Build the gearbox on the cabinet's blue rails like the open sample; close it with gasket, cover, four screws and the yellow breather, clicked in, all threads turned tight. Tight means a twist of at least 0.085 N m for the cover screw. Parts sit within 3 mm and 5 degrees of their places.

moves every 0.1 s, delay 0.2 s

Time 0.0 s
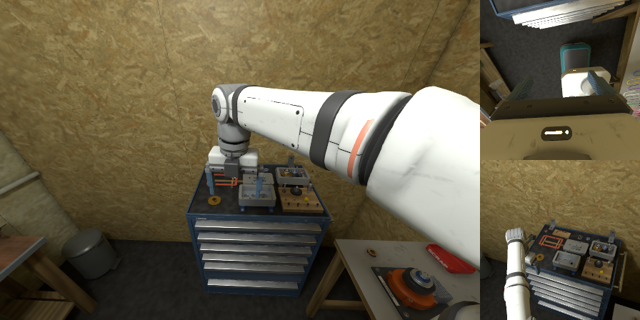C531 R494578334499600500599501489110e542523254

hold
B500500503
B502500510
B503500521
B505500536
R499500500 B507500549
R499500499 B509501563
B510501574
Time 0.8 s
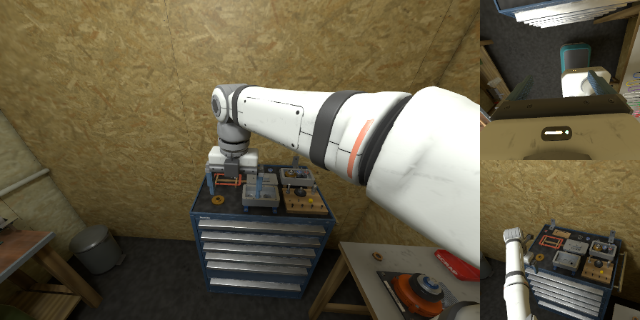C531 R494578334499600500599501489110e542523253

B511501586
R500499499 B512502597
B514502605
B514502611
R501500498500499500500 B514503615
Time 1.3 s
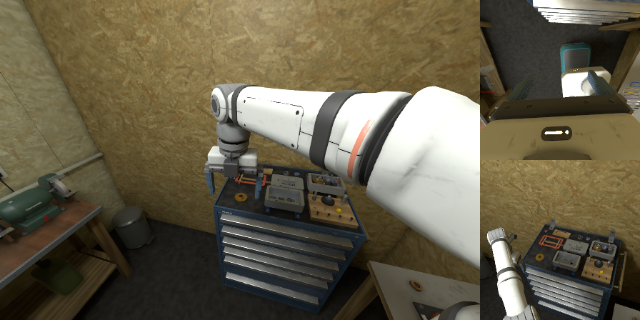C531 R493578334499600500599501489110e542523253

R499500499 B516504618
B514502617
B512501616
B513506611
B513506602
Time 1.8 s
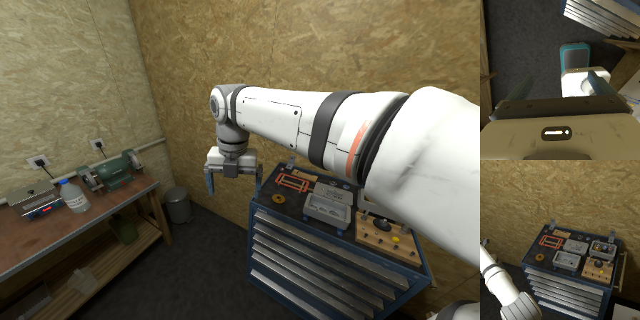C531 R493578333500600500599500490110e542523253

B509501591
B510504585
B510507572
R495504507 B506503557
B505503549
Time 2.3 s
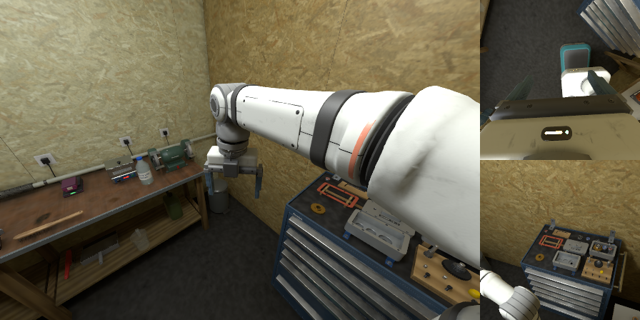C531 R493577333499600500599501490110e542524253

B505506538
R496503505 B503505526
R501500500500501500500
R504497496 B501504503
R500500501 B503505490
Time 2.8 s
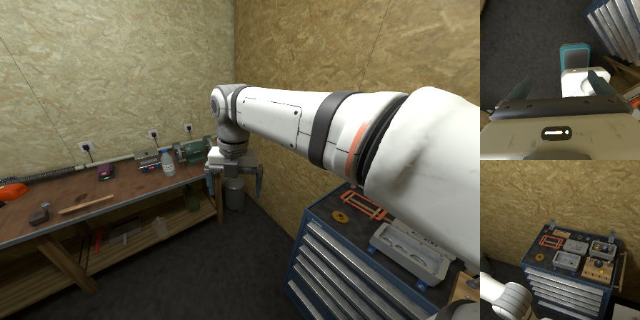C531 R493578334500600500599500490110e542523253

B506505476
B508504458
R501500500 B510504438
B512503422
R501500501 B514503409
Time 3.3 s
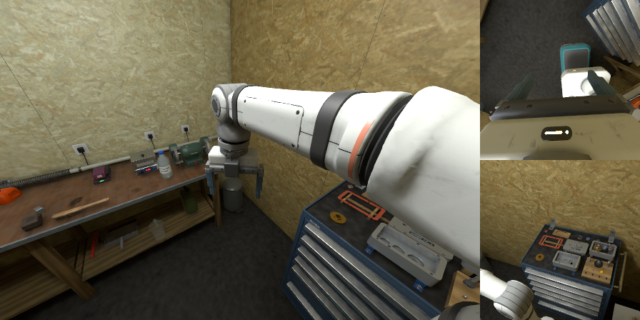C531 R494578334499600500599501489110e542523253

R501500501 B516503395
B517502387
R501500501500501500500 B519501379
B519501372
B519501367
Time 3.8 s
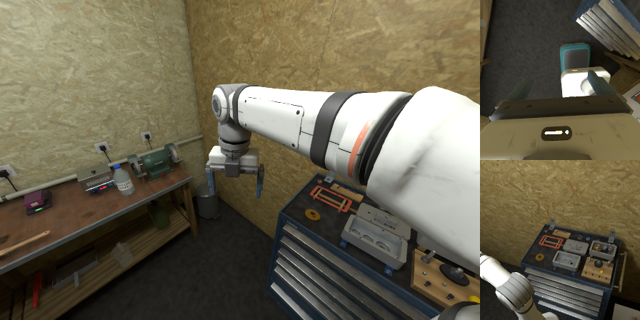C531 R494578334499600500599501489110e542523253

B521499366
B520499369
B518500373
B519497382
B519495394
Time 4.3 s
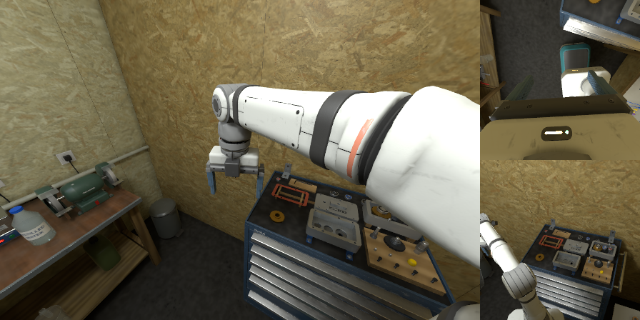C531 R494578334499600500599501488110e542523253

B515499405
B513496419
R500500499 B513493440
B507495453
R495499495500499500500 B504495466
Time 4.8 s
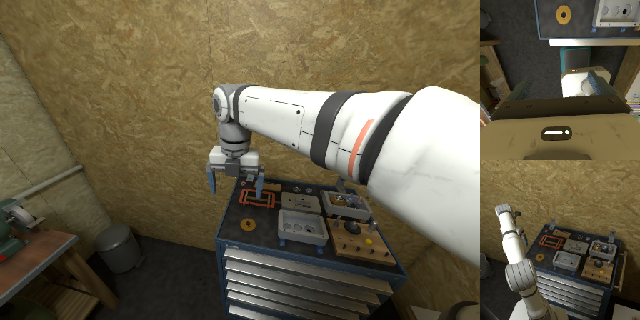C531 R494578334500600500599500488110e542523253

hold
R503500502
R498500499
hold
hold
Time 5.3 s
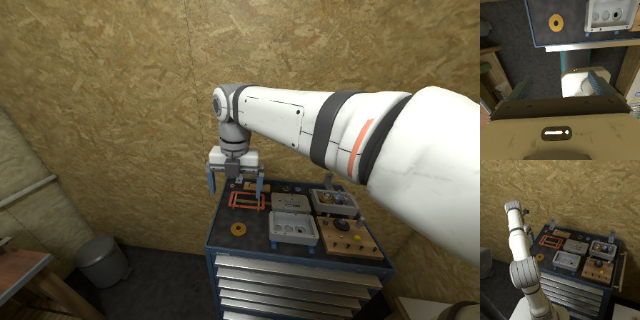C531 R494578334499600500599501489110e542523253

hold
hold
R500500500
hold
hold
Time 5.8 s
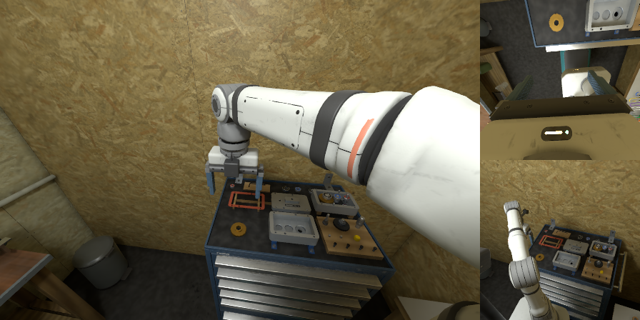C531 R494578334499600500599501489110e542523254

R504499506500500500460 B500500500
R509499512500501500460
R517506524500502500460
R523514533500502500460
R528520540500503500460
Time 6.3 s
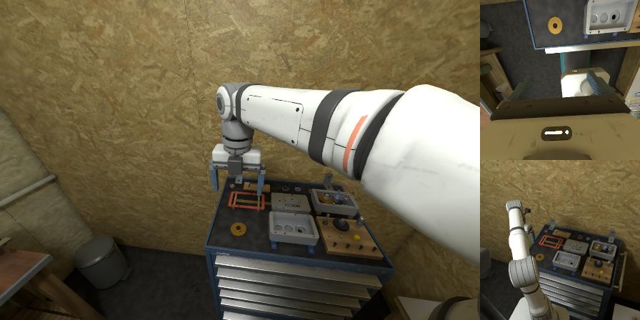C531 R496578337499600500599501488102e541523255

R530523541500503500466
R530525542500503499500
R529526542501503499500
R529528542501504499500
R530528542501504500500
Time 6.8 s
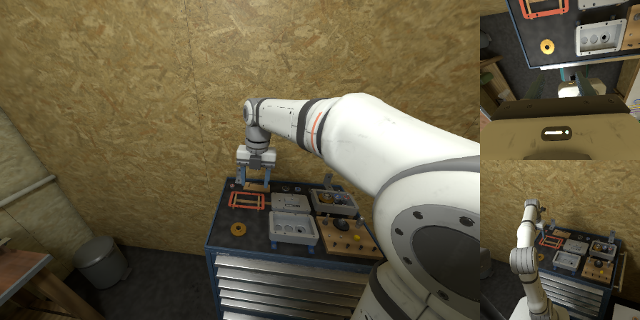C531 R511589358499600499599501483057e537524266

R530528542500503500500
R529528541500503500500
R528529541501503499500
R528529541501503499500
R529530541501503499500
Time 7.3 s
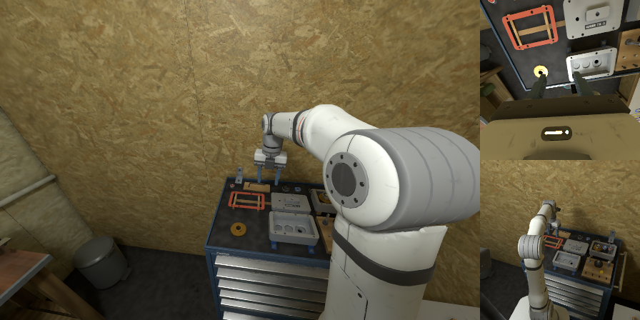C531 R526603379499600499597501477055e536527286

R529531540500504500500
R528531540500504500500
R528530540501503500500
R528531539501503499500
R528532538501503499500
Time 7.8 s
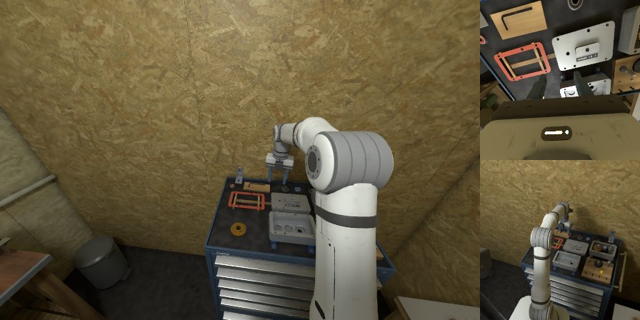C531 R541619400499600499596500471055e539536307

R527533538500503500500
R526534538500503500500
R525534536501504500500
R523533532501503499500
R517529524501502499500
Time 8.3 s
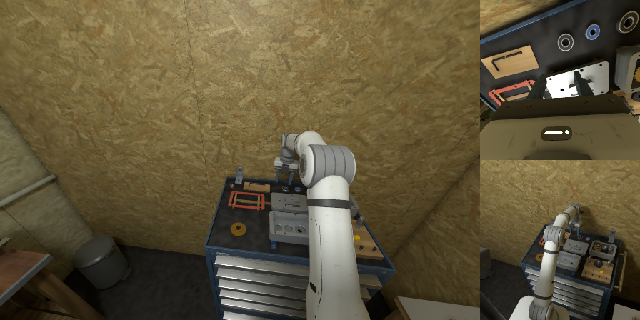C531 R555636419500600499594500466055e546551328

R511524516501502500500
R505515508
R502509503
hold
hold
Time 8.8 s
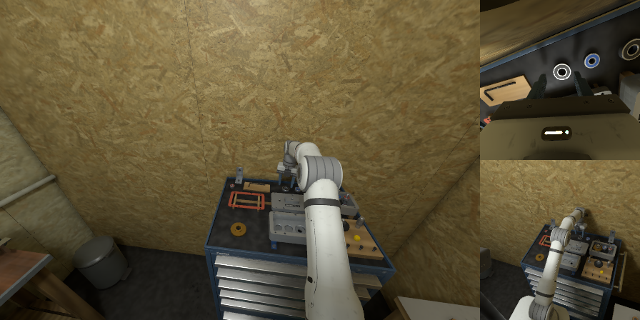C531 R562649429500600500593500462055e550565339

hold
hold
R500500500
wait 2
R502505499
R504511498
R504512498
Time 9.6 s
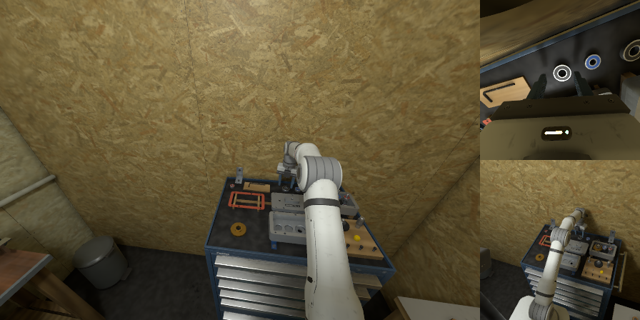C531 R562649429500600500593500462055e550565340

R502508499
R500504500
hold
R500500500
hold
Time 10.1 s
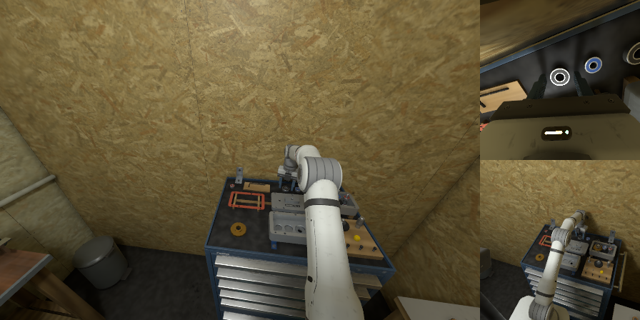C531 R563654428500600500593500462055e551566340

R500500499500500500460
R500500500499500500460
R500500500500500500460
R500500500500500500460
R500499499500500500460
hold
R500498500
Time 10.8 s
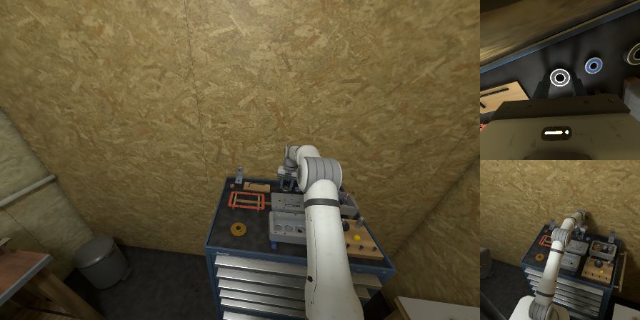C531 R563654428500600500593500462040e551566340

R500490499500501500500
R500481497500504499500
R499470488500511499500
R498464478500518500500
R498463465500523500500
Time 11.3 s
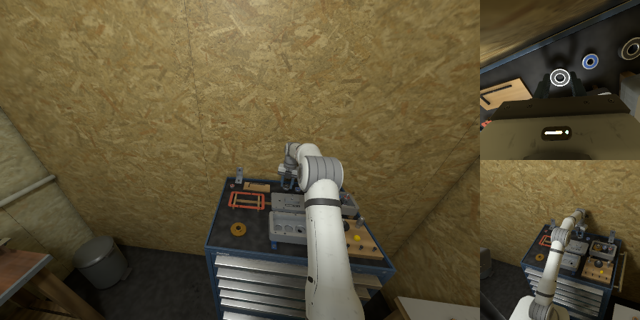C531 R563649427500600500591499459039e550565339

R498469456500525500500
R497476450500525500500
R497482448500525500500
R497487446500525500500
R496491446499525500500
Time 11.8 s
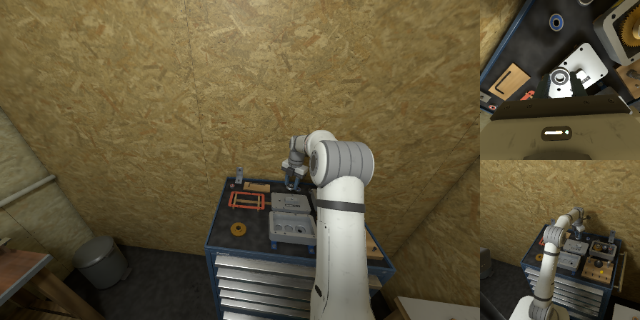C531 R562634407500600500567500425039e549546322

R496494445499525500500
R497498445500525500500
R497502445500525500500
R497507446500525500500
R497514451499524500500
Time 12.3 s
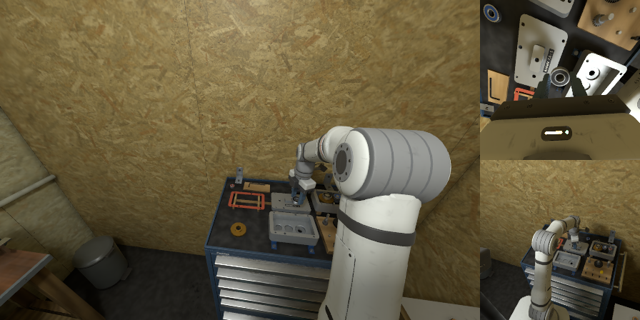C531 R560631379500600501527500404039e546532298

R497520458499522500500
R498522472499516500500
R499521486500510500500
R500516496500505500500
R500510499
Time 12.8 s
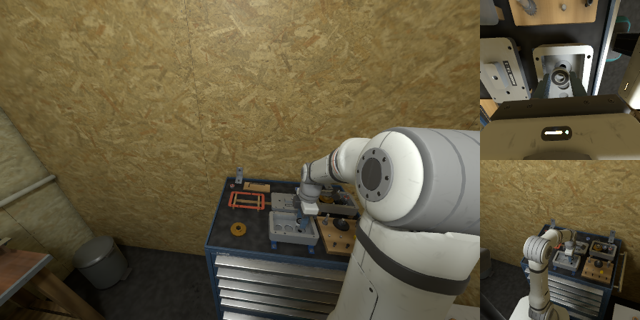C531 R559639359500600500491500400039e544526284

R500504499
hold
hold
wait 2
R502502499
R503504498
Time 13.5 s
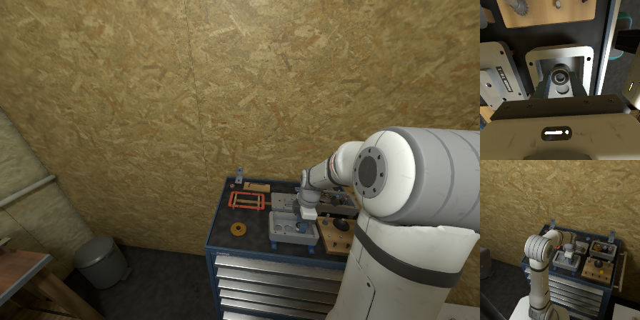C531 R559643358500600500488500401039e544527285

hold
R501500499
R500499499
hold
hold
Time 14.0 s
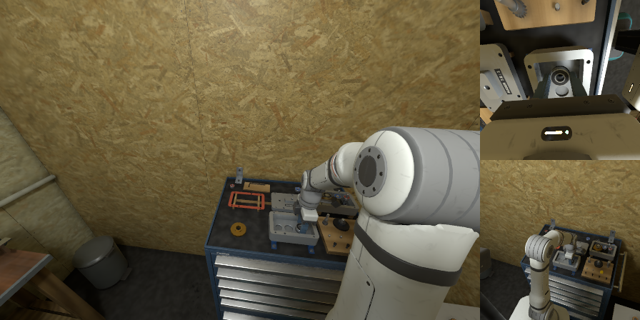C531 R559644357500600500488500401039e545527286

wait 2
R500500500
R500501500
R500502500
R500502500
R500504500
R500506500
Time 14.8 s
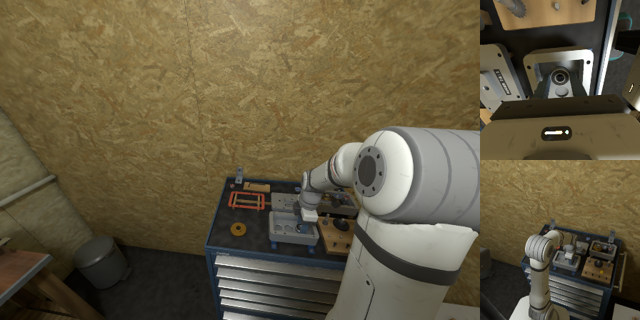C531 R559645357500600500488500401039e545527286

R500508500
R501509500
R501511500
R501514500
R501514500
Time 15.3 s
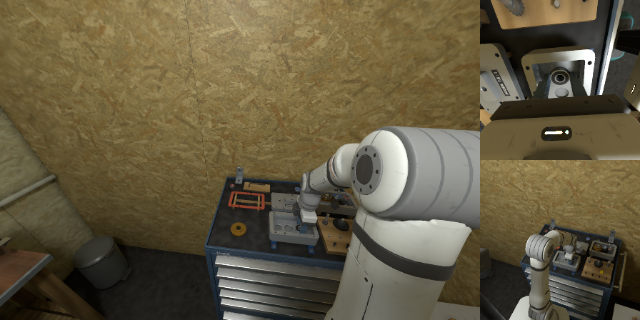C530 R559646358500600500488500401039e545528288

R501511500
R501508500
R501504500
R501503500
hold
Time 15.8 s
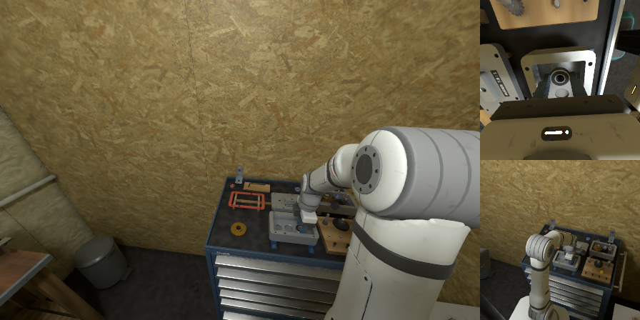C531 R559647358500600501488500401039e545528288

hold
R500500500500500500500
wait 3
R500500500500500500510
R500500500500500500508
hold
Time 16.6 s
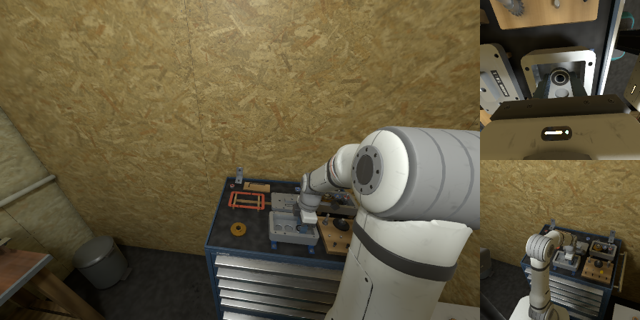C531 R559647357500600500488500401039e545527287

hold
R500499500
R500496500
R500493500
R500493500
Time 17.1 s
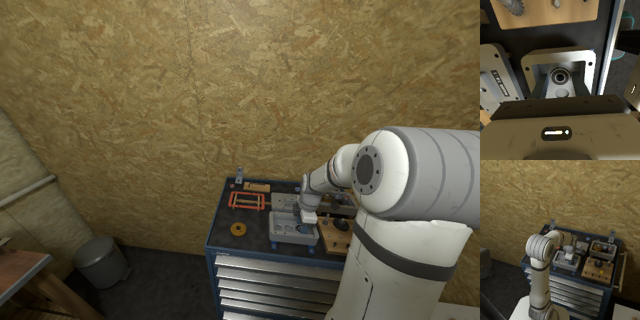C531 R559646357500600500488500401047e545527287

R500495500
hold
hold
hold
R500500500499500500473
hold
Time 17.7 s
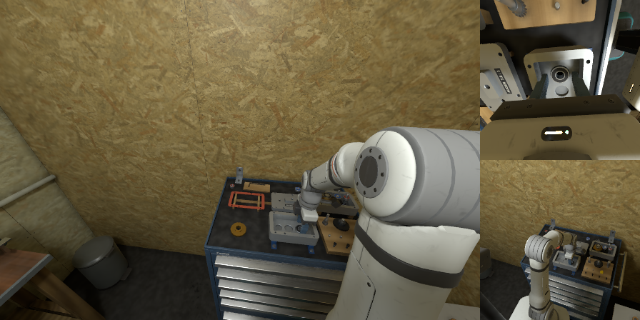C531 R559644357500600500488500401047e545527285

hold
hold
hold
hold
R500501500
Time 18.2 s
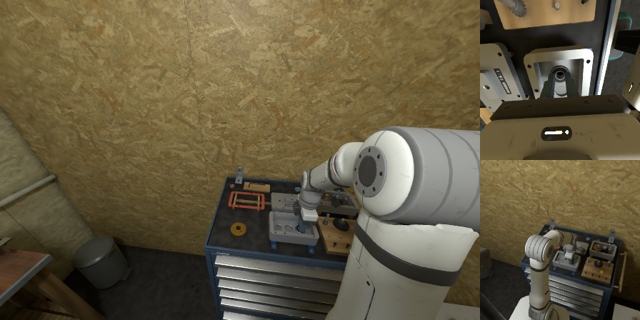C531 R559644357500600500488500401020e545527286

R500505500
R500509500
R500510500
R500510500
R500513500
R500515500
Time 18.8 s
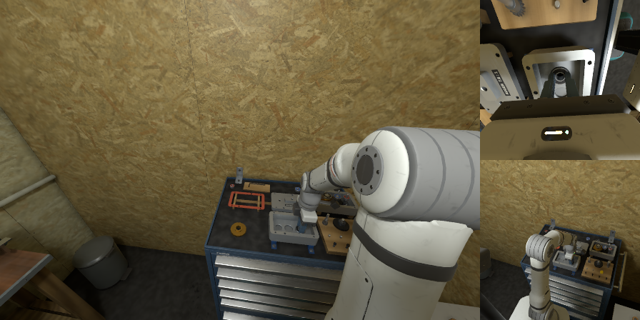C531 R559646358500600500488500401020e545527287

hold
R500513500
R500507500
R500502500
hold
hold
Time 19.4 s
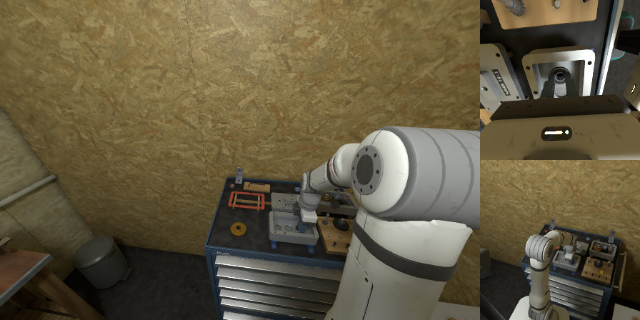C530 R559646358500600500488500401020e545527287

hold
R500493500500500500526
R500483501500499500500
R502472507500491500500
R505469516500483500500
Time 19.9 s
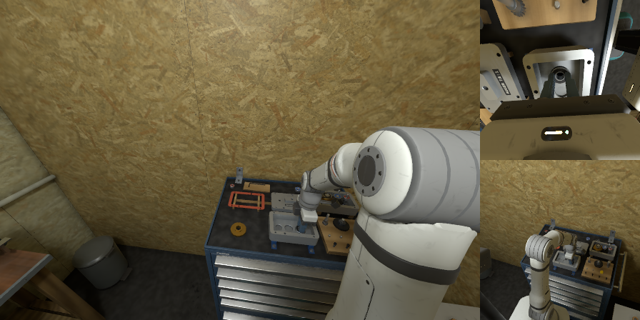C531 R559644357500600500488500401024e545527286

R509473531500475500500
R512481543500471500500
R515491550499469500500
R516498553499469500500
R515503554500469500500
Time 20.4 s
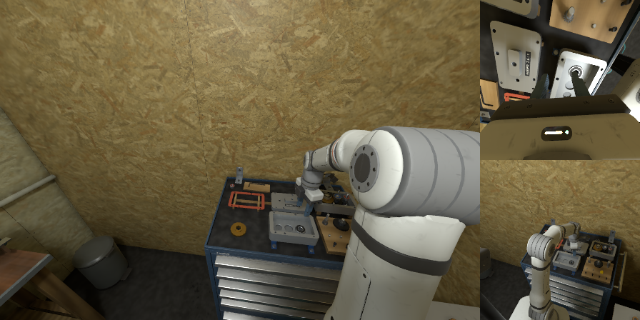C531 R563631371500600500526500403046e545528289

R515507553501469500500
R515510552501469500500
R515513552500469500500
R515515552500469500500
R515518550500469500500
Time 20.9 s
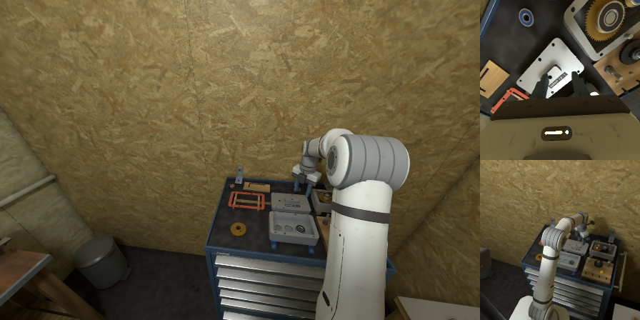C531 R571634399500600500573500432046e551539312

R514519547501470500500
R513521543501472500500
R510520533501478500500
R506518521500484500500
R503512510
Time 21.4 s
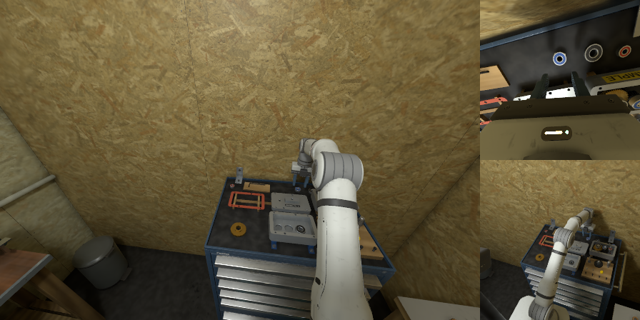C531 R578644423500600499597500478046e557559334

R501508504501497500500
hold
hold
hold
hold
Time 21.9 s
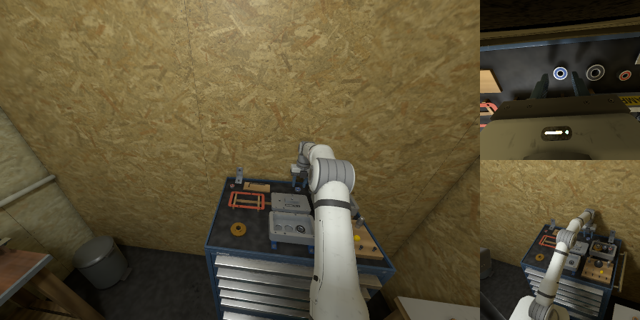C531 R579649427500600500599500488046e558567339

hold
R500507499
R501513499
R501514499
R501508500
R500504500
hold
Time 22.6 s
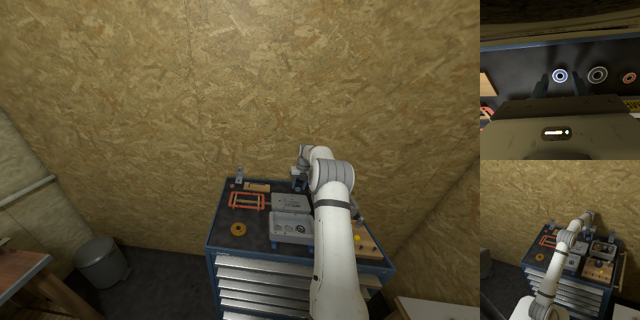C531 R579653427500600500599500488046e559568340

hold
hold
R500499499500500500460
R500499500500500500460
R500500500500500500460
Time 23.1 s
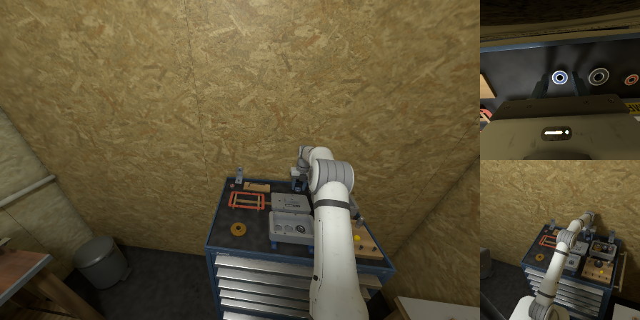C531 R580654427500600500599500488046e559568340

R500500500500500500465
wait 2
R499499499
R499491498500502500500
R498481495500505500500
R493471485500514500500
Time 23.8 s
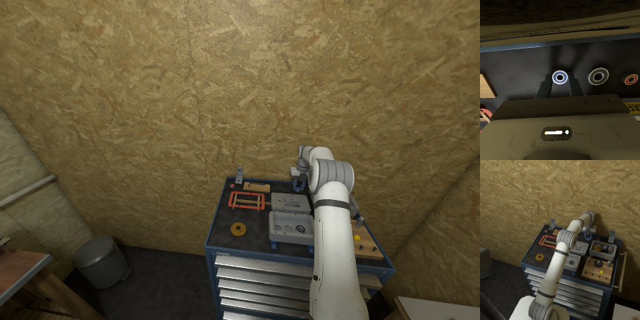C531 R579654427500600500599500488031e559568340

R487466473500522500500
R482466462500528499500
R479471455500530500500
R478477451500530500500
R477481450500530500500
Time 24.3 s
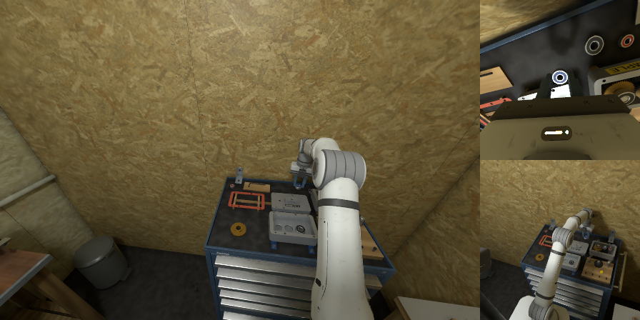C531 R575640417500600500592500461031e555554329

R476484449499530500500
R476488449499530500500
R476491448500530500500
R476495448500530500500
R476500448500530500500
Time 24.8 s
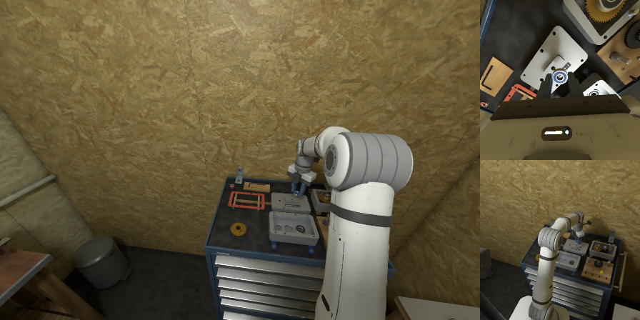C531 R563631391501600500558500419031e548536306

R477506449499530500500
R479515454499529501500
R482523462500526501500
R488527476500520500500
R494525489500513500500
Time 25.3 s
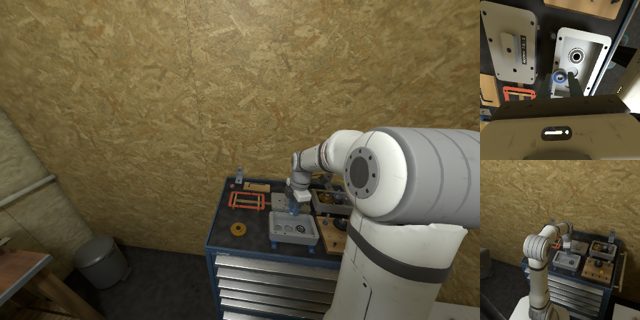C531 R551632365500600500509500400031e542527285

R498519497500506500500
R500511499500502500500
R500504500
R500501500
hold
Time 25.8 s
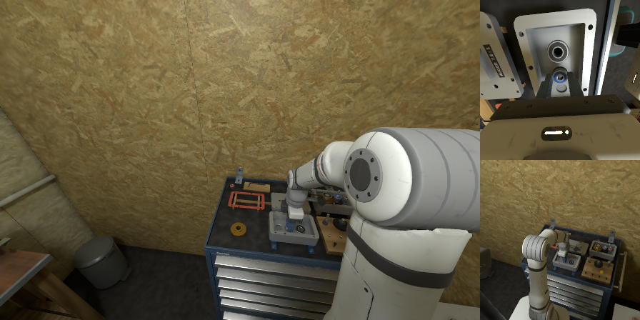C531 R548643358500600500488500401031e541527285

hold
hold
R501500500
hold
R500501500
R500502500
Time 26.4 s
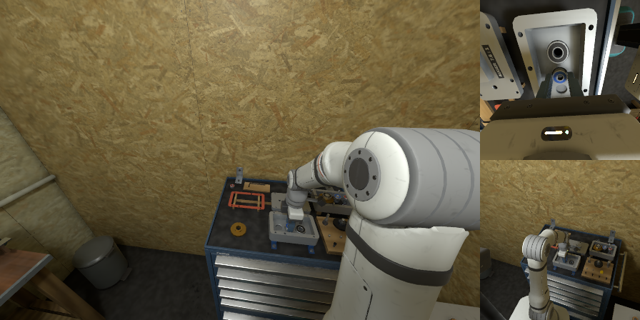C531 R548644358500600500488500401031e541527285

R500504500
R500506500
R500507500
R500511500
R500512500
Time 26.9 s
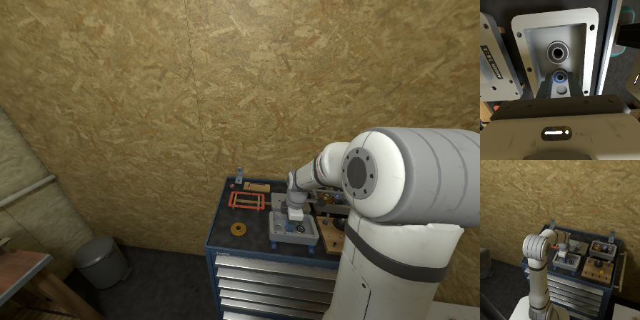C531 R548645359500600500488500401031e541527287

R500514500
R500513500
R500510500
R500506500
R500502500
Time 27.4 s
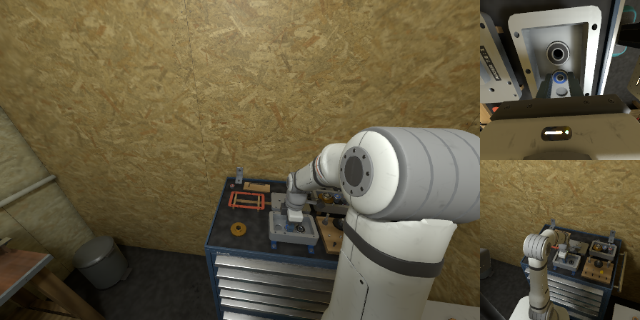C530 R548647359500600500488500401031e542528288

R500501500
hold
hold
R500501500499500500510
hold
hold
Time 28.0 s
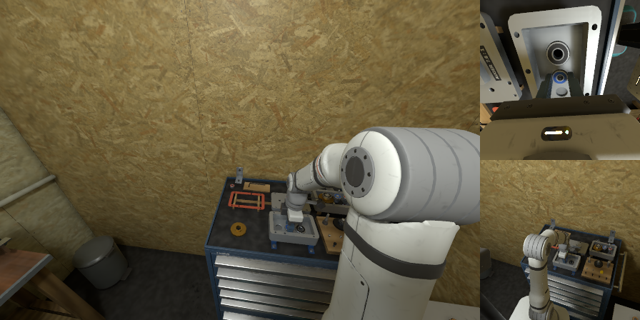C531 R548647359500600500488500401031e542527287

hold
R500496501
R500487501
R505475504500498500500
R512464510500494500500
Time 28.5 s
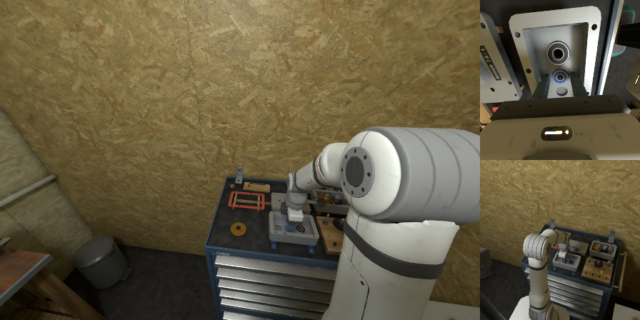C531 R548646359500600500488500401041e542527287

R523462519500490500500
R532466528500488500500
R538474533500487500500
R541480536500487500500
R543485538500487500500
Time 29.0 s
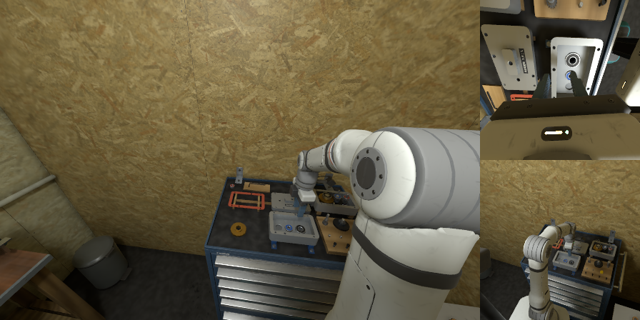C531 R558629368500600500503500400041e543527285

R543489539500487500500
R543493539500487499500
R544496538500487499500
R544499538500487500500
R544502538500487500500
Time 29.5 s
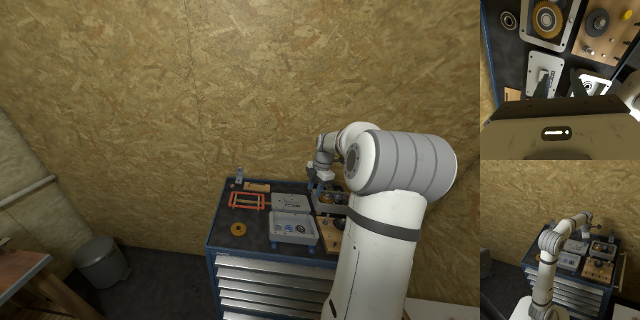C531 R580622387500600500526500403041e552534301

R544506539500487500500
R543510538501487499500
R542516537501487500500
R539523535501488500500
R532531529500489500500
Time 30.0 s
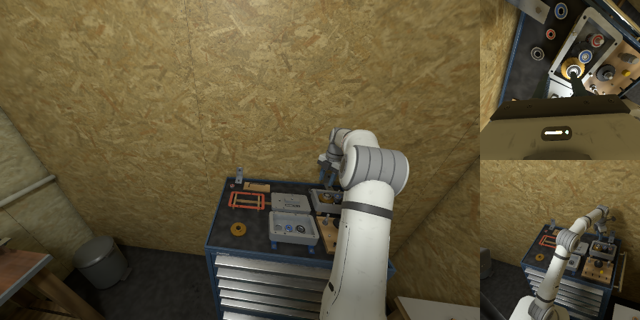C531 R603625407500600499548500412041e565549321

R521538519500491499500
R511538509501494499500
R504533503
R501524501
R500516500500500500500
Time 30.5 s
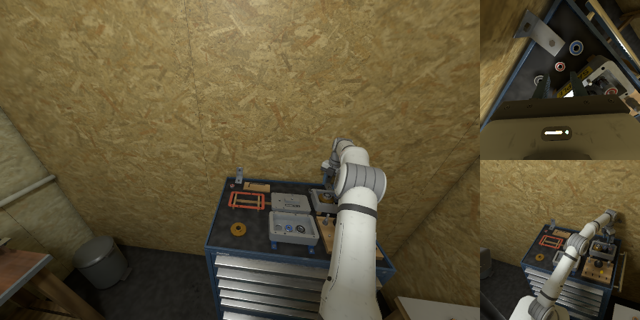C531 R615642418500600500561500421041e575569334

R499508500
hold
hold
hold
hold
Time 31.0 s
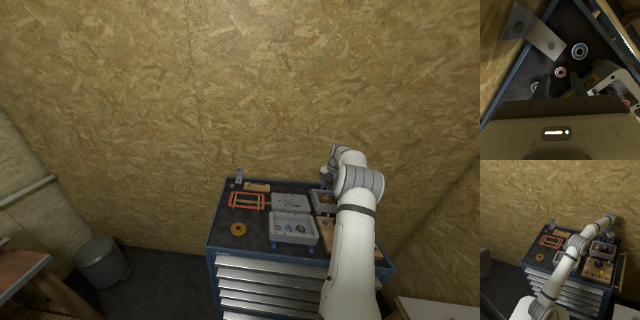C531 R615649418500600500561500421041e576570336

hold
R501506499
R502512499
R502513500
R501509500
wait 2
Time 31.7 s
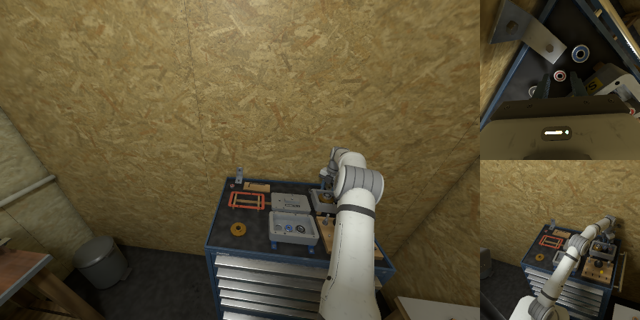C531 R615653418500600500561500421041e576572336

R500500500
hold
R500500500500500500460
hold
hold
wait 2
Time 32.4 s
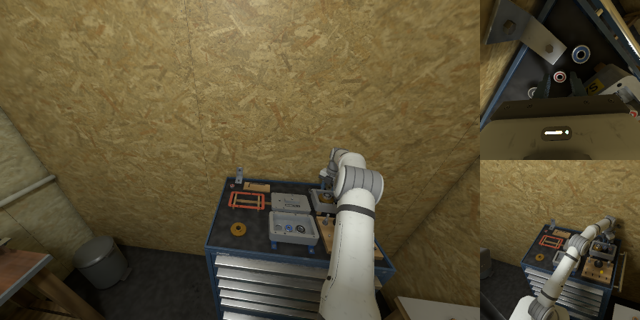C531 R615653418500600500561500421035e576572336

hold
R499498500
R499490500
R500479500
R500464499
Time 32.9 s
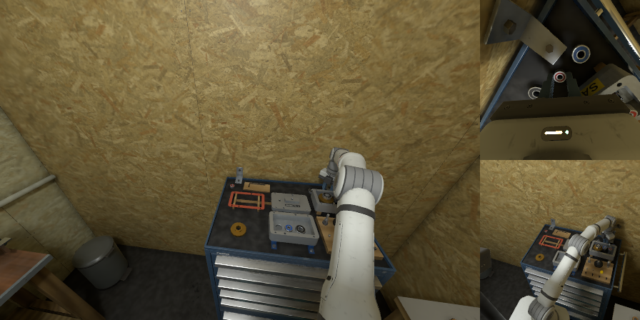C531 R615653418500600500561500421024e576572336

R499454499
R495452496500502500500
R489458491500505500500
R477466482500509500500
R465472474500511500500
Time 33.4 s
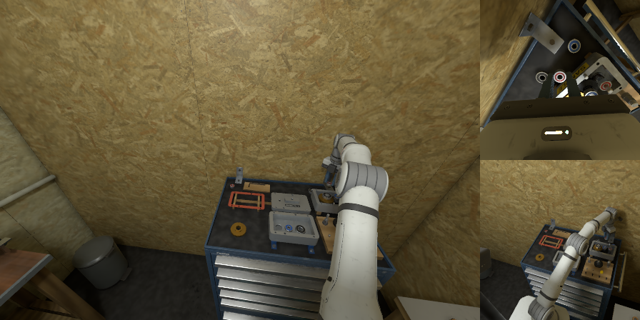C531 R614633417500600500560500420024e575567333

R457480468500512500500
R455487465500512500500
R454494465500512500500
R453497465500512500500
R453501465499513500500
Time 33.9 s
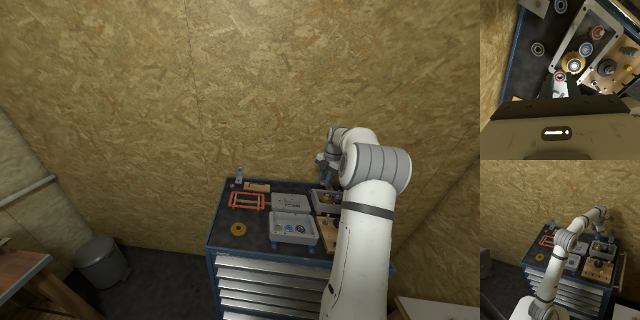C531 R595623402501600500543500410024e563547319

R453503465499513501500
R454505465500512501500
R454507465500512500500
R454510466500512500500
R454512467500512500500
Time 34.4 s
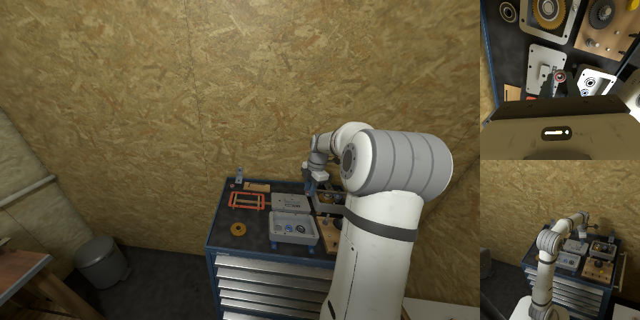C531 R571624384500600500522500402024e550533301

R455514467500513501500
R456517467500513501500
R459522469500512501500
R464526473500511500500
R474526481499508500500
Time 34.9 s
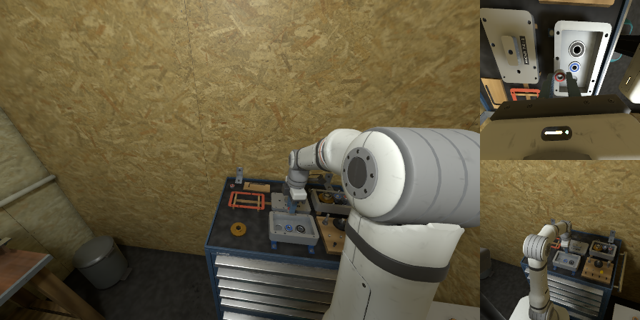C531 R547631367500600500499500400024e542527287

R485523489500505500500
R494518496500503501500
R499511499
R501505500
hold
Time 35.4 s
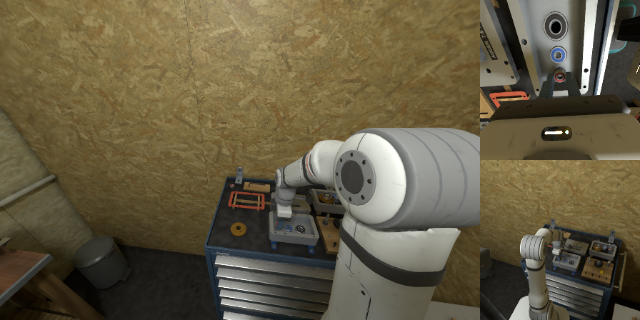C531 R538643360500600500488500401024e539527285

hold
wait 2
R499500500
hold
R499501499
R500501499
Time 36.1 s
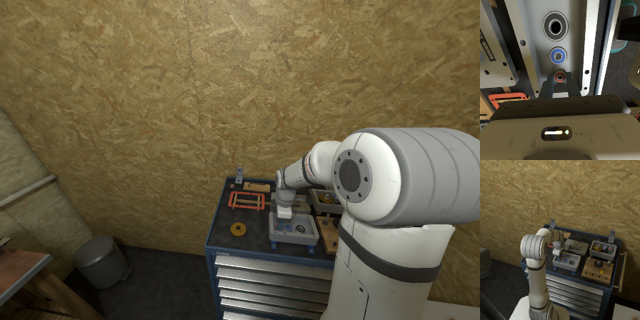C531 R538644360500600500488500401024e539527286

R500503500
R500506500
R500508500
R500510500
R500512500
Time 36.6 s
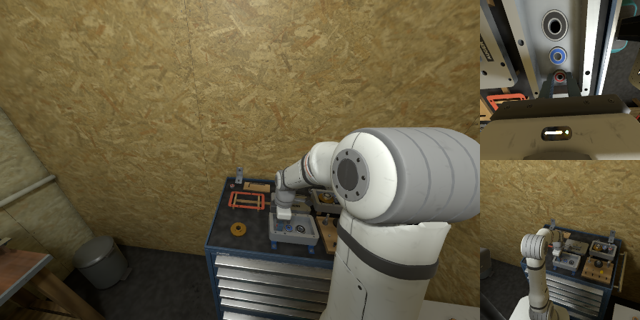C531 R538645360500600500488500401024e539527287

R500512500
R500511500
R500510500
R500505499
R500501499
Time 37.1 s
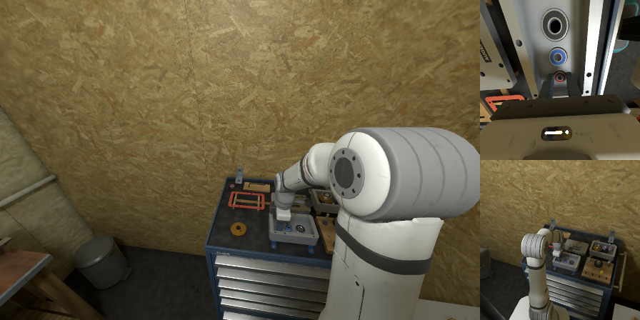C530 R538647360500600500488500401025e539528289

R500500499
hold
hold
R500500499499500500510
R500500499499500500508
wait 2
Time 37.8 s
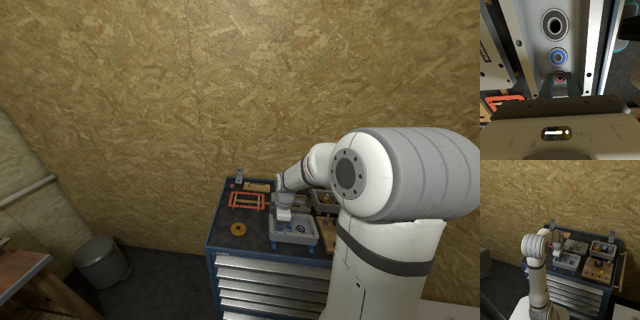C531 R538647360500600500488500401025e539528288

R501495501
R503487501
R512477501
R525468500
R539467500
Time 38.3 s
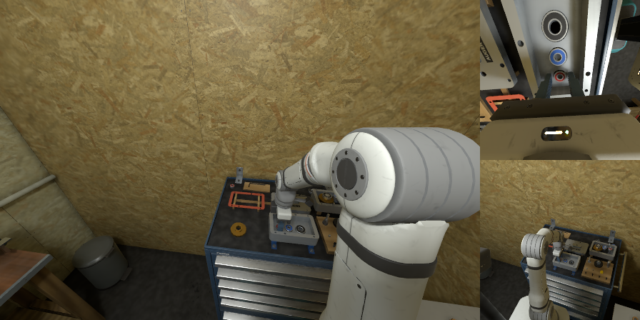C531 R538644360500600500488499401032e539527287

R548472501
R553479502
R556484503
R557488502
R558491502
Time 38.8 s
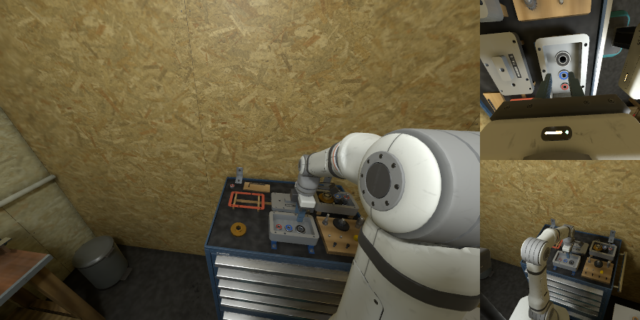C531 R558630360499600500488500401032e543526280

R558494502
R558496502
R558498502
R559500503
R558503502
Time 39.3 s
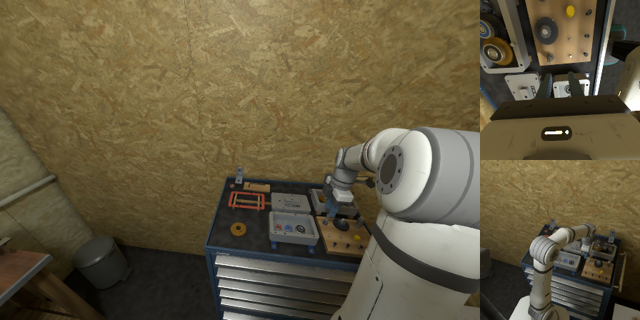C531 R588625361499600500488500401032e551528285

R555506502
R547508502
R536510502
R522511501
R510510500
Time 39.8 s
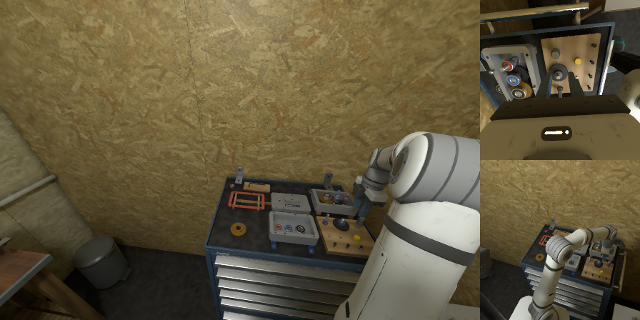C531 R616627363499600500488500401032e565533293

R502506500
R500503500
hold
hold
hold
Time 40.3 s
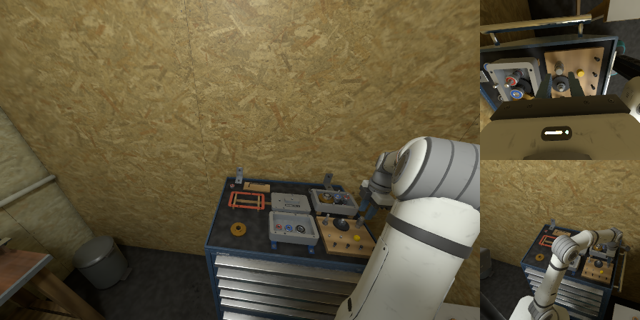C531 R622631363500600500488500401032e569535296

hold
R501505501
R502511501
R502515501
R501514500
R500511500
R500507500
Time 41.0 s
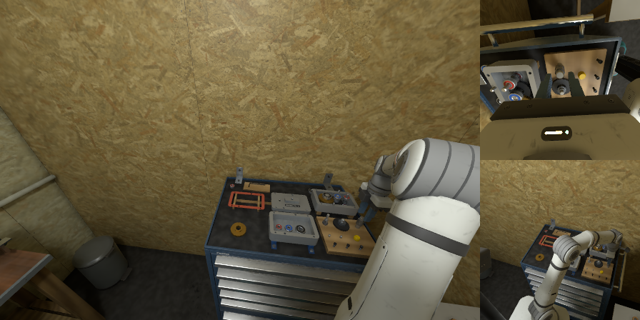C531 R623635363500600500488500401032e570536297

hold
hold
hold
hold
R500500500500500500468
hold
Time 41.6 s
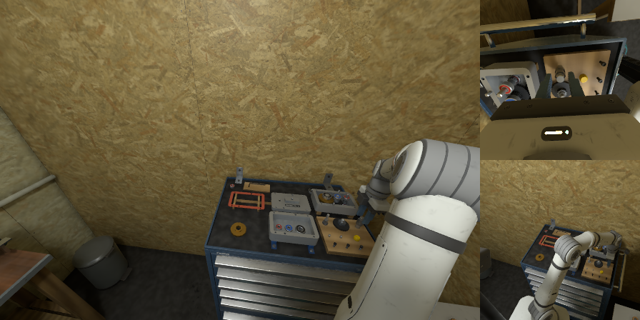C531 R623638363500600500488500401032e571537298

hold
hold
hold
hold
R500498500
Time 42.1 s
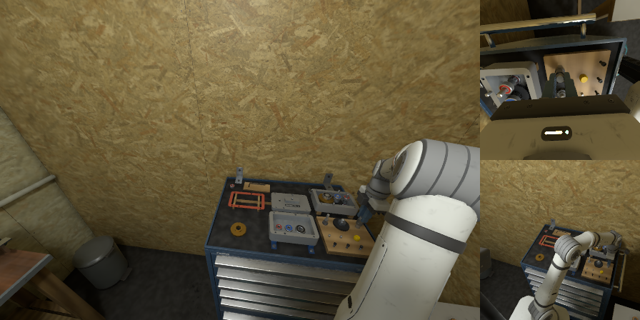C531 R623638363500600500488500401016e571537298

R500490500
R498479499
R490466498
R479459498
R465460497
R454467495
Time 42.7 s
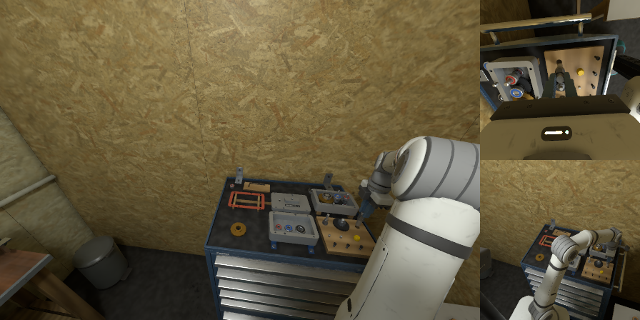C531 R620629363500600500488500401016e568535295

R447476494
R444484494
R442491494
R442496495
R442501495
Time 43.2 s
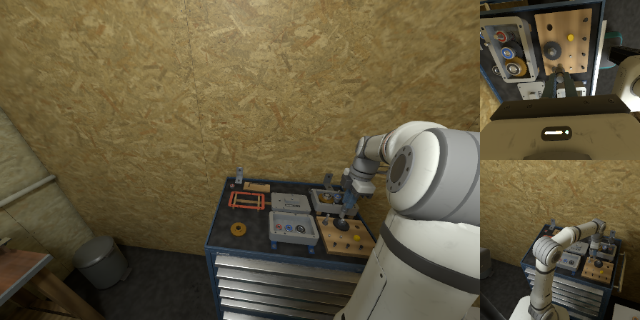C531 R595615361501600500488500401016e554528284

R442507495
R446515495
R452522495
R467525497
R482524499
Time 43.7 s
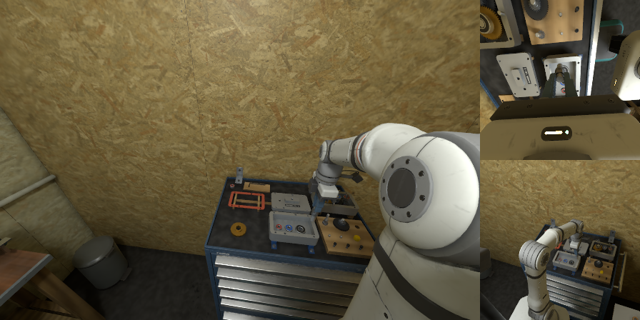C531 R566619358500600500488500401016e544525275

R494519500
R498512500
R500505500
hold
hold
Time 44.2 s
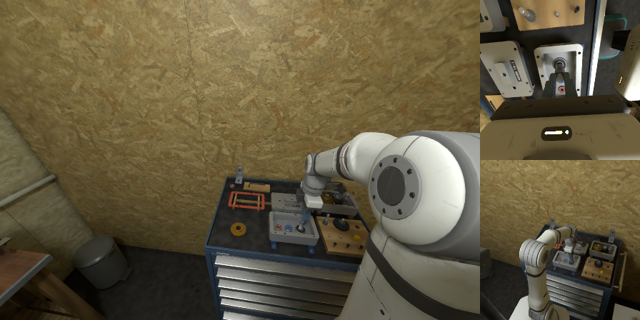C531 R559628357500600500488500401016e543525277

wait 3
R500500500
R500501500
R500503500
R500505500
R500508500
R500511499
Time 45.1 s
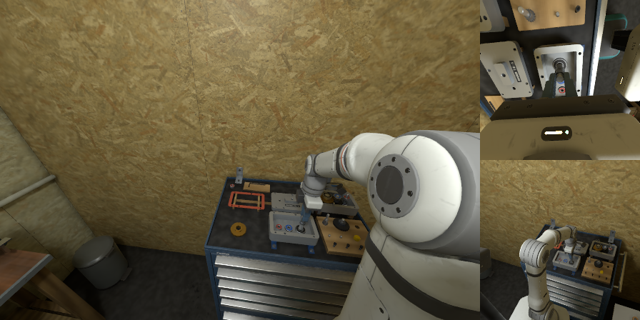C531 R559629357500600500488500401016e543525277

R500513500
R500513500
R500511500
R500508500
R500506500
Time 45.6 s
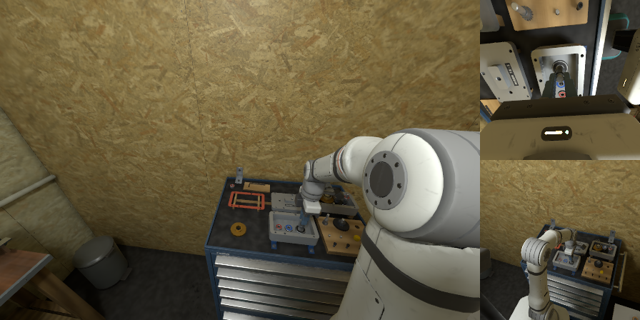C531 R559635357500600500488500401016e543526280

R500505500
R500503500
R500502500
hold
hold
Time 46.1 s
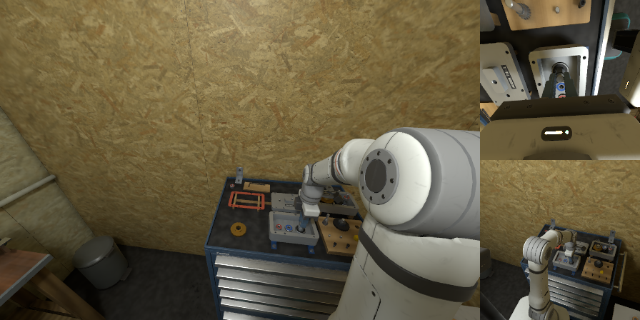C531 R559638357500600500488500401016e544526282

R500500500500500500511
hold
hold
hold
R502496500
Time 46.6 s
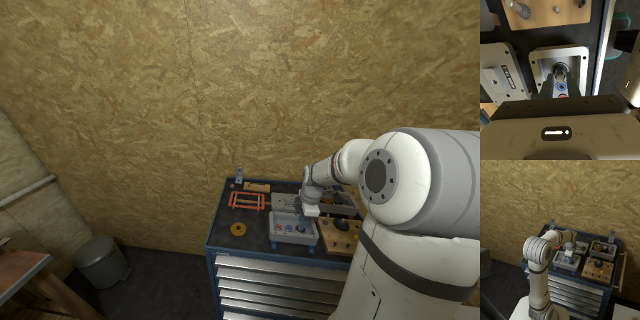C531 R559638357500600500488500401027e544526282

R506489500
R516482502
R529479505
R542482507
R550487508
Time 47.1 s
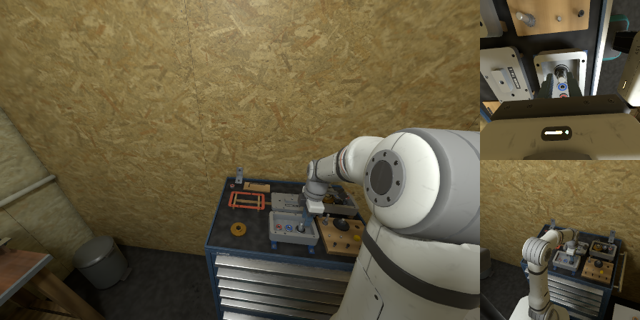C531 R564633358500600500488500401027e544526281

R553492509
R554496510
R553502509
R550506508
R541510507
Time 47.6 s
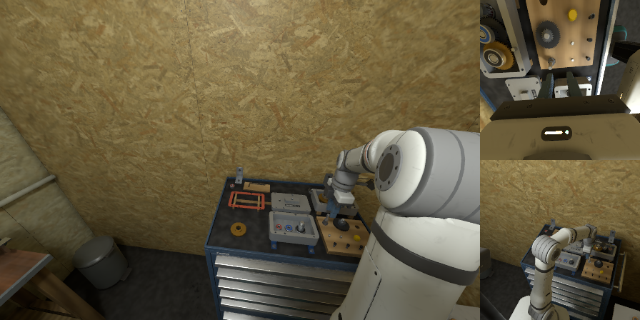C531 R590628362499600500488500401027e552528286

R529512505
R517512503
R508510501
R502507500
hold
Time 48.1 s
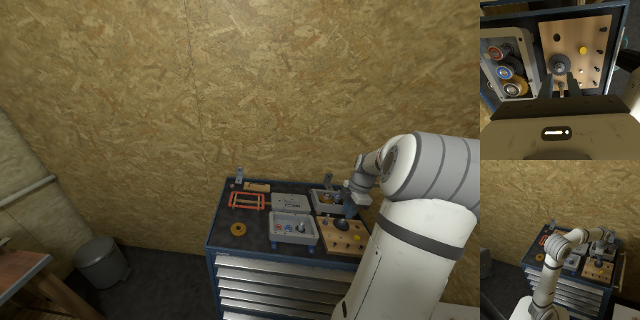C531 R606634365500600500488500401027e561532294

hold
hold
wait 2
R499506500
R499513500
R500518501
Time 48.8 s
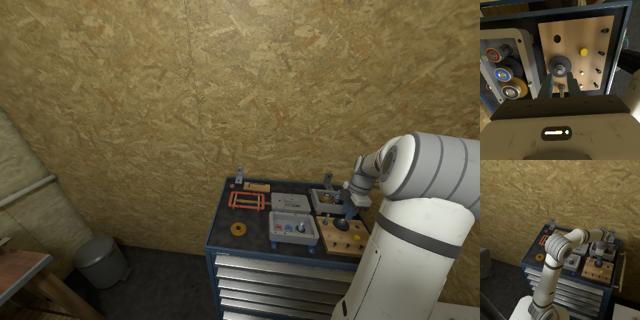C531 R606635365500600500488500401027e562533295

R500518501
R500514500
R500508500
hold
R500501500
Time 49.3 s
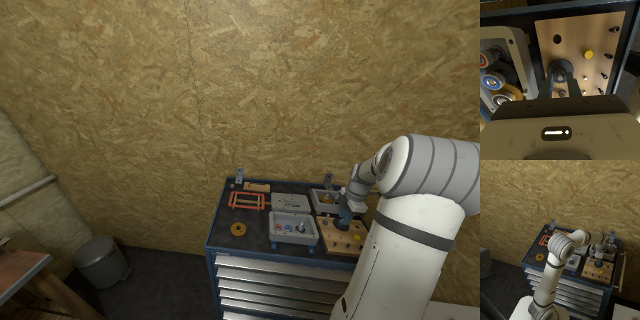C531 R606643365500600500488500401027e564535298

hold
hold
R500500500500500500473
hold
hold
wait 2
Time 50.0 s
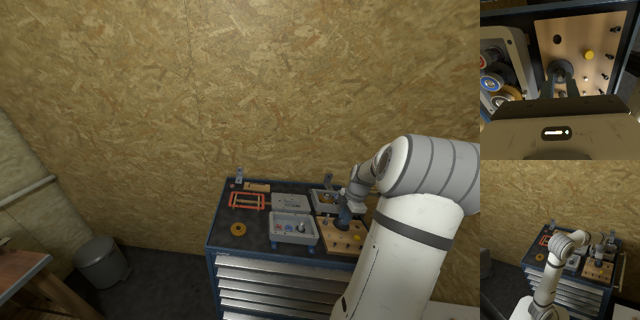C531 R606644365500600500488500401017e564535298

hold
R500498500
R500491500
R499481500
R496468499
R491459498
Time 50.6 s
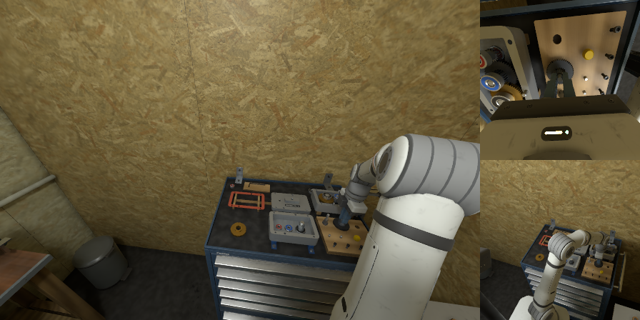C531 R606643365500600500488500401011e564535298

R480456497
R468460496
R458468495
R453476494
R450483494
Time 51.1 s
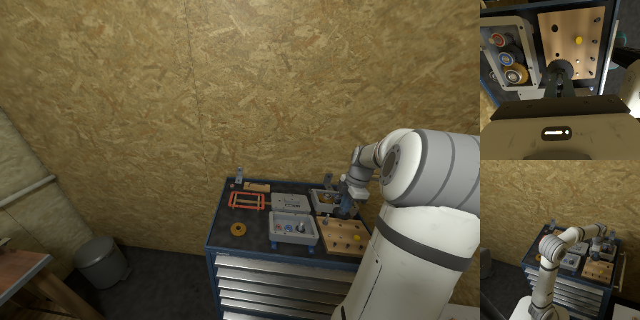C531 R598624364500600500488500401011e556529289

R448489493
R447495493
R447502494
R448510494
R451517495
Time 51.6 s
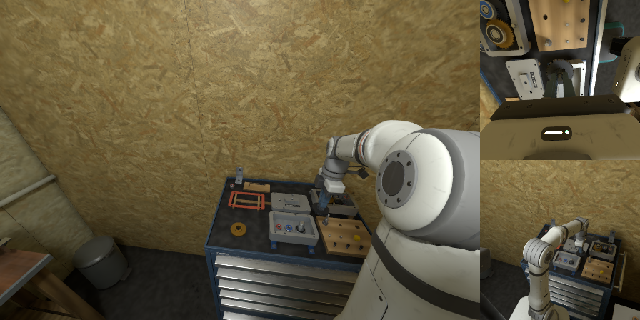C531 R572616361500600500488500401011e545525278

R459526496
R469532497
R482531498
R492524499
R498515499
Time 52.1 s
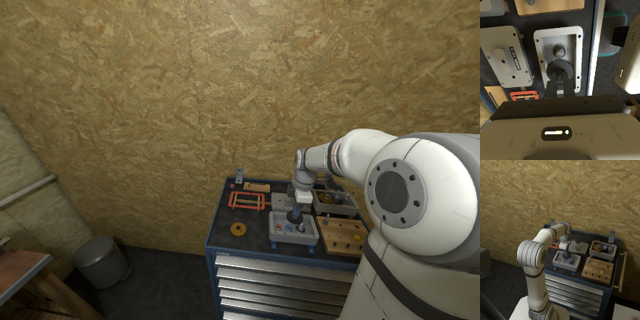C531 R550626359500600500488500401011e541525276

R500509500
hold
hold
hold
hold
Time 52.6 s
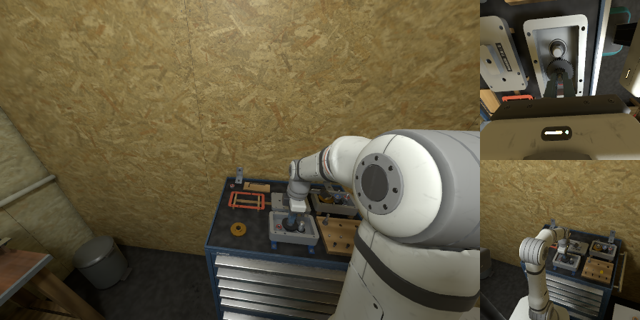C531 R548634358500600500488500401011e541526280

hold
R500500500
hold
R500502500
R500503500
R500505499
R500505499
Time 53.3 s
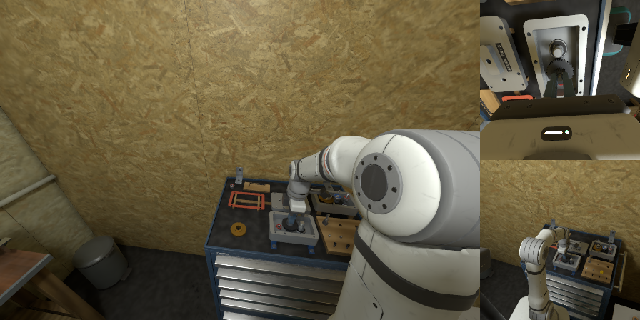C531 R548635359500600500488500401011e541526280

R500505499
R500505499500500500500
R500504499
hold
hold
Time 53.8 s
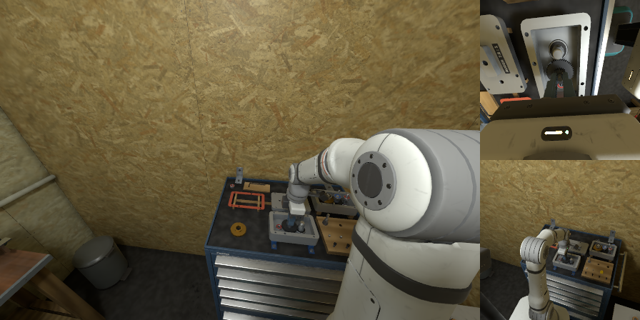C531 R548638358500600500488500401011e541526282

R500500500
hold
hold
R500501500500500500513
hold
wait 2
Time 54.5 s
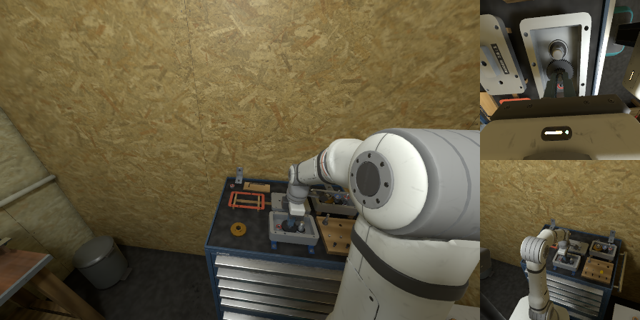C531 R548639359500600500488500401016e541526282

R501496500
R504489500
R513481502
R525477505
R537478507
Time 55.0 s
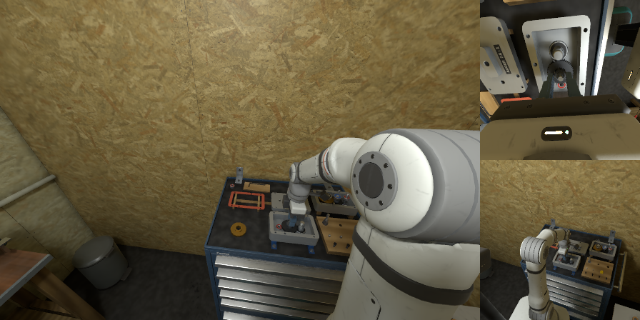C531 R549636359500600500488500401024e541526281

R545482509
R549488510
R551492511
R549498510
R546502510
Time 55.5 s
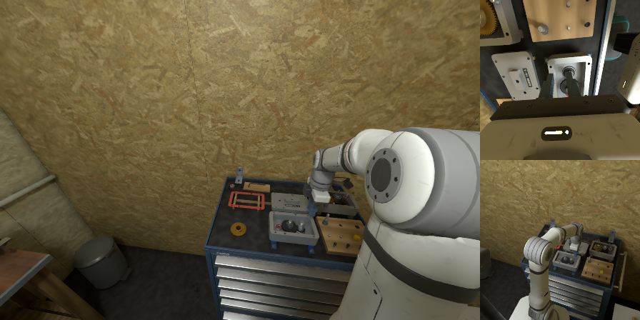C531 R570627363500600500488500401024e545526282

R537507508
R526511506
R515511503
R506509501
R501506500
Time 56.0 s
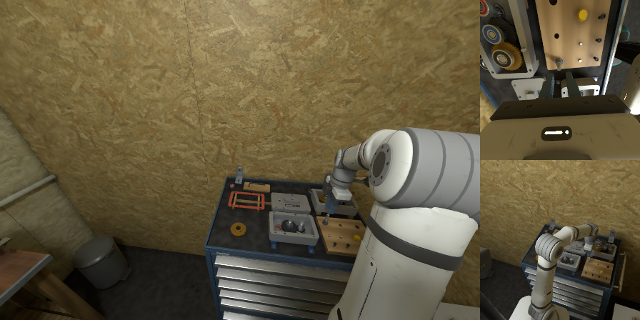C531 R589630367500600500488500401024e553529290

hold
hold
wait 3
R500506500
R500513500
R500518500
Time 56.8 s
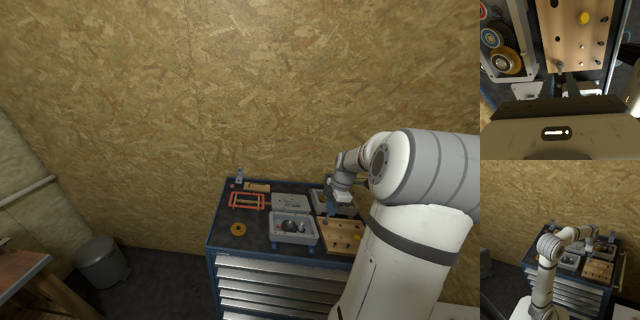C531 R590632367500600500488500401024e554530292

R500517500
R500513500
R500508500
hold
hold
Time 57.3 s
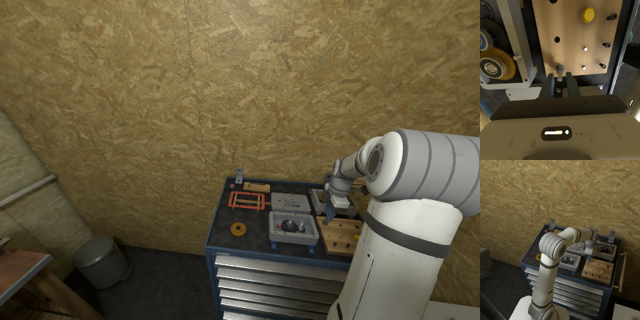C531 R590639367500600500488500401024e556532295

hold
R500500500500500500476
hold
hold
hold
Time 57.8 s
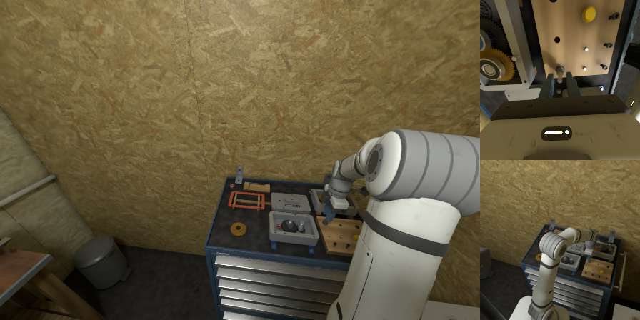C531 R590640367500600500488500401021e556532295

hold
hold
R500495500
R500487500
R495475499
R487465497
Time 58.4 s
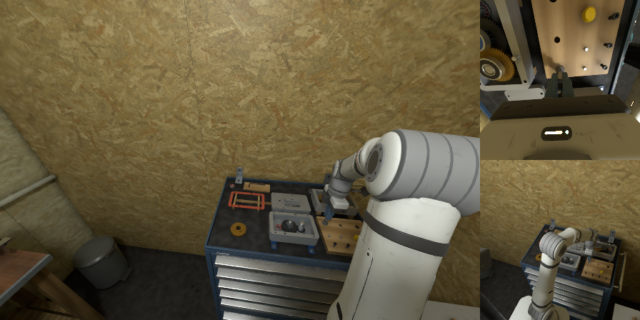C531 R590640367500600500488500401008e556532295

R476461496
R465463495
R457470493
R451477492
R449485492
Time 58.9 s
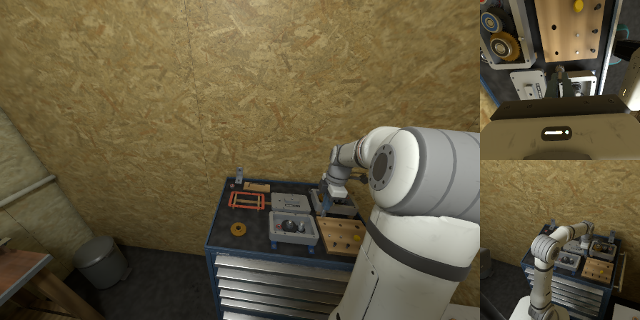C531 R581624366500600500488501401008e549528286

R447491493
R447498493
R447506492
R453515493
R462523495
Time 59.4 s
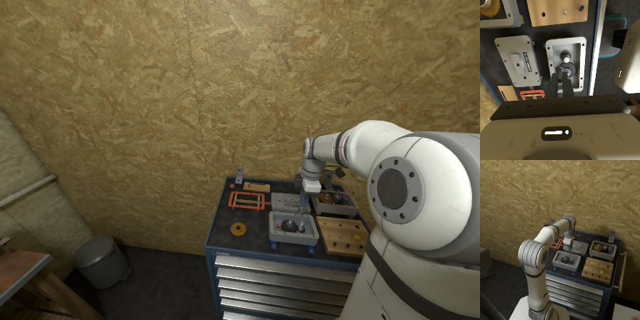C531 R554616362500600500488500401008e541525275

R476527497
R489527499
R497521500
R499514500
R500507500
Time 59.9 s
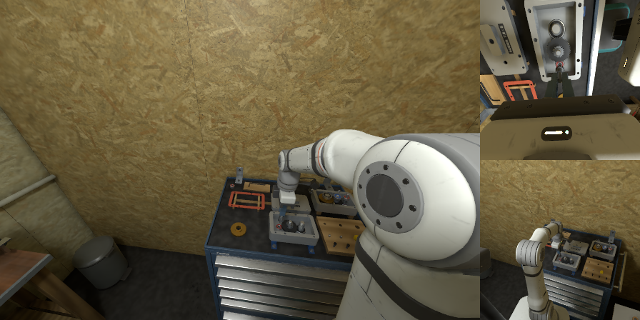C531 R538627360500600500488500401008e539525277

hold
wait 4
R500500500
hold
R500502500
R500503500
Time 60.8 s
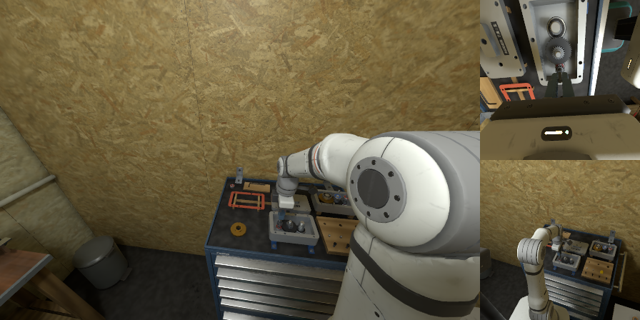C531 R538631360500600500488500401008e539525279

R500505500
R500506499
R500506499
R500505500
R500504500
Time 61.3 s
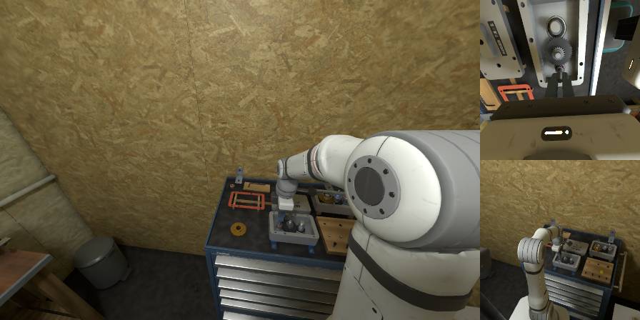C531 R538634360500600500488500401008e539526280

hold
R500501500
hold
hold
R500500500500500500539
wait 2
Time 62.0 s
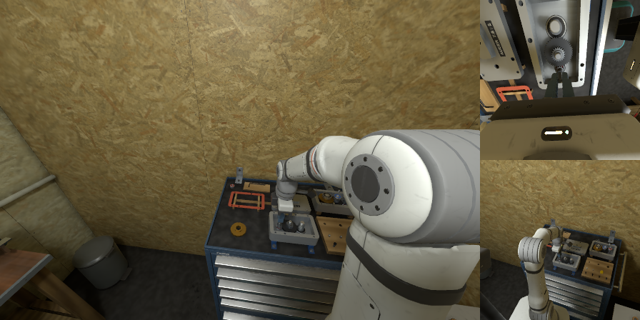C531 R538635360500600500488500401008e539526281

hold
hold
hold
hold
hold
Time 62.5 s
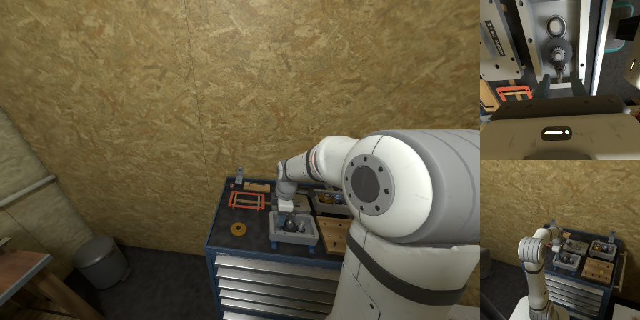C531 R538635360500600500488500401044e539526281

R497497500
R493493500
R483491501
R470494502
R458500503
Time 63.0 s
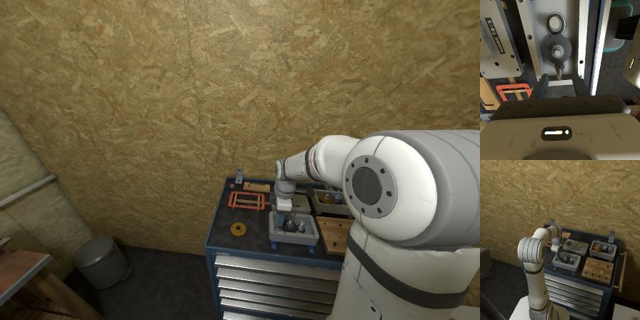C531 R536634360500600500488500401047e538526281

R452506503
R451511504
R451515504500500500500
R453518504
R458521503
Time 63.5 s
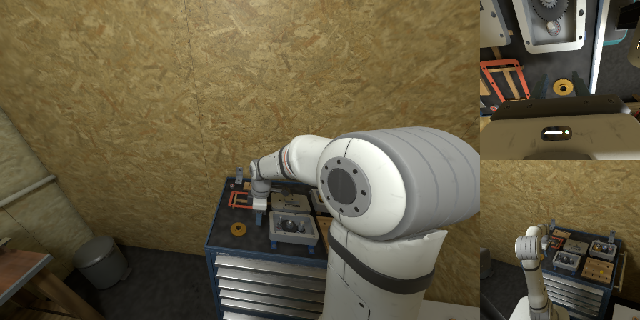C531 R513636361500600500488500401047e533527284

R468521502
R479519502
R488514501
R495510500
R499506499
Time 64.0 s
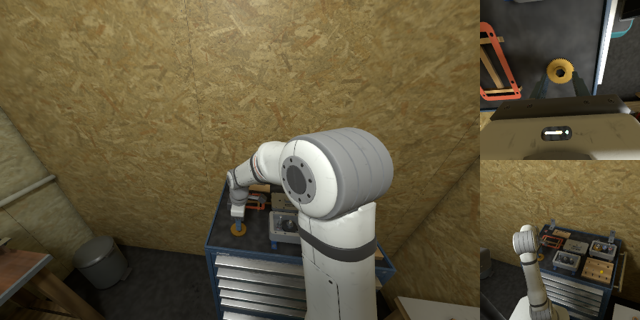C531 R496646363501600500488500401047e525530293

hold
hold
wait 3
R500504500
R500509500
R500512500
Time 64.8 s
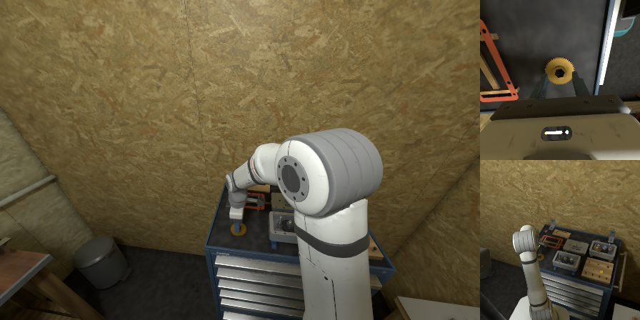C531 R496648362500600500488500401047e524531295

R500511501
R500508500
R500505500
R500502500
hold
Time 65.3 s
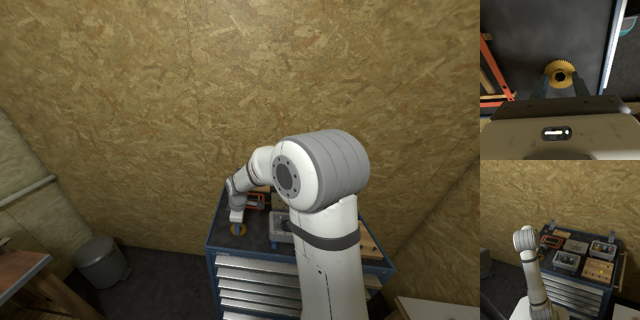C531 R496653363500600500488500401047e523532298

hold
R500500500500500500460
R500500500500500500460
R500500500500500500460
R500500500500500500460
R500500500500500500467
hold
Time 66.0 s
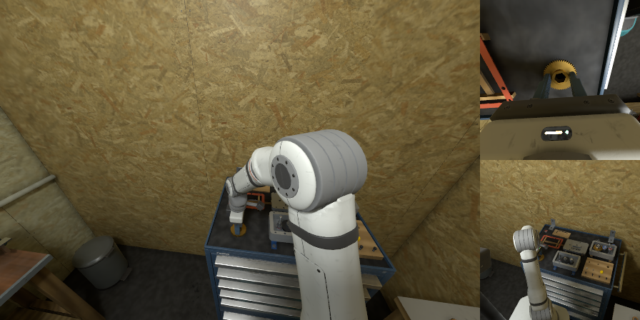C531 R496653363500600500488500401033e523533298

R500495499
R500487499
R502474499
R506462499500501500500
R516456499500502500500
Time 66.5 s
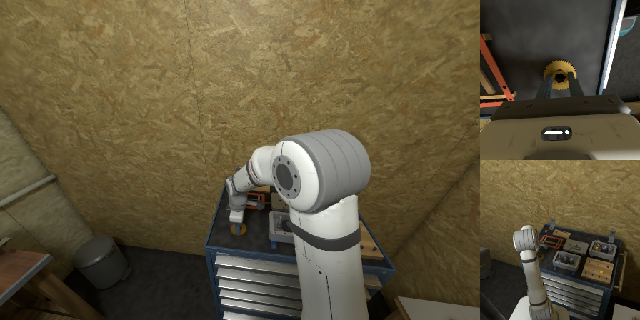C531 R496651362500600500488500401031e523532296

R528457497500502500500
R538462496500502500500
R544468496500503500500
R548475496500503500500
R551481496500503499500
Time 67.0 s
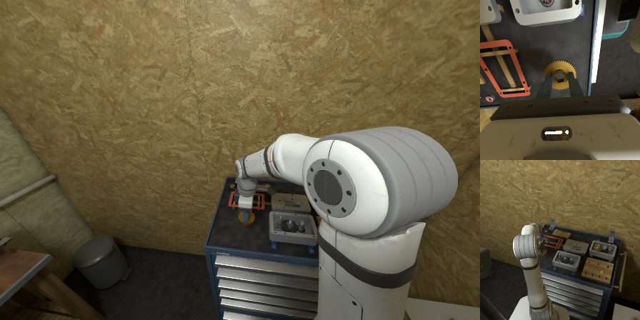C531 R506631362500600500485500401031e531527284

R553485495500503499500
R554489495500503499500
R555494495500503500500
R555499495500503500500
R552506495500503499500
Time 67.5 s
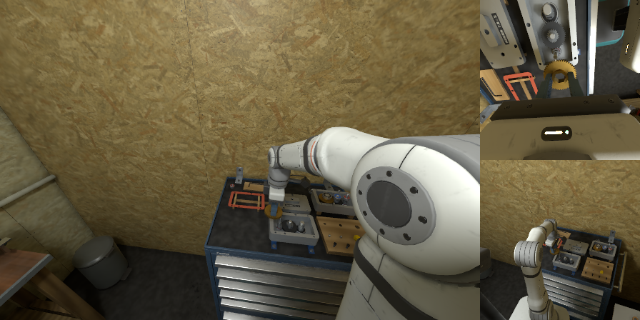C531 R532622359500600500480500402031e538524274

R547514496499502499500
R536520497499502499500
R521522499
R509519500
R502513500
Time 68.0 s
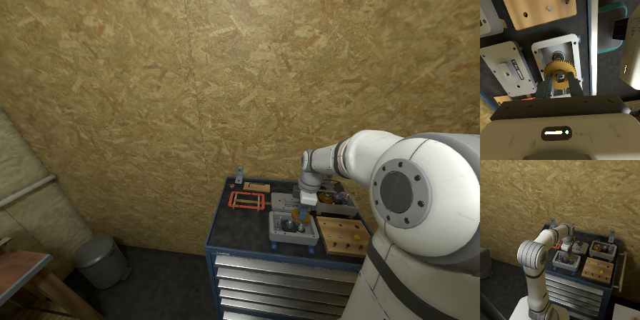C531 R557626357500600500475500403031e542525275

R501507500
hold
hold
hold
hold
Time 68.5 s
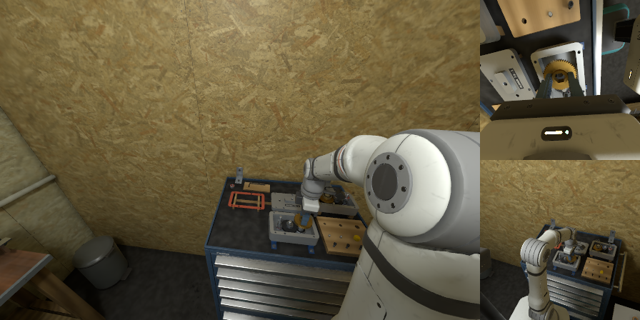C531 R559632357501600500475500403031e543525279

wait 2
R499500500
R499502500
R500503500
R500506499
R500509499
R500511500
R500511500
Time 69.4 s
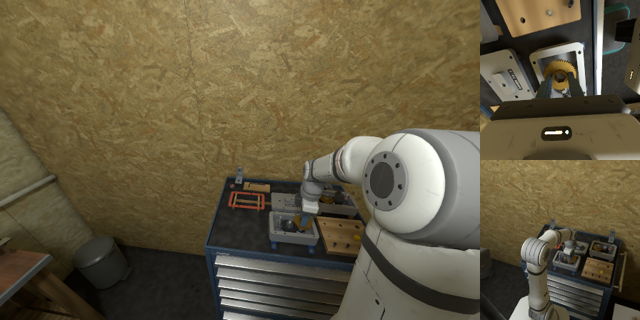C531 R559635357501600500475500403031e543526280

R500510500
R500507500
R500504500
R500502500
R500501500
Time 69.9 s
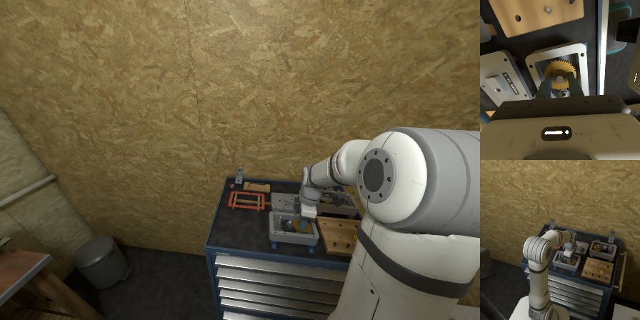C531 R559640357501600500475500403031e544526283

hold
hold
R500500500500500501523
hold
hold
hold
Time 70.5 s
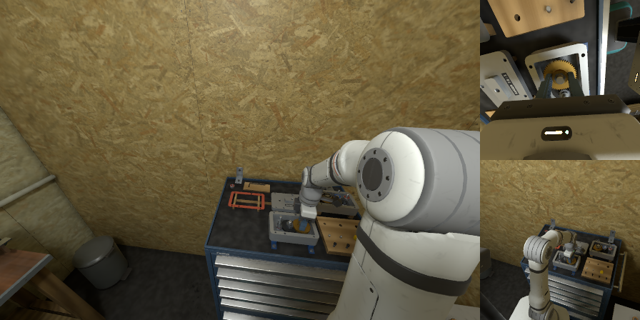C531 R559640357500600500475500403031e544526283

hold
hold
R500496500500499500500
R501488502500496500500
R505478508500490500500
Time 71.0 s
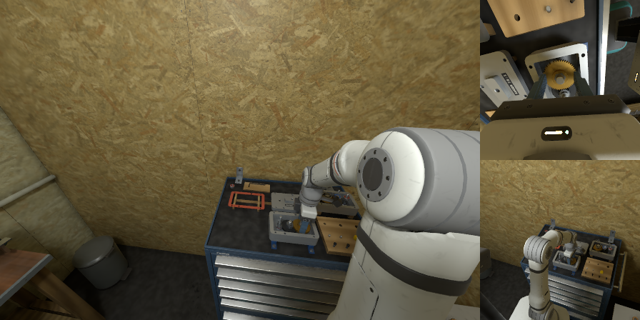C531 R559640357500600500475500403054e544526283

R511470518500483500500
R518470529500477500500
R523474537500474500500
R526481543500474500500
R527487545500474500500
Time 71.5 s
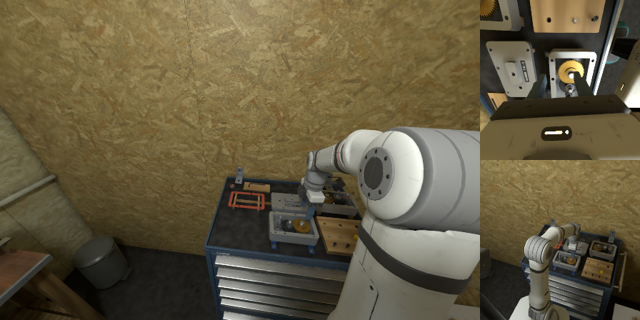C531 R564628366500600500502500400054e545527284

R528493547500473500500
R529497547500473500500
R529500547500473500500
R528504546500474500500
R528508546501474500500
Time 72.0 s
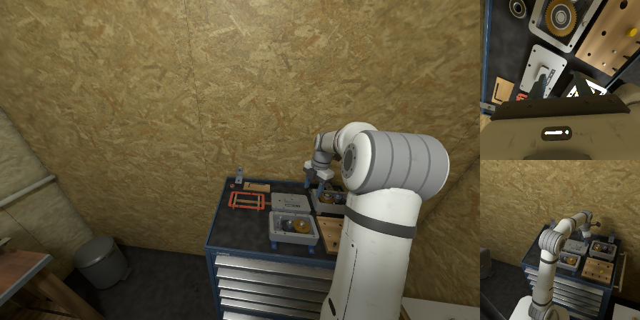C531 R579623390500600499548500412054e552534303

R527512546501473500500
R527517544501473500500
R525523542500473500500
R521530535500475499500
R516536527501476499500
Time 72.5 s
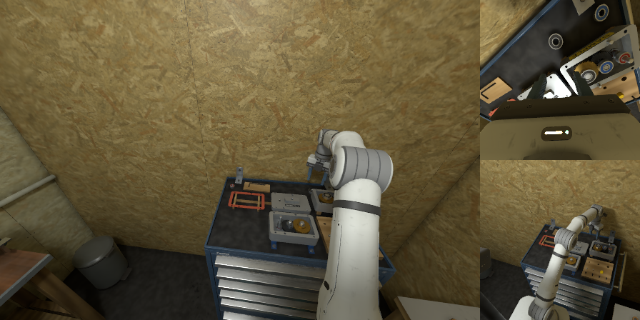C531 R593629413499600500583500444054e562551324

R510536516501482500500
R504530507501491500500
R501522502
R499513500
R500507499
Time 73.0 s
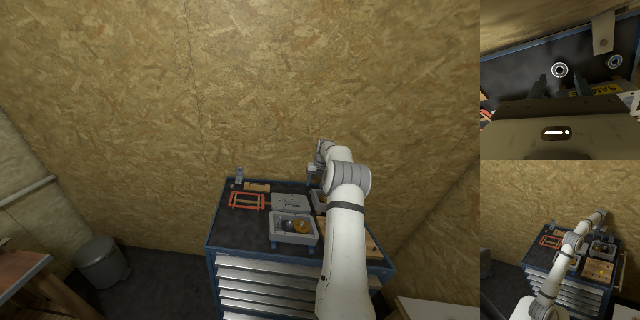C531 R599646423500600500596500471054e567568337

hold
hold
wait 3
R500505500
R500511500
R500514500
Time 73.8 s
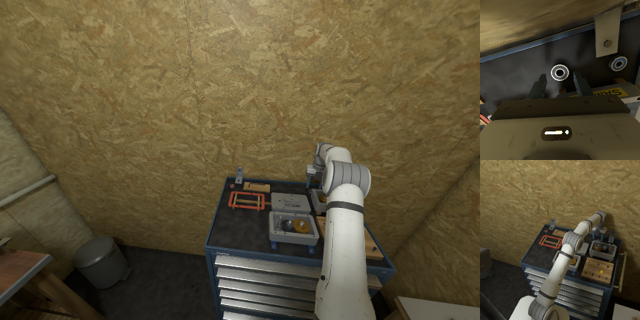C531 R599649423500600500596500471054e568568337

R500512500
R500509499
R500505500
R500502500
hold
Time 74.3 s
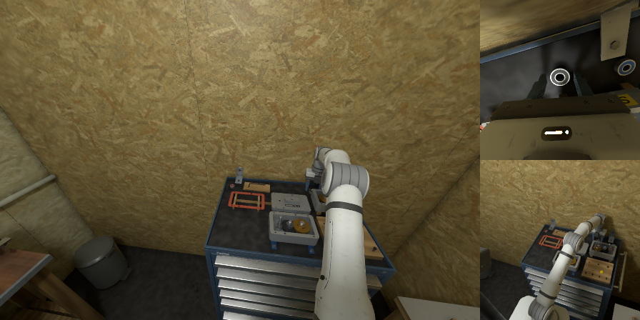C531 R599654423500600500596500471054e568570338

hold
hold
R500500500500500500460
R500500500500500500460
R500500500500500500460
R500499500500500500460
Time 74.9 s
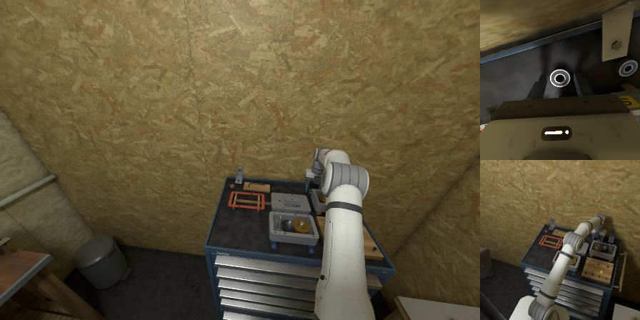C531 R599655423500600500596500471054e568570339

R500499500500500500460
hold
R500495499
R500486499
R499474498500502500500
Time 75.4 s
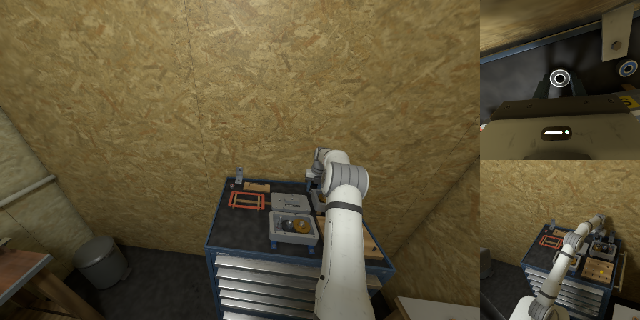C531 R599655423500600500596500471039e568570339

R498462497500506500500
R493457489500512500500
R487457478500519500500
R480462466500523500500
R476469460500525500500
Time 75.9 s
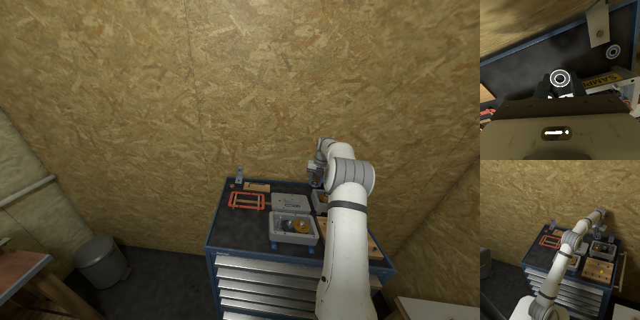C531 R597639420500600500591500460039e566564335

R474476456500526500500
R473481454499526500500
R472484453499526500500
R471488453500525500500
R471492452500525500500
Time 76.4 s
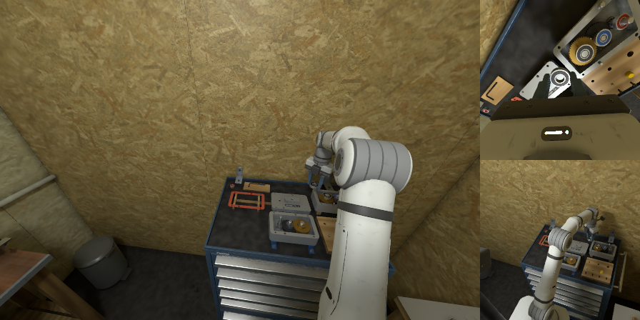C531 R584625399501600500564500423039e557543315

R471495451500526501500
R472498452500526501500
R471502452499526500500
R472508454499525500500
R474514458500524500500
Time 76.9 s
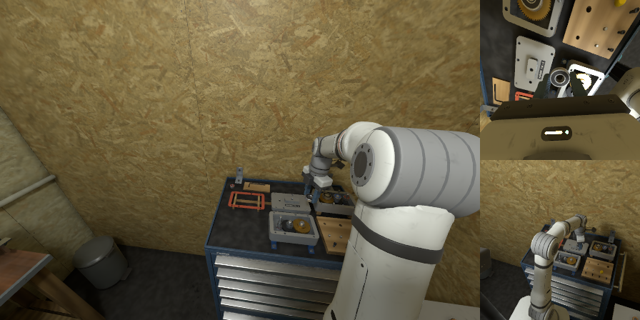C531 R569623374500600501524501403039e548529292

R481519467500520501500
R488522480500514501500
R494519492499508500500
R498513498
R500507500
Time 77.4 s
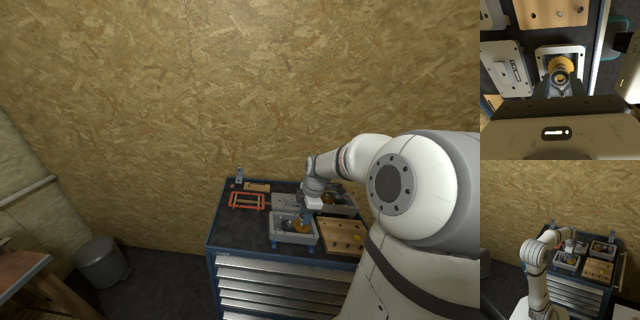C531 R559631357500600500489500401039e543525278

hold
hold
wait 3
R500500500
R500501500
R500502500
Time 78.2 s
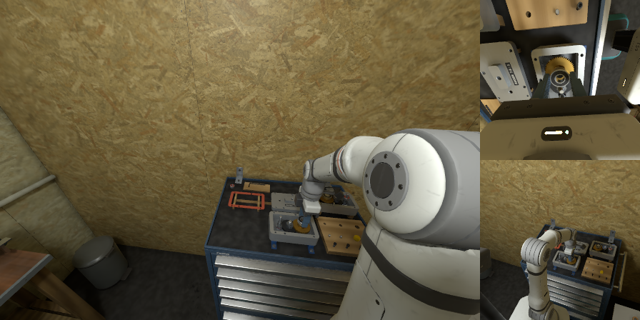C531 R559634357500600500488500401039e543526280

R500503500
R500505500
R500508500
R500510500
R500512500
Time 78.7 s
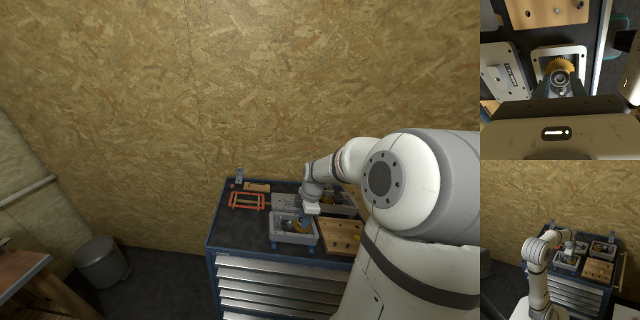C531 R559636357500600500488500401039e543526281

R500514500
R500515500
R500514500
hold
R500505500
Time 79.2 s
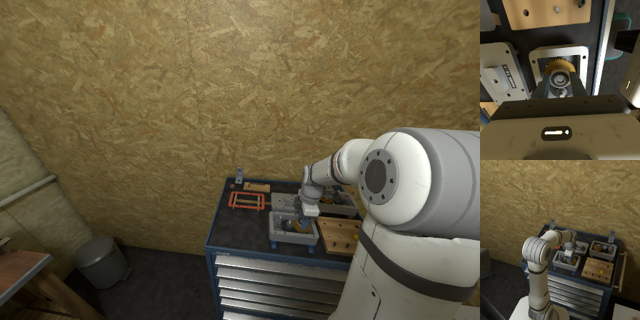C530 R559638358500600500488500401040e544526283

R500500499
hold
R500499499
hold
hold
R500500500500500500510
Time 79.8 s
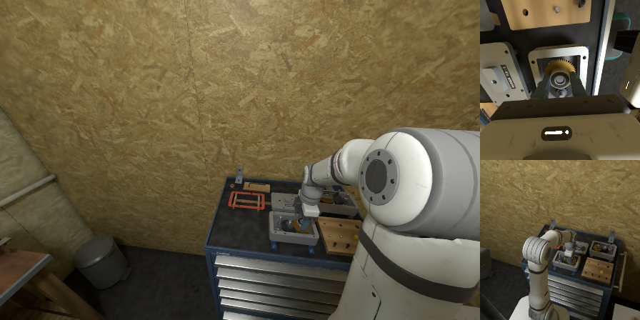C531 R559638357500600500488500401039e544526282

R500500500501500500508
hold
hold
R500499500
R500493500
R500488500
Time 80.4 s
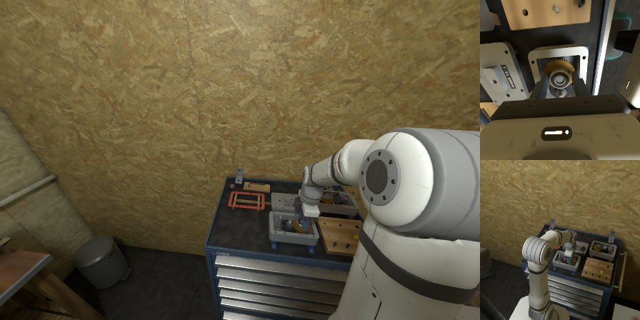C531 R559638357500600501488501401047e544526282

R500487500
R500491500
hold
hold
R500500500
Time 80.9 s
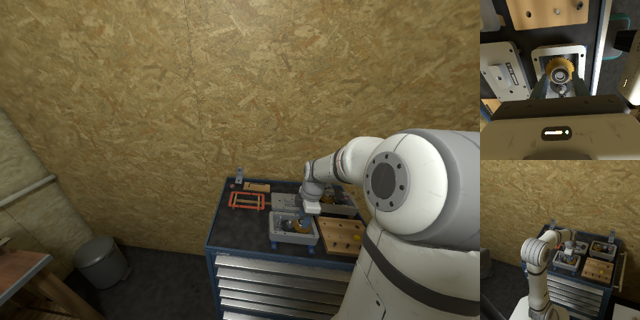C531 R559634357500600501488501401047e543525279

hold
R500500500499500500473
hold
R500500500500500500500
hold
hold
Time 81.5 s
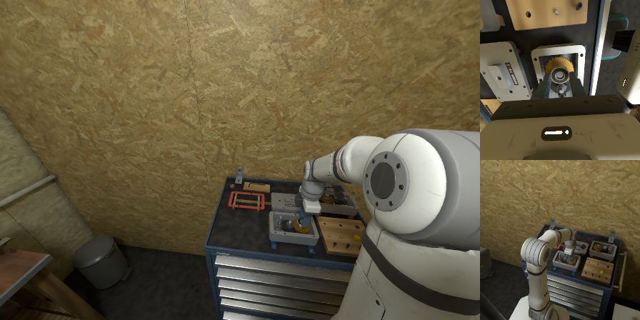C531 R559634357500600500488500401033e543526279

hold
hold
R500504500
R500509500
R500511500
R500511500
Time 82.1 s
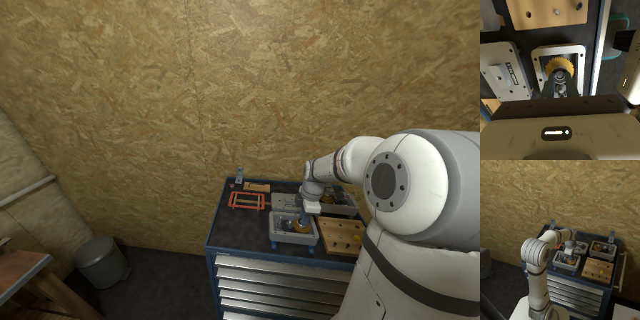C531 R559634357500600500488500401020e543526280

R500514500
R500517500
hold
R500514500
R500508500
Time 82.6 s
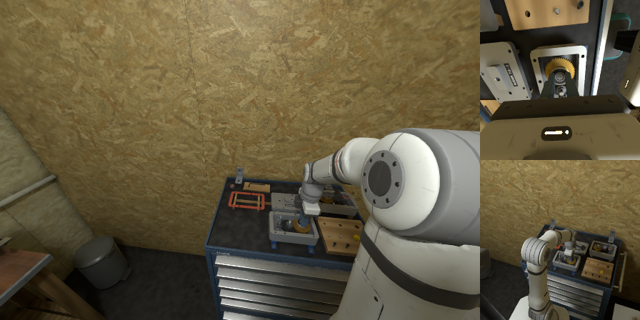C530 R559636358500600501488501401020e544526281

R500502500
R500501500
hold
hold
R503493502500497500527
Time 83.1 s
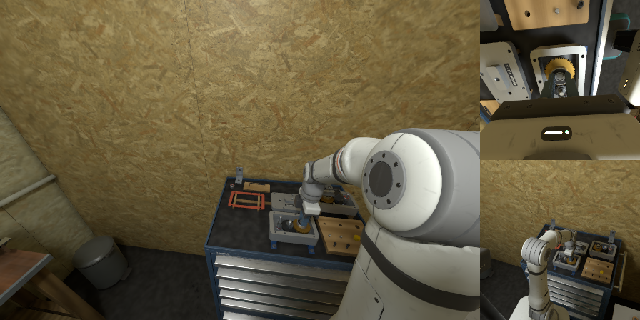C531 R559635357500600500488500401020e543526280

R507485505500494500500
R517479514500487500500
R526478522500482500500
R535482530500478500500
R539486533500476500500
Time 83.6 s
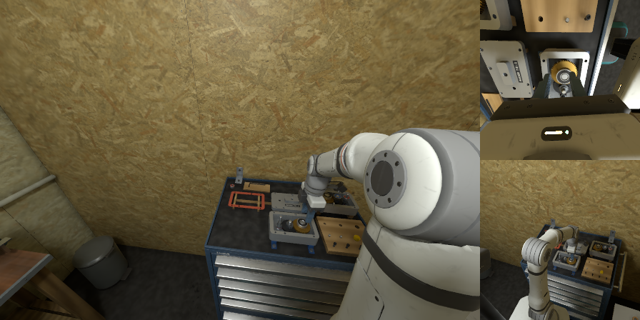C531 R564629361500600500501500400042e544526281

R541490534500475500500
R542493535500476500500
R542496535500476500500
R542499535500475500500
R542501535500475500500
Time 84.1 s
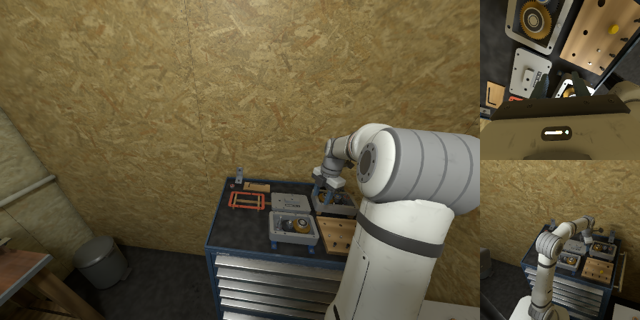C531 R584623378500600500542500409047e552531294

R542503535500476500500
R542505535500476499500
R541507534501476499500
R541510534501475500500
R540514533500475500500
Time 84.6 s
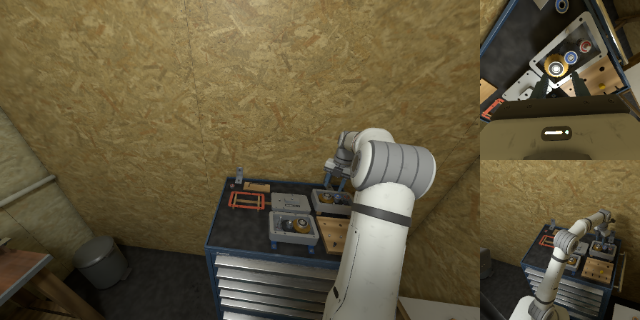C531 R606625396500600499577500436047e565543313

R539520533500476500500
R536525531501476500500
R529531524501478500500
R520534517501481499500
R510531509501488499500
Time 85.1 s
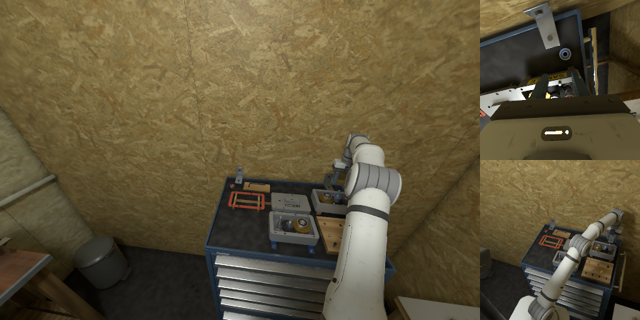C531 R626635413499600500597501474047e579566330

R503525503
R501517500
R500510500
R500504500
hold
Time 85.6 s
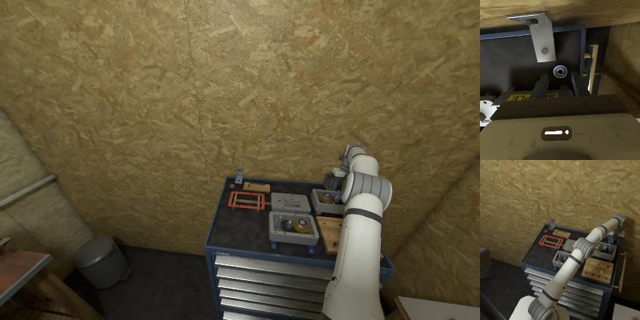C531 R630648416500600500599500488047e583577336

hold
hold
hold
R500505500
R500511500
R500515500
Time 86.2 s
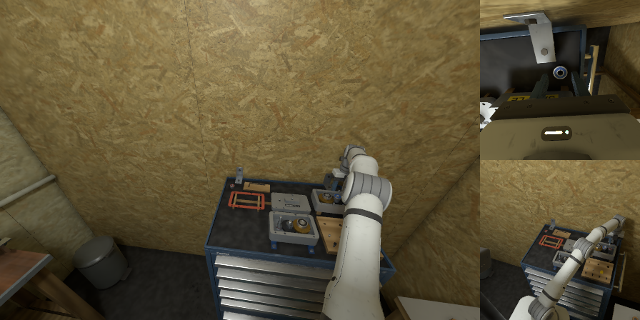C531 R630649416500600500599500488047e583577336

R501513500
R500509499
R500505499
R500502500
hold
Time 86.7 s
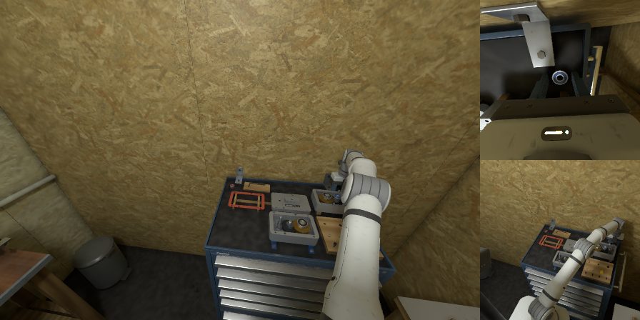C531 R630655416500600500599500488047e584578336

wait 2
R500500500500500500460
R500500500500500500460
R500500500500500500460
R500499500500500500460
hold
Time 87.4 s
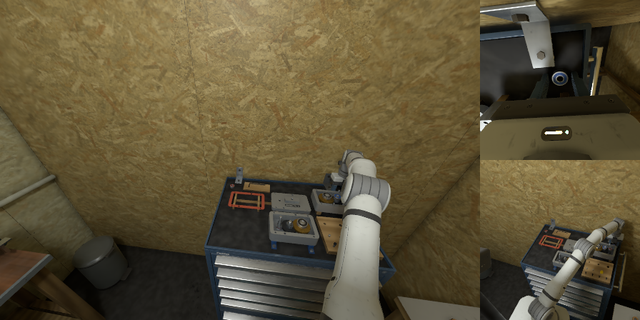C531 R630655416500600500599500488041e584579336

hold
R500495499
R500485499
R499472499
R499461499500501500500
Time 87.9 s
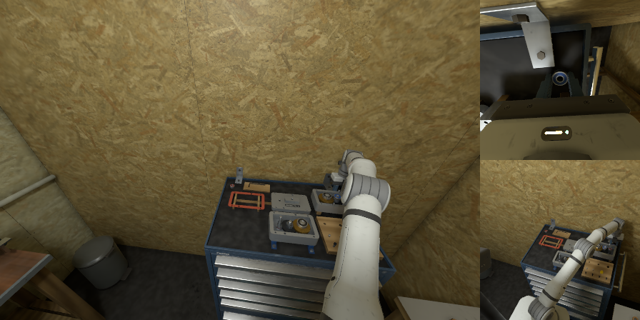C531 R630655416500600500599500488031e584579336

R493456495499506500500
R484456488499514500500
R472459480500520500500
R463465474500523500500
R458472470500523500500
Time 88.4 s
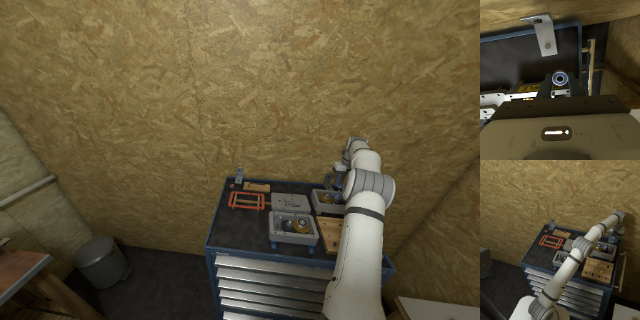C531 R627636414500600500598500479031e581571333

R455478469500523500500
R454482467500524500500
R454485467500524500500
R454488467499524500500
R453491467499523501500
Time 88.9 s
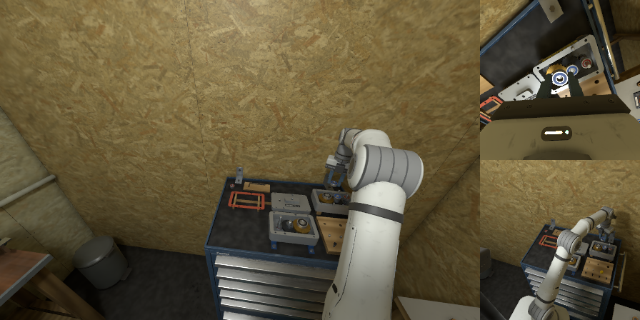C531 R606622399500600501581500441031e566546316

R452493467500523501500
R452495466500523500500
R452498466500524500500
R452501466500524500500
R453504467500524501500
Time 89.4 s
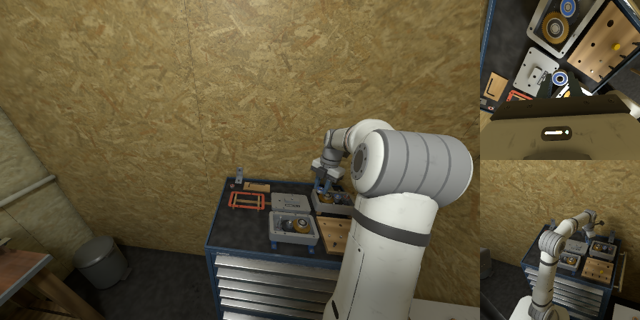C531 R581618382500600500550500413031e552532297

R453508467500523501500
R456515469500523501500
R459522472500523500500
R469526479499519500500
R482527488499513500500
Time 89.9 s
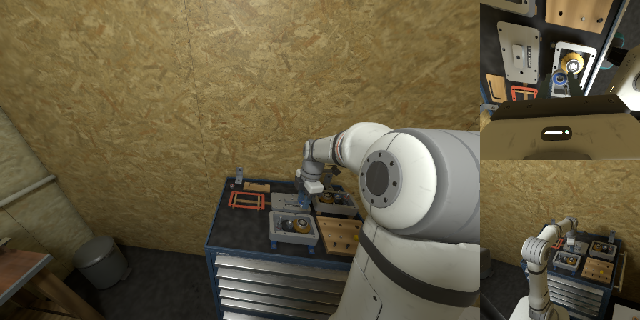C531 R557621365500600500510500400031e543526280

R493522495500508501500
R498515499
R499507500
R500503500
hold
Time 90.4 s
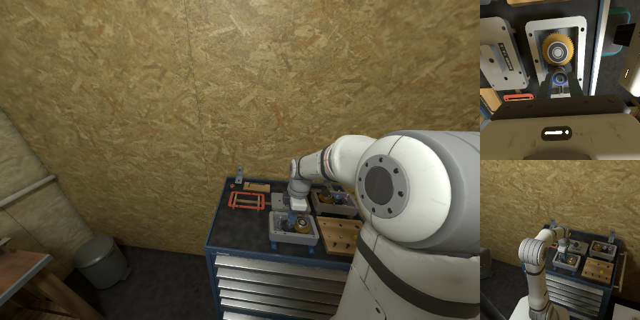C531 R548633358500600500488500401031e541525279

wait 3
R500500500
R500501500
R500502500
R500503500
R500505500
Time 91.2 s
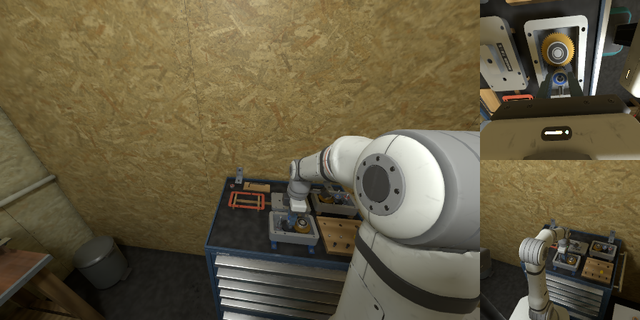C531 R548634359500600500488500401031e541525280

R500508500
R500509500
R500512500
R500514500
R500515500
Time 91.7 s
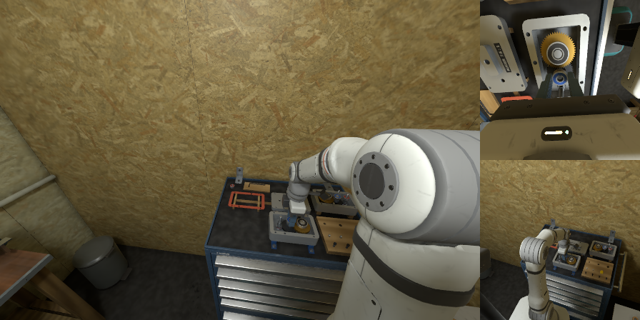C531 R548636359500600500488500401031e541526281

R500514500
R500511500
R500505500
R500500499
R500499499
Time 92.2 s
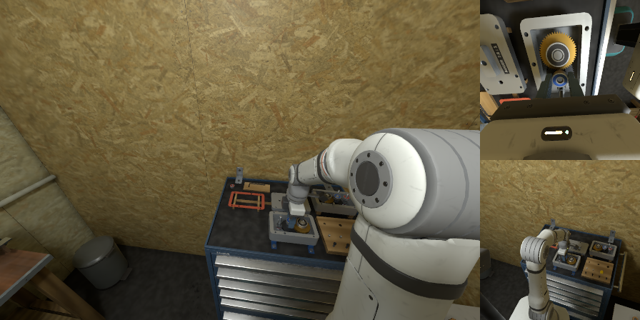C531 R548639359500600501488501401031e541526283

hold
hold
hold
R500499500500500500510
R500499500500500500508
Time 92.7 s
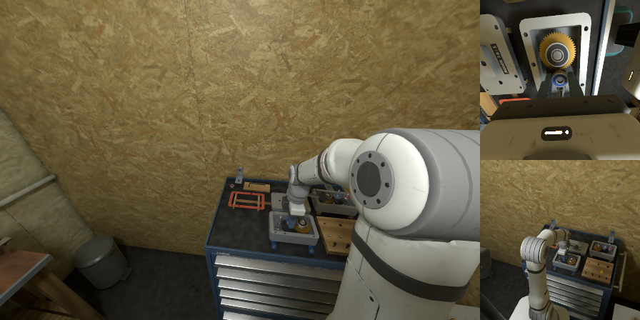C531 R548638358500600500488500401031e541526282

hold
hold
R500499500
R500494500
R500489500
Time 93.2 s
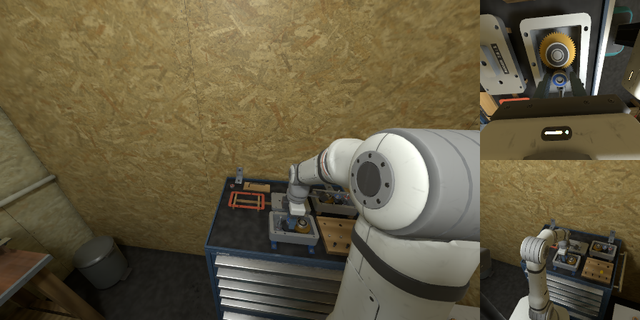C531 R548638358500600500488500401039e541526282

R500488500
R500491500
R500495500
hold
hold
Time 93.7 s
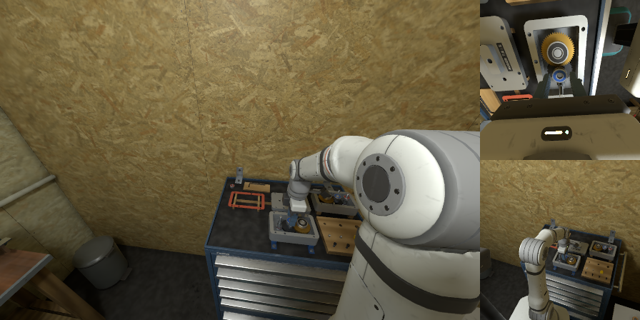C531 R548634358500600500488500401039e541525280

hold
R500500500500500500475
hold
hold
hold
hold
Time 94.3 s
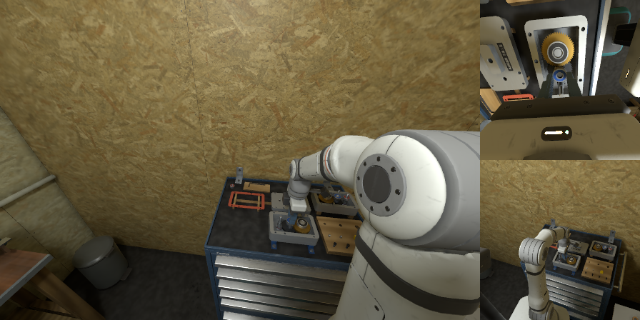C531 R548634359500600500488500401022e541525279

hold
R500503500
R500508500
R500510500
R500510500
R500513500
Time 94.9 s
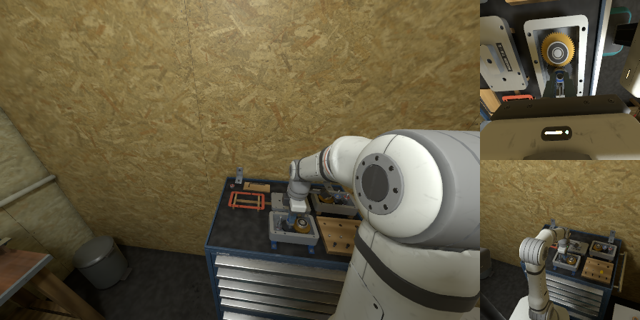C531 R548635359500600500488500401014e541526280

R500517500
R500517500
hold
R500512500
R500505500
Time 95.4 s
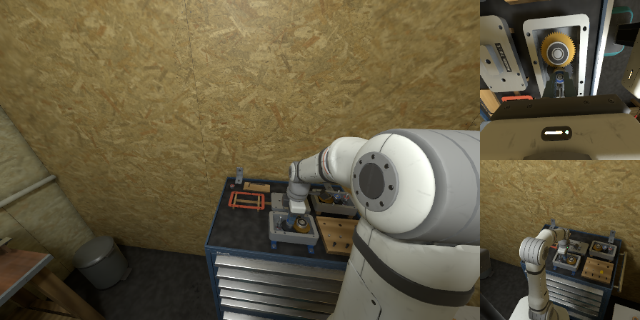C530 R548636359500600501488501401014e541526282

R500502500
hold
hold
hold
R499493500500499500527
R497484502500498500500
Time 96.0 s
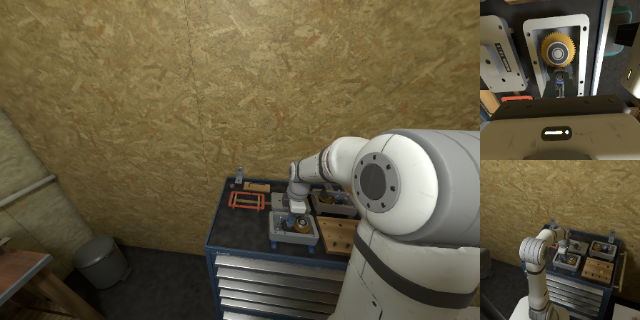C531 R548636359500600500488500401014e541526281

R491476510500494500500
R484476520500490500500
R476482532499487500500
R469489539499485500500
R466496543500484500500
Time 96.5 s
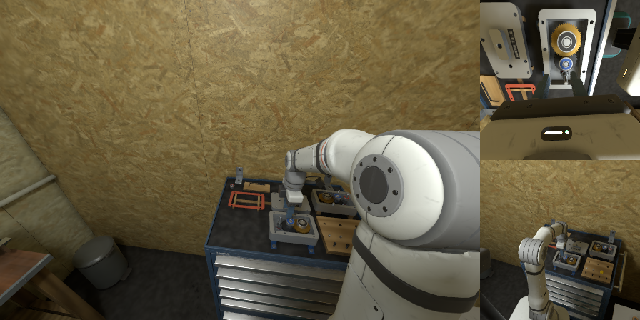C531 R543627364500600500499500400041e540525280

R465501543501484500500
R466505543500484500500
R466507543500484500500
R466510543500485501500
R466511542501485501500
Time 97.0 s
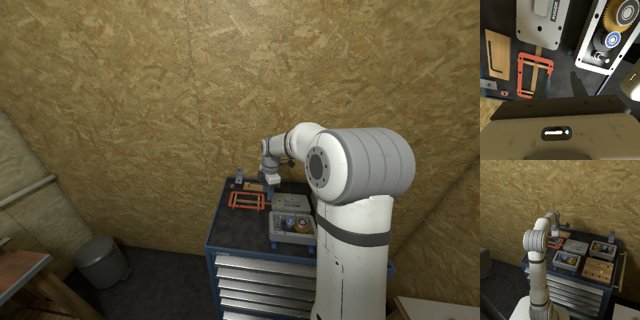C531 R526626386501600499527499404041e535531298

R466512542501484500500
R466513542501484500500
R467515541500484500500
R468516541500484501500
R468518541500484501500
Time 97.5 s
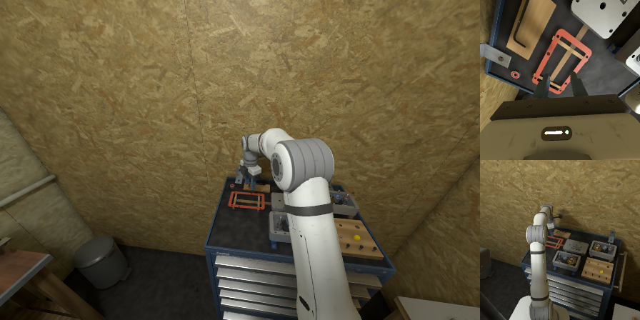C531 R508632408500600500553499415041e527544319

R468519540501485500500
R469520538501485500500
R472520534501486500500
R479519526500489501500
R486516518500493501500
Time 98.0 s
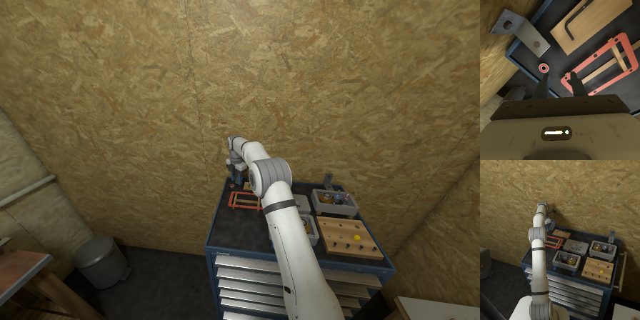C531 R492642428500600499574499433041e517566338

R493511509
R497508503501499500500
hold
R500501500
hold
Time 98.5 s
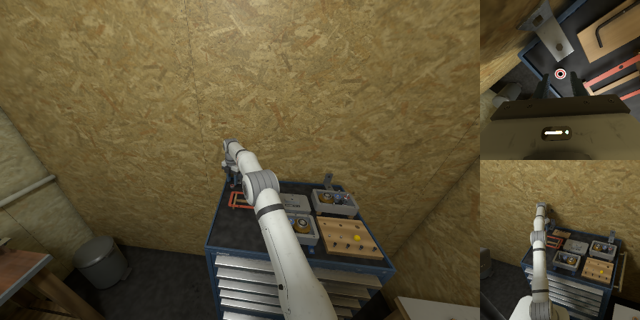C531 R486649435500600500580500440041e513581346

hold
hold
R500504499
R499510498
R499513498
R499512499
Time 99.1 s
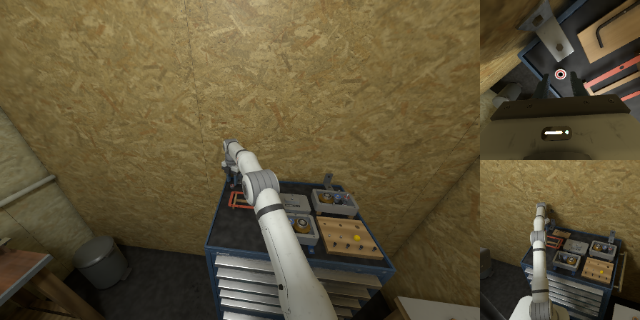C531 R486649435500600500580500440041e513581346

R500509499
R500506499
R500502500
hold
hold
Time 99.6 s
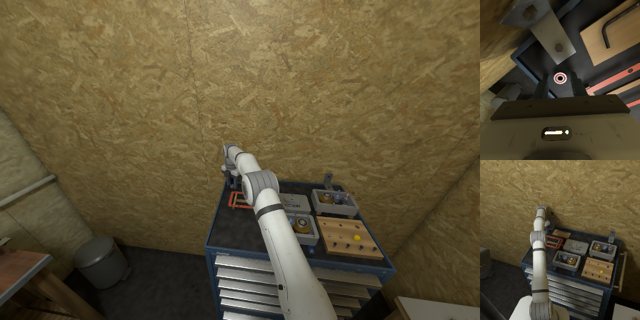C531 R486655434500600500580500440041e513581346

R500500500500500500460
hold
hold
hold
hold
hold
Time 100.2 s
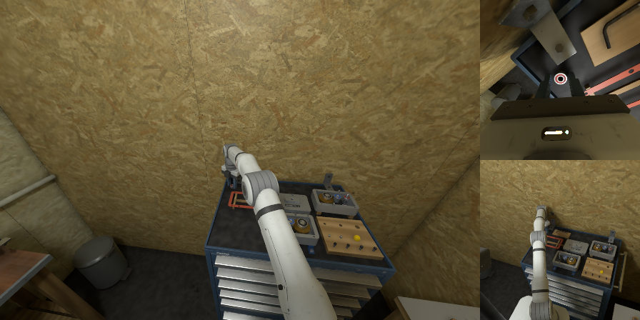C531 R486655434500600500580500440029e513582346

R501495499
R502487497500501500500
R507479490500505500500
R515473478500510500500
R523472467500515500500
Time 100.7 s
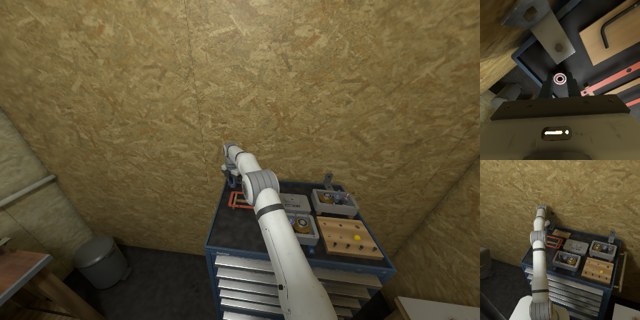C531 R486653434500600500579500439025e513580345

R527473460500517500500
R529477457500518500500
R531479455499518500500
R531480454499518500500
R531482455499518500500
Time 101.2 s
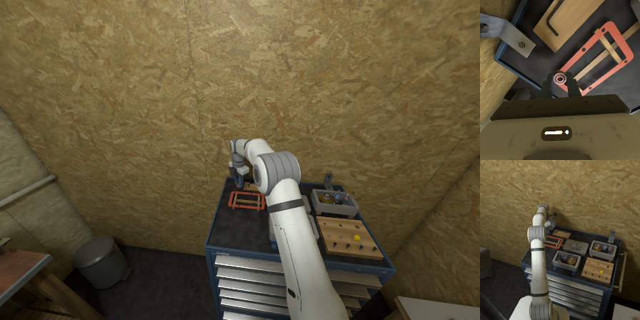C531 R497640418500600501562501421025e520556330

R531483455500518499500
R532484454500518499500
R532485454500518500500
R532487454499518500500
R532488454499518500500
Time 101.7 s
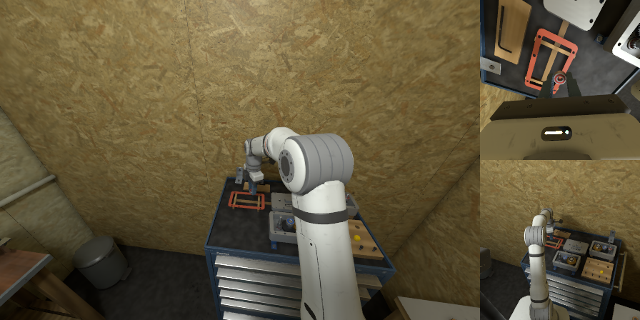C531 R514631394500600501533501406025e530537309

R532489453499518500500
R531491455499517500500
R529495458499516499500
R524500466499513499500
R516505477500509499500
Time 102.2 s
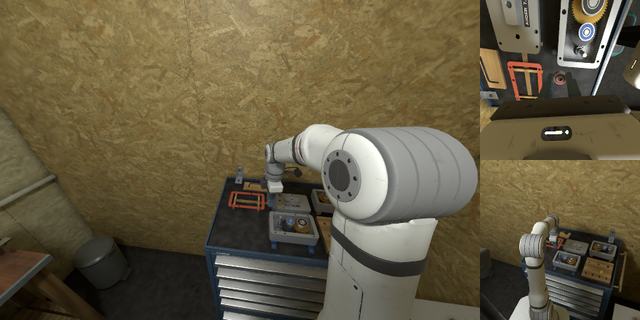C531 R530625371499600500502500400025e537527286

R509508488
R504509496500501500500
R501506499
hold
hold
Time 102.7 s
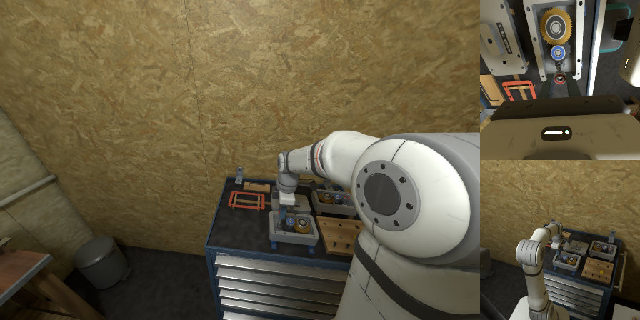C531 R538628360500600500488500401025e539525277

R500500500
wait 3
R500500500
R500501501
R500503501
R500505500
R500507499
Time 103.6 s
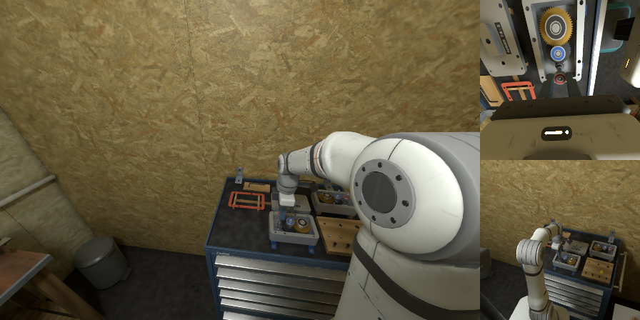C531 R538629360500600500488500401025e539525278

R500509499
R500510500
R500513500
R500516500
R500519500
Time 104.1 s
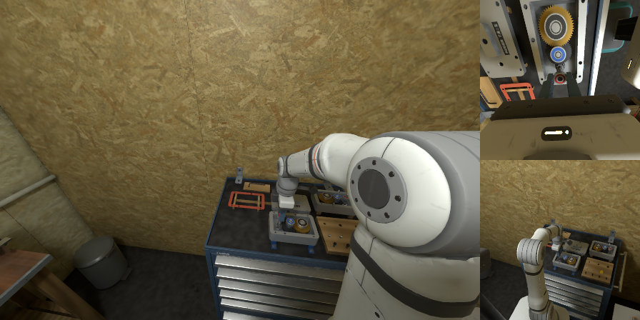C531 R538631360500600501488501401025e539525279

R500521500
R500520500
R500520500
R500519500
R500516500
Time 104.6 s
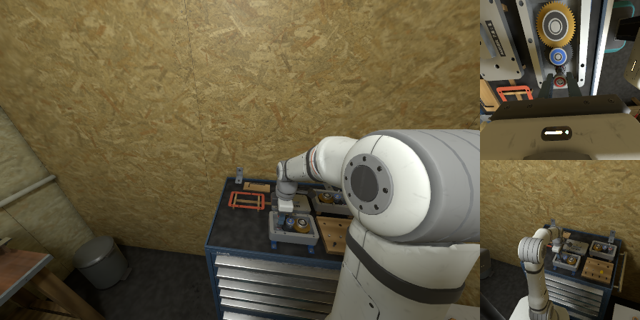C530 R538636360500600501488501401026e539526282

R500510500
R500504500
R500500500
R500499500
hold
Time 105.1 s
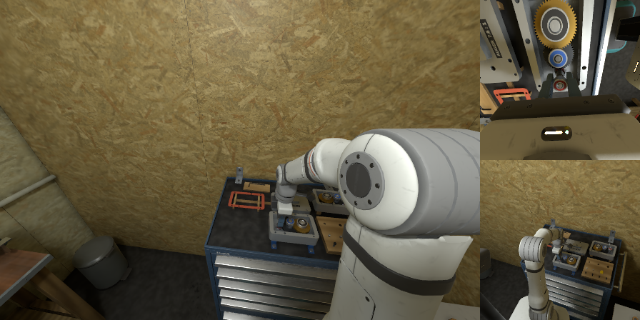C531 R538639360500600501488501401025e539526283

hold
R501499500500500500510
R501499500500500500508
R500499500
hold
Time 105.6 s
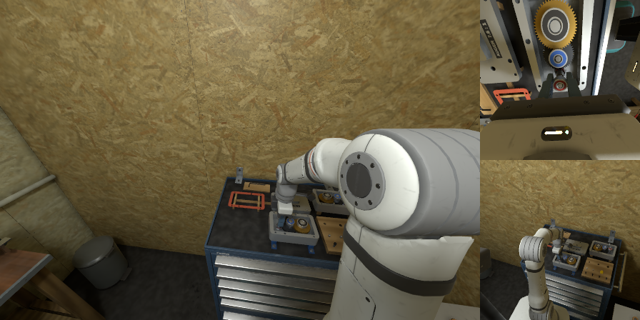C531 R538639360500600500488500401025e539526283

hold
hold
R500496500
R500490500
R500484499
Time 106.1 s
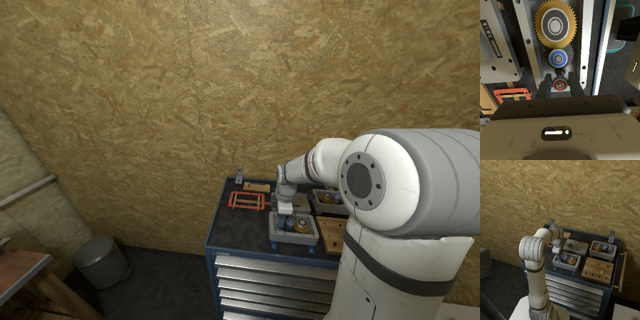C531 R538638360500600500488500401033e539526283

R500482499
R500484500
R500488500
R500493500
hold
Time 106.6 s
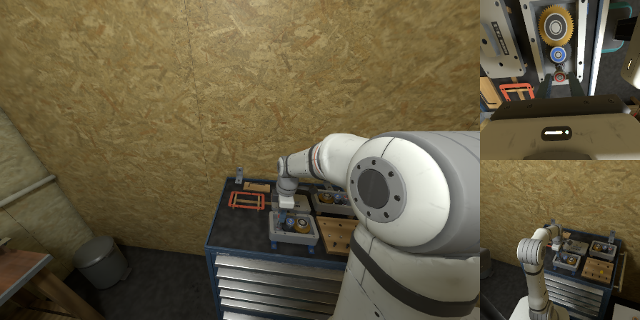C531 R538631360500600500488500401033e539525279

hold
hold
R500500500500500500481
hold
hold
hold
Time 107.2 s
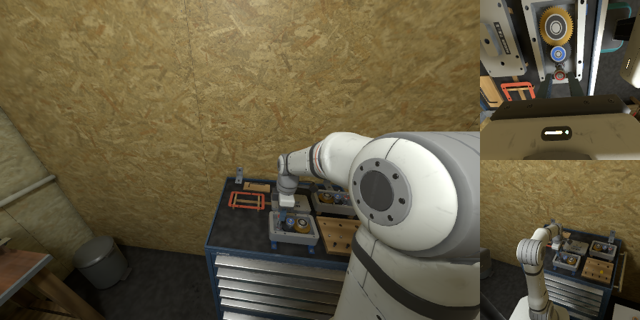C531 R538629360500600500488500401027e539525278

hold
hold
R500503499
R500507499
R500511500
R500512501
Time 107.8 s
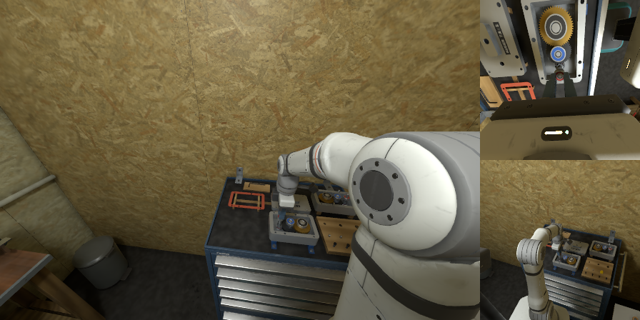C531 R538630360500600500488500401014e539525278

R500517501
R500520501
R500520501
R500518501
R500517501
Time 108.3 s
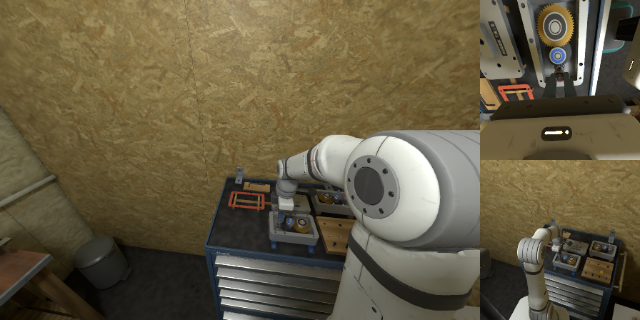C530 R538634360500600500488500401014e539526281

R500517501
R500515501
hold
R500512501
R500505501
R500502501
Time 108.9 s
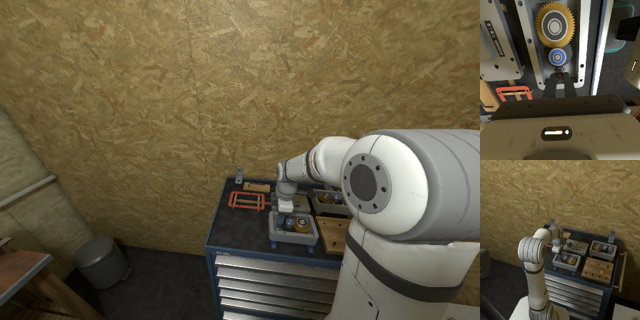C530 R538636361500600501488501401014e539526283

hold
hold
hold
R502494500500500500508
R506486499
R517480497
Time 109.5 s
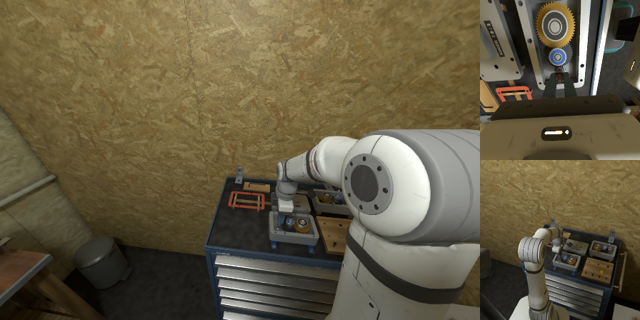C531 R538636360500600500488500401014e539526282

R530481495
R542488494
R549495493
R551503492
R552509492
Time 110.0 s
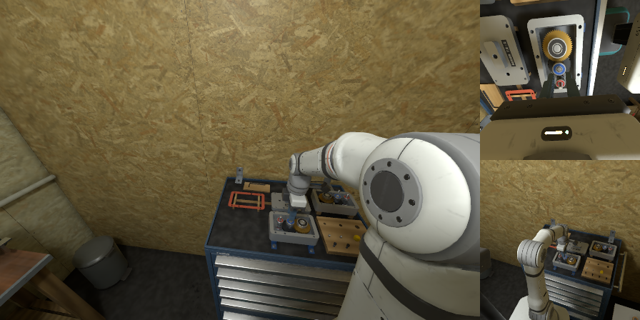C531 R549628358500600500488500401022e541525276

R551514493
R549518493
R544522493
R537525494
R526524497
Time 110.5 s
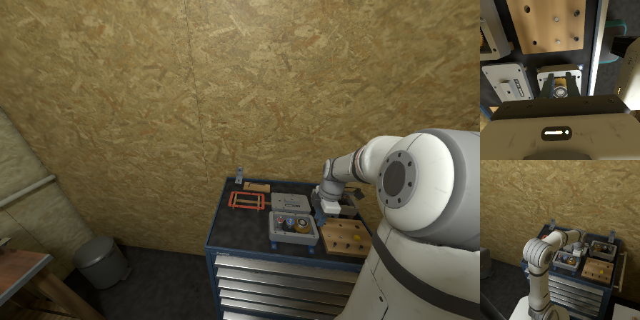C531 R575633354499600500488500401022e547526279

R515520498
R506514499
R502509499
hold
R500501500
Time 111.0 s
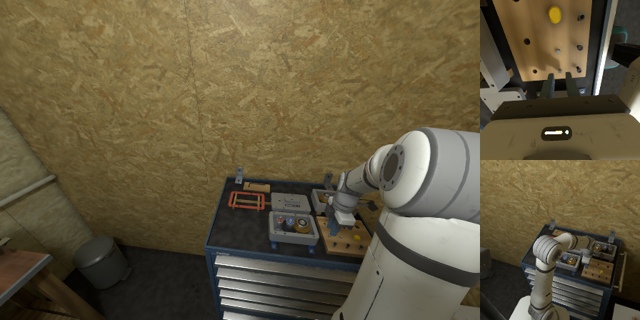C531 R587643352500600500488500401022e553528286

hold
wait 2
R500505500
R499510500
R499512500
R500511500
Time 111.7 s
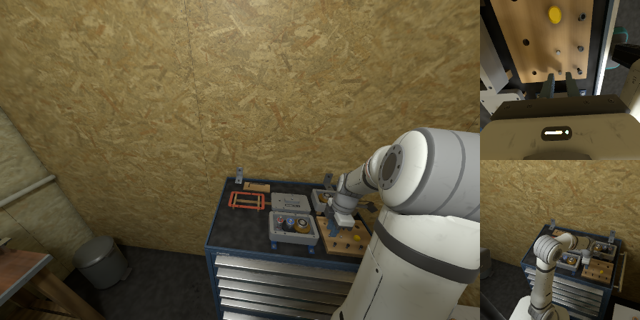C531 R587645352500600500488500401022e554528287

R500508500
R500505500
R500503500
R500501500
hold
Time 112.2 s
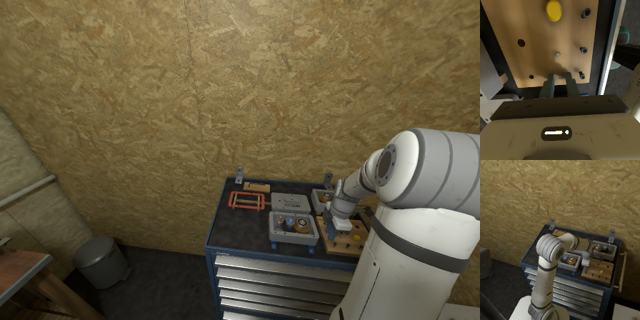C531 R587650352500600500488500401022e555529290

hold
R500500500500500500478
hold
hold
hold
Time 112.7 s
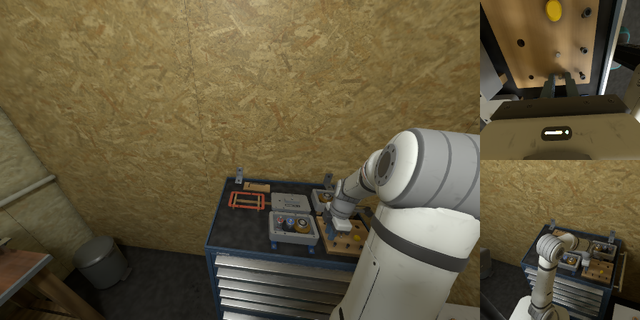C531 R587650352500600500488500401015e555530290

hold
hold
R500495500
R500487500
R497475499
R490463498
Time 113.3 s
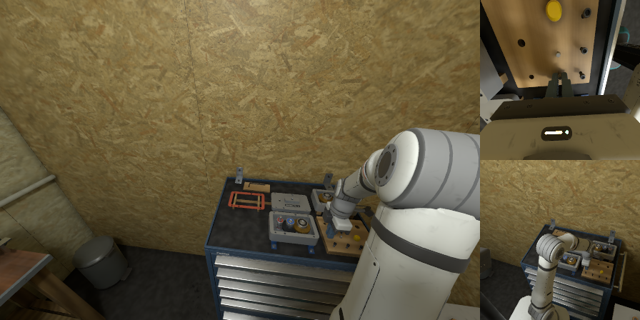C531 R587649352500600500488500401007e555529289

R479459497
R467462496
R457470496
R450479495
R447487494
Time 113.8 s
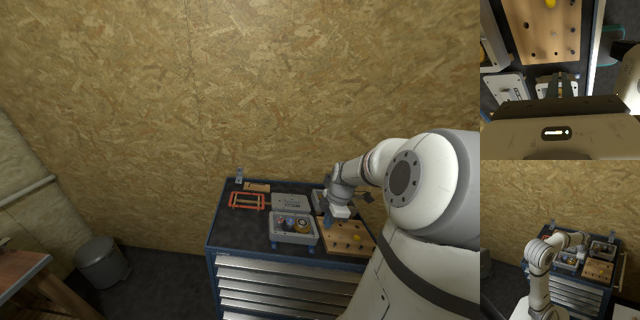C531 R577631351501600500488500401007e547525278

R446494494
R447501495
R449508495
R459513496
R473517497
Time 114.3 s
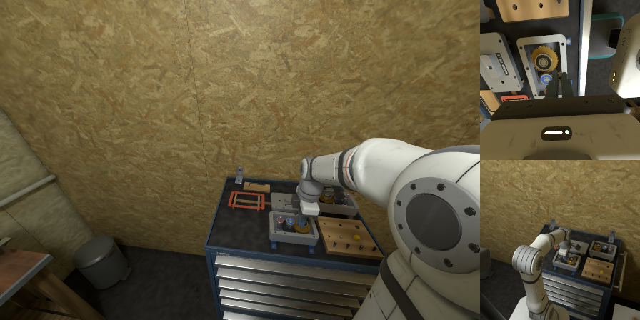C531 R550627349501600500488500401007e540524267

R486516499
R495512500
R499507500
hold
hold
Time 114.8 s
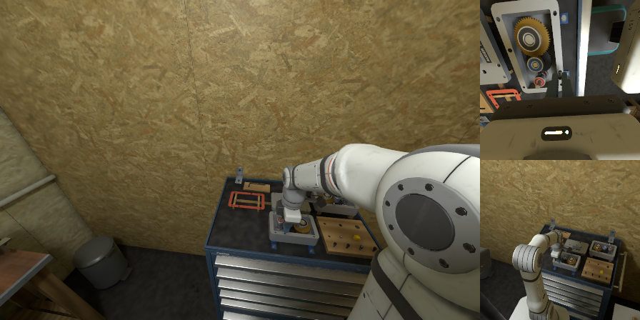C531 R540634348500600500488500401007e539524269

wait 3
R500501500
hold
R500503500
R500504500
R500506500
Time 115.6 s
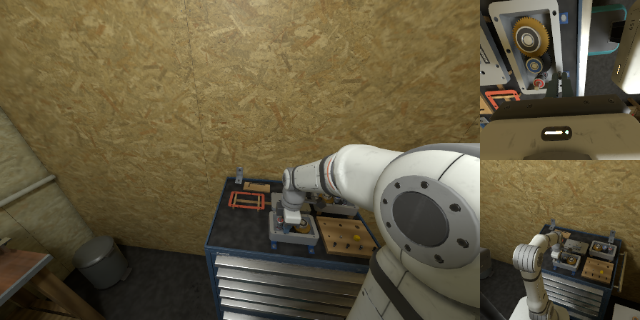C531 R540634347500600500488500401007e539524270

R500507500
R500509500
R500511500
R500513500
R500513500
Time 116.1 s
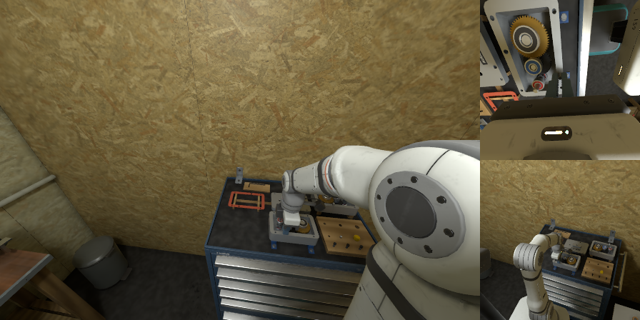C531 R540637348500600500488500401007e539524272

R500512500
hold
R500506500
R500503500
R500502500
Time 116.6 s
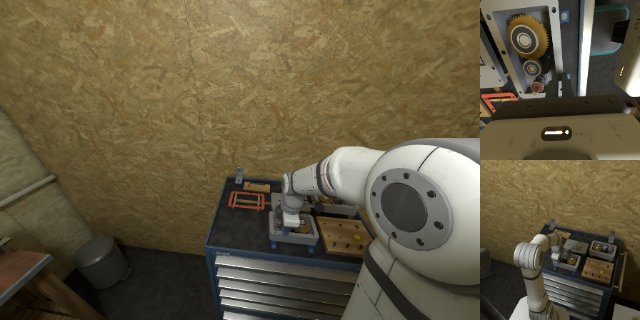C531 R540638348500600500488500401007e539524273

hold
hold
R500500500
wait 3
R500500500500500500510
R500500500500500500508
hold
hold
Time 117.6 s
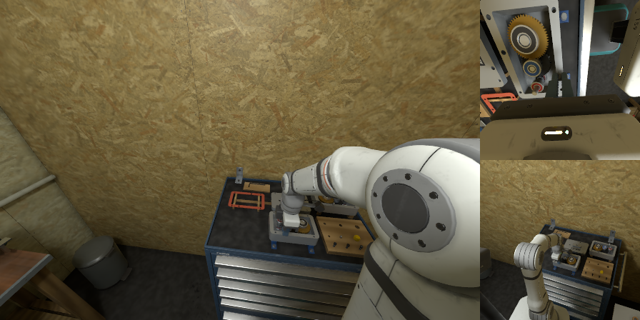C531 R540638347500600500488500401007e539524272

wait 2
R500498500
R500492500
R500488500
R501488500
R501492500
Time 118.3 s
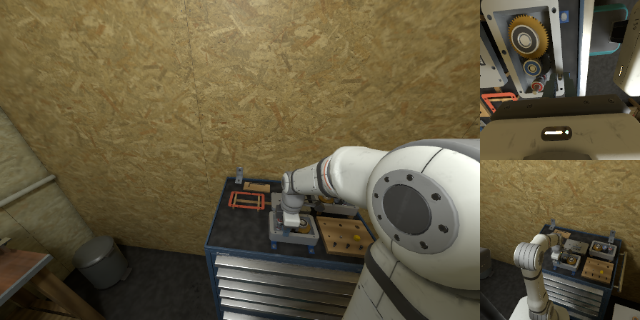C531 R540637347500600500488500401015e539524271

hold
R500499500
hold
hold
R500500500500500500486
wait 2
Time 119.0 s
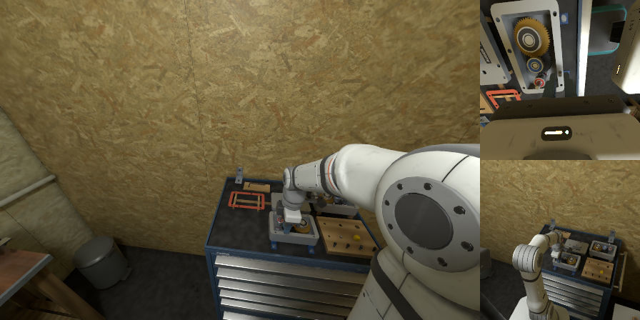C531 R540634348500600500488500401015e539524269

hold
hold
hold
R500502500
R500506500
R500510500
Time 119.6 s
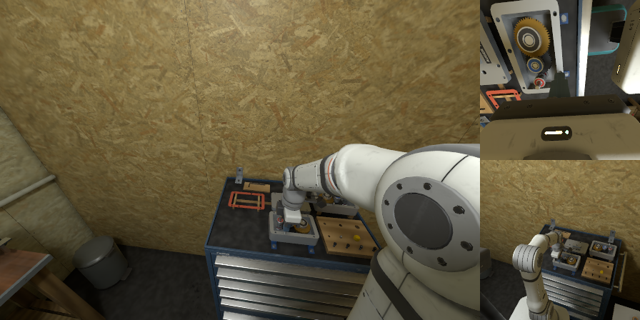C531 R540634348500600500488500401000e539524269

R500510500
R500512500
R500515500
R500515500
R500515500
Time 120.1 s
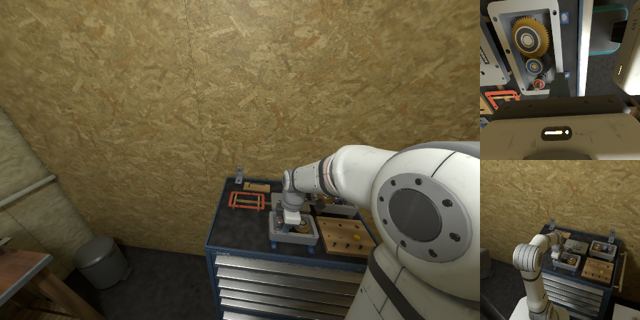C530 R540636348500600501488501401000e539524271

R500513500
R500506500
R500502500
R500501500
hold
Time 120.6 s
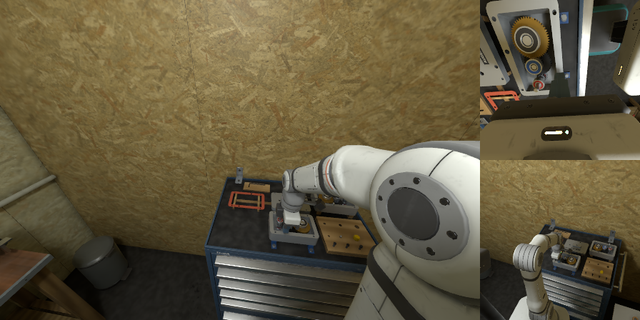C531 R540636348500600500488500401000e539524271

hold
R504494500500500500522
R511488501
R526484502
R540486502
R550492503
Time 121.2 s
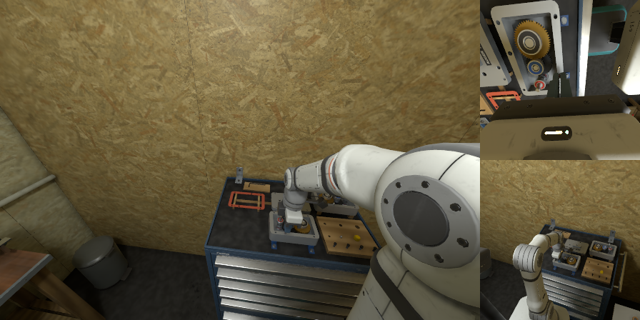C531 R542633348500600500488500401008e539524269

R554498503
R555502503
R555505503
R555509503
R554513504
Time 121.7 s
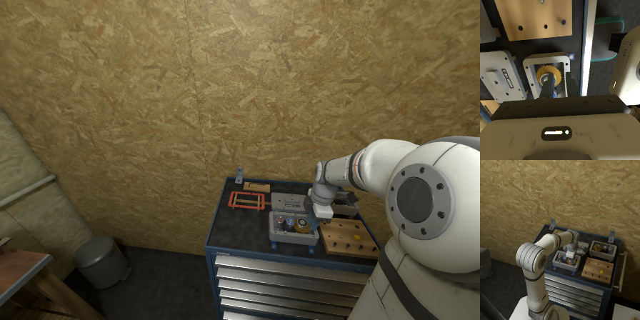C531 R566630349499600500488500401022e543524272

R551517504
R545520503
R533521502
R520520501
R509515501
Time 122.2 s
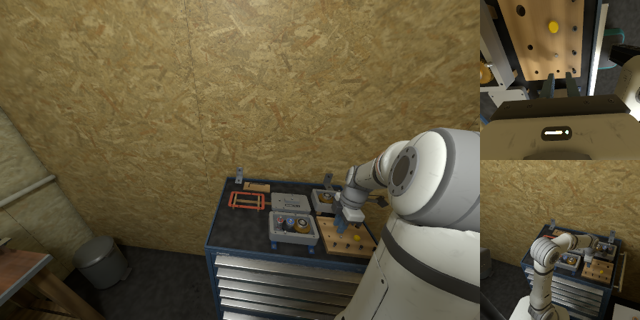C531 R593637351500600500488500401022e553527283

R503510500
hold
hold
hold
hold
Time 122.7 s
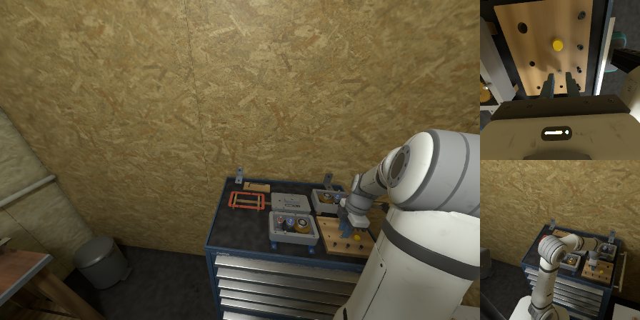C531 R598644351500600500488500401022e558529288

hold
R500506500
R500511500
R500514500
R500512500
R500509500
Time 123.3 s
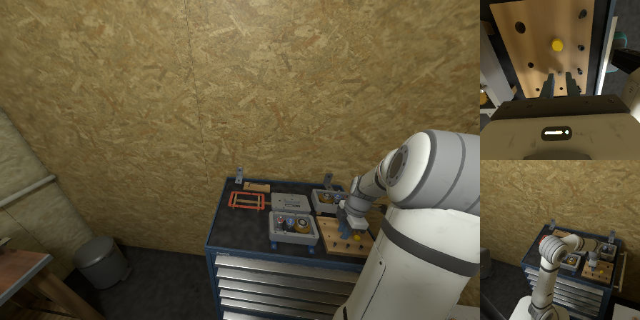C531 R598647351500600500488500401022e558530289

R500505500
R500503500
hold
hold
hold
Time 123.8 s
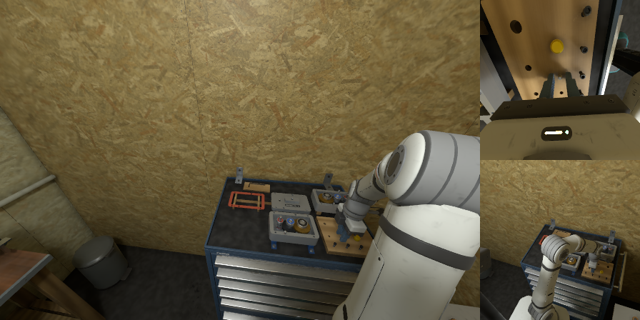C531 R598650351500600500488500401022e560531291

R500499500500500500478
hold
hold
hold
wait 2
R500496500
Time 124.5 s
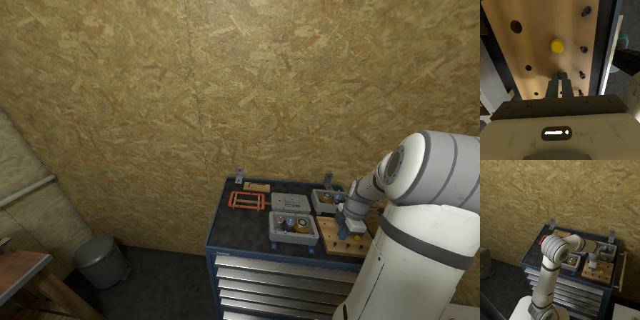C531 R598650351500600500488500401007e560531291

R500489500
R494479502
R486470506
R475466511
R466469515
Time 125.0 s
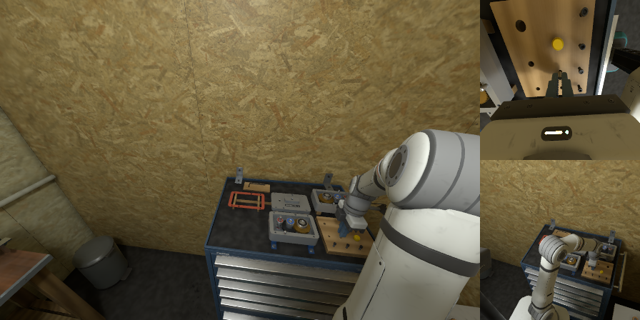C531 R597644352500600500488500401007e558530289

R460475518
R457481519
R455485520
R454489521
R456495520
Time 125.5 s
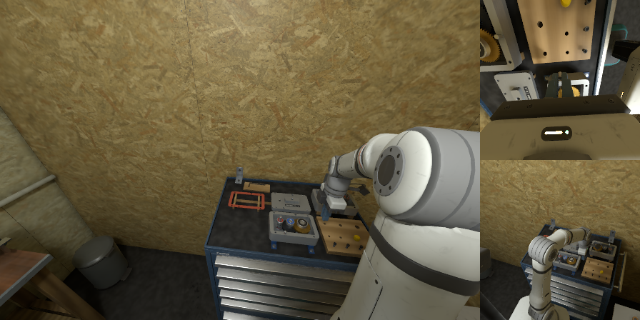C531 R578631360501600500488500401007e549527284

R460502518
R469507514
R480511509
R491512504
R497510501
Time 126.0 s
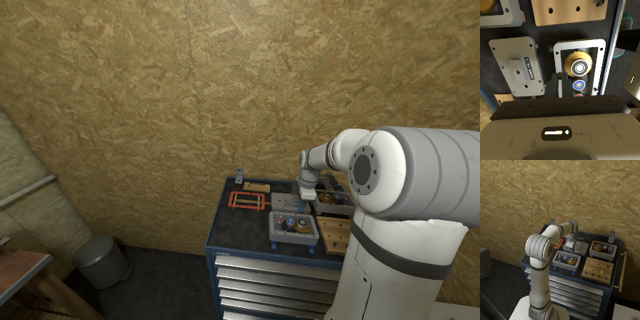C531 R558631369500600500488500401007e544527287

R500506500
hold
hold
R500500500
hold
hold
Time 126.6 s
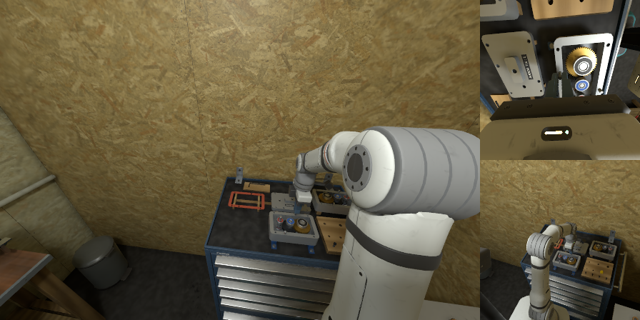C531 R557634370500600500488500401007e544528290

R500500500
R500501500
R500502500
R500503500
R500505500
R500507500
R500509500
R501511500
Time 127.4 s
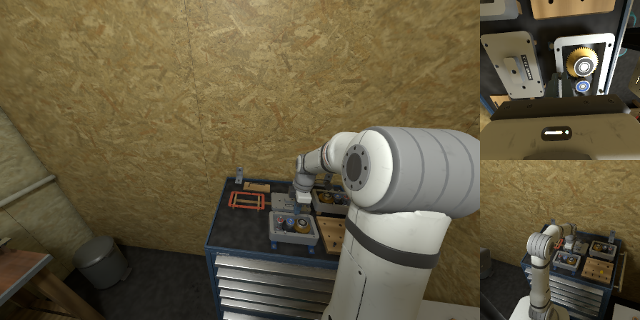C531 R557636370500600500488500401007e544529291

R501512500
R501513500
hold
hold
R500506500
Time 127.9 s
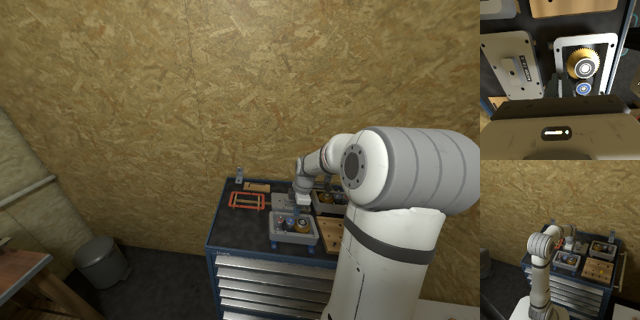C530 R557638370500600501488501401007e544529292

R500503500
R500502500
hold
hold
R500500500
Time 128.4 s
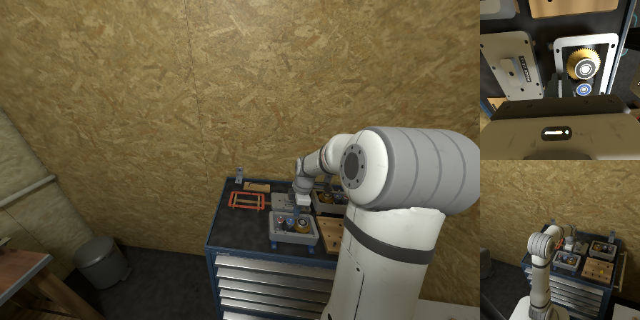C531 R557638370500600500488500401007e544529292

hold
hold
hold
R500500500500500500522
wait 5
R499498501
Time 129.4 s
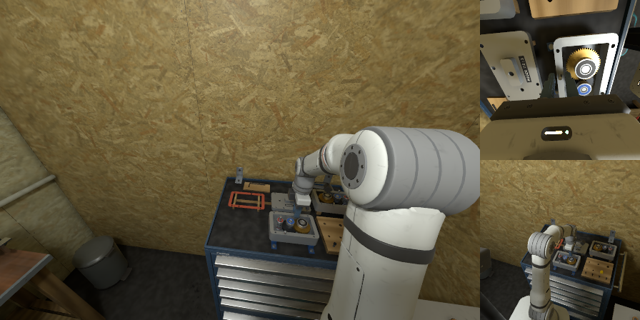C531 R557638370500600500488500401024e544529292

R495492502
R487487505
R474485511
R462488518
R454494522
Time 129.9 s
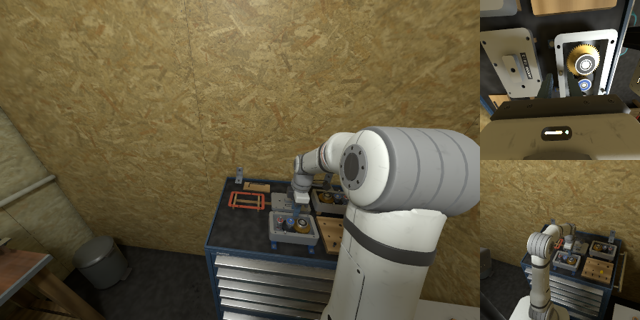C531 R554635371500600500488500401029e543529291

R451499523500501500500
R451503522
R451506522
R452510522
R453514522
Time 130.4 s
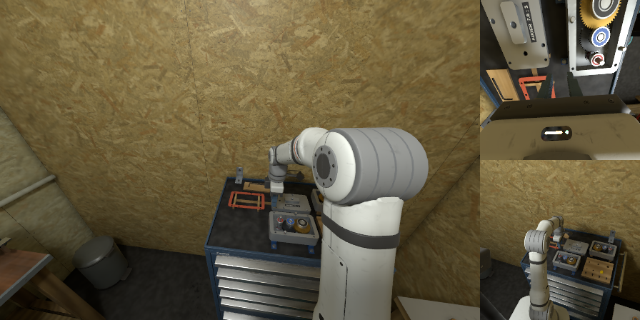C531 R532633381501600500487500401029e537531298

R457518520
R464520517
R476520511
R487517506
R495512502
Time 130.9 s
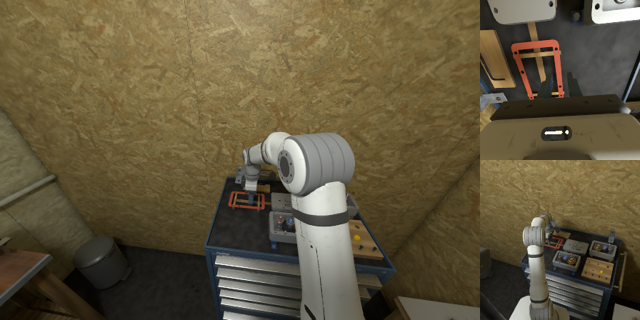C531 R509640391501600500487500401029e527538311

R499507501
R500503500
hold
hold
hold
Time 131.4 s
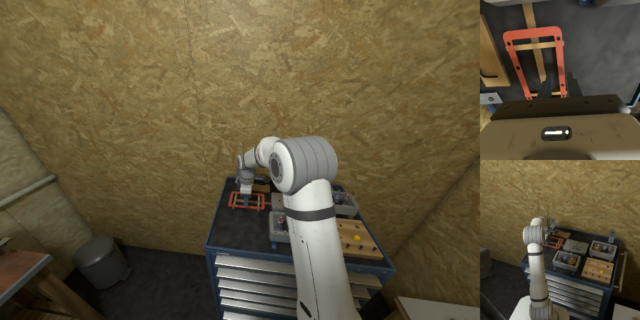C531 R505646393500600500487500401029e525541314

hold
R499506499
R499511498
R499514498
R499512499
R499509499
R499506500
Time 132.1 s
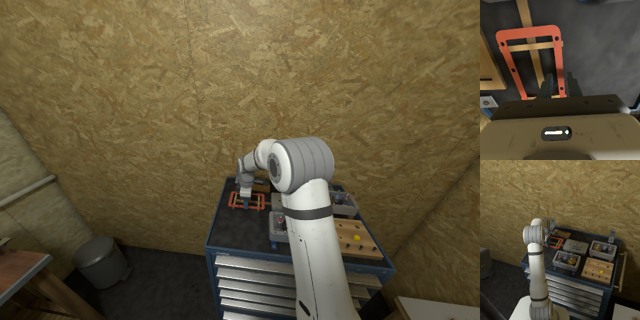C531 R505651392500600500487500401029e525542315

hold
hold
hold
R500500499500500500472
hold
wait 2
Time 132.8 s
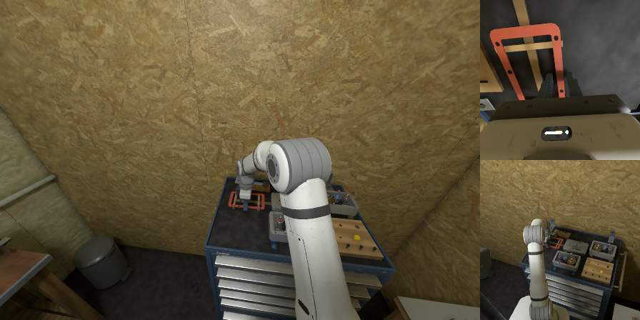C531 R505653392500600500487500401029e524543316

hold
hold
R501494500
R501485499
R505473495
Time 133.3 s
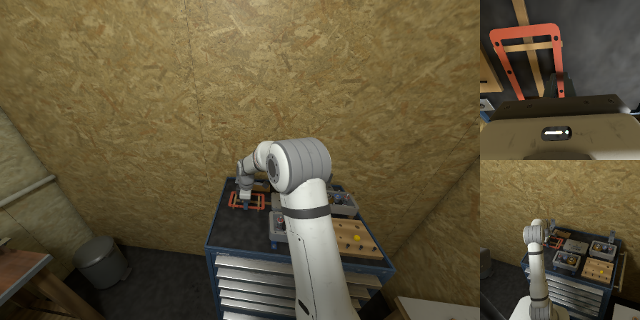C531 R505653392500600500487500401013e524543316

R512463487
R521459478
R528462470
R533468465
R536474462
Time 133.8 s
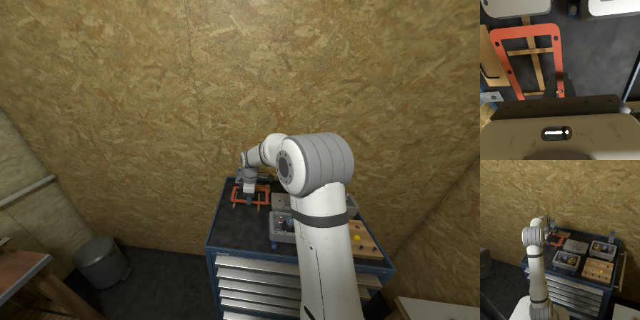C531 R509639387500600500487500401013e528536307

R538480460
R539485459
R540490458
R540495458
R539502459499499500500
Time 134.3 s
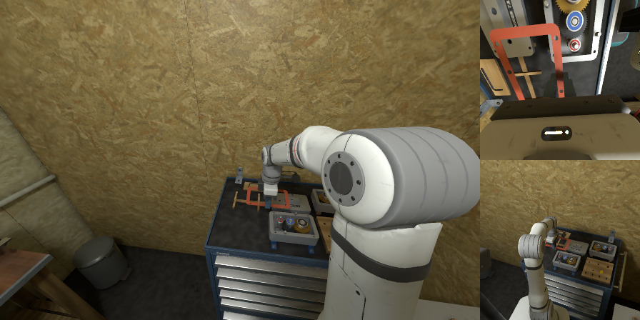C531 R528626368500600501487501401013e536527284

R537510461
R530518469
R518523481
R508521492
R503515498
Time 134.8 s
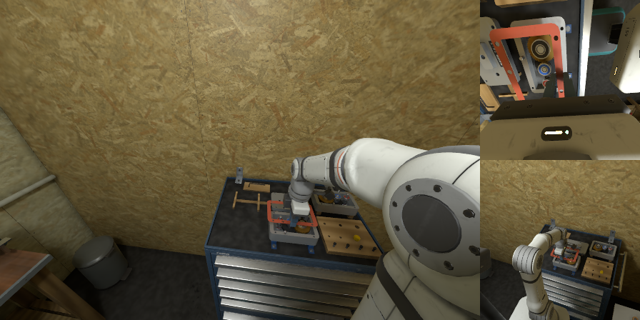C531 R547628349499600500488500401013e540524268

R501508500
R500503500
hold
hold
hold
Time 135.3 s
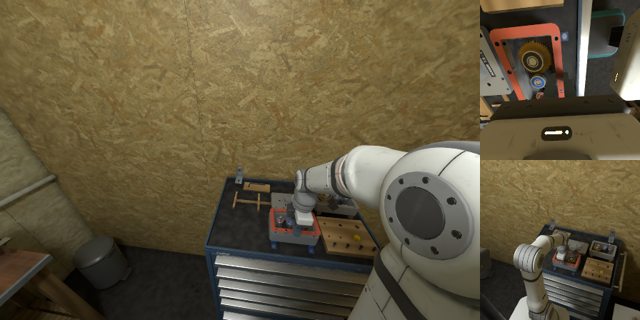C531 R549635346500600500488500401013e540524270

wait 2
R500501500
R499503500
R499504500
R500505500
R501506500
R500506500
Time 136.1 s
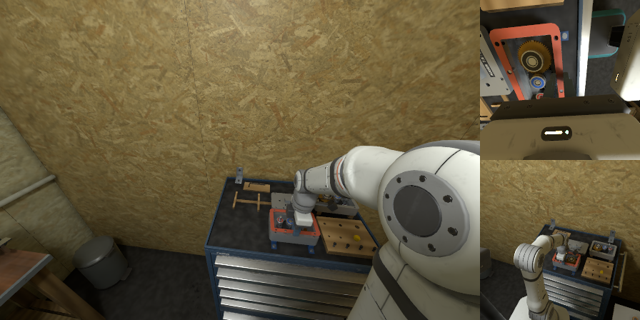C531 R549636346500600500488500401013e540524270

R500505500
R500503500500501499500
R500502500
R500501500
hold
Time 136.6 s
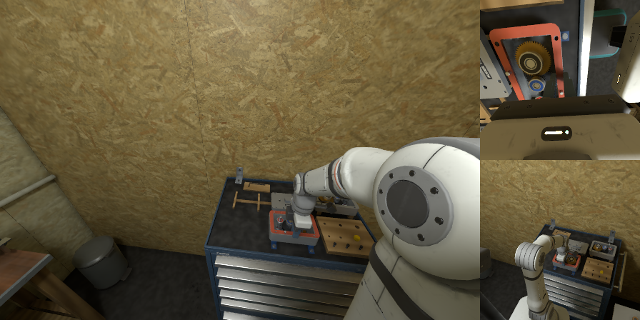C531 R549639346500600500488500401013e540524272

hold
R500500500500500500525
hold
hold
hold
hold
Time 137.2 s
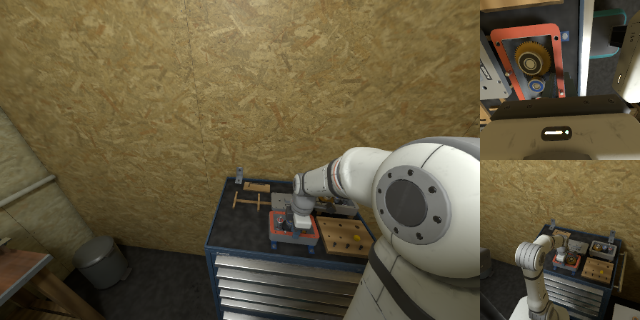C531 R549639346500600500487500401021e540524272

hold
R500495500
R501487500
R502480507
R504476519
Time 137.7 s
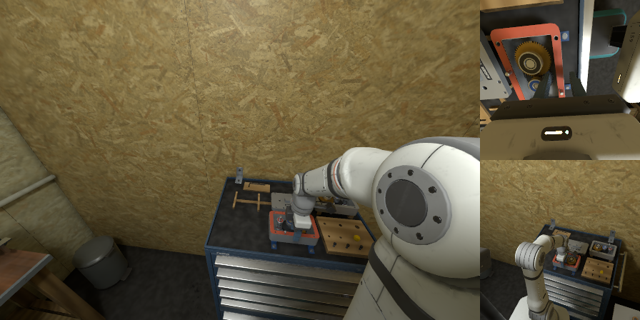C531 R549639346500600500487500401038e540524272

R507478533
R510484544
R511492550
R511499553
R511504553
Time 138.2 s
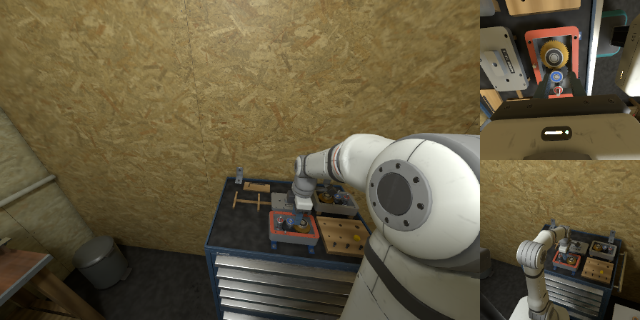C531 R551628358500600500487500401038e541525277

R511508552
R511512550
R510515546
R508517537
R506516526
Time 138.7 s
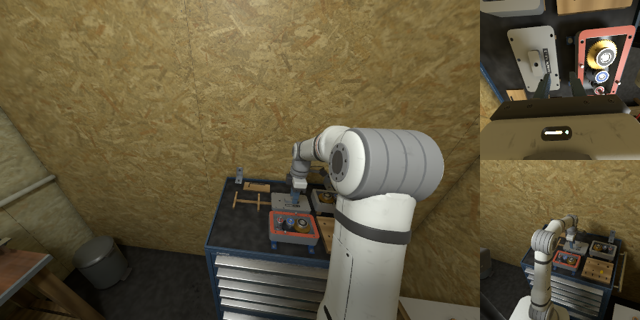C531 R557631385500600499487499401038e545533301

R503514515
R501510506
R500506501
hold
hold
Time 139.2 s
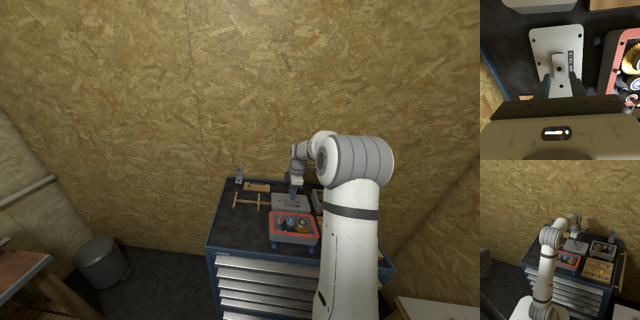C531 R560638397500600499487499401038e547540314

hold
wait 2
R500507500500500500504
R500514500
R500518500
R500516500
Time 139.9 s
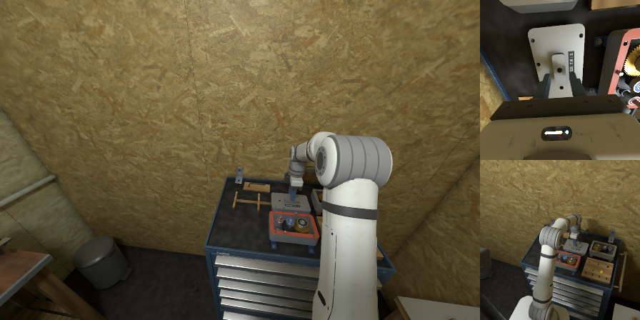C531 R560641398500600500487500401040e547540314

R500512500
R500508500
hold
hold
hold
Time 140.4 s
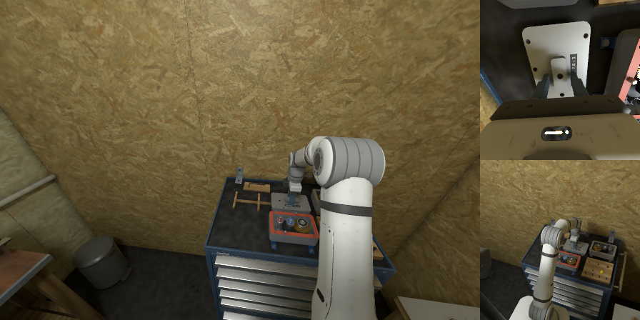C531 R560647398500600500487500401042e548542317

hold
R500500500500500501460
R500500500500500501460
R500500500500500500460
hold
R499500499500500500467
hold
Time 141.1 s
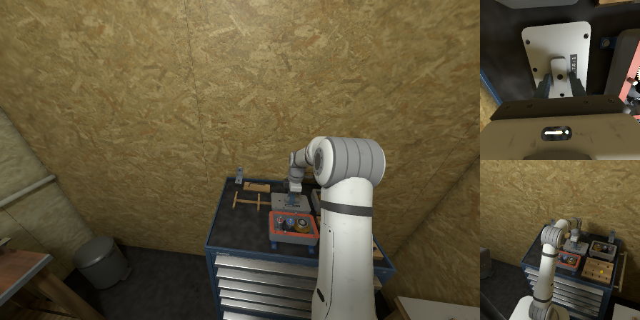C531 R560647398500600500487500401033e548543317

R500498500
R500492499
R499482498
R499468494
R497458487
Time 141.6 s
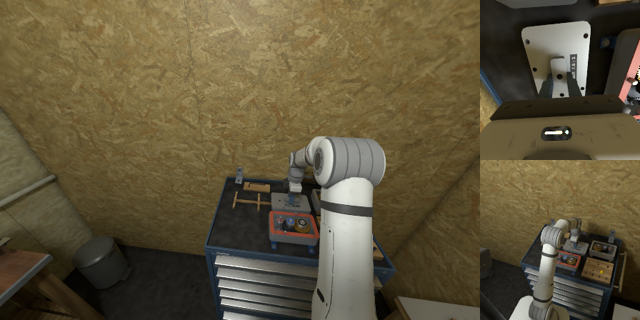C531 R560647397500600499487499401026e548542317

R495452477
R493455469
R491462461
R490469457
R489476453
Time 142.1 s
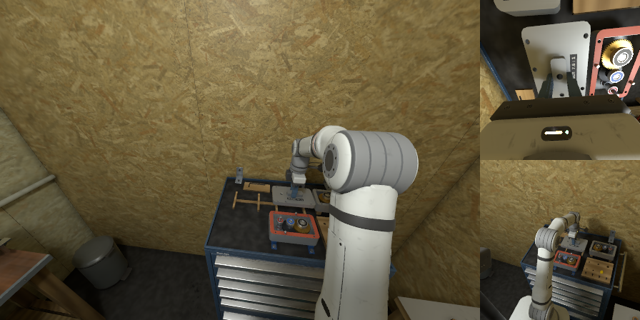C531 R558628389500600500487500401026e545534303

R489482452
R489491454
R491498460500499500500
R494506472
R497509484
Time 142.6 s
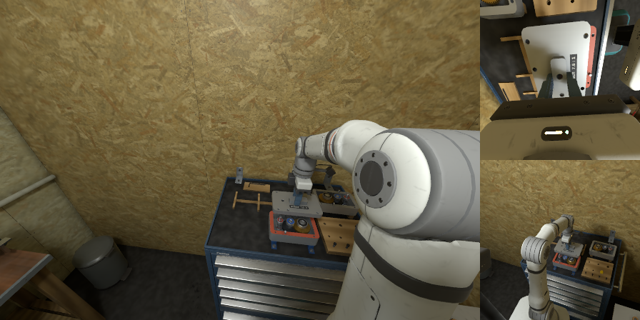C531 R552618366500600500487500401026e542526280

R498509495
R499506499
hold
hold
hold
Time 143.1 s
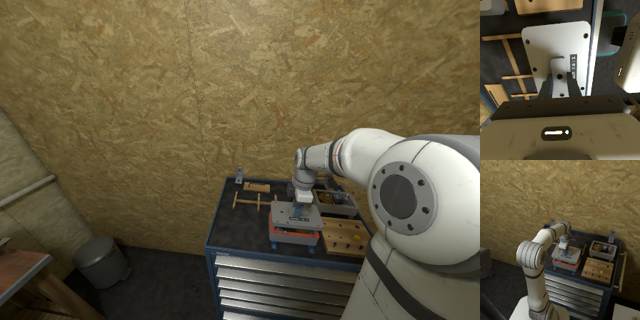C531 R550623358500600500488500401026e541524274

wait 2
R500498499
R500499499500501500500
R500501499
R500502500
R500503500
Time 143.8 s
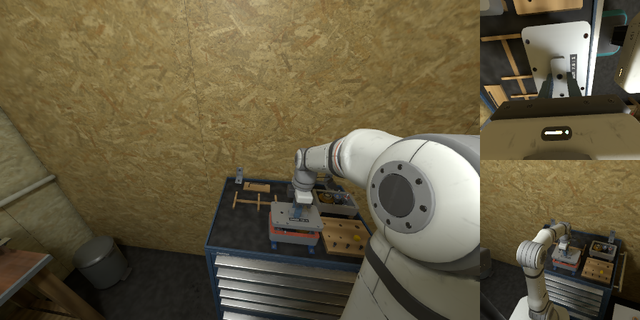C531 R550624358500600500487500401026e541525274

R500503500
R500503499
R500503499
R500503499
R500503500
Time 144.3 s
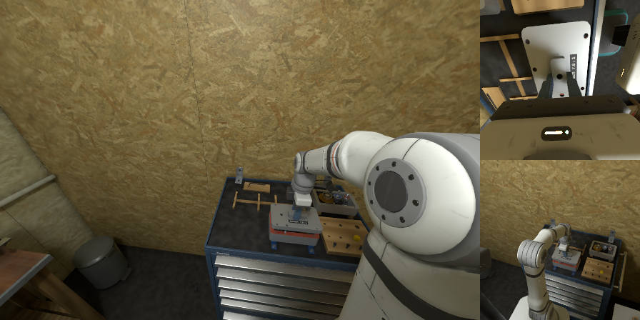C531 R550627358500600500487500401026e541525276

R500503500
R500503500
R500502499
R500502499
R500503499
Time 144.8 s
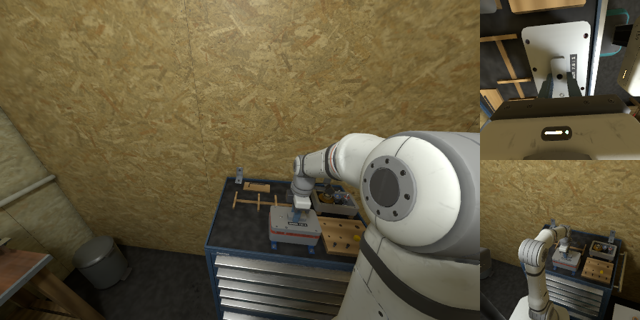C531 R550630358500600500487500401026e541525277

R500504499
R500504499
R500503499
R500502499
R500501499
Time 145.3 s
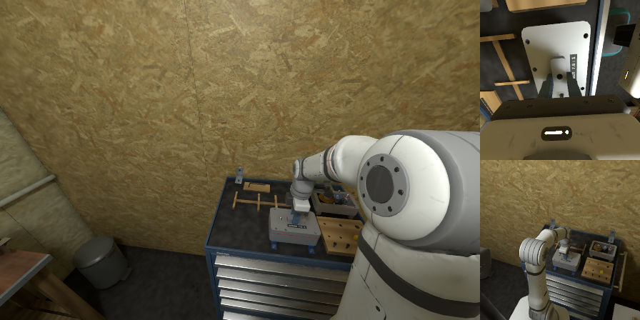C531 R550633358500600500487500401026e541525279

hold
hold
R500497500
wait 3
R500500500500500500510
R500500500500500500508
hold
hold
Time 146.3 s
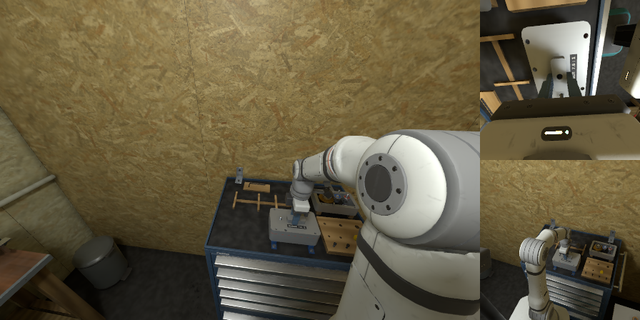C531 R550634358500600500487500401026e541525279

R500498499500498500500
R501493499500494500500
R504485498499486500500
R510476495499475500500
R518471491500465500500
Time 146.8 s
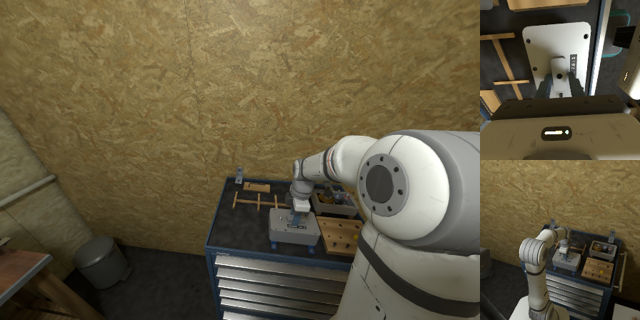C531 R551633358500600500491500400034e541525279

R529476485500458500500
R538486482500455500500
R544499481500452500500
R545509480500451500500
R543519480499450500500
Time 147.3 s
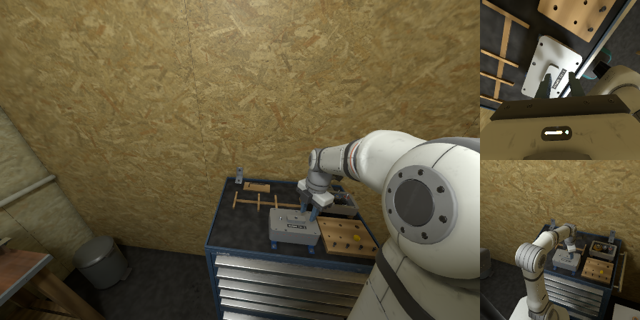C531 R562622353500600500550500414034e542524270

R539525482499451500500
R532531486499454500500
R524532490500459500500
R514529494500469500500
R507521497500480500500
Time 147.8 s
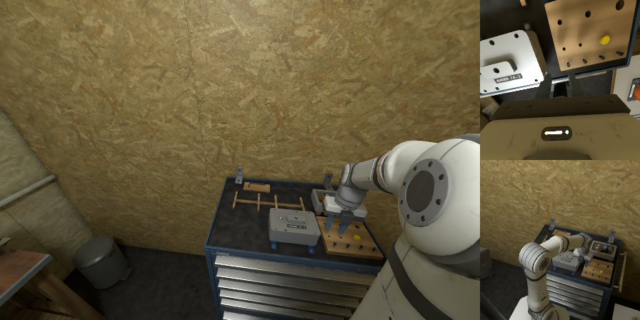C531 R583631343500600500598500481034e546524272

R503514498500491499500
R501508500
R500503500500500500500
hold
hold
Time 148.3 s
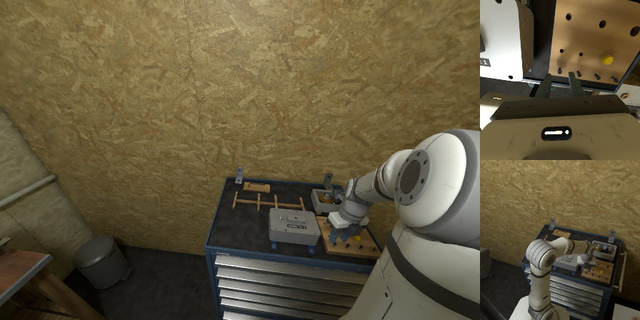C531 R587641342500600500599500513034e550526277

hold
hold
R500507501
R500514501
R500515501
R500510500
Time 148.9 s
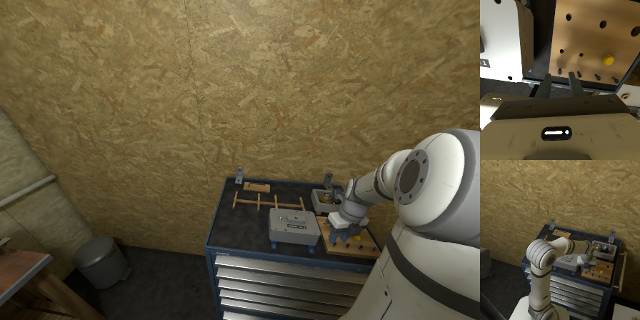C531 R587642342500600500599500513034e550526278

hold
R500501500
hold
hold
R500500500500500500466
hold
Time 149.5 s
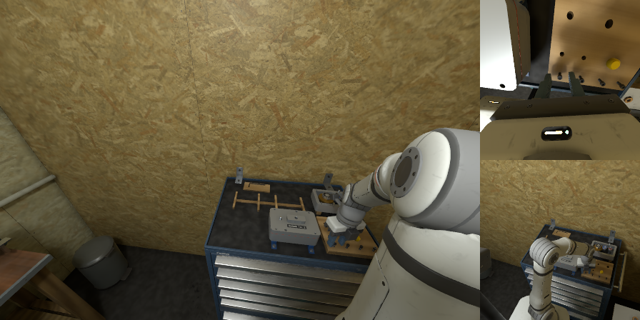C531 R587647342500600500599500513034e552527281

hold
hold
hold
hold
R500498500500499500500
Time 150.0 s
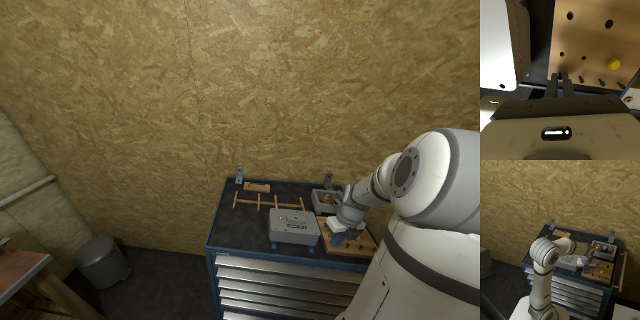C531 R587647342500600500599500513009e552527281

R499492500500496500500
R499484500500490500500
R498477500500474500500
R497474500500458500500
R495474500500450500500
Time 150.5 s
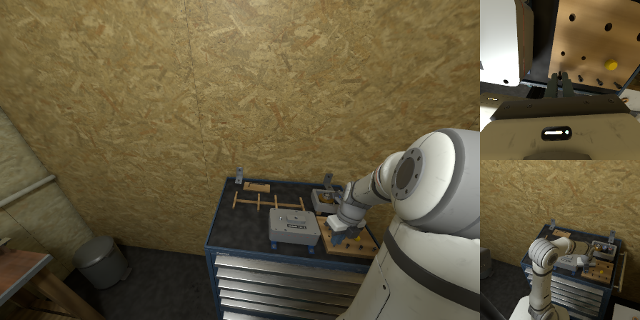C531 R587644342500600500598500520009e551526279

R493474500500449500500
R491475500500448500500
R488476501500448501500
R485478502499448501500
R483480502500448500500
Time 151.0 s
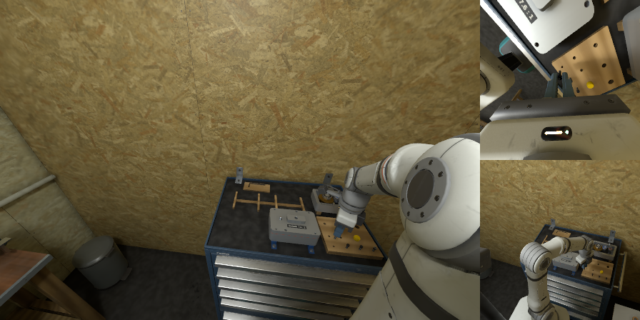C531 R584631342500600500551500586009e546524271

R480483502500448500500
R478486502500449500500
R476493503500449501500
R476500504500450501500
R481508502500459501500
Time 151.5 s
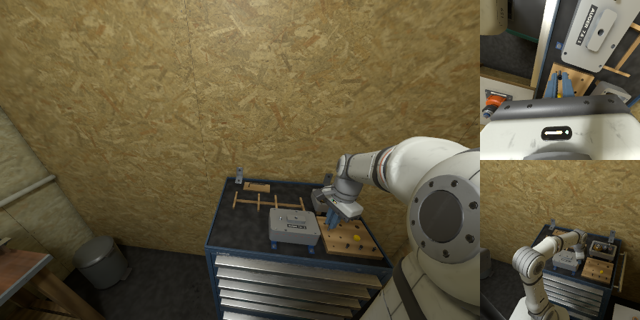C531 R574621343501600500462500593009e541523265

R488514501500471500500
R495514501500485500500
R499509501
R500504500
R500501499500500500500
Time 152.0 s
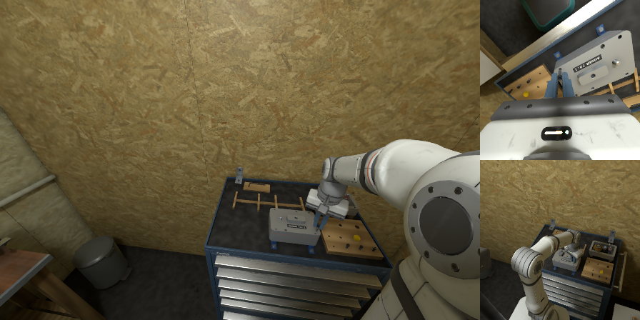C531 R566625344500600500415500553009e541523265

hold
hold
R500500500
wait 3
R500501500
hold
R500502500
R500504500
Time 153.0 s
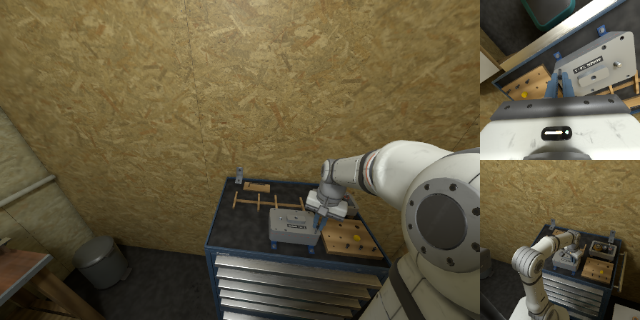C531 R566626344500600500415500552009e541523265

R500505500
R500506500
R500506500
R500506500
R500506500
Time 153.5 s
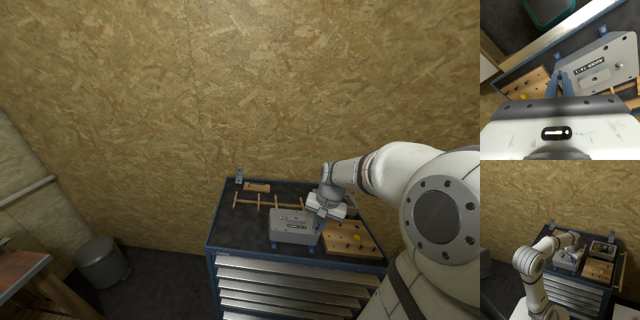C531 R566628344500600500415500552009e541524266

R500506500
R500505500
R500505500
R500506500
R500505500
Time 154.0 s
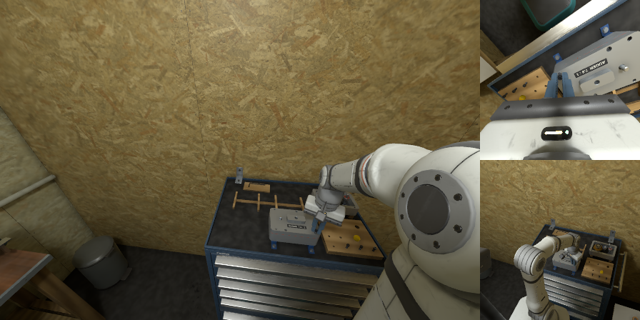C531 R566631344500600500415500552009e542524268

R501503500
R500501500
hold
hold
R500501500500512500500
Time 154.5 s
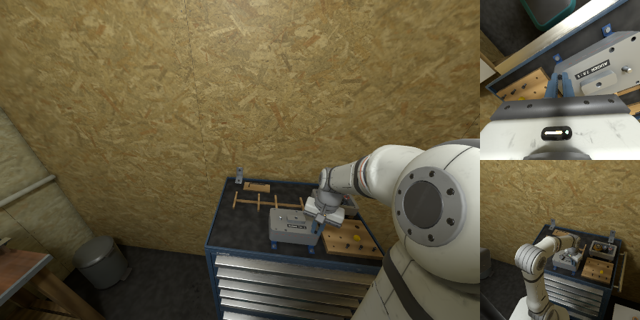C531 R566633344500600500415500552009e542524269

R500501500500525500500
R500501500500541500500
R500501500500553500500
R500501500500560500500
R500501500500558500500
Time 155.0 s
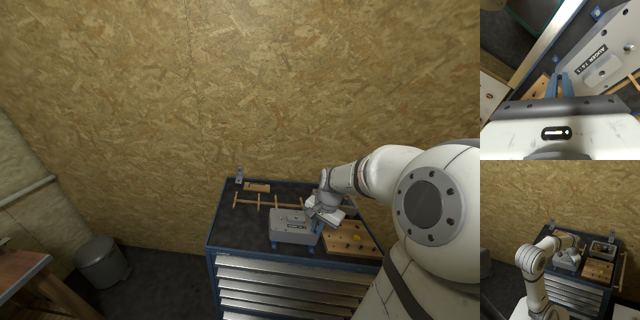C531 R566633344500600500443500582009e542524269

R500501500500545500500
R500501500500531500500
R500501500500523500500
R500501500500521499500
R500501500500520499500
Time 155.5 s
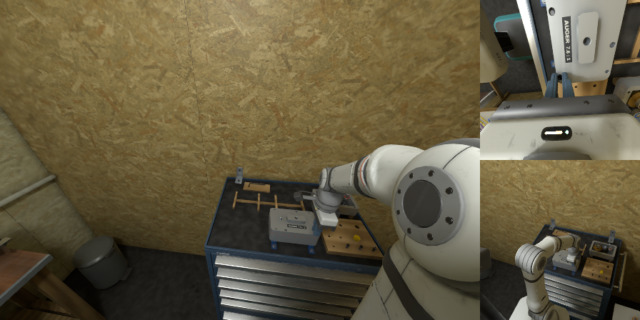C531 R566633344500600500519500598009e542524269

R500501500500523500500
R500501500500536500500
R500501500500551500500
R500501500500559500500
R500501500500561500500
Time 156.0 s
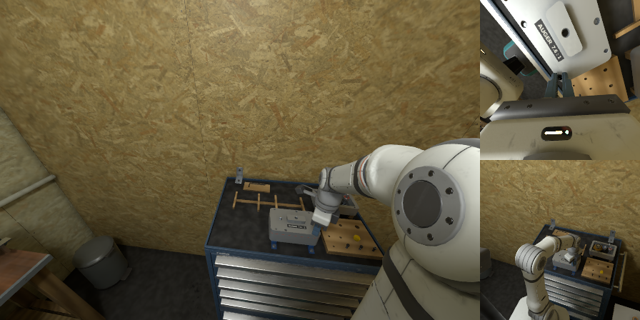C531 R566633344500600500563500577009e542524269

R500501500500561499500
R500501500500561499500
R500501499500561499500
R500501499500561500500
R500501499500561500500
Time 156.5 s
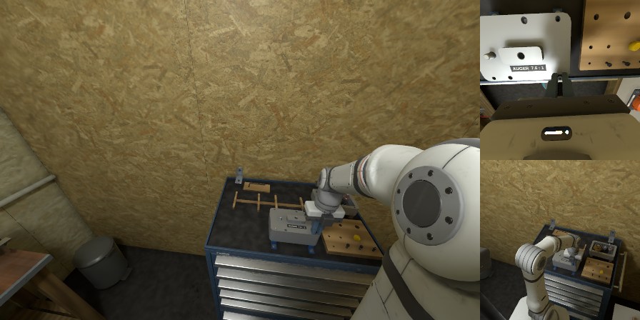C531 R566633344500600500598500482009e542524270

R500501500500561500500
R500501500500562499500
R500501500500562499500
R500501500500561499500
R500501500501561500500
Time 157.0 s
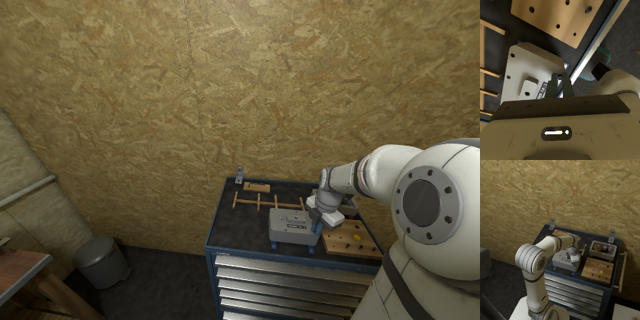C531 R566633344500600500530500405009e542524270

R500501500501561500500
R500501500500561500500
R500501500500561500500
R500501500500561499500
R500501500500561499500
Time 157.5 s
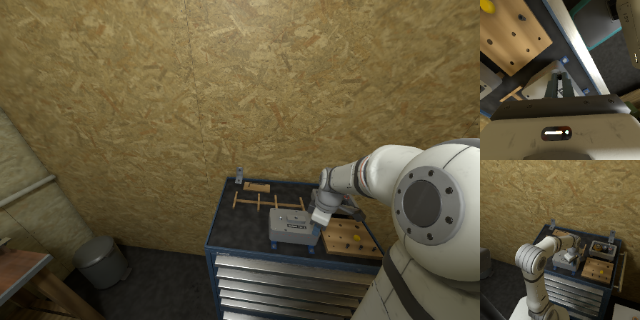C531 R566633344500600500431500428009e542524269

R500500500500557500500
R500500500500537500500
hold
hold
hold
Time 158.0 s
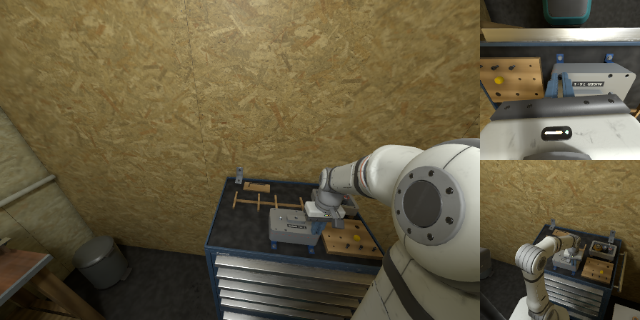C531 R566633344500600500400500506009e542524269

R500500500500494500510
R500500500500486500506
R500500500500467500500
R500500500500450500500
R500500500500441500500
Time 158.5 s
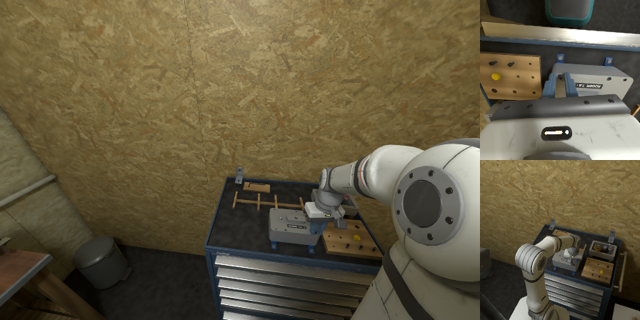C531 R566633344500600500400500492016e542524269

R500500500500439500500
R500500500500438500500
R500500500500438500500
R500500500499439501500
R500500500499439501500
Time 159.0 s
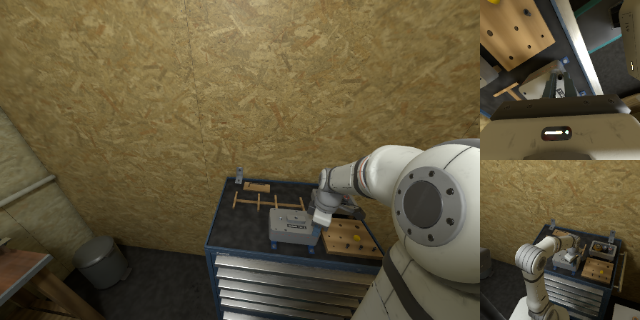C531 R566633344500600500458500409015e542524269

R500500500500438500500
R500500500500438500500
R500500499500439500500
R500501500499439501500
R500500500500438501500
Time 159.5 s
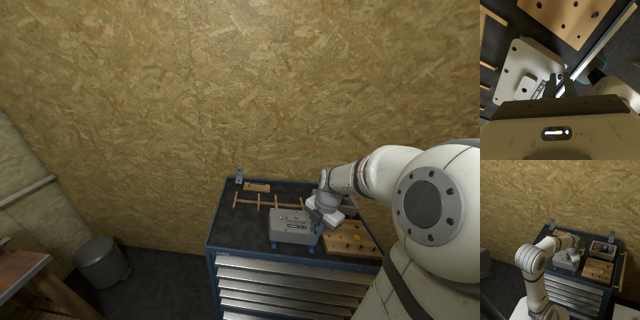C531 R566633344500600500561500421015e542524269

R500500500500438500500
R500500500500439500500
R500500500500439500500
R500500500500439500500
R500500500500438500500
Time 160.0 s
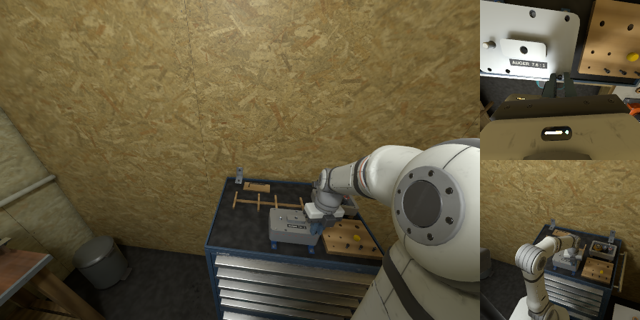C531 R566634344500600500598500517015e542524269

R500500500499438500500
R500500500499439500500
R500500500500439500500
R500500499500438501500
R500500500500438501500
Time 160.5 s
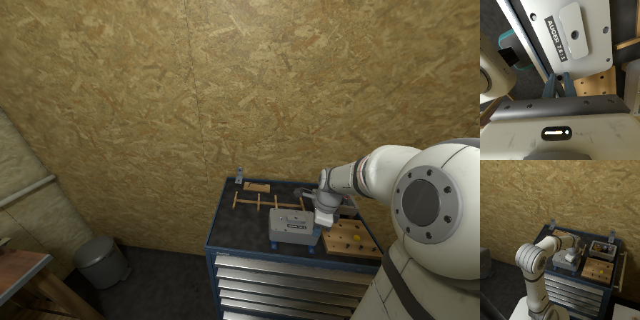C531 R566634344500600500530500595015e542524270

R500500500500439500500
R500500500500439500500
R500500500500442500500
R501500500500462500500
hold
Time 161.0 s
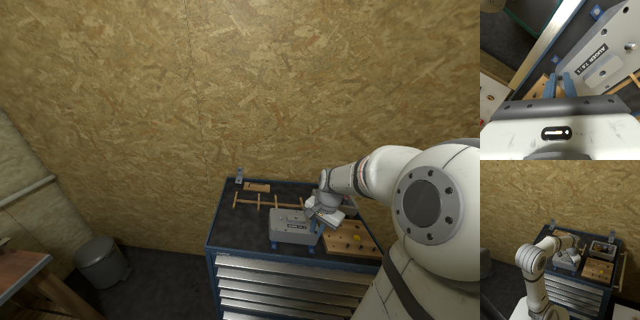C531 R566634344500600500429500571015e542524270

hold
hold
R500500500500512500486
R500500500500525500500
R500500500500541500500
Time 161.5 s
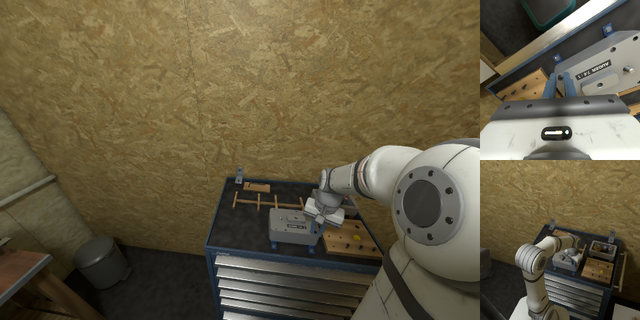C531 R566634344500600500416500554015e542524269

R500500500500553500500
R500500500500559500500
R500500500500560500500
R500500500500560500500
R500499500500561499500
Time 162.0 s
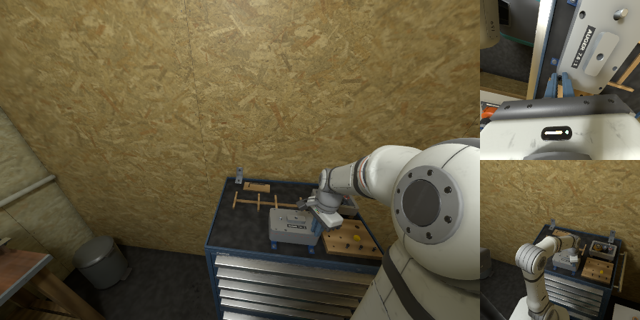C531 R566634344500600500483500599009e542524270

R500499500500561499500
R500499500500560500500
R500499500500560500500
R500499500500560499500
R500499500500561499500
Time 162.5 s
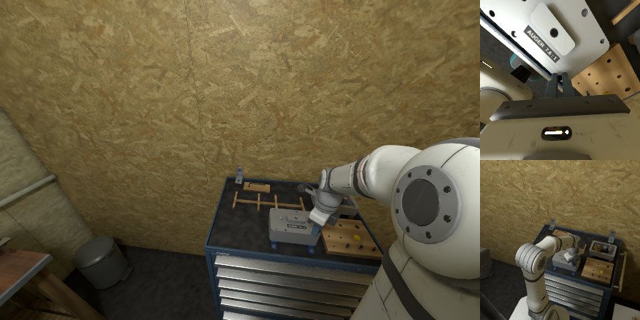C531 R566634344500600500579500562009e542524270

R500499500500561499500
R500499500501560500500
R500499500501560500500
R500499500500560500500
R500499500500561500500
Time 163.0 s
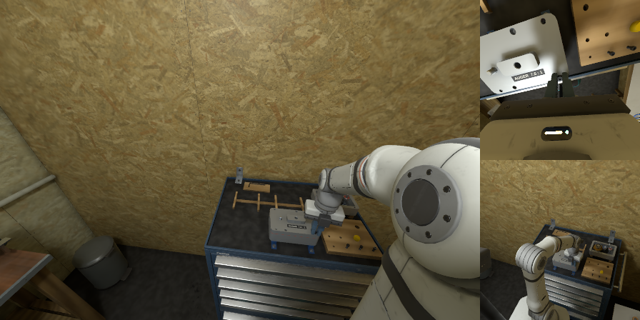C531 R566634344500600500592500460009e542524270

R500499500500561499500
R500499500500560499500
R500499500500560499500
R500499500500560500500
R500499500500560500500
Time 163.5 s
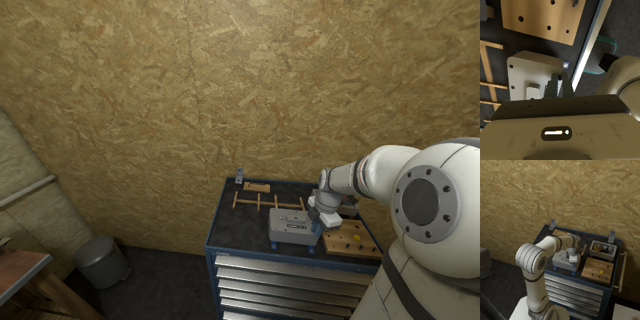C531 R566634344500600500509500400009e542524270

R500499500500561499500
R500499500500561499500
R500499500501560499500
R500499500501560499500
R500499500500557499500
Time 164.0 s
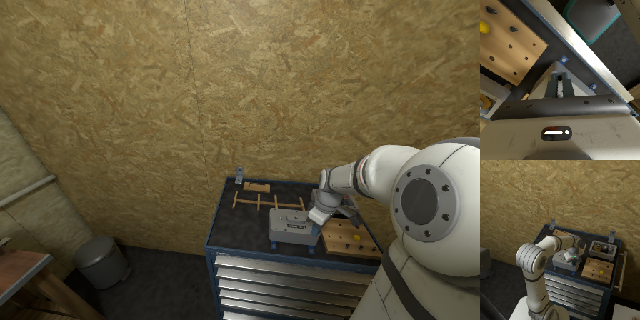C531 R566634344500600499417499445009e543524270

R500499500500537500500
hold
hold
R500499500500500500500
hold
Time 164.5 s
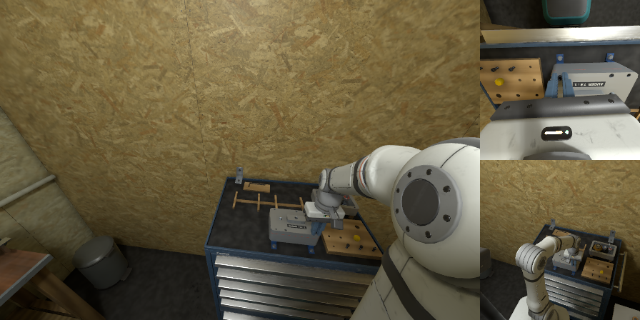C531 R566634344500600500400500506009e543524270

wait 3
R500498500
hold
hold
R500498500500494500510
R500498500500485500506
R500498500500467500500
R500500500500450500500
R500500500500441500500
R500500499500439500500
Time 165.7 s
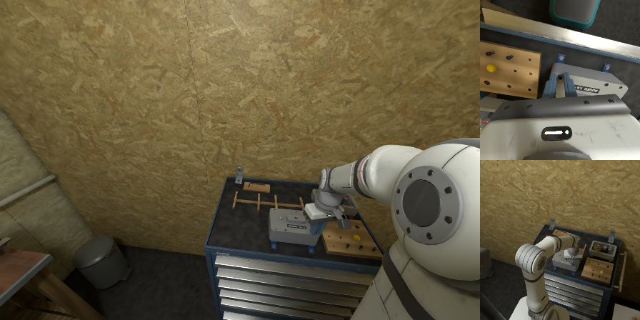C531 R566633344500600500404500474015e542524270

R500500499500439501500
R500500500499439501500
R500500500499438500500
R500500500500438500500
R500500500500438501500
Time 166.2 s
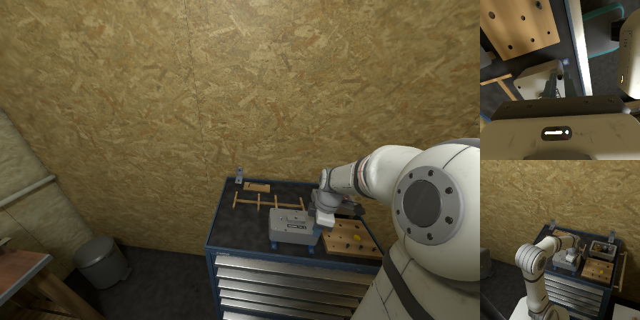C531 R566634344500600500478500402015e542524269

R500500500500439501500
R500500500500439500500
R500499500500439500500
R500499500500438500500
R500500500499438500500
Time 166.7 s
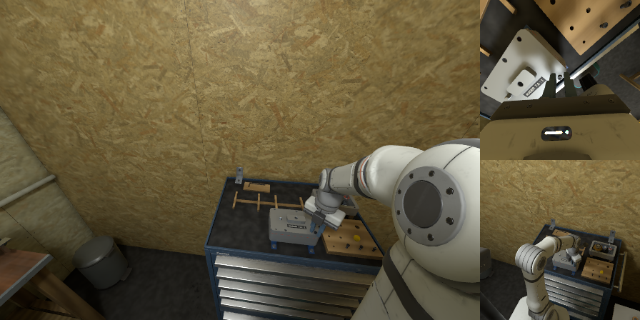C531 R566634344500600500576500436015e542524269

R500500500499438500500
R500500500500439500500
R500500500500439501500
R500500499500438501500
R500500500500438500500
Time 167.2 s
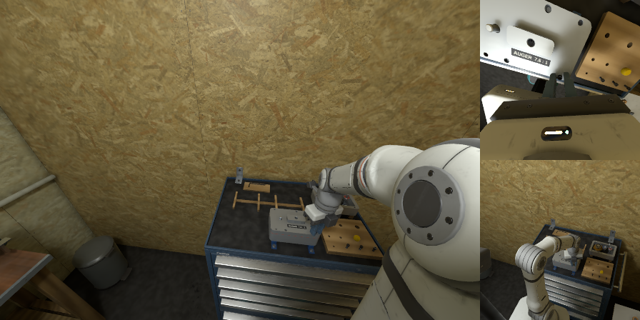C531 R566634344500600500592500538015e542524269

R500500500500439500500
R500499500500439500500
R500500500500438500500
R500500500500438500500
R500500500500439500500
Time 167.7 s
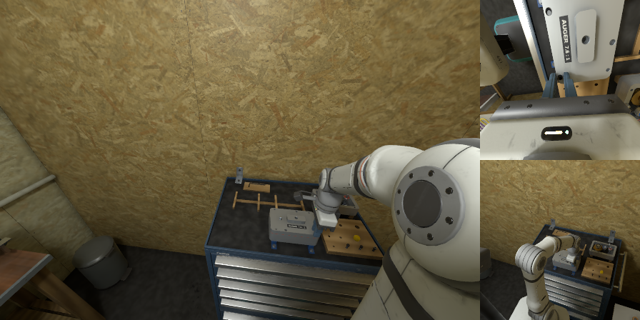C531 R566633344500600500508500600015e542524269

R500499500500439500500
R500500500500442500500
R500500500500462500500
hold
hold
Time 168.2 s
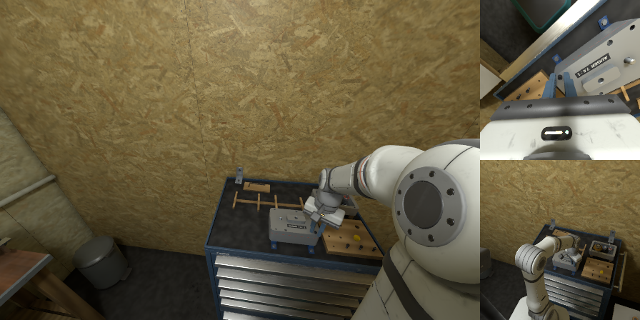C531 R566634344500600500418500557015e542524269

R500500500500500500500
hold
R500500500500502500485
R500499500500512500500
R500499499500524500500
R500500500500540500500
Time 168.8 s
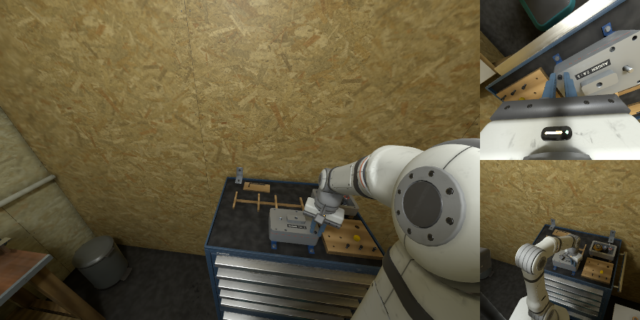C531 R566634344500600500416500555015e542524269

R500500500500553500500
R500500500500559500500
R500500500500560500500
R500500500500561500500
R500500500500561500500
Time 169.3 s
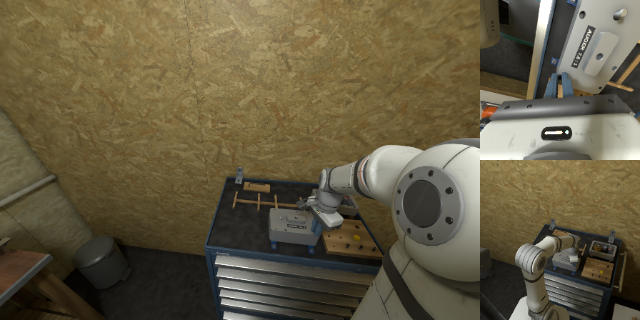C531 R566634344500600500483500599008e542524269

R500500500500560499500
R500500500500560499500
R500500500500560500500
R500500500500561500500
R500500500500561500500
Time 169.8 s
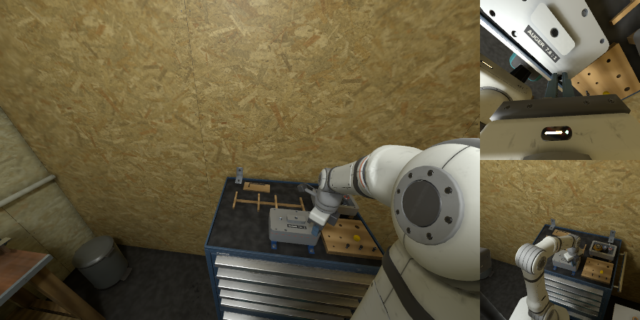C531 R566634344500600500579500562008e542524270

R500500500500560499500
R500499500500560499500
R500499500500560499500
R500499500501561500500
R500499500501560499500
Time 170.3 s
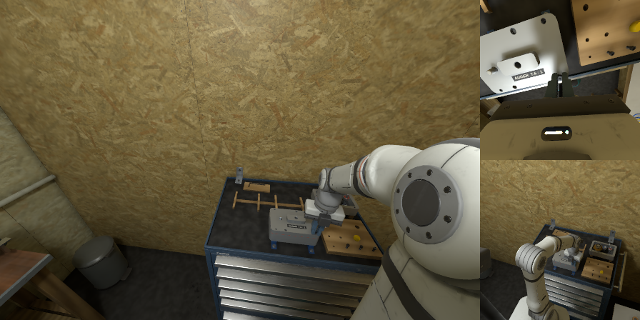C531 R566634344500600500592500460008e542524270

R500499500500560499500
R500499500500560500500
R500499500500561500500
R500499500500561500500
R500499500500560499500
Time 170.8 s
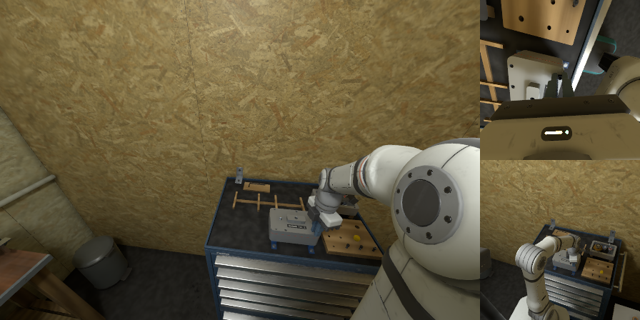C531 R566634344500600500509500400008e542524270

R500499500500560499500
R500499500500560499500
R500499500501561499500
R500499500501561499500
R500499500501556499500
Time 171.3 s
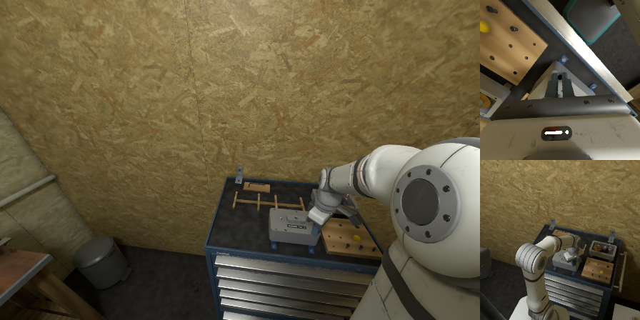C531 R566634344500600499417499444008e543524270

R500499500500536500500
R500499500500515500500
hold
hold
R500499500500494500510
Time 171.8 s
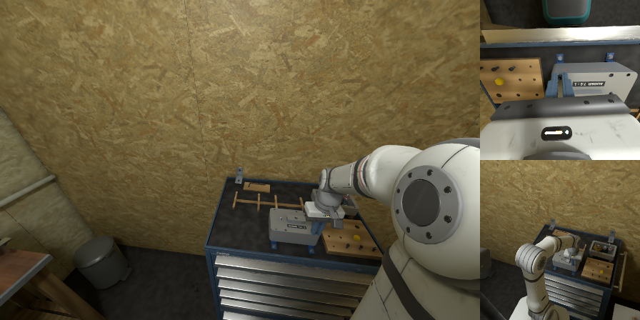C531 R566634344500600500400500506008e542524270

R500499500500485500507
R500499500500467500500
R500499500500450500500
R500500499500440501500
R500500499500438501500
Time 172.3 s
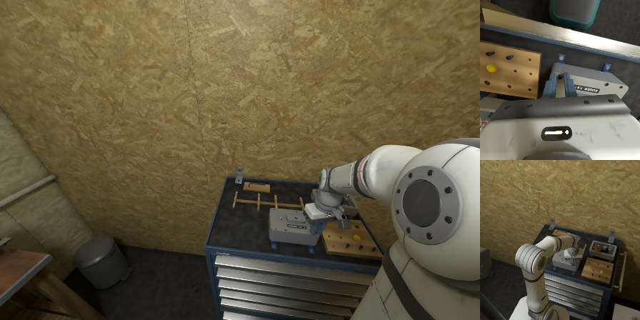C531 R566633344500600500403500474015e542524270

R500500500500439500500
R500500500500439500500
R500500500499438500500
R500500500499438501500
R500500500500438501500
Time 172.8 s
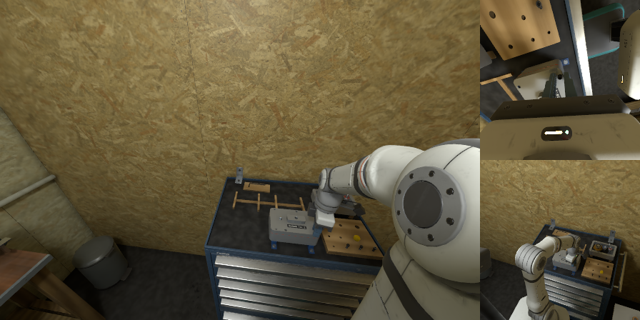C531 R566633344500600500478500402015e542524269

R500500500500439501500
R500500500500439500500
R500500500500438500500
R500500500500438500500
R500499500500439500500
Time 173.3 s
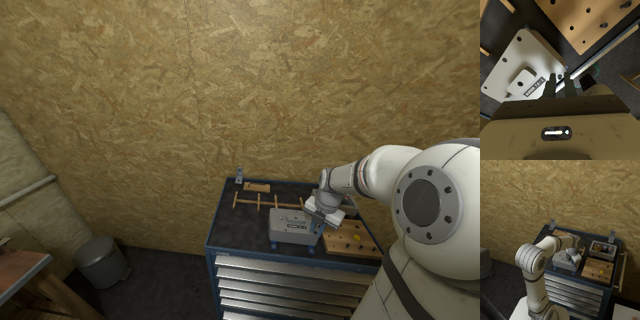C531 R566634344500600500577500436015e542524270

R500499500500439500500
R500500500499438500500
R500500499499438500500
R500500500500438501500
R500500500500439501500
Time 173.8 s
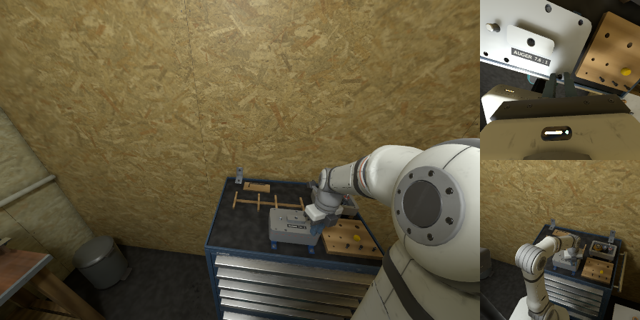C531 R566634344500600500592500539015e542524269

R500500500500439500500
R500500500500438500500
R500500500500438500500
R500500500500439500500
R500500500500439500500
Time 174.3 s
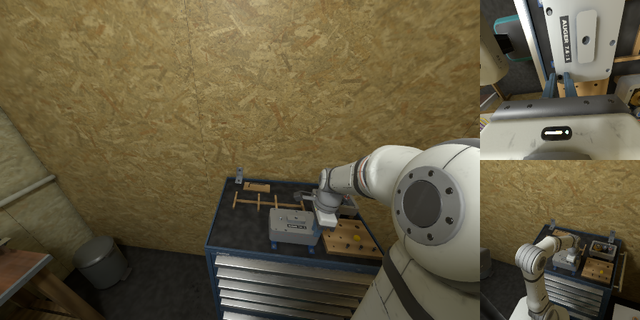C531 R566634344500600500507500600015e542524269

R500499500500438501500
R500499500499442501500
R500500500500463500500
R500500500500485500500
hold
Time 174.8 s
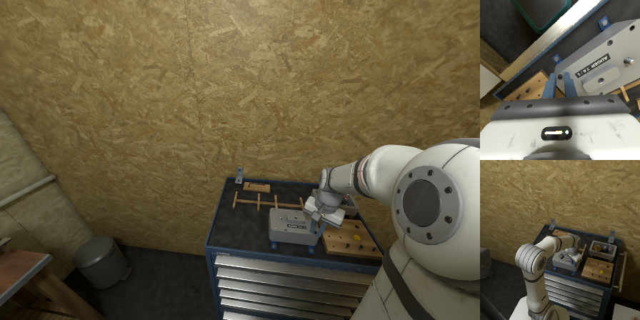C531 R566633344500600500418500557015e542524270

hold
hold
hold
R500500500500512500485
R500500500500525500500
R500500500500541499500
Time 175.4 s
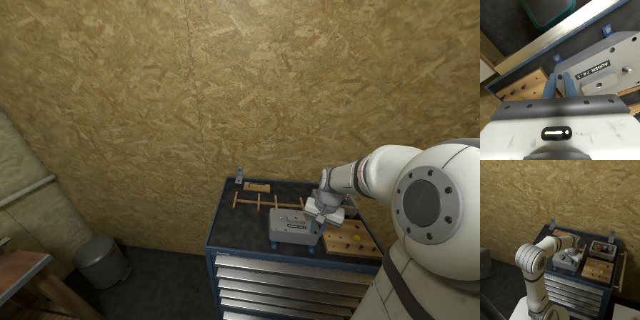C531 R566633344500600500415500552015e542524270

R500500500500553499500
R500500500500559500500
R500500500500560500500
R500500500500561499500
R500500500500561499500
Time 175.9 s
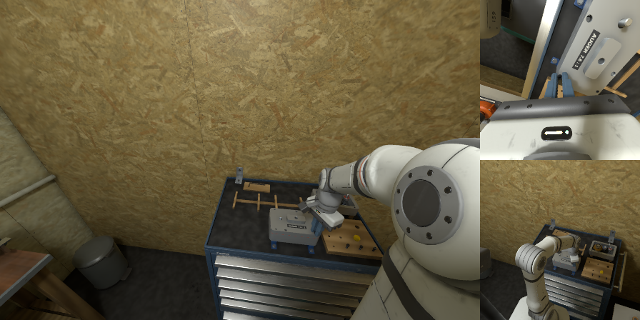C531 R566634344500600500472500596009e542524270

R500500500500560499500
R500500500501560500500
R500500500501561500500
R500500500500561500500
R500500500500560500500
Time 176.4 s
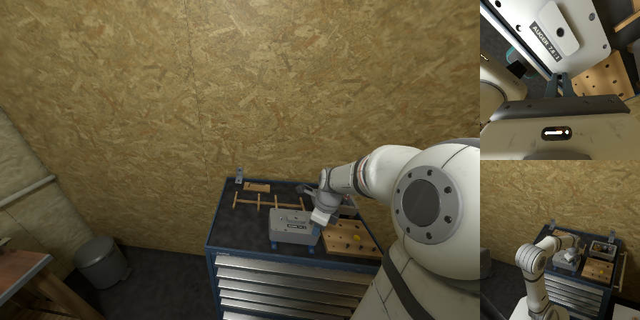C531 R566634344500600500571500570009e542524269

R500499500500560500500
R500499500500561499500
R500499500500561499500
R500499500500560500500
R500499500500560500500
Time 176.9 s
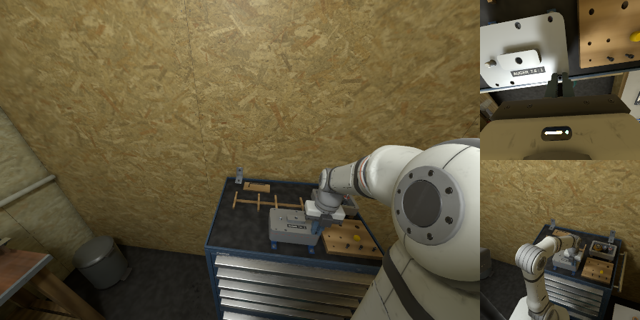C531 R566634344500600500596500470009e542524269

R500499500500561500500
R500499500501561499500
R500499500501561499500
R500499500500560500500
R500499500500560500500
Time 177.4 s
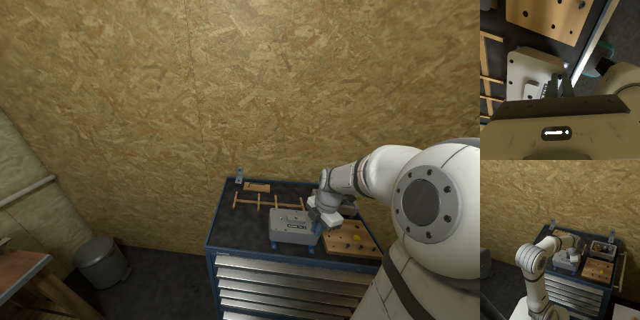C531 R566634344500600500519500402009e542524269

R500499500500561500500
R500499500500561499500
R500499500500560499500
R500499500501560499500
R500499500501557499500
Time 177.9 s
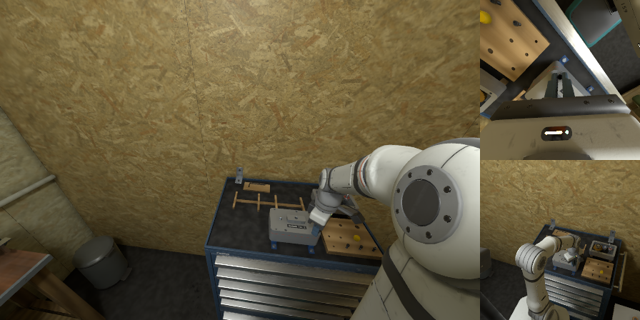C531 R566634344500600500423500437009e542524270

R500499500500537500500
R500499500500515500500
hold
hold
R500499500500494500510
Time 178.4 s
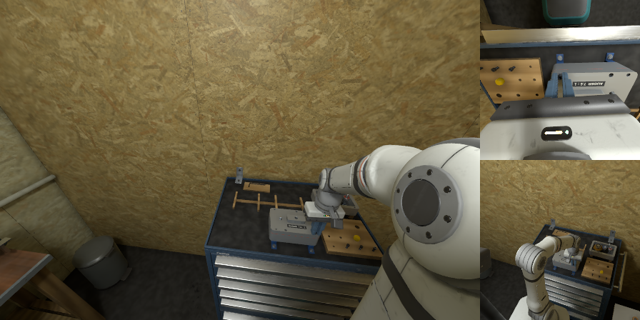C531 R566634344500600500400500507009e542524270

R500499500500485500506
R500499500500467500500
R500500499500450500500
R500500499500440500500
R500500500500438501500
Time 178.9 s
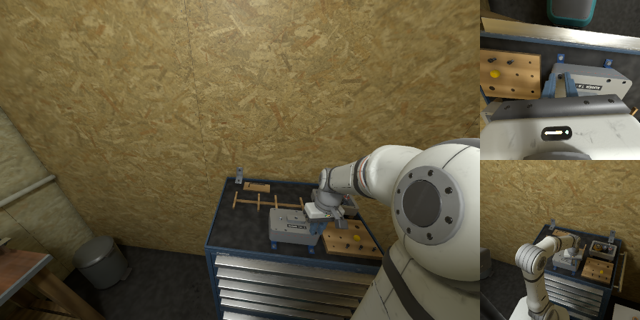C531 R566633344500600500401500484015e542524269

R500500500499438501500
R500500500499439500500
R500500500500438500500
R500500500500438501500
R500500500500438501500
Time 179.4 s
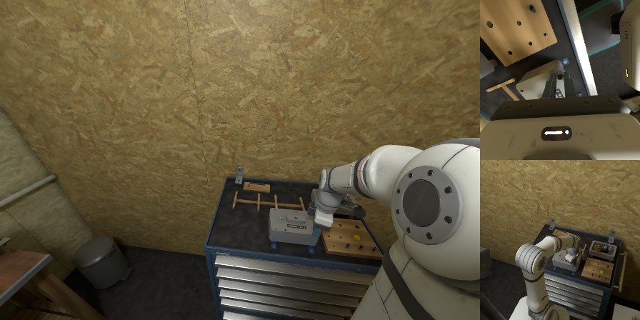C531 R566634344500600500467500406015e542524269

R500500500500439500500
R500500500500439500500
R500500500500438500500
R500500500500438500500
R500500500500438500500
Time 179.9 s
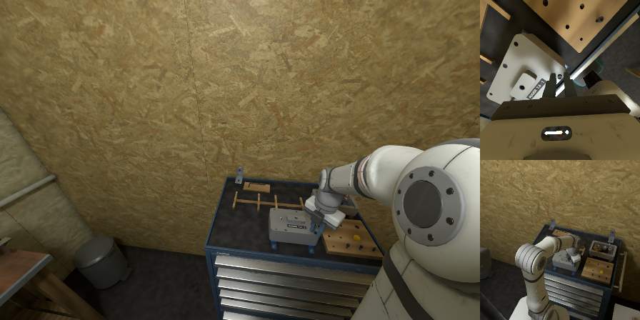C531 R566634344500600500569500428015e542524269

R500500500499439500500
R500500500499439500500
R500500500500438500500
R500500499500438501500
R500500500500438500500
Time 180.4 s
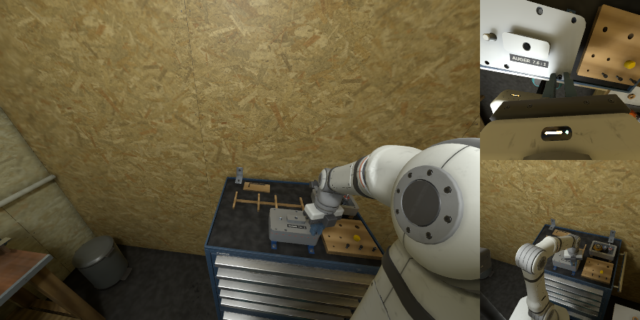C531 R566634344500600500596500528015e542524270

R500500500500438500500
R500500500500438500500
R500500500499439500500
R500500500500439500500
R500500500500438501500
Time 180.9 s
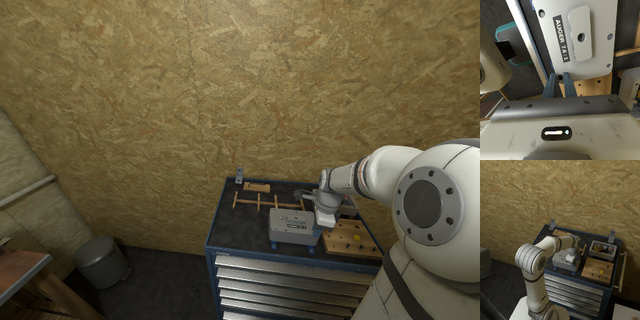C531 R566634344500600500518500598015e542524269

R500499499500438501500
R500500500500443500500
R500500501500463500500
R500500500500485500500
hold
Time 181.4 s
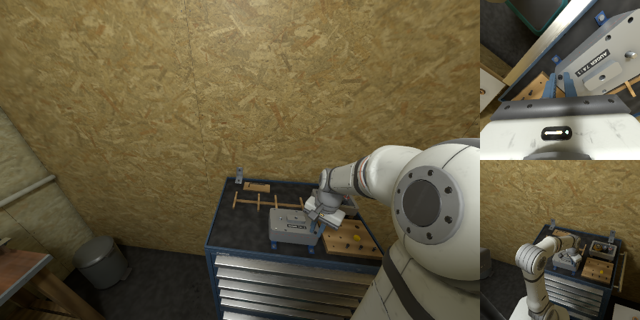C531 R566634344500600500422500563015e542524269

hold
R500500500500512500485
R500500500500525500500
R500500500500541500500
R500499500500553499500
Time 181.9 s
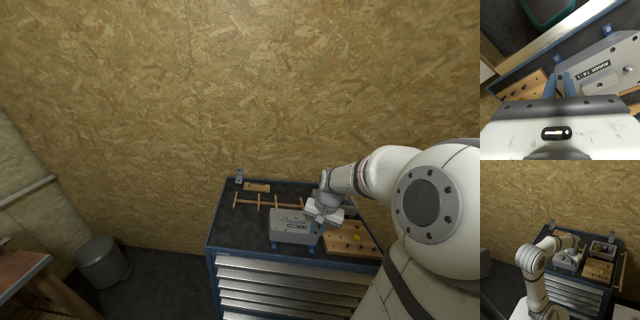C531 R566634344500600500418500557015e542524270

R500499500500559499500
R500499500500560500500
R500499500500561500500
R500499500500561499500
R500499500500561499500
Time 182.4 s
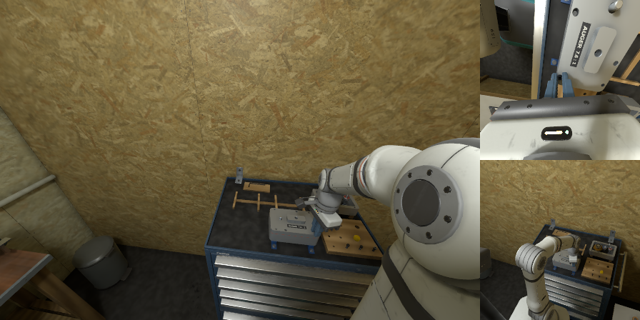C531 R566634344500600500493500600009e542524270

R500499500500560499500
R500499500501560500500
R500499500501560500500
R500499500501561499500
R500499500500558499500
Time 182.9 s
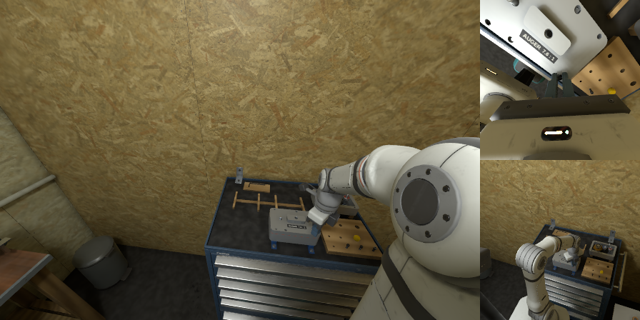C531 R566634344500600500585500553009e542524270

R500499500500545500500
R500499500500530500500
R500499500500522500500
R500500500500496500500
hold
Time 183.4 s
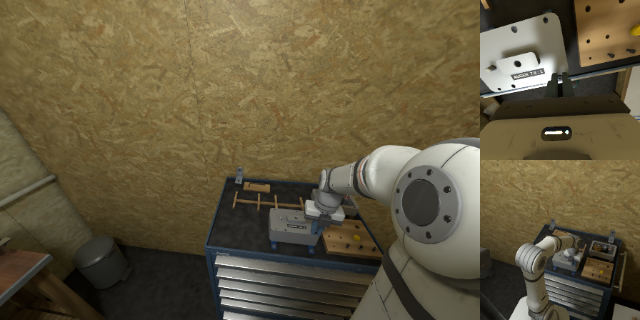C531 R566634344500600500596500470009e542524270

hold
hold
hold
R500500500500520500500
R500500500500542500500
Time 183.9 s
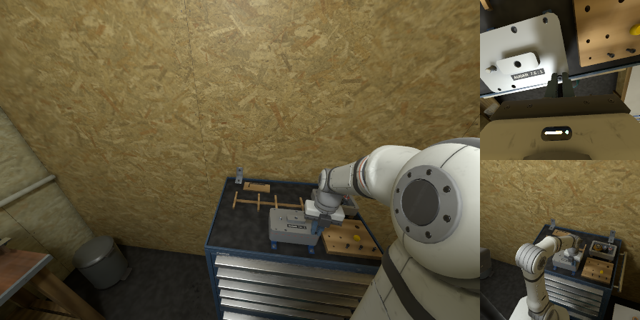C531 R566634344500600500596500474009e542524270

R500500500500554500500
R500500500500555500500
R500500500500553500500
R500500500501549500500
R500500500501538500500
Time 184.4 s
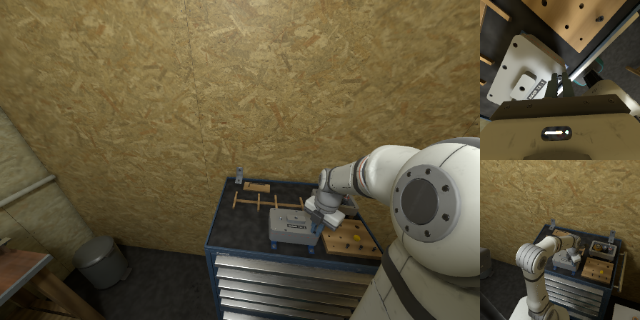C531 R566634344500600500552500414009e543524270

R499500500500525500500
R500500500500513500500
R500500500
hold
hold
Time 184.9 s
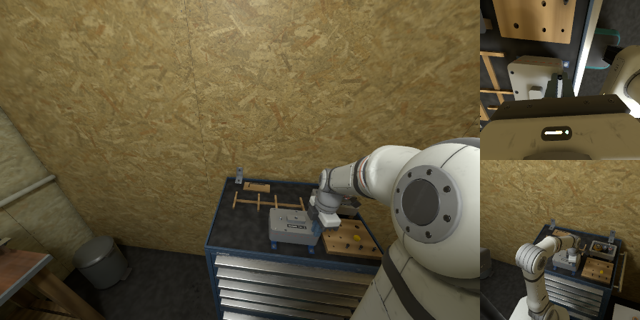C531 R566634344500600500505500400009e543524270

hold
hold
hold
R500501500
hold
hold
R500501500500500500515
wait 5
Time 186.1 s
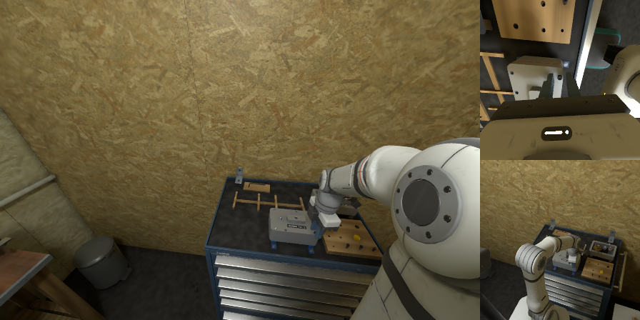C531 R566634344500600500505500400024e543524270

R502497500500496500500
R506491500500489500500
R515487498500477500500
R526488497500463500500
R533493496500453500500
R536499496499450500500
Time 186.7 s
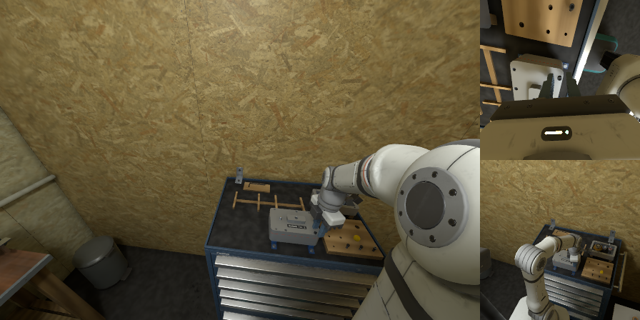C531 R569631344500600500521500402024e543524268

R536504496500450500500
R536507496500449500500
R534512496500449500500
R531517497500450500500
R525520498500455500500
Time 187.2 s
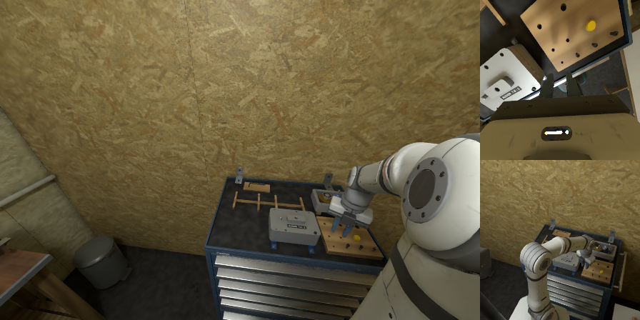C531 R587631342499600500588501453024e547524272

R517520498500464499500
R509516499500477499500
R503511500
R501506500500497500500
hold
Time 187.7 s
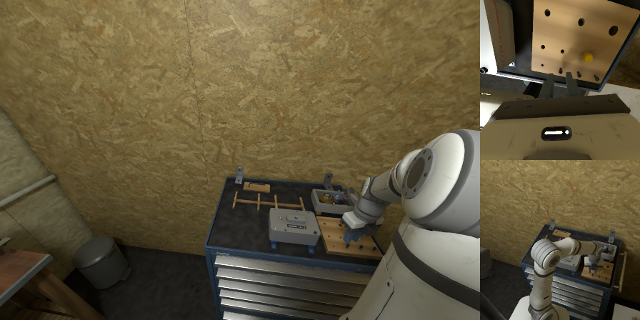C531 R598640341499600500598501520024e554527279

hold
R499500500
hold
hold
hold
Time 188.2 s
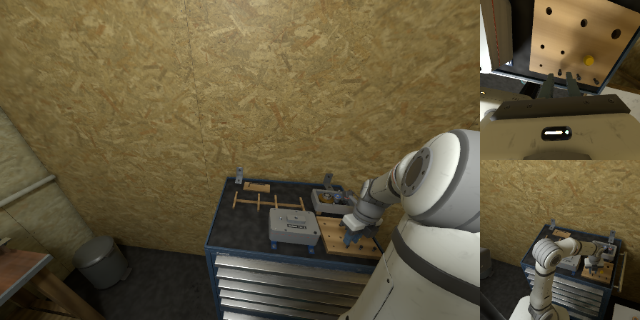C531 R598642341499600500597501523024e555527280

R500506499
R500512499500500499500
R500513500
R500509500
R500505500
hold
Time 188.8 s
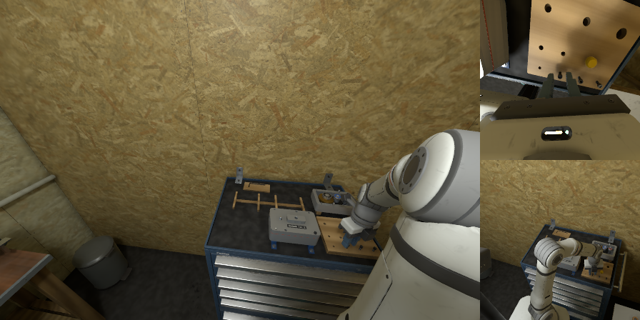C531 R598646341500600500597500523024e556527282

hold
hold
R500499500501500500476
hold
hold
hold
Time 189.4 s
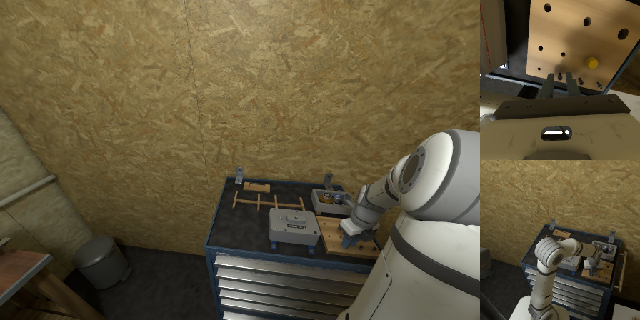C531 R598647341500600501597500523024e556528283

hold
hold
R499495500500499500500
R499487500500496500500
R494475502500485500500
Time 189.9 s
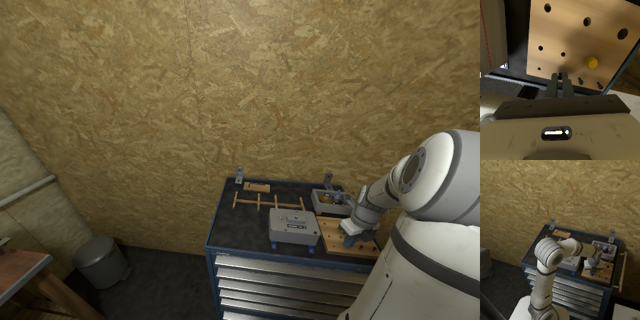C531 R598647341500600501597500523009e556528282

R486465507500469500500
R476461512499456500500
R467463516499450500500
R460467520500448501500
R456472522500448501500
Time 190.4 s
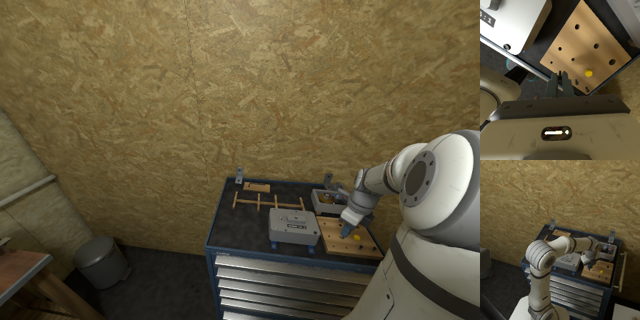C531 R591632344501600500576499565009e550525276

R454477523500448501500
R453481524500448500500
R452485524500448501500
R451488525500447501500
R451492526500447501500
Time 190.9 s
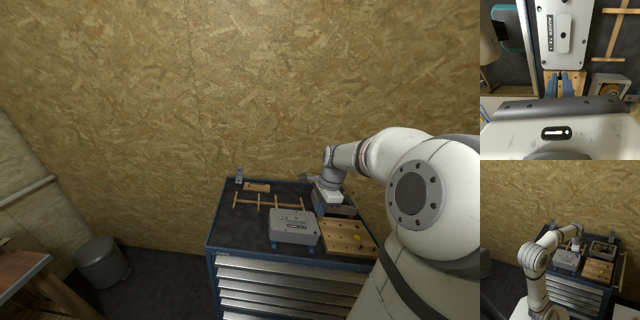C531 R568619356501600500492500600009e543524272

R450496526500448501500
R452503525500449501500
R456510523500451501500
R466517518500460501500
R479521511500472500500
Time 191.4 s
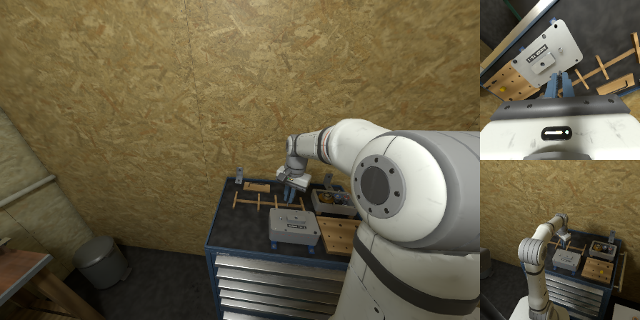C531 R542617368500600500415500553009e540525279

R490519506501484500500
R497514502
R500508500
hold
hold
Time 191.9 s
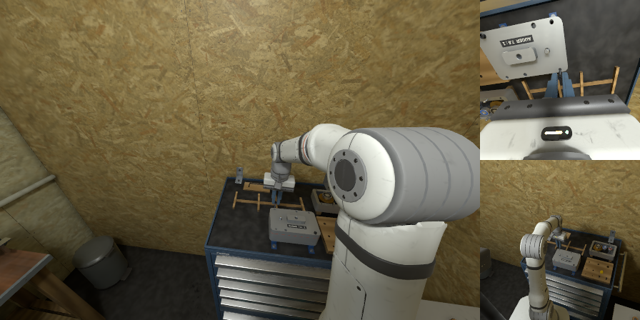C531 R534625372500600501402500520009e538527287

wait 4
R499500499
R499502499
R499504500
R500505500499500500500
R500506500
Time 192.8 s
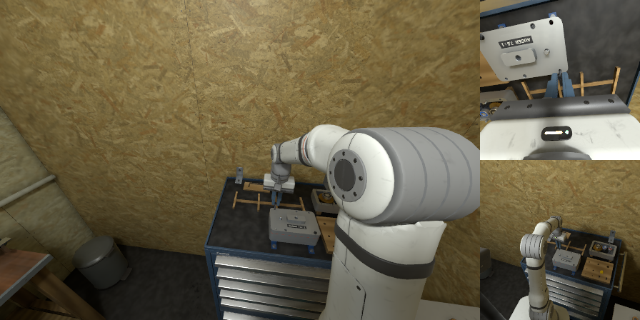C531 R534626372500600501402500521009e538527287

R500506500
R500506500
R500506500
R500506500
R500506500
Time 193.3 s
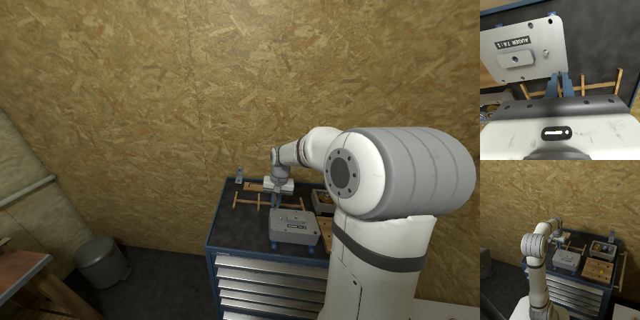C531 R534629372500600500402500521009e538528289

R500506499
R500506500
R500505500
R500504500
R500503500
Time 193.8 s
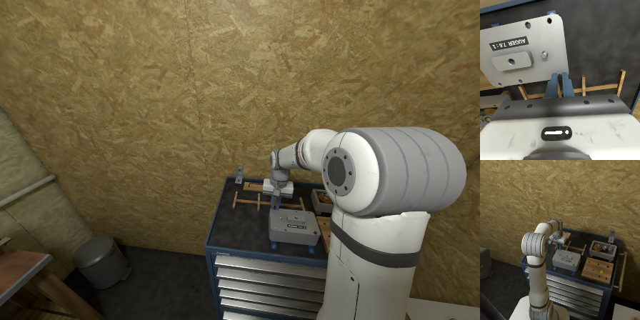C531 R534632372500600500402500521009e538528290

hold
hold
R500502500500511500500
R500502500500525500500
R499502500500541500500
R499502500501553500500
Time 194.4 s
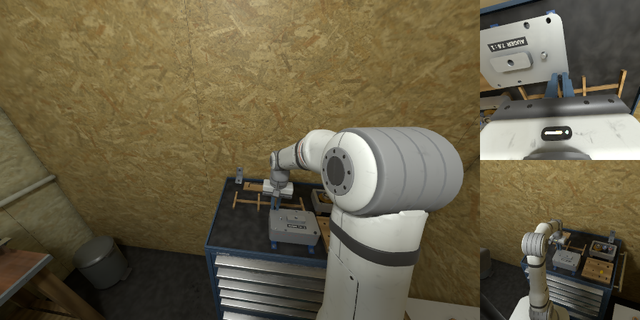C531 R534633372500600500403500525009e538529291

R499502500501559500500
R499502500500561500500
R499502500500561500500
R499502500500559500500
R499502500500545500500
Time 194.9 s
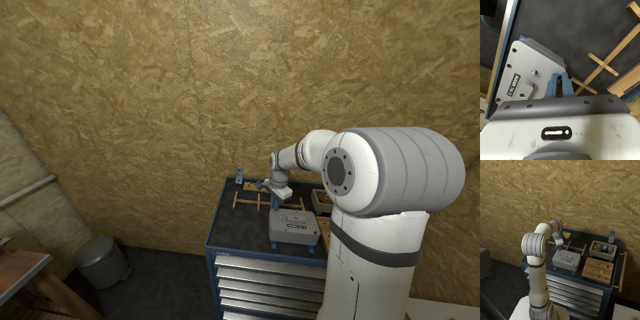C531 R534633372500600500459500591009e538528291

R499502500500531501500
R499502500500523501500
R499502501500521500500
R499502501500520500500
R499502501500523500500
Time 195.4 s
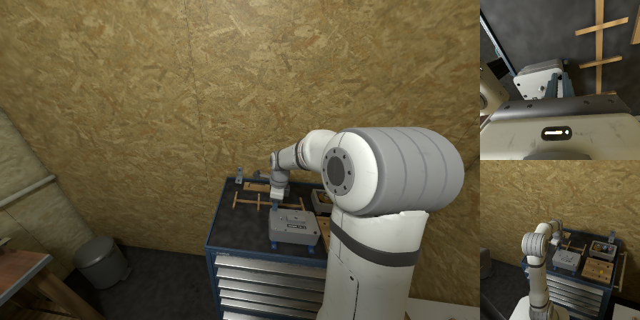C531 R534633373500600500530500595009e538528291

R499502501500536500500
R499502501500551500500
R499502501500559500500
R499502501501561500500
R499502501501561500500
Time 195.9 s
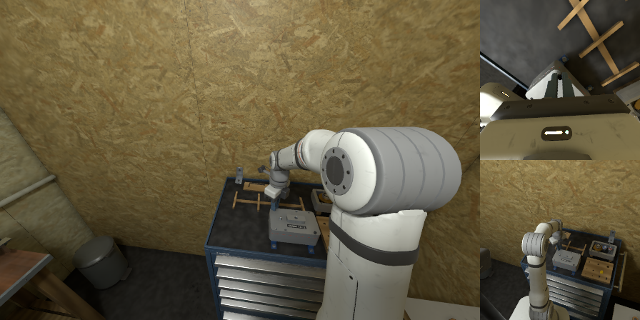C531 R534633373500600500577500564009e537529291

R499502501501561500500
R499502501500561500500
R499502501500561500500
R499502501501561500500
R499502501501561500500
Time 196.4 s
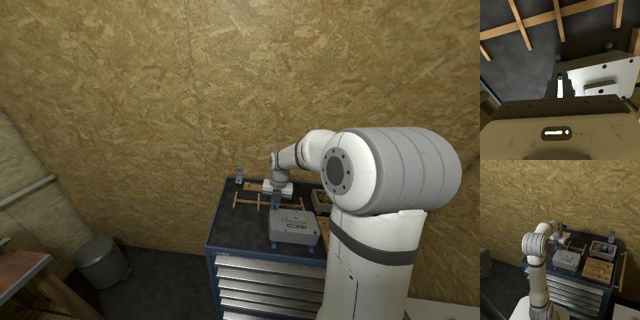C531 R534633373500600500593500464009e537529291

R500502501501561500500
R500502501501558500500
R500502501501545500500
R500502501501531500500
R500502501500523500500
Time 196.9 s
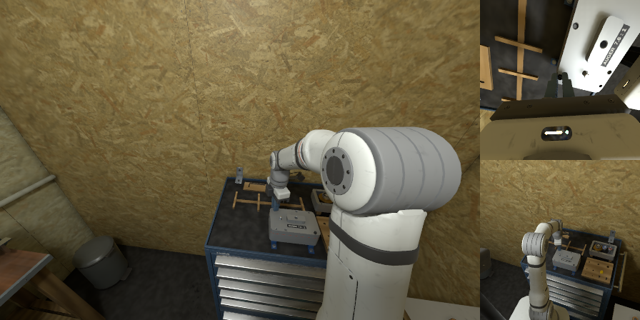C531 R534633373500600500514500401009e538529291

R500502501500521500500
R500502501500520500500
R500502501501523500500
R500502501501536500500
R500502501501548500500
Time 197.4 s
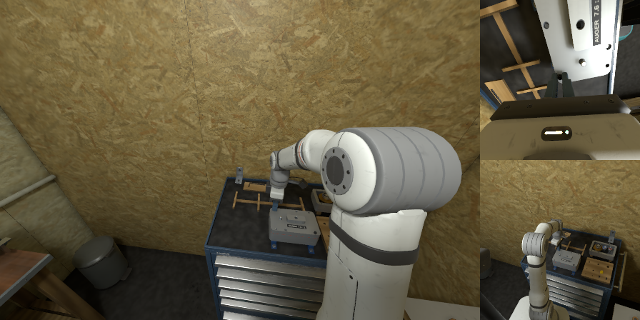C531 R534633373500600500470500405009e538529291

R500502501500543500500
R500502501500531500500
R500502501500523500500
R500502501500521500500
R500501501500520500500
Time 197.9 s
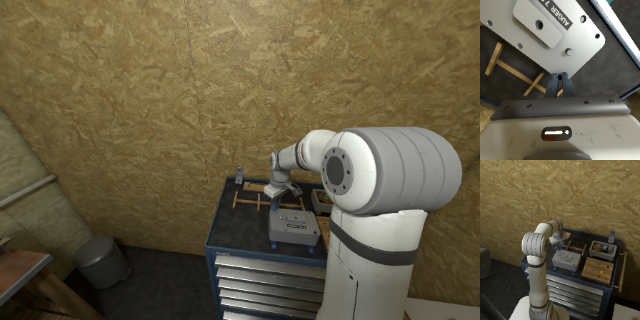C531 R534633372500600500419500442009e538529291

R500501501501519500500
R500501501501513500500
hold
hold
R500500500
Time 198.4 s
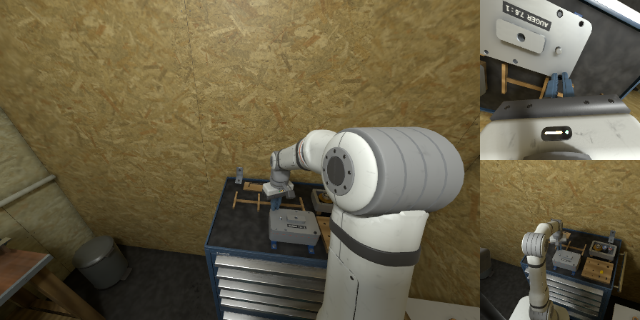C531 R534633372500600500405500470009e538529291

hold
hold
hold
R500501501500494500510
R500501501500485500506
R500501501500467500500
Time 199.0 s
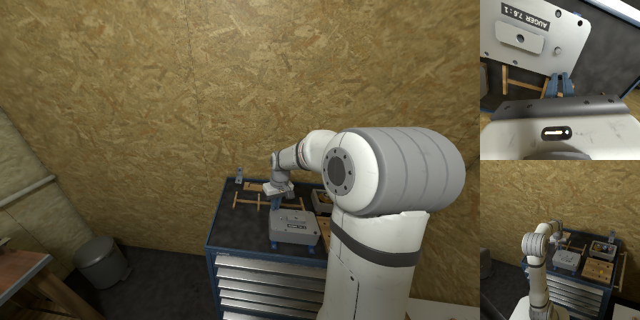C531 R534633372500600500404500471009e538528291

R500500500500450500500
R500500499500441500500
R500500499500439500500
R500500500500439500500
R500500500499439500500
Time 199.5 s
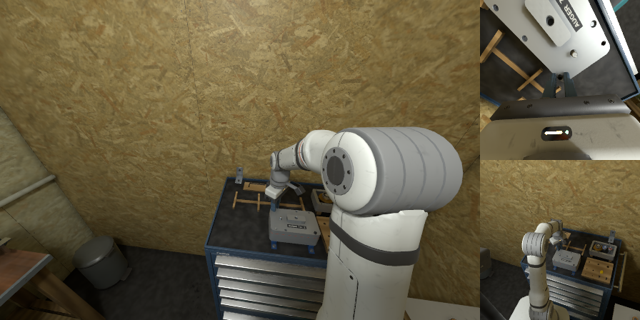C531 R534634372500600500441500419015e538529291

R500500500499438500500
R500500500500438500500
R500500500500439500500
R500500500500439500500
R500500500499438500500
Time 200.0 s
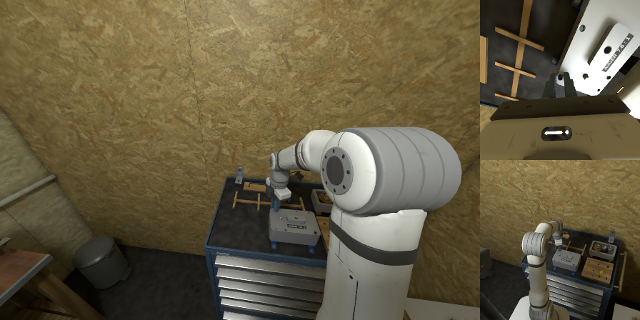C531 R534634372500600500545500411015e538529291

R500500500499438500500
R500500500500439500500
R500500500500439501500
R500499499500439500500
R500499500500438500500
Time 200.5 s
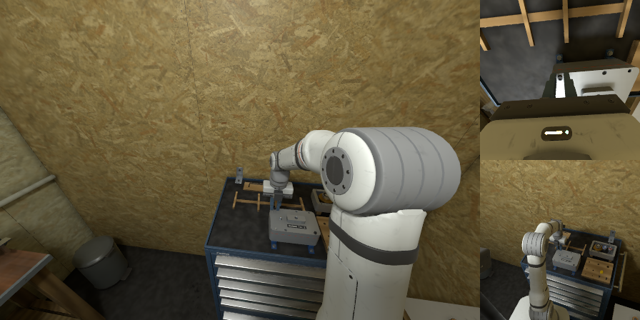C531 R534634373500600500600500498015e538529291

R500500500500438500500
R500500500499439500500
R500500500499439500500
R500500500500439500500
R500500500500438500500
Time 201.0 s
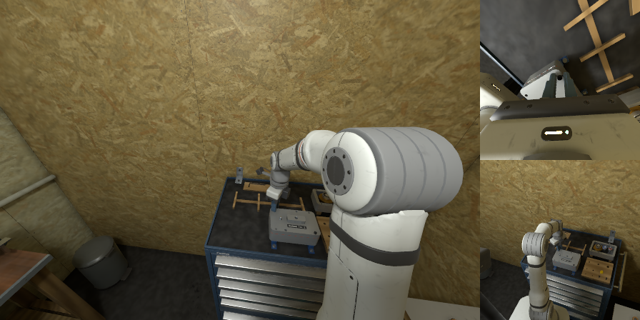C531 R534634372500600500548500588015e538529291

R500500499500438500500
R500500500500439500500
R500500500500439500500
R500499500500439500500
R500500500500442500500
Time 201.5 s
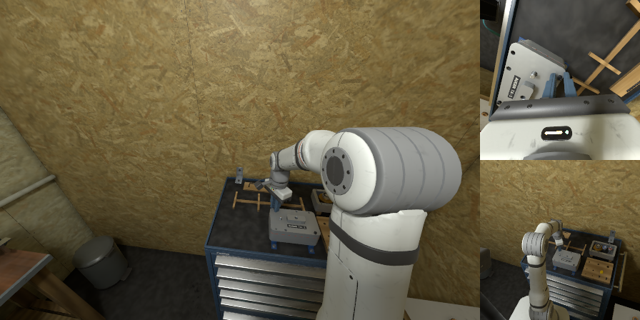C531 R534634372500600500444500583015e538529291

R500500500500462500500
hold
hold
hold
R500500500500512500485
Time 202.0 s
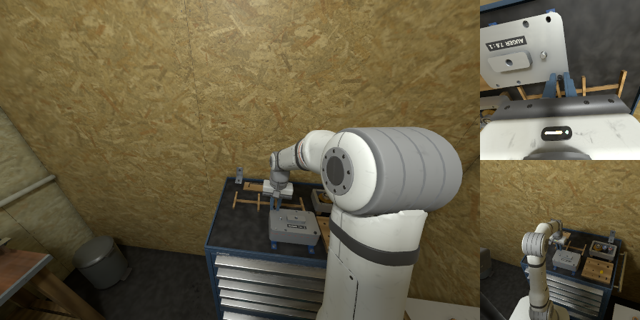C531 R534634372500600501402500520015e538529291

R500500500499525500500
R500500500500541500500
R500499500500553500500
R500499500500559500500
R500499500500560500500
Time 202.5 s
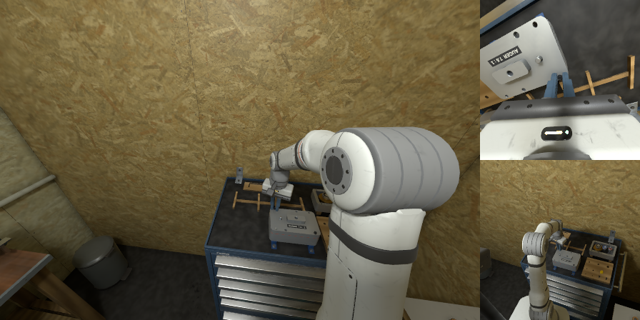C531 R534634372500600500414500551010e538529291

R500499500501560500500
R500499500501561500500
R499499500500561499500
R499499500500560499500
R500499500500560500500
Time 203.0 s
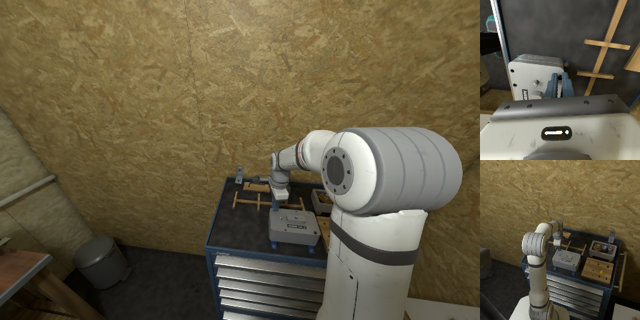C531 R534634372500600500502500600009e538529291

R500499501501560500500
R500499501501560500500
R500499501500560500500
R500499501500561500500
R500499501501561499500
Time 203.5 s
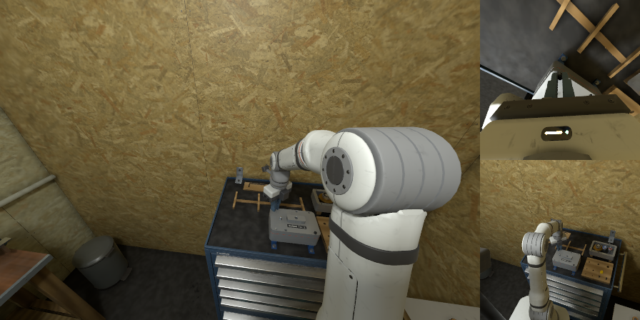C531 R534634372500600500589500546009e538529291

R500499501501560499500
R500499501501560499500
R500499501500560500500
R500499501500561500500
R501499501501561500500
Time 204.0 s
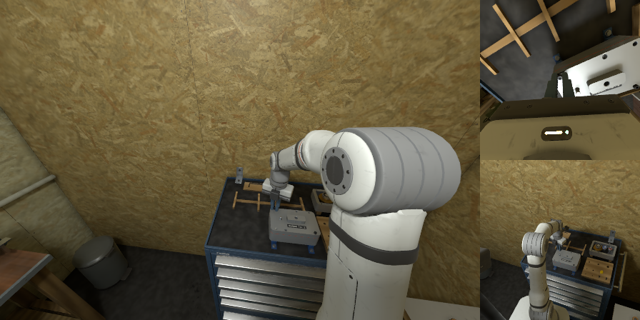C531 R534634372500600500583500444009e538529291

R501499501501560499500
R501499500500560499500
R501499500500558499500
R501499500500545499500
R501499500500530499500
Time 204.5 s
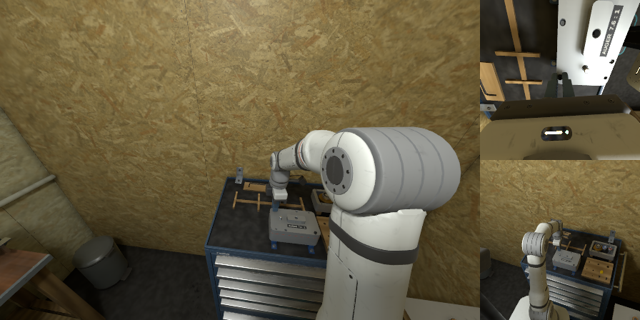C531 R534634372500600500490500400009e538529291

R501499500500521500500
R501499500500520500500
R501499500500520500500
R501499500500522499500
R500499500500535499500
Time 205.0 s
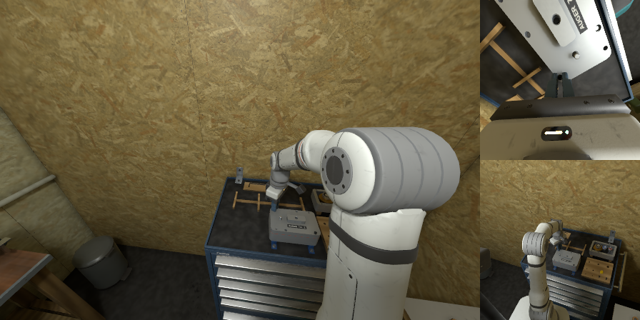C531 R534634372499600500437499422009e538529291

R500499500501546499500
R500499500501535500500
hold
R500499500500503500500
R500499500500500500500
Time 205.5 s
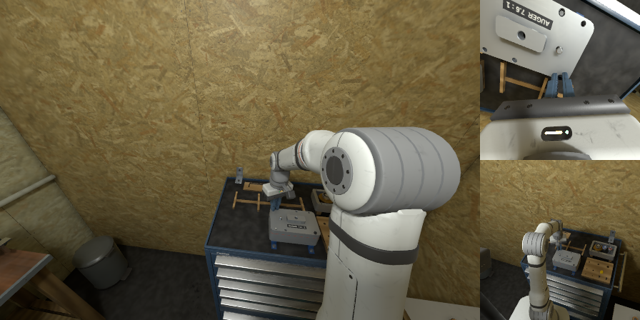C531 R534634372500600500405500469009e538529291

hold
R500499500500499500510
R500499500500494500506
R500499500500486500500
R500499499500467500500
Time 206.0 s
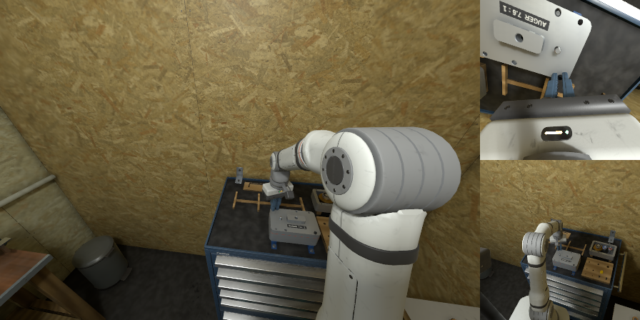C531 R534634372500600500404500471010e538529291

R500500499500450500500
R500500500499441500500
R500500500499439500500
R500500500500438501500
R500500499500438501500
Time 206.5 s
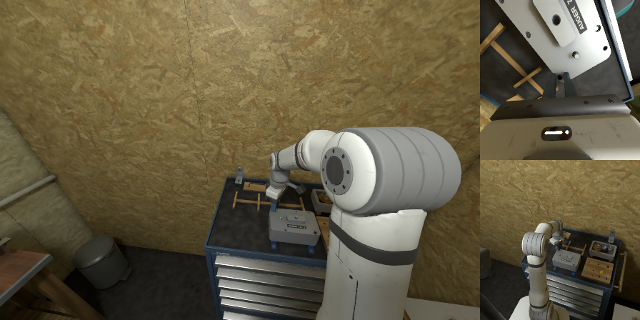C531 R534634373500600500450500414015e538529291

R501499500500438500500
R500500500500438500500
R500500500500439500500
R500500500499439500500
R500500500499438500500
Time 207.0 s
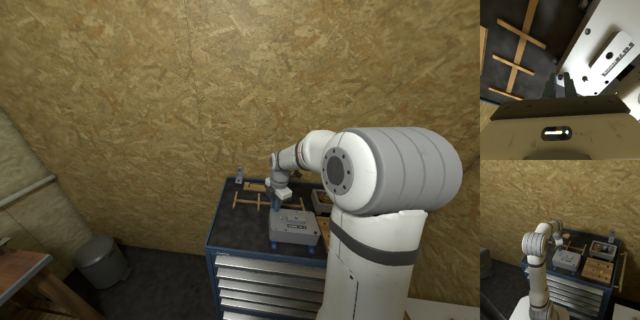C531 R534634372500600500554500416015e538529291

R500500500499438500500
R500499499500438501500
R500499500500439501500
R500500500500439500500
R500500500500438500500
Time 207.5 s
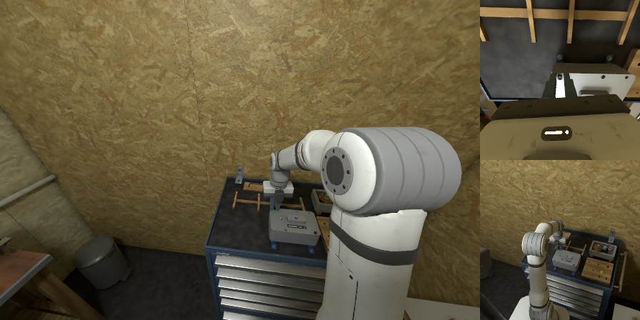C531 R534634372500600500600500510015e538529291

R500500500500438500500
R500500500500439500500
R500500500500439500500
R500500500499438500500
R500499500499438500500
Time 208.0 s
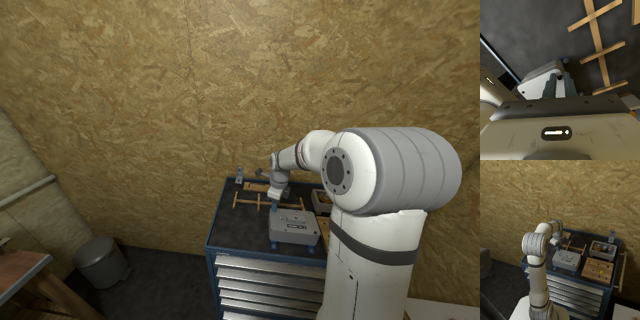C531 R534634372500600500538500593015e538529291

R500500500500438500500
R500500500500439501500
R500500499500439501500
R500500500500438500500
R500500500500442500500
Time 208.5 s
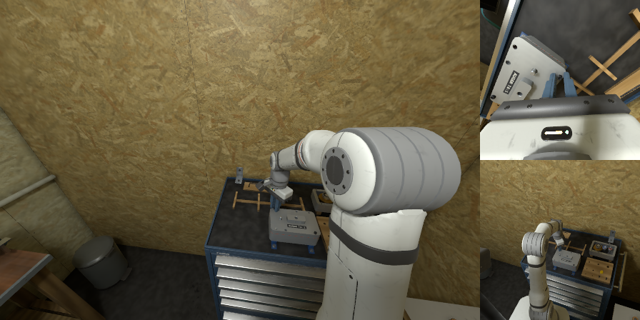C531 R534634373500600500435500576015e538529291

R500499500500463500500
R500500500500485500500
hold
hold
R501499500500512500485
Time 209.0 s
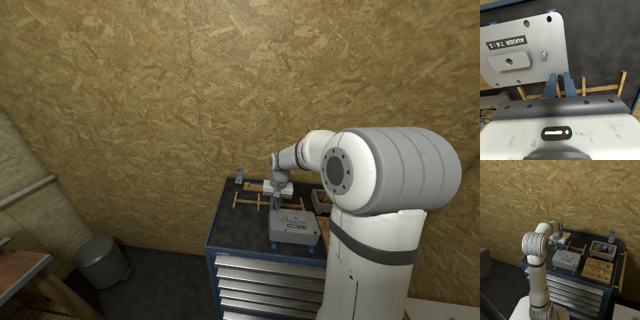C531 R534634372500600500402500519015e538529291

R501499500500526500500
R500500500500542500500
R500500500500553500500
R500500500500559500500
R500500500500560500500
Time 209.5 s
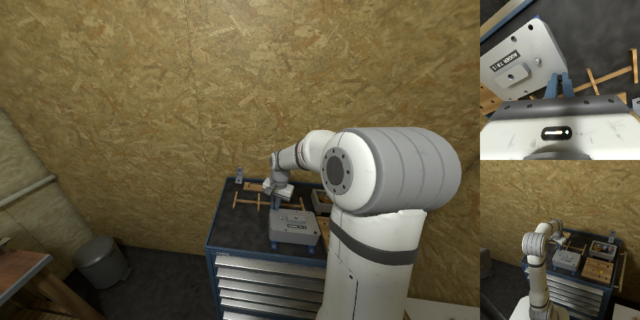C531 R534634373500600500419500559009e538529291

R500500500500560500500
R499500500500561499500
R499500500500561499500
R499500500500560500500
R499500500501560500500
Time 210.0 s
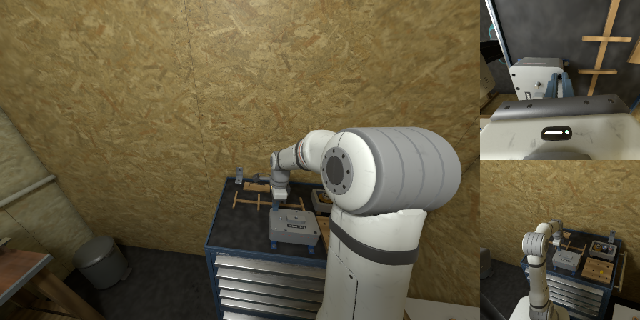C531 R534634372500600500513500599008e538529291

R500500501501561500500
R500500501500561500500
R500500501500560500500
R500500501500560500500
R500500501500561499500
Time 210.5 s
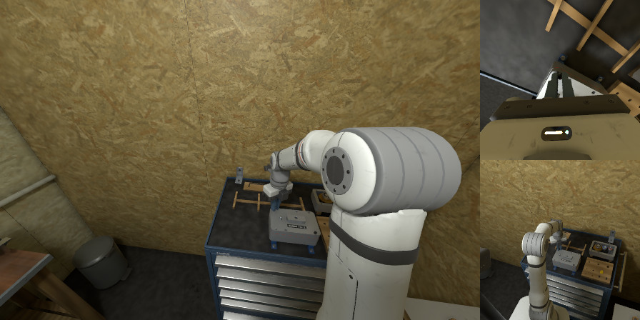C531 R534634372500600500593500536008e538529291

R500500501500561499500
R500500501501560499500
R500500501501560499500
R500500501501561499500
R501500501500561500500
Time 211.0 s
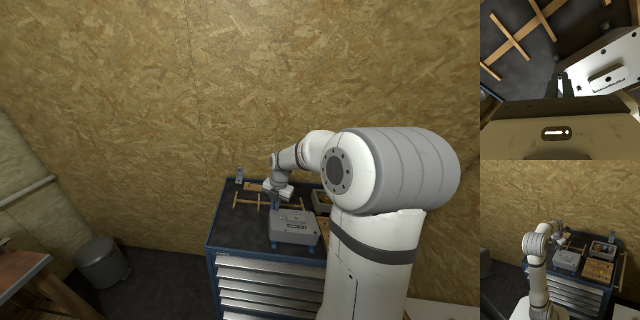C531 R534634372500600500576500436008e538529291

R501500501500560500500
R501499500501560500500
R501499500501561499500
R501499500500561499500
R501499500500561499500
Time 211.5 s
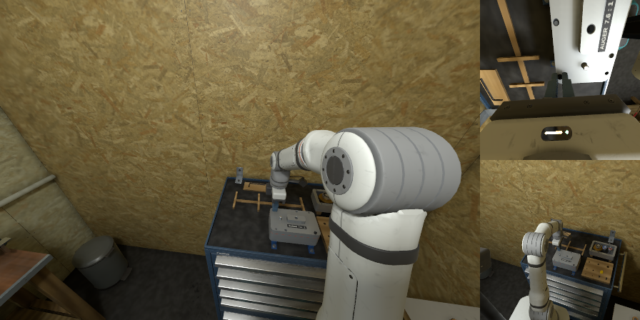C531 R534634372499600500480500402008e538529291

R501499500500560499500
R501499500500556499500
R500499500500537499500
hold
hold
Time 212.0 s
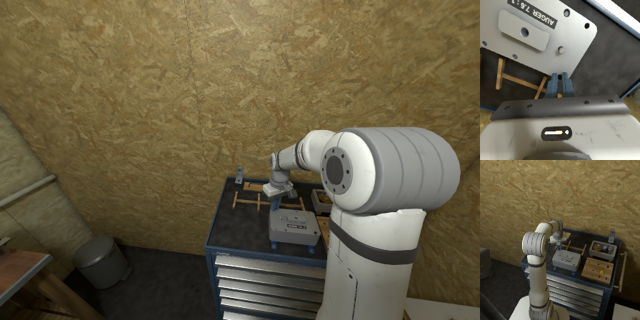C531 R534634372500600500406499467008e538529291

R500499500500500500500
R500499500500499500510
R500499500500494500507
R500499500500486500500
R500500499500468500500
R500500499500450501500
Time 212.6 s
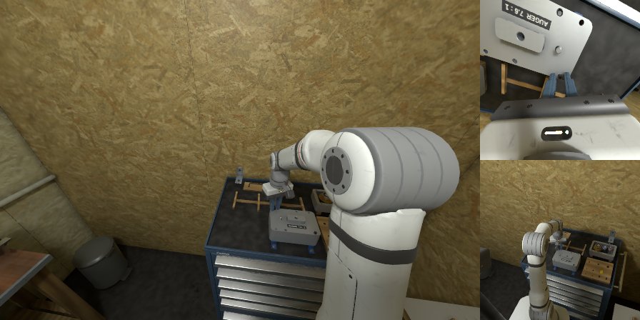C531 R534634373500600500406500467017e538529291

R500500500500440501500
R500500500500438500500
R500500500500438500500
R500500500500439500500
R501500500500439501500
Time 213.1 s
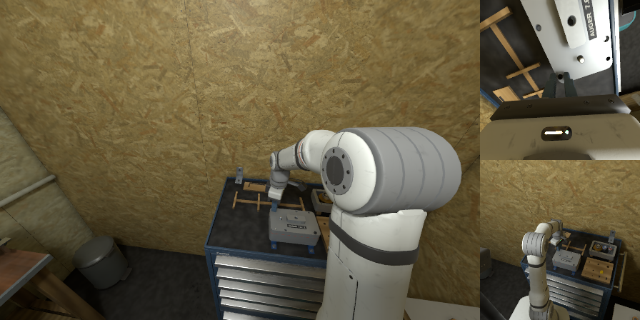C531 R534634372500600500470500405015e538529291

R500500500499438500500
R500500500499438500500
R500500500500439500500
R500500499500439501500
R500499499500438500500
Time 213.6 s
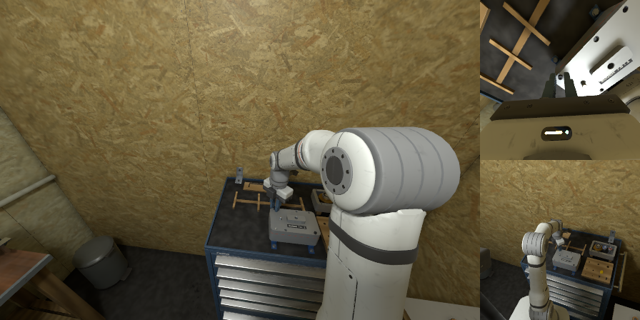C531 R534634373500600500571500429015e538529291

R500500500500438500500
R500500500500438500500
R500500500499439500500
R500499500499439500500
R500500500500438500500
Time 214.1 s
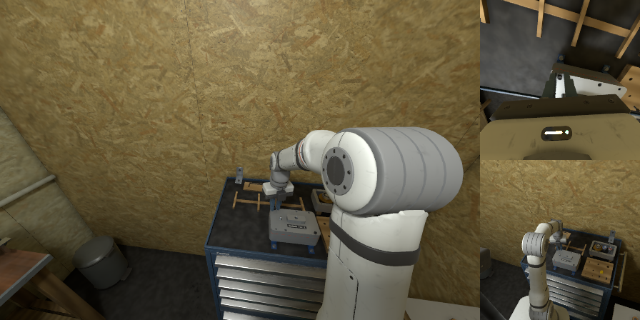C531 R534634372500600500595500530015e538529291

R500500500500438501500
R500500500500438500500
R500500500500439500500
R500500500500439500500
R500499499500439500500
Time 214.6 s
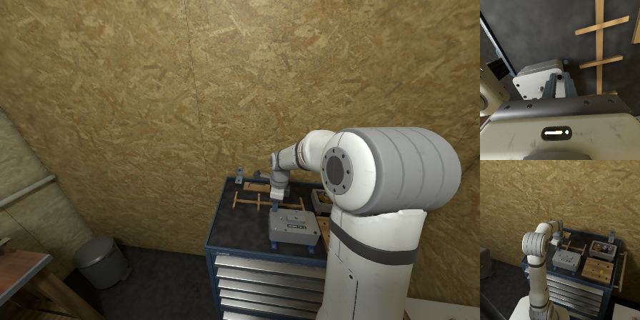C531 R534634372500600500517500599015e538529291

R500500500500438500500
R500500500500438500500
R500500500499438500500
R500499500499442500500
R500500500500463501500
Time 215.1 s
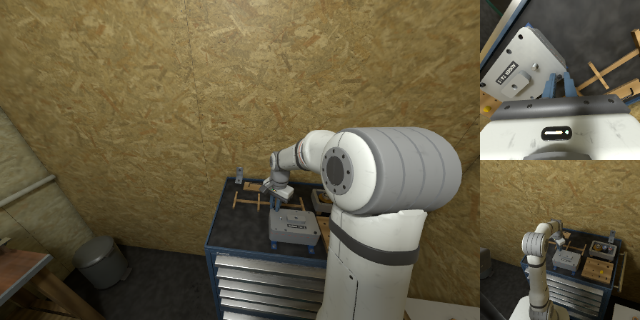C531 R534634372500600500420500560015e538529291

R500500500500485501500
hold
hold
R500500500500512500485
R500500500501526499500
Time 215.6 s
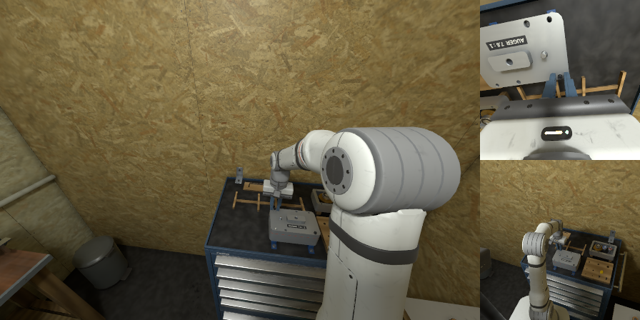C531 R534634372500600500402500520015e538529291

R500500500501542499500
R500499500500553500500
R500499500500559500500
R500499500500560500500
R499499500501560500500
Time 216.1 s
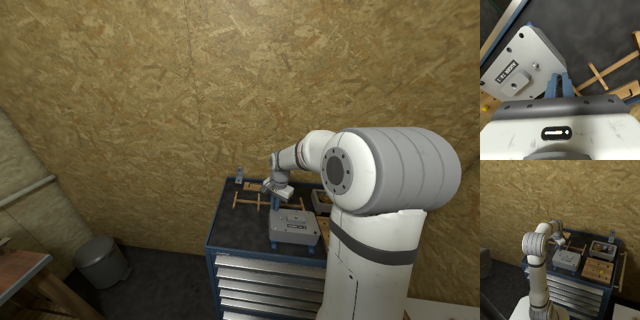C531 R534634372500600500433500574009e538529291

R499499500500561500500
R499499500500561500500
R499499500500561500500
R499499500501560500500
R499499501501560500500
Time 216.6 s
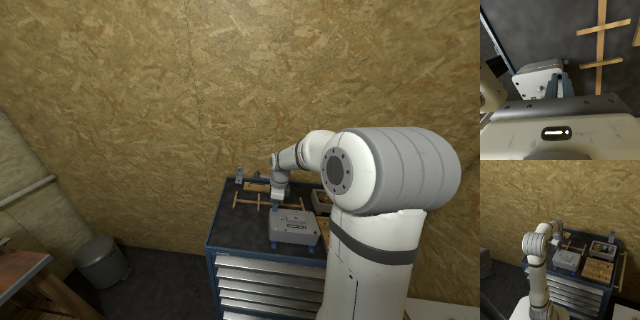C531 R534634372500600500534500594009e538529291

R500499501500560500500
R500499501500561500500
R500499501500561500500
R500499501501561499500
R500499501501560499500
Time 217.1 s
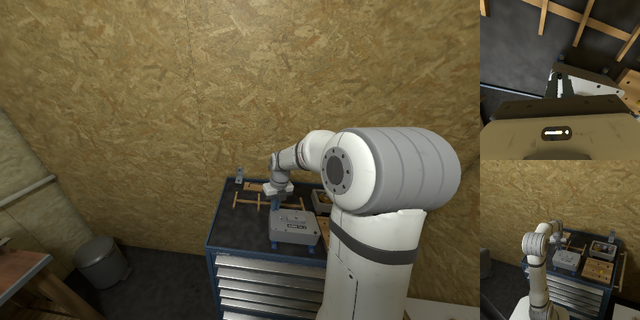C531 R534634372500600500599500515009e538529291

R500499501501560499500
R500499501501561500500
R501499501501561500500
R501499501501560500500
R501499501500560500500
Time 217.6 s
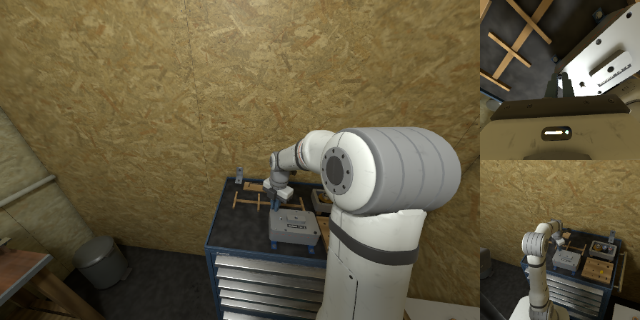C531 R534634372500600500560500420009e538529291

R501499501500561500500
R501499500501561499500
R501499500501561499500
R501499500500560499500
R501499500500560500500
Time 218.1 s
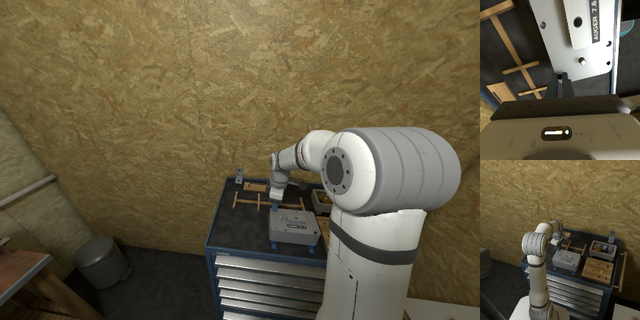C531 R534634372500600500458500409009e538529291

R501499500500557500500
R501499500500537500500
R500499500500515499500
hold
hold
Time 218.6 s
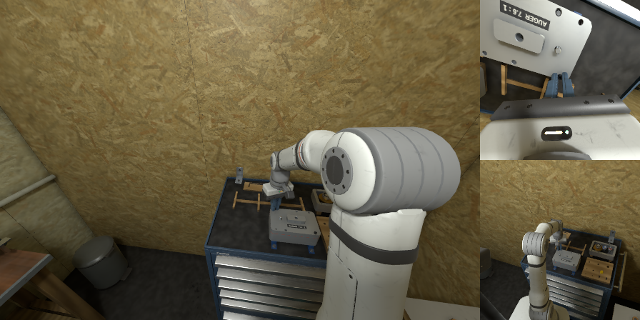C531 R534634372500600500404500472009e538529291

R500499500500494500510
R500499500500485500507
R500499500500467500500
R500499499500449500500
R500500499500440501500
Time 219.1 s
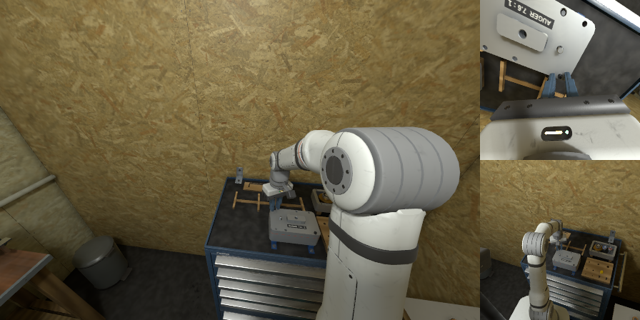C531 R534634373500600500409500459018e538529291

R500500499500439501500
R501500500500439500500
R500500500500438500500
R500500500499438500500
R500500500499438500500
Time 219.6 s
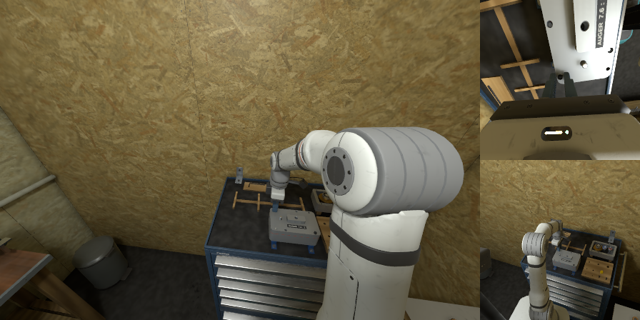C531 R534634372500600501490501401015e538529291

R500500500500438500500
R500499500500438500500
R500499500500438500500
R500500500499438500500
R500500500499439500500
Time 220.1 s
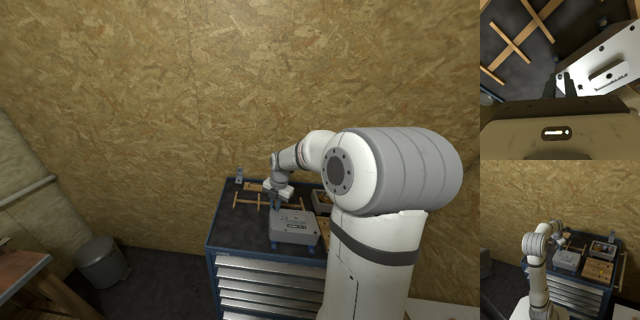C531 R534634373500600500584500446015e538529291

R500500500500439500500
R500500500500438500500
R500500499500438500500
R500500500499438500500
R500500500499438500500
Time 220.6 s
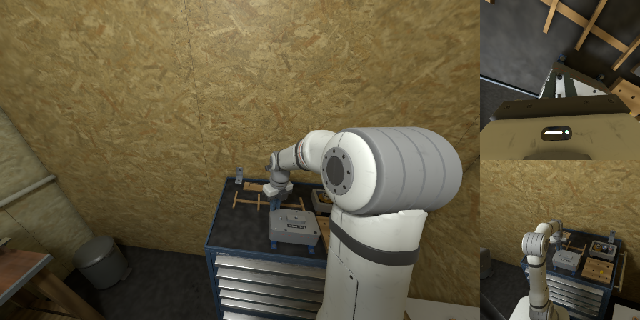C531 R534634373500600500586500550015e538529291

R500500500500438500500
R500499500500438501500
R500499500500439500500
R500500500500439500500
R500500500500438500500
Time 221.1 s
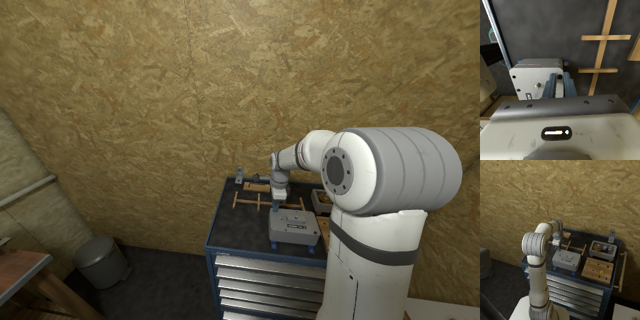C531 R534634373500600500494500600015e538529291

R500500499500438500500
R500500500500438500500
R500500500499442500500
R500499500499463500500
R500500500500485500500
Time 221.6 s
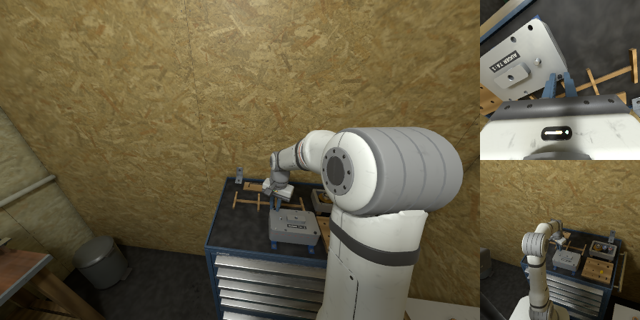C531 R534634372500600500409500541015e538529291

hold
hold
R500499500500512500485
R500499500500526500500
R500500500500542500500
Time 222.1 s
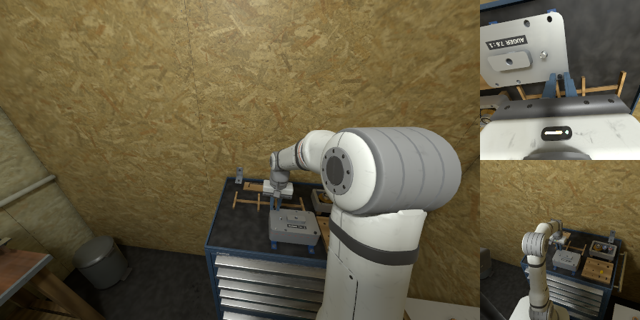C531 R534634372500600500402500520015e538529291

R500500500500553500500
R500500500500559500500
R500500500500560500500
R500500500500560500500
R500500500500560500500
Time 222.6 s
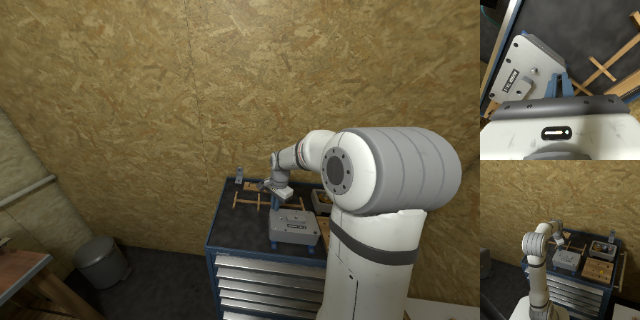C531 R534634372500600500450500587009e538529291

R500500500500561499500
R500500500500561499500
R500500500500561499500
R500500501501560500500
R500500501501560500500
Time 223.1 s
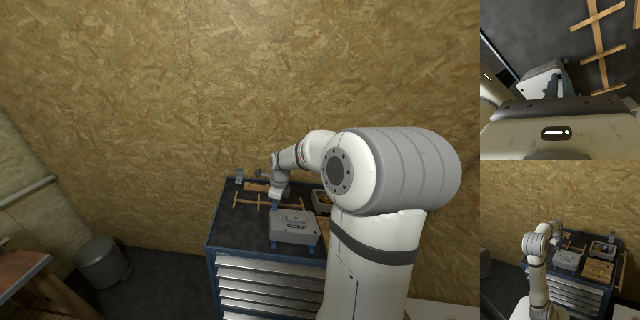C531 R534634372500600500552500585009e538529291

R500500501501561500500
R500500501500561500500
R500500501500561500500
R500500501500561499500
R500500500500558499500
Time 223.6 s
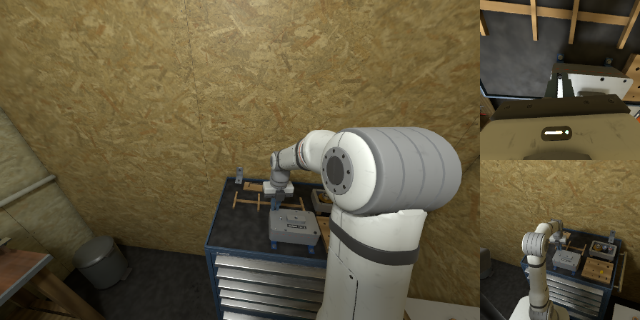C531 R534634372500600500600500494008e538529291

R500500499501544500500
R500500500500491500500
hold
hold
hold
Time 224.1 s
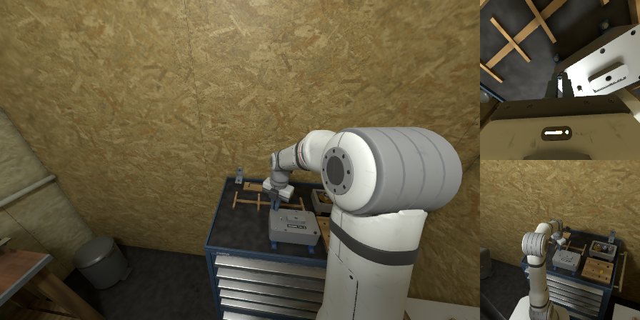C531 R534634373500600500586500450008e538529291

hold
R500500500500521500500
R500500500501542500500
R500500500501554500500
R500500500500556500500
R500500501500555500500
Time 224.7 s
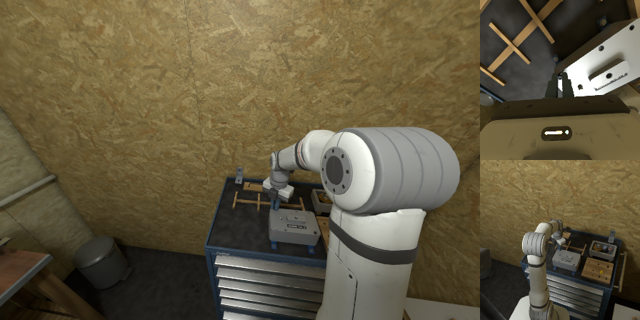C531 R534634372500600500571500430008e538529291

R499500501500550500500
R499500501500537500500
R499500501500524500500
R500500501500512500500
hold
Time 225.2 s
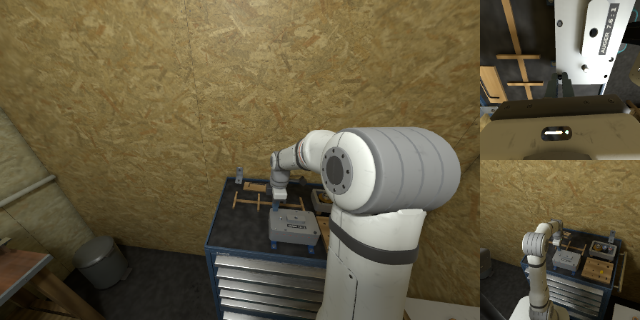C531 R534634372500600500492500400008e538529292

hold
R500500501501500500516
hold
hold
R500500501500499500500
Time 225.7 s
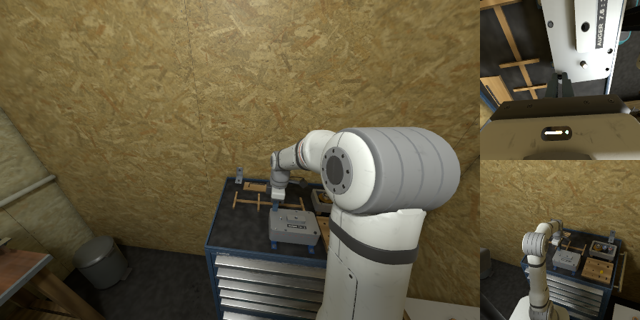C531 R534634372500600500480500402008e538529291

hold
hold
R500498500500499500500
R502491499500496500500
R506482497500492500500
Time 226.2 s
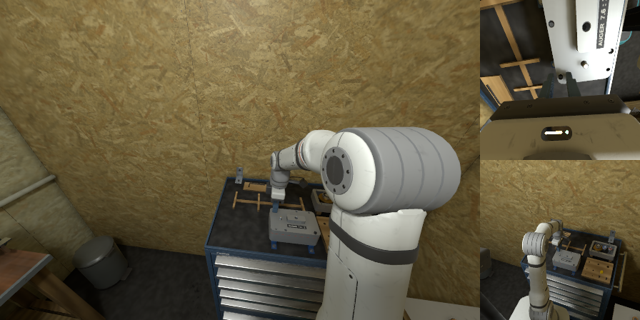C531 R534634373500600500481500402024e538529291

R518476491500485500500
R531475485500478500500
R543482480500474500500
R549490478500472500500
R552498477500471500500
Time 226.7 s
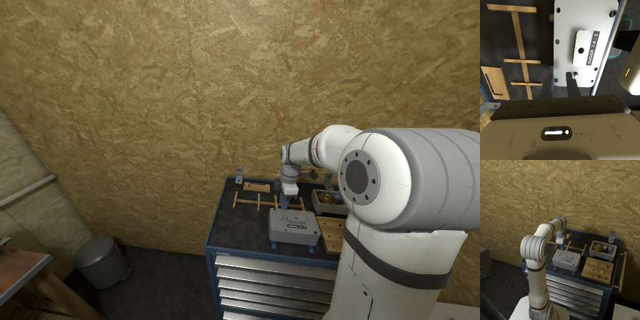C531 R543624368500600500506500400024e540527285

R552503477499470500500
R552507476499470499500
R552509477500470499500
R552512477500470500500
R552514477500470500500
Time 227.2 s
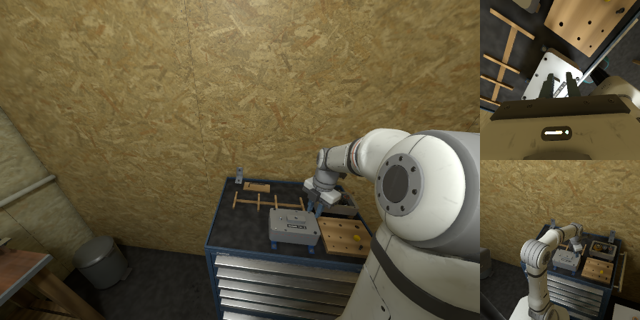C531 R570624357500600500555500417024e544525277

R551516477500470499500
R550518477500471499500
R548520479499471500500
R544522481499473500500
R534521486500478499500
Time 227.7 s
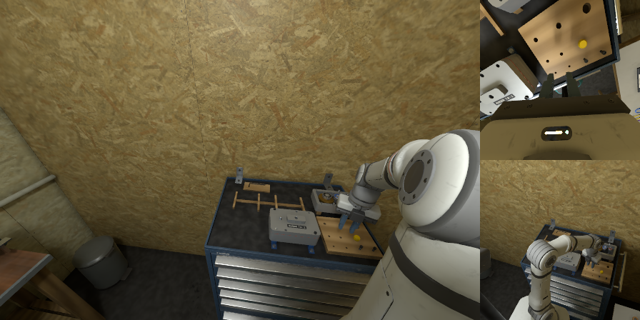C531 R596632345499600501590501455024e551526277

R523518490500485499500
R512513495500492499500
R505510498
hold
R500502500
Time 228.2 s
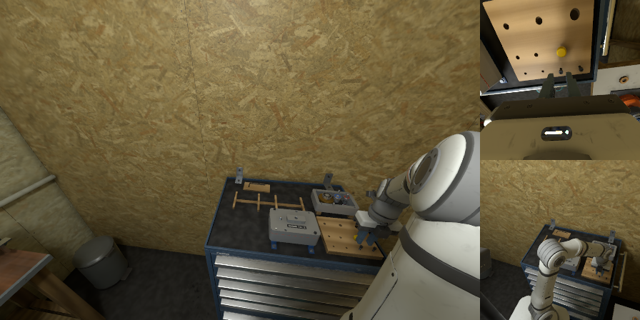C531 R609641339500600500599500483024e559528281

hold
hold
hold
R500506500
R501512500
R501513500
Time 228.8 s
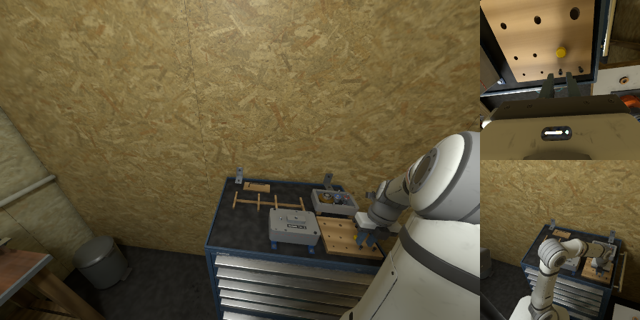C531 R609642339500600500599500483024e559528282

R501510500
hold
hold
hold
R500500500500500500476
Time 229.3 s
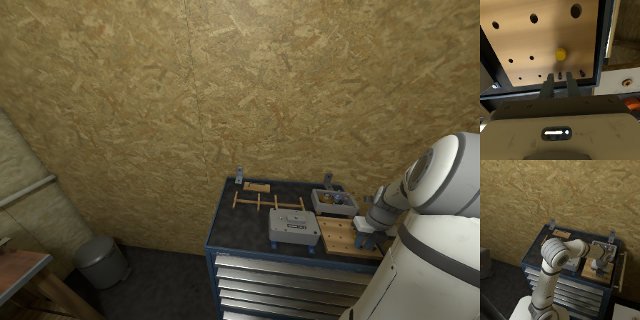C531 R610647339500600500598500483024e562529284

hold
hold
hold
hold
hold
R500498500500499500500
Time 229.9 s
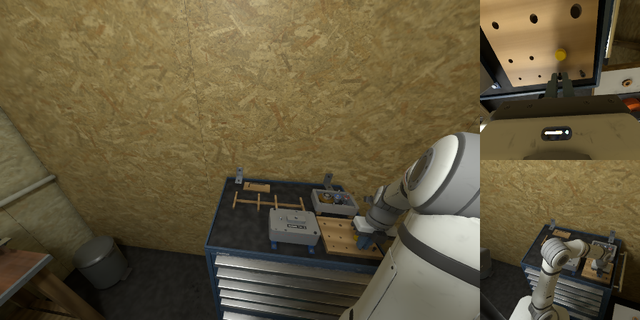C531 R610647339500600500598500483009e562529284

R500491500500496500500
R499482501500490500500
R494473503500474500500
R490468507500459500500
R484467511500450500500
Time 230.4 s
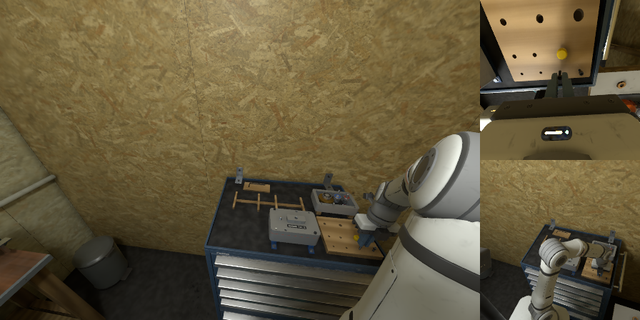C531 R609642339500600500600500493008e560529283

R480470514499448501500
R476475517499448501500
R474479519500448501500
R472482520500448501500
R471485521500448501500
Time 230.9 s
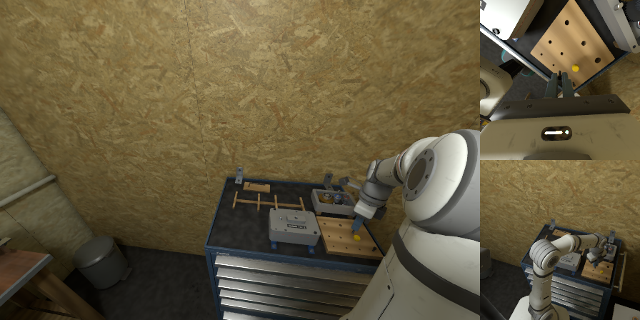C531 R600627346500600499568501573008e553526278

R470488522500448501500
R469491522501448501500
R469494522501448501500
R469496523500448501500
R469500523500448500500
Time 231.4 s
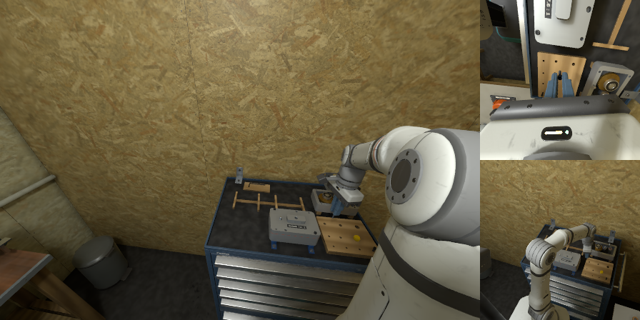C531 R584620357500600500482500598008e549526279

R470504522500450501500
R477509516500462501500
R486513510500475501500
R494513504501488500500
R498509501501496500500
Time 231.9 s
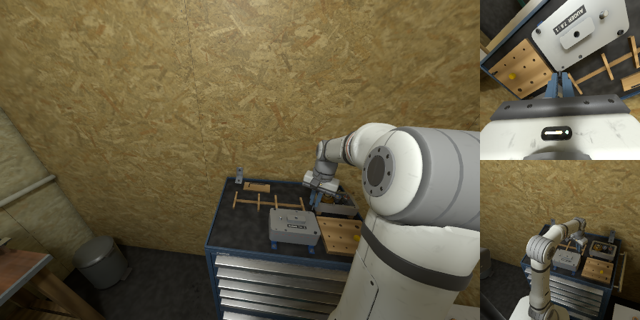C531 R570622367500600499417501555008e547527285

hold
R500501500
R500500500500500500500
hold
hold
hold
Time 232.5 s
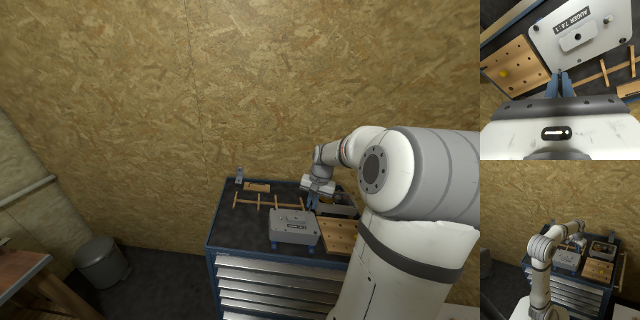C531 R569626368500600500413500549008e547527286

R500500500
R500502500
R500503500
R500504500
R500505500
R500506500
R500506500
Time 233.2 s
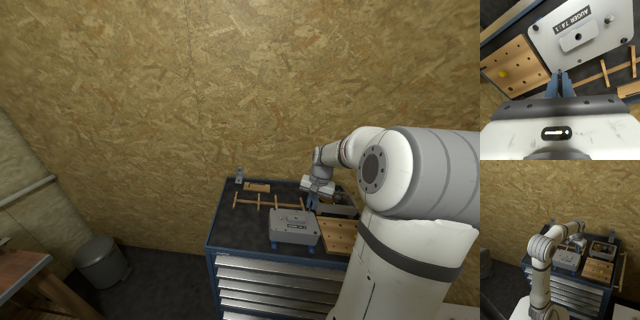C531 R569627368500600500413500549008e547528287

R500506500
R500506499
R500506499
R500505500
R500505500
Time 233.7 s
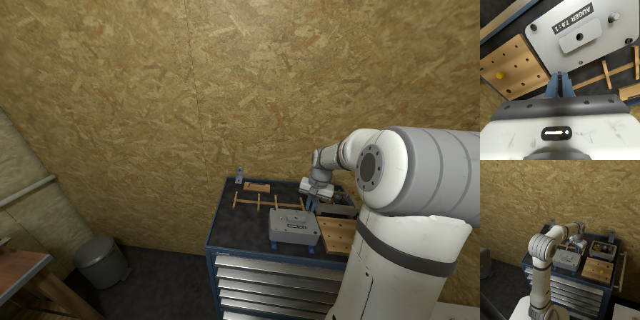C531 R569630368500600500413500549008e547528288

R500506500
R500505500
R500503500
hold
hold
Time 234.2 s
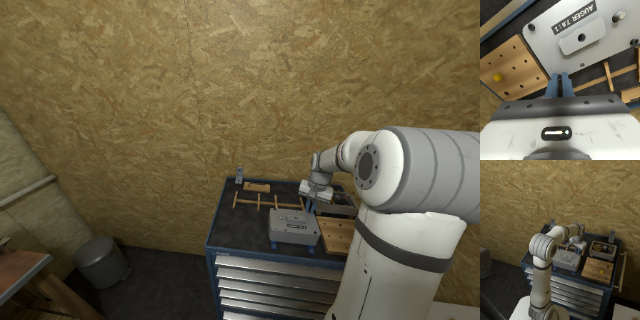C531 R569633368500600500413500549008e547528289

R500501501500512500500
R500501501500525500500
R500501501500541500500
R500501501500553500500
R500501501500560499500
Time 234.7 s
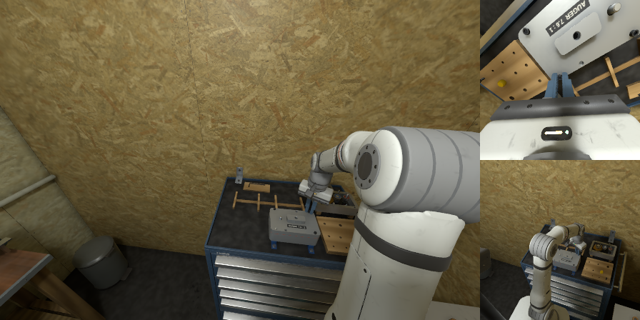C531 R569633368500600500422500563008e548529290

R500501501500561499500
R500501501500561499500
R500501501500561499500
R500501501500561499500
R500501502501558500500
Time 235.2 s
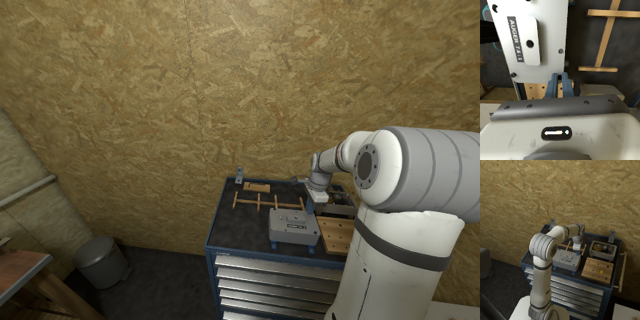C531 R569633368500600500511500599008e548529290

R500500502501545500500
R500500501500531500500
R500500501500522500500
R500500501501520499500
R500500501501520499500
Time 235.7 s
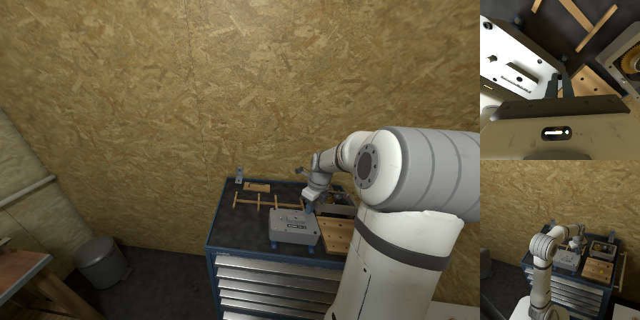C531 R569633368500600499583501556008e548529290

R500500502500523500500
R500500502500536500500
R500500502500551500500
R501500502501559499500
R501500501501561499500
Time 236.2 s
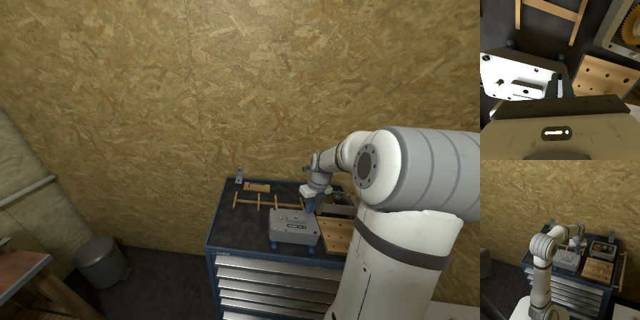C531 R569633368500600499599500516008e548529290

R501500501501561499500
R501500501501561500500
R501500501501560499500
R501500501500561499500
R501500501500561499500
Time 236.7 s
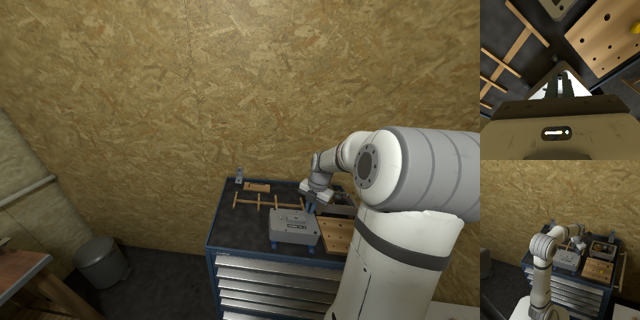C531 R569633368500600500562500421008e548529290

R501500501500561499500
R501500501501561499500
R501500501501561499500
R501500501501561499500
R501500501500561499500
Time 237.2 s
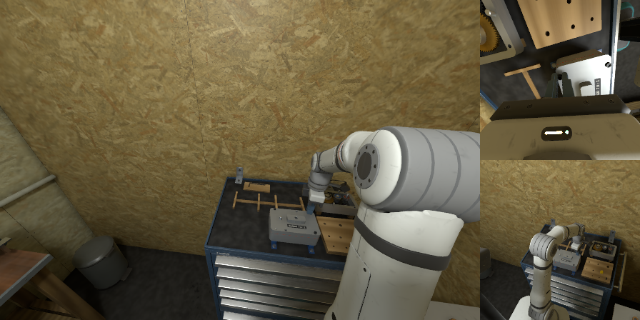C531 R569633368500600499460499408008e548529290

R500500501500561499500
R500500501501557499500
R500500501501537499500
hold
hold
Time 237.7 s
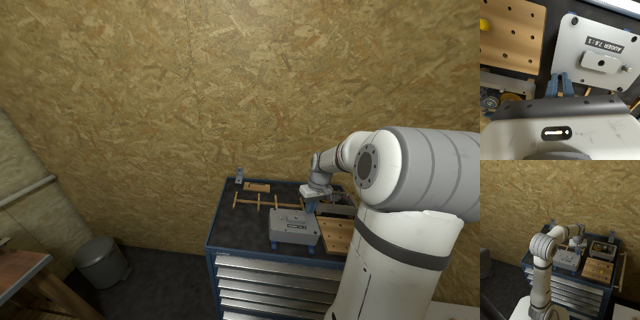C531 R569633368500600499401500489008e548529290

hold
R500500501500494500510
R500500501500485500507
R500500501500467500500
R500500501500450500500
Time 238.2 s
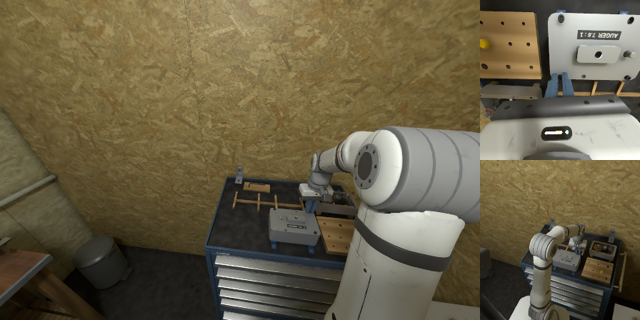C531 R569633368500600500400500500008e548529290

R500500501500440501500
R500500500500438501500
R501500499500438501500
R500500499500439501500
R500500500500439500500
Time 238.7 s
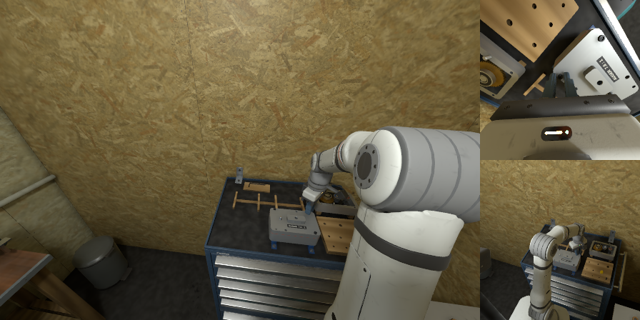C531 R569633368500600500433500425015e548529290

R500500500500438500500
R500500500500438501500
R500500500500439501500
R500500500500439500500
R500500500500438500500
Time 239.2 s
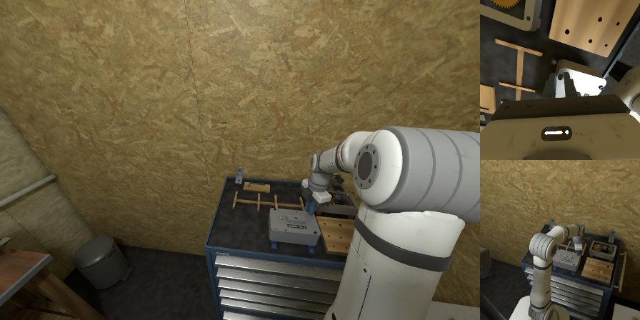C531 R569633368500600500536500407015e548529290

R500500500500438500500
R500500500499439500500
R500500499499439500500
R500500500500438501500
R500500500500438501500
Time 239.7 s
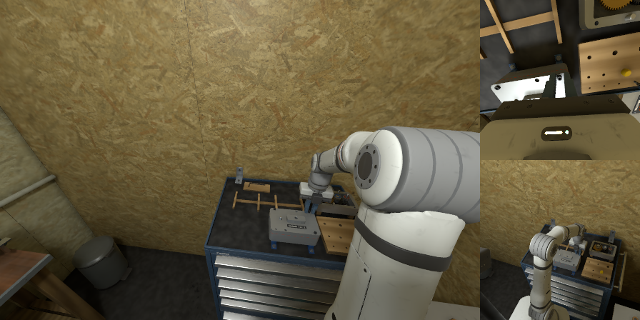C531 R569634368500600500599500489015e547529290

R500500500500439500500
R499500500500439500500
R500500500500438501500
R500500500500438501500
R500500500500438500500
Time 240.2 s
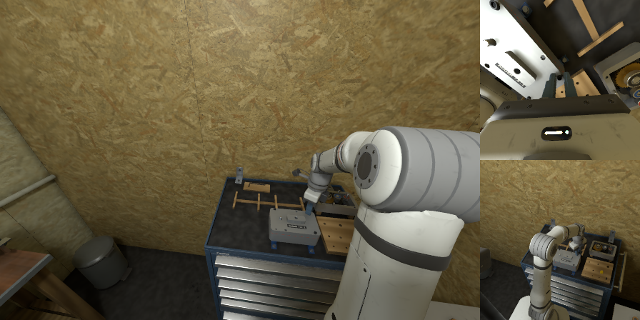C531 R569634368500600500556500583015e548529290

R500499499500439500500
R500499499500439500500
R500500500500439501500
R500500500500442501500
R500500500500462500500
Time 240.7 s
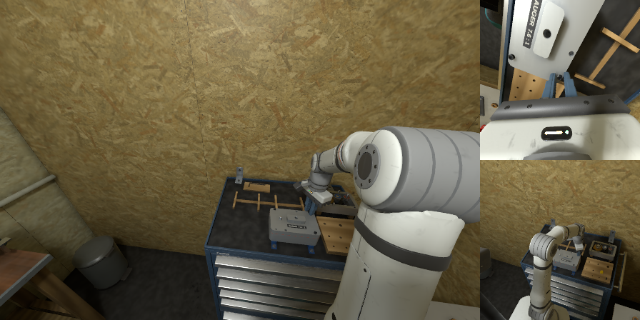C531 R569633368500600500452500588015e548529290

hold
hold
R500500500500500500500
hold
R500500500500502500485
R500500500500512500500
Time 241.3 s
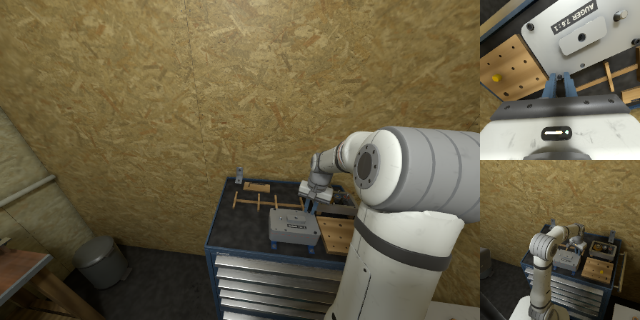C531 R569634368500600500413500549015e548529290

R500500500500524500500
R500500500500540500500
R500500500500553500500
R500500500500559500500
R500500500500560499500
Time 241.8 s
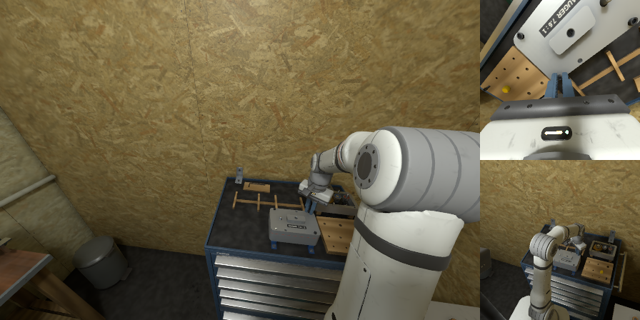C531 R569634368500600500433500574009e548529290

R500500500500561499500
R500500500500561499500
R500500501500560500500
R500500501500560500500
R500499501500561499500
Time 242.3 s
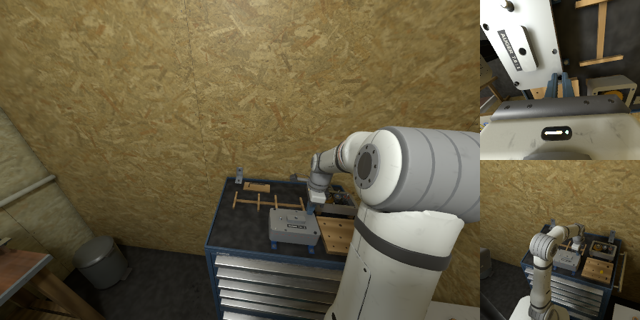C531 R569634368500600500533500595009e548529290

R500499501500561499500
R500499501500560499500
R500499501501560499500
R500499501501560499500
R500499501501560499500
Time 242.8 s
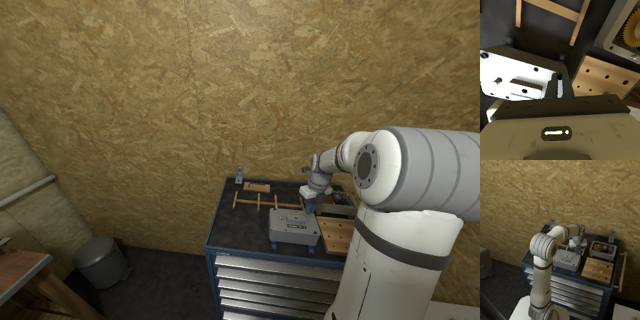C531 R569634368500600499599500517008e548529290

R500499501500561500500
R500499501500561500500
R501499501500560499500
R501499501501560499500
R501499501501560499500
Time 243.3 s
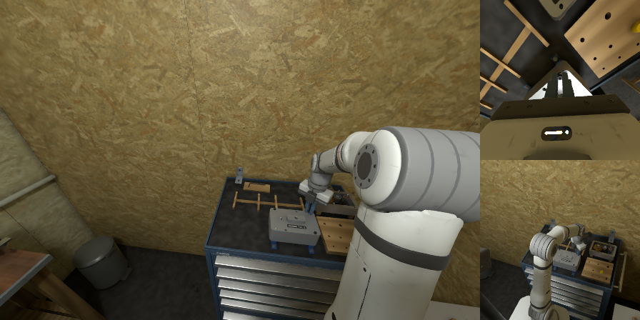C531 R569634368499600499562500421008e548529290

R501499501500561499500
R501499500500561499500
R501499500500558499500
R501499500500544499500
R501499500500530499500
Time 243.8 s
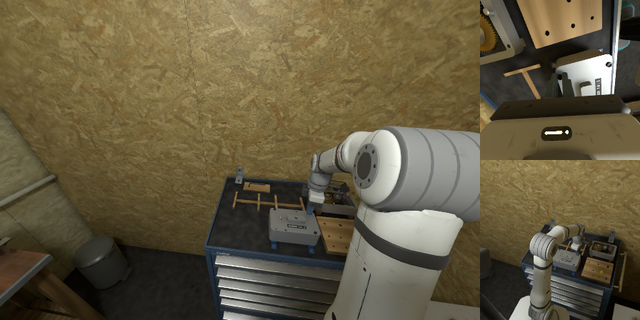C531 R569634368500600499460499408008e548529290

R501499500500522499500
R501499500500520500500
R500499500501520500500
R500499500501522499500
R500499500500535499500
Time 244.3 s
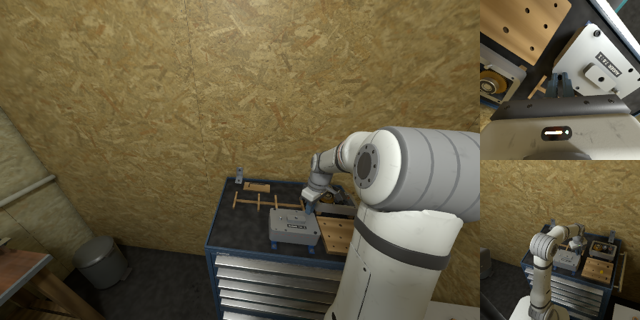C531 R569634368499600499416499445008e548529290

R500499500500546499500
R500499500500535500500
hold
hold
R500499500500500500500
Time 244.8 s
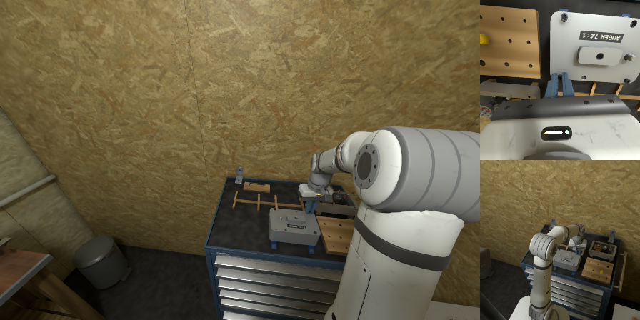C531 R569634368500600500400500500008e548529290

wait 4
R500498500
hold
hold
R500498500500494500510
R500498500500485500507
R500498500500467500500
R500498500500450500500
R500500500500441501500
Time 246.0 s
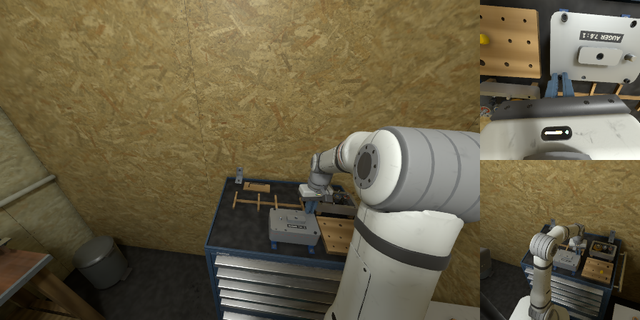C531 R569634368500600500400500493010e548529290

R500500500500439501500
R500500499500439500500
R500500499500438500500
R500500500500438500500
R501500500499438501500
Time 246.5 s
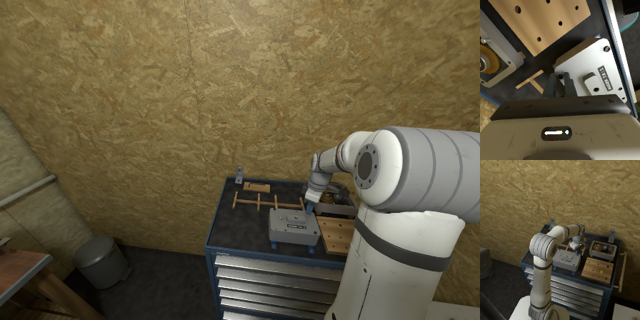C531 R569633368500600500451500413015e547528290

R500500500499439501500
R500500500500439500500
R500500500500438500500
R500500499500438500500
R500500500500439501500
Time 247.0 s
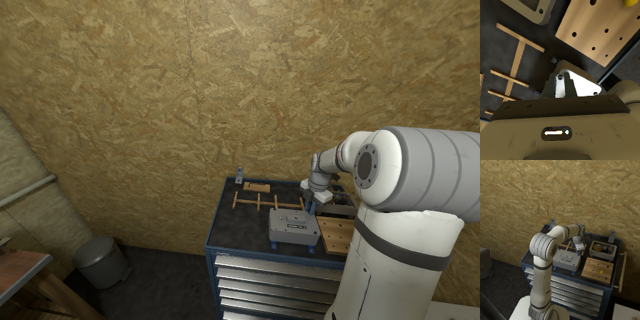C531 R569633368500600500555500416015e548529290

R500499500500439501500
R500499500500438500500
R500500500500438500500
R500500500500438500500
R500500500500439500500
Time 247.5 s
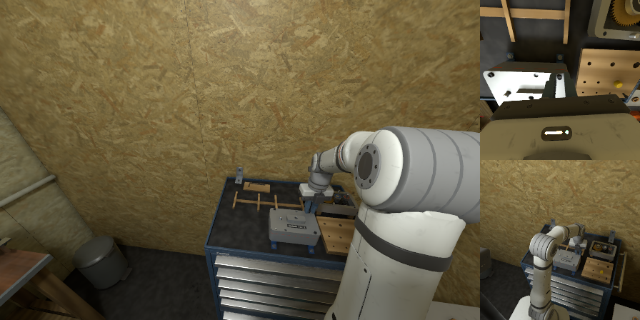C531 R569633368500600500599500511015e548528290

R500500500500439500500
R500500500500439500500
R500500500500438500500
R500500500500438500500
R500499499500438500500
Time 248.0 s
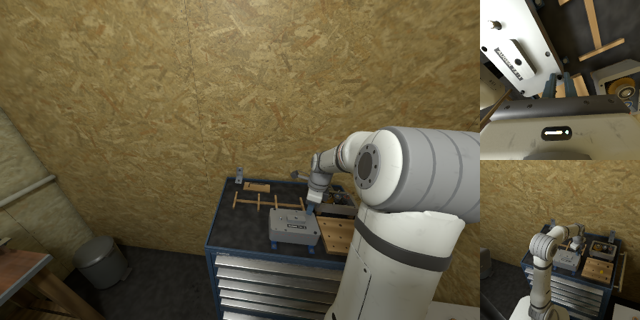C531 R569633368500600500536500593015e548529290

R500499500499439500500
R500500500499439500500
R500500500500442501500
R500500499500462501500
hold
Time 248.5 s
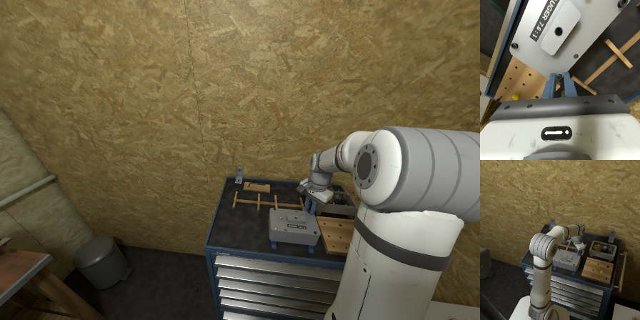C531 R569633368500600500434501575015e548529290

hold
hold
hold
hold
R500500500500511500485
R500500500500525500500
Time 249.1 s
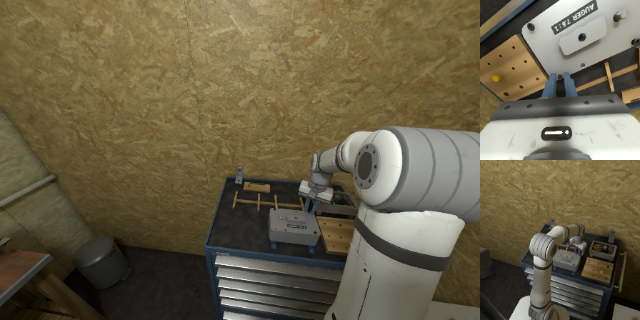C531 R569633368500600500413500549015e548529290

R500500500500541499500
R500500500500553499500
R500499500501559499500
R500499500501560500500
R500499500500560500500
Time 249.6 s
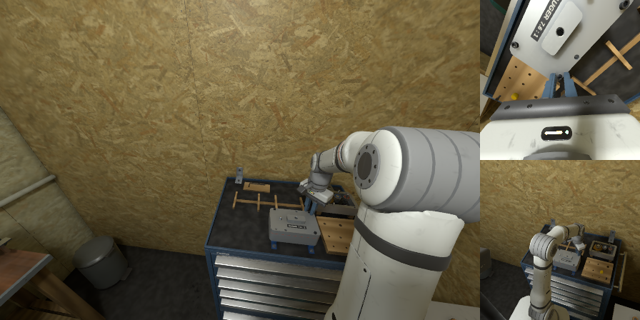C531 R569634368500600500450500586013e548529290

R500499500500561500500
R500499501500561500500
R500499501500560500500
R500499501500560499500
R500499501500561499500
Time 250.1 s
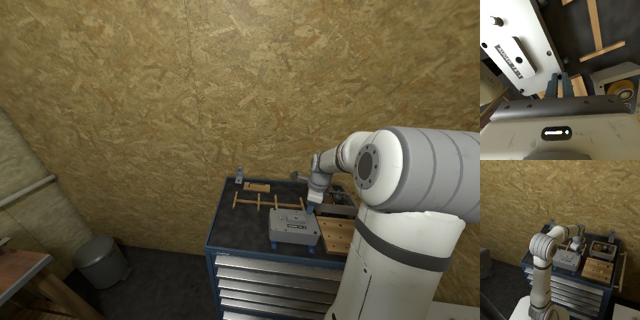C531 R569634368500600500552500585008e548529290

R500499501501561499500
R500499501501560500500
R500499501501560500500
R500499501500560500500
R500499501500561499500
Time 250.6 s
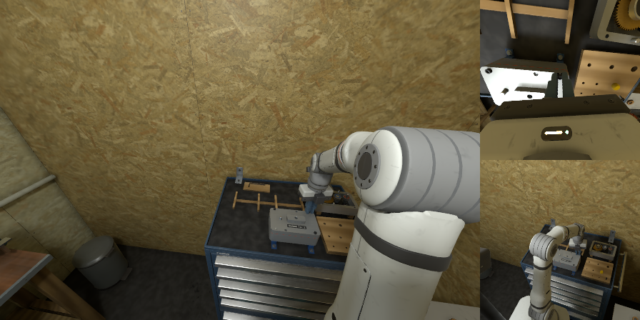C531 R569634368500600500600500495008e548529290

R500499501500558499500
R500499501501545499500
R500499501501530500500
R500499501501522500500
R500499501501520500500
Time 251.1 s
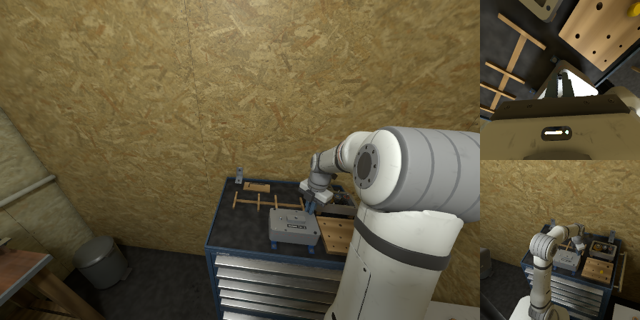C531 R569634368500600499551500414008e548529290

R501499501500520500500
R501499501500522500500
R501499501501535499500
R501499501501550499500
R501499501501558499500
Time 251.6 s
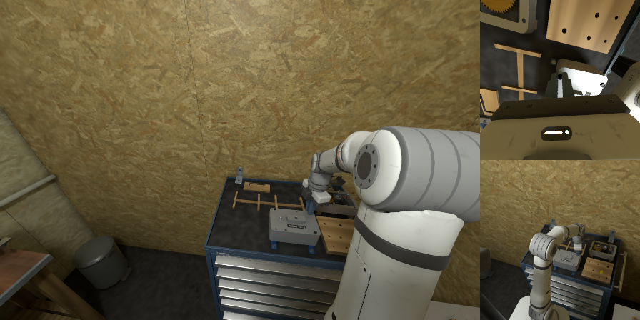C531 R569634368499600499514500401008e548529290

R501499500500560500500
R501499500500561500500
R501499500500561499500
R500499500500560499500
R500499500500556499500
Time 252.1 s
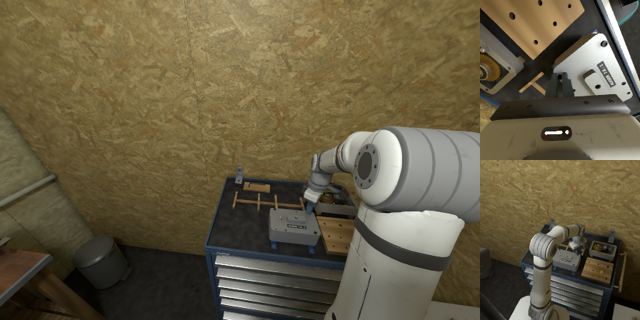C531 R569634368499600500426499433008e548529290

R500499500500537499500
hold
hold
R500499500501500500500
hold
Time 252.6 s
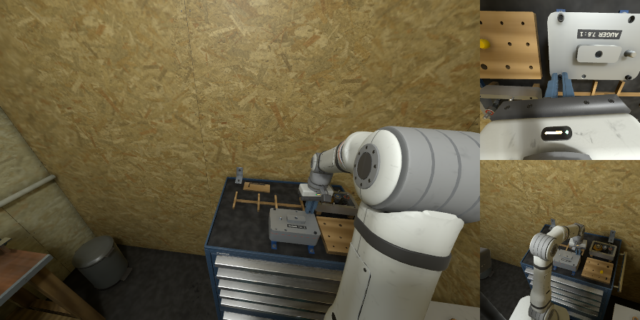C531 R569634368500600500400500502008e548529290

hold
R500499500500494500510
R500499500500485500507
R500499500500467500500
R500499500500450500500
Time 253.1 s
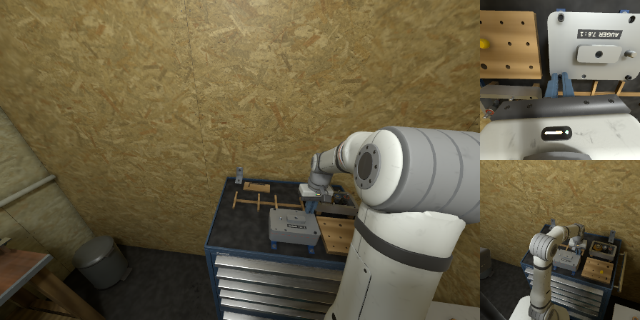C531 R569634368500600500400500500008e548529290

R500500500499441500500
R500500500499439500500
R500500500500438501500
R500500500500438501500
R500500499500439500500
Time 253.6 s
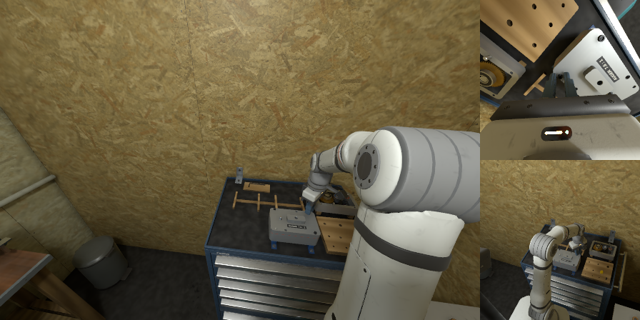C531 R569633368500600500433500426015e547529290

R500500500500439500500
R500500500500438500500
R501500500499438500500
R500500500499438500500
R500500500499439501500
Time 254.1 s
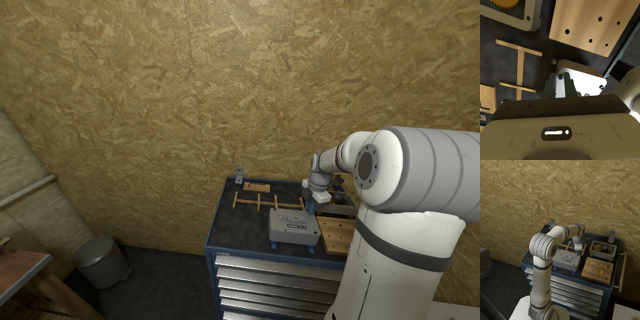C531 R569633368500600501536500407015e548528290

R500500499500439501500
R500500499500439500500
R500500500500438500500
R500500500500438500500
R500500500500438501500
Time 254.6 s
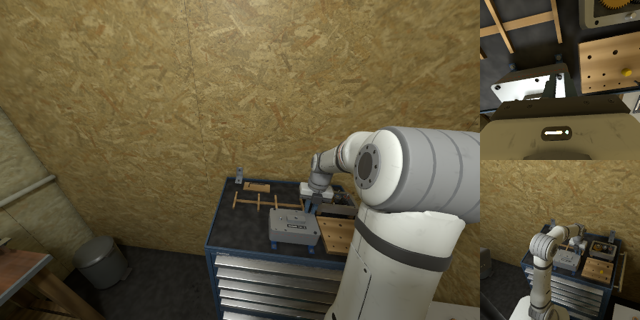C531 R569634368500600500599500488015e547529290

R500500500500439500500
R500500500500439500500
R500500500499438500500
R500500500499438500500
R500500500500438500500
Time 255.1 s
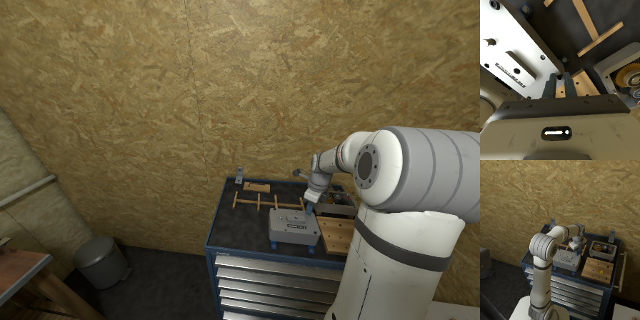C531 R569634368500600500556500583015e548529290

R500500500500439501500
R500499500500439501500
R500500500500438500500
R500500500500442500500
R500500499500463500500
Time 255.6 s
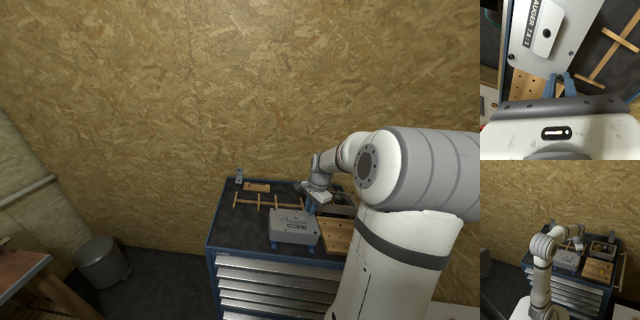C531 R569634368500600500452500588015e548529290

R500500500500485500500
hold
hold
hold
hold
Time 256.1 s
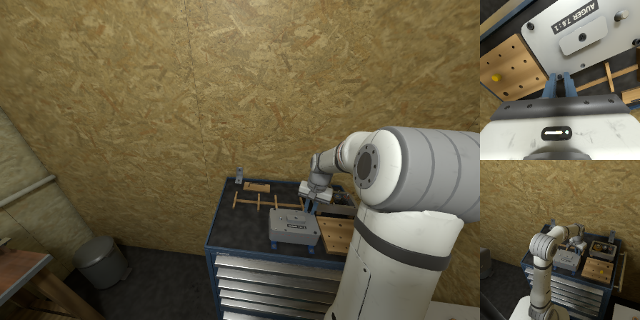C531 R569634368500600500413500549015e548529290

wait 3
R501500499500512500485
R500500500500525500500
R500500500500541500500
R500500500500553500500
R500500500500559500500
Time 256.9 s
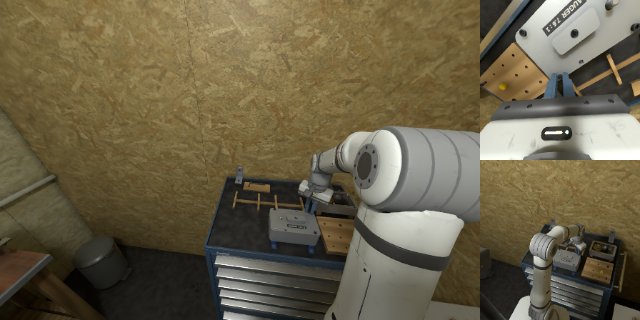C531 R569634368500600500426500568010e548529290

R500500500500560500500
R500500500500560499500
R500500500500561499500
R500500500500561499500
R500500501501560500500
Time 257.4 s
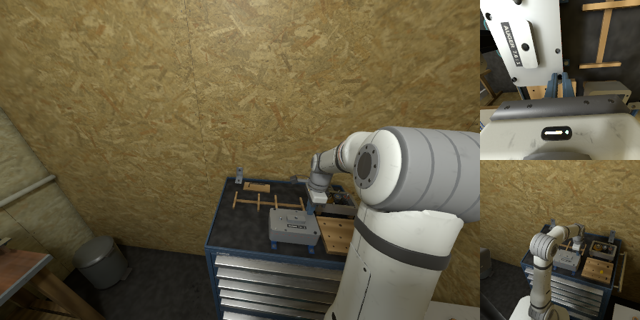C531 R569634368500600500522500598009e548529290

R500500501501560500500
R500500501500561500500
R500500501500561499500
R500500501500560499500
R500500501501560499500
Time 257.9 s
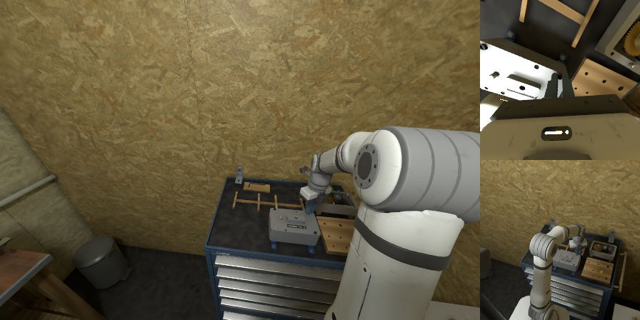C531 R569634368500600500596501527009e548529290

R501500501501560500500
R501500501501560500500
R501500501500561500500
R501499501500561499500
R501499501500560499500
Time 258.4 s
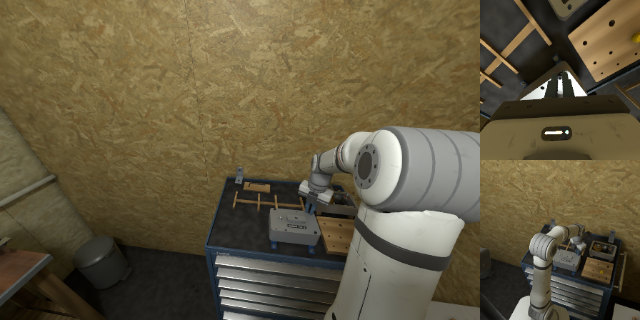C531 R569634368499600500570500429009e548529290

R501499501500560499500
R501499501500558499500
R501499500500545499500
R501499500501530499500
R501499500501522500500
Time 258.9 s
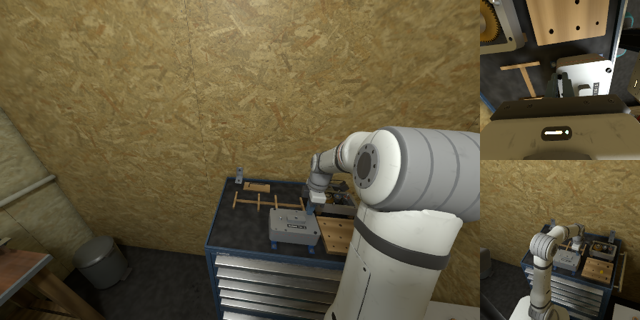C531 R569634368500600499474499404009e548529290

R501499500500520500500
R501499500500520500500
R501499500500522499500
R501499500500535499500
R501499500500550499500
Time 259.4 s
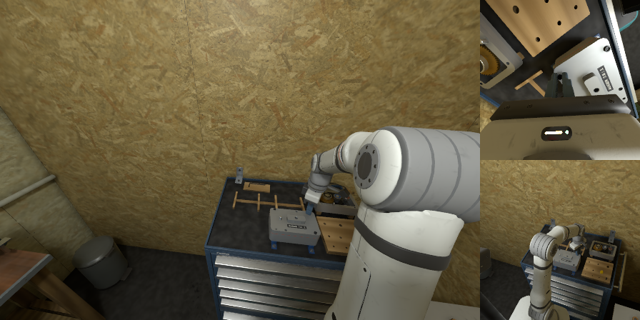C531 R569634368499600500438500422009e548529290

R501499500500559499500
R501499500500556499500
R501499500500536499500
R501499500500515500500
hold
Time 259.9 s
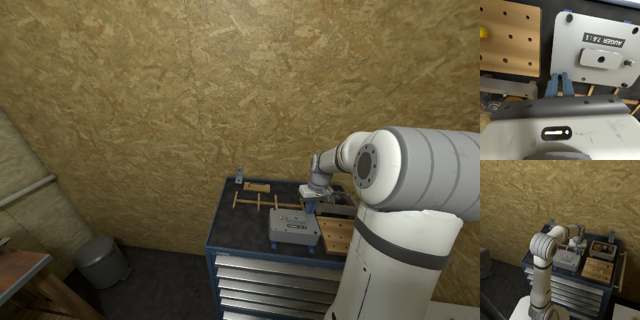C531 R569634368500600500400500496009e548529290

hold
R500499500500493500510
R500499500500485500506
R501499500500467500500
R500499500500450500500
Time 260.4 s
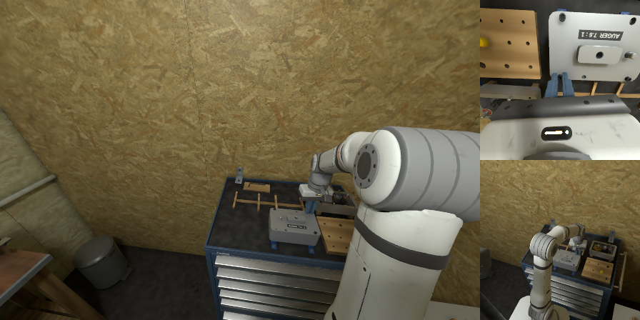C531 R569634368499600500400499497009e548529290

R500500499500440500500
R500500499500438501500
R500500500500438501500
R500500500500439501500
R500500500500439500500
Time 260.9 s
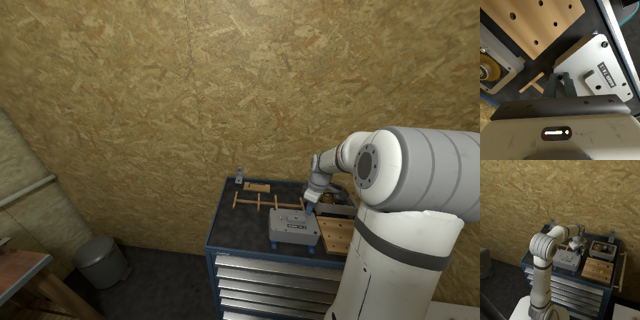C531 R569634368500600500442500418015e548529290

R500500500500438500500
R500500500500438500500
R500500500500439501500
R500500500500439501500
R500500500500438500500
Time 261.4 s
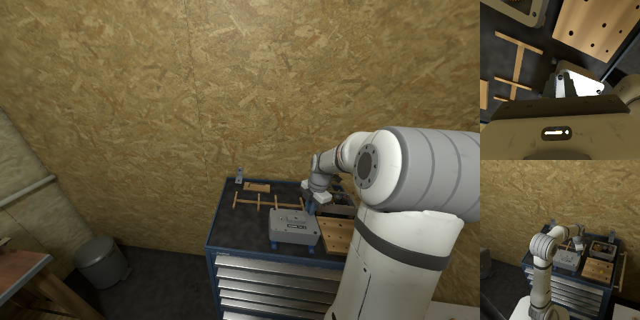C531 R569634368500600500546500411015e548529290

R500500500500438500500
R500499500500438500500
R500499500500439500500
R500500500500439500500
R500500499500438500500
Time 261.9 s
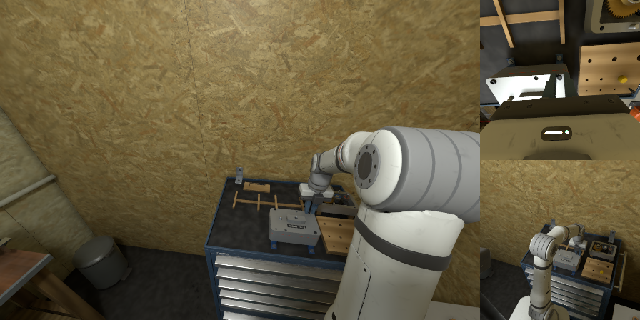C531 R569634368500600500600500500015e548529290

R500500500499438500500
R500500500500439500500
R500500500500439500500
R500500499500438501500
R500499500500438500500
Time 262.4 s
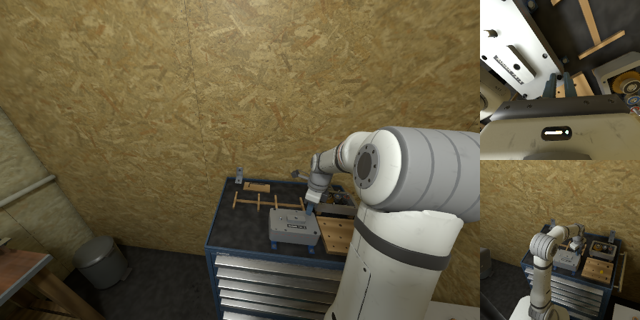C531 R569634368500600500546500589015e548529290

R500500500500439500500
R500500500500439500500
R500500500500438500500
R500500500500442500500
R500500500500463500500
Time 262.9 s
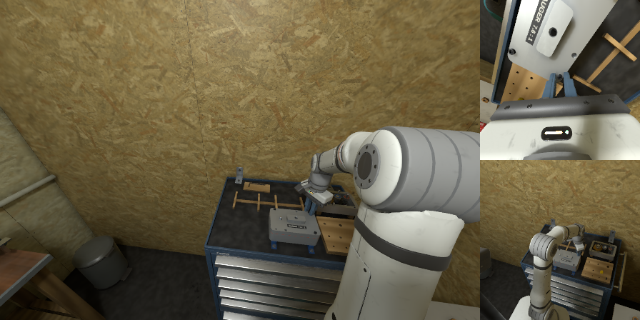C531 R569634368500600500442500582015e548529290

R500499500500485500500
hold
hold
R500500499500512500485
R500500499500526500500
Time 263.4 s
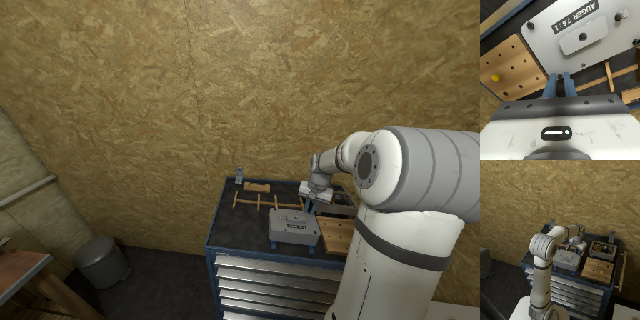C531 R569634368500600500413500549015e548529290

R500500500500542500500
R500500500500553500500
R500500500500559500500
R500500500500560500500
R500500500500560500500
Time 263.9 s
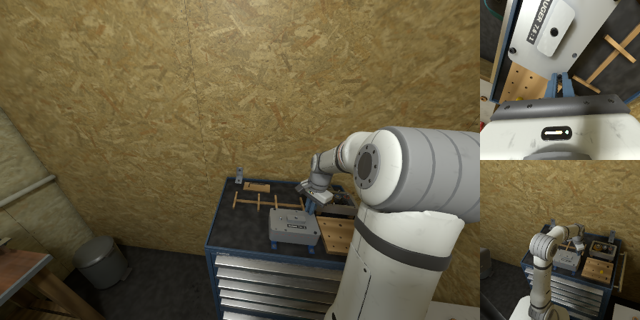C531 R569634368500600500459500591009e548529290

R500500500500560500500
R500500500500561499500
R500500500500561499500
R500500500500560500500
R500500500500560500500
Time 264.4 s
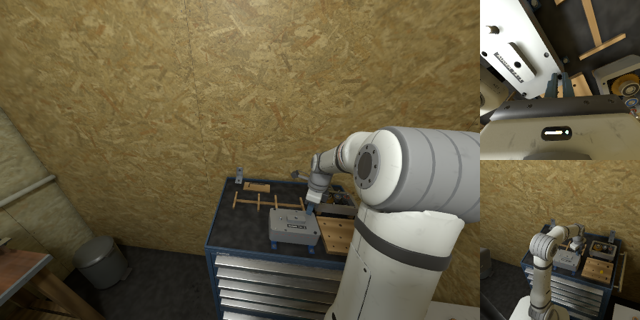C531 R569634368500600500561500579009e548529290

R500500501500561500500
R500500501500561499500
R500500501500560499500
R501500501500560499500
R501500501500561500500
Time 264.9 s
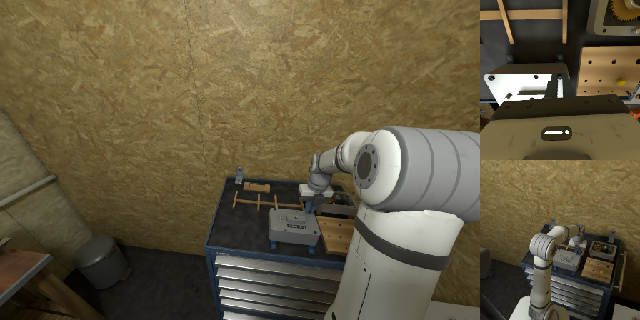C531 R569634368500600500599500484009e548529290

R501499501501561499500
R501499500501560499500
R501499500500560499500
R500499500500561500500
R500500500500498500500
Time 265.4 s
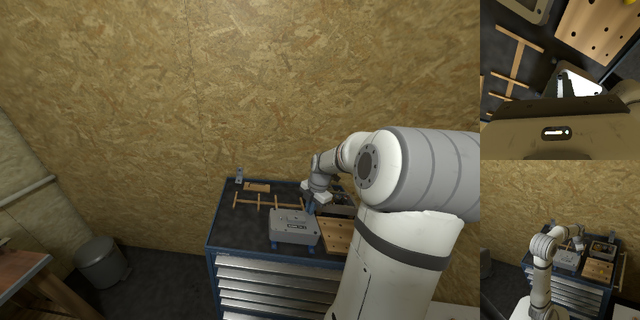C531 R569634368500600500534500406009e548529290

hold
hold
hold
hold
R500500500500521500500
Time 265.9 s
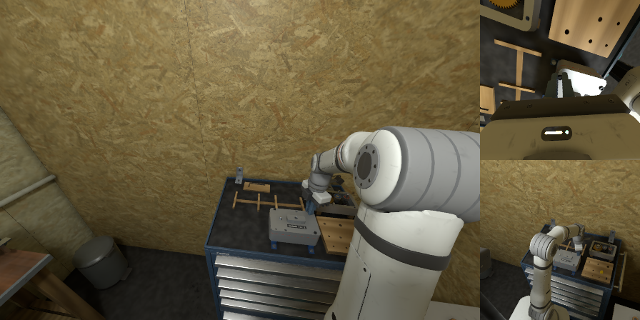C531 R569634368500600500525500403008e548529290

R500500500500542500500
R500500500500553499500
R500500500500555499500
R500500500501554500500
R500500500501550500500
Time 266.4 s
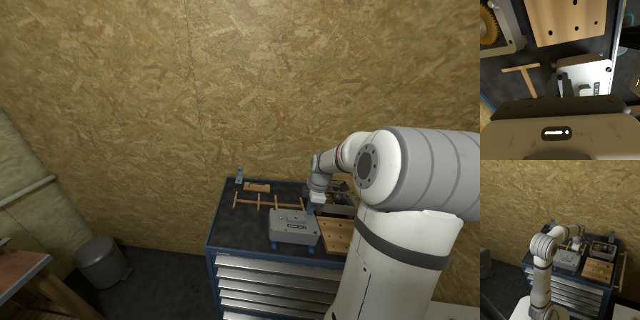C531 R569634368500600499470500405009e548529290

R500500500500538500500
R500500501500524499500
R500500501500512499500
hold
hold
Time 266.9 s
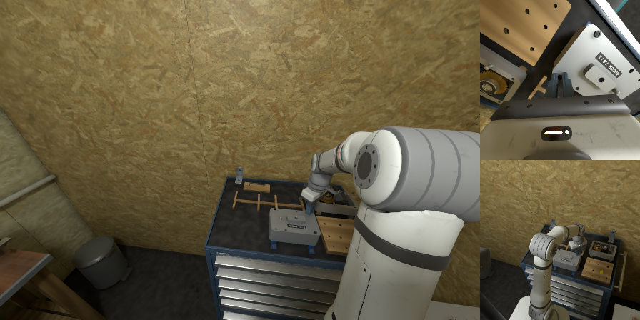C531 R569634368500600500417500444009e548529290

hold
R500500500501500500516
hold
hold
hold
hold
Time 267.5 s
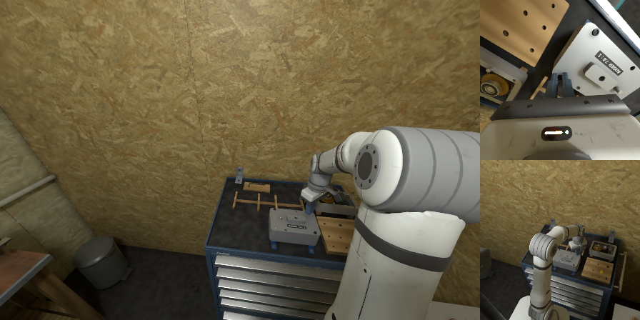C531 R569634368500600500416500446014e548528290

hold
R502496499500497500500
R506489497500491500500
R516485491500480500500
R529486482499466501500
R541492476499455501500
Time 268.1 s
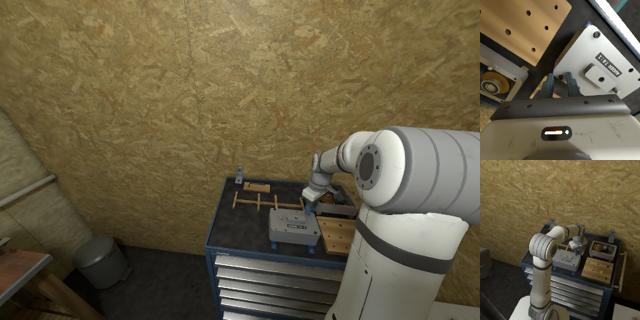C531 R570632367500600500419501441024e548528288

R546498473500450500500
R547502472500448500500
R547505471500447500500
R548508472499447500500
R548511473499447500500
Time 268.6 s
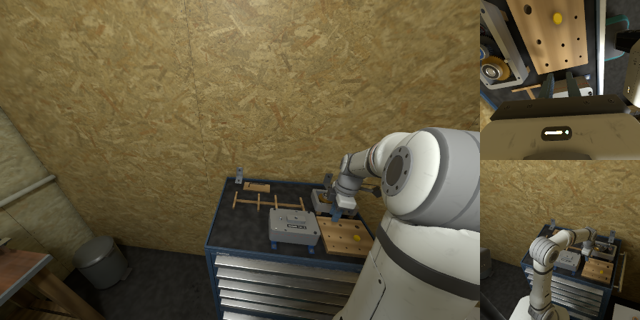C531 R590629356500600501482501402024e552527282

R546514474500448500500
R543516475500450500500
R535517479500457499500
R525517486500467499500
R514515492500480499500
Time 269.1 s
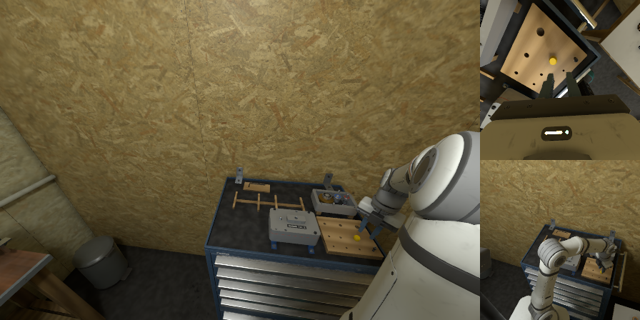C531 R614635342499600500567501426024e560528282

R507511497500491500500
R502507499
R500503500
hold
hold
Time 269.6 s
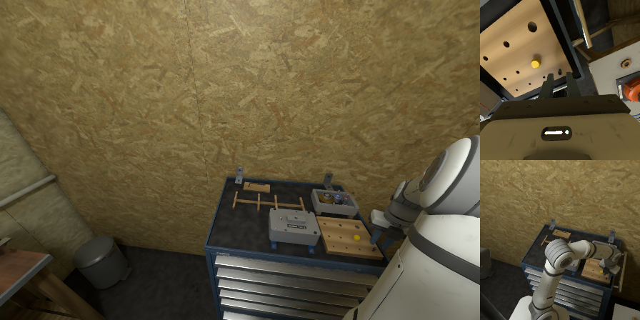C531 R621642338499600500587501452024e566530284

hold
hold
R500506500
R500512499499500499500
R500514499
R499509500
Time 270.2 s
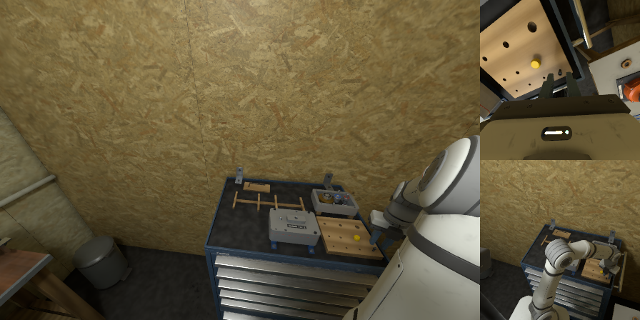C531 R621642338500600500587500451024e566530284

R500504500
R500501500
hold
hold
R500500500500500500476
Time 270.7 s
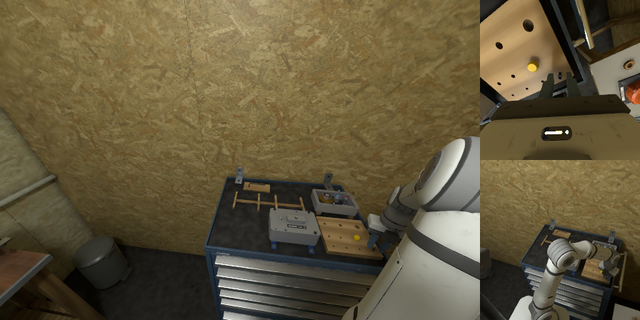C531 R621647338500600499587499451024e567531286

hold
hold
hold
hold
hold
R500498499
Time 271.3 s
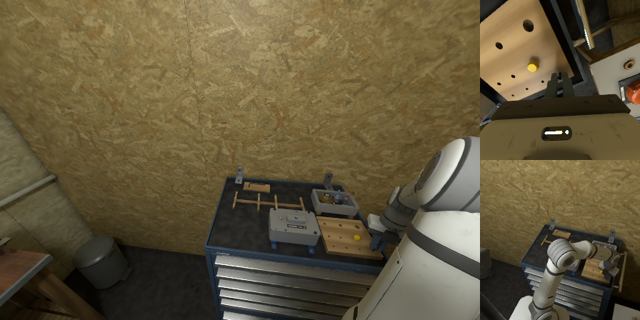C531 R621647338500600499587499451009e567531286

R499491499500497500500
R497482500500491500500
R488472502500476500500
R477466503500461501500
R466466503500452501500
R459471504500449501500
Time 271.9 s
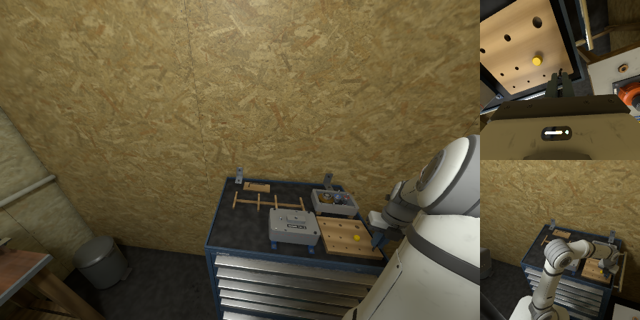C531 R619640338501600500594499466009e563529283

R455477506500448501500
R452481506500447501500
R451483506500447501500
R451485505500447501500
R451488506500448501500
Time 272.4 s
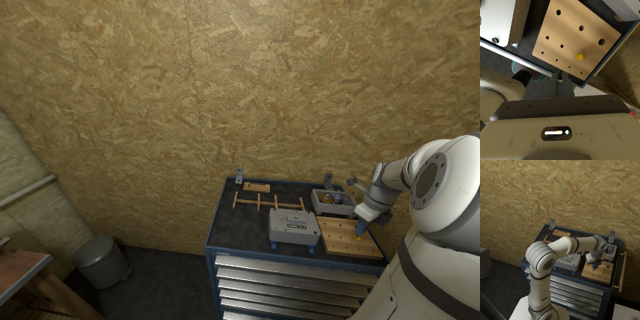C531 R598626340500600500585500552009e549525273

R450490506500448501500
R449492507500448501500
R449493506500447501500
R449495506500447501500
R449497507500447501500
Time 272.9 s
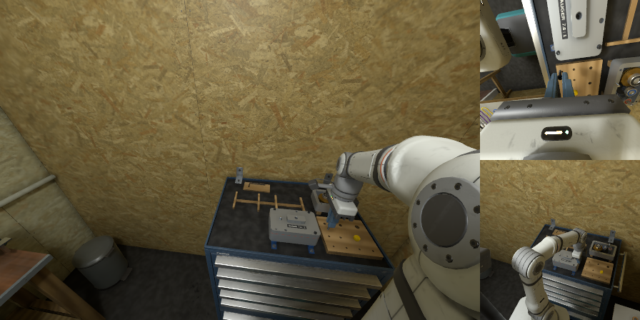C531 R572620343501600500508500600009e541523264

R449499507500448501500
R449502507500448501500
R451505506500449501500
R455509506500453501500
R467514505500465501500
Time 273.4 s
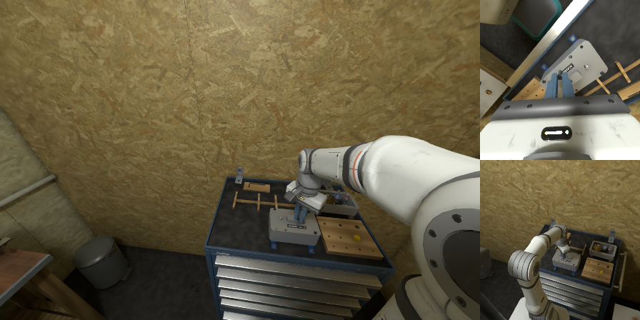C531 R546618346501600500424500565009e539523261

R480516504500478501500
R491514502500489501500
R497510501
R500505500500500500500
hold
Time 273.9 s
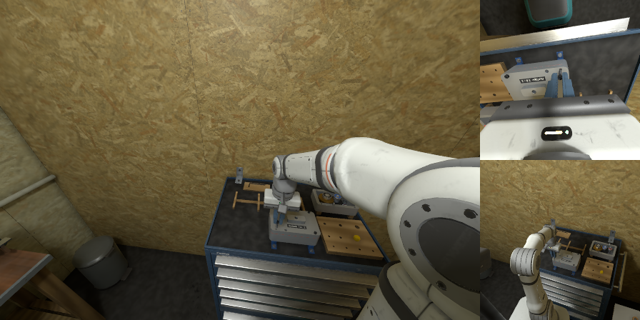C531 R531625348500600500401500516009e538523265

hold
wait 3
R500501500
R500502500
R500503500
R500503500
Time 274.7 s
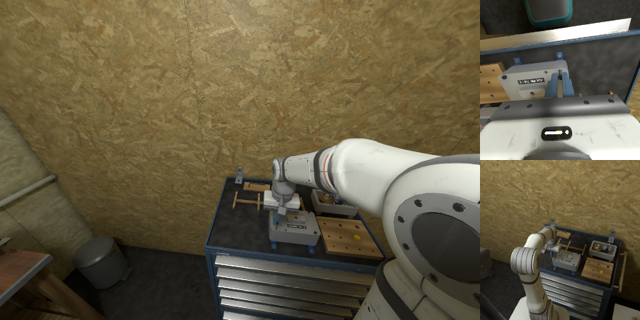C531 R531626348500600500401500516009e538524266

R500505500
R500506500
R500506500
R500505500
R500505500
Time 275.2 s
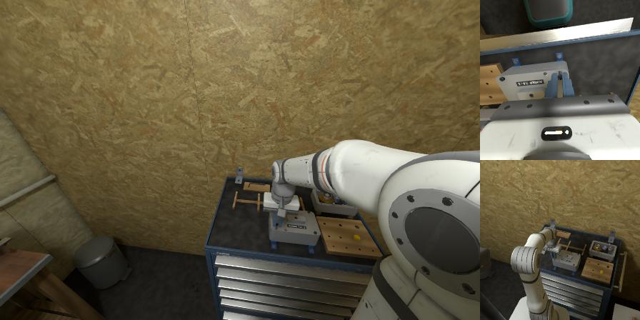C531 R531628348500600500401500516009e538524267

R500506500
R500506500
R500506500
R500506500
R500505500
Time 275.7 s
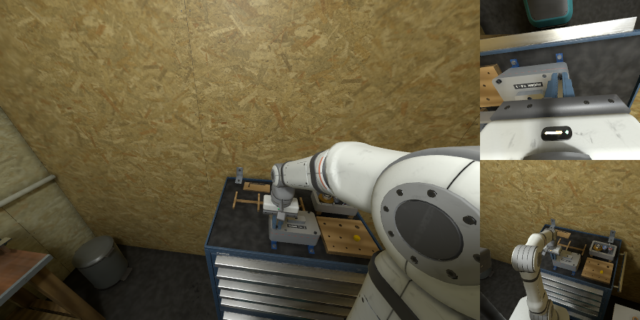C531 R531631348500600500401500516009e538524269

R500503500
R500500500
hold
hold
hold
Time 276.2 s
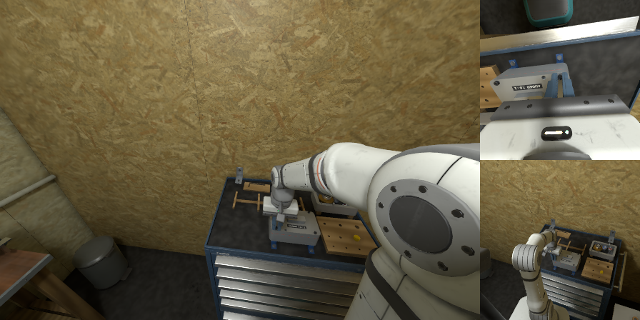C531 R531633348500600500401500516009e538524270

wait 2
R499500500500512500500
R499500500500525500500
R499500500500541500500
R499500500500553500500
R499500500500559500500
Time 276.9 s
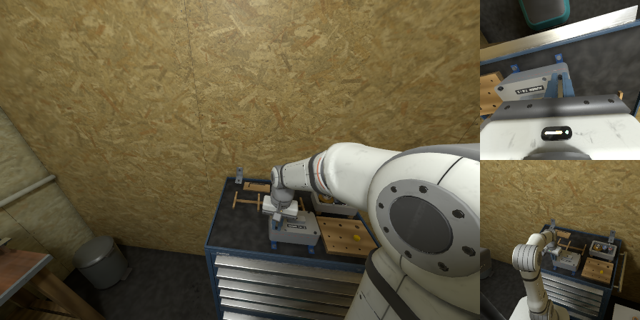C531 R531633348500600500405500532009e538524270

R499500500500558500500
R499500500500545500500
R499500500500530500500
R499500500500522499500
R499500500500520499500
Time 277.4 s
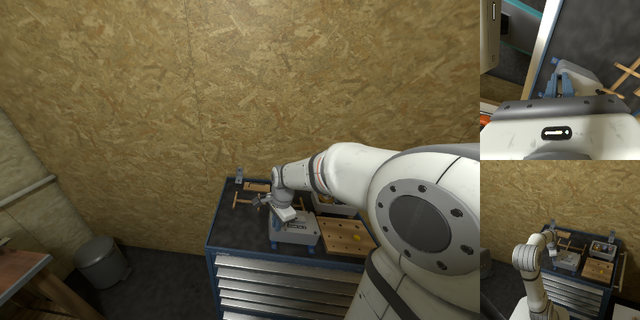C531 R531633348500600500468500595009e538524270

R499500500500520500500
R499500500501522501500
R499500500501536500500
R499500501500550500500
R499499501500558500500
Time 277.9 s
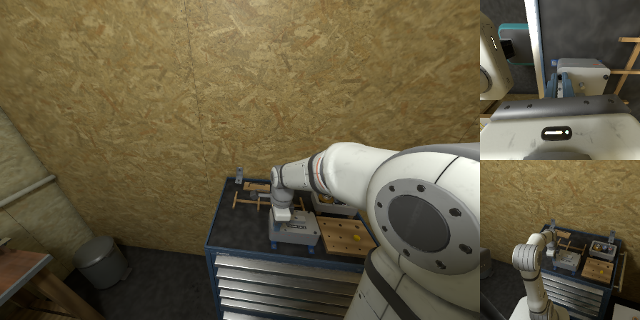C531 R531633348500600500506500600009e538524270

R499499501500560500500
R499499501501561500500
R499499501501561500500
R499499501501560500500
R499499501500558500500
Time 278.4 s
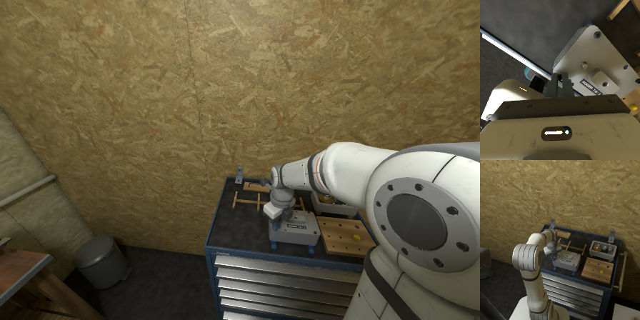C531 R531633349500600500587500550009e538524270

R499499501501545500500
R499499501501530500500
R499499501501522500500
R499499501500520500500
R499499501500520500500
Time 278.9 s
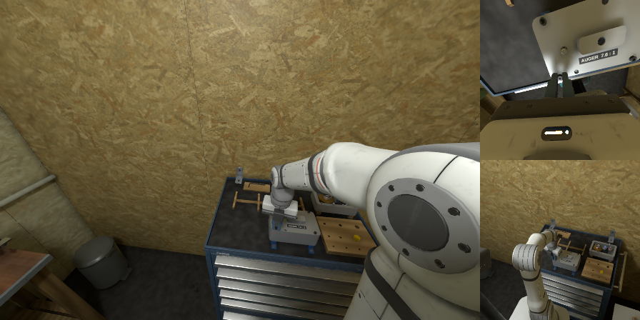C531 R531633349500600500594500467009e538524270

R499499501501522500500
R499499501501536500500
R500499501501550500500
R500499501501558500500
R500499501501560500500
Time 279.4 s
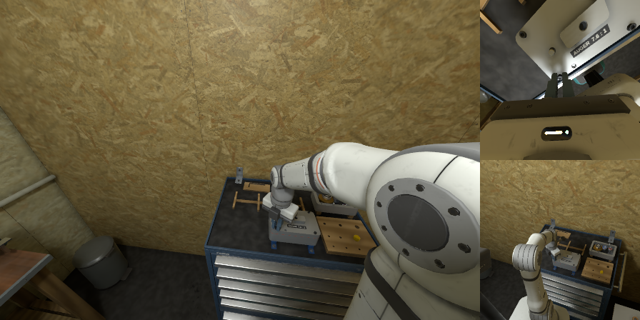C531 R531633349501600500571500429009e538524270

R500499501501561500500
R500499501501561500500
R500499500501560500500
R500499500501560500500
R500499500501561499500
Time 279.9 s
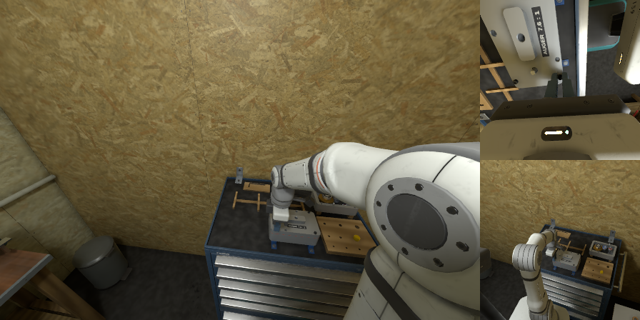C531 R531633349500600499473499404009e538524270

R500499500500557499500
R500499500500537500500
hold
hold
hold
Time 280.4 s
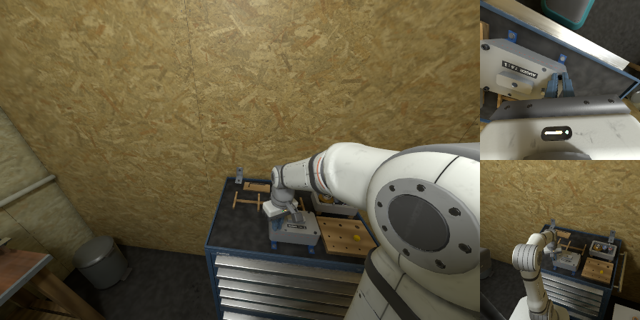C531 R531633348500600500406500466009e538524270

R500499500500494500510
R500499500500485500506
R500499500500467500500
R500500500500450500500
R500500500500441500500
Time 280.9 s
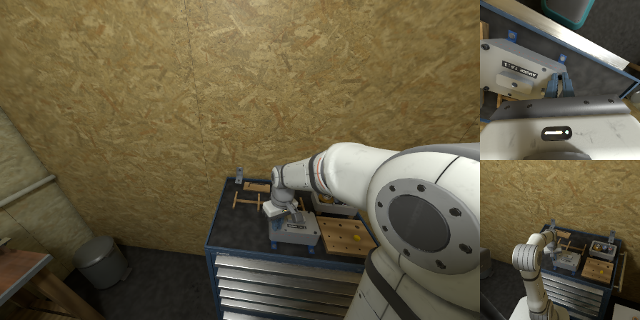C531 R531633348500600500409500459012e538524270

R500500500500439500500
R500500500500439500500
R500501500499438500500
R500501500499438500500
R500500500499438501500
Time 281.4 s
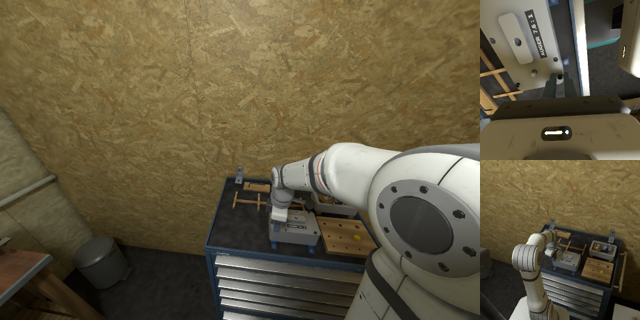C531 R531633349500600500484501401015e538524270

R500500500500439501500
R500500500500439500500
R500500500500439500500
R499500500499438500500
R500500500499438500500
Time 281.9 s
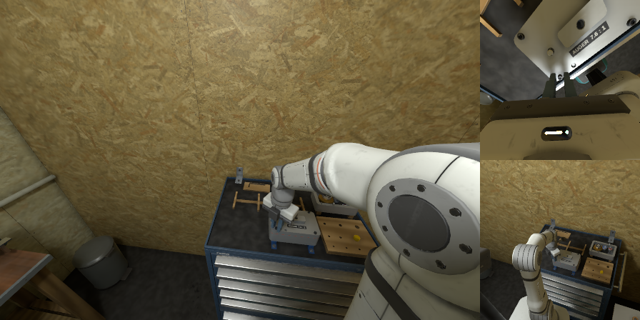C531 R531633349500600500580500441015e538524270

R500500500500439500500
R500500500500439500500
R500500500500438500500
R500501500499438500500
R500501500499439500500
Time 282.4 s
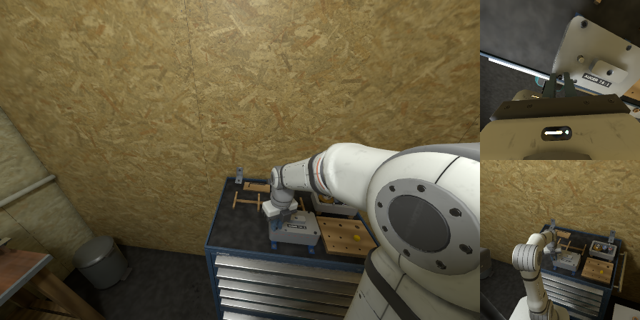C531 R531633349500600500590500544015e538524270

R500500500500439500500
R500500500500438501500
R500500500500438500500
R500500500500439500500
R500500500500439500500
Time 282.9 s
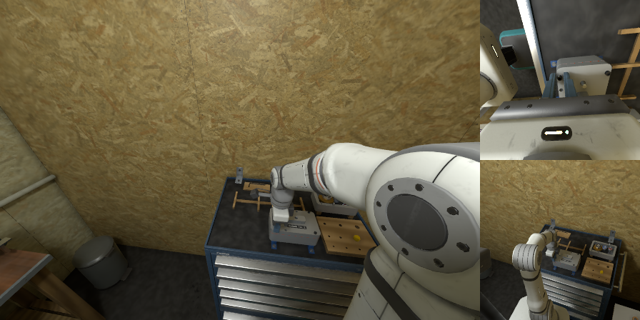C531 R531634349500600500502500600015e538524270

R500500500499438500500
R500500500499438500500
R500500500500443500500
R500500500500463501500
R500500500500485500500
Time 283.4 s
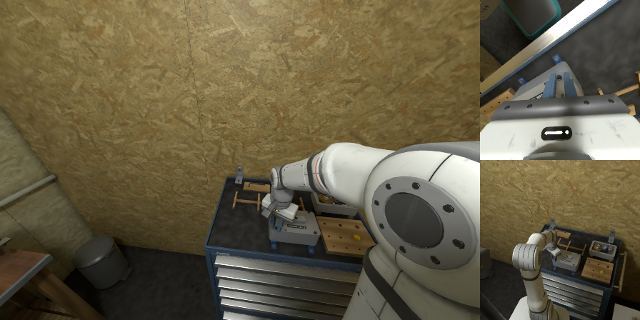C531 R531634349500600500412500547015e538524271

hold
R500500500500500500500
hold
hold
R500500500500512500485
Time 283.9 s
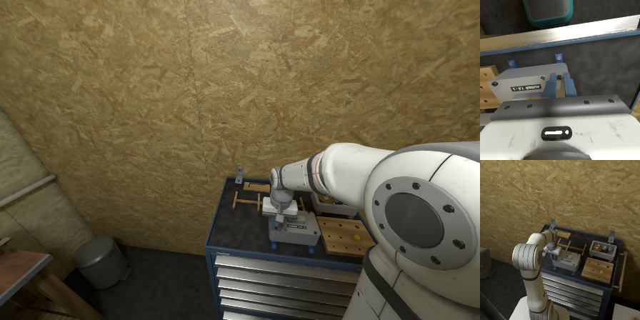C531 R531634349500600500401500516015e538524271

R500500500500525500500
R500500500500541500500
R499500500500553500500
R499499500501560500500
R498499500501561500500
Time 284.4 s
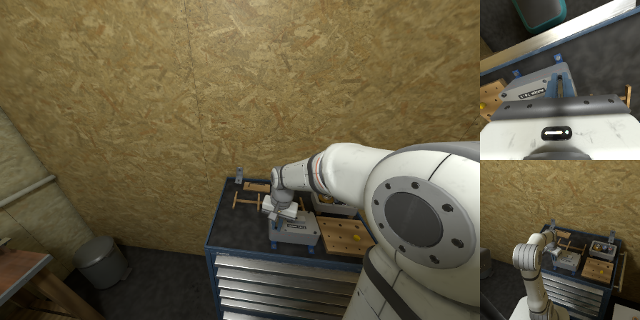C531 R531634349500600500411500547009e538524271

R498499500500560500500
R498499500500560500500
R498499501500561500500
R498499501501561500500
R498499501501561500500
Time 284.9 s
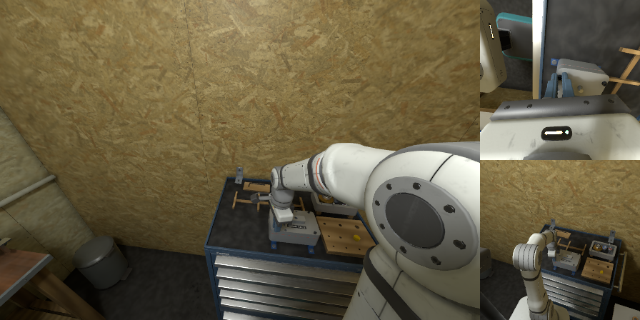C531 R531634348500600500497500600008e538524271

R498499501501561500500
R498499501501561500500
R498499501501560500500
R499499501501560500500
R499499501501561500500
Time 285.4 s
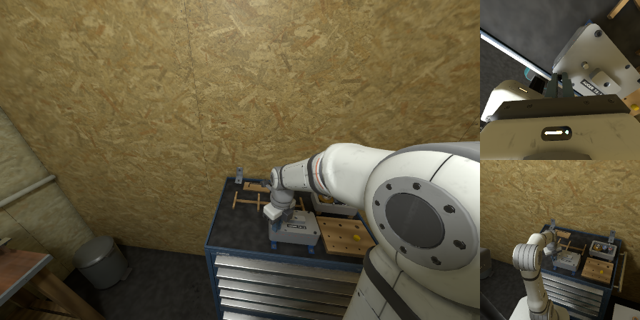C531 R531634348500600500587500550008e538524271

R499499502501561500500
R499499502501560500500
R499499501501560500500
R499499501501561500500
R499499501501561500500
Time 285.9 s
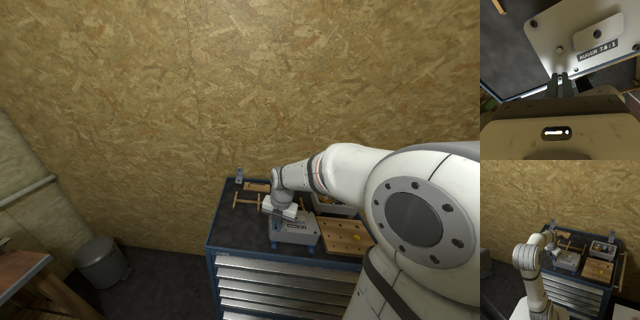C531 R531634348500600500585500448008e538524271

R500499501501561500500
R500499501501560500500
R500499501501560500500
R500499501500560499500
R500499501500561499500
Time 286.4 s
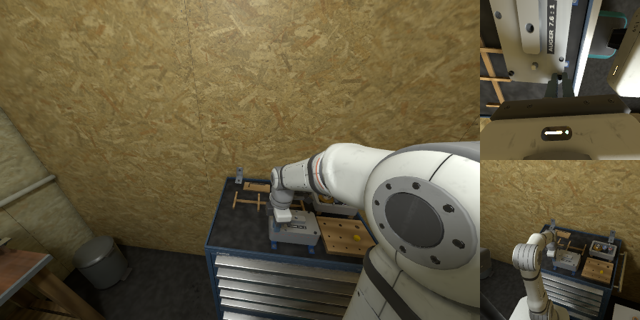C531 R531634349500600500495500400008e538524271

R500499500501561500500
R500499500501556500500
R499499500501536500500
R499499500500515500500
hold
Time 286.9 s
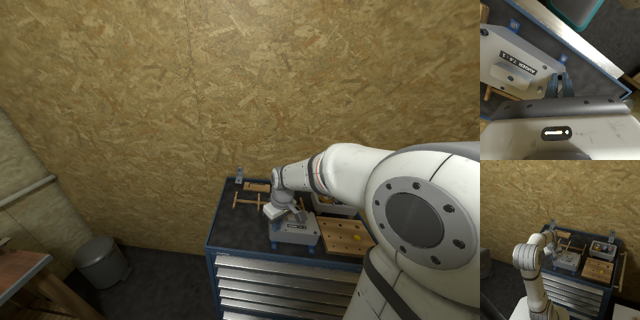C531 R531634349500600500411500455008e538524271

hold
R499499500500494500510
R499499500500485500507
R499499500500466500500
R499499500500449500500
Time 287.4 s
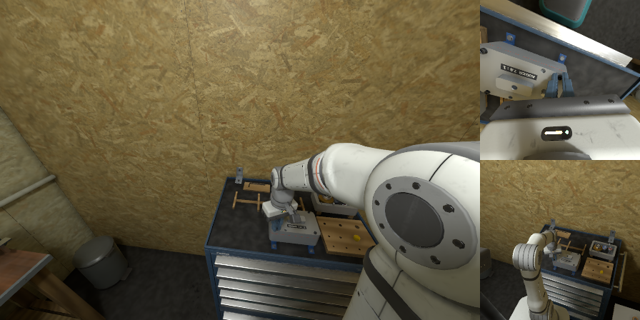C531 R531634349500600500406500466008e538524271

R499499500500439500500
R500499500499437500500
R501500500499438500500
R500500500500439500500
R500500499500439501500
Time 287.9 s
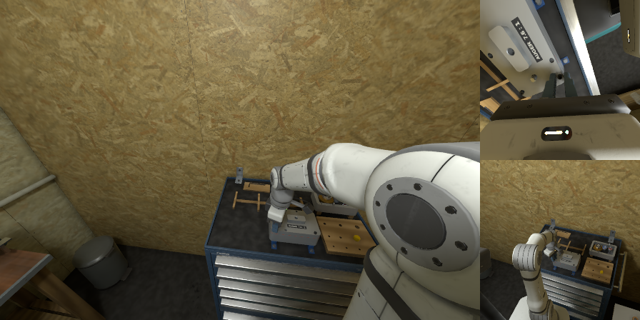C531 R531634349500600500464500407015e538524271

R500499499499438500500
R500500500499438500500
R500500501500438500500
R500500500500439501500
R500500500500439500500
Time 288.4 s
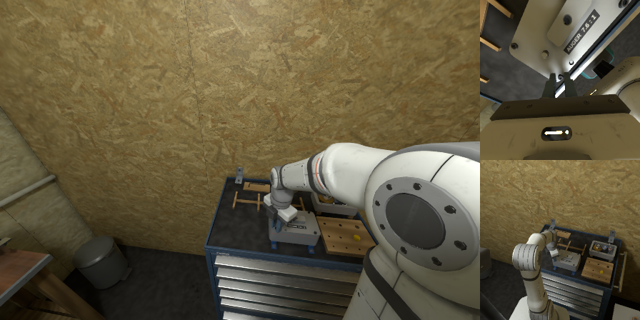C531 R531634349500600500566500425015e538524271

R500500500499438500500
R500500500499438500500
R500500500500439500500
R500500500500439500500
R500499500500438500500
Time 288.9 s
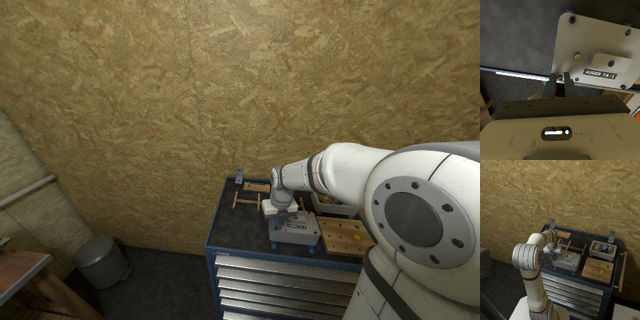C531 R531634349500600500597500525015e538524271

R500499500500438500500
R500500500500438500500
R500500499499439500500
R500500500499439500500
R500500500500438500500
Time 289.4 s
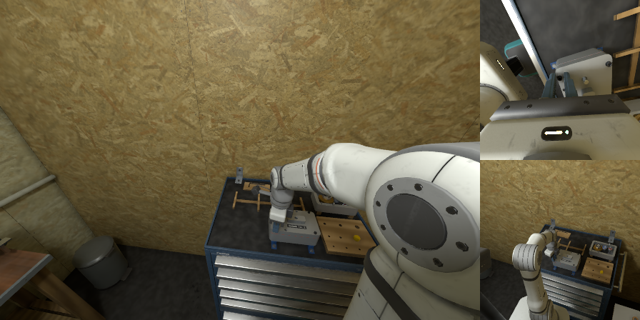C531 R531634349500600501523499597015e538524271

R500500500500438501500
R500500500500438501500
R500500500500439500500
R500500500500443500500
R500499500500463500500
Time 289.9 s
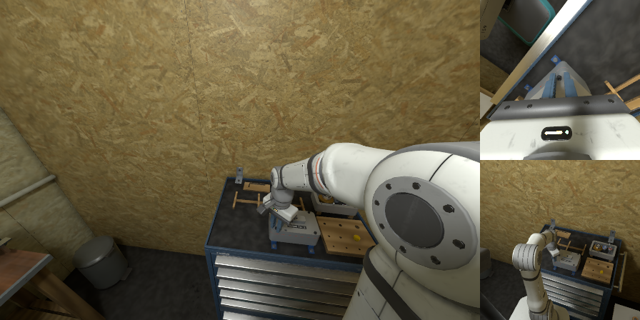C531 R531634349500600500424500565015e538524271

R501499500500485500500
R500500500500497500500
hold
R500500500500502500485
R500500500500512500500
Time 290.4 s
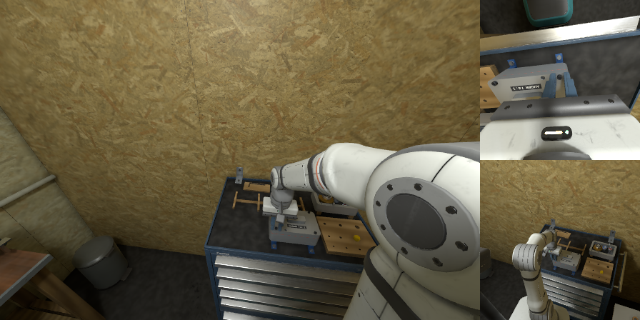C531 R531634349500600500401500515015e538524271

R500499500500525500500
R499500500500541500500
R499500500500553500500
R499500500500559500500
R498500500500561500500
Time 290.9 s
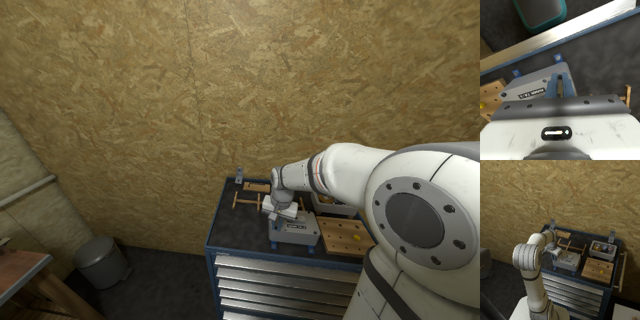C531 R531634349500600500411500546009e538524271

R498500500500561500500
R498500500500561500500
R498499501500561500500
R498499501501561500500
R498499501501561500500
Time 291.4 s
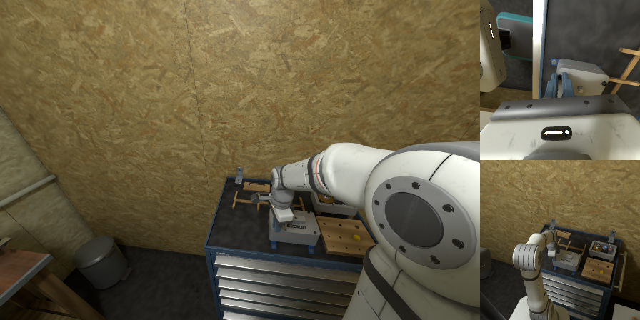C531 R531634349500600500496500600009e538524271

R498499501501561500500
R498499501500561500500
R498499501501561500500
R499499502501561500500
R499499502501561500500
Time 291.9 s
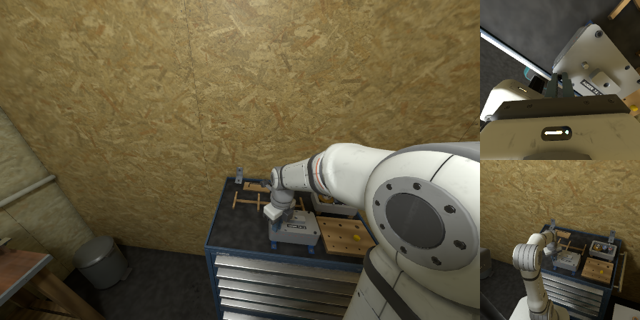C531 R531634348500600500586500551009e538524271

R499499502501561500500
R499499502501561500500
R499499502501561500500
R499499501501561500500
R500499501501561499500
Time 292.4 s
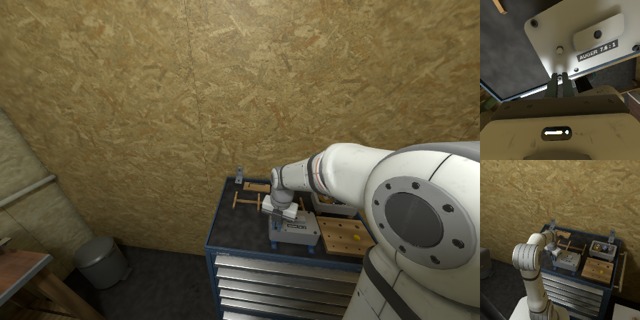C531 R531634348500600500586500448009e538524271

R500499501501561499500
R500499501500561500500
R500499501501561500500
R500499501501561500500
R500499501501560500500
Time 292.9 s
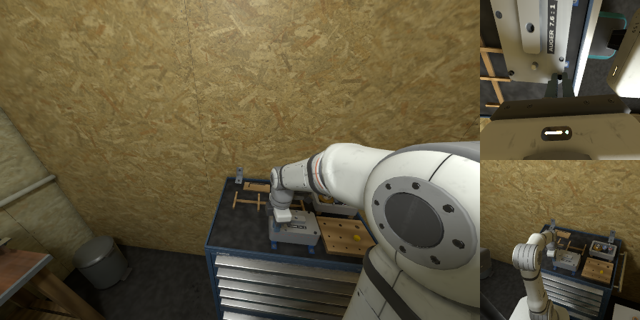C531 R531634349500600500495500400009e538524271

R500499500500560500500
R500499500500556500500
R499499500500537499500
hold
R499499500500503500500
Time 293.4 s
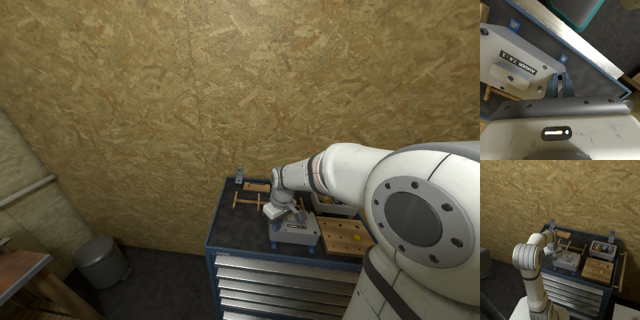C531 R531634349500600500411500455009e538524271

hold
hold
R499499500500493500510
R499499500500484500506
R499499500500466501500
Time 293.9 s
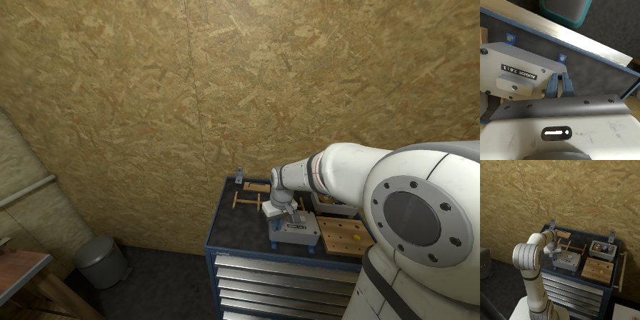C531 R531634349500600500405500468009e538524271

R499499500500449501500
R500500500500440501500
R500500500500438500500
R500500500500438500500
R500500499500438500500
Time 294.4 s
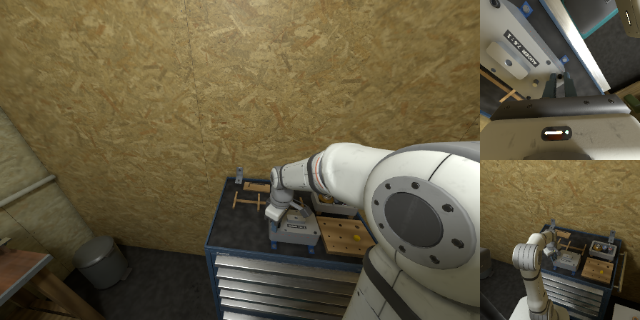C531 R531634349500600500444500417015e538524271

R501500499499439500500
R500499500499439500500
R500500501499438501500
R500500500500438501500
R500500500500438500500
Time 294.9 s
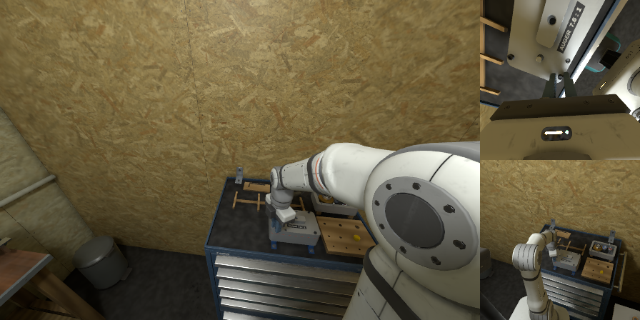C531 R531634349500600500548500412015e538524271

R500499499500439500500
R500500500499439500500
R500500500499438500500
R500500500500438500500
R500500500500438501500
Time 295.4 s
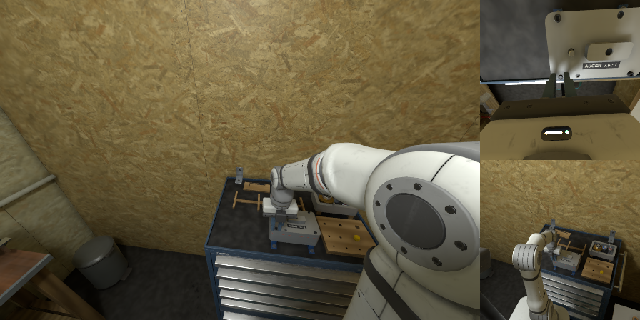C531 R531634349500600500600500503015e538524271

R500500500500438501500
R500500500500438500500
R500499500500439500500
R500499500500439500500
R500500500500438500500
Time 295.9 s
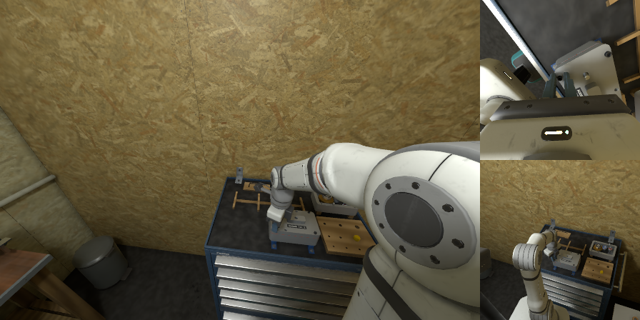C531 R531634349500600500543500590015e538524271

R500500500500438500500
R500500500500438500500
R500500500499439500500
R500500500499439500500
R500500500500442500500
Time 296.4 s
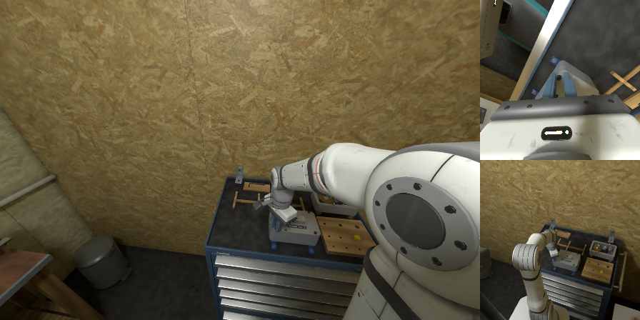C531 R531634349500600500439500579015e538524271

R501499500500462501500
hold
R500500500500498500500
hold
hold
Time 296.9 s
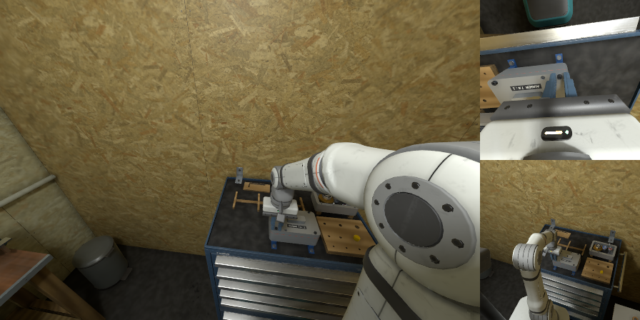C531 R531634349500600500401500515015e538524271

R500500500500512500485
R500500500500525500500
R500500500500541500500
R500499500500553500500
R499499500501559500500
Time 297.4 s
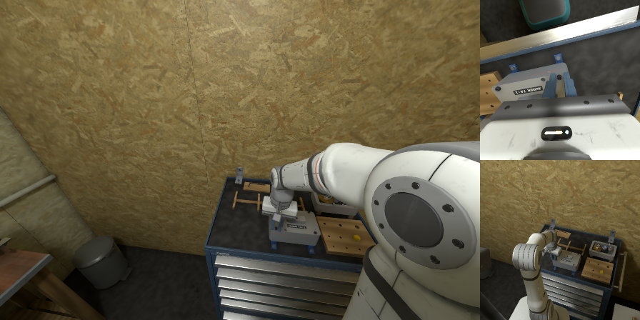C531 R531634349500600500405500531014e538524271

R499499500501560500500
R499499500500561500500
R499499501500561500500
R499499501500561500500
R499499501500560500500
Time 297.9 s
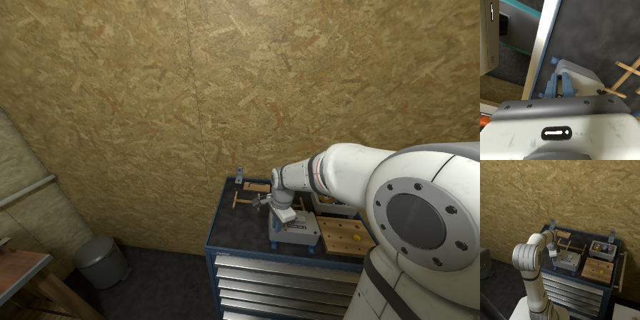C531 R531634349500600500475500597009e538524271

R499499501500560500500
R499499501501561500500
R499499501501561499500
R499499501501560499500
R499499501500560500500
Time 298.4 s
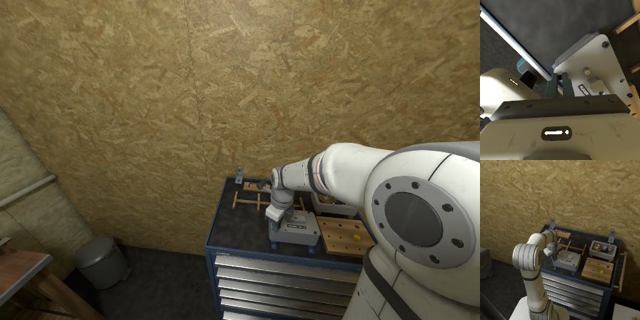C531 R531634348500600500573500568009e538524271

R499499501501561500500
R499499501501561500500
R499499501501560500500
R499499501501560500500
R499499501501561500500
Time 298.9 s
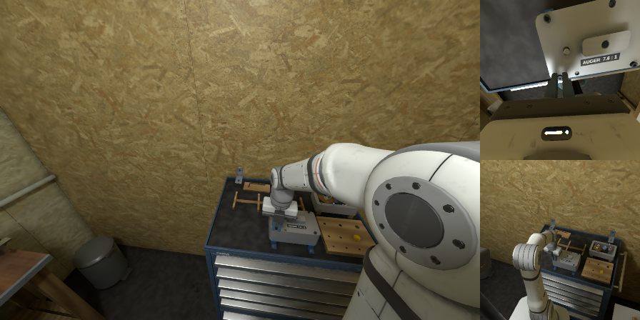C531 R531634348500600500595500467009e538524271

R499499501501561500500
R499499501501560500500
R499499501501560500500
R499499501501561500500
R499499501500561500500
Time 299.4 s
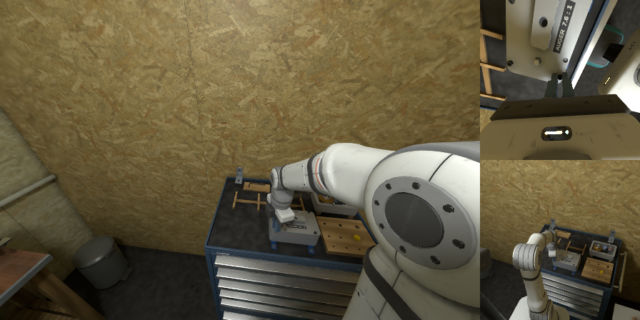C531 R531634348500600500517500401009e538524271

R499499501500560500500
R499499501501560500500
R499499501501557499500
R499499500501537500500
R499499500500515500500
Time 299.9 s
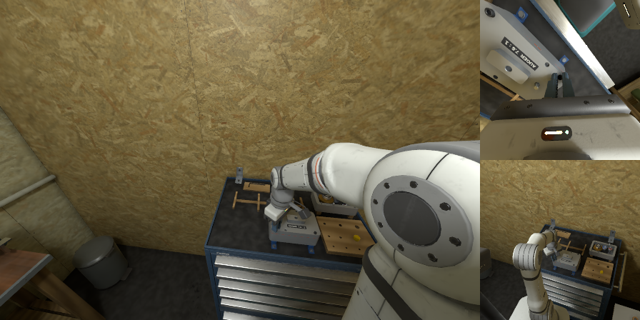C531 R531634349500600500421500438009e538524271

hold
hold
R499499500500494500510
R499499500500485500506
R499499500500466500500
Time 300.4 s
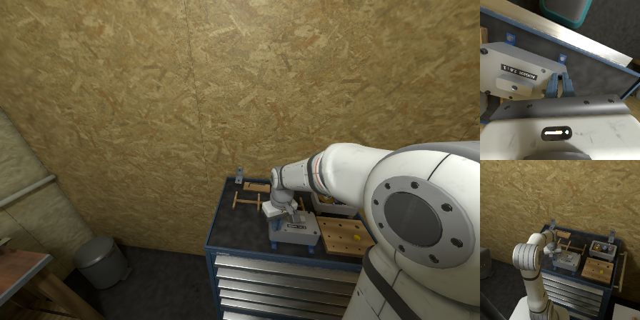C531 R531634349500600500405500468009e538524271

R500499500500449501500
R500499500500440501500
R500500500500438500500
R500500500500438500500
R500500500499439500500
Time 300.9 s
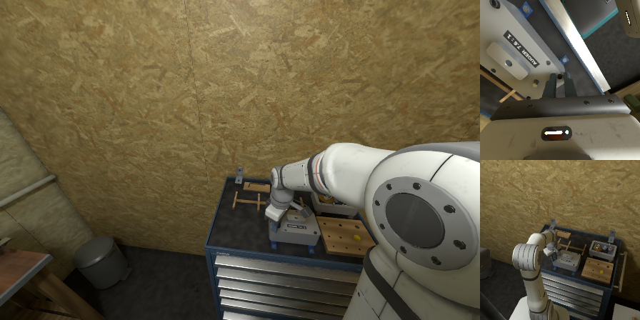C531 R531634349500600500444500417015e538524271

R500500500499439500500
R500500500500438500500
R500500500500438501500
R500499500499438501500
R500500500499438500500
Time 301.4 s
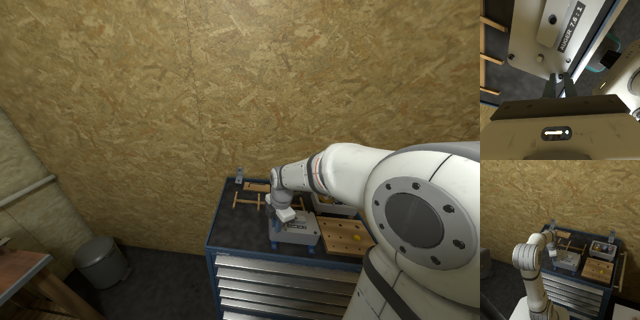C531 R531634349500600500548500413015e538524271

R500500500500439500500
R500500500500439500500
R501499500500438500500
R500500500500438500500
R500500500500439500500
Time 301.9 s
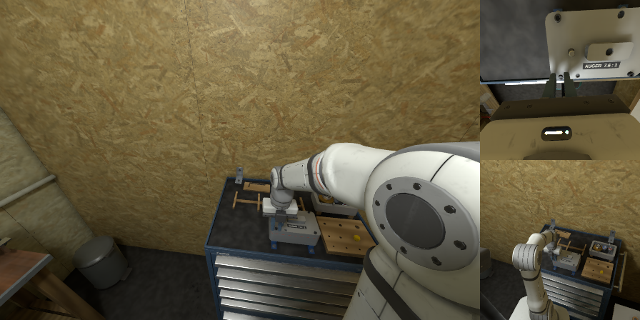C531 R531634349500600500600500503015e538524271

R500500500499439500500
R500500500499438500500
R500500500500438500500
R500500500500438501500
R500499500500438500500
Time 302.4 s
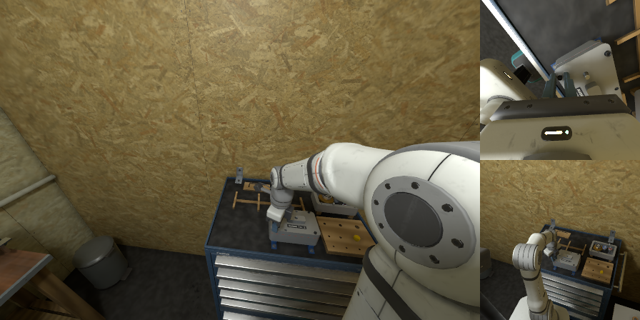C531 R531634349500600500543500590015e538524271

R500500500500439500500
R500500500500439500500
R500500500499438500500
R500500500499438500500
R500500500500442500500
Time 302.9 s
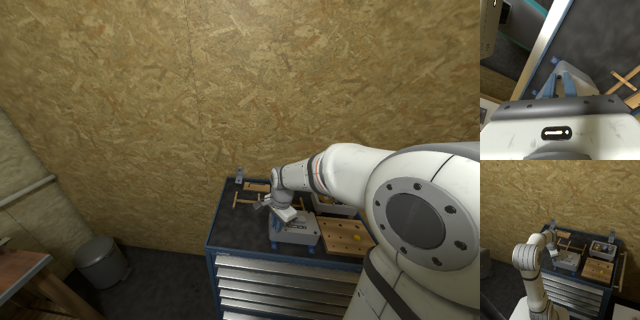C531 R531634349500600500440500580015e538524271

R500499499500463501500
R500499500500485500500
hold
R500500500500500500500
hold
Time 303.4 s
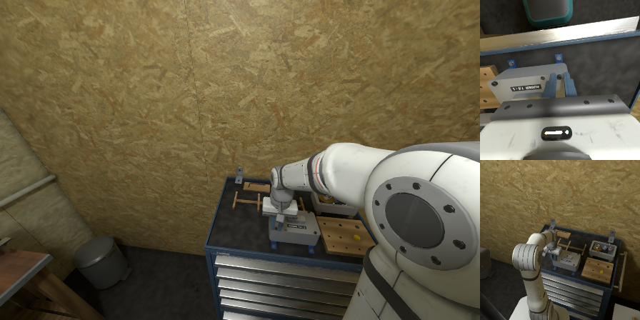C531 R531634349500600500401500515015e538524271

hold
R500500500500512500485
R500500500500526500500
R500500500500541500500
R499500500501553500500
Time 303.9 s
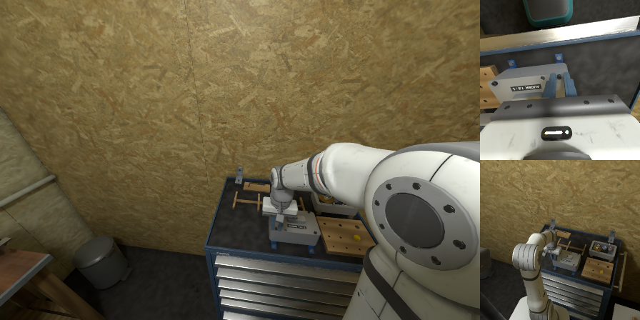C531 R531634349500600500402500520015e538524271

R499500500501559500500
R499500500500561500500
R498500500500561500500
R498500501500558500500
R498500501500545500500
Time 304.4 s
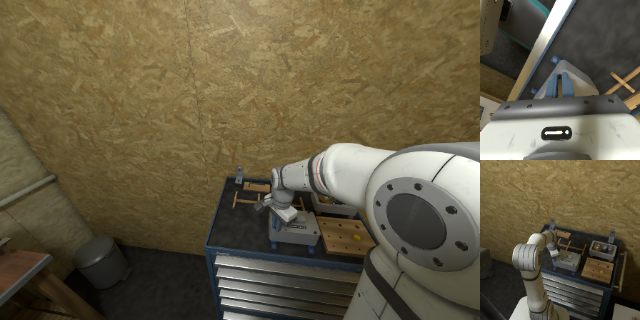C531 R531634349500600500455500589008e538524271

R498500501500530500500
R498500501501522500500
R498500501501520501500
R498500501501520501500
R498500501500523500500
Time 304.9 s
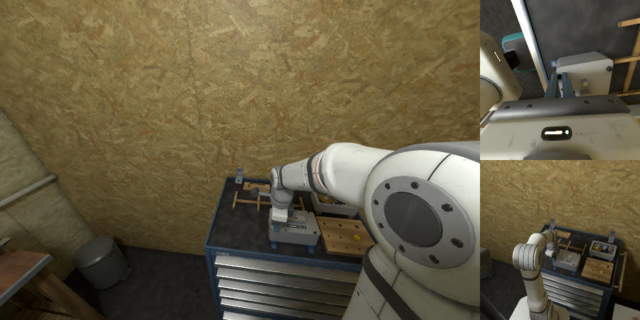C531 R531634349501600500525500597008e538524271

R498500501500536500500
R498500501501550500500
R498500501501559500500
R499500501501561500500
R499500501501561500500
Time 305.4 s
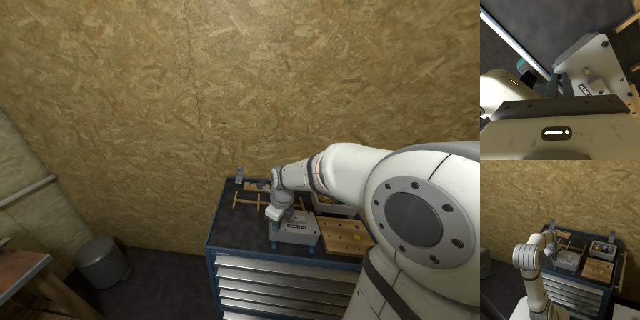C531 R531634348500600500574500568008e538524271

R499500501501560500500
R499499501501560500500
R499499501501558500500
R500500500500483500500
hold
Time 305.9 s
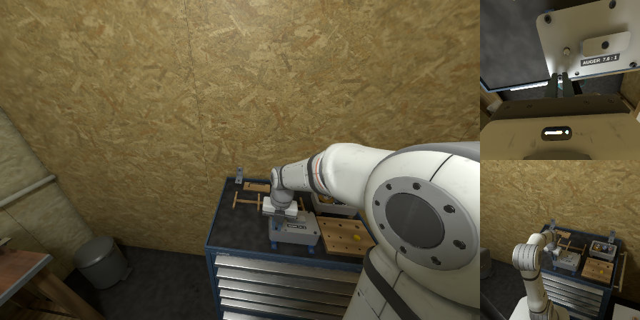C531 R531634349500600500595500468009e538524271

hold
hold
hold
R500500500500521500500
R500500500500542500500
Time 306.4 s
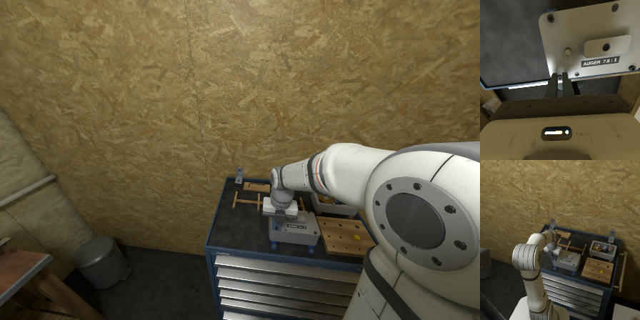C531 R531634349500600500599500483009e538524271

R500500500500554500500
R499500500501556500500
R499500500501554500500
R499500500500549500500
R500500500500538500500
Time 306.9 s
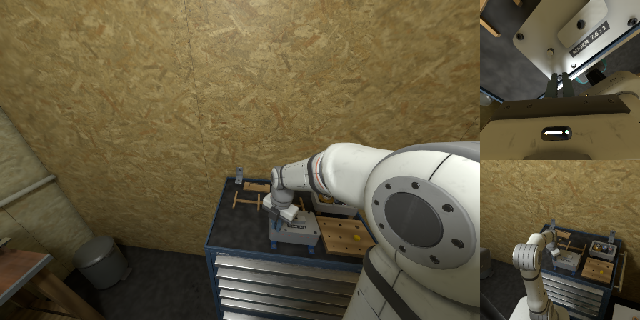C531 R531634349500600500566500425009e538524271

R500500500500525500500
R500500500501513500500
hold
hold
hold
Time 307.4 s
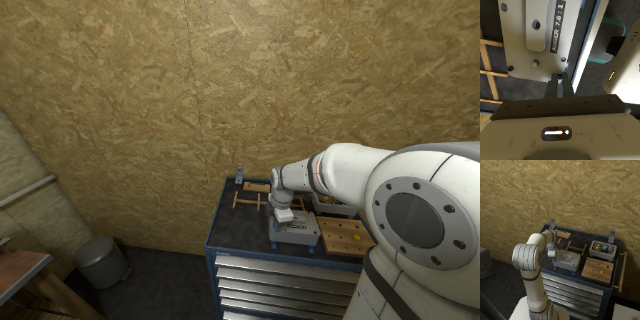C531 R531634348500600500514500401009e538524271

R500500500500500500526
hold
hold
hold
hold
hold
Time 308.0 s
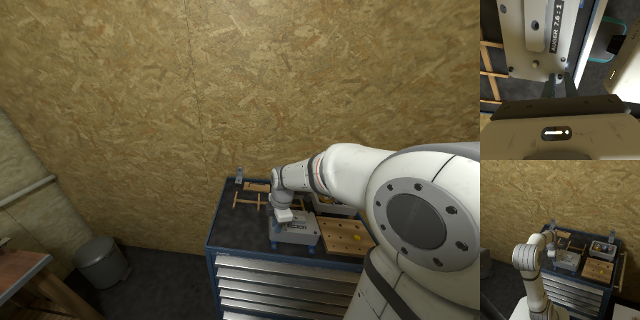C531 R531634348500600500514500401022e538524270

R501495500
R504487500500501500500
R513479500500502500500
R526475500500503500500
R540479500500504500500
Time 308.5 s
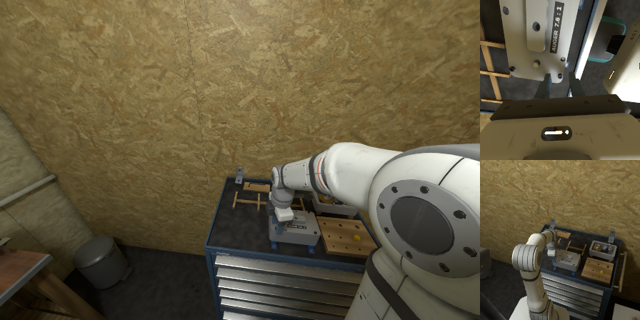C531 R532632348500600500513500401035e538524269

R550487500500505500500
R556495500499505500500
R557500500499505500500
R557505500500505499500
R557509500500504499500
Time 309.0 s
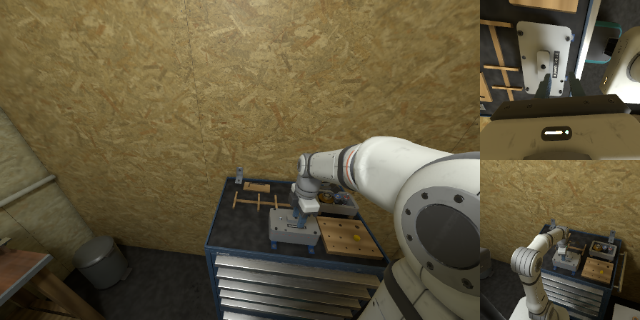C531 R552623349499600500506500400035e540523266

R557512500500504499500
R557514501500505499500
R556516501500505499500
R555518501500505499500
R553520501500505500500
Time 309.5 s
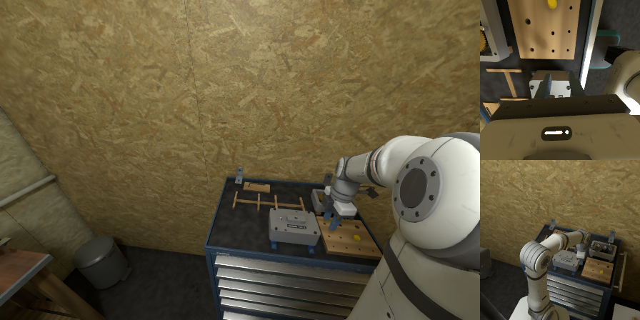C531 R582627349500600500498500400035e546525274

R550521500500505500500
R543521500500504499500
R531520500500503499500
R518517501
R508512501
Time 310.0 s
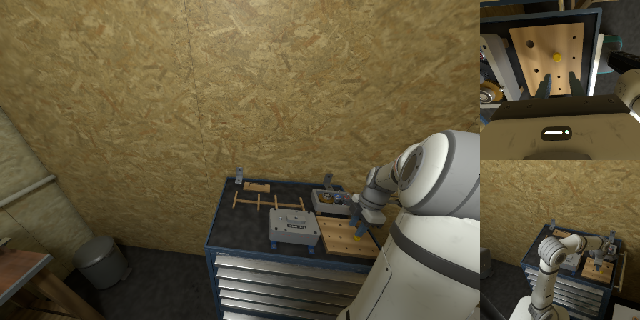C531 R607637349499600500489500401035e559529286

R502507500
hold
hold
hold
hold
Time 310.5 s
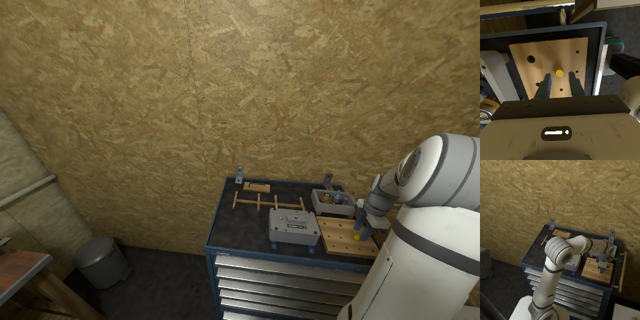C531 R613643349500600500488500401035e564531289

hold
R501506500
R501511501
R500515501
R500513501
R500510500
R500506500
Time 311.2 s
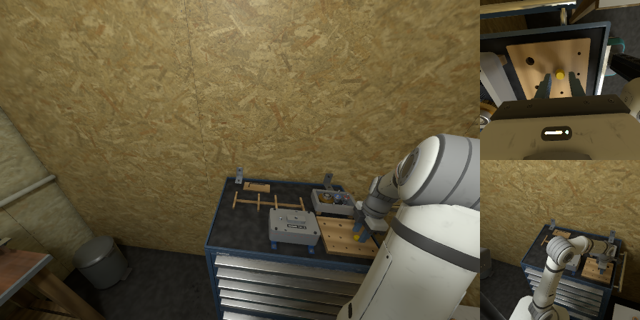C531 R613647349500600500488500401035e565532291

R500503500
hold
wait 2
R500500500500500500465
hold
hold
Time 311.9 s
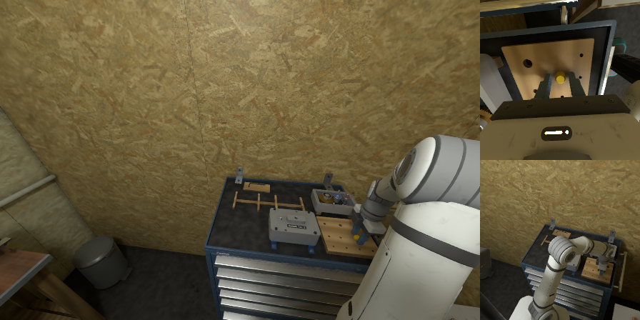C531 R613650349500600500488500401035e566533292

hold
hold
hold
R499495500
R499487500
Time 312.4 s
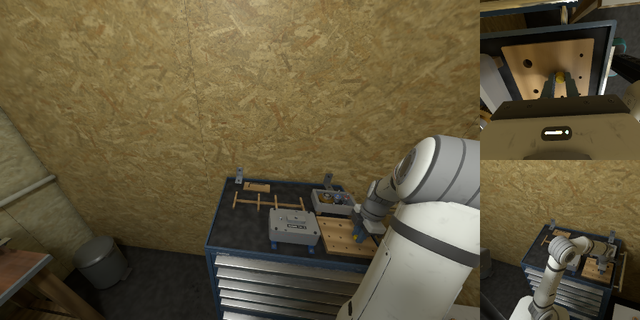C531 R613650349500600500488500401019e566533292

R492477501
R481468502
R469466504
R459468505
R454473506
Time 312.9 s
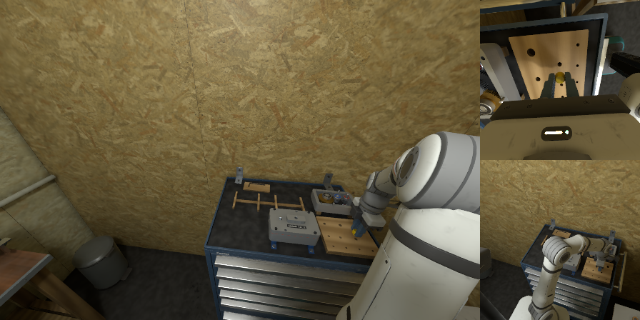C531 R607639350500600500488500401019e562530288

R451476507
R450479508500500500500
R449482508
R448485507
R447488508
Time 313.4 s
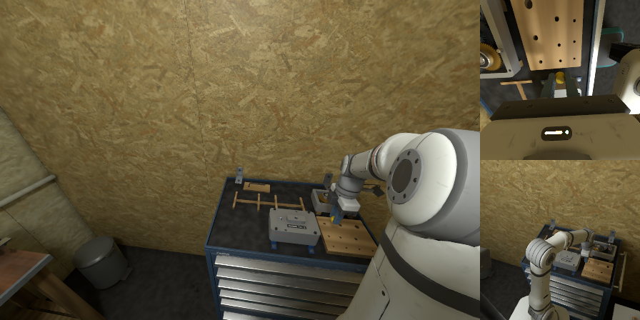C531 R583626354501600500488500401019e549526279

R449492508
R452496507
R462502506
R474508504
R487511503
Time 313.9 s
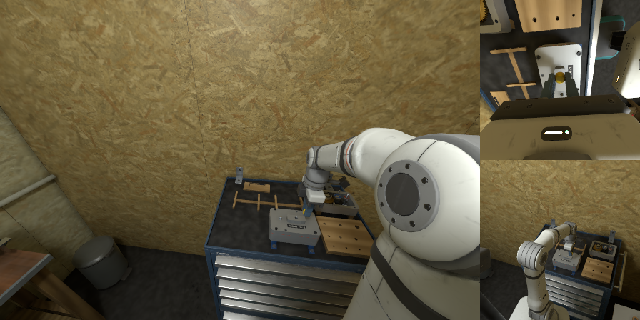C531 R557622357501600500488500401019e542524274

R495510501
R499506500
hold
hold
hold
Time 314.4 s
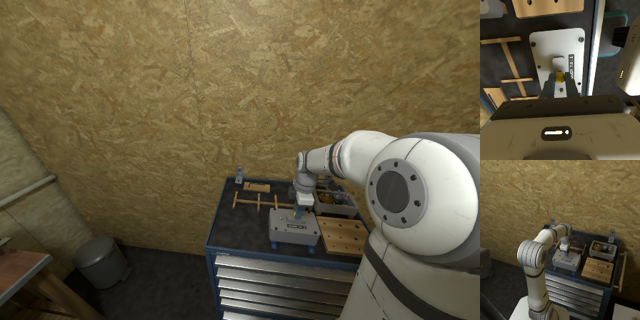C531 R552626358500600500488500401019e541525276

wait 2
R501501500
hold
R500502500
R500503500
R500506500
R500508500
R500509500
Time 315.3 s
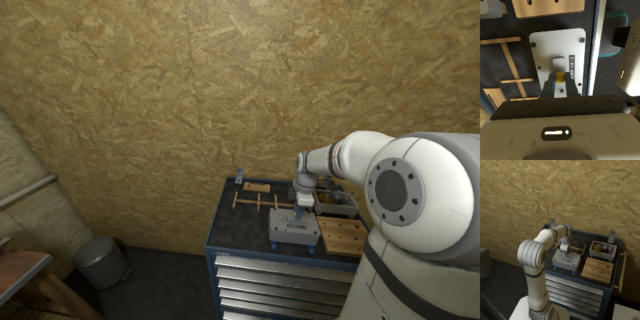C531 R552627358500600500488500401019e541525276

R500509500
R500510500
R500513500
hold
hold
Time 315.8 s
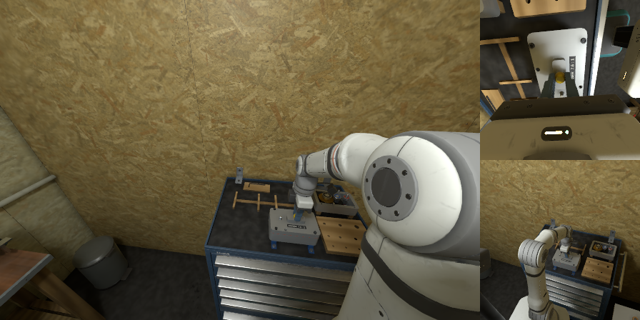C530 R552629359500600501488501401019e542525278

R500508500
R500503500
R500502500
hold
hold
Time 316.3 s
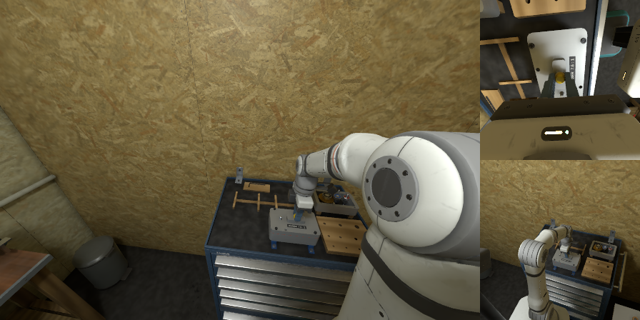C531 R552629358500600500488500401019e541525277

R500500500500500500500
hold
hold
hold
R500500500500500500521
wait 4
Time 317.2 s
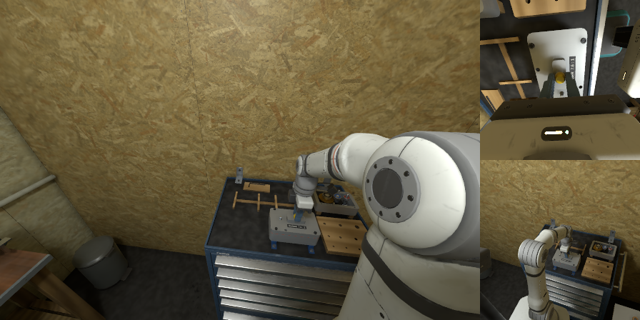C531 R552629358500600501488501401026e541525277

hold
R500497500
R500489500499500500500
R500477498
R498463495
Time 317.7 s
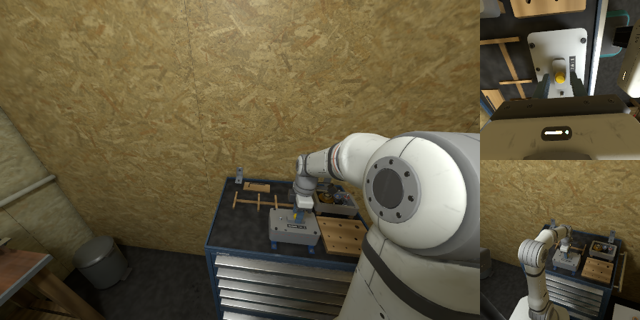C531 R552629358500600500488500401040e541525277

R497453489
R494451480
R493457476
R493467477
R495478483
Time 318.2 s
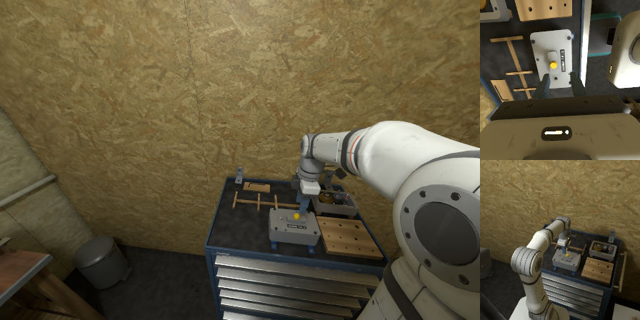C531 R551608352500600500488500401040e540523265

R497487489
R498493495
R499497498
hold
hold
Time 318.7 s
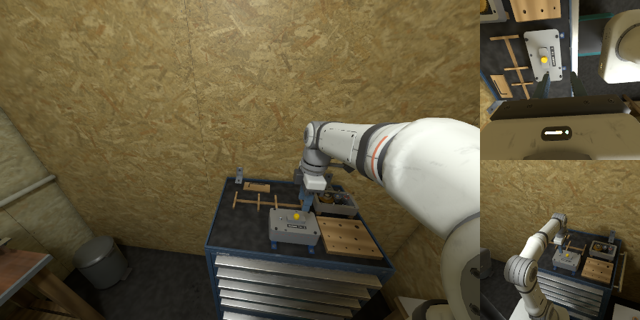C531 R549599346500600500488500401040e539523255

hold
hold
hold
hold
hold
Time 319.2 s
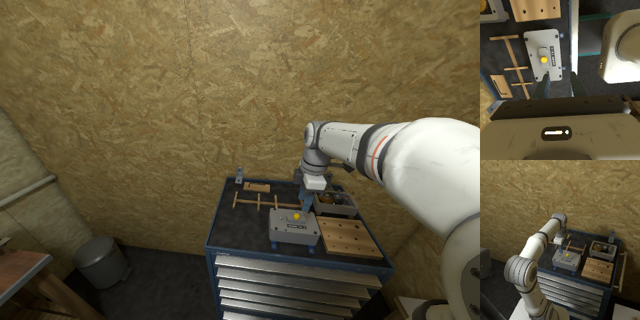C531 R549599346500600500488500401040e539523255

hold
hold
hold
hold
hold
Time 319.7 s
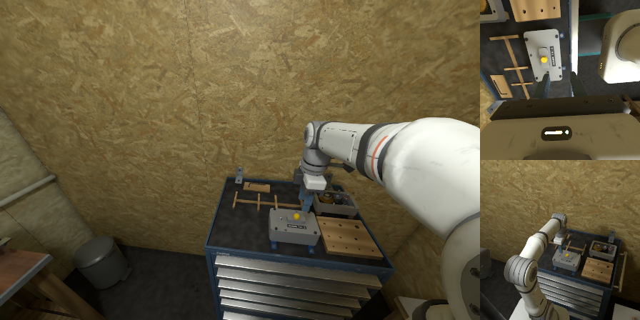C531 R549599346500600500488500401040e539523255

done
